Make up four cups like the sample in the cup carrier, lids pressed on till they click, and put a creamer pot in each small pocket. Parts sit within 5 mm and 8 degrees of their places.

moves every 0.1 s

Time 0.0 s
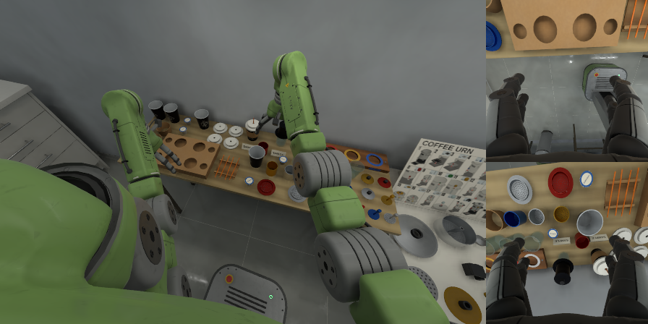C555 R531632377500600500406500533126t518426647i518574647m482574647r482426647e541587302 L420643350500600500594500467126t518574647i518426647m482426647r482574647e447607283 E520555

R501499498 L501499499
R501496498 L501496499
R501490498e500490501 L501490498e500492501
R500482498e500483501 L500482498e500484501
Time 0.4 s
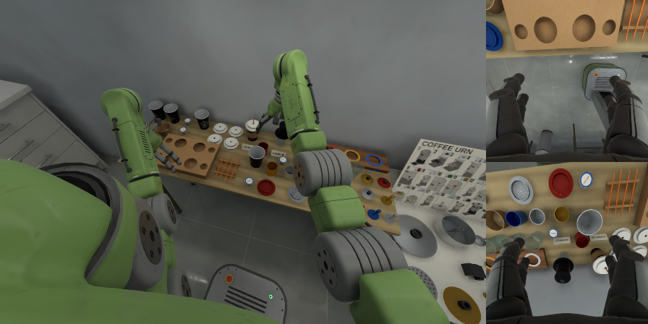C555 R531631376500600500406500533126t518426647i518574647m482574647r482426647e541587301 L420642350500600500594500467126t518574647i518426647m482426647r482574647e447608283 E520555

R500474498e500477501 L500475498e500477501
R501474497e500475501 L500473498e500475502
R501474498e500474501 L501474498e500476502
R501477498e500476501 L501476499e500477502
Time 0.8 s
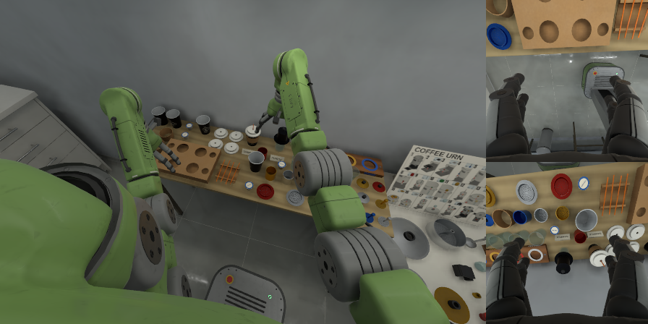C555 R531630377500600500406500533126t518426647i518574647m482574647r482426647e541587302 L420641350500600500594500467126t518574647i518426647m482426647r482574647e447607283 E520555

R501477498e500477501 L501477499e500478502
R501479498e500479501 L501479499e500480501
R501485498e500483500 L501485498e500485500
Re500490500 L501492498e500492501
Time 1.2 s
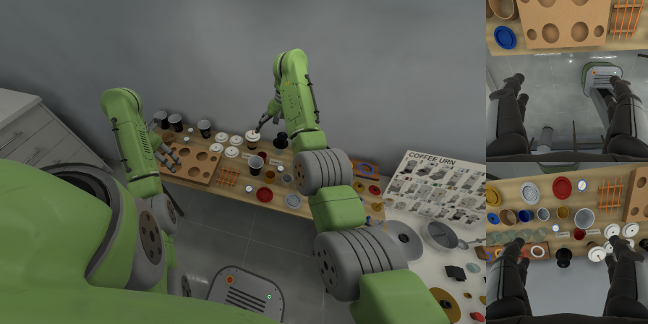C555 R531631376500600500406500533126t518426647i518574647m482574647r482426647e541586302 L420642350500600500594500467126t518574647i518426647m482426647r482574647e447607283 E520554

hold
R500499498
hold
L500499499
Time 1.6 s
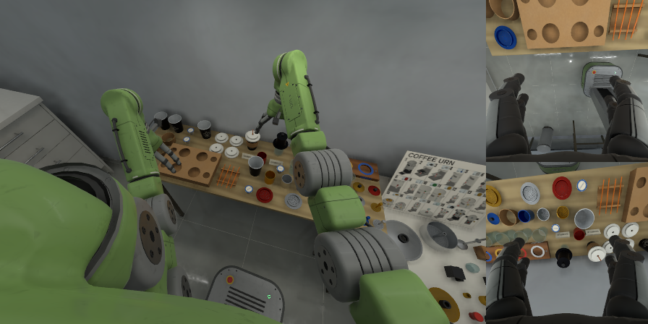C555 R531631376500600500406500533126t518426647i518574647m482574647r482426647e540586301 L420642350500600500594500467126t518574647i518426647m482426647r482574647e447607283 E520555

R503499497t500503500i500497500m500497500r500503500 L501499499500502500500t500497500i500504500m500504500r500496500
R512502492500498500500t500509500i500491500m500491500r500509500 L505501499500508500500t500491500i500509500m500509500r500491500
R523506487500497500500t500512500i500488500m500488500r500512500 L509503500501517500500t500488500i500512500m500512500r500488500
R537512480500495500500t500510500i500489500m500489500r500511500 L514505501501527500500t500490500i500511500m500511500r500489500
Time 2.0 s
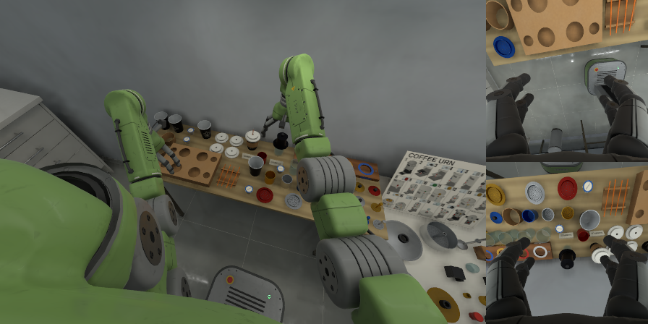C555 R537633373500600500405500531110t518437647i518563647m482563647r482437647e543589299 L422643350500600500587500451110t518563647i518437647m482437647r482563647e448607282 E520555

R547515474500493500500t500507500i500489500m500489500r500510500 L518506502500535501500t500493500i500511500m500511500r500489500
R552518468500492500500t500505500i500489500m500489500r500511500 L521508502500539501500t500494500i500511500m500511500r500489500
R551519465500492500500t500505500i500489500m500489500r500511500 L521508503500541500500t500495500i500511500m500511500r500490500e506507500
R549520462499492500500t500506500i500496500m500496500r500504500 L520508502500542500500t500494500i500504500m500504500r500496500e505507500
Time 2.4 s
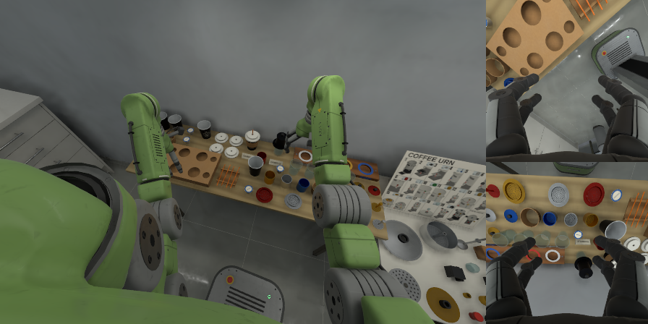C555 R557641361499600501402499520090t518444647i518550647m482550647r482450647e552600288 L430647352499600500547500412090t518555647i518450647m482450647r482551647e449609282 E520555

R547520460499492500500t500507500i500497500m500497500r500504500 L520509502500542500500t500493500i500503500m500503500r500496500e505507499
R545520458499492500500t500501500i500494500m500494500r500506500 L520509501500542500500t500499500i500506500m500506500r500494500e506507500
R543521456499491499500t500511500i500476497m500476497r500524497 L521509501500542499500t500489500i500525498m500525498r500475498
R541521454499491499500t500502500i500500499m500500499r500500499 L521508500500542499500t500498500i500501500m500501500r500500499
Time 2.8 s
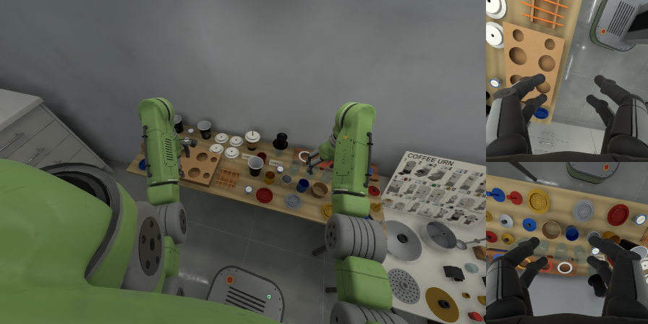C555 R576650344500600501400500507068t518453647i518537646m482537646r482463646e560609273 L438652354500600500488500401067t518547647i518464646m482464646r482537646e452612281 E520554

R538522452499491499500t500508500i500496500m500496500r500504500 L521509500500542500500t500492500i500504500m500504500r500496500
R535522450499491500500t500498500i500512501m500512501r500488501 L520508499501542500500t500502499i500488500m500488500r500512500
R532522448499491500500t500498499 L520508499501542500500e505505496
R529523447499491499500 L520509499500541500500t500503500r500507500e505508498
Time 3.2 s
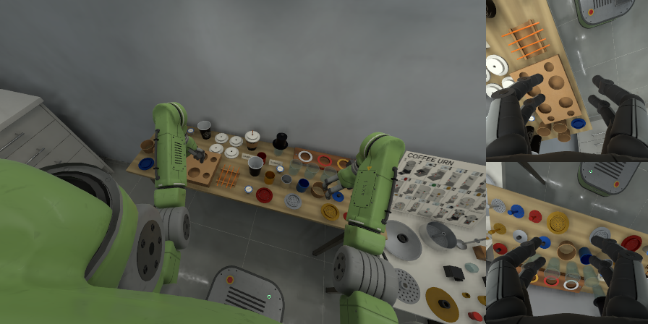C555 R590659324499600501400499495078t518452647i518546647m482546647r482454647e562616257 L447655354499600500434500425077t518547646i518454647m482454647r482546646e454612280 E520554

R524522449499491499500 L520509499500541500500e505506499
R517518457499492500500 L520509498500542500500
R511513468499494500500e497503486 L520509497500542500500i500499500m500499500e504504497
R507508480 L519510497500542500500e504505497
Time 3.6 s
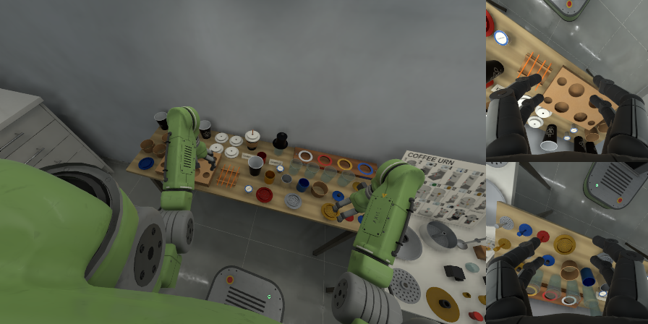C555 R597665308499600501401499485080t518452646i518548647m482548647r482452647e560620244 L455658354499600500403499476079t518548647i518453646m482453646r482548647e456614279 E520554

R503505489500498499500 L519509497500542499500e504502497
R501502495 L519509497500542500500
Re500499499 L520509496500542500500e504503497
L519509495500541500500
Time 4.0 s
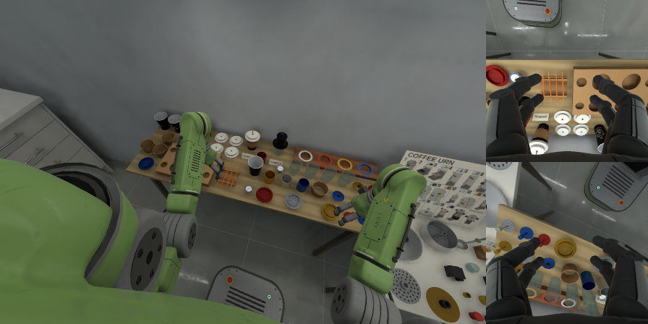C555 R597666306500600501401500483080t518452646i518548647m482548647r482452647e559621241 L462662353499600500404499529079t518548647i518452646m482452646r482548647e458615277 E520554

L518508495500538499500
L514506496500531500500
L510504497500523500500
L506502497500514500500
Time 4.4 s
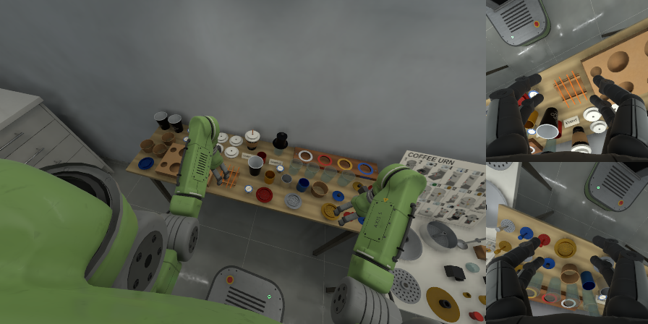C555 R597666306500600501401500484080t518452646i518548647m482548647r482452647e559620241 L469665351499600500429499571079t518548647i518452646m482452646r482548647e459615276 E520555

L503502497500508499500
L501501498500504499500
L500500499
hold
hold
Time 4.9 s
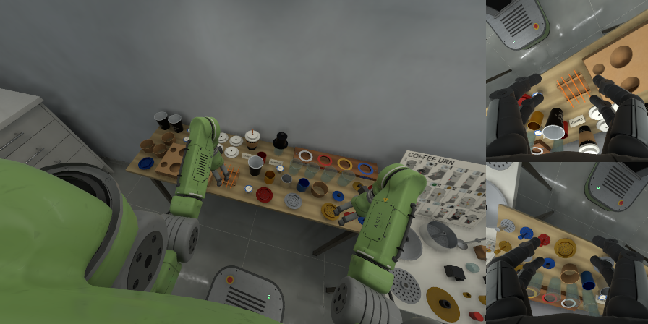C555 R597666306500600501401500484080t518452646i518548647m482548647r482452647e559620241 L469666351500600500433500574079t518548647i518452646m482452646r482548647e459615276 E520555

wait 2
L499499498
R499499498
hold
L500499499
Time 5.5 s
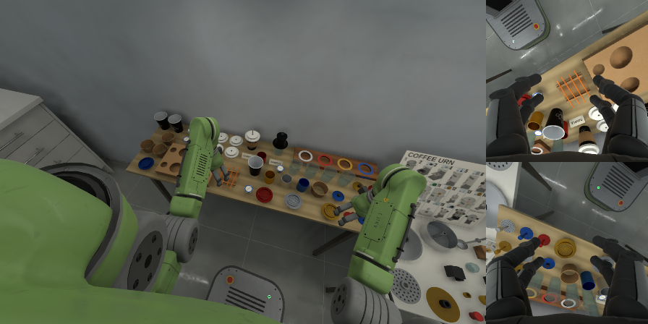C555 R597666306500600501401500484080t518452646i518548647m482548647r482452647e559620241 L469665351500600500433500574079t518548647i518452646m482452646r482548647e459615275 E520555

hold
hold
B501502500
B502508501
B505517501
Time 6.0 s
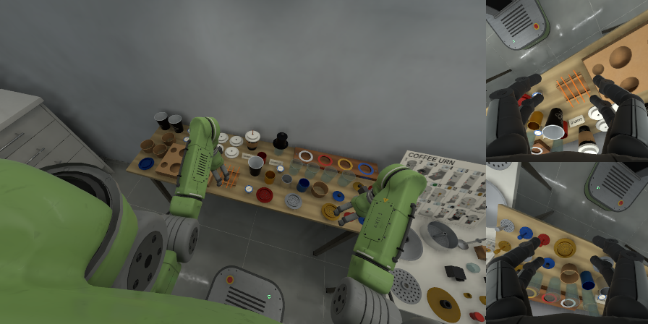C555 R596666307500600501401500484080t518452646i518548647m482548647r482452647e558620242 L469665351500600500433500574079t518548647i518452646m482452646r482548647e458615276 E520555

B508526502
B511534503
B512541504
L497501501500500500500 B514547504
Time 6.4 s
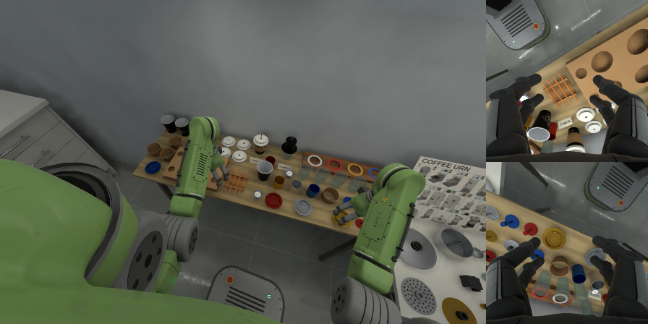C555 R596666307500600501401500483080t518452646i518548647m482548647r482452647e558620242 L469665351500600500433500574079t518548647i518452646m482452646r482548647e458615276 E520555

B516553504
B518558504
B519562505
B519564506
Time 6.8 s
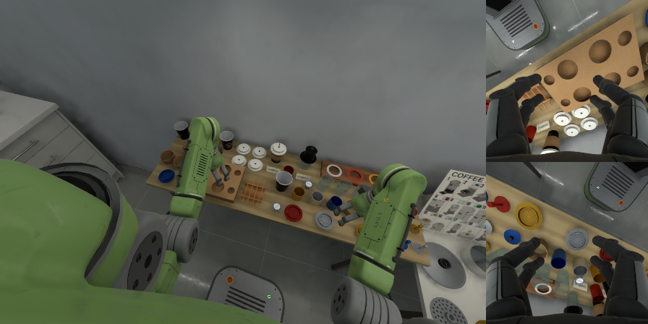C555 R597666306500600501401500484080t518452646i518548647m482548647r482452647e558620242 L469665351500600500433500574079t518548647i518452646m482452646r482548647e458615276 E520555

B520567506
B520567505
L499499499 B520566505
B519564505
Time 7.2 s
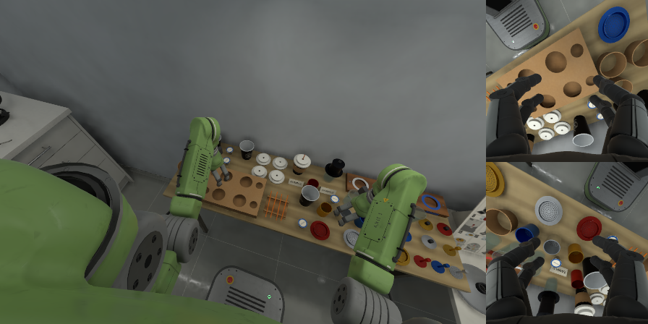C555 R597665306500600500401500484080t518452646i518548647m482548647r482452647e559620241 L470666351500600500433500574079t518548647i518452646m482452646r482548647e459615275 E520554

B519562505
B517557505
B516552505
B514546504
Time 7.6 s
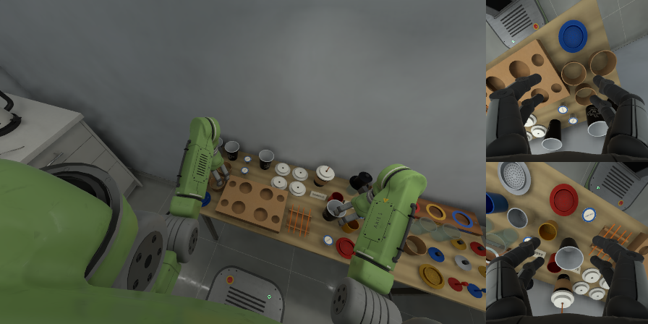C555 R597665306500600500401500484080t518452646i518548647m482548647r482452647e560620240 L470666350500600500433500574079t518548647i518452646m482452646r482548647e460615274 E520554

B512540503
B509532502
B507524502
B505515501
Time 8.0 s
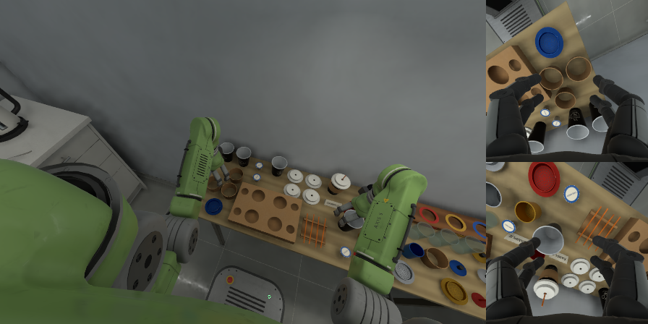C555 R598665306500600500401500484080t518452646i518548647m482548647r482452647e560620240 L470666350500600500433500574079t518548647i518452646m482452646r482548647e460615274 E520554

B503507501
hold
hold
hold
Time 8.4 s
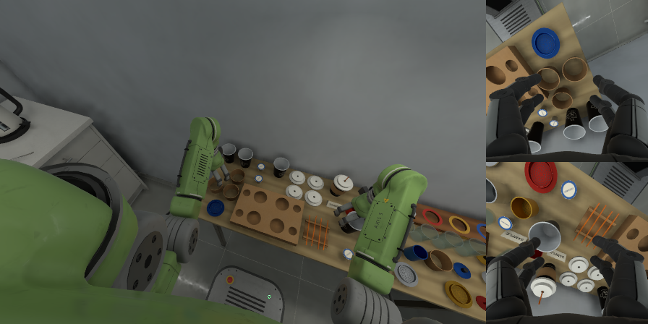C555 R597666306500600501401500484080t518452646i518548647m482548647r482452647e559620241 L470665350500600500433500574079t518548647i518452646m482452646r482548647e459615275 E520554

hold
hold
E499501
E484507
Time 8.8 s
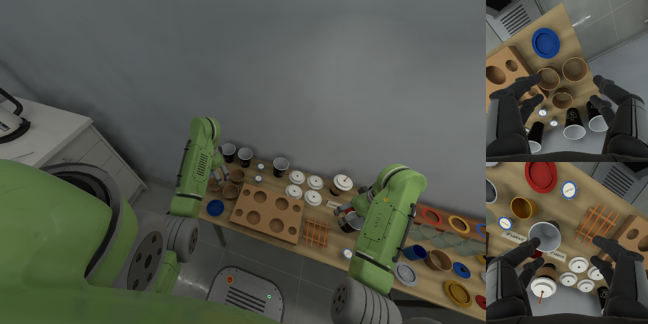C555 R597665306500600501401500483080t518452646i518548647m482548647r482452647e559620241 L469665351500600500433500574079t518548647i518452646m482452646r482548647e459615275 E520555

E458518
E433529
E424533
E439527
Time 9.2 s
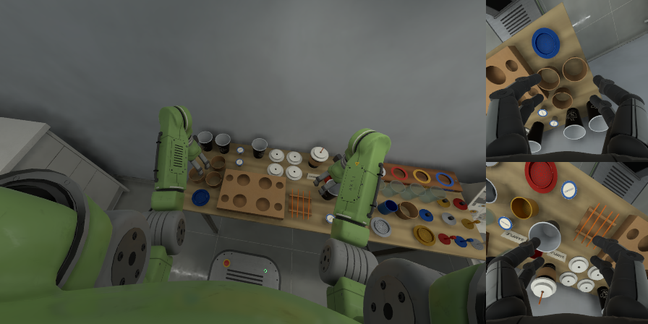C560 R578664327500600501407500463080t518452646i518548647m482548647r482452647e555619255 L444664343500600500419500558079t518548647i518452646m482452646r482548647e450613267 E507560

hold
hold
hold
hold
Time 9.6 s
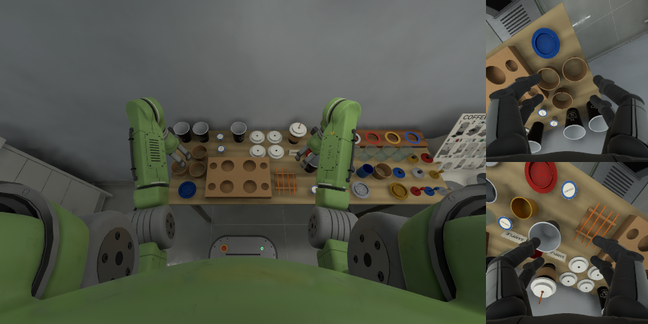C563 R566663337500600501413500452080t518452646i518548647m482548647r482452647e552618263 L431663336500600500412500548079t518548647i518452646m482452646r482548647e446612262 E500563

hold
hold
R502500499500501500500t500502501 L501499500t500501500
R509500502500504500500t500508501i500494500m500494500r500506500 L507498505500499500500t500503500i500497500m500497500r500503500
R518501506500509500500t500513500i500489500m500489500r500511500 L516498511500498500500
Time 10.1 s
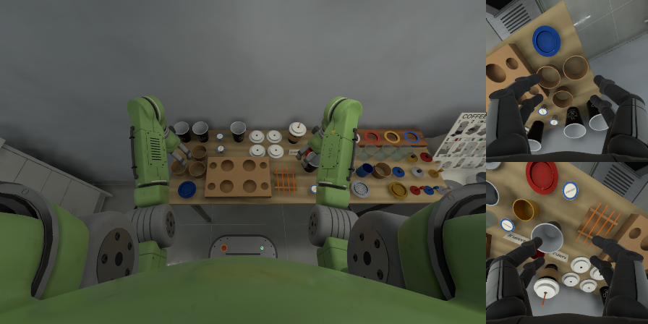C563 R567663337500600500412500453076t518454647i518547647m482547647r482453647e552618264 L432662337500600500412500547081t518549647i518452647m482452647r482548647e446612263 E500563

R526504509500519500500i500488500m500488500r500512500 L527500519501496499500r500502500
R530508510500528500500t500510500i500488500m500488500r500512500 L536501526501493499500
R533510511500535500500t500512500i500488500m500488500r500512500 L541503530501491499500
R535512512500539500500t500512500i500488500m500488500r500512500 L543504531502490499500
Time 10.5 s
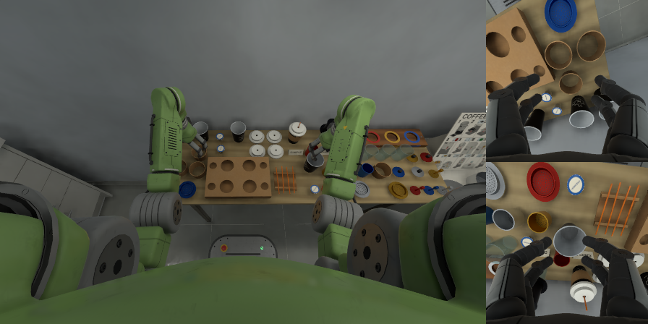C563 R581667342499600500400499495042t518472647i518530647m482530647r482470647e556619270 L448663349500600500407500537085t518551647i518450647m482450647r482550647e448613271 E500563

R535514512500541500500t500505499i500492499m500492499r500508499 L543504531502489499500
R535515511500541499500t500515495i500477493m500477493r500523493 L543504532502489499500
R534516510501541499500t500501500i500498500m500498500r500502500 L543504532503489499500
R533518511501541499500t500509498i500488497m500488497r500512497 L543505531503489499500
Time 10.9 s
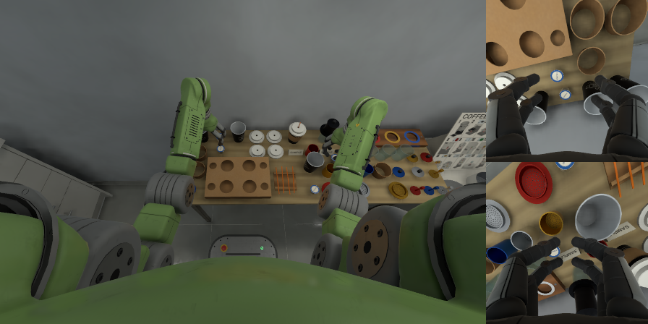C563 R594673347499600500411500546016t518483644i518515644m482515644r482485644e563623277 L463665361500600502403500524085t518551647i518450647m482450646r482550647e454614283 E500563

R531520510501540499500t500494503i500508503m500508503r500492503 L543505531503488499500
R528521509500538499500 L543505532503489499500
R522522507501531499500t500494502 L542505531503489499500
R515521505501523500500t500498500 L540505530503490499500
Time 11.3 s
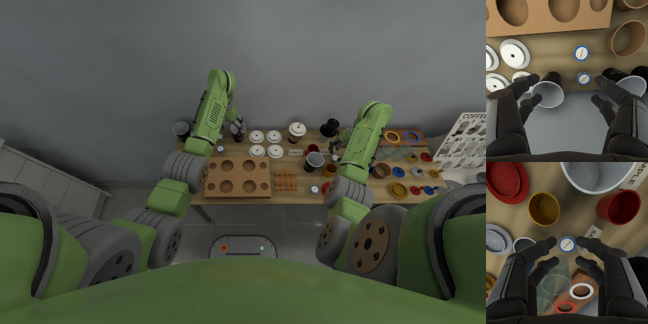C563 R606683351500600499450500586029t518477647i518522647m482522647r482478647e569624283 L483668376500600505400500506085t518551647i518450647m482450646r482550647e462611296 E500563

R508515502501513500500 L532504524502492499500
R502508500501506499500 L523502517502495499500
R499503498501502499500 L514501510
L507500506
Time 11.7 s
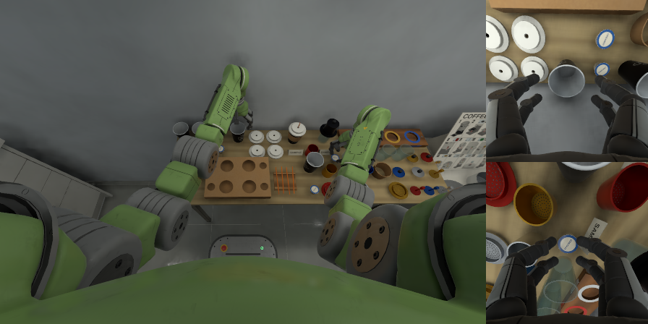C563 R608687351500600500458500591030t518477647i518522647m482522647r482477647e570625284 L492670383500600506400500500085t518551647i518450646m482450646r482550647e468606304 E500563

L502500502
hold
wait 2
L499499499
hold
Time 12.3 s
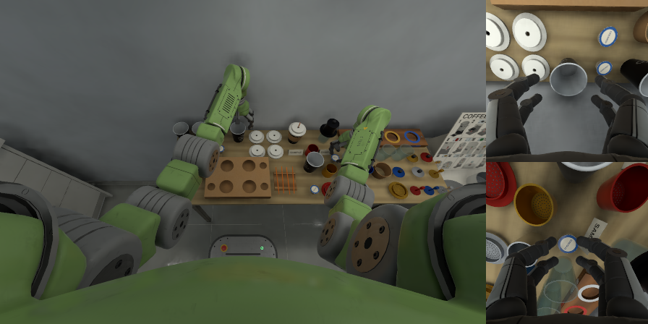C563 R608687352500600500458500591030t518477647i518522647m482522647r482477647e570625284 L493670383500600507400500500085t518551647i518450646m482450647r482550647e469606305 E500563

R498498499
hold
hold
hold
R498504499t500501500i500499500m500499500r500501500 L498506499t500494500i500505500m500505500r500495500
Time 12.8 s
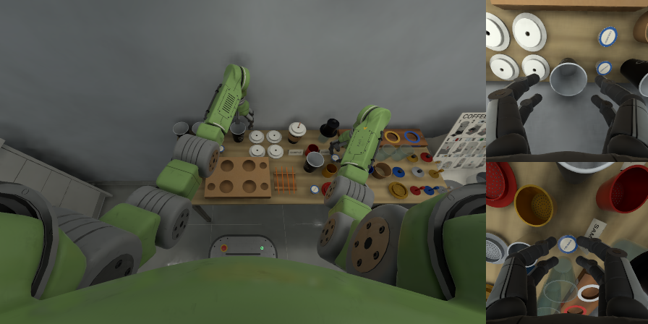C563 R607686352500600500458500591030t518477647i518522647m482522647r482477647e570625284 L493670383500600507400500500085t518551647i518450646m482450647r482550647e469606305 E500563

R497510500 L497512499500499500500
R497515500 L498516499i500505500m500505500r500495500
R498515499 L499516500i500505500m500505500r500495500
R499512499 L499514499i500505500m500505500r500495500
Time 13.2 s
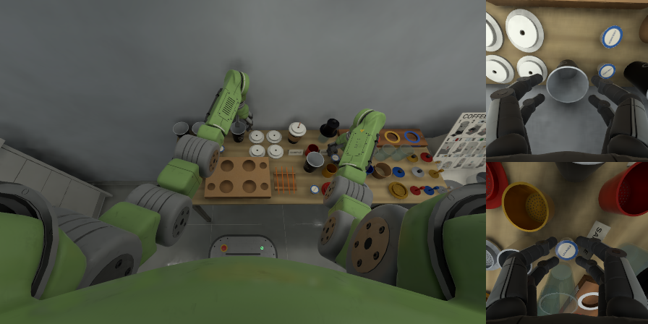C563 R607692352500600500458500591028t518478647i518522647m482522647r482478647e570626284 L493676384500600506400500500074t518545647i518455646m482455646r482545647e469607306 E500563

R499508499 L499510498t500499500i500505500m500505500r500495500
R499503499 Lt500497500i500505500m500505500r500495500
Lt500496500i500505500m500505500r500495500
R499500498m500501500 Lt500495500i500505500m500505500r500495500
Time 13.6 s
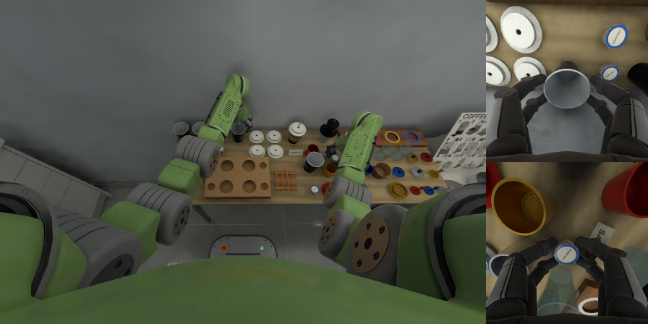C563 R607694352500600500458500591028t518478647i518522647m482521647r482478647e570627284 L493679384500600506400500500065t518542647i518461646m482461646r482539647e469608306 E500563

Lt500495500i500505500m500505500r500495500
L499500499t500495500i500505500m500505500r500495500
L498498499t500499500i500500501m500501500r500499500
L495490497t500497499i500505499m500505499r500495499
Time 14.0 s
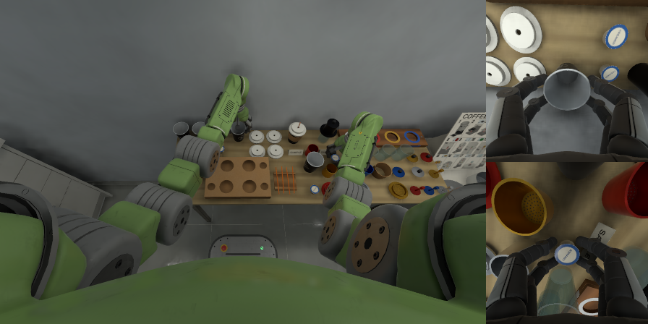C563 R607695352500600500458500591028t518478647i518522647m482522646r482478647e570627284 L493679384500600506400500500059t518538647i518463647m482464647r482536647e469608306 E500563

L490481494500499500500i500506499
R499499499 L478476487499496500500
L466475480498494500500
L457478476498492500500
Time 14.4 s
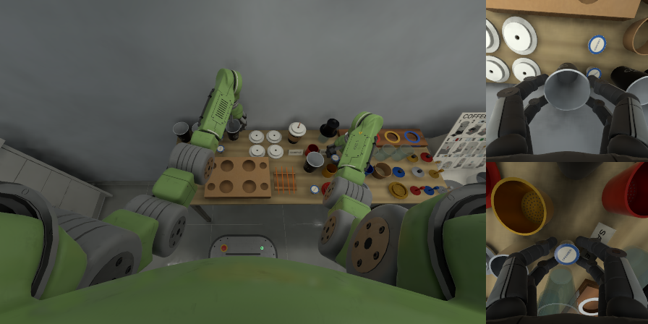C563 R607695352500600500458499591028t518478647i518522647m482522646r482478647e570627284 L485670379500600506400500495056t518537646i518465646m482465646r482535646e464610300 E500563

L452483474497492500500
L450488472497492501500r500496500
L449492472497492501500
L450496472497491500500
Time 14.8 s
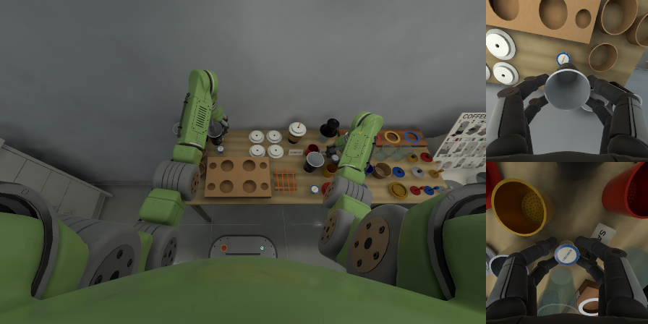C563 R607695352500600500458500591028t518478647i518522647m482522646r482478647e570627284 L465664368500600504401500484056t518537646i518466646m482466646r482535646e455614290 E500563

L452499473497492500500i500503500
L460502478497494500500
L470504483497496500500
L481505490
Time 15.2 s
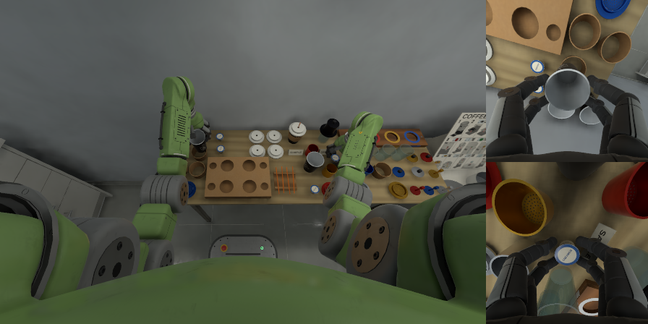C563 R607694352500600500458500591028t518478647i518522647m482522646r482478647e570627284 L449665360501600501403501475055t518537646i518466647m482466646r482534646e449616283 E500563

L491505495499499501500
Lm500503500
hold
hold
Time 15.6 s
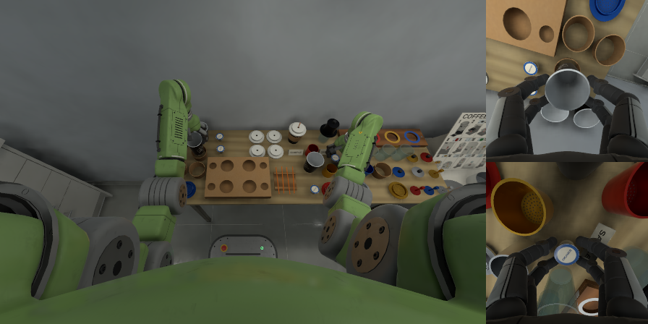C563 R607695352500600500458500591028t518478647i518522647m482522646r482478647e570627284 L447666358500600500403500474055t518537646i518466647m482466646r482534646e448617282 E500563

R500499499t500505500i500495500m500495500r500505500 L499509499
R501499499 L499519500
Rt500505500i500495500m500495500r500505500 L499525500
Rt500505500i500495500m500495500r500505500 L499525500
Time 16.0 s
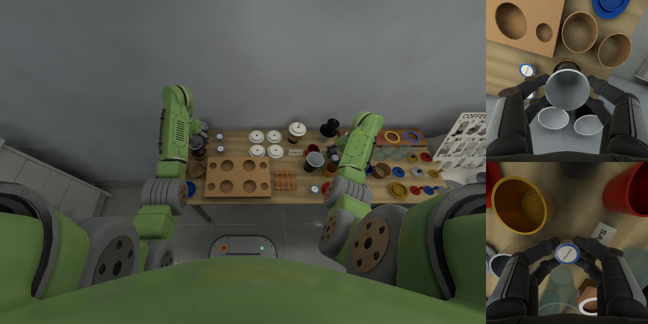C563 R607695352500600500458500591018t518483647i518517647m482518646r482483647e570627284 L447673359500600499403499474054t518537646i518466647m482466646r482534646e449620282 E500563

Rt500505500i500495500m500495500r500505500 L499521499
Rt500505500i500495500m500495500r500505500 L499514498
Rt500501500i500498500m500499500r500505500
R499497499t500503499i500495498m500495498r500505498 L500502498
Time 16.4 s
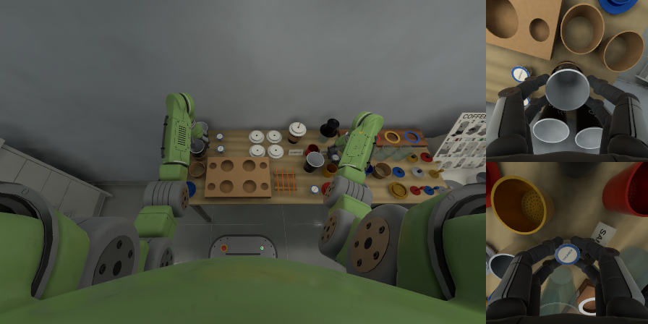C563 R607695352500600500458500591011t518487647i518514647m482515647r482486647e570627284 L447679359500600499403499474054t518537646i518467647m482467646r482534647e449622282 E500563

R499489499t500503498i500494497m500494497r500505497
R499478499i500495498
R494465499m500495498
R486457498i500497499 L499499499
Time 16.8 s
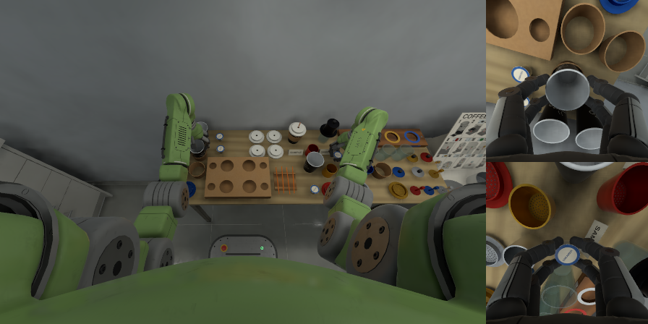C563 R607686352500600501458500591009t519488646i518512646m482514646r482487646e569626283 L447679359500600500403499474054t518537646i518467647m482467646r482534647e448622281 E500563

R474456496499499500500
R463462494
R453472493499498500500e480494490 Le500501501
R447480493
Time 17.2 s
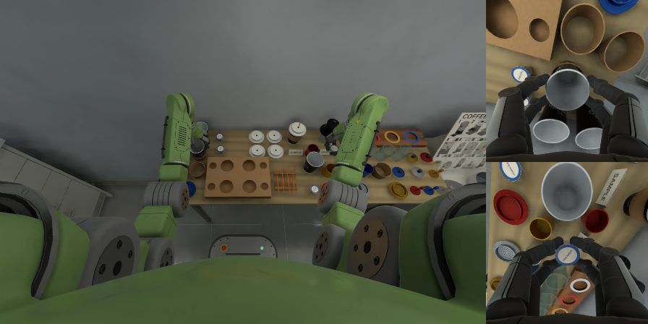C563 R593671350501600501456500590009t519488646i518512646m482514646r482487646e563624280 L447680359500600500403500474054t518537646i518467647m482467646r482534647e449623282 E500563

R444488492499498500500
R443494492 Li500502499
R442499491499498501500
R442502491
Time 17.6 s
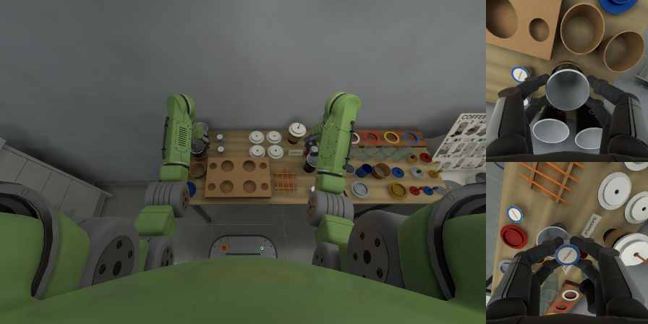C563 R570669348501600500454500589009t519488646i518512646m482514646r482487646e554626274 L447680359500600500403500474054t518537646i518467646m482467646r482534647e449624282 E500563

R443506491499499501500
R444509492500498501500
R445512492
R445514492500498501500
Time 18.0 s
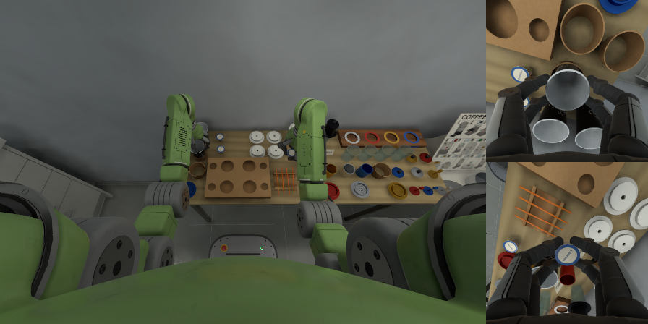C563 R547672344501600500452500588009t519488646i518512646m482514646r482487646e548629270 L447680359500600500403500474054t518537646i518467646m482467646r482534647e449624282 E500563

R447518492
R452521492500499501500
R463521494500499501500
R475519496 L500499499
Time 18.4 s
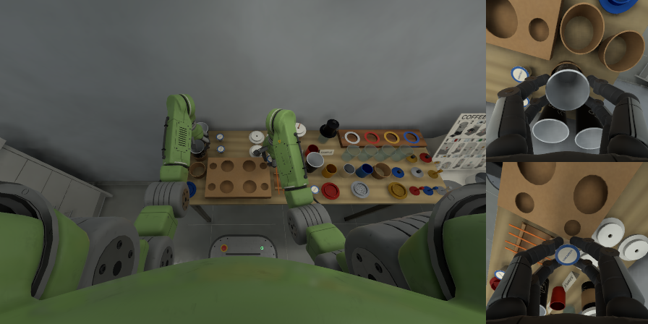C563 R528680342501600499450501587009t519488646i518512646m482514646r482487646e543633268 L447680359500600500403500474054t518537646i518467646m482467646r482534647e449624282 E500563

R487513498
R495508498
R499503499
hold
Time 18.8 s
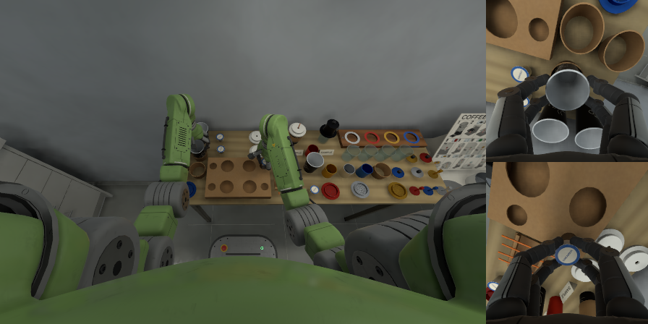C563 R524685341501600499450501587009t519488646i518512646m482514646r482487646e542635268 L447680359500600500403500474054t518537646i518467646m482467646r482534647e449624282 E500563

hold
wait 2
R501500499
R502500499 Lr500496499
hold
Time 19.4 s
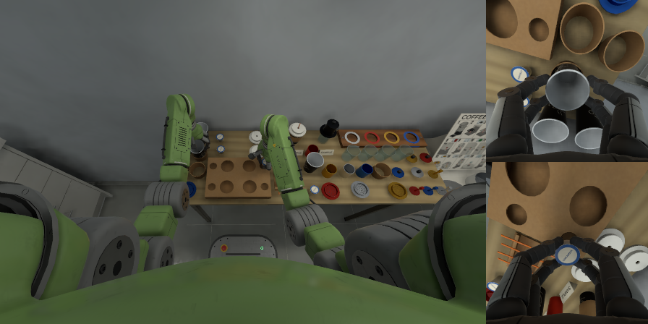C563 R524685341500600500450501587009t519488646i518512646m482514646r482487646e543635267 L447680359500600500403500474053t518536646i518467646m482467646r482533646e449624282 E500563

Lr500497499
hold
hold
R496502499 Li500501500m500501500r500499500
R493504499 Lt499500500i500499500m500500501r500500501
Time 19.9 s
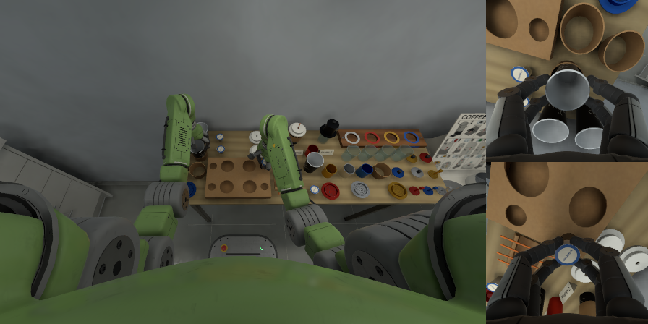C563 R523685341500600500450500587009t519488646i518512646m482514646r482487646e543635268 L447680359500600500403500474053t518536646i518467646m482467646r482534646e449624282 E500563

R494507499 Lt500501500m500499500r500501500
R498510499 Lt500502500i500498500m500498500r500501500
R500509499 Lt500503500i500497500m500497500r500502500
R500506499 L501500499t500504500i500497500m500497500r500503500
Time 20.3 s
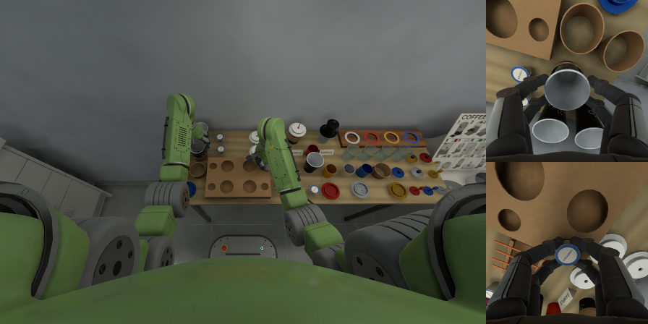C563 R522689341500600499450501587009t519488646i518512646m482514646r482487646e542636268 L447680359500600500403500474058t518539646i518464646m482464647r482536646e449624282 E500563

L501504499t500507500i500492500m500492500r500508500
L501510499t500504501r500508500
R501500499501500500500 L500520499i500494501m500494500
L500527499
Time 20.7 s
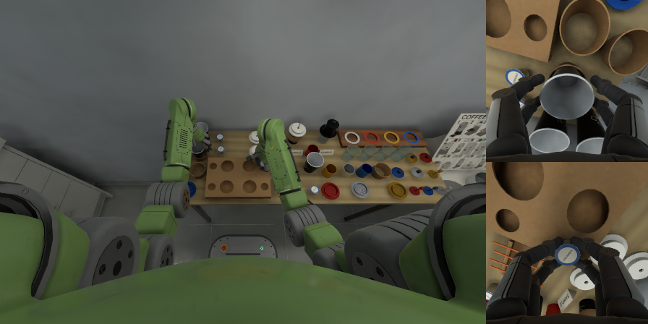C563 R522690341500600500450500587009t519488646i518512646m482514646r482487646e542636267 L447685359500600499403499474070t518544647i518458646m482458647r482543646e449625282 E500563

L500526499501500499500
L500520499
L500511499501500500500
hold
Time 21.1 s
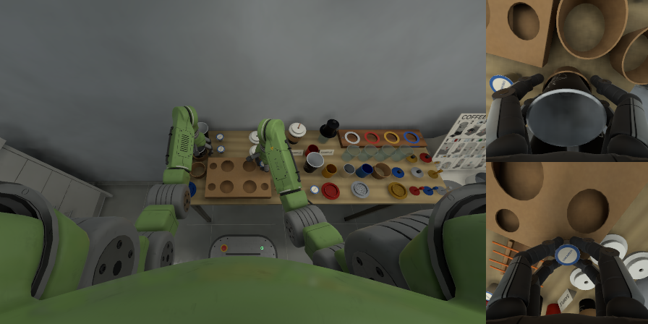C563 R522690341500600500450500587009t519488646i518512646m482514646r482487646e542636267 L447694359500600500403500474071t518543647i518456647m482456647r482544646e449628281 E500563

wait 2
R500499499
Rt500501500m500496499r500504499 Lt500497500i500502500m500503500r500497500
Ri500499500m500499500r500501500 Lt500495500i500505500m500505500r500495500
Rt500499500i500501500m500501500r500499500 Lr500495500
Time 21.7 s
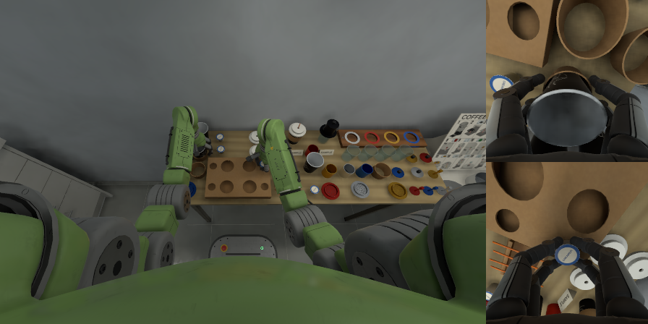C563 R522690341500600500450500587009t519487646i518513646m482514646r482486646e542636267 L447694359500600500403500474065t518540647i518459647m482459647r482541646e449628281 E500563

Rt500499500i500502500m500501500r500499500 Lt500495500i500505500m500505500r500495500
Rt500498500i500502500m500502500r500498500 Lt500495500i500505500m500505500r500495500
Rt500497500i500503500m500503500r500497500 Lt500495500i500505500m500505500r500495500
Rt500494500i500507500m500506500r500494500 Lt500500499i500505500m500501500r500495500
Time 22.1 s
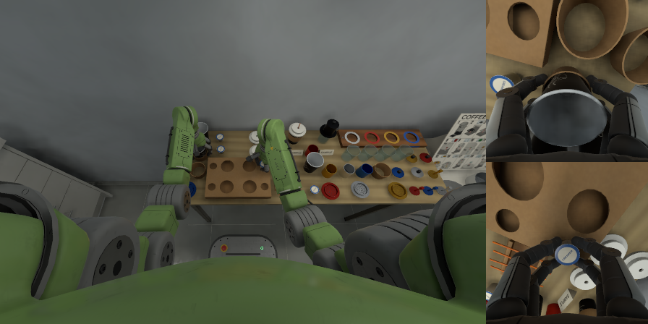C563 R522690341500600500450500587015t519484646i518515646m482517646r482484646e542636267 L447694359500600500403500474058t518536647i518463647m482463647r482536647e449628281 E500563

Rt500489500i500514500m500513500r500488500 Lt500498500i500502500m500502500r500499500
R502498499t500485500i500516500m500516500r500484500 L501498499t500494499i500507499m500507499r500494499
R509494499t500482500i500518500m500518500r500482500 L501492499m500508499r500493499
R519489499t500482500i500518500m500518500r500482500 L500484499
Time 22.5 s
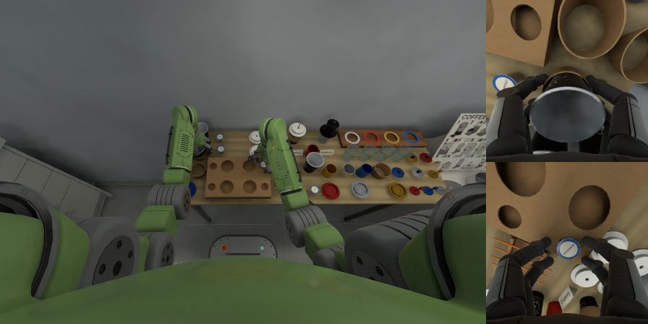C563 R525688341500600500450500587052t519466646i518534646m482535647r482466647e543636267 L447692359500600500403500474056t518536647i518464647m482464647r482535646e449627281 E500563

R532483499t500482500i500518500m500518500r500482500 L500474499i500507499
R544480499t500487500i500514500m500513500r500486500 L501466499
R551479500499499500500 L502468499
R554479501 L503473498499502500500
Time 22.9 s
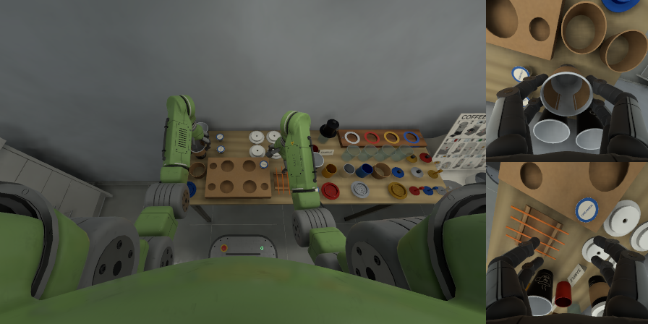C563 R543680342500600500450500586083t519450646i518550647m482549647r482450647e547634266 L447680359500600501403500474056t518536647i518464647m482464647r482535646e449625281 E500563

R554480501 L507474495499504500500
R554480501 L514470493500505500500
R554482500 L523472487500506500500
R553484500 L532477482499508500500
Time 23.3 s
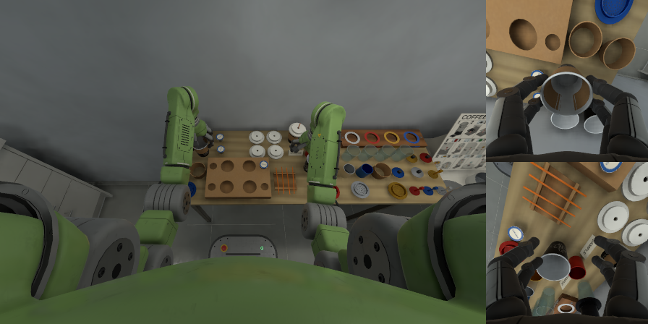C563 R565672342499600500449500586084t519450646i518550647m482550647r482450647e552630268 L454669355500600501402500482056t518536647i518464647m482464647r482535646e451621279 E500563

R544489499 L539486478499508500500
R533494499 L542494476499508500500
R519498500 L542503476499509500500
R509501500 L540508478500508500500
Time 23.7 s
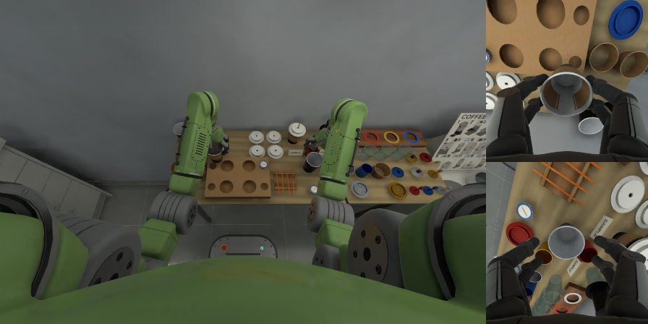C563 R577670343500600500449500586084t519450646i518550647m482550647r482450647e556628271 L471667346499600500400500494056t518536647i518464647m482464647r482535646e455622273 E500563

L533512481500506500500
L524512485499505499500
L514510491499503499500
L506506496
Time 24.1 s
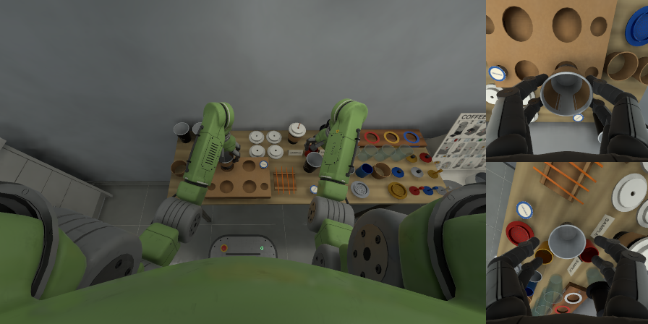C563 R577671343500600500449500586084t519450646i518550647m482550647r482450647e556628271 L481672341500600500400500500056t518536647i518464647m482464647r482535646e457625269 E500563

L502503498
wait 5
R499499499
hold
hold
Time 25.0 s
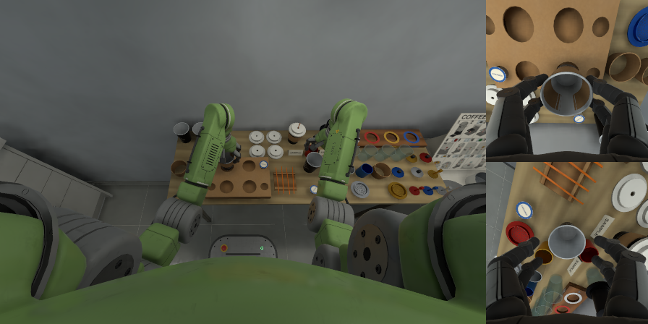C563 R577671343500600500449500586084t519450646i518550647m482550647r482450647e556628271 L481672341500600500400500500056t518536647i518464647m482464647r482535646e457625269 E500563

hold
L499505499
L498512499
L498517499
L499519500
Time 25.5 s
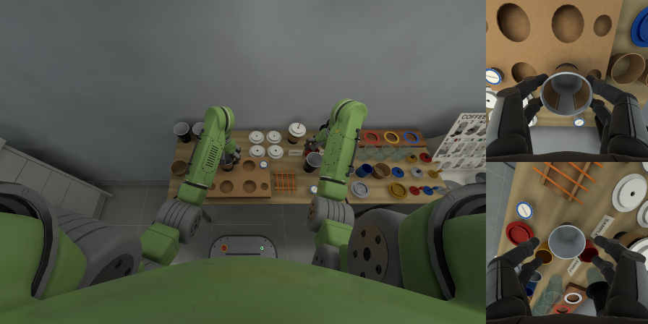C563 R577671343500600500449500586084t519450646i518550647m482550647r482450647e556628271 L481677341500600500400500500056t518536647i518464647m482464647r482535646e457627269 E500563

L500520500
L500519499
L500514498
L499509499
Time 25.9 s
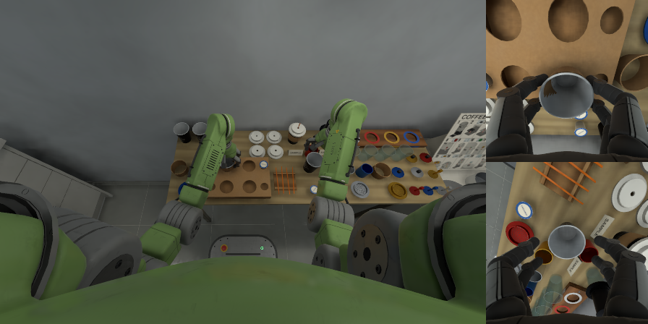C563 R577671343500600500449500586084t519450646i518550647m482550647r482450647e556628271 L481684341500600499400500500056t518536647i518464647m482464647r482535646e457629268 E500563

hold
L499501499
hold
hold
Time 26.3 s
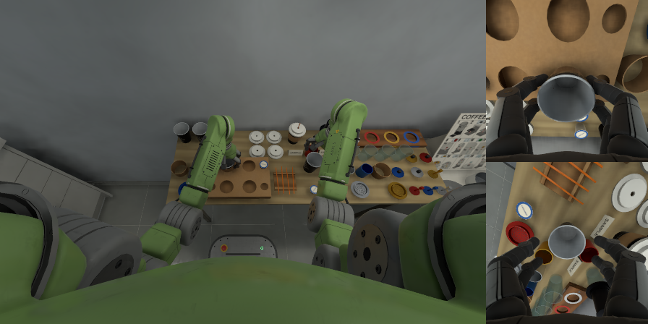C563 R577671343500600500449500586084t519450646i518550647m482550647r482450647e556628271 L481686341500600500400500500056t518536647i518464647m482464647r482535646e457630268 E500563

R499505498501501500500t500505500i500497500m500497500r500503500 Lt500496499i500505499m500505499r500496499
R499511498t500507500i500495500m500495500r500505500 Lt500499500i500502500m500502500r500498500
R500516498i500495500 Lt500501500i500499500m500499500r500501500
R500517499t500502500i500495500m500495500r500505500 Lt500501500i500499500m500499500r500501500
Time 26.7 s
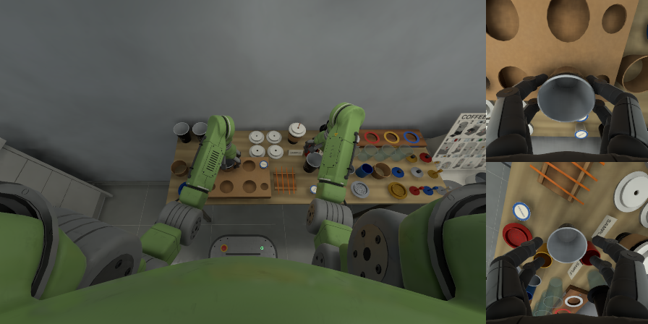C563 R577674342500600500450500587076t519455646i518547646m482547647r482453647e556630270 L481686341500600500400500500057t518536647i518463647m482463647r482535646e457630268 E500563

R499514499i500495500m500495500r500505500 Lt500502500i500498500m500498500r500502500
R499510499t500501500i500495500m500495500r500505500 Lt500502500i500497500m500497500r500503500
Rt500504500i500495500m500495500r500505500 Lt500506500i500494500m500494500r500506500
R500501499t500505500i500495500m500495500r500505500 L499498499t500507500i500494500m500493500r500507500
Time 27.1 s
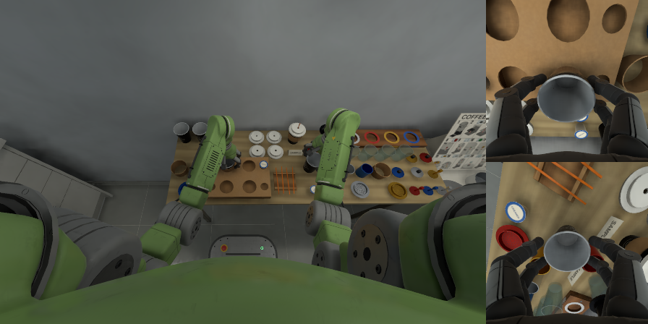C563 R577680342500600500450500587067t519458646i518541646m482541647r482459647e555632269 L481686341500600500400500500064t518540647i518460647m482460647r482539646e457630268 E500563

Rt500505500i500495500m500495500r500505500 L499491499m500495500r500506500
Rt500505500i500495500m500495500r500505500 L500482499
Rt500505500i500495500m500495500r500505500 L500475499
R499497499t500501500i500499500m500499500r500501500 L499472501
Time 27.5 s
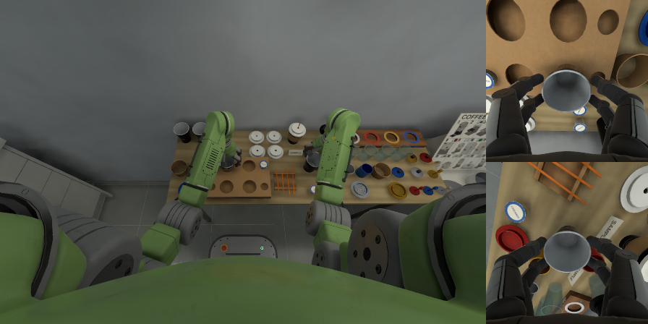C563 R577680342500600500450500587058t519462647i518537647m482537647r482464647e555632269 L481679341500600500400500500073t518545647i518456647m482455647r482545646e457628268 E500563

R500488499t500503499i500495499m500494499r500505499 L494476506500500500500
R502477499 L488482514501500500500
R509466498m500495499 L480488524
R518460497t500503500 L473491533501500500500
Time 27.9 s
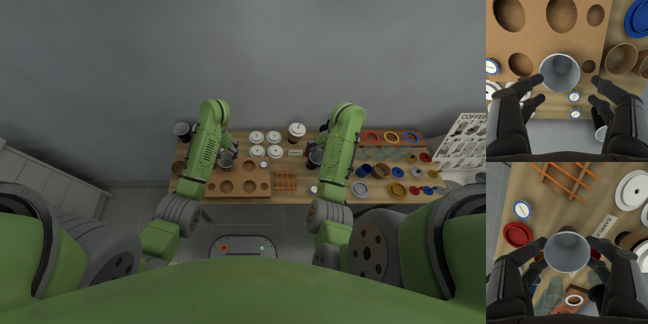C563 R578672342500600501450499587057t519463646i518536646m482536646r482465646e556629271 L476671347500600501400500500073t518545647i518456647m482455647r482545646e457624273 E500563

R531462497i500496500 L470494538502500500500
R542468496 L469496539
R551477494 L469498539503500500500
R555485493e523473509 L469499539e495497517
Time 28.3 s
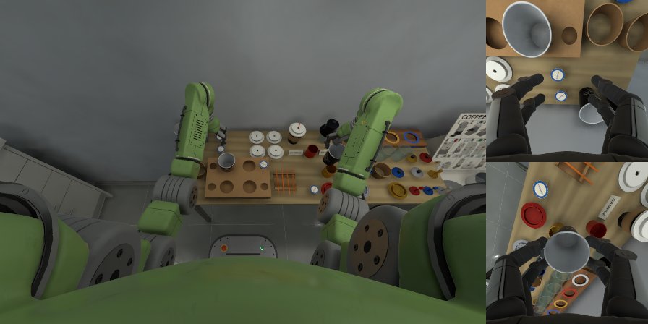C563 R595658341500600501450499587056t519464646i518535646m482535646r482465646e563621275 L464670363501600503400501500073t518545647i518456647m482455647r482545646e454620286 E500563

R557492493 L470500538503500501500
R557496494 L471500538e490483532
R557502494 L475501532502500500500e491484528
R557505494 L480500524e492487518
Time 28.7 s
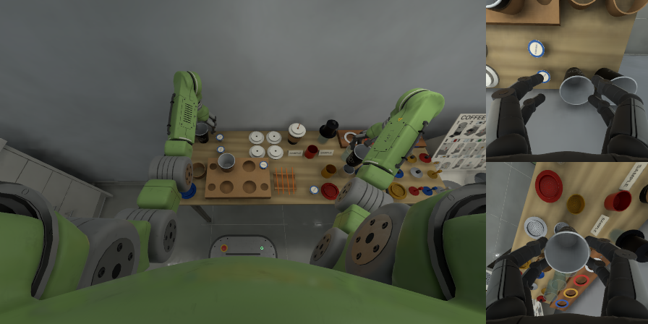C563 R618657339499600500450499587055t519464646i518535646m482535646r482465646e574614279 L452671379500600505400500500073t518545647i518456647m482455647r482545646e450615298 E500563

R557508493 L488500514502500500500
R556509493 L493499507
R555512493 L497500502
R552513494
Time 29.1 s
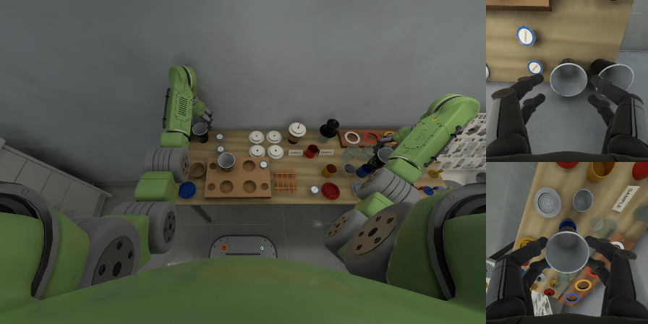C563 R639660336499600500450500587054t519464646i518534646m482535646r482466646e588610283 L448670383500600506400500500073t518545647i518456647m482455647r482545646e449612302 E500563

R541513496
R529512497
R515509498
R506505499
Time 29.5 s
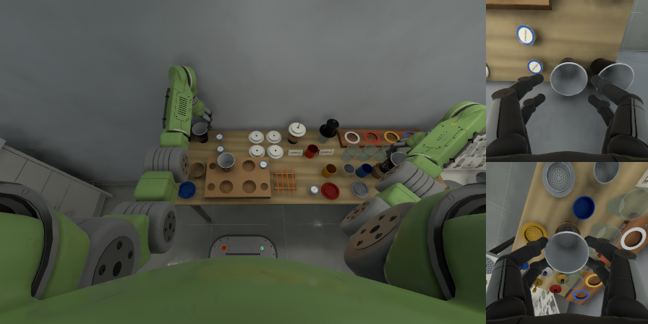C563 R655666335499600500450500587054t519464646i518534646m482534646r482466646e596607285 L448670383500600506400500500073t518545647i518456647m482455647r482545646e448612302 E500563

R501502500
hold
hold
hold
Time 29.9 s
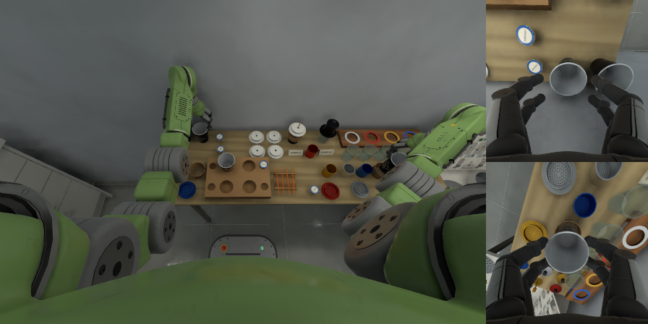C563 R656667335500600500450500587054t519464646i518534646m482534646r482466646e597607285 L448670383500600506400500500073t518545647i518456647m482455647r482545646e449612302 E500563

R499509501 L499506498t500499500i500501500m500501500r500499500
R498519502 L499512498
R498525501 L499517498
R499524500 L499517499
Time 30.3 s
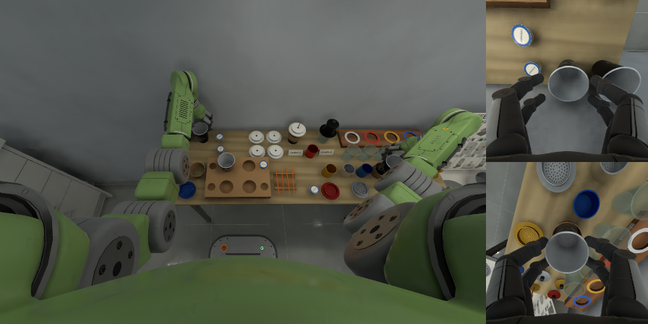C563 R656675336500600500450500587054t519464646i518534646m482534646r482466646e597609286 L448676383500600506400500500072t518544647i518456647m482456647r482544646e448614302 E500563

R499520499 L499515499
R498513498 L499509499
R499505498 L499504499
Rr500502500
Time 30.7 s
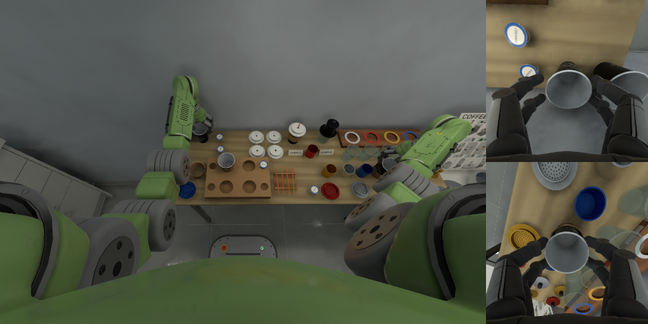C563 R656680336500600500450500587053t519465646i518533646m482534646r482466646e597610286 L448679383500600506400500500072t518544647i518456647m482456647r482544646e448615301 E500563

R499499499
Rm500498500
Lt500498500i500503500m500503500r500497500
Rt500501500i500499500m500499500r500501500 L497500499t500495500i500505500m500505500r500495500
Rt500499500i500501500m500501500r500499500 L496500499i500505500m500505500r500495500
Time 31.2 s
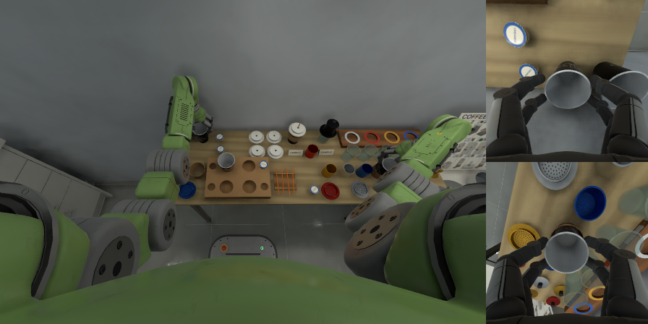C563 R656680336500600500450500587053t519465646i518533646m482534646r482466646e597610286 L447680383500600506400500500066t518541647i518459647m482459647r482541646e448615302 E500563

Rt500498500i500502500m500502500r500498500 Lt500495500i500505500m500505500r500495500
R498499499t500497500i500503500m500503500r500498500 L498499498t500495500i500505500m500505500r500495500
Rt500497500i500503500m500503500r500497500 Lt500495500i500505500m500505500r500495500
R499500499t500494500i500507500m500506500r500494500 Lt500500499i500505500m500505500r500495500
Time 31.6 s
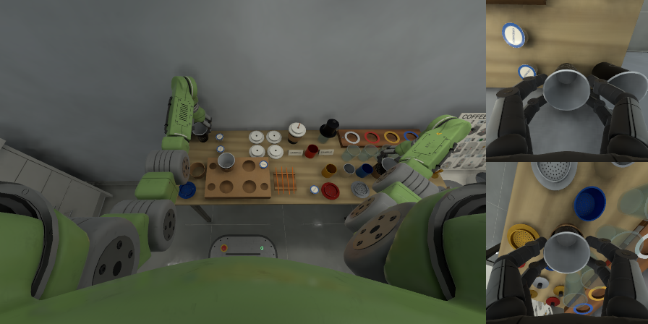C563 R656681336500600500450500587059t519461646i518536646m482537646r482463646e597610286 L447680383500600506400500500058t518537647i518463647m482463647r482536647e448615301 E500563

R499504499t500494500i500508500m500507500r500493500 Lt500499500i500501500m500501500r500499500
R499509498r500494500 L499498498t500495499i500505499m500505499r500495499
R500518498 L499491492500504500500
R500525497 L499484484500510500500
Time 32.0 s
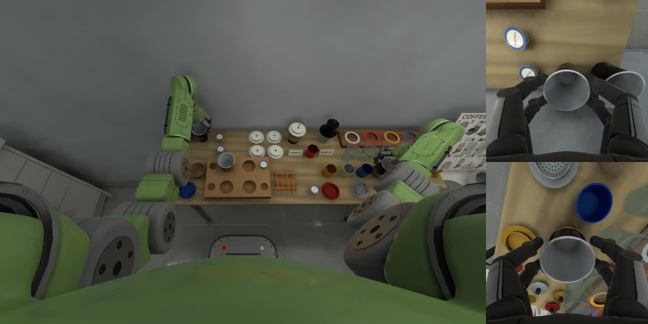C563 R656687336500600500450500587071t519456646i518543646m482543646r482457646e598611286 L447677381500600507400500504055t518536646i518465647m482464646r482535646e448615300 E500563

R499524497500500500500 L499482473499521500500t500497500r500496500
R499519497 L498483464498531500500
R499510498 L498484457498538501500
L498486454497542501500
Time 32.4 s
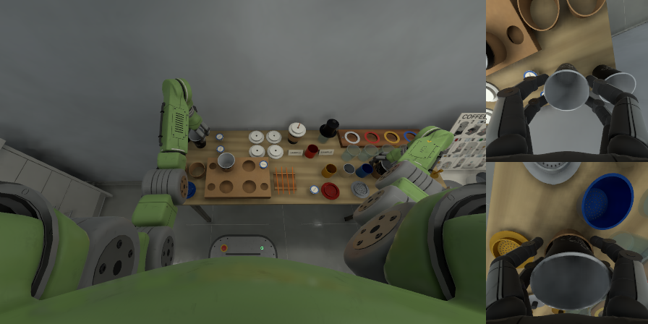C563 R656694335499600500450500587071t519456646i518543646m482543646r482457646e599610287 L447670367502600505412499547054t518535647i518465646m482465646r482534646e448618289 E500563

R499498499 L499488452497543501500
L499490452497543501500
L499492452498543502500
L499494454498541502500
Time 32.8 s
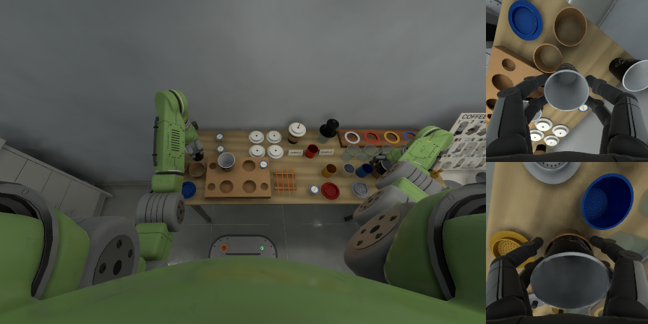C563 R656694335500600500450500587071t519456646i518543646m482543646r482457646e599610287 L447666347501600502455498589054t518535647i518465646m482465646r482534646e448618272 E500563

L499497460498532502500
L499500468498522501500
L498503480498513500500
L498504490498506500500
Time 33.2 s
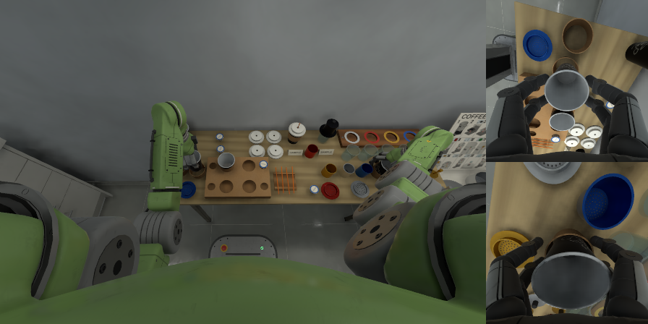C563 R656694336500600500450500587071t519456646i518543646m482543646r482457646e599610288 L446666337500600501482499598053t518535647i518466646m482465646r482534646e448618261 E500563

L499504496499502500500
hold
hold
hold
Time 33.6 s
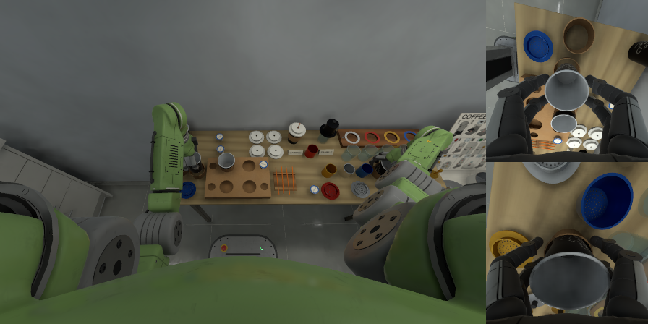C563 R656694336500600500450500587071t519456646i518543646m482543646r482457646e599610287 L447667336500600500483500598053t518535647i518466646m482465646r482534646e449618260 E500563

hold
hold
hold
L498500499
hold
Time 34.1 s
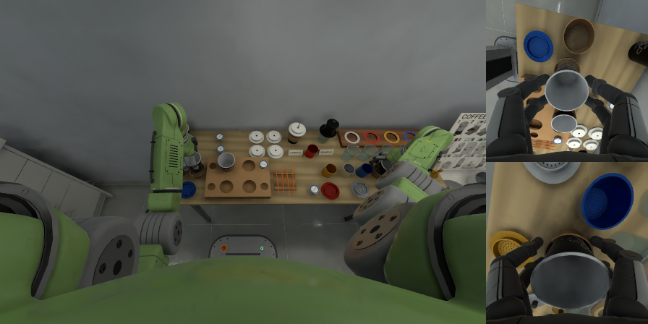C563 R656694336500600500450500587071t519456646i518543646m482543646r482457646e599610288 L447667336500600500483500598053t518535647i518466646m482465646r482534646e449618260 E500563

hold
hold
Rt500505500i500495500m500495500r500505500
hold
R499498499t500505500i500495500m500495500r500505500
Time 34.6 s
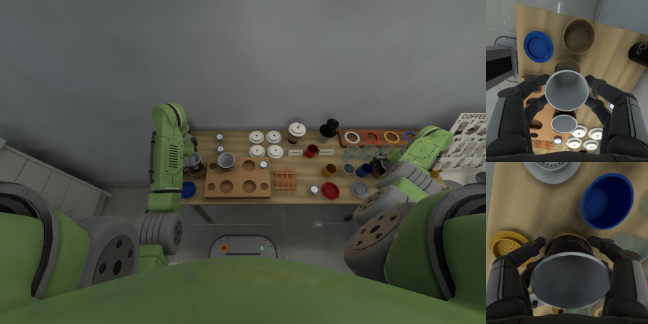C563 R656694336500600500450500587063t519460646i518540646m482539646r482460646e599610288 L446667336500600500483500598052t518535647i518466646m482466646r482534646e448618260 E500563

Rt500505500i500495500m500495500r500505500
Rt500505500i500495500m500495500r500505500
Rt500505500i500495500m500495500r500505500
Rt500501500i500497500m500497500r500503500
R499498499t500504499i500493499m500493499r500507499
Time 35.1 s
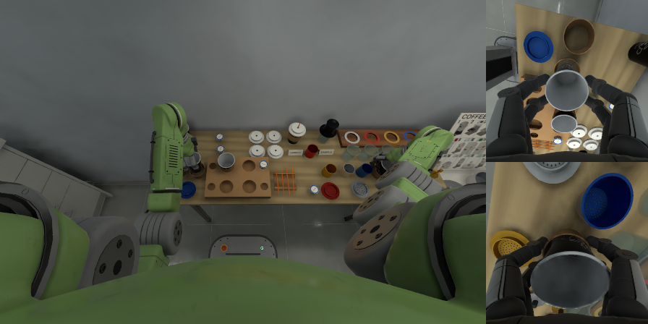C563 R656694336500600500450500587057t519464646i518537647m482536646r482463646e599610288 L446667336500600500483500598052t518535647i518466646m482466646r482534646e449618260 E500563

R499492499
R499484499
R499473499
R498465498
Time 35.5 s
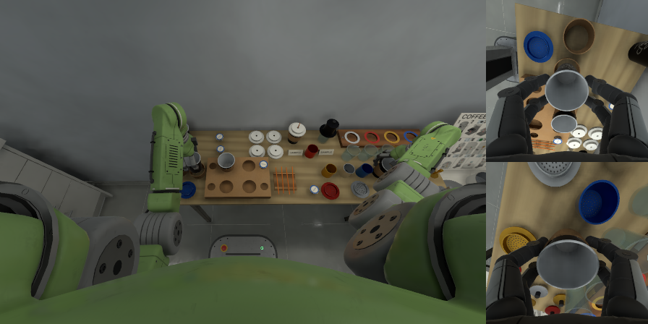C563 R656688336500600500450500587056t519464646i518536646m482536646r482464646e598611286 L446667336500600500483500598052t518534647i518466646m482466646r482534646e448618260 E500563

R498464499
R497468499
R491466500
R482462500500499500500
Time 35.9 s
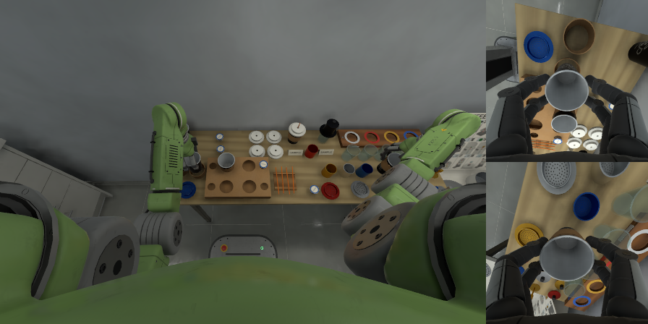C563 R654672336500600501450500587056t519464646i518536646m482536646r482464646e596610285 L446667336500600500483500598052t518534647i518466646m482466646r482534646e448618260 E500563

R468463500
R456467500
R447474501499499501500
R443481501
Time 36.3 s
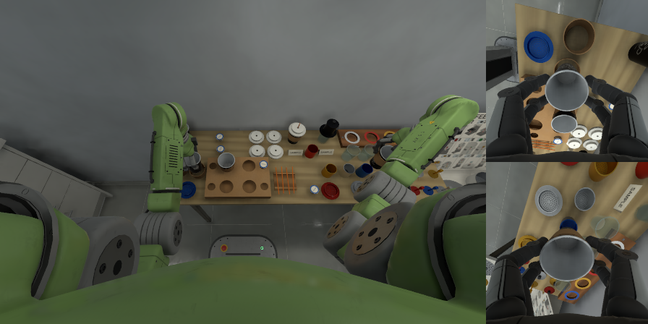C563 R636659336501600501449500586056t519464646i518536646m482536646r482464646e585613282 L446667336500600500483500598052t518534647i518466646m482466646r482534646e449618260 E500563

R442487502499499501500e467502491 Le500501501
R441490502499499501500
R440493502
R440497501499499501500
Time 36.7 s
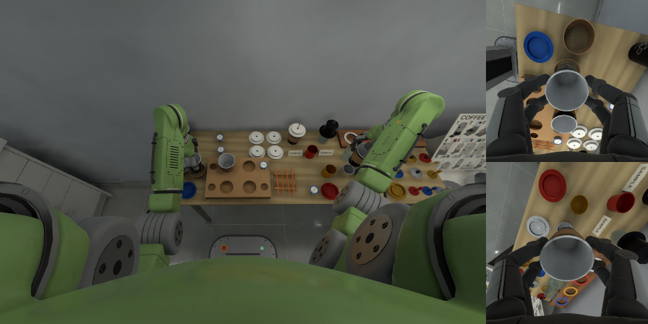C563 R613657337501600501448500585056t519464646i518536646m482536646r482464646e571617277 L447668336500600500483500598052t518534647i518466646m482466646r482534646e449619260 E500563

R440497501
R440499501499498501500
R440500501
R440502501
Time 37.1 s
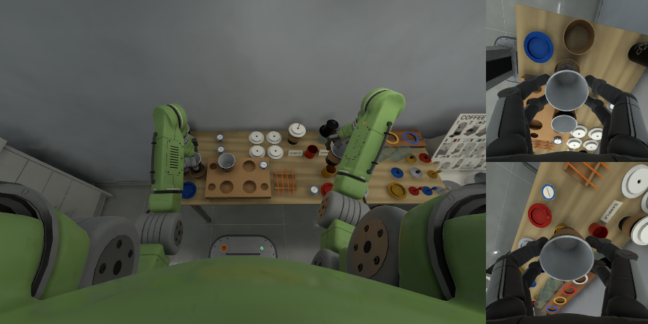C563 R588656338501600500446501584056t519464646i518536646m482536646r482464646e560619271 L447668336500600500483500598052t518534647i518466646m482466646r482534646e449619260 E500563

R440503501500499501500
R441504501
R441505501500499501500
R441506501
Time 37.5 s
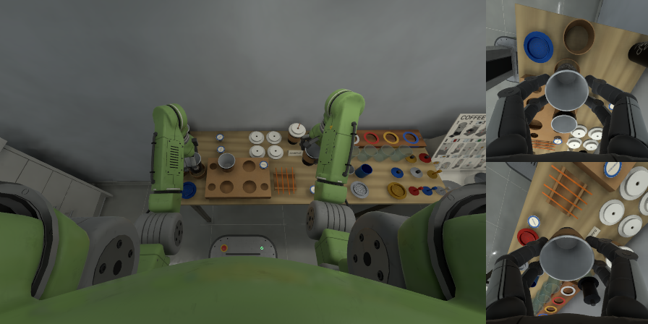C563 R564658339501600501445500584056t519464646i518536646m482536646r482464646e553622267 L447668336500600500483500598052t518534647i518466646m482466646r482534646e449619260 E500563

R441507502499499501500
R441508501499498502500 Le500496500
R441509501
R441509501
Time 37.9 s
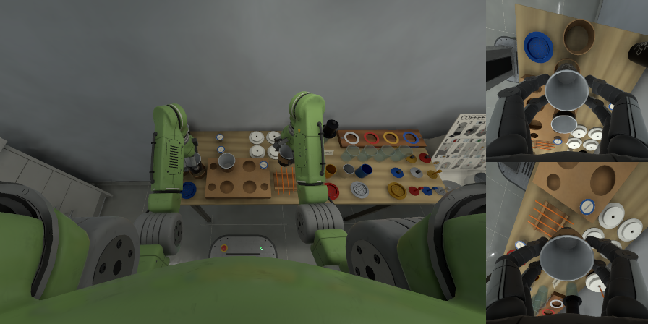C563 R540662340501600499444501583056t519464646i518536646m482536646r482464646e547625268 L447668336500600500483500598052t518534647i518466646m482466646r482534646e449618260 E500563

R442511501500499501500
R443512501
R444514501501499501500
R447516501
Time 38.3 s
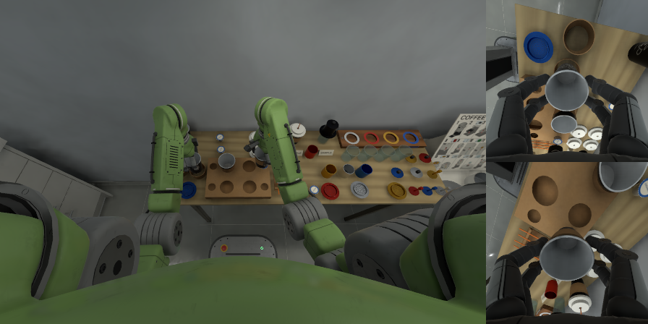C563 R519666340501600500443501582056t519464646i518536646m482536646r482464646e540630271 L447668336500600500483500598052t518534647i518466646m482466646r482534646e449618260 E500563

R458516501
R471515500500499501500
R484511499
R493507499
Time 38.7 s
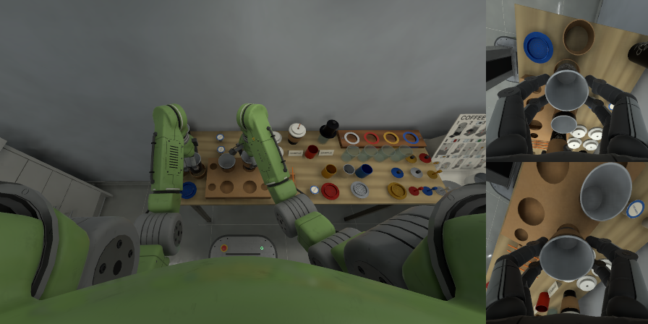C563 R506673341501600499442501582056t519464646i518536646m482536646r482464646e536633274 L447668336500600500483500598052t518534647i518466646m482466646r482534646e449618260 E500563

hold
R501501499
hold
hold
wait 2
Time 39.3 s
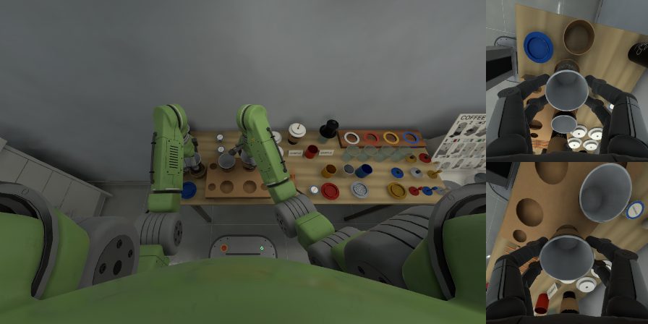C563 R506674341500600500442500582056t519464646i518536646m482536646r482464646e536633273 L447668336500600500483500598052t518534647i518466646m482466646r482534646e449618260 E500563

hold
R501500499
hold
R501499499
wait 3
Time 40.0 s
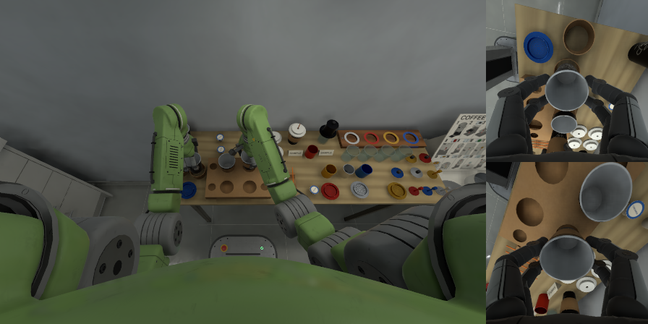C563 R506673341500600500442500582056t519464646i518536646m482536646r482464646e536633273 L447668336500600500483500598052t518534647i518466646m482466646r482534646e449618260 E500563

R501505499 L501509499
R500511500 L502519500
R500517500 L502526500
R500519500 L501525499
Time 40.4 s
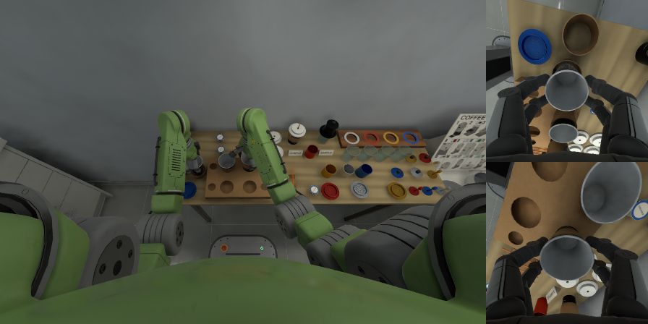C563 R506679341500600499442501582056t519464646i518536646m482536646r482464646e536635273 L447677336500600500483500598052t518534647i518466646m482466646r482534646e449621260 E500563

R501520499 L500520499
R501518499501501500500 L500514499
R501513498
R500508498
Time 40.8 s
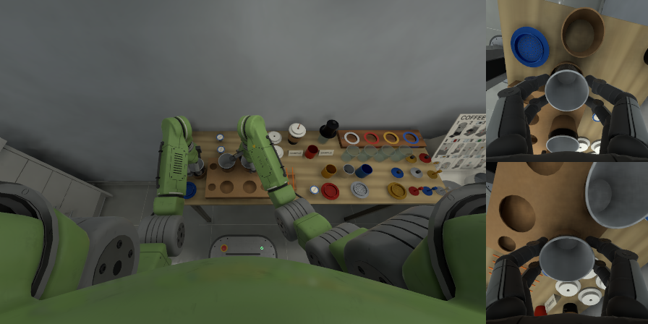C563 R506686341500600500443500582056t519464646i518536646m482536646r482464646e537637272 L447682336500600500483500598052t518534647i518466646m482466646r482533646e449624259 E500563

R500504499 L500500498m500502500
hold
hold
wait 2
L501499500
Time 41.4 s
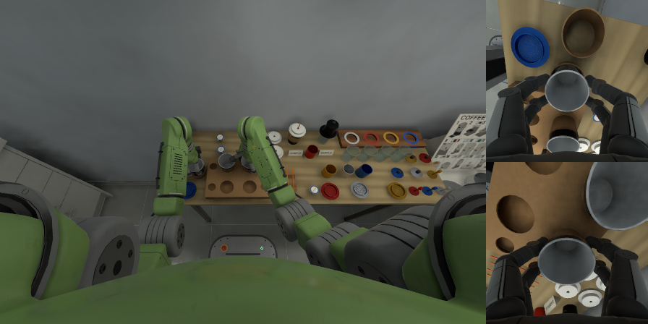C563 R506686341500600500443500582056t519464646i518536646m482536646r482464646e537637271 L447682336500600500483500598052t518534647i518467646m482466646r482533646e449624259 E500563

L502499500
hold
hold
hold
Rt500502500i500497500m500497500r500503500 Lt500499500i500501500m500501500r500499500
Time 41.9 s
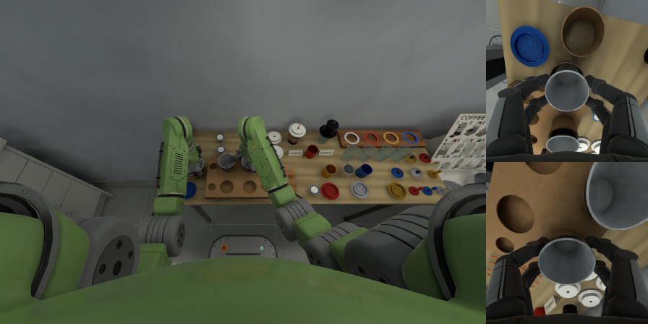C563 R506686341500600500443500582056t519464646i518536646m482536646r482464646e537637271 L447682337500600500483500598052t518534647i518467646m482466646r482533646e449624259 E500563

R501499499500499500500t500499500i500499500m500499500r500501500 L500499498t500500499i500501500m500501500r500499500
Ri500501500m500501500r500499500 Lt500501500i500499500m500499500r500501500
Rt500498500i500502500m500502500r500498500 Lt500502500i500498500m500498500r500502500
Rt500498500i500503500m500503500r500498500 Lt500503500i500497500m500497500r500503500
Rt500497500i500503500m500503500r500497500 L501500500t500503500i500496500m500496500r500503500
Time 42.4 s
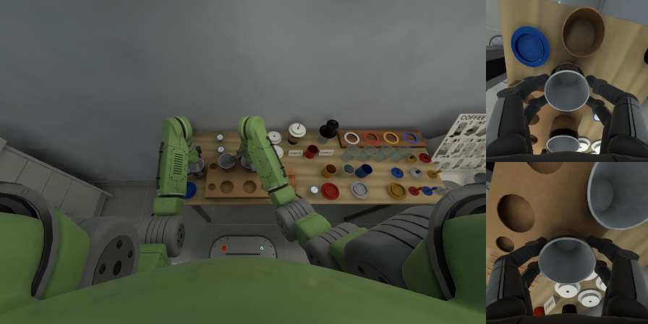C563 R506686341500600500442500582060t519462646i518538646m482537646r482462646e537637271 L447682336500600500483500598054t518536646i518465646m482465646r482535646e449624259 E500563

Rt500494500i500506500m500506500r500495500 L501504500t500508500i500492500m500492500r500509500
R500498499r500495500 L500510499i500492500
R500490499 L500519499r500506500
R501480500500499500500 L500526498
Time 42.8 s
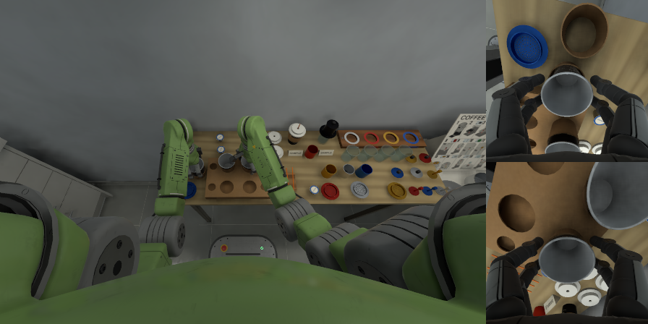C563 R506686341500600500442500582071t519457646i518543646m482543646r482457646e537637272 L447685336500600500483500598069t518543646i518458646m482458646r482543647e449625259 E500563

R502470502500492500500 L500525499
R503466506500484500500 L501520499
R506473511500480500500 L501511499
R509485517499479500500
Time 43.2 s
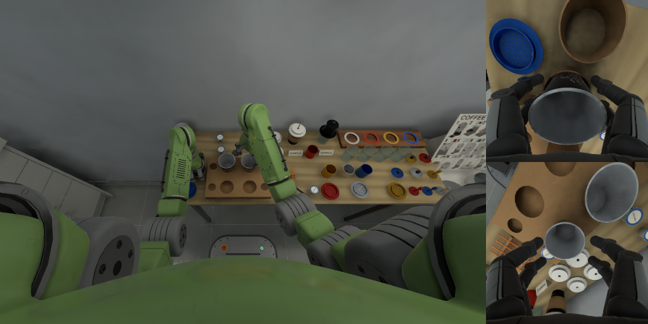C563 R507673344500600501428499569072t519456646i518544646m482543646r482456646e536633275 L448695336500600500483500598072t518544646i518456646m482457646r482544646e449628259 E500563

R513501525499475500500
R515514531500469500500
R516526532501465500500
R515531530501465500500
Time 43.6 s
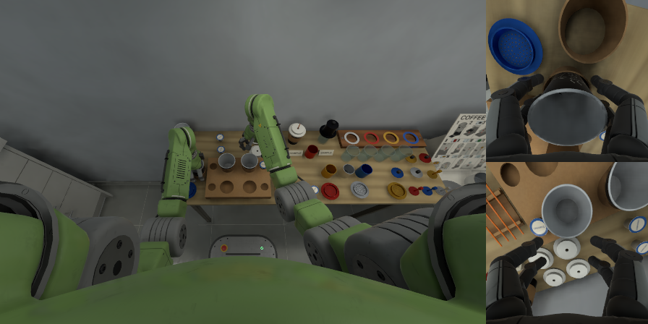C563 R513678356500600499406500534072t519456646i518544646m482543646r482456646e536630284 L447695336500600500483500598072t518544646i518456646m482457646r482544646e449628259 E500563

R512531523501470500500
R509525516501478500500
R505517507501487500500
R502510502
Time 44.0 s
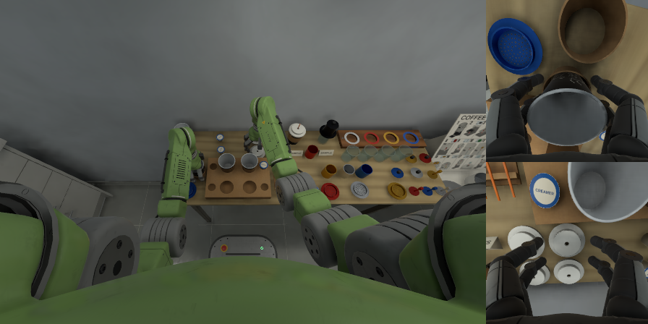C563 R516689363501600499400501501072t519456646i518544646m482543646r482456646e536628289 L447695336500600500483500598072t518544646i518456646m482457646r482544646e449628259 E500563

R501504500
R501501500501500500500
hold
hold
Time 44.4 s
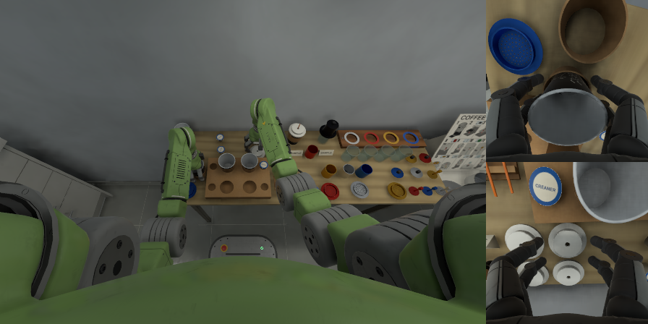C563 R517690364500600500400500500072t519456646i518544646m482543646r482456646e537629289 L447695336500600500483500598072t518544646i518456646m482457646r482544646e449628259 E500563

R500504499t500503500i500497500m500497500r500503500
R500509499501500501500t500505500i500495500m500495500r500505500
R500513499t500505500i500495500m500495500r500505500
R500514499t500505500i500495500m500495500r500505500
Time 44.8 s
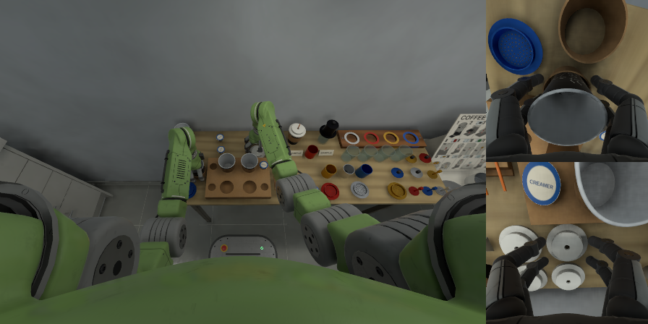C563 R517694364500600500400500500063t519461646i518540646m482539646r482460646e537629289 L447695336500600500483500598072t518544646i518456646m482457646r482544646e449628259 E500563

R500512499t500505500i500495500m500495500r500505500
R500508499t500505500i500495500m500495500r500505500
Rt500504500i500495500m500495500r500505500
Rt500504500i500495500m500495500r500505500
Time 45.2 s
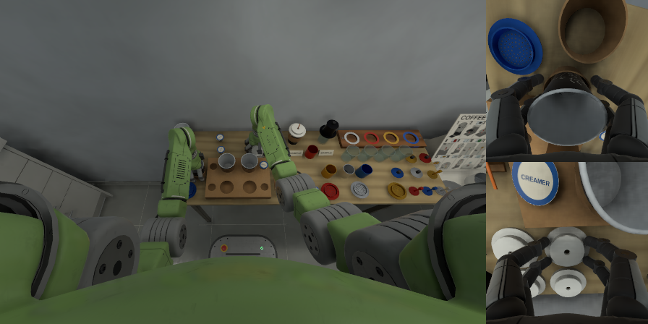C563 R516697364500600500400500500052t519467646i518534646m482534646r482466646e537630289 L447695336500600500483500598072t518544646i518456646m482457646r482544646e449628259 E500563

R501499499t500504500i500495500m500495500r500505500
Rt500504500i500495500m500496500r500505500
Rt500504500i500495500m500496500r500505500
R500499499t500499500i500500501m500501500r500505500
R500492499t500502500i500497500m500497500r500503500
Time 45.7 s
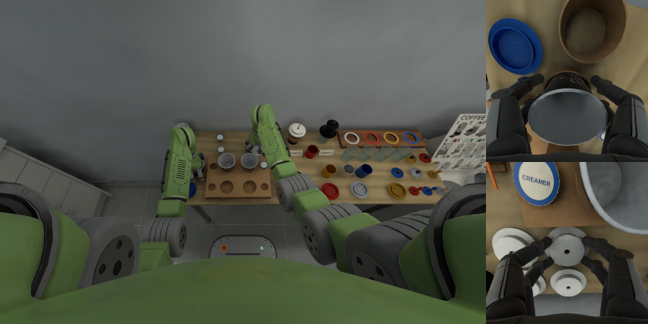C563 R517697364500600500400500500046t519470647i518531647m482531647r482470647e537630289 L447695336500600500483500598072t518544646i518456646m482457646r482544646e449628259 E500563

R500483499t500505499i500491498m500491498r500507498
R500471499t500508499i500488497m500489498r500510498
R500463497
R498456495i500491498r500510498
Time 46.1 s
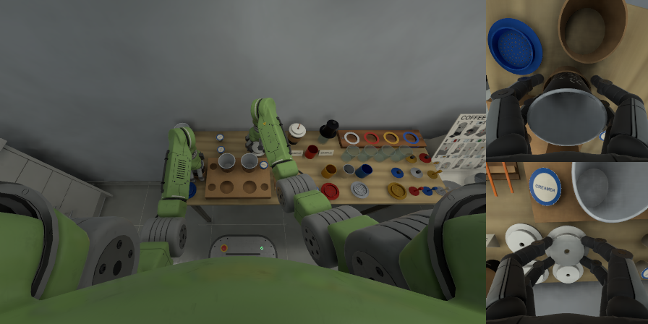C563 R516686363499600501400499500043t519471647i518530646m482529646r482471647e537629288 L447695336500600500483500598072t518544646i518456646m482457646r482544646e449628259 E500563

R496455490
R492459483
R488465476
R484474469
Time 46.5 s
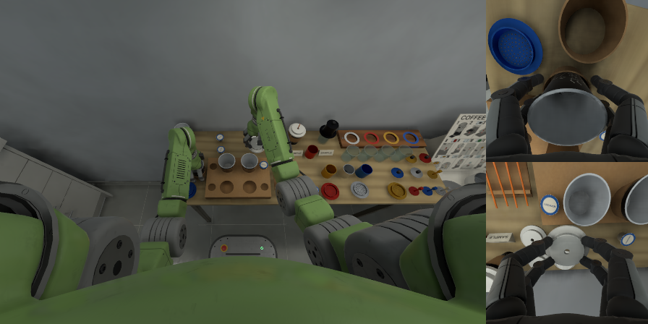C563 R513670357499600501400499500043t519471647i518530646m482529646r482471647e536627285 L447695336500600500483500598072t518544646i518456646m482457646r482544646e449628259 E500563

R482483466
R483495467
R487504473
R492507484
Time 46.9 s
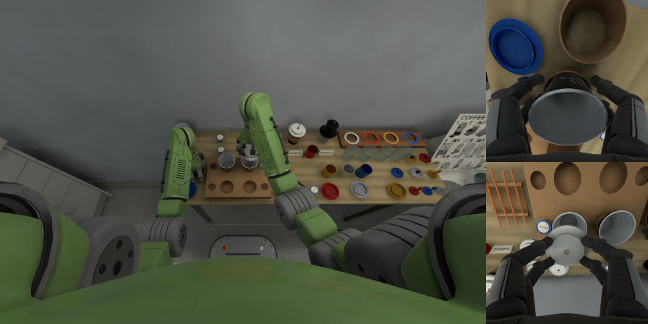C563 R507666345500600501400500500043t519471647i518530646m482529646r482471647e535628277 L447695336500600500483500598072t518544646i518456646m482457646r482544646e449628259 E500563

R497506493
R499505498
R500505498
R500503498
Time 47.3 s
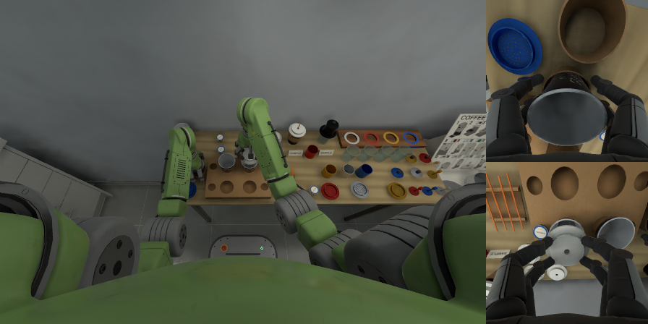C563 R506669343500600500400500500043t519471647i518530646m482529646r482471647e535630275 L447695336500600500483500598072t518544646i518456646m482457646r482544646e449628259 E500563

hold
R501500499
hold
hold
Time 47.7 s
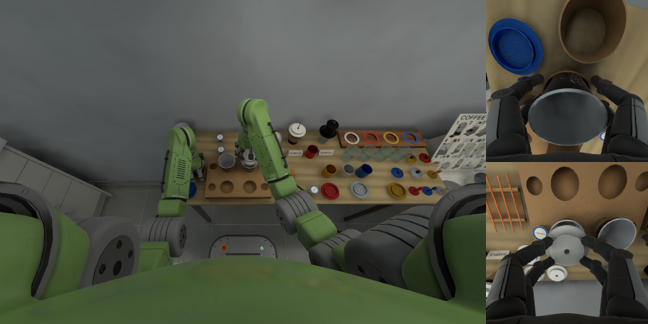C563 R506670343500600500400500500043t519471647i518530646m482529646r482471647e535630275 L447695336500600500483500598072t518544646i518456646m482457646r482544646e449628259 E500563

hold
R500502495
R500505491
R501507492
R501507497
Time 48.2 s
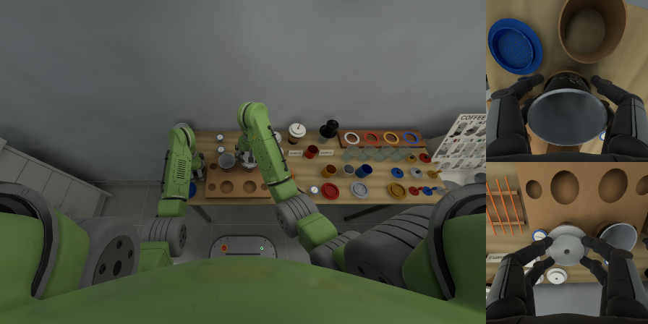C563 R506671341500600500400500500043t519471647i518530646m482529646r482471647e536631273 L447695336500600500483500598072t518544646i518456646m482457646r482544646e449628259 E500563

R501507500
R500508500
R501509499
R500508498
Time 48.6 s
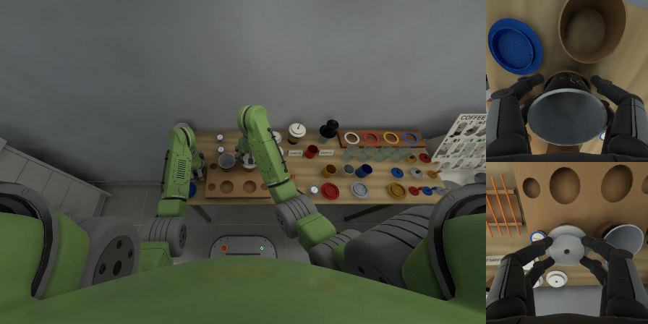C563 R506675341500600500400500500043t519471647i518530646m482529646r482471646e536633273 L447695336500600500483500598072t518544646i518456646m482457646r482544646e449628259 E500563

R501508498
R501511498
R501511498
R501509498
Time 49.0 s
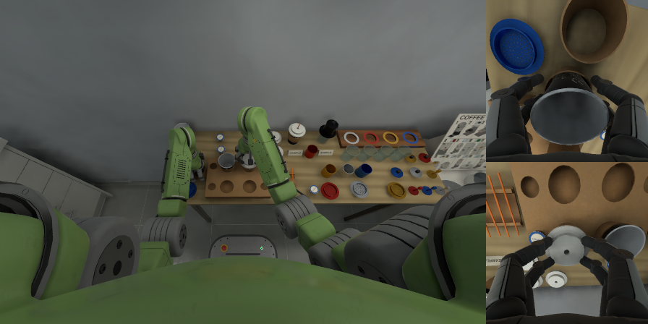C563 R506676343499600501400499500043t519471647i518530646m482529646r482471646e536633274 L447695337500600500483500598072t518544646i518456646m482457646r482544646e449628260 E500563

R501504499
R501499498
R501499498
R501499498
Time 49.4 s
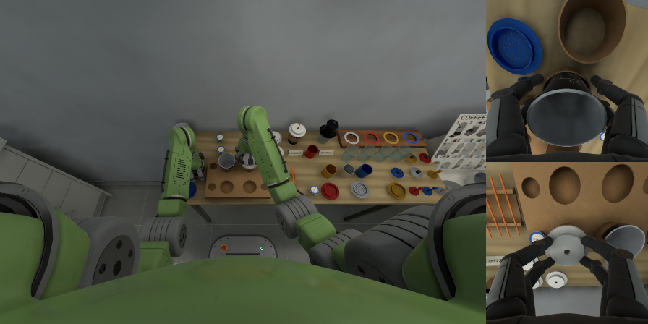C563 R506675341500600500400500500043t519471647i518530646m482529646r482471646e536633273 L447695336500600500483500598072t518544646i518456646m482457646r482544646e449628259 E500563

hold
hold
Rt500504499i500492499m500493499r500507499 L500499499500500501500t500497500i500503500m500503500r500497500
Rt500501500i500497500m500498500r500502500 L500500499t500495500i500505500m500505500r500495500
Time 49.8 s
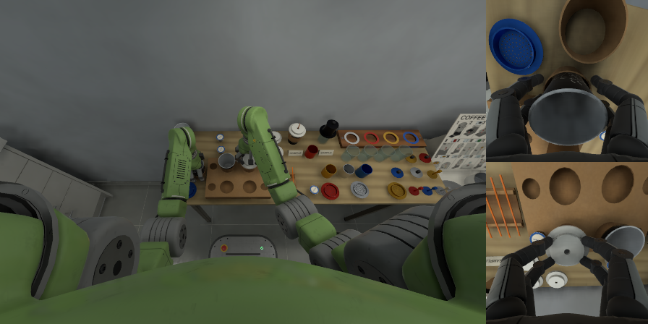C563 R506675341500600500400500500043t519471647i518530646m482529646r482471646e536633273 L447695336500600500483500598072t518544646i518456646m482457646r482544646e449628259 E500563

Rt500499500i500501500m500501500r500499500 Lt500495500i500505500m500505500r500495500
Rt500499500i500501500m500501500r500499500 Lt500495500i500505500m500505500r500495500
Rt500498500i500502500m500502500r500498500 Lt500495500i500505500m500505500r500495500
Rt500498500i500502500m500502500r500498500 Lt500495500i500505500m500505500r500495500
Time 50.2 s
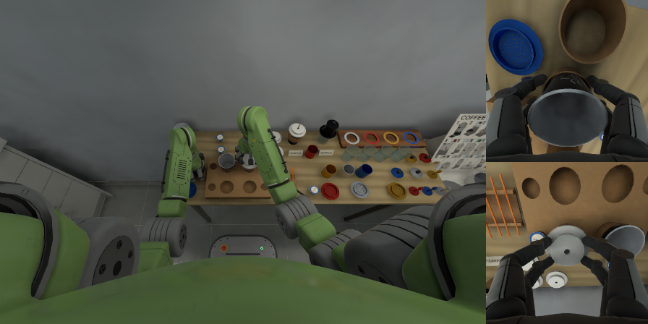C563 R506675341500600500400500500046t519469647i518532647m482531646r482469647e536633273 L447695336499600500483500598059t518537646i518462646m482463646r482538647e449628259 E500563

Rt500494500i500506500m500506500r500494500 Lt501500500i500500501m500500501r500495500
R501498500t500489500i500511500m500512500r500489500 L500498499t500498500i500504500m500504500
R502492501t499490500i500509500r500490500 L500492499t500495499i500508499m500508499r500494499
R505486502m500507500r500493500 L500485499r500494499
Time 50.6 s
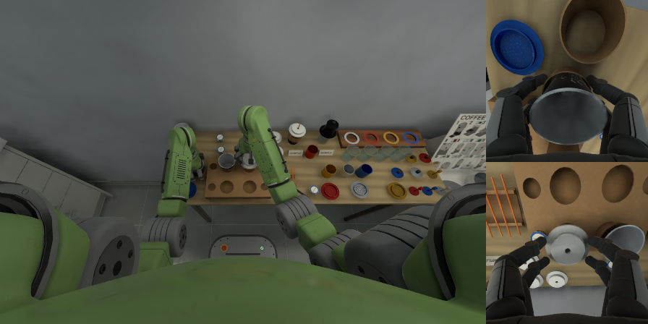C563 R506675341500600500400500500062t519461647i518539647m482539647r482462647e536632273 L447694336499600500483500598058t519536647i518463647m482463647r482536647e449628259 E500563

R515485508 L501474500m500507499r500493499
R526488517t500499500i500501500 L501466499i500506499m500506499
R537494525 L502466499500498500500
R543502528 L503472498499495500500
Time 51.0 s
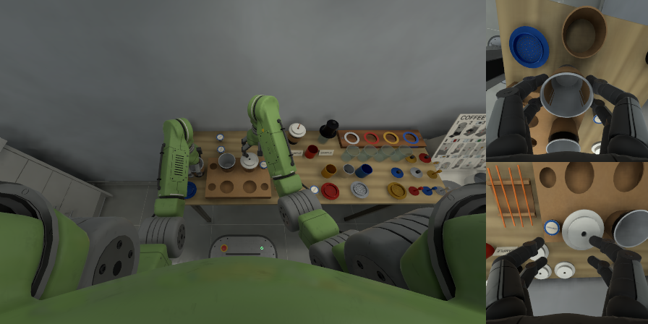C563 R516670348499600500400499500069t518457647i518542647m482543646r482457647e538630278 L448682336500600501482499598056t518535646i518464646m482464647r482536647e450625259 E500563

R545511530500500499500 L507472496499491500500
R543518528 L511471493500486500500
R538526524 L518474488500483500500
R531532519 L525480483499481500500
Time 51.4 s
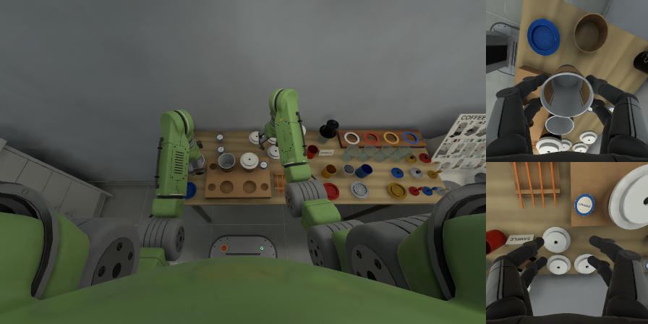C563 R533677360500600499400500500069t518457647i518542647m482543646r482457647e543629285 L452670333499600501464499593056t518535646i518464646m482464647r482536647e450621257 E500563

R520532512 L530488480499480500500
R511527506 L532495479500480500500
R504519502 L533502479500481500500
R501511500 L532506479499481499500
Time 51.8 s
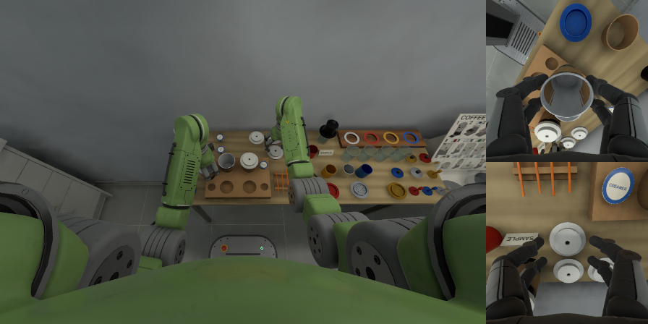C563 R539688364500600499400500500069t518457647i518542647m482543646r482457647e545630287 L464668326499600501440498580056t518535646i518464646m482464647r482536647e451623251 E500563

R499504499 L531509480499481499500
R499501499 L529510481499482499500
L526510483500486499500
L521508486500490499500
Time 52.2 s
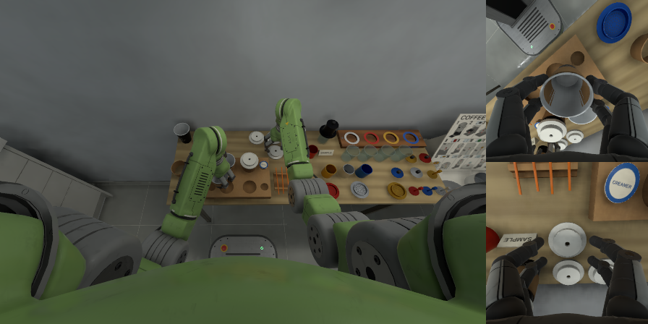C563 R539690364500600500400500500069t518457647i518542647m482543646r482457647e545631287 L477672318499600500422499562056t518535646i518464646m482464647r482535647e451627248 E500563

L514506491500494500500
L508503494
L503501497500499499500
hold
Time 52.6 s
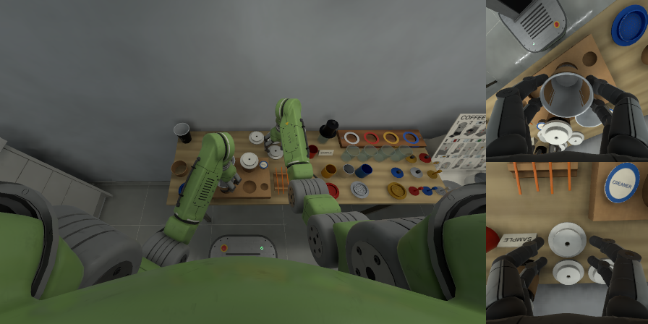C563 R539690364500600500400500500069t518457647i518542647m482543646r482457647e545631287 L481673316499600500418499558056t518535646i518464646m482464646r482535647e451628247 E500563

hold
hold
L500505500
L500512501
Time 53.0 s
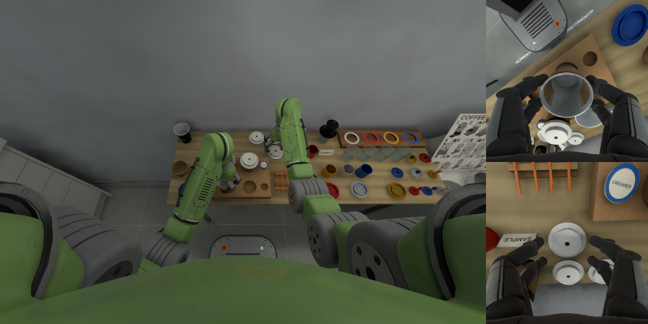C563 R539690364500600500400500500069t518457647i518542647m482543646r482457647e545631287 L481674316500600500418500557056t518535646i518464646m482464646r482535647e451629247 E500563

L499517501e500504500
L499519500e499503499
L499520499
L500518499
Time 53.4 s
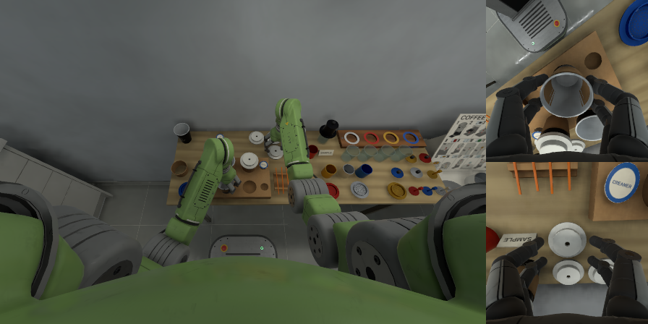C563 R539690364500600500400500500069t518457647i518542647m482543646r482457647e545631287 L481682316500600500418500557056t518535646i518464646m482464646r482535647e450630246 E500563

L500513499
L500509499
L500505499
hold
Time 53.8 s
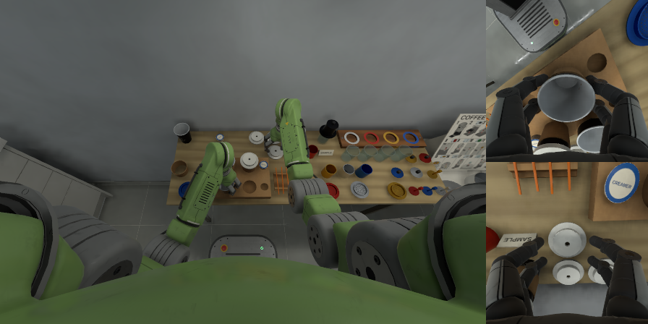C563 R539690364500600500400500500069t518457647i518542647m482543646r482457647e545631287 L481686316500600500418500557056t518536646i518464646m482464646r482535647e450632246 E500563

hold
hold
R500505499t500505500i500495500m500495500r500505500 Lt500498500i500503500m500503500r500497500
R500510498 L500499499t500500501i500501500m500501500r500499500
R500514498t500505500i500495500m500495500r500505500 Lt500501500i500499500m500499500r500501500
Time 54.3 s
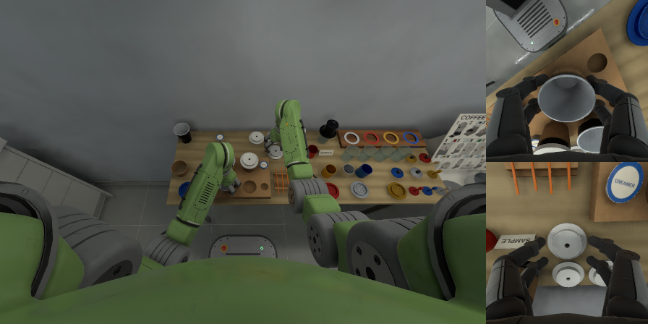C563 R539692364500600500400500500063t518461647i518539647m482540646r482460647e545631287 L481686316500600500418500557057t518536647i518464646m482464647r482536647e450632246 E500563

R500514499t500505500i500495500m500495500r500505500 Lt500501500i500498500m500498500r500502500
R499512499t500505500i500495500m500495500r500505500 L499500499t500502499i500498500m500498500r500502500
R500508499t500505500i500495500m500495500r500505500 Lt500503500i500497500m500497500r500503500
R500503499t500505500i500495500m500495500r500505500 Lt500508500i500492500m500492500r500508500
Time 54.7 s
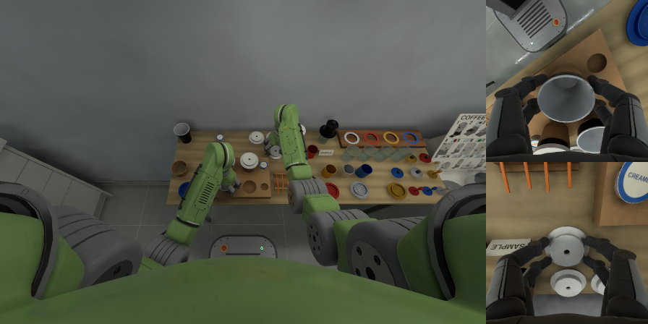C563 R539697364500600500400500500052t518467647i518534647m482534647r482466647e545632287 L481686316500600500418500557061t518539646i518461646m482462647r482538647e450632246 E500563

R500500499t500505500i500495500m500495500r500505500 L500498499t500512500i500488500m500488500r500512500
Rt500506500i500495500m500495500r500505500 L500489499
Rt500501500i500495500m500495500r500505500 L500479499t500505500
Ri500495500m500499500r500501500 L499470501
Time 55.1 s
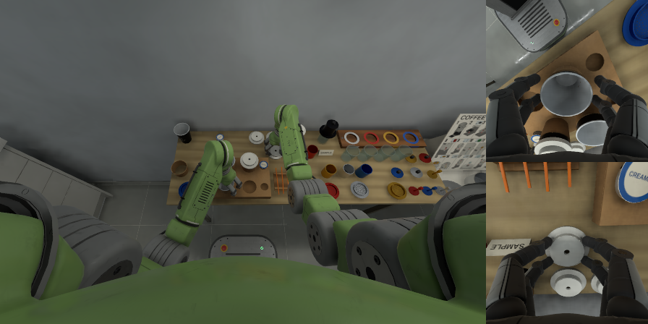C563 R539697364500600500400500500045t518470647i518531647m482531647r482469647e545632287 L481682316500600500418500557084t518550646i518450647m482451647r482549647e450631246 E500563

R500499499t500502499i500499499r500502499 L497467504499499500500
R500491499t500507498i500494498m500494498r500507498 L489470514499498500500
R498480498t500510497i500489497m500488497r500512497 L480476525500496500500
R494466498t500509498 L471483534501494500500
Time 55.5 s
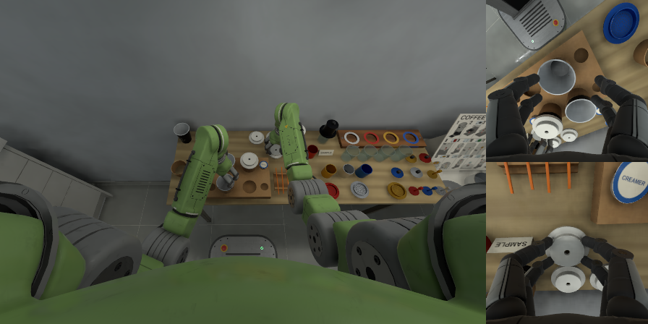C563 R538693364500600500400500500042t518472646i518530646m482530646r482470646e545631287 L476670322500600500416500555085t518550646i518450646m482450647r482550647e452626251 E500563

R488457495 L466489540501492500500
R479454492 L464494543501491500500
R470457489 L463497543502491500500
R461464486 L463499543502491500500
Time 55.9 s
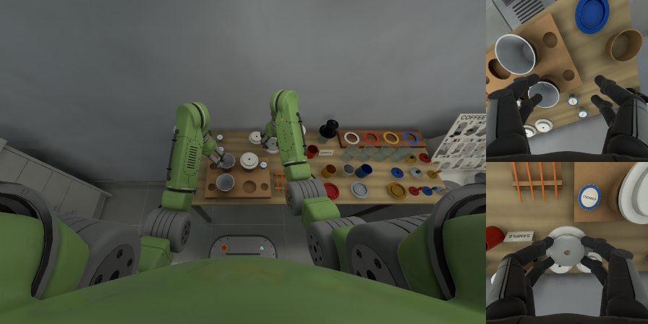C563 R531676361500600501400500500041t519472646i518529646m482530646r482471646e542629285 L462667339501600501410501545085t518550646i518450646m482450647r482550647e452624264 E500563

R455472484 L464501543502491500500
R451481482 L464502543502491500500
R449488481 L464503543503491500500
R448493480 L464504543503491500500
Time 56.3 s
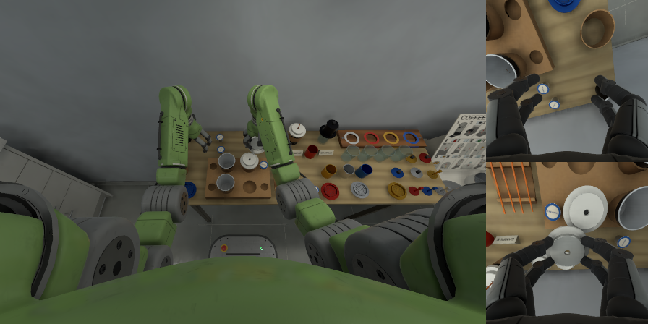C563 R511667354501600501400501500041t519472646i518529646m482530646r482471646e535627283 L447668358502600502406501533085t518550646i518450646m482450647r482550647e448621280 E500563

R448497481 L464505543503491501500
R449500481499499501500 L465505542502491501500
R452503482 L467505540502492500500
R461503485 L474503533503494500500
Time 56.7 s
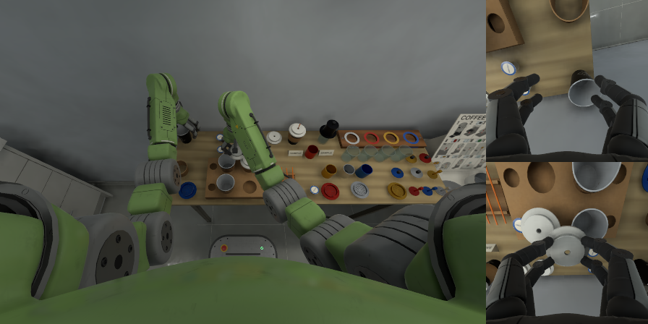C563 R490667347501600500400501499041t519472646i518529646m482530646r482471646e527626282 L432671375502600503402501521085t518550646i518450646m482450647r482550647e442616297 E500563

R471503488 L481502524
R483501491 L489501514502498501500
R491500494 L495500508
R497501497
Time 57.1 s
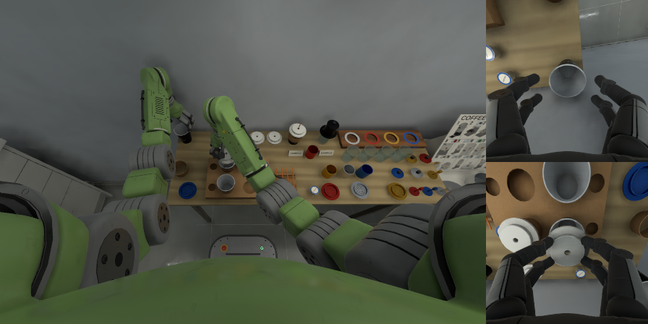C563 R482668343501600500400501499041t519472646i518529646m482530646r482471646e524627281 L426672382501600505402500518085t518550646i518450646m482450647r482550647e440612303 E500563

R500503499
R501503499
hold
R501500499
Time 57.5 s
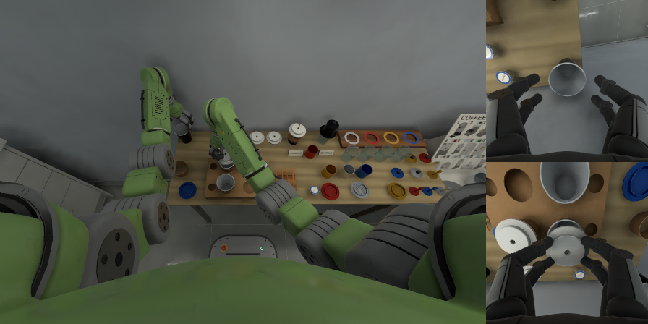C563 R481669343500600500400500499041t519472646i518529646m482530646r482471646e523627281 L426672383501600506402500517085t518550646i518450646m482450647r482550647e439612303 E500563

hold
L501499499
hold
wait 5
R502502493500501500500
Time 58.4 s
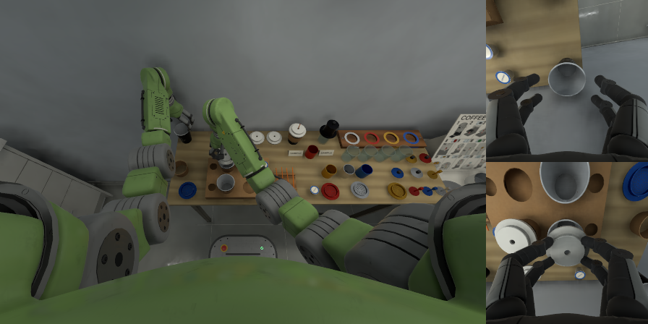C563 R481670343500600500400500499041t519472646i518529646m482530646r482471646e523627281 L426672383501600506402500517085t518550646i518450646m482450647r482550647e439612303 E500563

R503504489
R503507491
R502507496
R501508498
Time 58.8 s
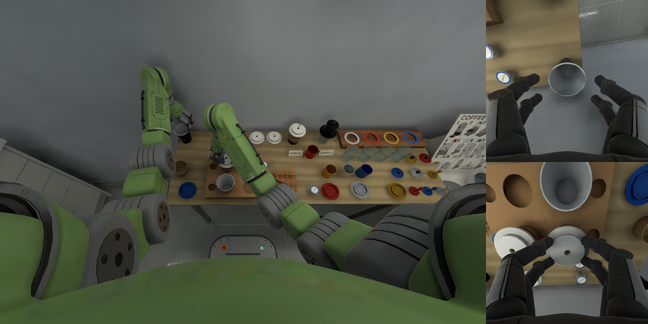C563 R481673340500600500400500500041t519472646i518529646m482530646r482471646e524629279 L426672383501600506402500517085t518550646i518450646m482450647r482550647e439612303 E500563

R501507499 L501499499
R501508499
R501508500
R501511498
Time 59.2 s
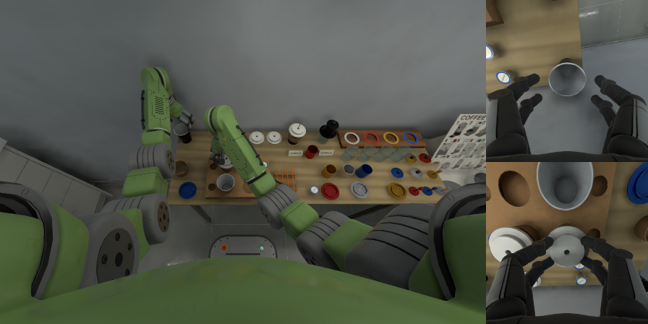C563 R481674341500600501400500500041t519472646i518529646m482530646r482470645e524630279 L426672383501600506402500517085t518550646i518450646m482450647r482550647e439612304 E500563

R502514498
R502514498
hold
R502508499
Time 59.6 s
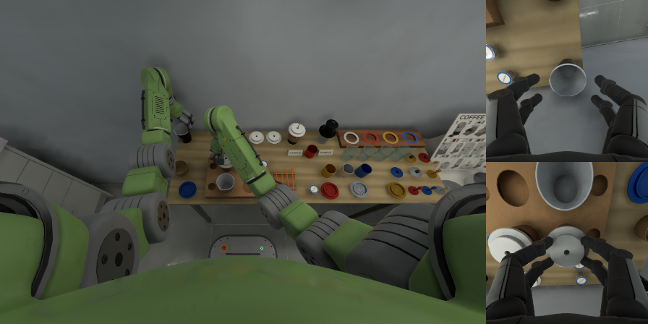C563 R481675342500600502400500500041t519472646i518529646m482530645r482470645e524630280 L426672384501600506402500517085t518550646i518450646m482450647r482550647e439612305 E500563

R502503498
R502502498
hold
hold
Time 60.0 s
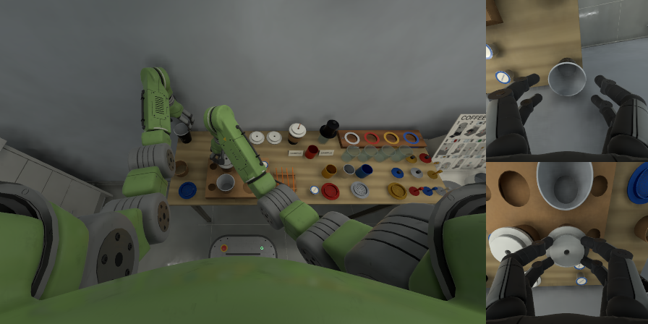C563 R481674341500600500400500500041t519472646i518529646m482530646r482470645e524630279 L426672383501600506402500517085t518550646i518450646m482450647r482550647e439612303 E500563

hold
R502496498
R502490500
R501486504
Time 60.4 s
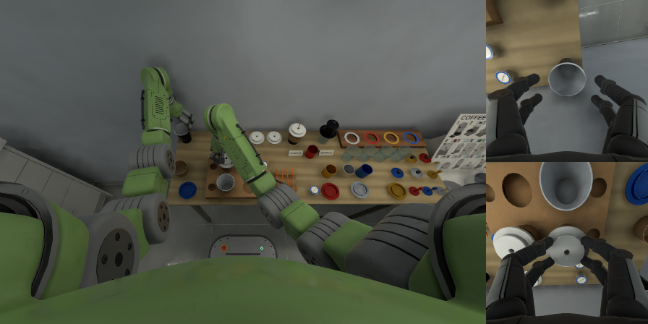C563 R481672341500600500400500500041t519472646i518529646m482530646r482471646e524629279 L426672383501600506402500517085t518550646i518450646m482450647r482550647e439612303 E500563

R501486507
R501491505
hold
hold
hold
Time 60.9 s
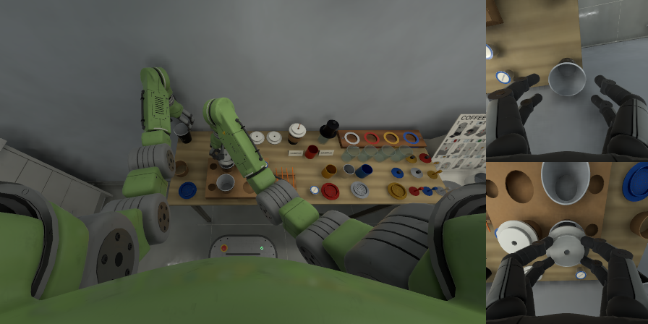C563 R481669342500600500400500500041t519472646i518529646m482530646r482471646e524627281 L426672383501600506402500517085t518550646i518450646m482450647r482550647e439612303 E500563

hold
R501503495
R501506491
R501508492
R501507497
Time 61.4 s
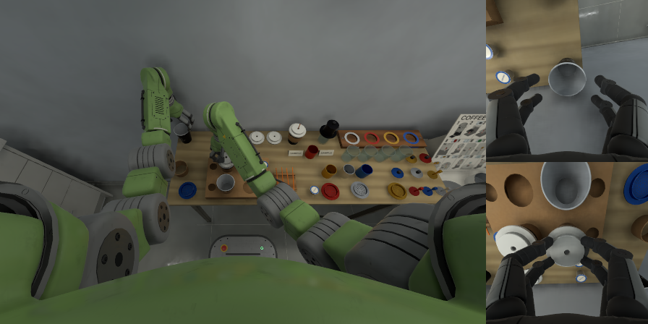C563 R481671340500600500400500500040t519472646i518529646m482530646r482471646e524629279 L426672383501600506402500517085t518550646i518450646m482450647r482550647e439612303 E500563

R501507499
R501508499
R501508499
R501508499
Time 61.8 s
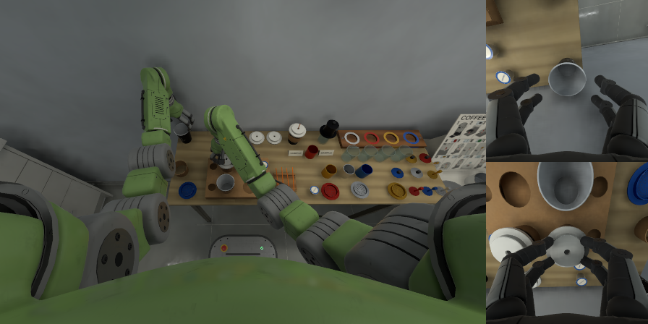C563 R481675340500600500400500500040t519473646i518528646m482530646r482471646e525630279 L426672383501600506402500517085t518550646i518450646m482450647r482550647e439612303 E500563

R501508499501500500500
R502510498
R502511498
R502509499
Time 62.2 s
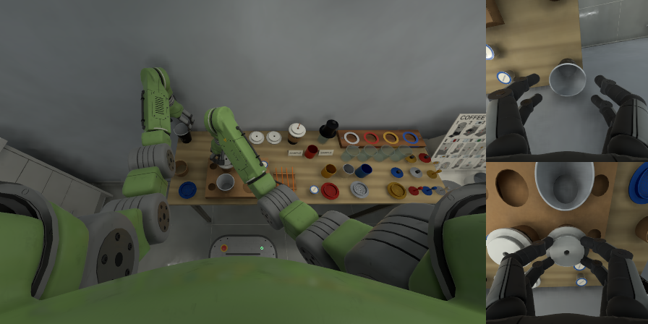C563 R481676342500600501400500500040t519472646i518528645m482530646r482470646e524630280 L426672384501600506402500517085t518550646i518450646m482450647r482550647e439612304 E500563

R502504499
R502499498
R502498498
hold
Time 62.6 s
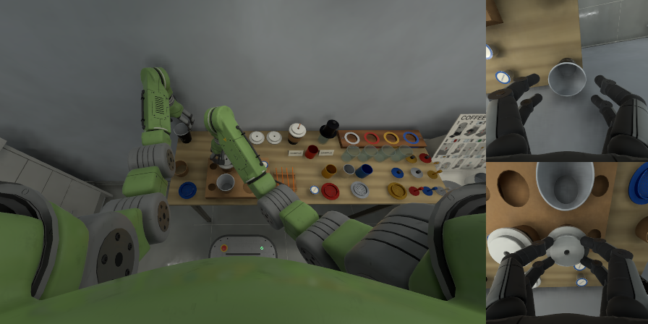C563 R481675340500600500400500500040t519473646i518528646m482530646r482471646e525630278 L426672383501600506402500518085t518550646i518450646m482450647r482550647e439612303 E500563

hold
hold
hold
Rt500505499i500493499m500492499r500507499 L501505498t500495500i500503500m500503500r500498500
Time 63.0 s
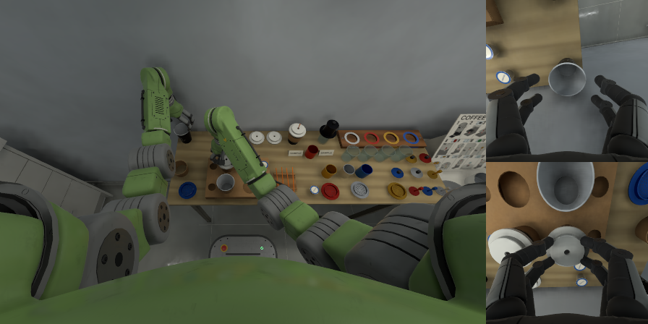C563 R481675340500600500400500500039t519473646i518528646m482530646r482471646e525630279 L426672383501600506402500517085t518550646i518450646m482450647r482550647e439612303 E500563

R501499500t500502500i500498500m500497500r500503500 L501511498t500493500i500505500m500505500r500495500
Rt500499500i500501500m500501500r500499500 L501516498i500505500m500505500
Rt500499500i500501500r500499500 L502516499501500500500t500498500i500505500m500505500r500495500
R501500499t500498500i500502500m500502500r500498500 L502513499i500505500m500505500r500495500
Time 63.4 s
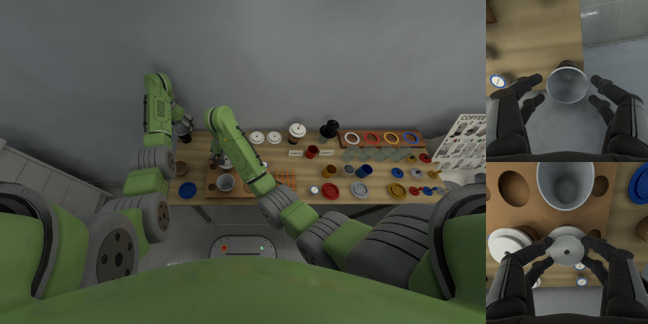C563 R481675340500600500400500500042t519471647i518530646m482531647r482469646e525630278 L426677383501600506402500518074t518544646i518454646m482454647r482546647e439614303 E500563

Rt500498500i500502500m500502500r500498500 L501509499i500505500m500505500r500495500
Rt500493500i500506500m500506500r500494500 Lt500496500i500505500m500505500r500495500
R502498499i500507500 Lt500495500i500505500m500505500r500495500
R504492502i500504501m500503500r500497500 Lt500495500i500505500m500505500r500495500
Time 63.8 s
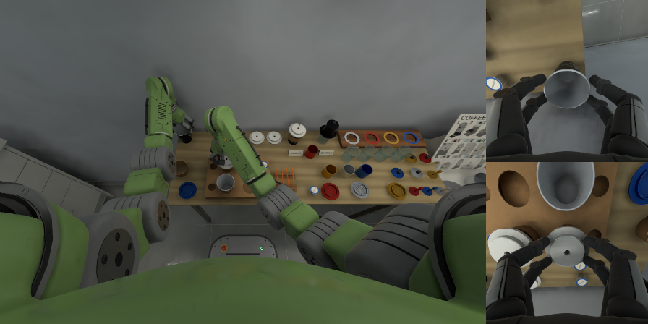C563 R481675340500600500400500500053t519465647i518535646m482536646r482465646e525630278 L426680383501600506402500517065t518541647i518460646m482461647r482540647e439615303 E500563

R507486506r500499500 L501499498t500495500i500505500m500505500r500495500
R515485517501500500500 Lt500495500i500505500m500505500r500495500
R523488527 L501498497t500501500i500499500m500501500r500495500
R530496535502500500500 L501491492t500498500i500504500m500504500
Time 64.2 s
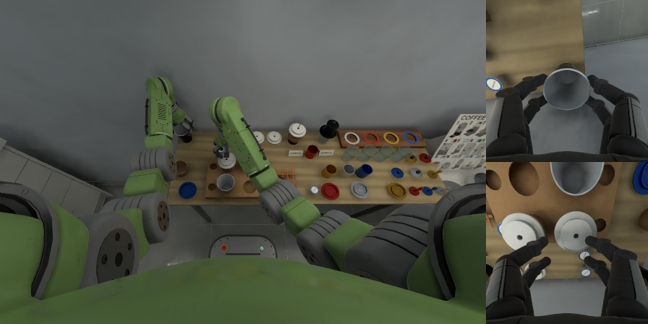C563 R487670348500600501400500500056t519464647i518536647m482537646r482464646e526627283 L426680383501600506402500517059t518538647i518463647m482464647r482536647e440615302 E500563

R534503539 L501484484499500500500t500496499i500506499m500506499r500496499
R535508540503500500500 L501480469r500496499
R534511540 L501478455498500500500m500505499r500495499
R533515538503500500500 L501480445497500500500i500504500
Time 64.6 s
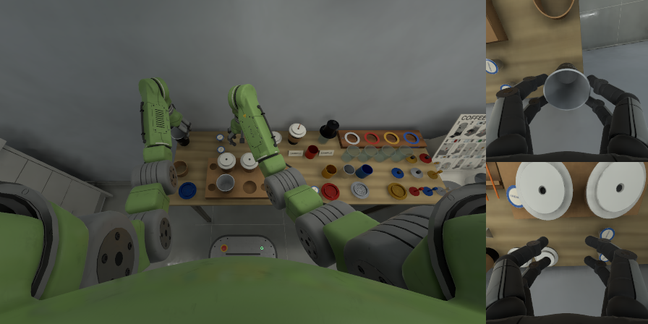C564 R500673364500600503400500500056t519464647i518536647m482537646r482464646e529625291 L426673371501600506402500517057t519537646i518464646m482465646r482535646e440619291 E500563

R533518538504500500500e506494513 L501483442496500501500t500498500e506505459
R532523536e510489523 L502487442496500501500
R529525534503500500500e509486524 L502490444496500500500
R522525526e507487518 L501495454
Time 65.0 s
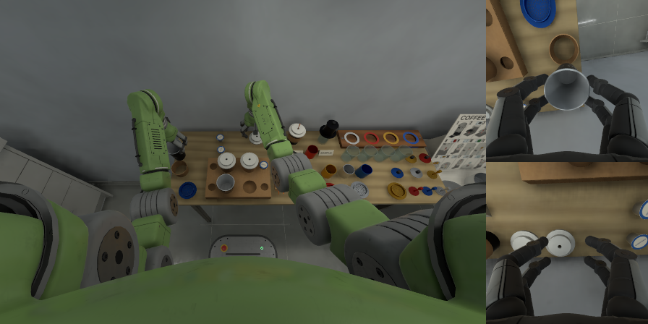C563 R513682380500600506400500500056t519464647i518536647m482537646r482464646e533620302 L426667348500600503402499517056t519537646i518465647m482466646r482534646e443622273 E500563

R514523516503500501500e505493512 L501500466497500500500
R507516508e502496506 L501503479
R502509503502500500500 L500504489
L500502496
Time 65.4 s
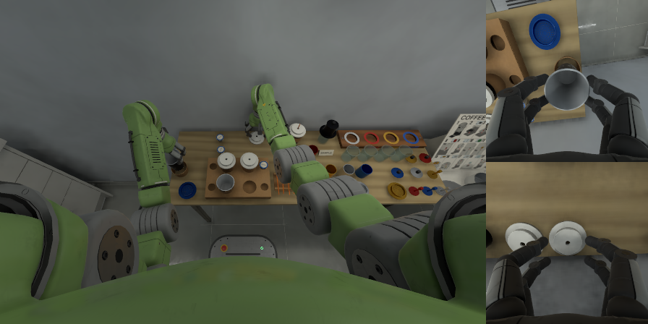C563 R517689385500600508400500500056t519464647i518536647m482537646r482464646e534617305 L426668339500600501401500517055t519537646i518465647m482466646r482534646e445623265 E500563

R500500499 L500501498
L501500499499500500500
hold
hold
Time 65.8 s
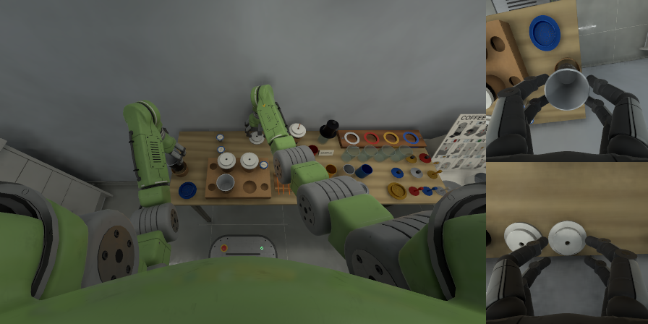C563 R517690385500600508400500500056t519464647i518536647m482537646r482464646e534617305 L426668338500600500401500517055t519536646i518465647m482466646r482534646e445623265 E500563

R500504498t499502500i500498500m500497500r500503500 L500509499
R500509498t499503500i500495500m500496500r500504500 L500519499
R500513498t500504499i500494499m500494499r500506499 L500525498
R500514499t500501500i500498500m500499500r500501500 L501525499
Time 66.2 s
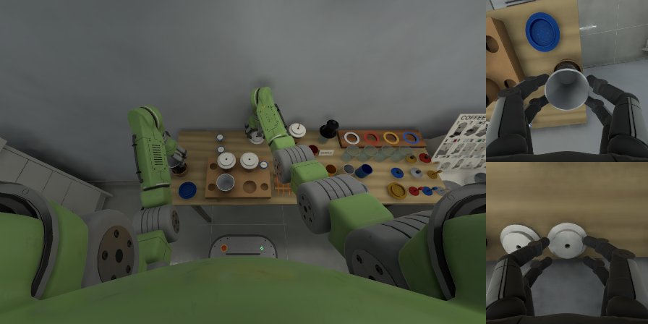C563 R516693385500600508400500500050t518467646i518532647m482533646r482467646e534617305 L426675338500600500402500517055t519536646i518466647m482466646r482534646e445626265 E500563

R500512499i500501500 L501520499
R500508498 L501514499
R501504496499500500500
R501501493498500500500i500501500
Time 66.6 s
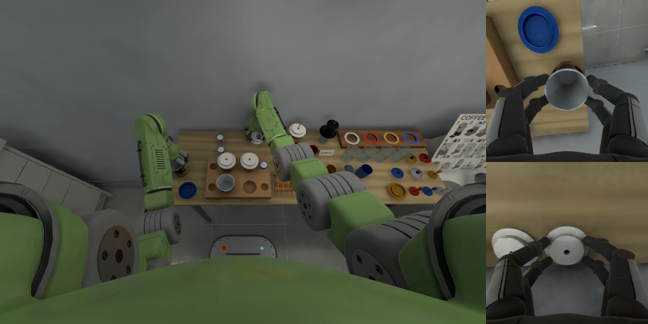C563 R516697385500600508400500500050t518466646i518533646m482533646r482467646e534616306 L426681338500600500402500517054t519536646i518466647m482466646r482534646e445629264 E500563

R501501490496500500500 L500499499
R501500488495500500500i500501500
R501500489495500500500
R501500492 L501499499
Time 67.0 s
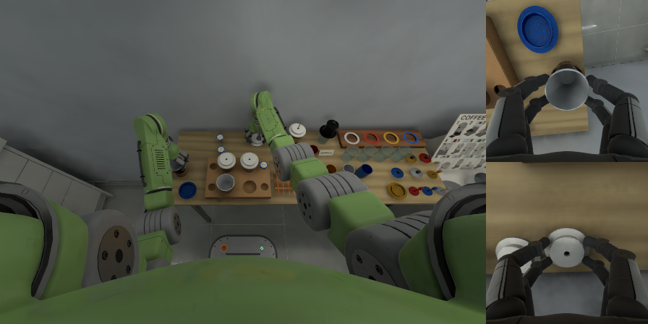C563 R516697381500600502400500500051t518466647i518533646m482533646r482467646e534616307 L426681339500600500402500517054t519536646i518466647m482467646r482534646e445629264 E500563

R501499495498500500500
hold
hold
Rr500499500
Rt500503500i500498500m500498500r500502500 Lm500502500r500498500
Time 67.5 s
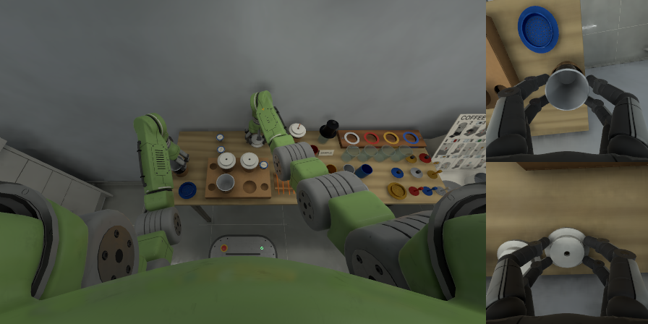C563 R517697380500600500400500500051t518467647i518533646m482534646r482467646e534616307 L426681338500600500402500517054t519536646i518466647m482467646r482533646e445629264 E500563

R500500500t500505500i500495500m500495500r500504500 Lt500499500i500501500m500501500r500499500
R500500501t500505500 Lt500501500i500499500m500499500r500501500
Rt500505500i500495500m500495500r500505500 L500500500t500502500i500498500m500499500r500501500
Rt501500500i500495500m500500501r500500501 L500500500t500503500i500497500m500498500r500502500
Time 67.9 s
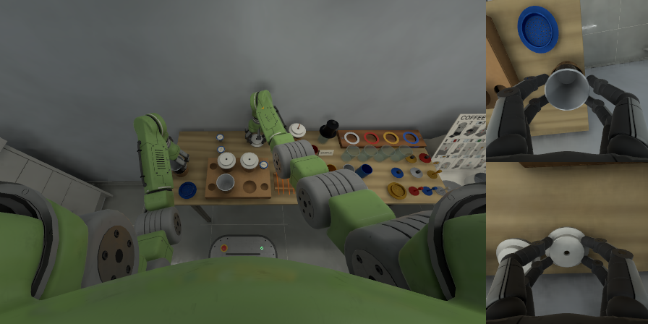C563 R516697381500600500400500500042t518471647i518530647m482532647r482468647e534615308 L426681339500600500402500517057t519537646i518465647m482465646r482535646e445629264 E500563

Rt500499500m500501500r500499500 Lt500503500i500497500m500497500r500503500
R501499498t500503499i500497499m500496499r500504499 Lt500506500i500493500m500493500r500507500
R501491497t500508498i500492498m500490498r500510498 L501504499i500493500m500492500r500508500
R500481496t500509498i500490498m500489498r500512498 L501511499
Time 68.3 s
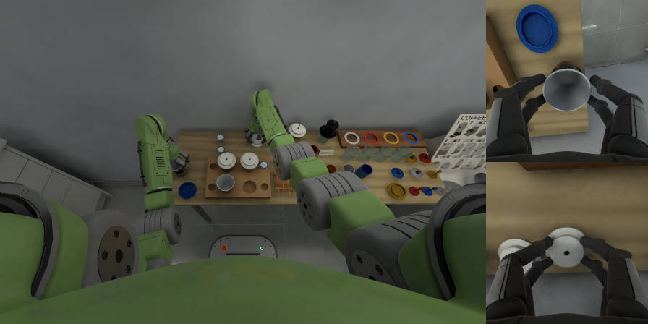C563 R516695380500600500400500500039t519472646i518528646m482531647r482469646e534615307 L426683338500600500401500517069t519543646i518458647m482459646r482542646e445629264 E500563

R497467493i500490498m500489498 L501520499
R494458488500501500500 L500526499
R489456480500502500500 L500525498i500499500
R485459472 L500520498
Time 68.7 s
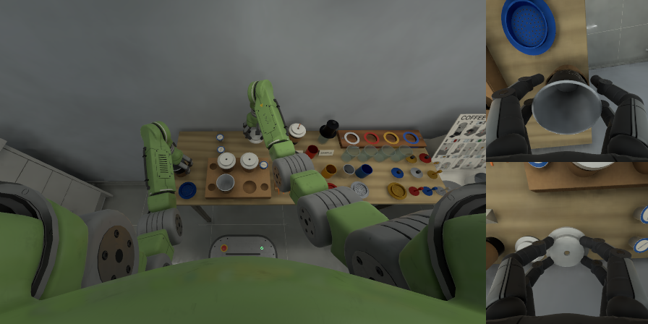C563 R513679374500600501400500502038t519473646i518527646m482530647r482470646e534620300 L426693339500600500402500517071t519544646i518457647m482457646r482543646e445632264 E500563

R481466464499502500500 L501511498
R478472459
R475480455499502499500
R474486454
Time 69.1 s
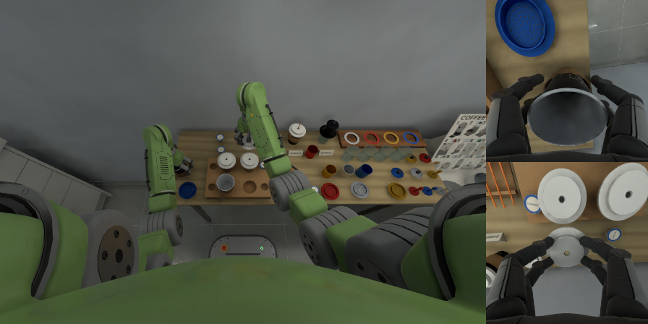C563 R504668358500600502400500504038t519473646i518527646m482530647r482470646e532625289 L426695339500600500402500517071t519544646i518456647m482457646r482543646e445633263 E500563

R474491453498502500500
R474494453
R473498453499502500500
R473501453
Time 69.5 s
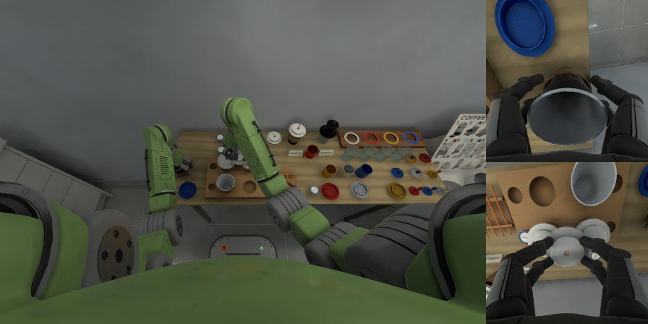C563 R493666339500600501400500507038t519473646i518527646m482530647r482470646e530629277 L426695339500600500402500517071t519544646i518456647m482457646r482543646e445633264 E500563

R474503453499501500500
R476503455499501500500
R480503462499501500500
R485503472499501500500
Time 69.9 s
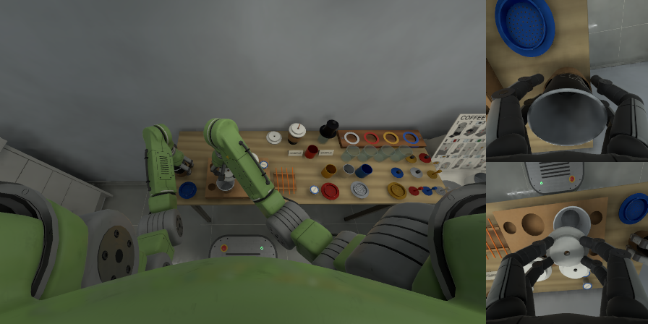C563 R484668322500600501400500508038t519473646i518527646m482530647r482470646e530632267 L426695339500600500402500517071t519544646i518456647m482457646r482543646e445633264 E500563

R490503482
R495502489
R498502494
R500503498
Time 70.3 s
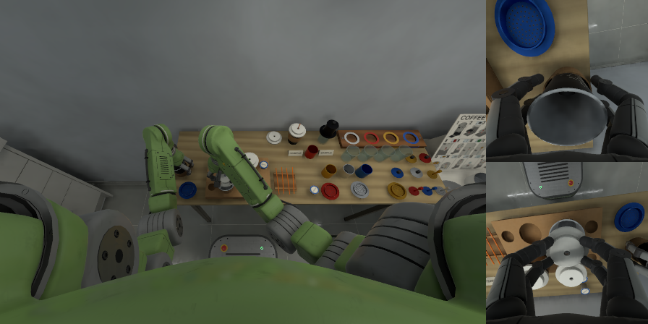C563 R481669318500600500400500509038t519473646i518527646m482530647r482470646e530633265 L426695339500600500402500517071t519544646i518456647m482457646r482543646e445633264 E500563

hold
R501501499
R501500499
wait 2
R500502493
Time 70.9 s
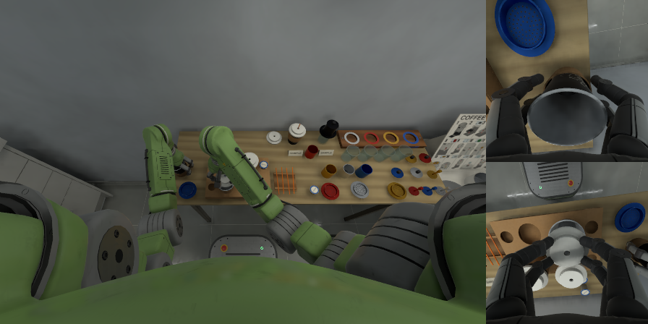C563 R481670318500600500400500509038t519473646i518527646m482530647r482470646e530634265 L426695339500600500402500517071t519544646i518456647m482457646r482543646e445633264 E500563

R500505489
R500507490e505502494
R501508495e503500497
R501508499e502500499
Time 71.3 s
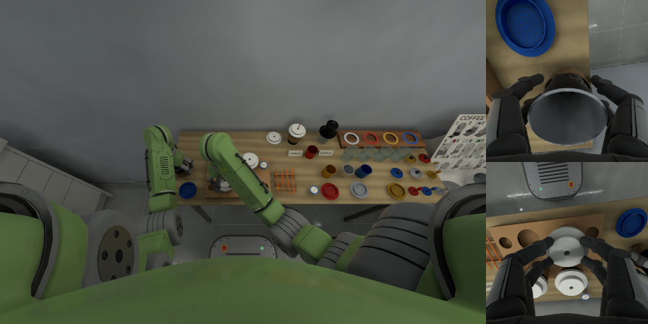C563 R481674316500600500400500509038t519473646i518527646m482530647r482470646e531635263 L426695339500600500401500517071t519544646i518456647m482457646r482543646e445633264 E500563

R501508500e502502500
R500507500e502503500
R501508499500500501500e502503499
R501509499e502502498
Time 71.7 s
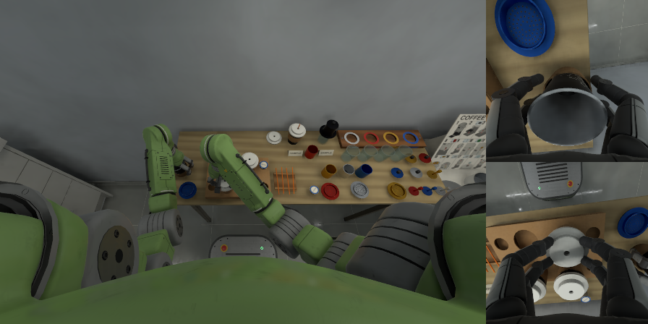C563 R481675316499600500400499509038t519473646i518527646m482530647r482469646e532635262 L426695339500600500402500517071t519544646i518456647m482457646r482543646e445633264 E500563

R502511498
R502511498
hold
R501505498
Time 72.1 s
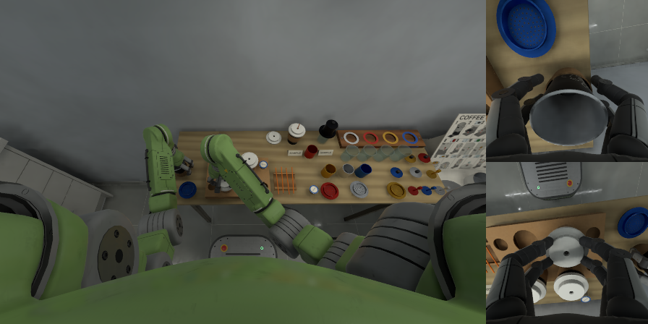C563 R480676317499600501400499509038t519473646i518526646m482530646r482469646e532635263 L426695339500600500401500517071t519544646i518456647m482457646r482543646e445633265 E500563

R501500498
R501499499
hold
R501499498
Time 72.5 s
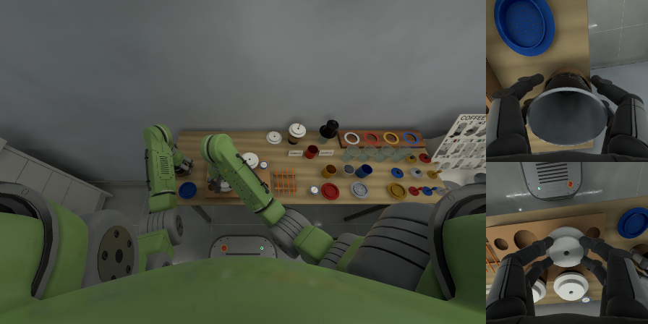C563 R481675316500600500400500509038t519473646i518526646m482530646r482469646e532635262 L426695339500600500402500517071t519544646i518456647m482457646r482543646e445633264 E500563

hold
hold
R501500499t500505499i500494499m500492499r500508499 L500500500t500497500i500503500m500503500r500497500
Rt500502500i500498500m500497500r500503500 Lt500495500i500505500m500505500r500495500
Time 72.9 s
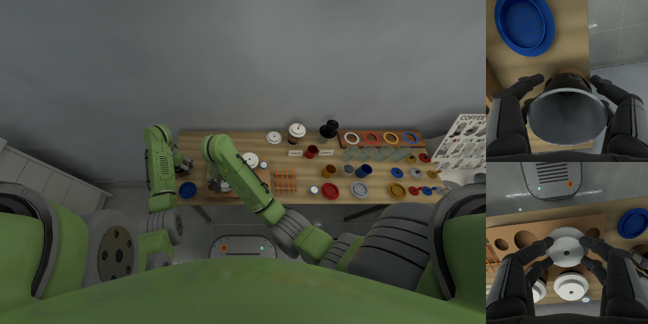C563 R481675316500600500400500509038t519473646i518527646m482530647r482469646e532635262 L426695339500600500402500517071t519543646i518457647m482457646r482543646e445633264 E500563

Rt500499500i500501500m500501500r500499500 Lt500495500i500505500m500505500r500495500
Rt500499500i500501500m500501500r500499500 Lt500495500i500505500m500505500r500495500
Rt500498500i500502500m500502500r500498500 Lt500495500i500505500m500505500r500495500
Rt500498500i500502500m500502500r500498500 Lt500495500i500505500m500505500r500495500
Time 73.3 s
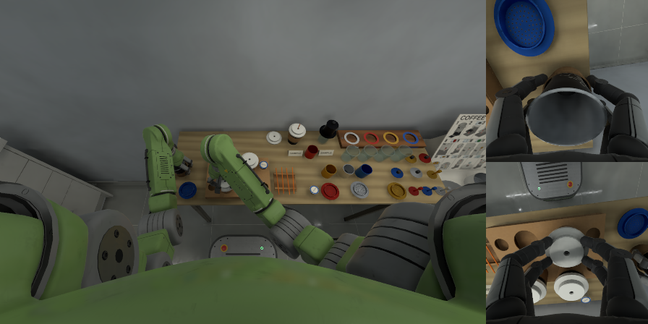C563 R481675316500600500400500509042t519471646i518529646m482532647r482467647e532635262 L426695339500600500402500517058t519537646i518463647m482463646r482537646e445633264 E500563

Rt500494500i500507500m500506500r500494500 Lt500501500i500505500m500500501r500495500
R502498499t500494500i500507500m500504500r500495500 L501498499t500497500m500505500
R506492499500502500500m500502500r500497500 L501492499t500495499i500507499m500508499r500494499
R513486499500504500500r500501500 L501484499
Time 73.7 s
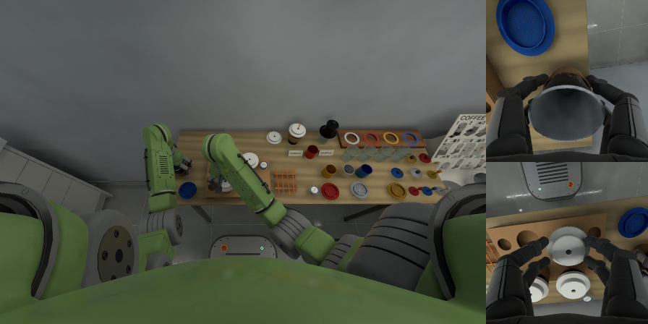C563 R482674315500600500400500510054t519465646i518535646m482536647r482463647e533635262 L426694339500600500402500517056t519536646i518464647m482464647r482536647e445632264 E500563

R526486499500507500500 L501474499
R539490498500511500500 L501466499500501500500m500506499r500494499
R547496497500515500500 L502466499
R548501498500518499500 L504470498500501500500t500496500
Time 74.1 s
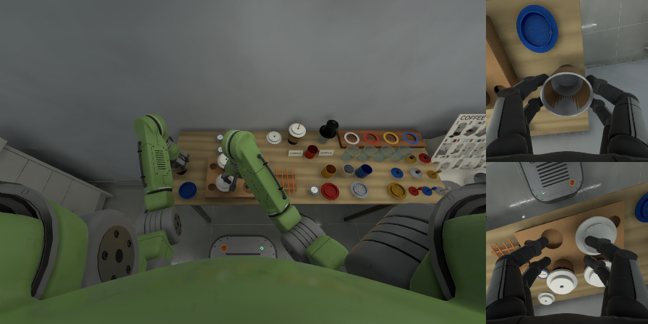C563 R498670315499600500404499527055t519464646i518536646m482536647r482464647e540634257 L426681339500600501402500518055t519536646i518464647m482464647r482536646e445629264 E500563

R548505498500520499500 L513468495500503500500
R548507499500521499500 L523463493500506500500
R548508498500521499500 L535464489499508500500
R548509497500520499500 L543469487499510500500
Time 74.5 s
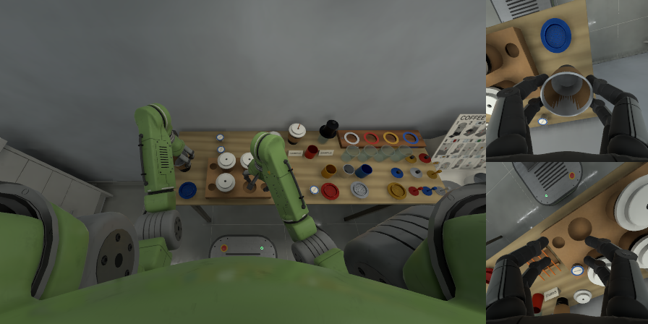C563 R517673315499600500416499554055t519464646i518536646m482536647r482464647e547637249 L437667336500600501404500527055t519536647i518464647m482464646r482536646e447625262 E500563

R547510497500520499500 L548474485499512500500
R547511498500520499500 L551477485499512499500e508484488
R547511499500520499500 L552482484499512499500e507484488
R546512498500520499500 L552485484499512499500e507487490
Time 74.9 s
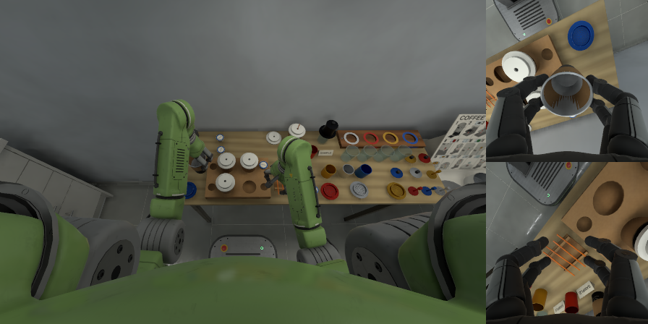C563 R537678315499600500435499576055t519464646i518536646m482536647r482464647e549639243 L457658330500600501409499542055t519536647i518464647m482464646r482536646e450619257 E500563

R546512498500520499500 L553488483499512499500
R546512498500520499500 L554490483500511499500
R546512499500520499500 L554493483500511499500
R546513499500520499500 L554496483500512500500
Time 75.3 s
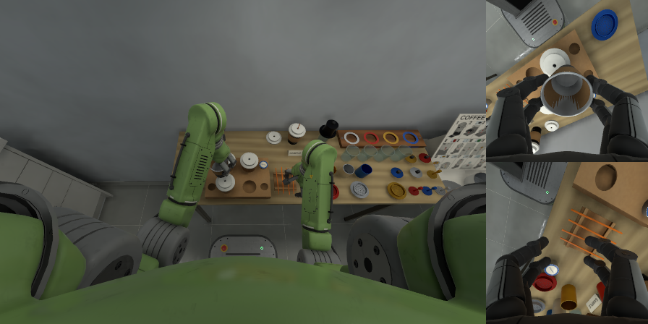C563 R556683314499600500459500591055t519464646i518536646m482536647r482464647e548641240 L479654324500600501417499556055t519536647i518464647m482464646r482536646e453616255 E500563

R545513499500520499500 L555500483499512500500
R543512499500518499500 L554504484499511499500e512500506
R536510498500513499500 L548510486500510499500e511502505
R529508498500508499500 L541516487500508499500
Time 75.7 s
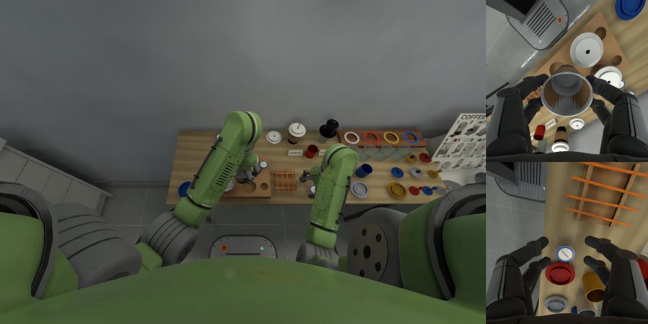C563 R572687313499600500480500598055t519464646i518536646m482536647r482464647e547641243 L500656318499600501427499568055t519536647i518464647m482464646r482536646e457615257 E500563

R519505499500504499500 L527525490500505499500
R511502500 L514531494500503498500
R504501499500501499500 L504533497
L500529499
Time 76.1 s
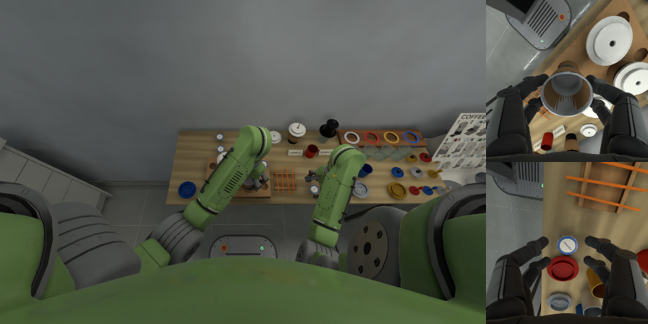C563 R576688314499600500483500599055t519464646i518536646m482536647r482464647e548642244 L506668316500600500430500571055t519536647i518464647m482464646r482536646e459622257 E500563

R500499499 L499520499
L499511499
L500504499
hold
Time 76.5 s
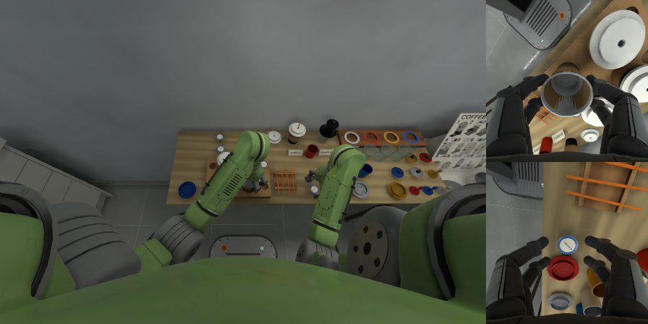C563 R577688314500600500483500599055t519464646i518536646m482536647r482464647e548642244 L506672316500600500430500571055t519536647i518464647m482464646r482536646e459625257 E500563

hold
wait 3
R499499499 L498500499
R498499499
L498500499
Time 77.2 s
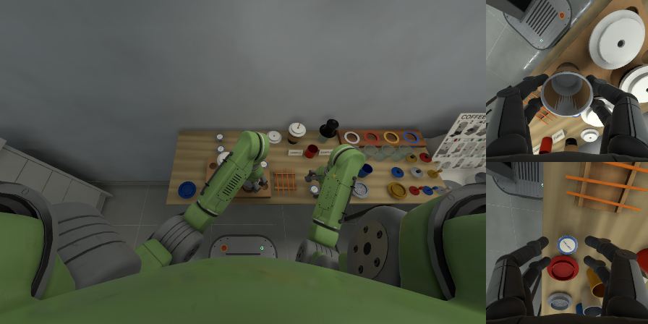C563 R576688314500600500483500599055t519464646i518536646m482536647r482464647e548642244 L506672316501600500430500571055t519536647i518464647m482464646r482536646e458625256 E500563

hold
hold
hold
L500505500
L500511501500500501500
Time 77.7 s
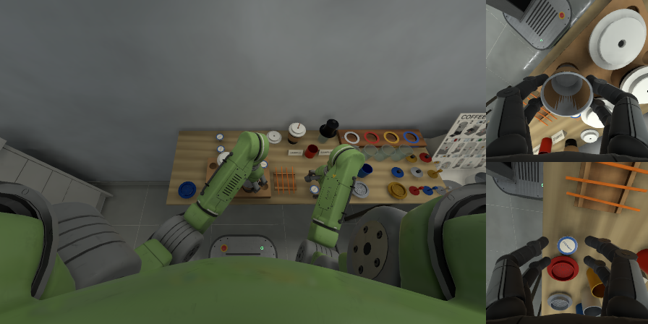C563 R576688314500600500483500599055t519464646i518536646m482536647r482464647e548642244 L505674316500600500429500571055t519536647i518464647m482464646r482536646e458626257 E500563

L499517501
L499519500
L499520499
L500518499
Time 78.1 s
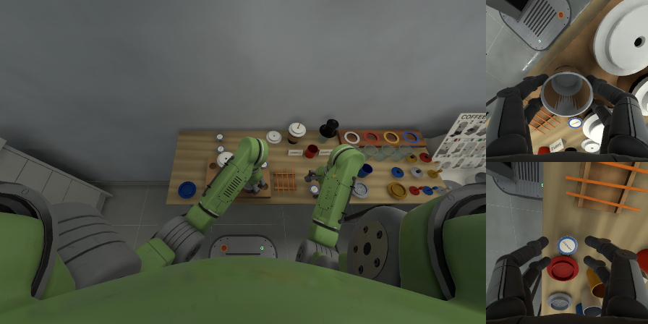C563 R576688314500600500483500599055t519464646i518536646m482536647r482464647e548642244 L505682317499600500430500571055t519536647i518464647m482464646r482536646e458628257 E500563

L500514498
L499509499
L499504499
hold
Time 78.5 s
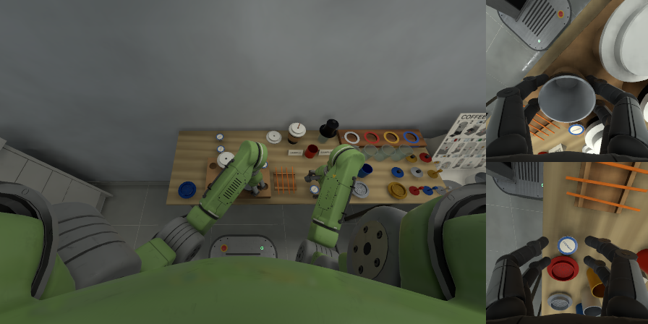C563 R576688314500600500483500599055t519464646i518536646m482536647r482464647e548642244 L505686317500600500430500571055t519536647i518464647m482464646r482536646e458630256 E500563

hold
R500501499t500505500i500495500m500495500r500505500 Lt500498500i500503500m500503500r500497500
R500502499501499499500 L500500499t500499500i500501500m500501500r500499500
R500503499t500505500i500495500m500495500r500505500 L500500499500499499500t500501500i500499500m500499500r500501500
R499503499t500505500i500495500m500495500r500505500 Lt500502500i500498500m500498500r500502500
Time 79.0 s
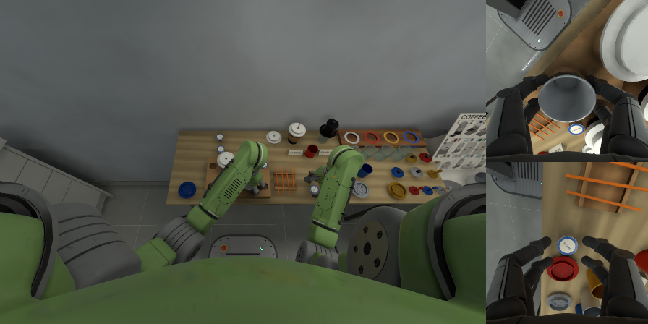C563 R576689314500600500482500598046t519469647i518531646m482532647r482468647e548642244 L506686317500600500429500571057t519537647i518463647m482463647r482537647e458630256 E500563

R499504500500500500500t500505500i500495500m500494500r500505500 L499500499500500500500t500503500i500498500m500498500r500502500
R499505500t500505500i500495500m500494500r500505500 Lt500503500i500497500m500497500r500503500
R500509499t500505500i500495500m500494500r500505500 Lt500506500i500494500m500494500r500506500
R500513499t500505500i500495500m500494500r500505500 L500497499
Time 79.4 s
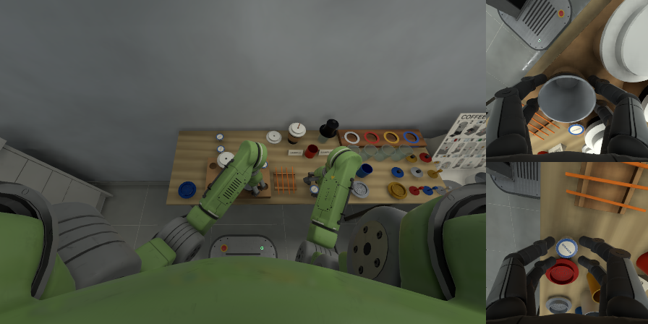C563 R576692314500600500482500598034t519475647i518526646m482525647r482474647e548642244 L505686317500600500429500571065t519541647i518460647m482460647r482540647e458630256 E500563

R499513499t500505500i500495500m500494500r500505500 L500490499
R499509499t500505500i500495500m500494500r500505500 L499481499
Rt500505500i500495500m500494500r500505500 L499472500
Rt500505500i500495500m500494500r500505500 L497467503500498500500
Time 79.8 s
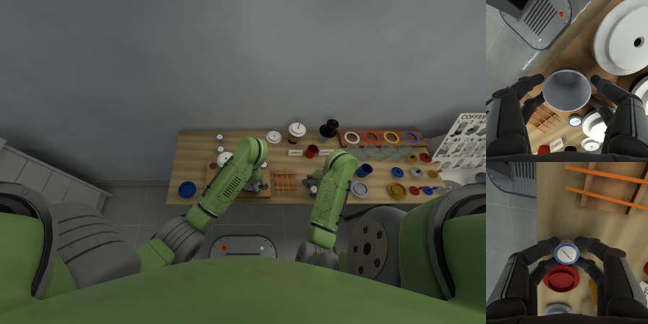C563 R576696314500600500482500598024t519481646i518521646m482519647r482479647e547643243 L505680317500600500429500571071t519544647i518457647m482457647r482543647e458628256 E500563

R499500499t500505500i500495500m500494500r500505500 L491470511500496500500
R499500499t500505500i500495500m500494500r500505500 L484476520500493500500
Rt500505500i500495500m500494500r500506500 L477484530499489500500
Rt499499500i500495500m500500499r500506500 L473489538500486500500
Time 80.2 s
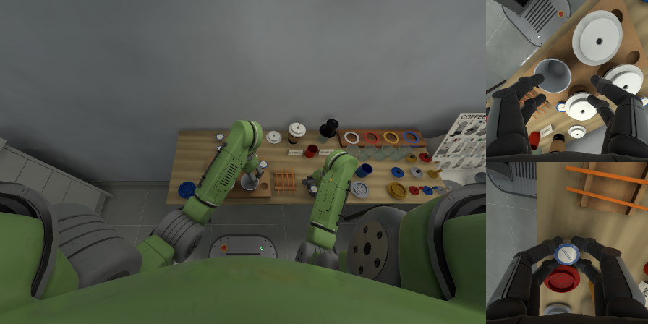C563 R576696314500600500482500598012t519487647i518515647m482513648r482485647e547643243 L500669325501600500423501563071t519544647i518457647m482457647r482543647e459624261 E500563

Ri500499500m500500499r500503500 L469495542500484501500
R498499499t500505498i500495498m500492497r500505498 L469499543500483501500
R492495499i500496498r500504498 L469502543500483500500
R483491500 L469504542501484500500
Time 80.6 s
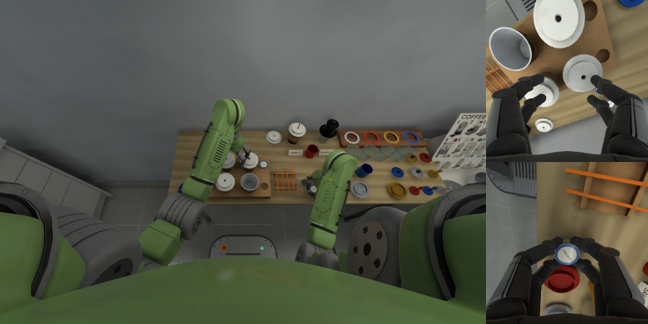C563 R576696314500600500482500598011t519487647i518513647m482513647r482487647e547643242 L489668340500600499411501546071t519544647i518457647m482457647r482543647e460622273 E500563

R469488501 L468507541501484501500
R458486501r500504498 L470510540501484501500
R452485502 L473513536502486500500
R449486502 L478516529502490500500
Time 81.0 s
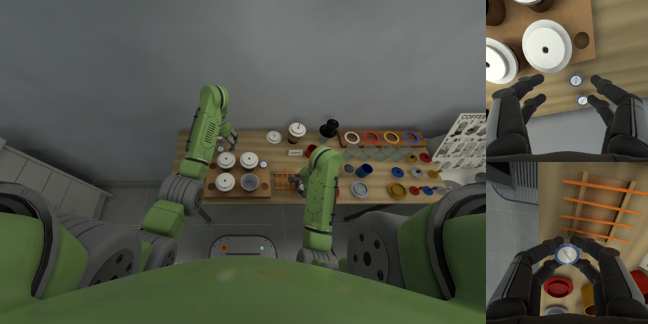C563 R560690314501600500482500598009t519488646i518513646m482511647r482488646e547642239 L475672359500600499403501523071t519544647i518457647m482457647r482543647e458621285 E500563

R448487502 L486520518501494500500
R448488502 L494524508
R448489502 L499527501
R450491501 L501527499
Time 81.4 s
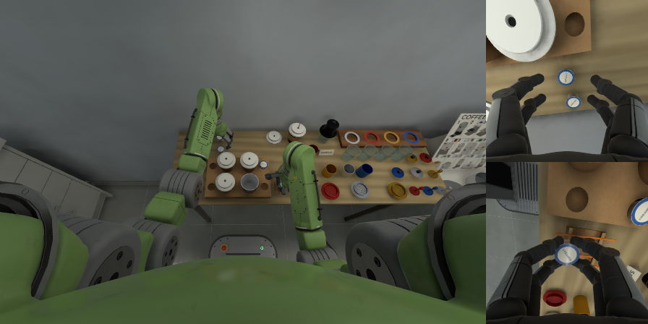C563 R539685315501600500482500598009t519488646i518513646m482511647r482488646e549642241 L471682365500600499402501517071t519544647i518457647m482457647r482543647e457622289 E500563

R457494501 L501519499
R467498501 L501511498
R480501501 L500504498
R490502500 L500501499
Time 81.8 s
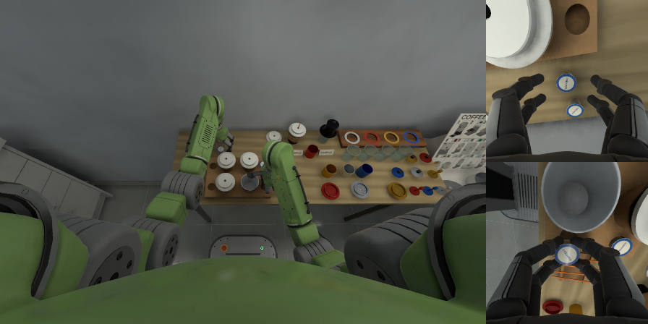C563 R525684316501600500482500598009t519488646i518513646m482511647r482488646e548642245 L471688364500600499402500518071t519544647i518457647m482457647r482543647e458624289 E500563

R497501500
hold
hold
hold
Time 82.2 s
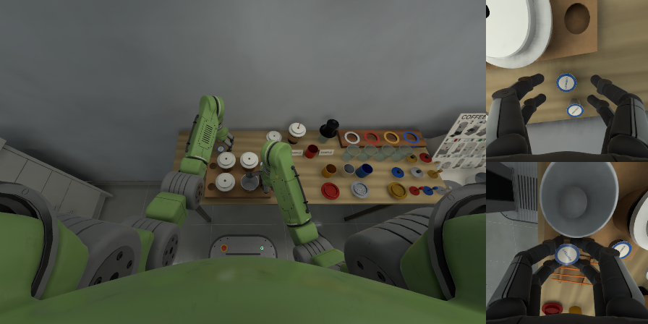C563 R524685316500600500482500598009t519488646i518513646m482511647r482488646e548642246 L471688365500600500402500518071t519544647i518457647m482457647r482543647e457624289 E500563

hold
R496502499
R493505499
R494508499
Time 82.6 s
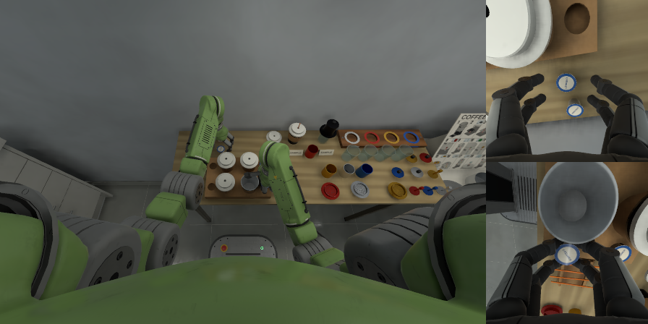C563 R522686316500600500482500598009t519488646i518513646m482511647r482488646e548643246 L471688365500600500402500518071t519544647i518457647m482457647r482543647e458624289 E500563

R497510499
R499508499500500501500t499503499i500495498m500495498r500503499
R501506499
R501503499
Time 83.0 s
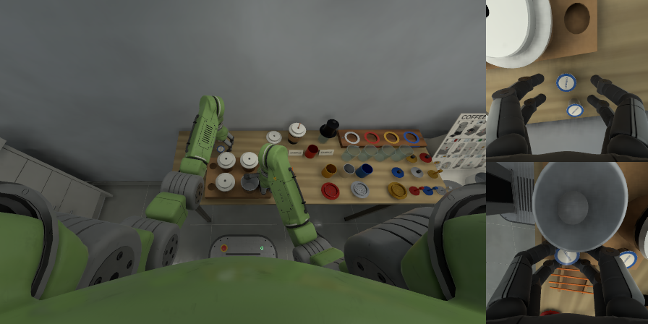C563 R522689316500600500482500598009t519488646i518513646m482511647r482488646e548643246 L471688365500600500402500518071t519544647i518457647m482457647r482543647e458624289 E500563

hold
hold
Rt499503499i500497499m500496499r500503499 L500500499501499500500t500497500i500503500m500503500r500497500
Rt500501500i500499500m500499500r500501500 L501501499t500495500i500505500m500505500r500495500
R500499499500501499500t500499500i500501500m500501500r500499500 L501502498t500495500m500505500r500495500
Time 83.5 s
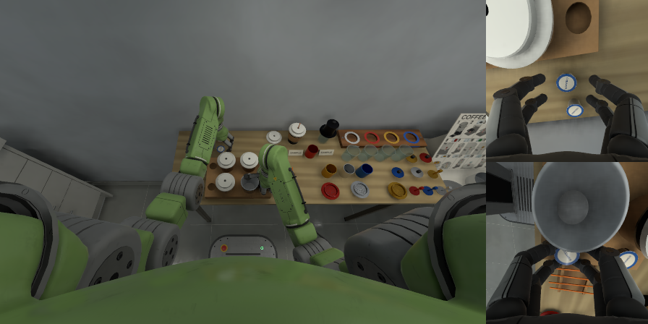C563 R522690316500600500482500598010t519487647i518513646m482512647r482487647e548643245 L472688365500600501401500517065t519540647i518460647m482460647r482540647e458625288 E500563

R500500499t500499500i500501500m500501500r500499500 L500502499t500495500i500505500m500505500r500495500
R500500500500500500500t500498500i500502500m500502500r500498500 L500502499t500495500i500505500m500505500r500495500
Rt500497500i500503500m500503500r500497500 L500501499t500495500i500505500m500505500r500495500
Rt500494500i500506500m500508500r500493500 L500501499t500495500i500505500m500505500r500495500
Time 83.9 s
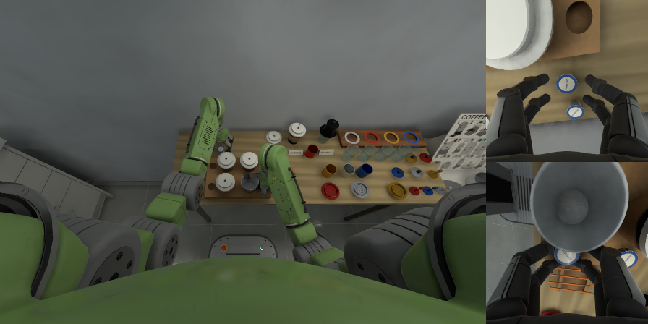C563 R522690317500600500483500598016t519484647i518516646m482514647r482485647e548643246 L472689365500600501401500517053t519534647i518465647m482465647r482535647e458625288 E500563

R500498499t499488500i500511500m500515500r500487500 L500502499t500495500i500505500m500505500r500495500
R500489500500498500500t499485500i500515500m500522499r500485500 L500502499t500495500i500505500m500505500r500495500
R501478503500496500500t500484500i500518500m500520499r500483500 L501501499t500495500i500505500m500505500r500495500
R502469510501491499500i500512500m500511500 L500501499t500494500i500505500m500505500r500495500
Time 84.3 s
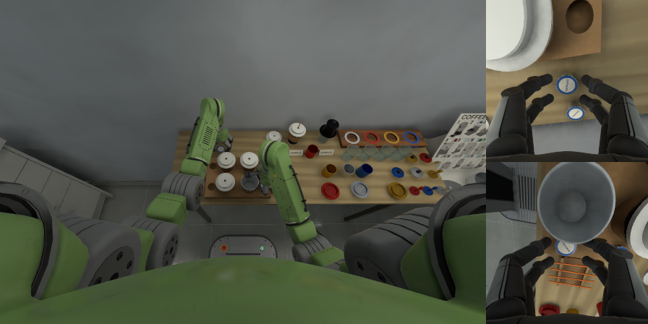C563 R522684318500600500479500598050t519467647i518533647m482535646r482468647e547643247 L472690365500600501401500517041t519528647i518471647m482471647r482529647e458625288 E500563

R504465519501485499500 L500503499t500494500i500505500m500505500r500495500
R507469532500480498500t500498500 L500508499t500494500i500505500m500505500r500495500
R510477543500476498500m500499500r500499500 L500513500t500494500i500505500m500505500r500495500
R512487552501473498500 L500513499t500495500i500505500m500505500r500495500
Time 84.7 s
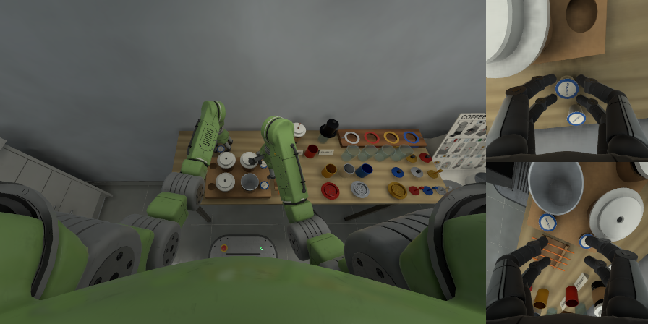C563 R526673333502600501450500587057t519463647i518536647m482537647r482463647e544637260 L472694365500600500401500517028t519520647i518476647m482477647r482523647e458626289 E500563

R513496557501472498500 L500509499t500495500i500505500m500505500r500495500
R514504558502472498500 L500504499t500495500i500505500m500505500r500495500
R514510557502471499500 Lt500495500i500505500m500505500r500495500
R514514556503471499500 Lt500495500i500506500m500505500r500495500
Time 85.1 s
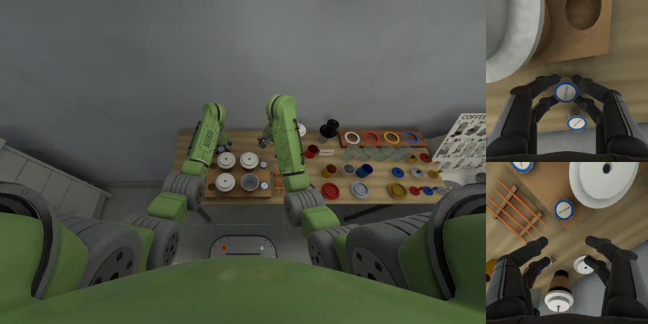C563 R531675356503600502420501560057t519463647i518536647m482537647r482463647e542633278 L472696364500600501401500517016t519514647i518482647m482482647r482517647e458626288 E500563

R513517556504471499500 Lt500495500i500506500m500505500r500495500
R513520554504472500500 Lt500495500i500506500m500505500r500495500
R512522550504474500500 L500498499500501500500t500500499i500506500m500500499r500495500
R509521540503480500500 L500490498500504500500t500501499i500501499m500500499r500498500
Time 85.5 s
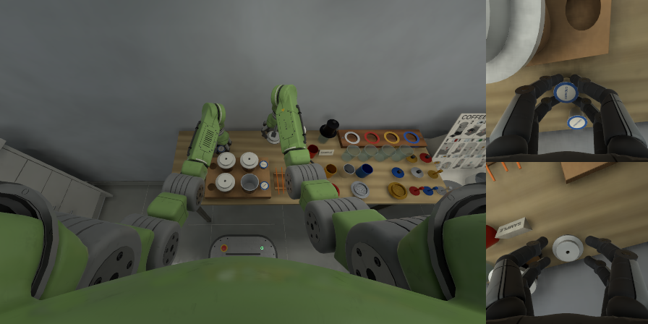C563 R537684378502600506403501526057t519463647i518536647m482537647r482463647e543625296 L472695364500600501402500518009t519512647i518487648m482484647r482513647e458626288 E500563

R506518529503488500500 L499479498500509500500t500494498i500506498m500507498r500495498
R503512517503494500500 L498469496500520500500m500508498
R501507507e500497506 L498463494500530501500i500505498e499486499
R500503501 L497461489499537501500t499496499i500505498m500506498
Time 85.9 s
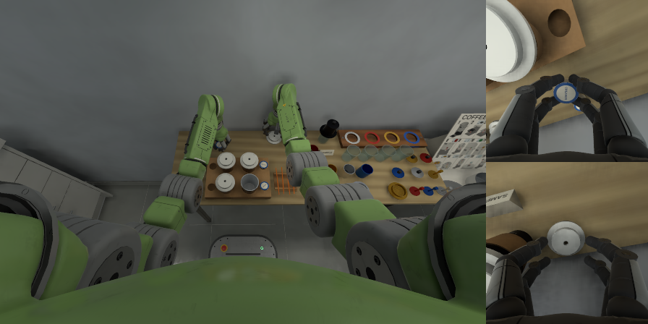C563 R538689385502600508402501518057t519463647i518536647m482537647r482463647e543620303 L471682363500600501412499548006t519510647i518488647m482486647r482512646e457624286 E500563

L495461485499539500500
L492464479499540500500
L489470473499540501500
L487481467499540501500
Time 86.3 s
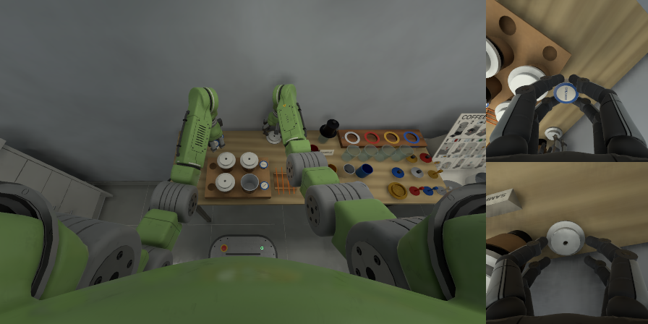C563 R538689385502600508402500518057t519463647i518536647m482537647r482463647e543621303 L468669354500600501452499588006t519510647i518488647m482486647r482512646e455619279 E500563

L486492465499538500500
R500499498500499500500 L487503468499533500500
L489511474499527501500
L493520483499518501500
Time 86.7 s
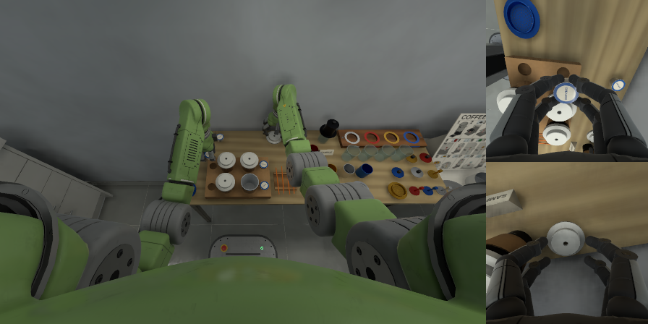C563 R538689385502600508401500517057t519463647i518536647m482537647r482463647e544621303 L463671342500600501494499600006t519510647i518488647m482486647r482512646e453620267 E500563

L496526491499510500500
L499530496
L500529498
L500521499
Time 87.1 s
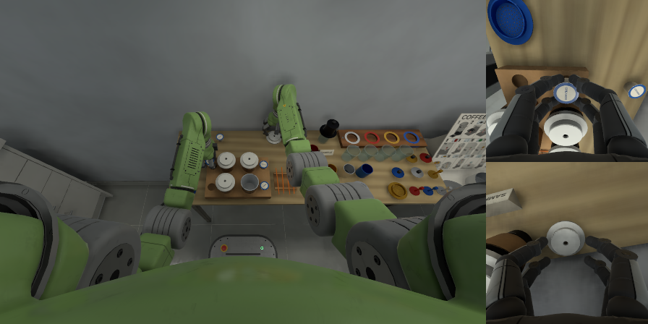C563 R538689385502600508401500517057t519463647i518536647m482537647r482463647e543621303 L462683341500600500500500600006t519510647i518488647m482486647r482512646e452624264 E500563

L500511498
L500504498
hold
hold
hold
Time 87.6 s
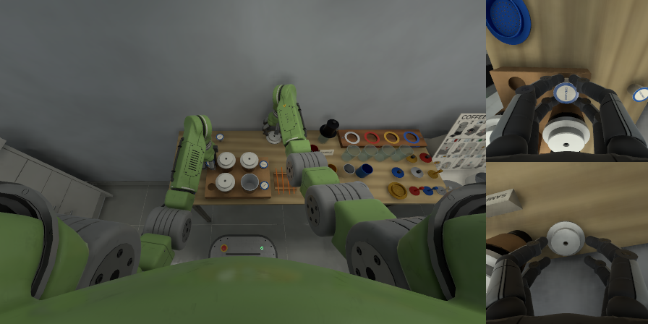C563 R538689385502600508401500517057t519463647i518536647m482537647r482463647e543621303 L462685341500600500499500600006t519510647i518488647m482486647r482512646e452625264 E500563

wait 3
L500499499
hold
hold
R500504499t500501500i500498500m500498500r500502500 L505501500
R500509499t500504499i500494499m500494499r500506499 L508504500
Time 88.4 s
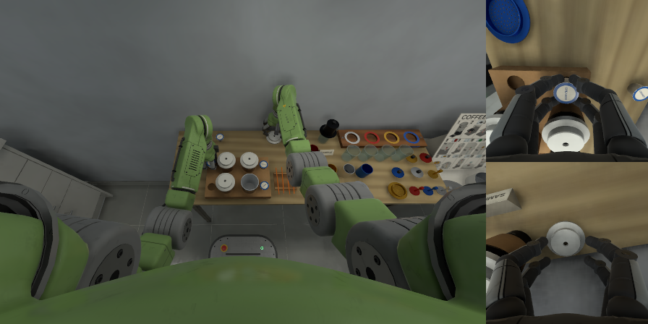C563 R538690385502600508401500517056t519464647i518536647m482536647r482464647e543621303 L464685341500600500499500600006t519510647i518488647m482486647r482512646e452625264 E500563

R500513499t500502500i500498500m500498500r500502500 L506508499
R500514499t500503500i500496500m500496500r500504500 L503510499501501500500
R500512499t500501500i500501500m500501500r500499500 L501509499
R499508498i500501500 L500506499
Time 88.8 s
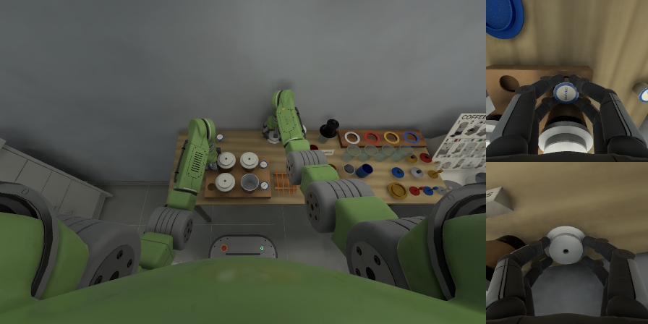C563 R538696385502600508401500517050t519467646i518533646m482533646r482467646e543620304 L465689341500600501500499600006t519510647i518488647m482486647r482512646e453626264 E500563

R499503497500501501500m500501500r500499500 L499503499500500500500
R499501493498501501500
R499500490496500501500t500499500 L500499499
R499500489495499501500
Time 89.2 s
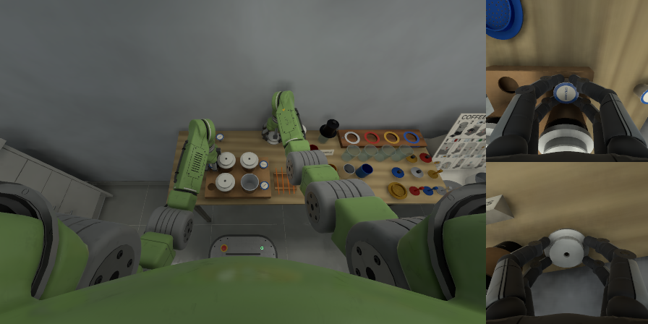C563 R537696383501600505402500518051t519467646i518534646m482534646r482466646e543620304 L465690341500600500500500600006t519510647i518488647m482486647r482512646e453627264 E500563

R499499490495500501500
R499499492
R499500495498500500500
hold
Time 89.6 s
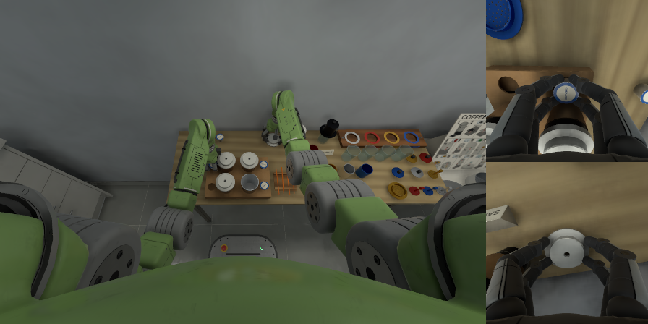C563 R537696381500600500402500518051t519466646i518534646m482534646r482467646e543620304 L465690341500600500500500600006t519510647i518488647m482486647r482512646e453627264 E500563

hold
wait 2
Lr500495497
R500500499t500505500i500495500m500495500r500504500 Lt500498499i500502499m500503499r500498499
R501500500 Lt500501500i500501500m500501500r500500501
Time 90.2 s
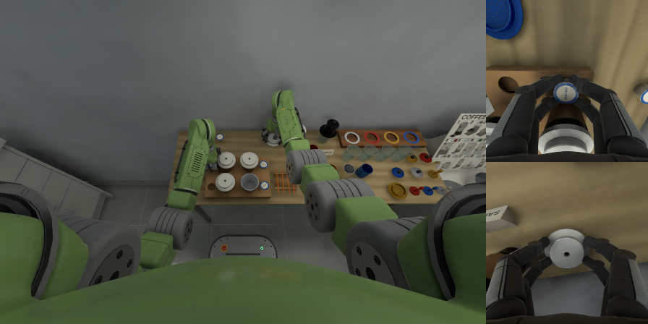C563 R537696381500600500402500518050t519467646i518533646m482533646r482467646e543620305 L465690341500600500500500600006t519510647i518488647m482486647r482512646e453627264 E500563

R501500501r500505500 Li500499500m500499500r500501501
Rt500505500i500495500m500495500 L500500499t500502500i500498500m500498500r500502500
Rt499500500m500501500r500499500 Lt500502500i500497500m500497500
Rt500499500i500496500 Lt500503500i500497500m500497500r500503500
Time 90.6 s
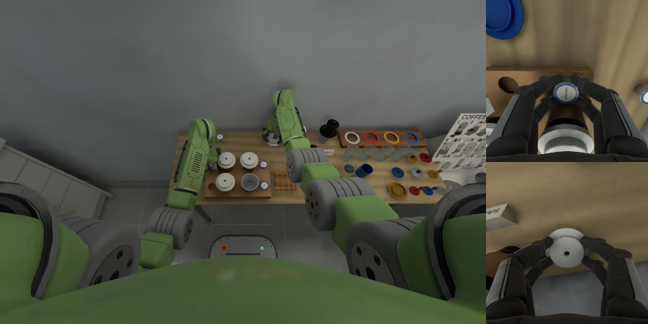C563 R537696381500600500402500518041t519471647i518528646m482532647r482468647e543619305 L465690341500600500500500600010t519512647i518486647m482484647r482514647e453627264 E500563

R500496498t500503499i500496499m500495499r500505499 Lt500511500i500491500m500491500r500509500
R499487496t500508498i500492498m500489498r500511498 Lt500516499i500484499m500484499r500514499
R496476492500499500500t500509498i500492498m500489498r500512498 L500494498t500517499i500484500m500481499r500513500
R493467485500498500500t500507499i500491498 L500484498t500509500i500487500m500483499r500508500
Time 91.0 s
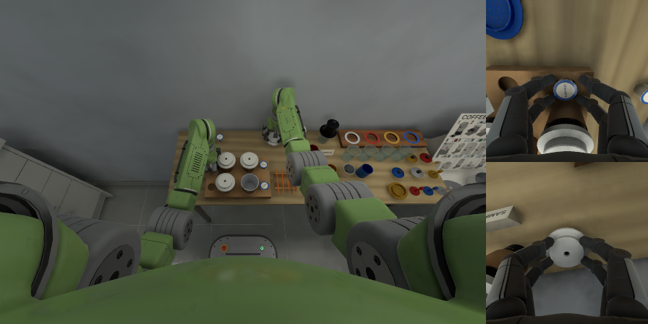C563 R537693380500600500402500518038t519473646i518527646m482530646r482469646e543621302 L465690341500600500500500600033t519525647i518476646m482473646r482524646e453627264 E500563

R489464476500497500500t500505499m500490498 L500471500500496500500t500502500i500497500m500496500r500503500
R485464468500497500500 L500459504500488500500i500501500m500505500
R482468462499497500500 L501457511500481500500t500498500i500503500m500508501
R480472460499497500500 L503463518500478499500
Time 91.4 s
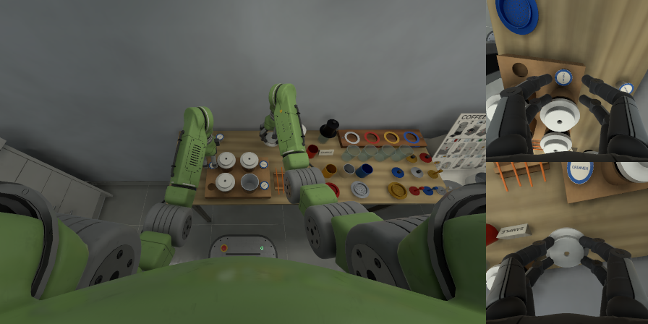C563 R531677368500600501401500513037t519474646i518527646m482530646r482470646e542627292 L465675343500600501485499599044t519530646i518470646m482468646r482529646e453622267 E500563

R479477459499496500500 L504475527499476499500
R478479458499496500500 L505488537500474499500
R478482457498497500500 L506503544500471499500m500501500
R478484456498497500500 L506515548501468499500
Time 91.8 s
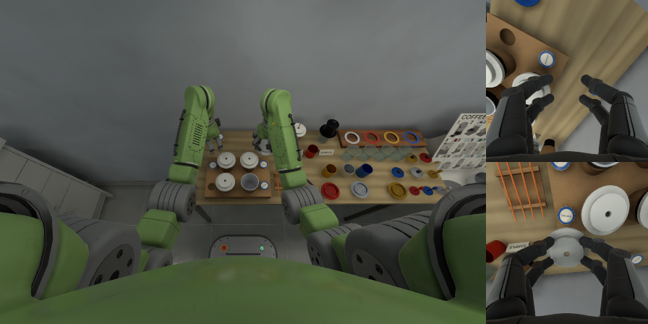C563 R522668351500600502400499508037t519474646i518527646m482530646r482470646e540631279 L467669358501600500450501587042t519529646i518471646m482471647r482529646e455619282 E500563

R477487454498496500500 L506524549502465499500
R477489453499496500500 L506531547503464499500
R477493453499496500500 L506531539503469499500
R478497454499497500500 L504528529503478500500
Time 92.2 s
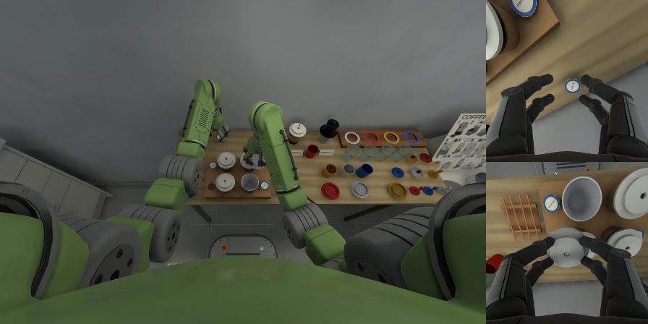C563 R513664332500600501400499503037t519474646i518527646m482530646r482470646e540630265 L469681377502600501415501553042t519529646i518471646m482471647r482529646e457617299 E500563

R481502460499497500500 L503521518503487500500
R485508469 L501514508502493499500
R490510480 L501507502
R495509490
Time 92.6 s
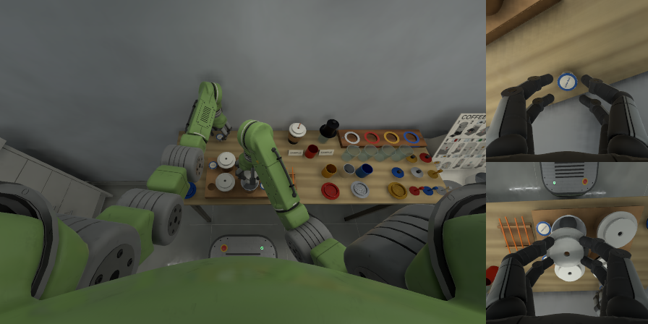C563 R506666319500600501400500500037t519474646i518526646m482530646r482470646e542632256 L470687382502600503409501542042t519529646i518471646m482471647r482529646e458615305 E500563

R498507497499500500500
R500505499
R500503499
R500502499
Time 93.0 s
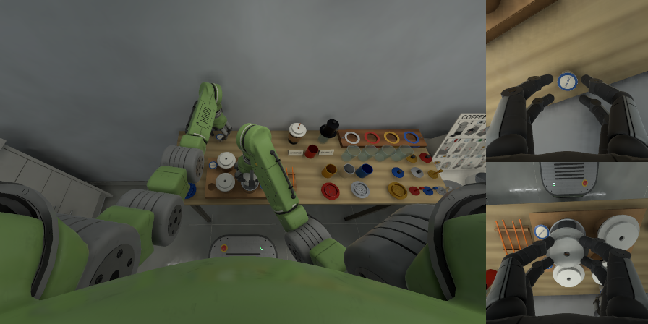C563 R506668319500600500400500500037t519474646i518526646m482530646r482470646e542633256 L470687382502600503409500542042t519529646i518471646m482471647r482529646e458615304 E500563

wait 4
R501500499
hold
hold
hold
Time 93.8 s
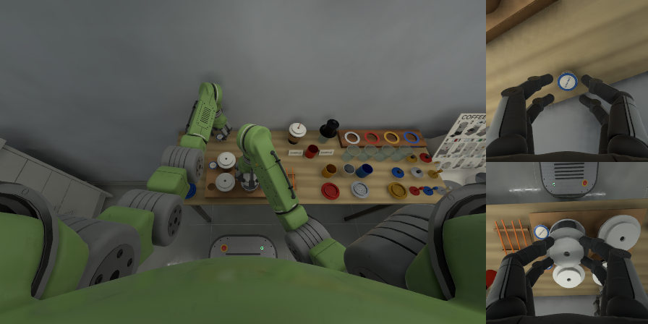C563 R506669319500600500400500500037t519474646i518526646m482530646r482470646e542634256 L470687382502600503409500542042t519529646i518471646m482471647r482529646e458615304 E500563

R500502492
R499505486
R499507488e504501492
R499508495500499500500e502500497
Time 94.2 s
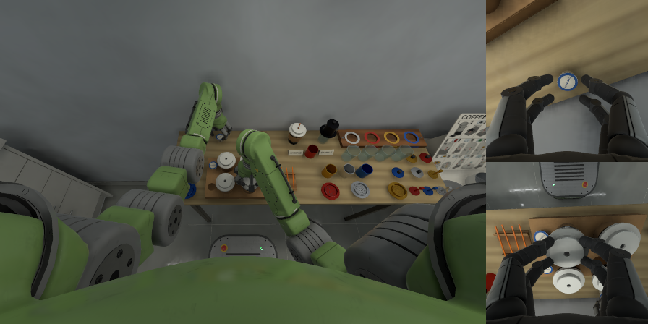C563 R506671315500600500400500500037t519474646i518526646m482530646r482470646e543635253 L470688382502600503409500542042t519529646i518471646m482471647r482529646e458615304 E500563

R500508499e501500500
R500508500500500500500e501502500
R500507500e501502499
R501508499
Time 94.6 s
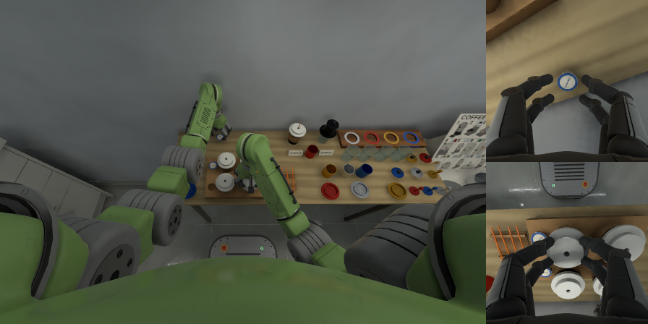C563 R506674315500600500400500500036t519474646i518526646m482530646r482470646e544635252 L470688382502600503409500542042t519529646i518471646m482471647r482529646e458615304 E500563

R501510498
R501511498
R501511498
R501509498
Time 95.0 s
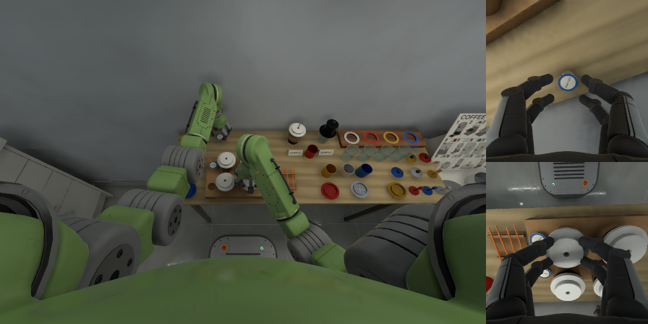C563 R505675316500600501400500500036t519474646i518525645m482529646r482469646e544636253 L470688383502600504409500542042t519529646i518471646m482471647r482529646e458615305 E500563

R502504498
R502500498
R501499498
hold
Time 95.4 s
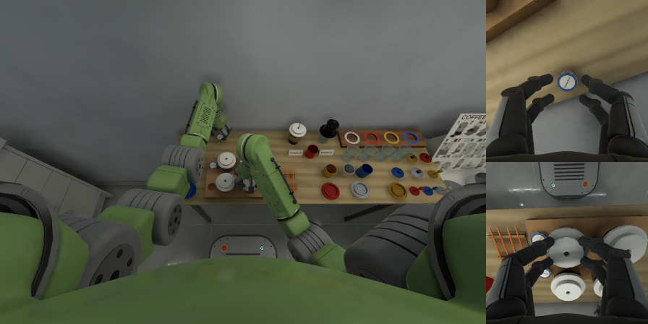C563 R506675315500600500400500500035t519474646i518525645m482530646r482469646e544635252 L470688382502600503409500542042t519529646i518471646m482471647r482529646e458615304 E500563

hold
R501500498 L500499498
Rt500504499i500495499m500493499r500508499 L500500499t500498500i500502500m500503500r500498500
Rt500501500i500498500m500498500r500503500 L499505499t500495500i500505500m500505500r500496500
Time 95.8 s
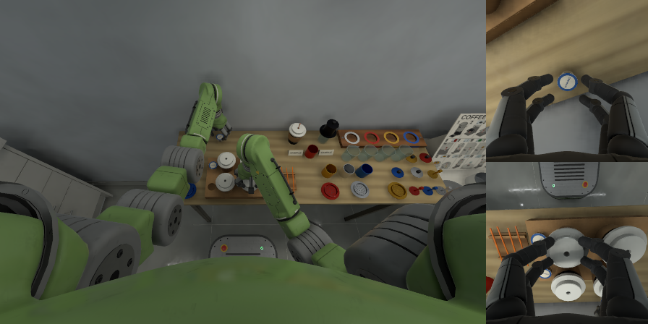C563 R506674315500600500400500500035t519474646i518525646m482530646r482469646e544635252 L470688382502600503409500542041t519528646i518471646m482471647r482529646e458615304 E500563

Rt500499500i500501500m500501500r500499500 L499511499m500505500r500496500
Rt500498500i500501500m500501500r500499500 L500515500t500495500i500505500m500505500r500496500
Rt500498500i500502500m500502500r500498500 L500514500501500501500t500495500i500505500m500505500r500496500
Rt500498500i500502500m500502500r500498500 L500512499t500495500i500505500m500505500r500496500
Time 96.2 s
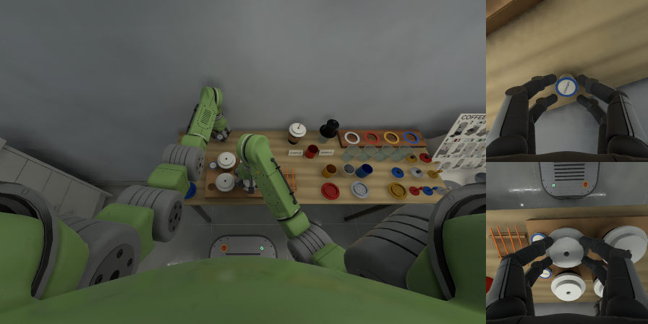C563 R506675315500600500400500500039t519472646i518527646m482532646r482467647e544635252 L470693382501600503409500542029t519522646i518477646m482478647r482524646e458615305 E500563

Rt500493500i500508500m500506500r500494500 L500508499t500495500i500505500m500505500r500496500
Ri500509500m500506500 L501504499t500495500i500505500m500505500r500496500
R500499499i500507501m500504500 Lt500496500i500505500m500505500r500496500
R501496499t499498500m500500501r500499500 Lt500496500i500505500m500505500r500496500
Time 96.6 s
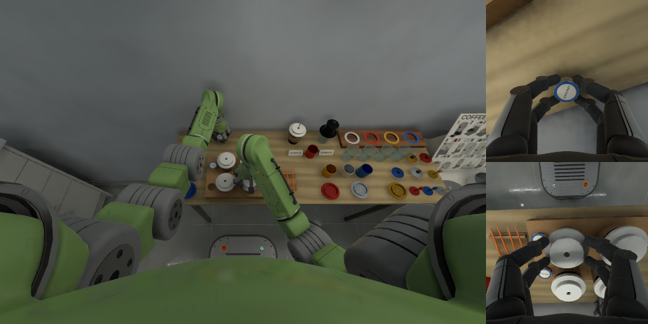C563 R506675315500600500400500500054t519465646i518535646m482537646r482462647e544635252 L470696383501600504409499542017t519516646i518483646m482483647r482519646e458615305 E500563

R503492498m500499500r500502500 Lt500496500i500505500m500505500r500496500
R507488497m500499500e502489497 Lt500495500i500505500m500505500r500496500e500500501
R510485496e504485495 Lt500501500i500501500m500500499r500496500e500501501
R515483495 Li500499500r500496501
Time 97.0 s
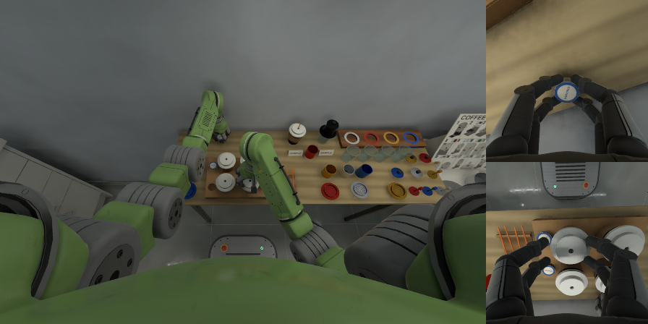C563 R508671314500600500400500500056t518465646i518536647m482536646r482464647e545632250 L470697382501600504409499542011t519513647i518486647m482486647r482515646e458617305 E500563

R517482494 L500498499m500499499r500496500
R514486495 L500490498500501500500t500498499i500502499m500502499r500499499
R507492497 L499480496500503500500t500495499i500507498m500506499r500496498
R503497498500499499500 L499469491500508500500m500506498
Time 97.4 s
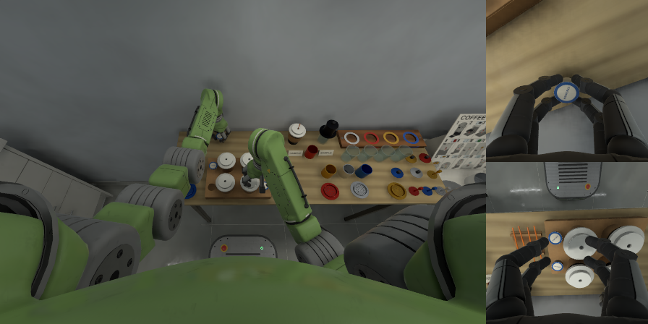C563 R514665313500600500400500500056t518465646i518536647m482536646r482464647e547629248 L470693382501600504410499544011t519513646i518486647m482486646r482513646e458618304 E500563

L498463486499512500500
L498462479499515500500
L497466473499517500500i500504499m500504499
L497471466499519501500
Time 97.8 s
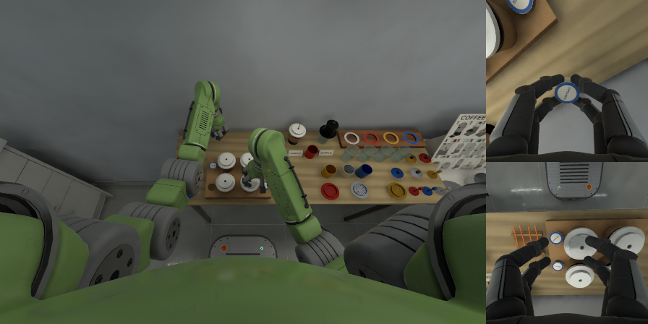C563 R514665313500600500400500499056t518465646i518536647m482536646r482464647e547628248 L469678374502600504421499561009t519513647i518488646m482487646r482513646e457621295 E500563

L497475463498519501500
L496481460498519501500
L496485458498519501500
L496490456498519501500
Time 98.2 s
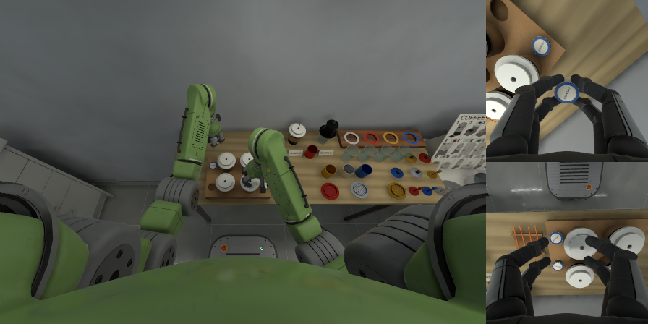C563 R514665313500600500400500499056t518465646i518536647m482536646r482464647e547628248 L467670359501600503440499580009t519513647i518488647m482487646r482513646e455624282 E500563

L496493456498519501500
L495497455498519501500
L495500455498519501500
L496504455499519501500
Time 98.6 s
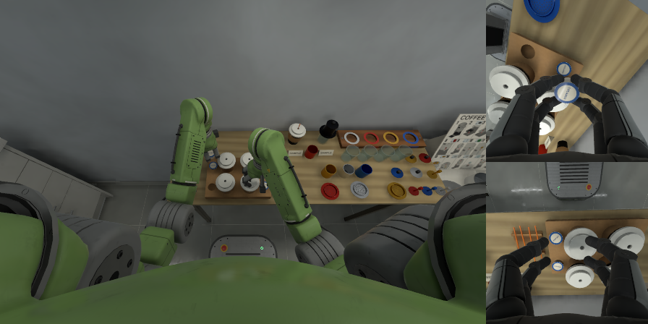C563 R514665313500600500400500499056t518465646i518536647m482536646r482464647e547628248 L465668341501600502463499593009t519513647i518488647m482487646r482513646e453625266 E500563

L496507456499518501500
L495511457498518501500
L496515460498518501500
L497521466499515501500
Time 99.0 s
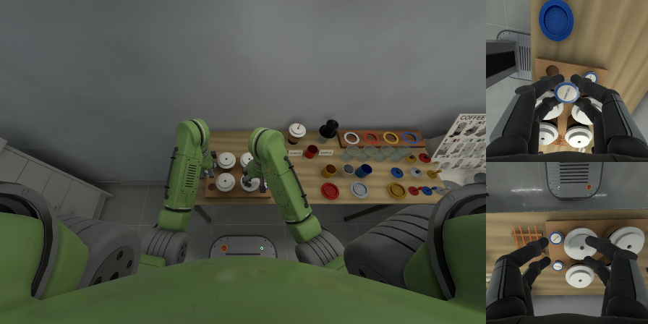C563 R514665313500600500400500499056t518465646i518536647m482536646r482464647e547628249 L463672324500600501488499599009t519513647i518488647m482487646r482513646e450627250 E500563

L498526473499511500500
L498527484499507500500
R500500500 L499525493
L500518498500501500500
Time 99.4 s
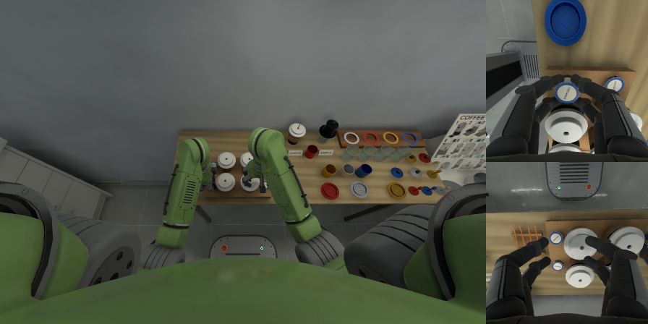C563 R514665313500600500400500499056t518465646i518536647m482536646r482464647e547628249 L463683317500600500500500600009t519513647i518488647m482487646r482513646e449631242 E500563

L500511499
hold
hold
hold
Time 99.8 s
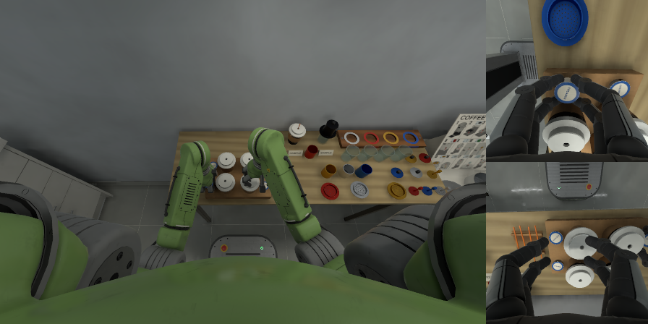C563 R514665313500600500400500499056t518465646i518536647m482536646r482464647e547629249 L463686316500600500500500600009t519513647i518488647m482487646r482513646e449631241 E500563

L504501499
L508504500
L507508500501500500500
L503510500
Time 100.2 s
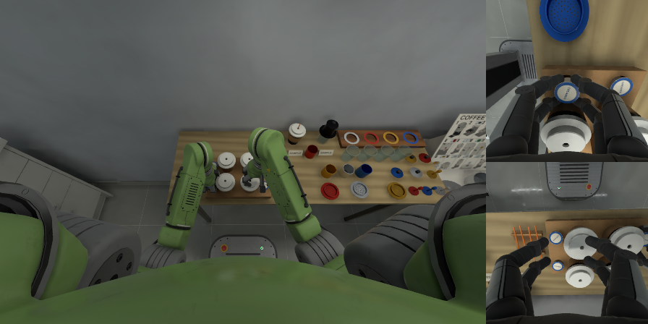C563 R514665313500600500400500499056t518465646i518536647m482536646r482464647e547629249 L465688317500600500500500600009t519513647i518488647m482487646r482513646e449632242 E500563

L500509499
L499506499
L500503499
hold
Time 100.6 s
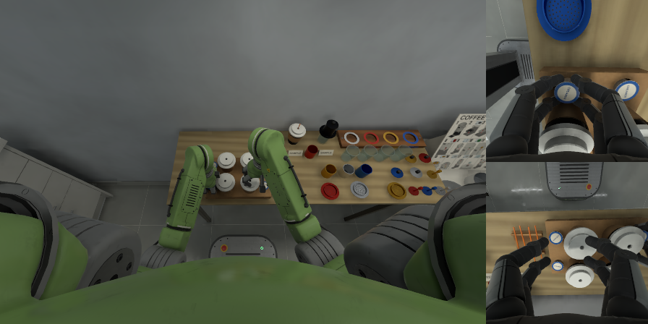C563 R514665313500600500400500499056t518465646i518536647m482536646r482464647e547629249 L465691317500600500500500600009t519513647i518488647m482487646r482513646e449633241 E500563

hold
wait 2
Le500504501
hold
R503501498t500504500i500495500m500496500r500504500 Lt500498499i500502499m500503499r500498499
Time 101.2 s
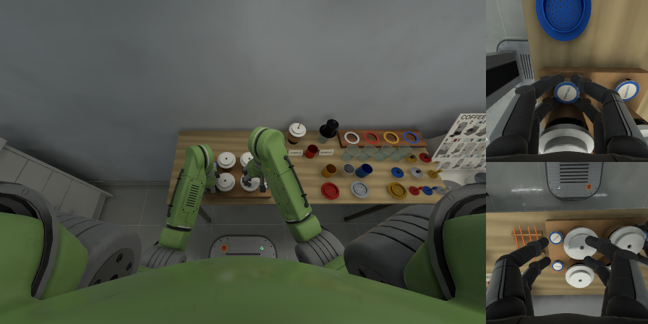C563 R514665313500600500400500499056t518465646i518536647m482536646r482464647e547628249 L465690317500600501500499600009t519513647i518488647m482487646r482513646e449633241 E500563

R510506496t500509500i500490500m500490500r500510500e505501491 Lt500499500i500501500m500501500r500499500
R519515493501500501500t500511500i500488500m500488500r500512500 L500499499t500501500i500499500m500499500r500501500
R528526490503500501500t500507500i500492500m500492500r500508500e512512472 Lt500502500i500498500m500498500r500502500e500505503
R535535488505500500500i500494499m500495499r500506499 Lt500503500i500498500m500498500r500503500
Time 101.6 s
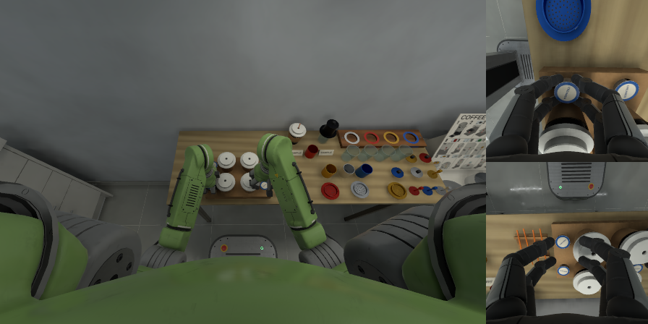C563 R521671311499600502400499499035t518475646i518525647m482526646r482474647e550631242 L465690317500600501500499600011t519514647i518486647m482486647r482514646e449634241 E500563

R537539487505500500500i500499500m500499500r500501500 L500500499500500500500t500503500i500497500m500497500r500503500
R534537488505500500500i500498500m500499500r500501500 L500500499t500507500i500492500m500493500r500507500
R527530490t500503499i500495499m500496499r500505499 Lt499509500i500490500m500491500r500509500
R519521493503500499500t500503500i500498500m500497500r500503500 L498496500r500507500
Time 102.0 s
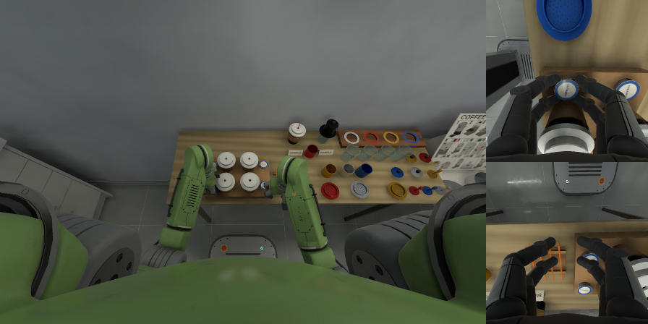C563 R535686307499600507400499499030t518476646i518522646m482523646r482477646e552635228 L465690317500600500500500600026t519521647i518480647m482480647r482520646e449634241 E500563

R511512496i500496499m500497499r500504499 L492490500i500496500
R506506498t500499501i500501501m500501501r500500501 L483482500
Rt501500500i500498500m500499500r500501500 L469477499
Rt500503499i500496499m500496499r500504499 L459475499
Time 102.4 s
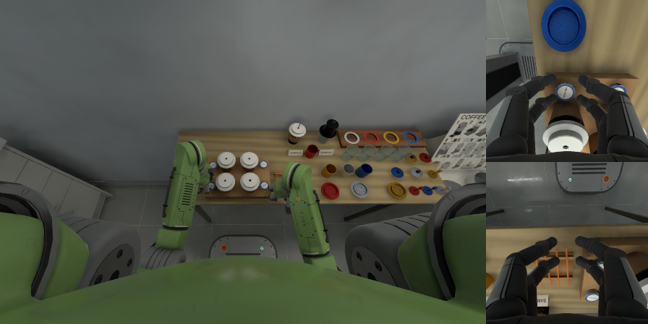C563 R538689306499600509400500499027t518478646i518521646m482522646r482479646e552635225 L458683317500600501500499600033t518525647i518476647m482476647r482524646e449632241 E500563

Rt500501500i500501500m500500501r500499500 L452475499
Rm500501501 L449476500
L448478500
L447479500
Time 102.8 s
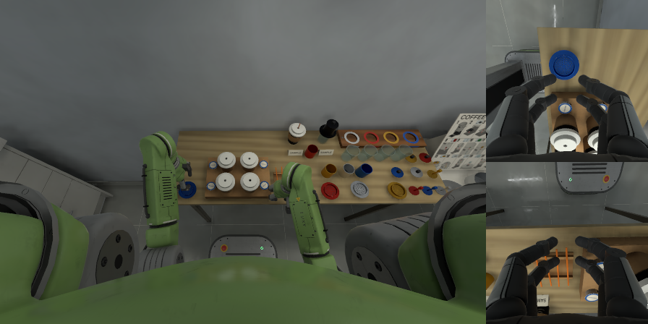C563 R538689306500600509400500499026t518479646i518521646m482521647r482479646e552635225 L438674317501600501500499600033t518525647i518476647m482476647r482524646e450628242 E500563

L501500499500500500500
L499498500
hold
hold
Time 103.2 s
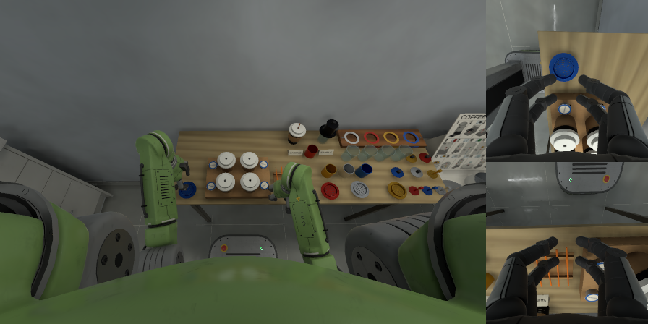C563 R538689306500600509400500499027t518479646i518521646m482521647r482479646e552635225 L438674317501600501500499600033t518525647i518476647m482476647r482524646e450628242 E500563

hold
R500505500500499500500i500499500m500499500 L495499507499500500500
R500512501t500504500i500496500m500495500r500504500 L490497514
R500516501500499500500 L486496519
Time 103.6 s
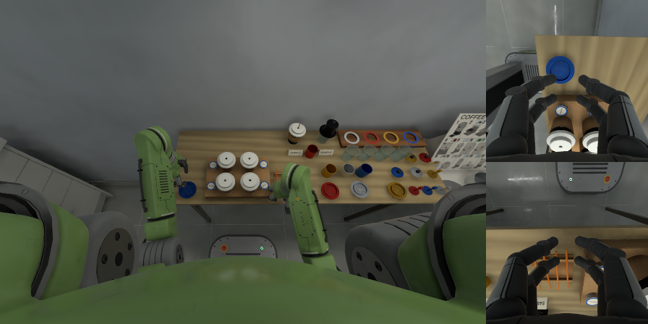C563 R538692307500600509400500498025t518479646i518520646m482520647r482479646e552636226 L436673320501600500500500600033t518525647i518476647m482476647r482524646e449627246 E500563

R500517501t500504500i500495500m500495500r500504500 L483496520
R500513500t500504500i500495500m500495500r500504500 L478495520
R501512498t500504500i500495500m500496500r500504500 L474495519
R500509498t500504500i500495500m500497501r500504500 L470495517
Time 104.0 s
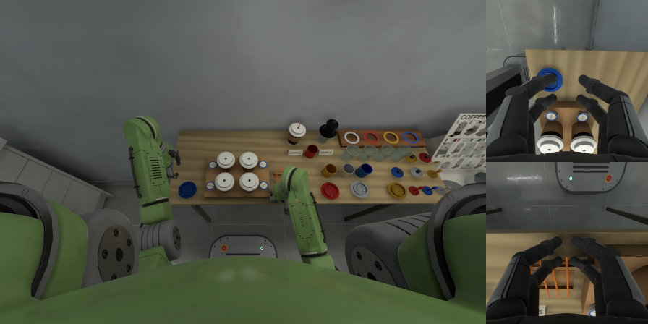C563 R538697307499600509400500497013t518485646i518514646m482512646r482484646e552637225 L427672328501600500500500600033t518525647i518476647m482476647r482524646e447626256 E500563

Rt500504500i500495500m500496500r500504500 L466495515
Rt500504500i500495500m500496500r500504500 L462494512
Rt500504500i500495500m500495500r500504500 L459494509
Rt500504500i500495500r500504500 L458495505
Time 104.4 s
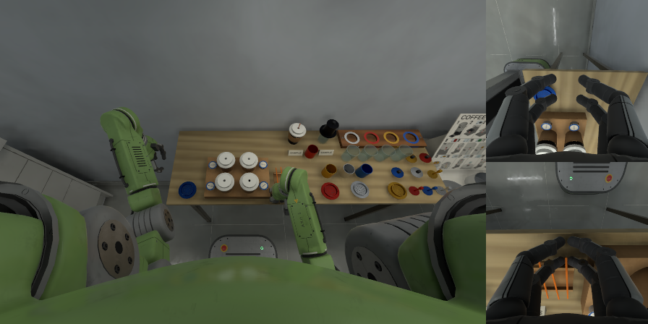C563 R538698307500600509400500497001t518491646i518508647m482507647r482489647e552637225 L410670334501600500500500600033t518525647i518476647m482476647r482524646e441623264 E500563

R500498499t500504500i500495500m500496500r500505500 L457495502
R501489499t500504500m500501500r500500499 L458496500
R500476499500498500500t500502499i500496498m500495498r500505498 L459496498500500502500
R499462500500491500500t500502498i500495497m500493497r500506497 L462497496
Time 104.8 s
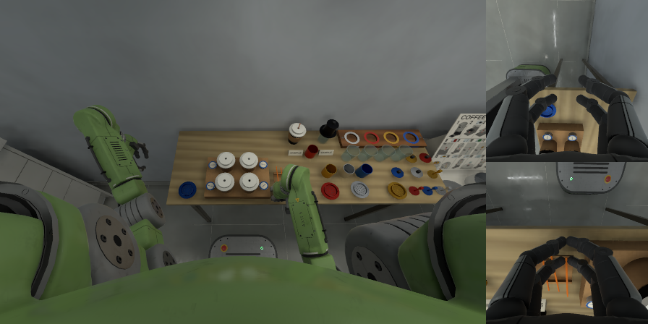C563 R538691306499600509400500495000t518493647i518506647m482507647r482490646e552636225 L392668334501600500500500600033t518525647i518476647m482476647r482524646e434621270 E500563

R498453501500483500500 L467496496
R496457502500473500500i500496498r500505498 L480497496
R494466504500466500500
R493474505499462499500
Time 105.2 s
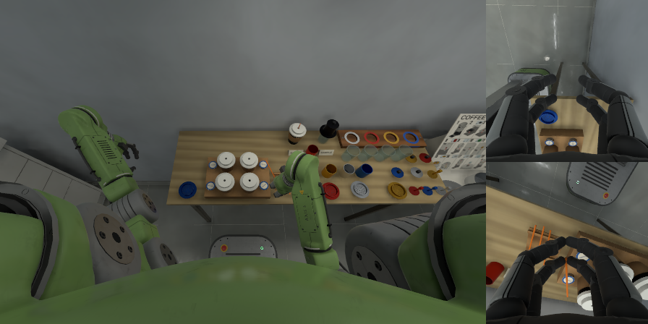C563 R536675308496600509410500456000t518492646i518505646m482506647r482490646e552632228 L385668333500600500500500600033t518525647i518476647m482476647r482524646e430619272 E500563

R493477505499460499500 L502499500
R491478506500459500500
R490479506500458501500
R488479507500458500500
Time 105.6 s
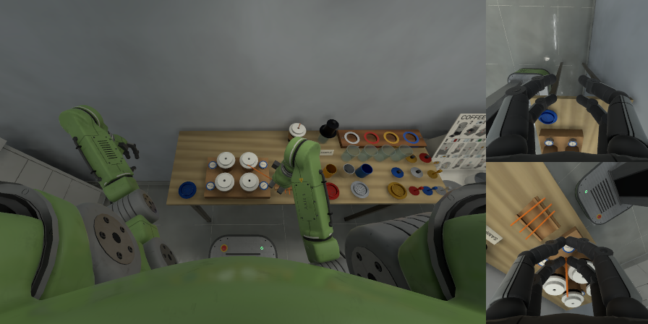C563 R532667310492600505443500418000t518492646i518505646m482506647r482490646e550627235 L385668333500600500500500600033t518525647i518476647m482476647r482524646e430619272 E500563

R488480508500458500500
R487481508500458500500
R486482509500458500500
R485482509500458500500
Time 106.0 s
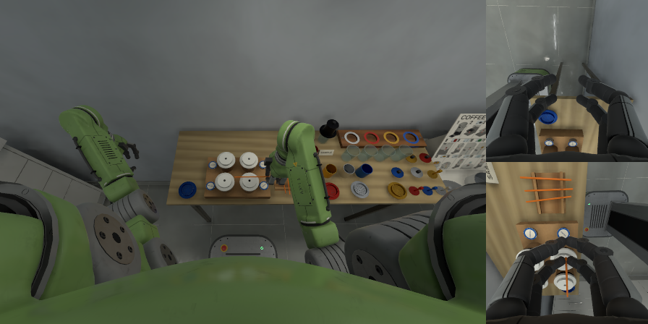C563 R526659315492600499508500400000t518492646i518505646m482506647r482490646e549620243 L385668333500600500500500600033t518525647i518476647m482476647r482524646e430619272 E500563

R485483509500458500500
R484484509501459500500e494487520
R484484510502459498500e493493520
R484485509505461495500e492497516
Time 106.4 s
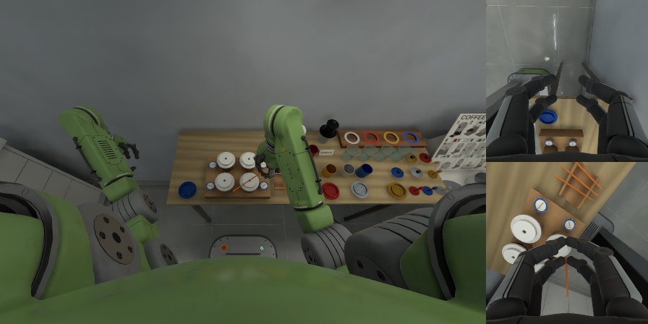C563 R519652319496600496562500422000t518492646i518505646m482506647r482490646e547614251 L385668333500600500500500600033t518525647i518476647m482476647r482524646e430620272 E500563

R484487508509463492500e493499508
R486489506513466490500e496506499 Le500500501
R487489505517468490500
R487490505519470491500
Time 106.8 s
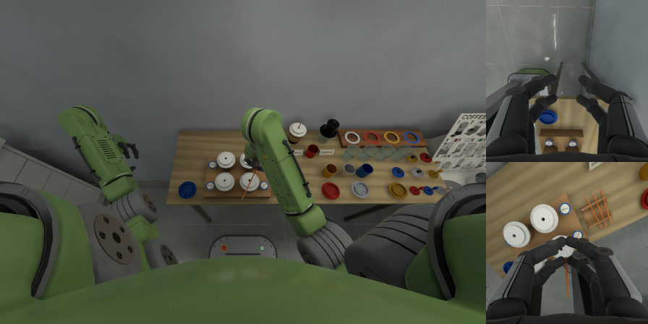C563 R513647322507598517592500460000t518492646i518505646m482506647r482490646e545614251 L385667333500600500500500600033t518525647i518476647m482476647r482524646e430619272 E500563

R487491505520471493500
R487492506522473495500
R487492507524477497500t500502499i500497498
R485491508526484498500
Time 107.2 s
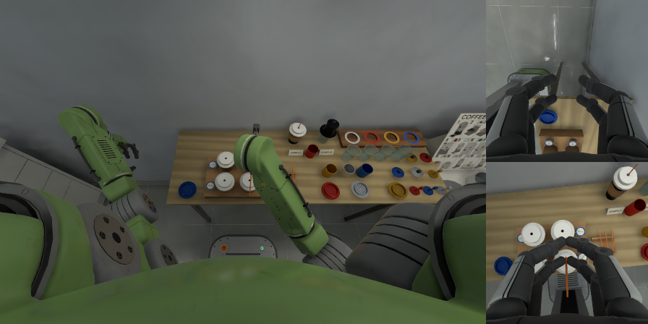C563 R507643327503587549600500495000t518492646i518505646m482506647r482490646e549622244 L385667333500600500500500600033t518525647i518476647m482476647r482524646e430619272 E500563

R482491508528491499500
R481491509530496500500i500497499
R480492510531499501500
R480493510531500501500
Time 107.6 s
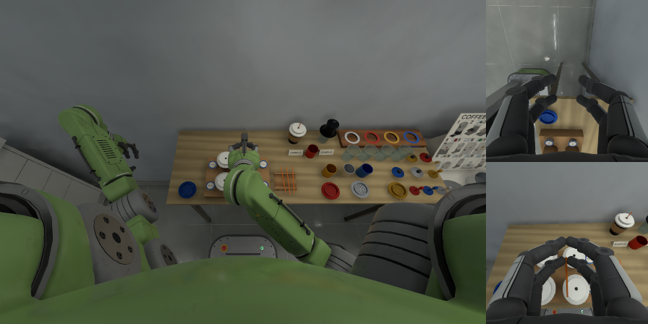C563 R498639332500559581600500500000t518492646i518506646m482506647r482490646e556629239 L385667333500600500500500600033t518525647i518476647m482476647r482524646e430619272 E500563

R480494511530500501500i500496498
R480495511530500500500
R479496511528500500500
R478497512523499500500
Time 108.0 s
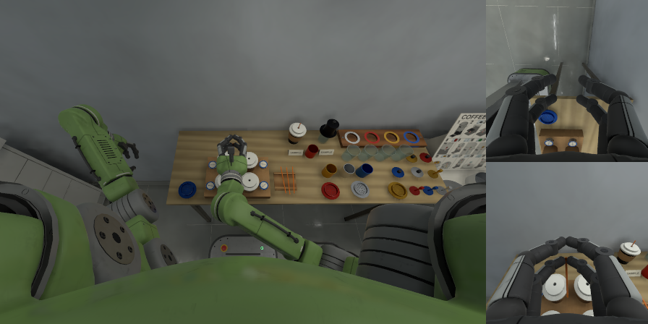C563 R489636337500523597600500500000t518492646i518505646m482506647r482490646e557634240 L385667333500600500500500600033t518525647i518476647m482476647r482524646e430619272 E500563

R479498512517499501500
R485500508511500501500
R493502504506500500500
R499502501
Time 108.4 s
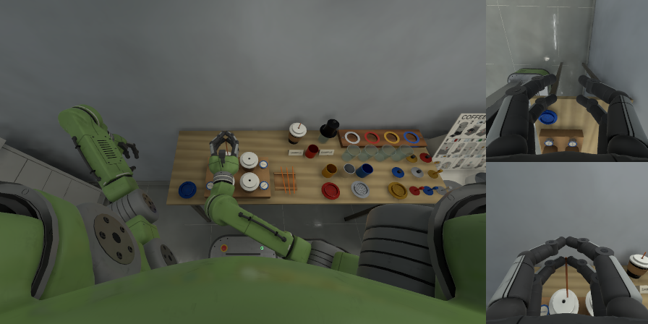C563 R484636341499509600600500501000t518492646i518505646m482506647r482490646e553637243 L385667333500600500500500600033t518525647i518476647m482476647r482524646e431619272 E500563

hold
hold
hold
hold
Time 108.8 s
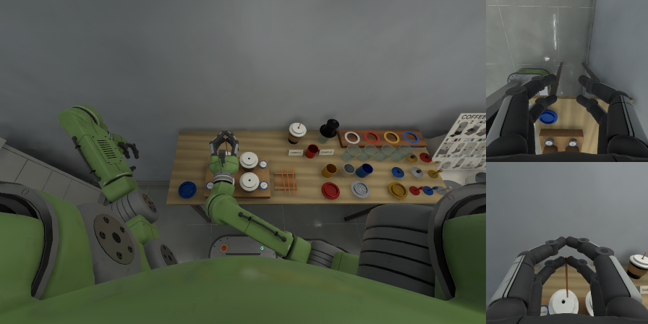C563 R484636341499509600600500501000t518492646i518505646m482506647r482490646e552637243 L385667333500600500500500600033t518525647i518476647m482476647r482524646e430619272 E500563

R496503498
R493506498498500500500
R495506498
R499503499
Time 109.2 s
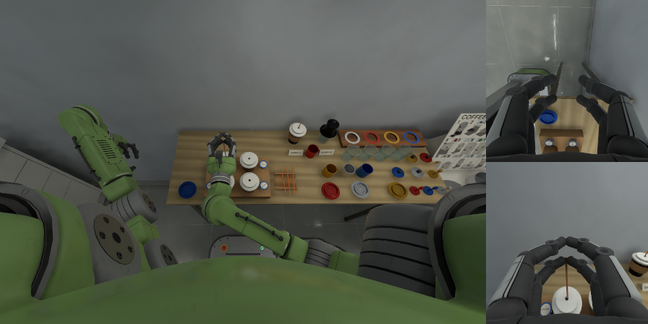C563 R482638340499511599600500501000t518492646i518505646m482506647r482490646e551637244 L385667333500600500500500600033t518525647i518476647m482476647r482524646e430619272 E500563

hold
R502500499
hold
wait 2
R501501499
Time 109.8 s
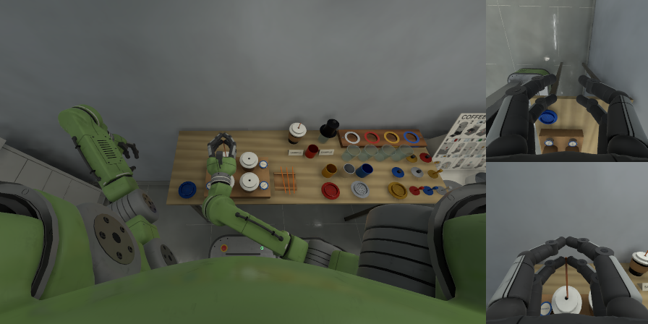C563 R482638340499511599600500501000t518492646i518505646m482506647r482490646e551637244 L385667333500600500500500600033t518525647i518476647m482476647r482524646e430619272 E500563

R501503499500500501500
R501505499
R500507499
R500512499
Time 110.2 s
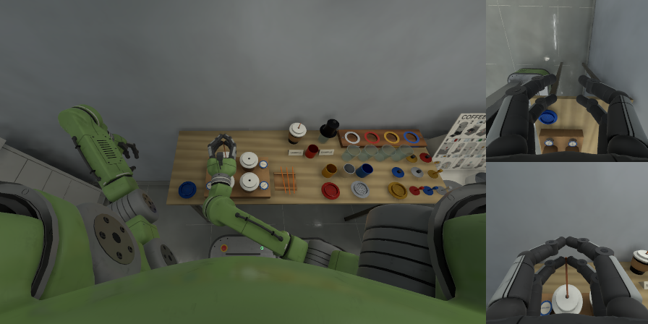C563 R482640340499511599600501501000t518492646i518505646m482506647r482490646e551637244 L385667333500600500500500600033t518525647i518476647m482476647r482524646e430619272 E500563

R500519499
R501532499
R500541499
R500542499
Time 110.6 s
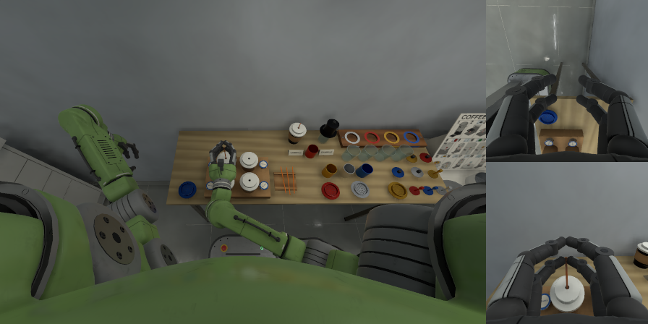C563 R481653341499511599600500501000t518492646i518505646m482506647r482490646e551639244 L385667333500600500500500600033t518525647i518476647m482476647r482524646e430619272 E500563

R500535499
R500523499
R500512499
hold
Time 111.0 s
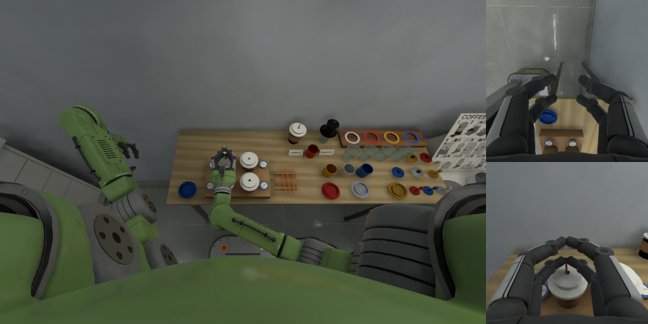C563 R481663341499511599600501501000t518492646i518505646m482506647r482490646e549640245 L385667333500600500500500600033t518525647i518476647m482476647r482524646e430619272 E500563

hold
hold
hold
R502499499i500497499m500495498
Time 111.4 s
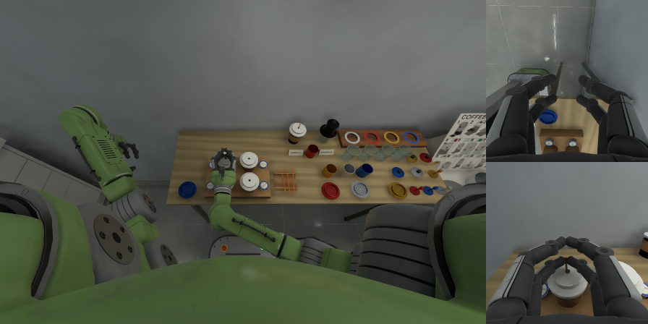C563 R481664341499511599600500501000t518492646i518505646m482506647r482490646e549640245 L385667333500600500500500600033t518525647i518476647m482476647r482524646e430619272 E500563

Rt500498500i500501500m500500499r500501499
Rt500491501i500510501m500509500r500494500
Rt500487501i500515501m500514500r500489500
Ri500514501m500514500
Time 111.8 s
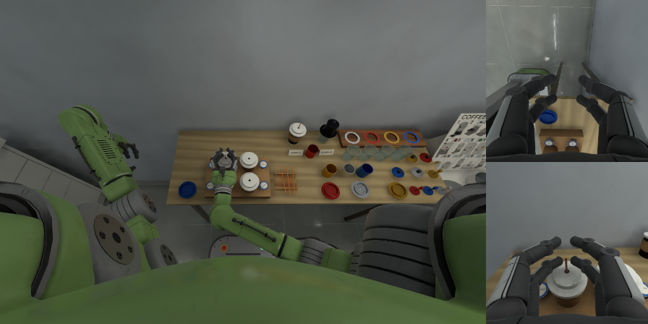C563 R481664341499511599600500501018t518482647i518516647m482516647r482483646e549640245 L385667333500600500500500600033t518525647i518476647m482476647r482524646e430619272 E500563

Rm500509500
Rm500504500
R501498499
R503489499498500500500
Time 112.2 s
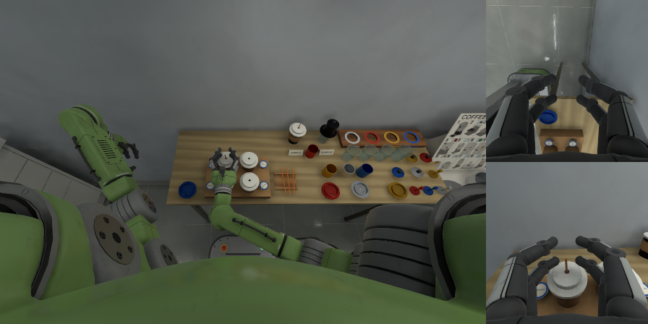C563 R481663340499512599600500501027t518479647i518521647m482522647r482479646e549640245 L385667333500600500500500600033t518525647i518476647m482476647r482524646e430619272 E500563

R508480500495500500500
R518476501490501500500
R528478501485501500500
R539485502478501500500
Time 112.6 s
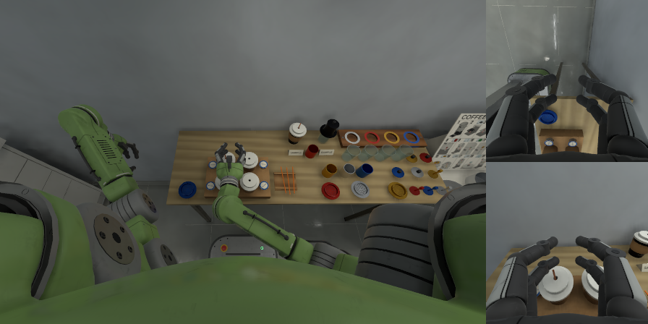C563 R488656341500525597600500500027t518479647i518521647m482522647r482479646e555638242 L385667333500600500500500600033t518525647i518476647m482476647r482524646e430619272 E500563

R547493504473501500500
R550501504470501500500
R549507504470501500500
R547513504470501500500
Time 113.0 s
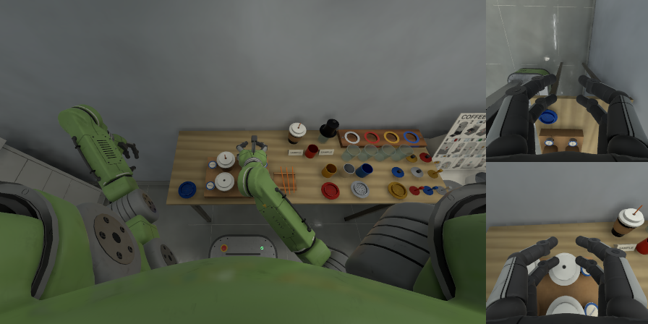C563 R507657343501561579600500499027t518479647i518521647m482522647r482479646e556632236 L385667333500600500500500600033t518525647i518476647m482476647r482524646e430619272 E500563

R546516504470500500500
R544520504469500500500
R543523505469501500500
R542526505469501500500
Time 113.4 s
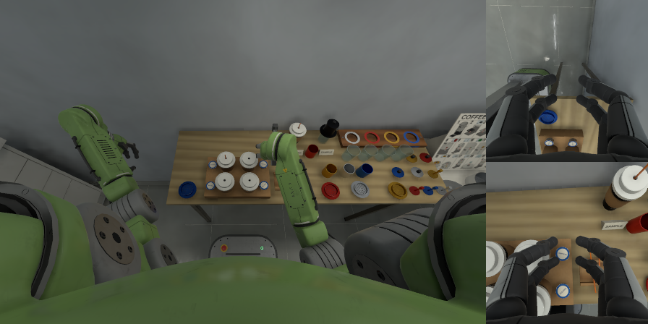C563 R528667344500591541600500498027t518479647i518521647m482522647r482479646e549628244 L385667333500600500500500600033t518525647i518476647m482476647r482524646e430619272 E500563

R541529505470501500500
R537532505470501500500
R532534504472501500500
R523531502479500500500
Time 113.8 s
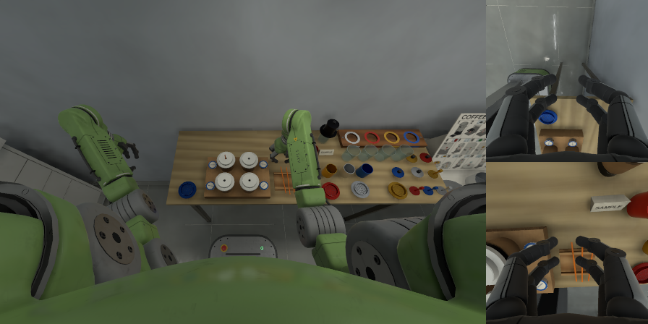C563 R542681345500600501600500497027t518479647i518521647m482522647r482479646e547624265 L385667333500600500500500600033t518525647i518476647m482476647r482524646e430619271 E500563

R514528500487500500500
R507520499493500500500
R503512499497500500500
R501505498
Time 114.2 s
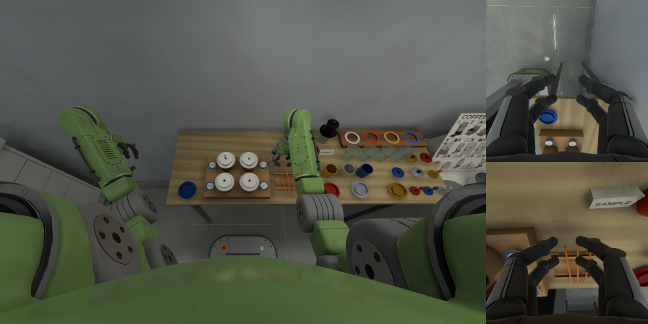C563 R544688345499600491600501497027t518479647i518521647m482522647r482479646e548623273 L385667333500600500500500600033t518525647i518476647m482476647r482524646e430619271 E500563

hold
hold
hold
R498505501500495500500t500506500i500494500m500495500r500505500
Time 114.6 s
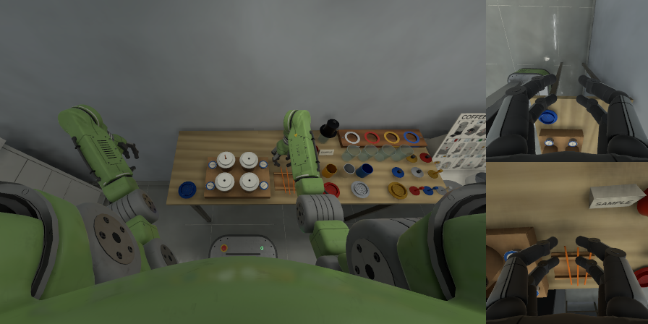C563 R544689345499600491600500498026t518479647i518521647m482521647r482479646e548623273 L385667333500600500500500600033t518525647i518476647m482476647r482524646e430619271 E500563

R496511501500491499500
R496516501500492499500t500506500i500494500m500495500r500505500
R498517500500496500500t500506500i500494500m500495500r500505500
R499513499t500505500i500494500m500495500r500505500
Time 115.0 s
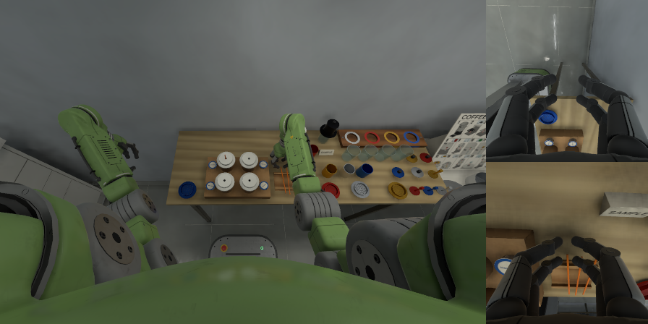C563 R543696346501600491600500507010t518487647i518514647m482515647r482485647e547625275 L385667333500600500500500600033t518525647i518476647m482476647r482524646e430619271 E500563

R501509498t500506500i500494500m500495500r500505500
R501504499t500506500i500494500m500495500r500505500
Rt500506500i500494500m500495500r500505500
Ri500495500m500495500r500505500
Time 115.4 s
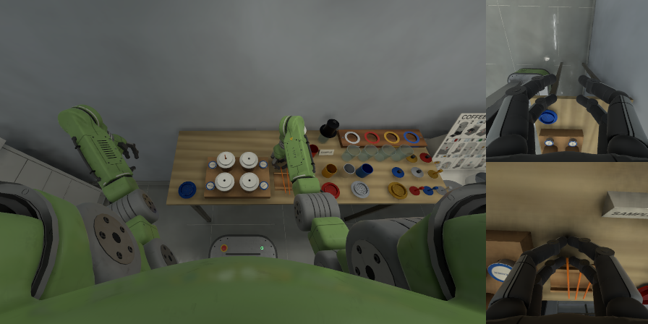C563 R543697346501600491600500507000t518494647i518508648m482510647r482491647e547625275 L385667333500600500500500600033t518525647i518476647m482476647r482524646e430619271 E500563

Ri500496499m500495500r500505500
Rt500503499i500495498m500497499r500503499
R500499499t500506497i500490495m500492496r500507496
R499489499503500500500t500508495i500488494m500489494r500510494
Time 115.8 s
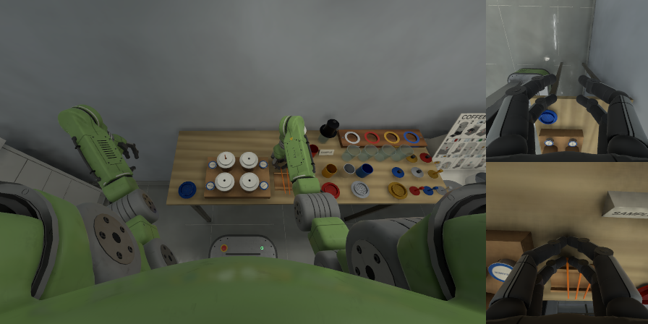C563 R543697346501600491600500507000t518495647i518507647m482508647r482492647e547625274 L385667333500600500500500600033t518525647i518476647m482476647r482524646e430619271 E500563

R498476498507500501500t500508496m500490495r500510495
R495466496515500501500t500505498i500493497m500495498r500506498
R492460495522501501500t500503498i500495497m500496498r500504498
R488457493527501502500t500503498
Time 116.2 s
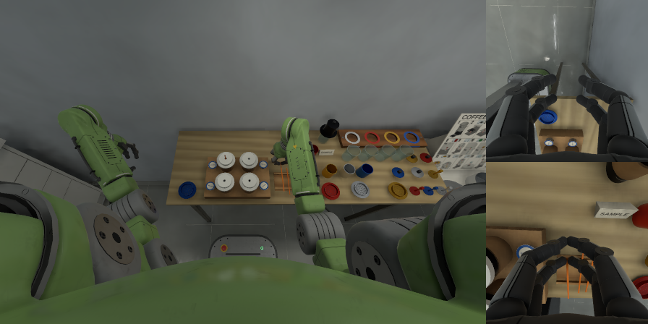C563 R540682345500599516600499506000t518494646i518507647m482508646r482492646e547626261 L385667333500600500500500600033t518525647i518476647m482476647r482524646e430619271 E500563

R485457493530501502500i500495498r500505498
R483459494531501502500
R482460495531501502500i500495498
R481461495531502502500
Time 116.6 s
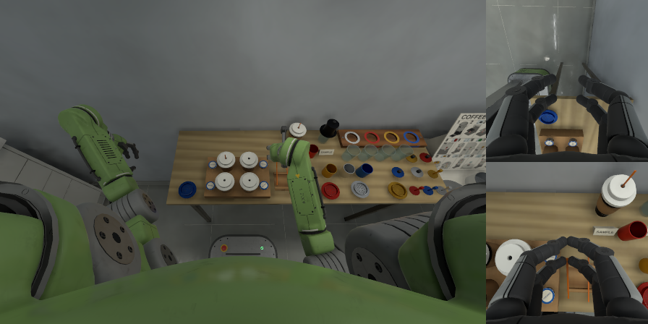C563 R533665345498583556600499505000t518494646i518507647m482508646r482492646e550629239 L385667333500600500500500600033t518525647i518476647m482476647r482524646e430619272 E500563

R479462494531502501500
R478462494532501501500
R477463494532501501500
R475464494532501501500
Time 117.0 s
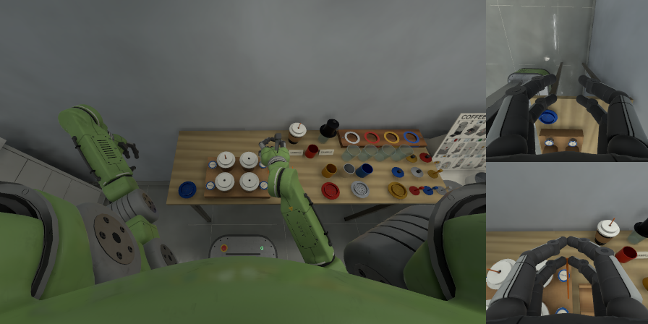C563 R524648343499551586600499501000t518494646i518507647m482508646r482492646e559630224 L385667333500600500500500600033t518525647i518476647m482476647r482524646e430619272 E500563

R474466494531500501500t500503498
R473470495529500501500i500496498
R474475496526500501500
R476483496518500501500t500503499
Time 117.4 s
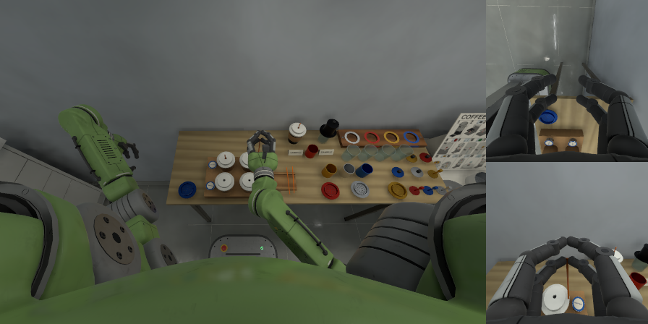C563 R513636342500516599600500501000t518494646i518507646m482508646r482492646e568633225 L385667333500600500500500600033t518525647i518476647m482476647r482524646e430619272 E500563

R481492496511500500500
R489500497t500502499
R496504498503500500500
hold
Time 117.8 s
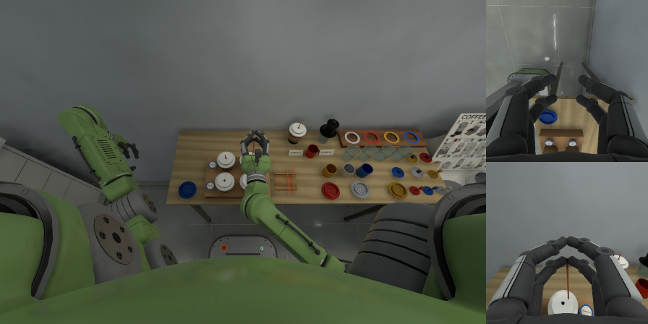C563 R509636341500509600600500500000t518494646i518507646m482508646r482492646e568635229 L385667333500600500500500600033t518525647i518476647m482476647r482524646e430619272 E500563

hold
hold
hold
R494503497
R489506496501499500500
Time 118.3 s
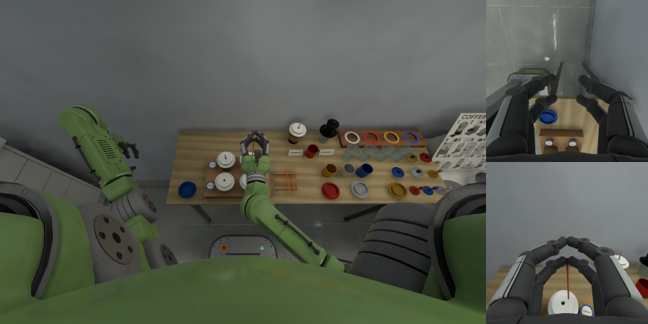C563 R508636341500509600600500500000t518494646i518507646m482508646r482492646e567635229 L385667333500600500500500600033t518525647i518476647m482476647r482524646e430619272 E500563

R492506496
R498504498
hold
hold
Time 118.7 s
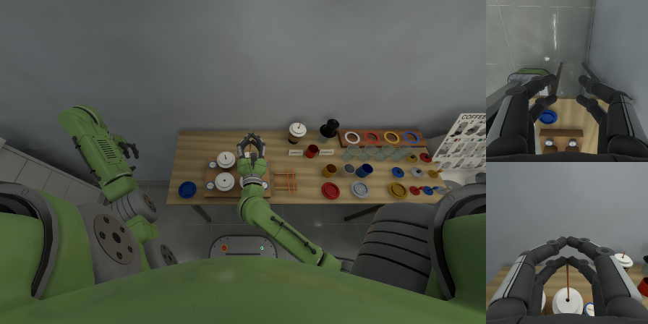C563 R506638340499508600600500501000t518494646i518507646m482508646r482492646e567636230 L385667333500600500500500600033t518525647i518476647m482476647r482524646e430619272 E500563

hold
R499501499
R498503499
R499505499
R501508499
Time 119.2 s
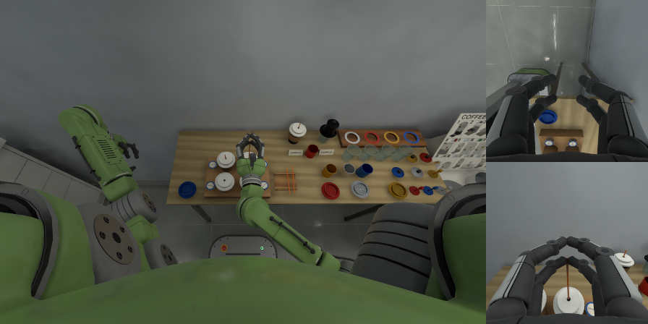C563 R505640340499508600600500501000t518494646i518507646m482508646r482492646e567636231 L385667333500600500500500600033t518525647i518476647m482476647r482524646e430619272 E500563

R501513499
R501519499
R501530499
R501541498
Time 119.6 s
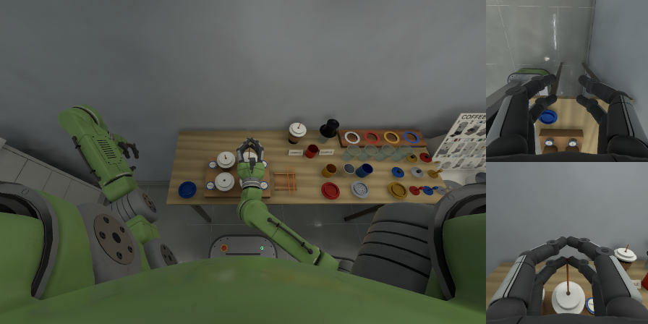C563 R505648341499508600600500501000t518494646i518507646m482508646r482492646e567637231 L385667333500600500500500600033t518525647i518476647m482476647r482524646e430619272 E500563

R501542498
R501536499
R501523499
R500512499
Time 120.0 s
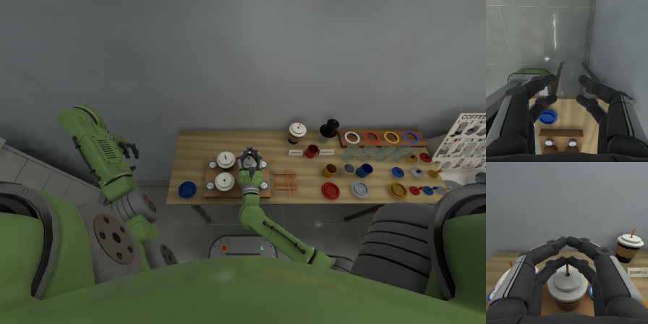C563 R505663340499508600600500501000t518494646i518507646m482508646r482492646e565639232 L385667333500600500500500600033t518525647i518476647m482476647r482524646e430619272 E500563

R500504498
hold
hold
hold
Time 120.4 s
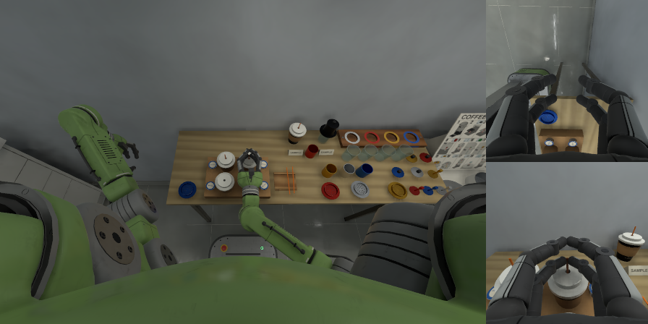C563 R505664340499508600600500501000t518494646i518507646m482508646r482492646e565639232 L385667333500600500500500600033t518525647i518476647m482476647r482524646e430619272 E500563

R501499499500501500500t500502499i500497499
Rt500497499i500502499m500500499r500500499
Rt500488500i500511500m500507500r500493500
R501500500t500483501i500517501m500512501r500488501
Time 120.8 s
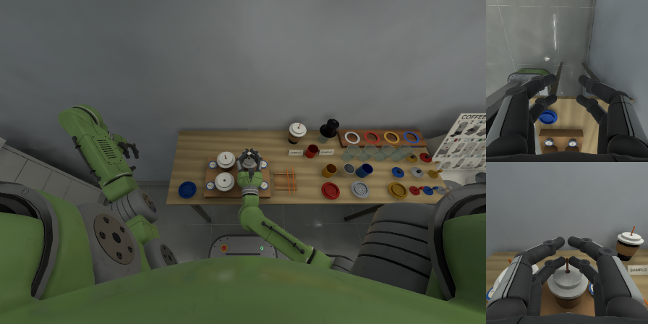C563 R505664340500508600600500500010t518486646i518512646m482511646r482488646e565639233 L385667333500600500500500600033t518525647i518476647m482476647r482524646e430619272 E500563

Rm500512501r500488501
Rt500494500
Rt500499500i500502500
R501497499499500500500
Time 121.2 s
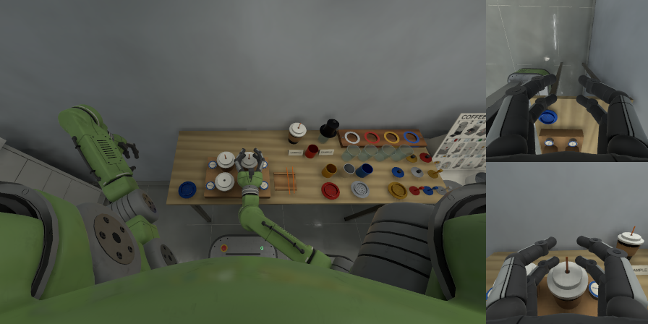C563 R505664340500508600600500500030t518477646i518523647m482521647r482478647e565639233 L385667333500600500500500600033t518525647i518476647m482476647r482524646e430619272 E500563

R503489499497500500500t500501500
R506481499494500500500
R512480500489500500500
R518484501484500500500t500501500i500499500
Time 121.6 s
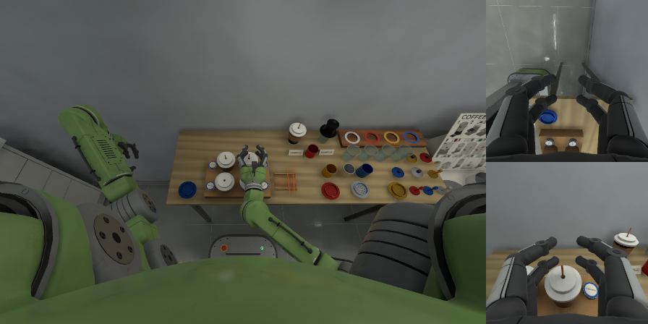C563 R508658341500517598600500500029t518478646i518523647m482522647r482478647e567637230 L385667333500600500500500600033t518525647i518476647m482476647r482524646e430619272 E500563

R526493502478500500500
R531502503474501500500
R533510503471500500500
R531514503470500500500
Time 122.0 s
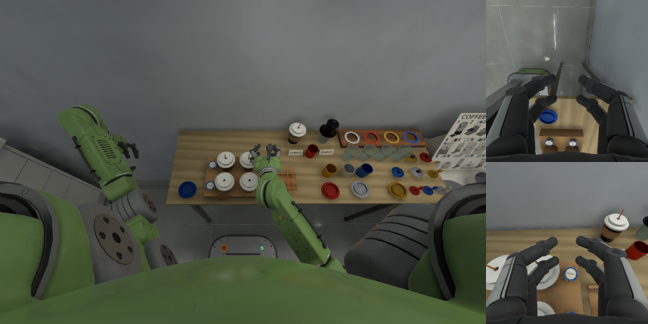C563 R521661342500555584600500500028t518478646i518522647m482522647r482478647e563632224 L385667333500600500500500600033t518525647i518476647m482476647r482524646e430619272 E500563

R529517503470500500500
R528519503470500500500
R528521504469499500500
R528522504469499500500
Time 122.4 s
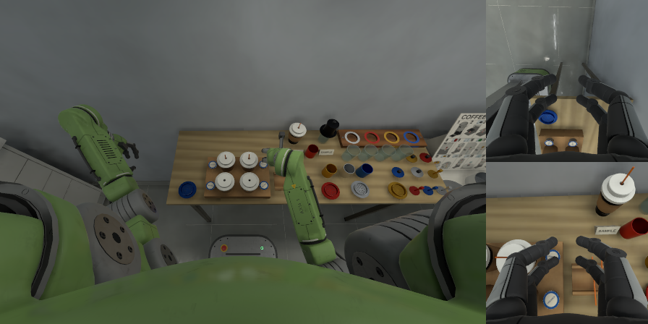C563 R533670343500585553600500501028t518478646i518522647m482522647r482478647e552630233 L385667333500600500500500600033t518525647i518476647m482476647r482524646e430619272 E500563

R528522504469500500500
R527523504469500499500
R526524504470500499500
R524524503471500500500
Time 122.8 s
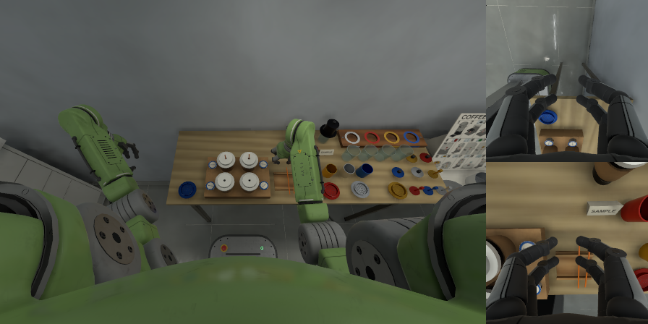C563 R543679344500598518600500501028t518478646i518522647m482522647r482478647e548627256 L385667333500600500500500600033t518525647i518476647m482476647r482524646e430619272 E500563

R521523502477501500500
R517520502483501499500
R511515500490500499500
R505508499
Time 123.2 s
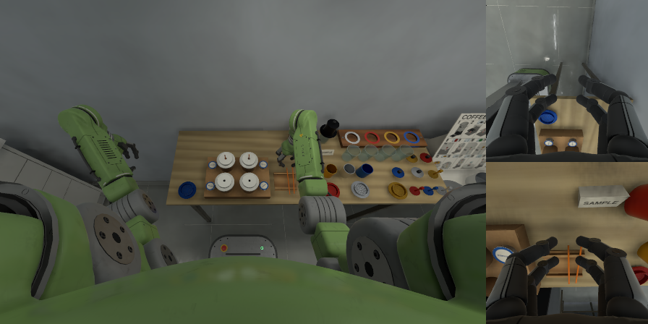C563 R549688344500600491600500501028t518478646i518522647m482522647r482478647e549623272 L385667333500600500500500600033t518525647i518476647m482476647r482524646e430619271 E500563

R502504498499500500500
hold
hold
hold
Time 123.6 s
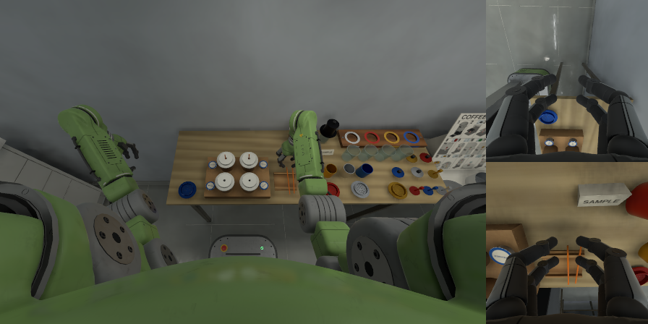C563 R550689344500600490600500500028t518478646i518522647m482522647r482478647e549623273 L385667333500600500500500600033t518525647i518476647m482476647r482524646e430619272 E500563

R501505500t500502500i500497500m500496500r500504500
R501511500501501500500t500505500i500494500m500494500r500506500
R500516499
R501516499t500504501i500494500m500494500r500506500
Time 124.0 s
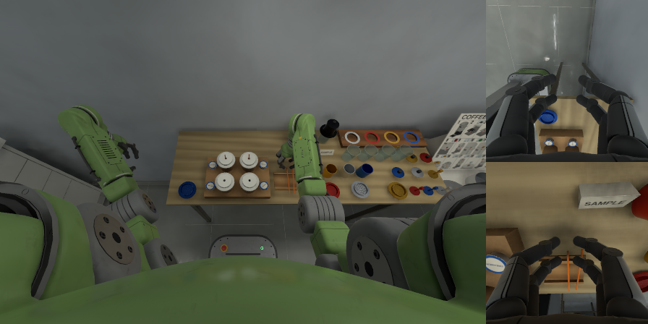C563 R550694344500600491600500500018t518483646i518517647m482516647r482483647e549625273 L385667333500600500500500600033t518525647i518476647m482476647r482524646e430619271 E500563

R501514499t500504501i500494500m500494500r500506500
R501510499t500505500i500494500m500494500r500506500
Rt500506500i500494500m500494500r500506500
Rt500506500i500494500m500494500r500506500
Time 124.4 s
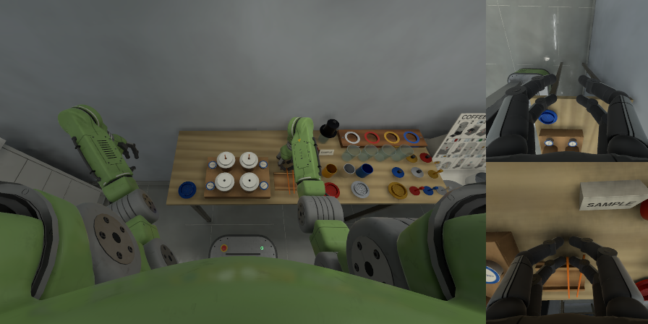C563 R550697344500600491600500500005t518489647i518510647m482510647r482490647e549626273 L385667333500600500500500600033t518525647i518476647m482476647r482524646e430619271 E500563

Rt500506500i500494500m500494500r500506500
Ri500497499m500498499r500502499
Rt500503498i500495497m500493496r500507496
R500498499t500506496i500491495m500488494r500512494
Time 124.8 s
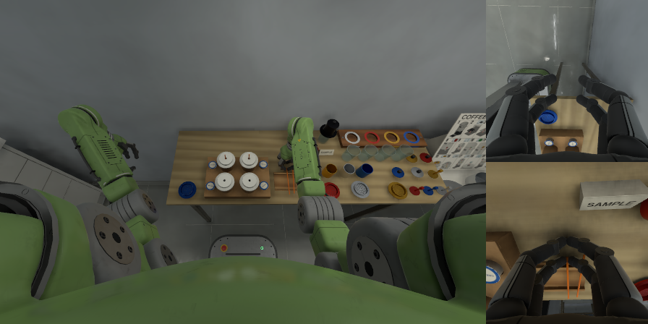C563 R550697344500600491600500500000t518493647i518506646m482508647r482492647e549626273 L385667333500600500500500600033t518525647i518476647m482476647r482524646e430619271 E500563

R499489498502500500500
R498477497504500500500
R493463494510500500500
R487453491516500500500
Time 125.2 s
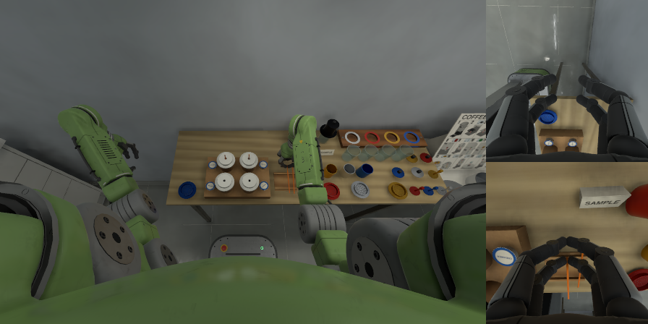C563 R548686343500600502600500500000t518494646i518506646m482508647r482492647e549625267 L385667333500600500500500600033t518525647i518476647m482476647r482524646e430619271 E500563

R480449487521500500500t500501500i500497499m500494498r500506498
R474448485525500500500
R469450483528499500500t500501499i500498499
R466453482529499500500
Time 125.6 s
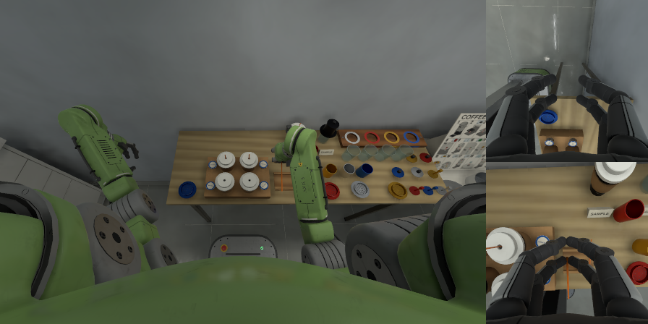C563 R537665338501593538600499500000t518493646i518506646m482508647r482492647e549626244 L385667333500600500500500600033t518525647i518476647m482476647r482524646e430619272 E500563

R463456481529500500500
R461458480528500501500t500502499i500497498
R459461479528499501500
R457463479529499500500i500497499
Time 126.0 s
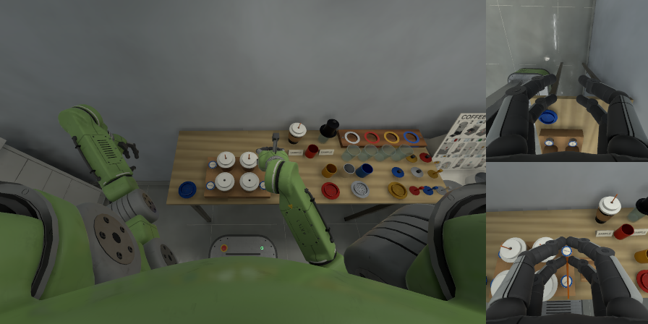C563 R520647331501570571600499500000t518493646i518506645m482508647r482492647e559626227 L385667333500600500500500600033t518525647i518476647m482476647r482524646e430619272 E500563

R455466478530499500500
R453469478530499501500
R451473478529499501500
R449477478528499501500
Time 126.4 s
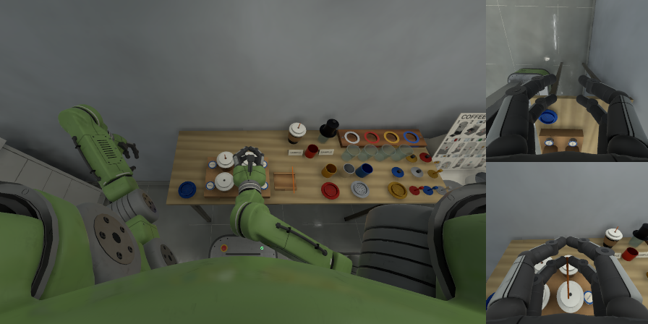C563 R501634323500536593600499500000t518493646i518506646m482508647r482492647e570628234 L385667333500600500500500600033t518525647i518476647m482476647r482524646e430619272 E500563

R451486478525499500500
R457495480521500500500
R469506485514500500500
R481512490508499501500
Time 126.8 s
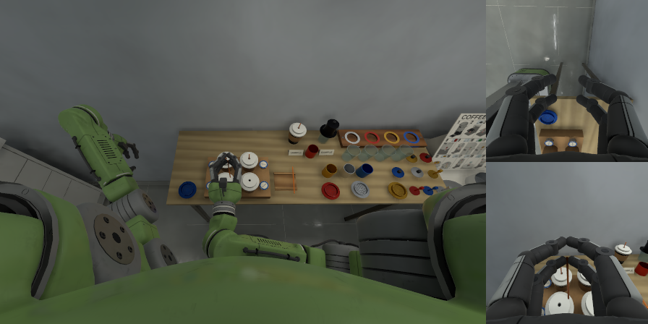C563 R486632316500511599600499500000t518493646i518506646m482508647r482492647e562633243 L385667333500600500500500600033t518525647i518476647m482476647r482524646e431619272 E500563

R492514495
R499510497502499500500
R501505499
Re499505501
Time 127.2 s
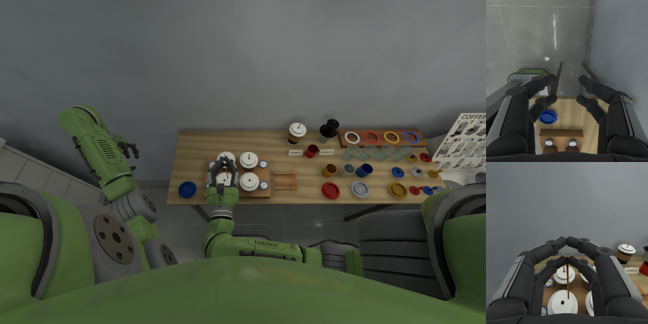C563 R484636316499509600600500501000t518493646i518506646m482508647r482492647e561634243 L385667333500600500500500600033t518525647i518476647m482476647r482524646e430619272 E500563

hold
hold
hold
R494502498
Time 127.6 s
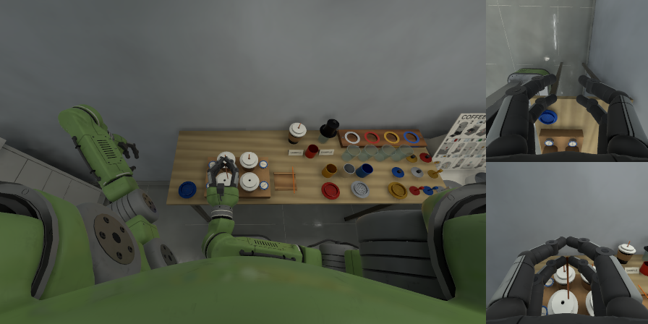C563 R484636316499509600600500501000t518493646i518506646m482508647r482492647e561635243 L385667333500600500500500600033t518525647i518476647m482476647r482524646e430619272 E500563

R488505498
R490505498
R497504498
hold
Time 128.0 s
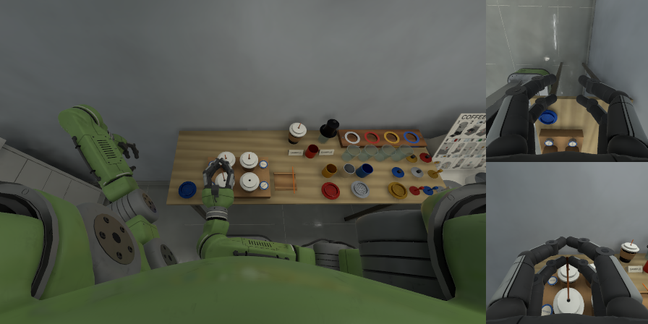C563 R480638316499509600600500501000t518493646i518506646m482508647r482492647e558636244 L385667333500600500500500600033t518525647i518476647m482476647r482524646e430619272 E500563

R502501499
hold
hold
hold
R501501499
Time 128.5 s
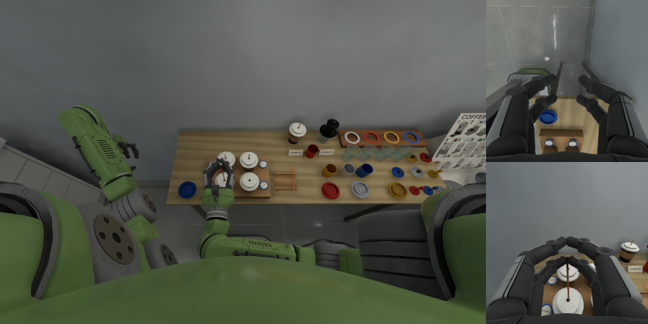C563 R480638316499509600600500501000t518493646i518506646m482508647r482492647e557636244 L385667333500600500500500600033t518525647i518476647m482476647r482524646e430619272 E500563

R501502498501501501500
R501505498
R501507499
R501512499
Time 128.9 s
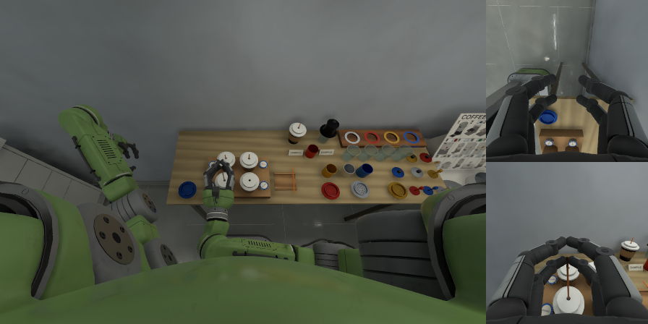C563 R481640316500508600600501500000t518493646i518506646m482508647r482492647e557636244 L385667333500600500500500600033t518525647i518476647m482476647r482524646e430619272 E500563

R501519499
R501531499
R501541499
R501541499
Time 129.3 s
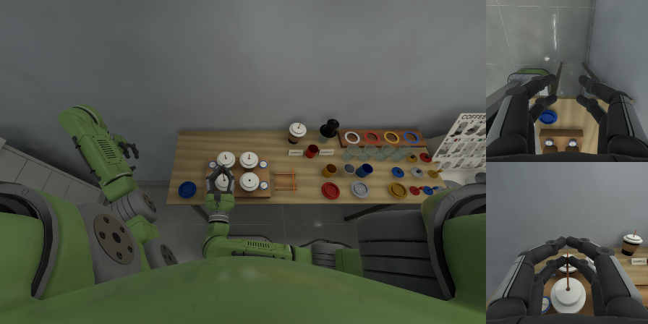C563 R480653316500508600600500500000t518493646i518506646m482508647r482492647e556638244 L385667333500600500500500600033t518525647i518476647m482476647r482524646e430619272 E500563

R501535499
R501523499
R501512498
R501504498
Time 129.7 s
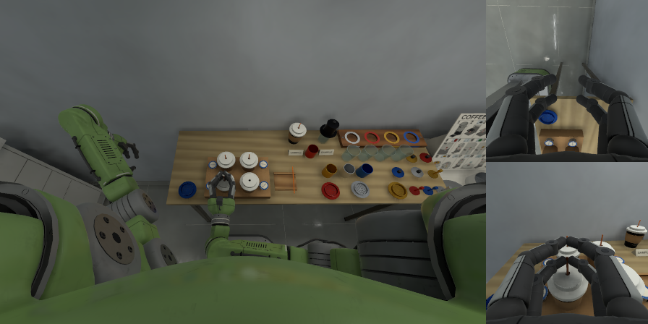C563 R481663316500508600600500500000t518493646i518506646m482508647r482492647e555639244 L385667333500600500500500600033t518525647i518476647m482476647r482524646e430619272 E500563

hold
hold
Rt500501500i500499499m500496498r500504498
R501499499499499499500t500495500i500505500m500503499r500497499
Rt500488501i500513501m500511500r500489500
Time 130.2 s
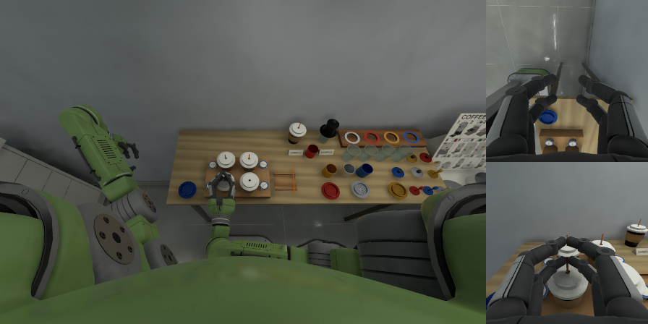C563 R480664315499508600600500501000t518492646i518507645m482509647r482491647e555639244 L385667333500600500500500600033t518525647i518476647m482476647r482524646e430619272 E500563

Rt500487501i500515501m500513500r500487500
Ri500511501
Rt500496500
hold
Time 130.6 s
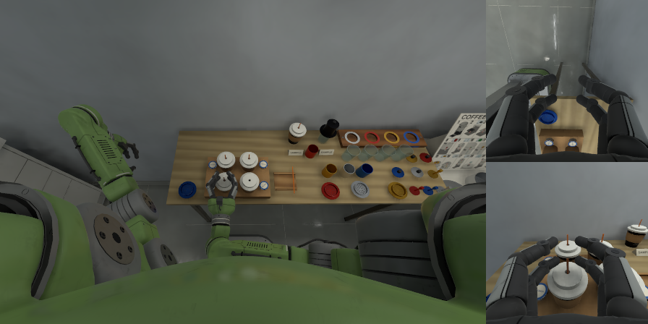C563 R480664316499509600600500501026t518479647i518521647m482521647r482479647e555639244 L385667333500600500500500600033t518525647i518476647m482476647r482524646e430619272 E500563

R501498500
R504489501498500500500
R509480502496500500500
R522476506490501500500
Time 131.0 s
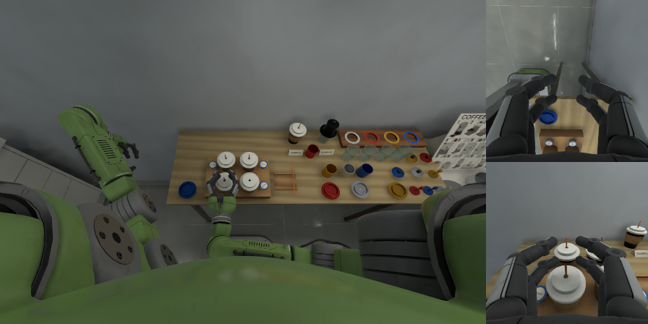C563 R482660316499512599600499501027t518478647i518521647m482522647r482478647e558638244 L385667333500600500500500600033t518525647i518476647m482476647r482524646e430619272 E500563

R535478512485501500500
R548485518478501500500
R555494520472502500500
R557501521469502501500
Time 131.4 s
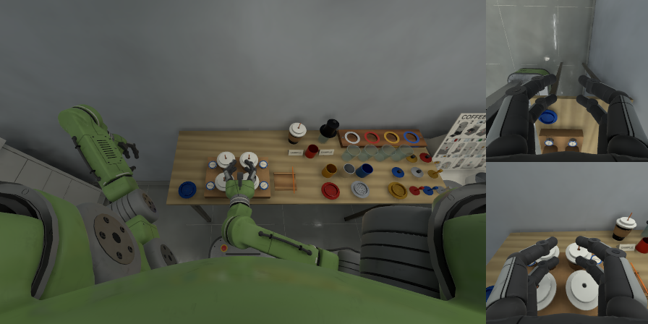C563 R500655323501541591600499499027t518478647i518521647m482522647r482478647e570632236 L385667333500600500500500600033t518525647i518476647m482476647r482524646e430619272 E500563

R556506521469502501500e487490466
R555511522469502501500e467496478
R554515522469502501500
R553519522469501501500
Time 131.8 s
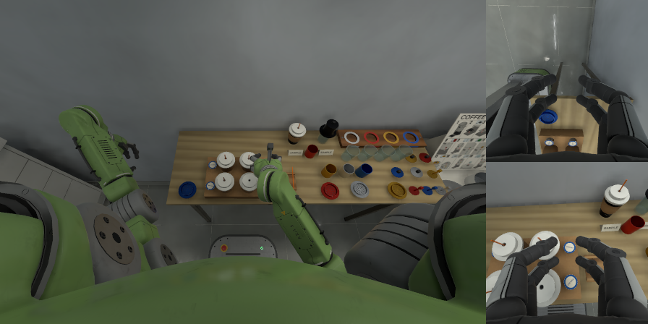C563 R522661332502577564600500497027t518478647i518521647m482522647r482478647e559630227 L385668333500600500500500600033t518525647i518476647m482476647r482524646e430619272 E500563

R553522522469501501500
R553525523468501501500
R551529522468502501500
R547534520469502500500
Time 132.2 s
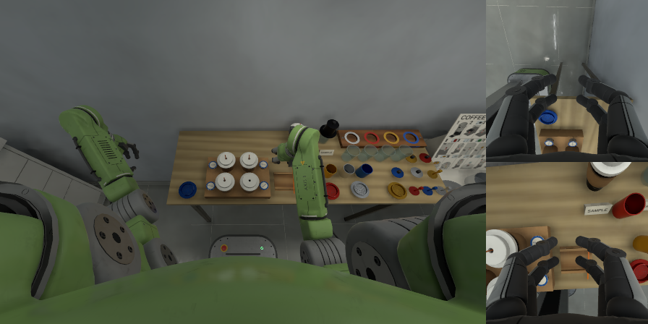C563 R544672340500597524600501496027t518478647i518521647m482522647r482478647e549628250 L385668333500600500500500600033t518525647i518476647m482476647r482524646e430619272 E500563

R542536516472501500500
R530532511480501500500
R518528506488501500500
R509520501494500499500
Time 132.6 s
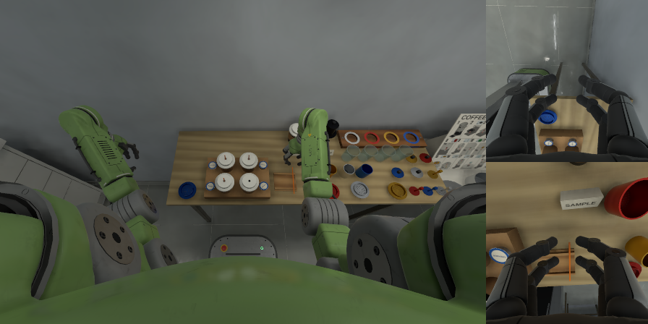C563 R556686345499600493600501494027t518478647i518521647m482522647r482478647e551624271 L385668333500600500500500600033t518525647i518476647m482476647r482524646e430619271 E500563

R504512499498500499500
hold
R500502499500500500500
hold
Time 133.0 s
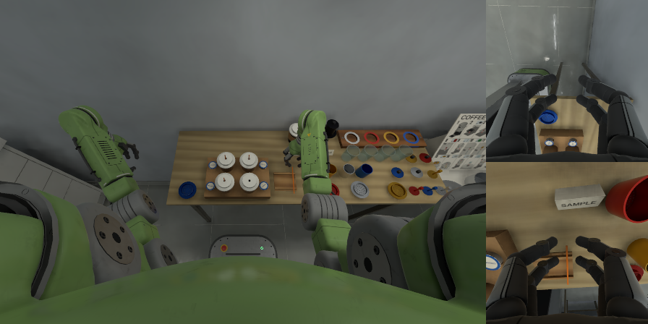C563 R557689345500600491600500494027t518478647i518521647m482522647r482478647e551624274 L385668333500600500500500600033t518525647i518476647m482476647r482524646e430619272 E500563

hold
R500505501t500503500i500497500m500497500r500503500
R500511501501500500500t500505500i500495500m500494500r500505500
R500515501t500505500i500495500r500505500
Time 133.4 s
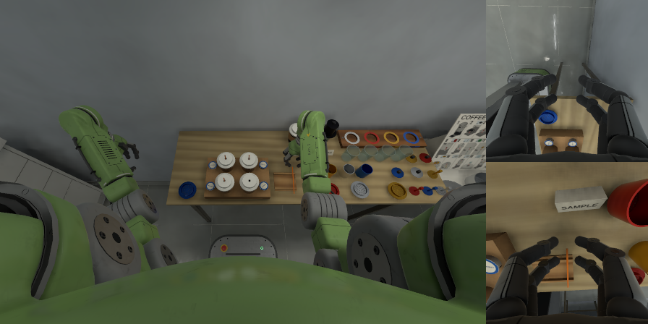C563 R557692346500600491600500494022t518481647i518519647m482519647r482480647e551625274 L385668333500600500500500600033t518525647i518476647m482476647r482524646e430619271 E500563

R501516500t500505500i500495500m500494500r500506500
R501513499t500505500i500495500m500494500r500506500
R500510499t500505500i500495500m500494500r500506500
R500505499t500505500i500495500m500494500r500506500
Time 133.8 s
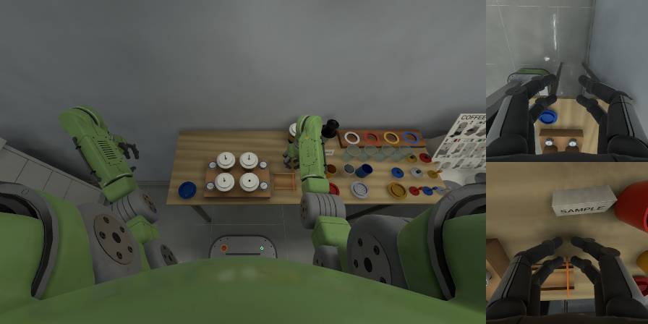C563 R557697346500600491600500494010t518487647i518513647m482512647r482487647e551627275 L385668333500600500500500600033t518525647i518476647m482476647r482524646e430619271 E500563

Rt500505500i500495500m500494500r500506500
Rt500505500i500495500m500494500r500506500
Rt500505500i500494500m500497500r500503500
Rt500501499i500498499m500496498r500503498
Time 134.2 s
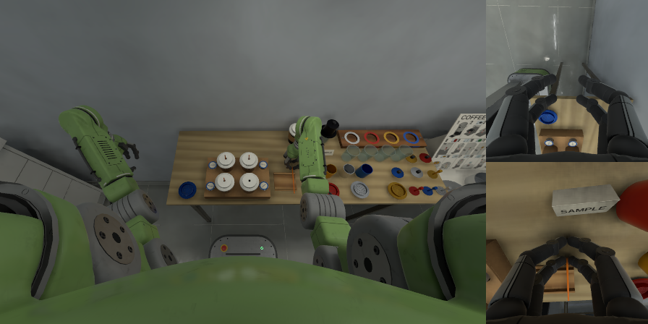C563 R557698346500600491600500494000t518493647i518508647m482508648r482491648e551627275 L385668333500600500500500600033t518525647i518476647m482476647r482524646e430619271 E500563

R501497500t500503498i500494497m500491496r500509496
R500488501501500500500t500506496i500491495m500488494r500512494
R499476502504500500500
R495462503511500499500t500505498
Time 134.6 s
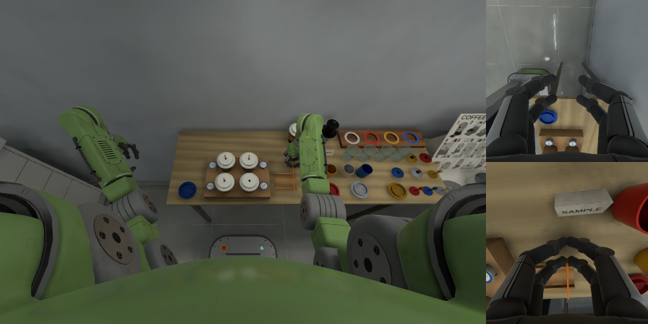C563 R557693346500600494600500494000t518494645i518506646m482507647r482492647e551626273 L385668333500600500500500600033t518525647i518476647m482476647r482524646e430619271 E500563

R491453503518500499500t500501500i500497499m500494498r500506498
R484449498524499499500
R479450494528498499500i500498499m500494497
R474452489530499498500t500502499
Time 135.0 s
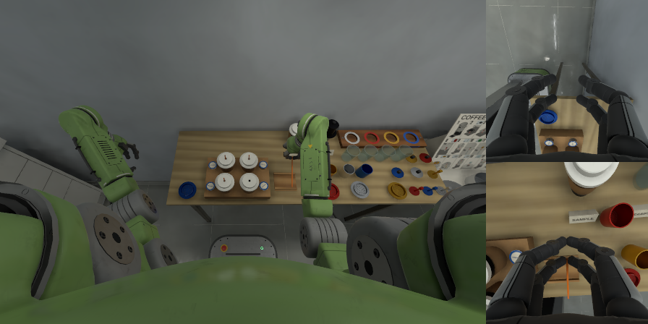C563 R551673348501597526600500496000t518493646i518506646m482508647r482492647e549628256 L385668333500600500500500600033t518525647i518476647m482476647r482524646e430619271 E500563

R471455486531499499500
R468459482531499499500i500497498
R466463479531498499500t500502499
R464466476531498500500i500497499
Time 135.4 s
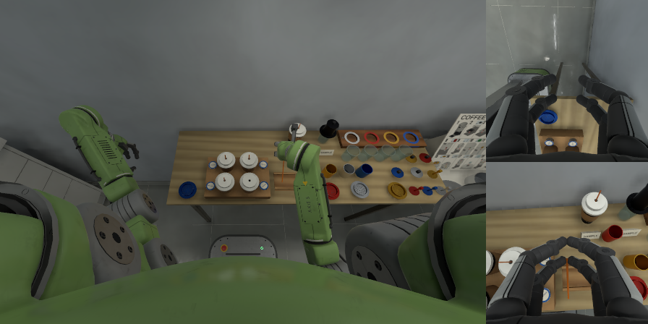C563 R538655342503577564600499497000t518494646i518507646m482508647r482492647e552629230 L385668333500600500500500600033t518525647i518476647m482476647r482524646e430619272 E500563

R463468474531498500500
R462471472531498500500
R461475470532498500500
R461479467532498500500
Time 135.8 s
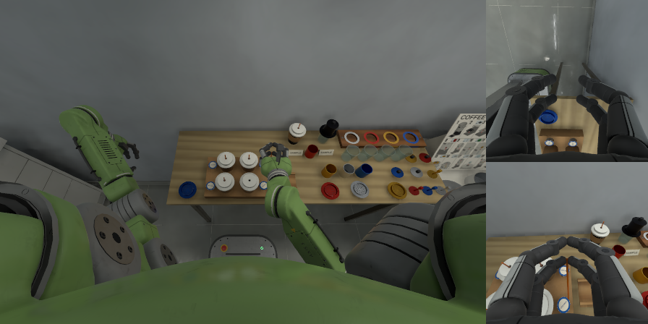C563 R525643334502548588600499498000t518494646i518507646m482508647r482492647e572628219 L385668333500600500500500600033t518525647i518476647m482476647r482524646e430619272 E500563

R462482466530497501500
R469488468523498501500e523511542 Le500499500
R478494471515499501500
R488499479508499500500
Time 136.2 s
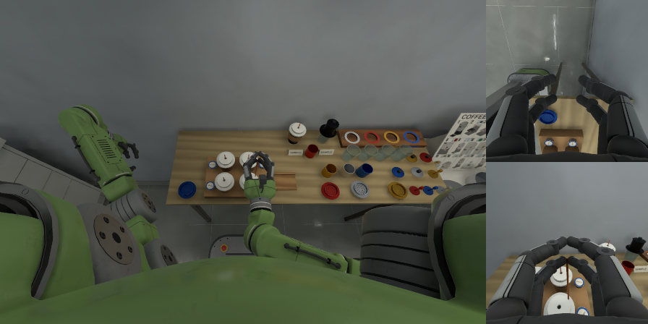C563 R510635319500512599600500500000t518494646i518507646m482508647r482492647e584630234 L385667333500600500500500600033t518525647i518476647m482476647r482524646e430618272 E500563

R495500488
R499501494
hold
hold
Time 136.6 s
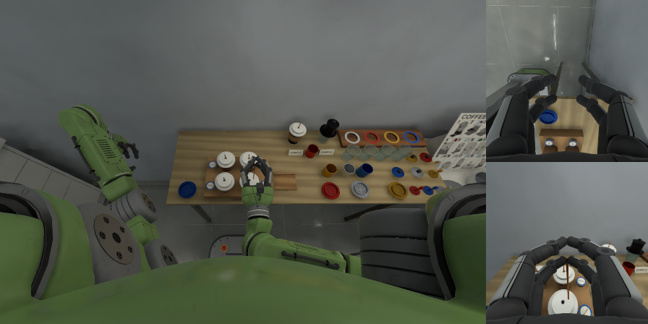C563 R509635316499509600600500501000t518494646i518507646m482508647r482492647e585630237 L385667333500600500500500600033t518525647i518476647m482476647r482524646e430618272 E500563

hold
R500500499
R497502499501501500500
R491505499502501500500
R489506499
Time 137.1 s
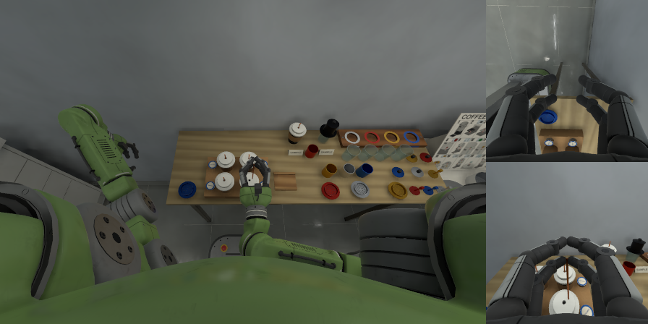C563 R507636316500508600600500500000t518494646i518507646m482508647r482492647e583632238 L385667333500600500500500600033t518525647i518476647m482476647r482524646e430618272 E500563

R494505499
R499503498
hold
R501500499
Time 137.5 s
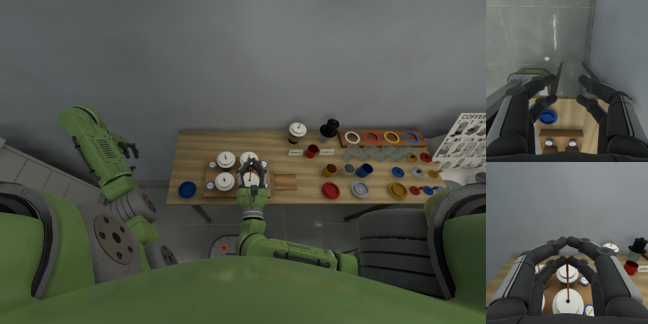C563 R506638316500508600600500500000t518494646i518507646m482508647r482492647e581632239 L385667333500600500500500600033t518525647i518476647m482476647r482524646e430618272 E500563

hold
hold
hold
R500501498
R500503498500499501500
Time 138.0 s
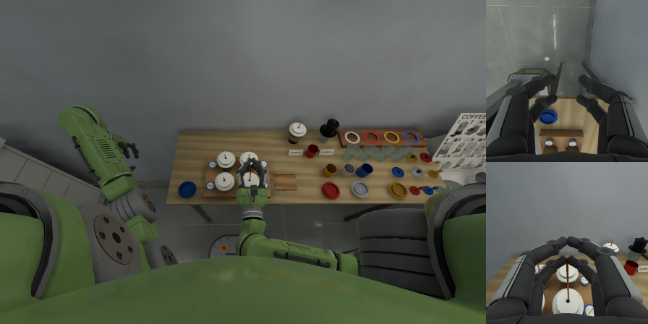C563 R506638316500508600600500500000t518494646i518507646m482508647r482492647e581632239 L385667333500600500500500600033t518525647i518476647m482476647r482524646e430618272 E500563

R500506498
R501508499
R500512499
R500518499
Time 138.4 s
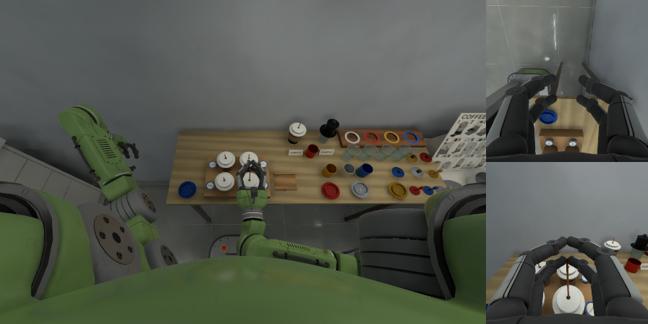C563 R505643316499508600600501501000t518494646i518507646m482508647r482492647e582633239 L385667333500600500500500600033t518525647i518476647m482476647r482524646e430618272 E500563

R500531499
R501541499
R500542499
R500535499500500500500
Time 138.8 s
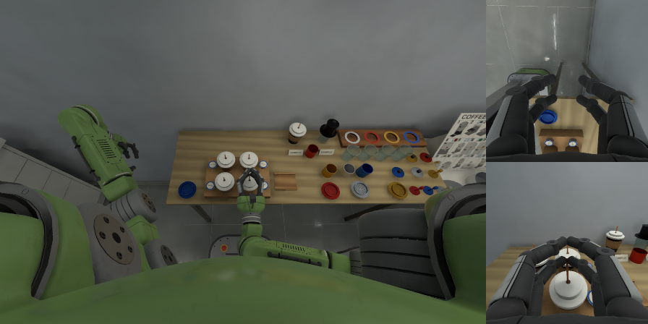C563 R505659316499507600600500501000t518494646i518507646m482508647r482492647e580635239 L385667333500600500500500600033t518525647i518476647m482476647r482524646e430618272 E500563

R501523498
R501512498
R501504499
hold
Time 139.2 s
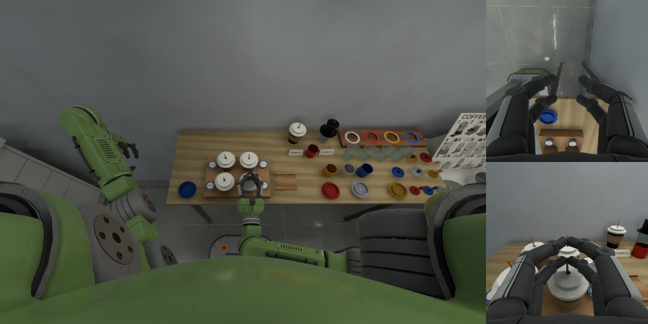C563 R505663316499507600600500501000t518494646i518507646m482508647r482492647e578636239 L385667333500600500500500600033t518525647i518476647m482476647r482524646e430618272 E500563

R501500499
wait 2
Rt500497500i500501500m500499499r500502498
Rt500489501i500510501m500508500r500492500
Rt500485501i500515501m500514500r500486500
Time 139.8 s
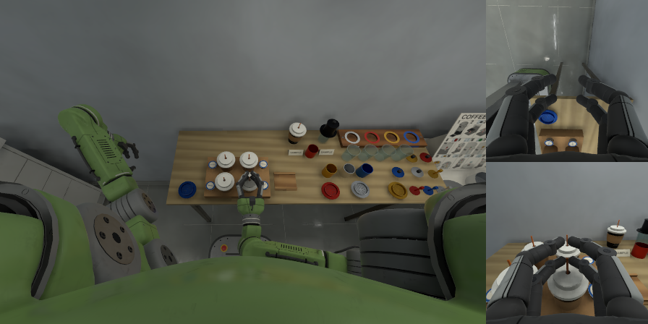C563 R505664316499508600600500501009t518487647i518512646m482511646r482488647e578636239 L385667333500600500500500600033t518525647i518476647m482476647r482524646e430618272 E500563

Rt500487500i500514500m500514500r500486500
Rt500493500r500491500
Ri500504500m500504500
Rr500499500
R501498498
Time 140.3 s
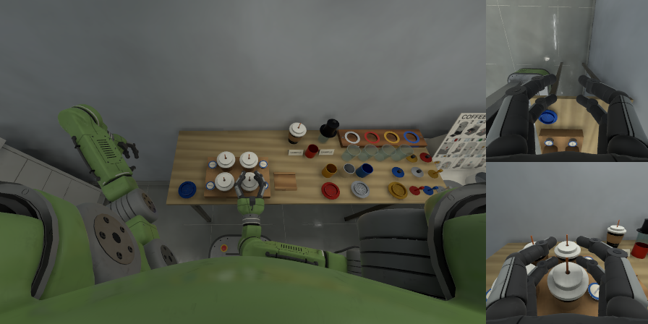C563 R505664316499508600600500501030t518477647i518523646m482523647r482477647e578636239 L385667333500600500500500600033t518525647i518476647m482476647r482524646e430618272 E500563

R501491496499500500500
R501481492498500500500
R504470485494500500500
R509464478490500500500
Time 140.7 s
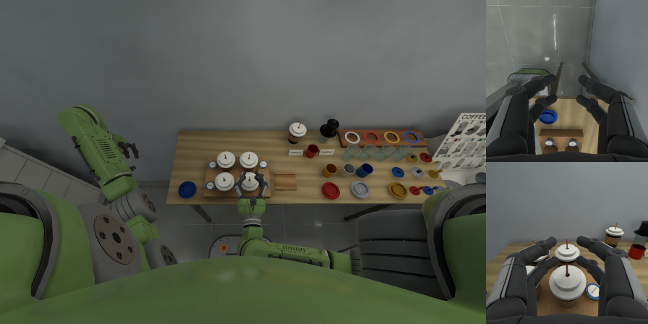C563 R506657313499512599600500501030t518477647i518523647m482523647r482477647e582634241 L385667333500600500500500600033t518525647i518476647m482476647r482524646e430618272 E500563

R517465478488500500500
R524471483488501499500
R532482492488501499500
R538492501488501500500
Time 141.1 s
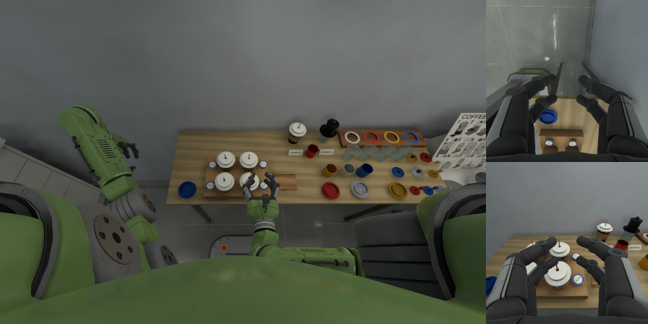C563 R513646306499527596600500501030t518477647i518523647m482523647r482477647e593626244 L385667333500600500500500600033t518525647i518476647m482476647r482524646e430618272 E500563

R537501510489501500500
R532505515489500500500
R527507517490500500500
R522507517492500500500
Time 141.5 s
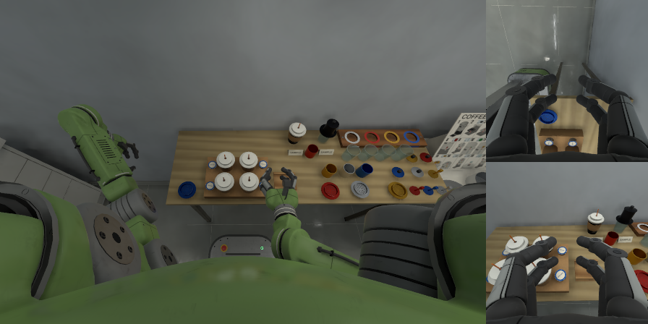C563 R528648312500545589600500501030t518477647i518523647m482523647r482477647e596619220 L385667333500600500500500600033t518525647i518476647m482476647r482524646e430618272 E500563

R517506518494500500500
R511503515496500501500
R506501510
R503501505
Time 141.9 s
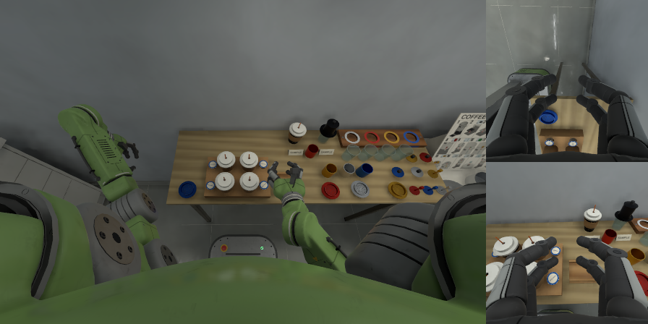C563 R534650318500550586600500500030t518477647i518523647m482523647r482477647e582619204 L385667333500600500500500600033t518525647i518476647m482476647r482524646e430618272 E500563

hold
Re498512498
Re499512499
Re499510499
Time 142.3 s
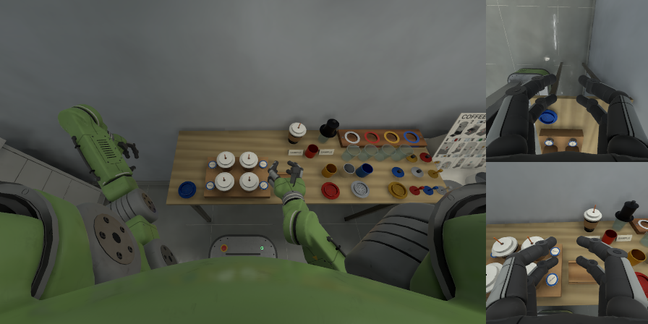C563 R534650318500550586600500500030t518477647i518523647m482523647r482477647e580620203 L385667333500600500500500600033t518525647i518476647m482476647r482524646e430618272 E500563

hold
hold
hold
hold
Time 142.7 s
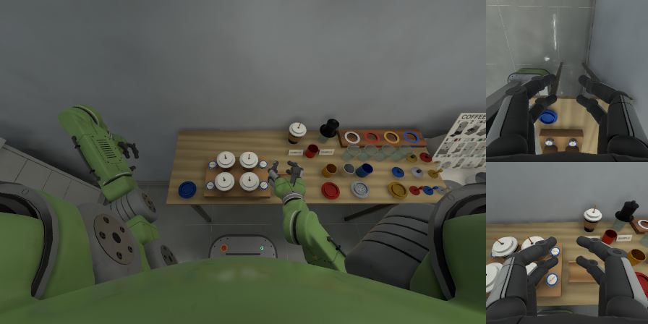C563 R534650318500550586600500500030t518477647i518523647m482523647r482477647e581620203 L385667333500600500500500600033t518525647i518476647m482476647r482524646e430618272 E500563

hold
hold
hold
hold
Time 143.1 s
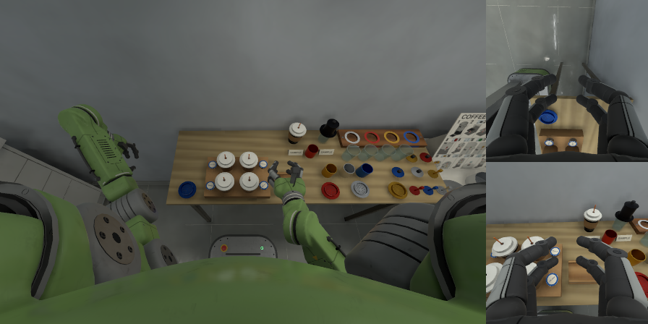C563 R534650318500550586600500500030t518477647i518523647m482523647r482477647e580620203 L385667333500600500500500600033t518525647i518476647m482476647r482524646e430618272 E500563

hold
hold
hold
hold
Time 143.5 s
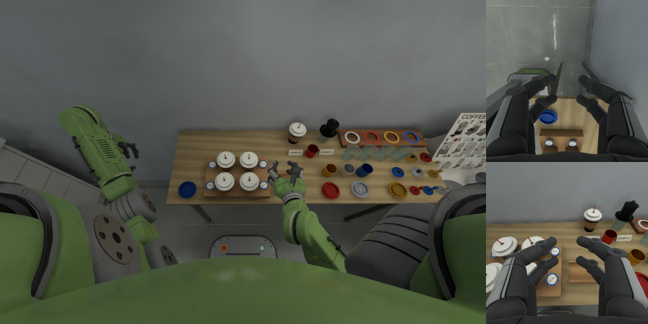C563 R534650318500550586600500500030t518477647i518523647m482523647r482477647e581620203 L385667333500600500500500600033t518525647i518476647m482476647r482524646e430618272 E500563

done
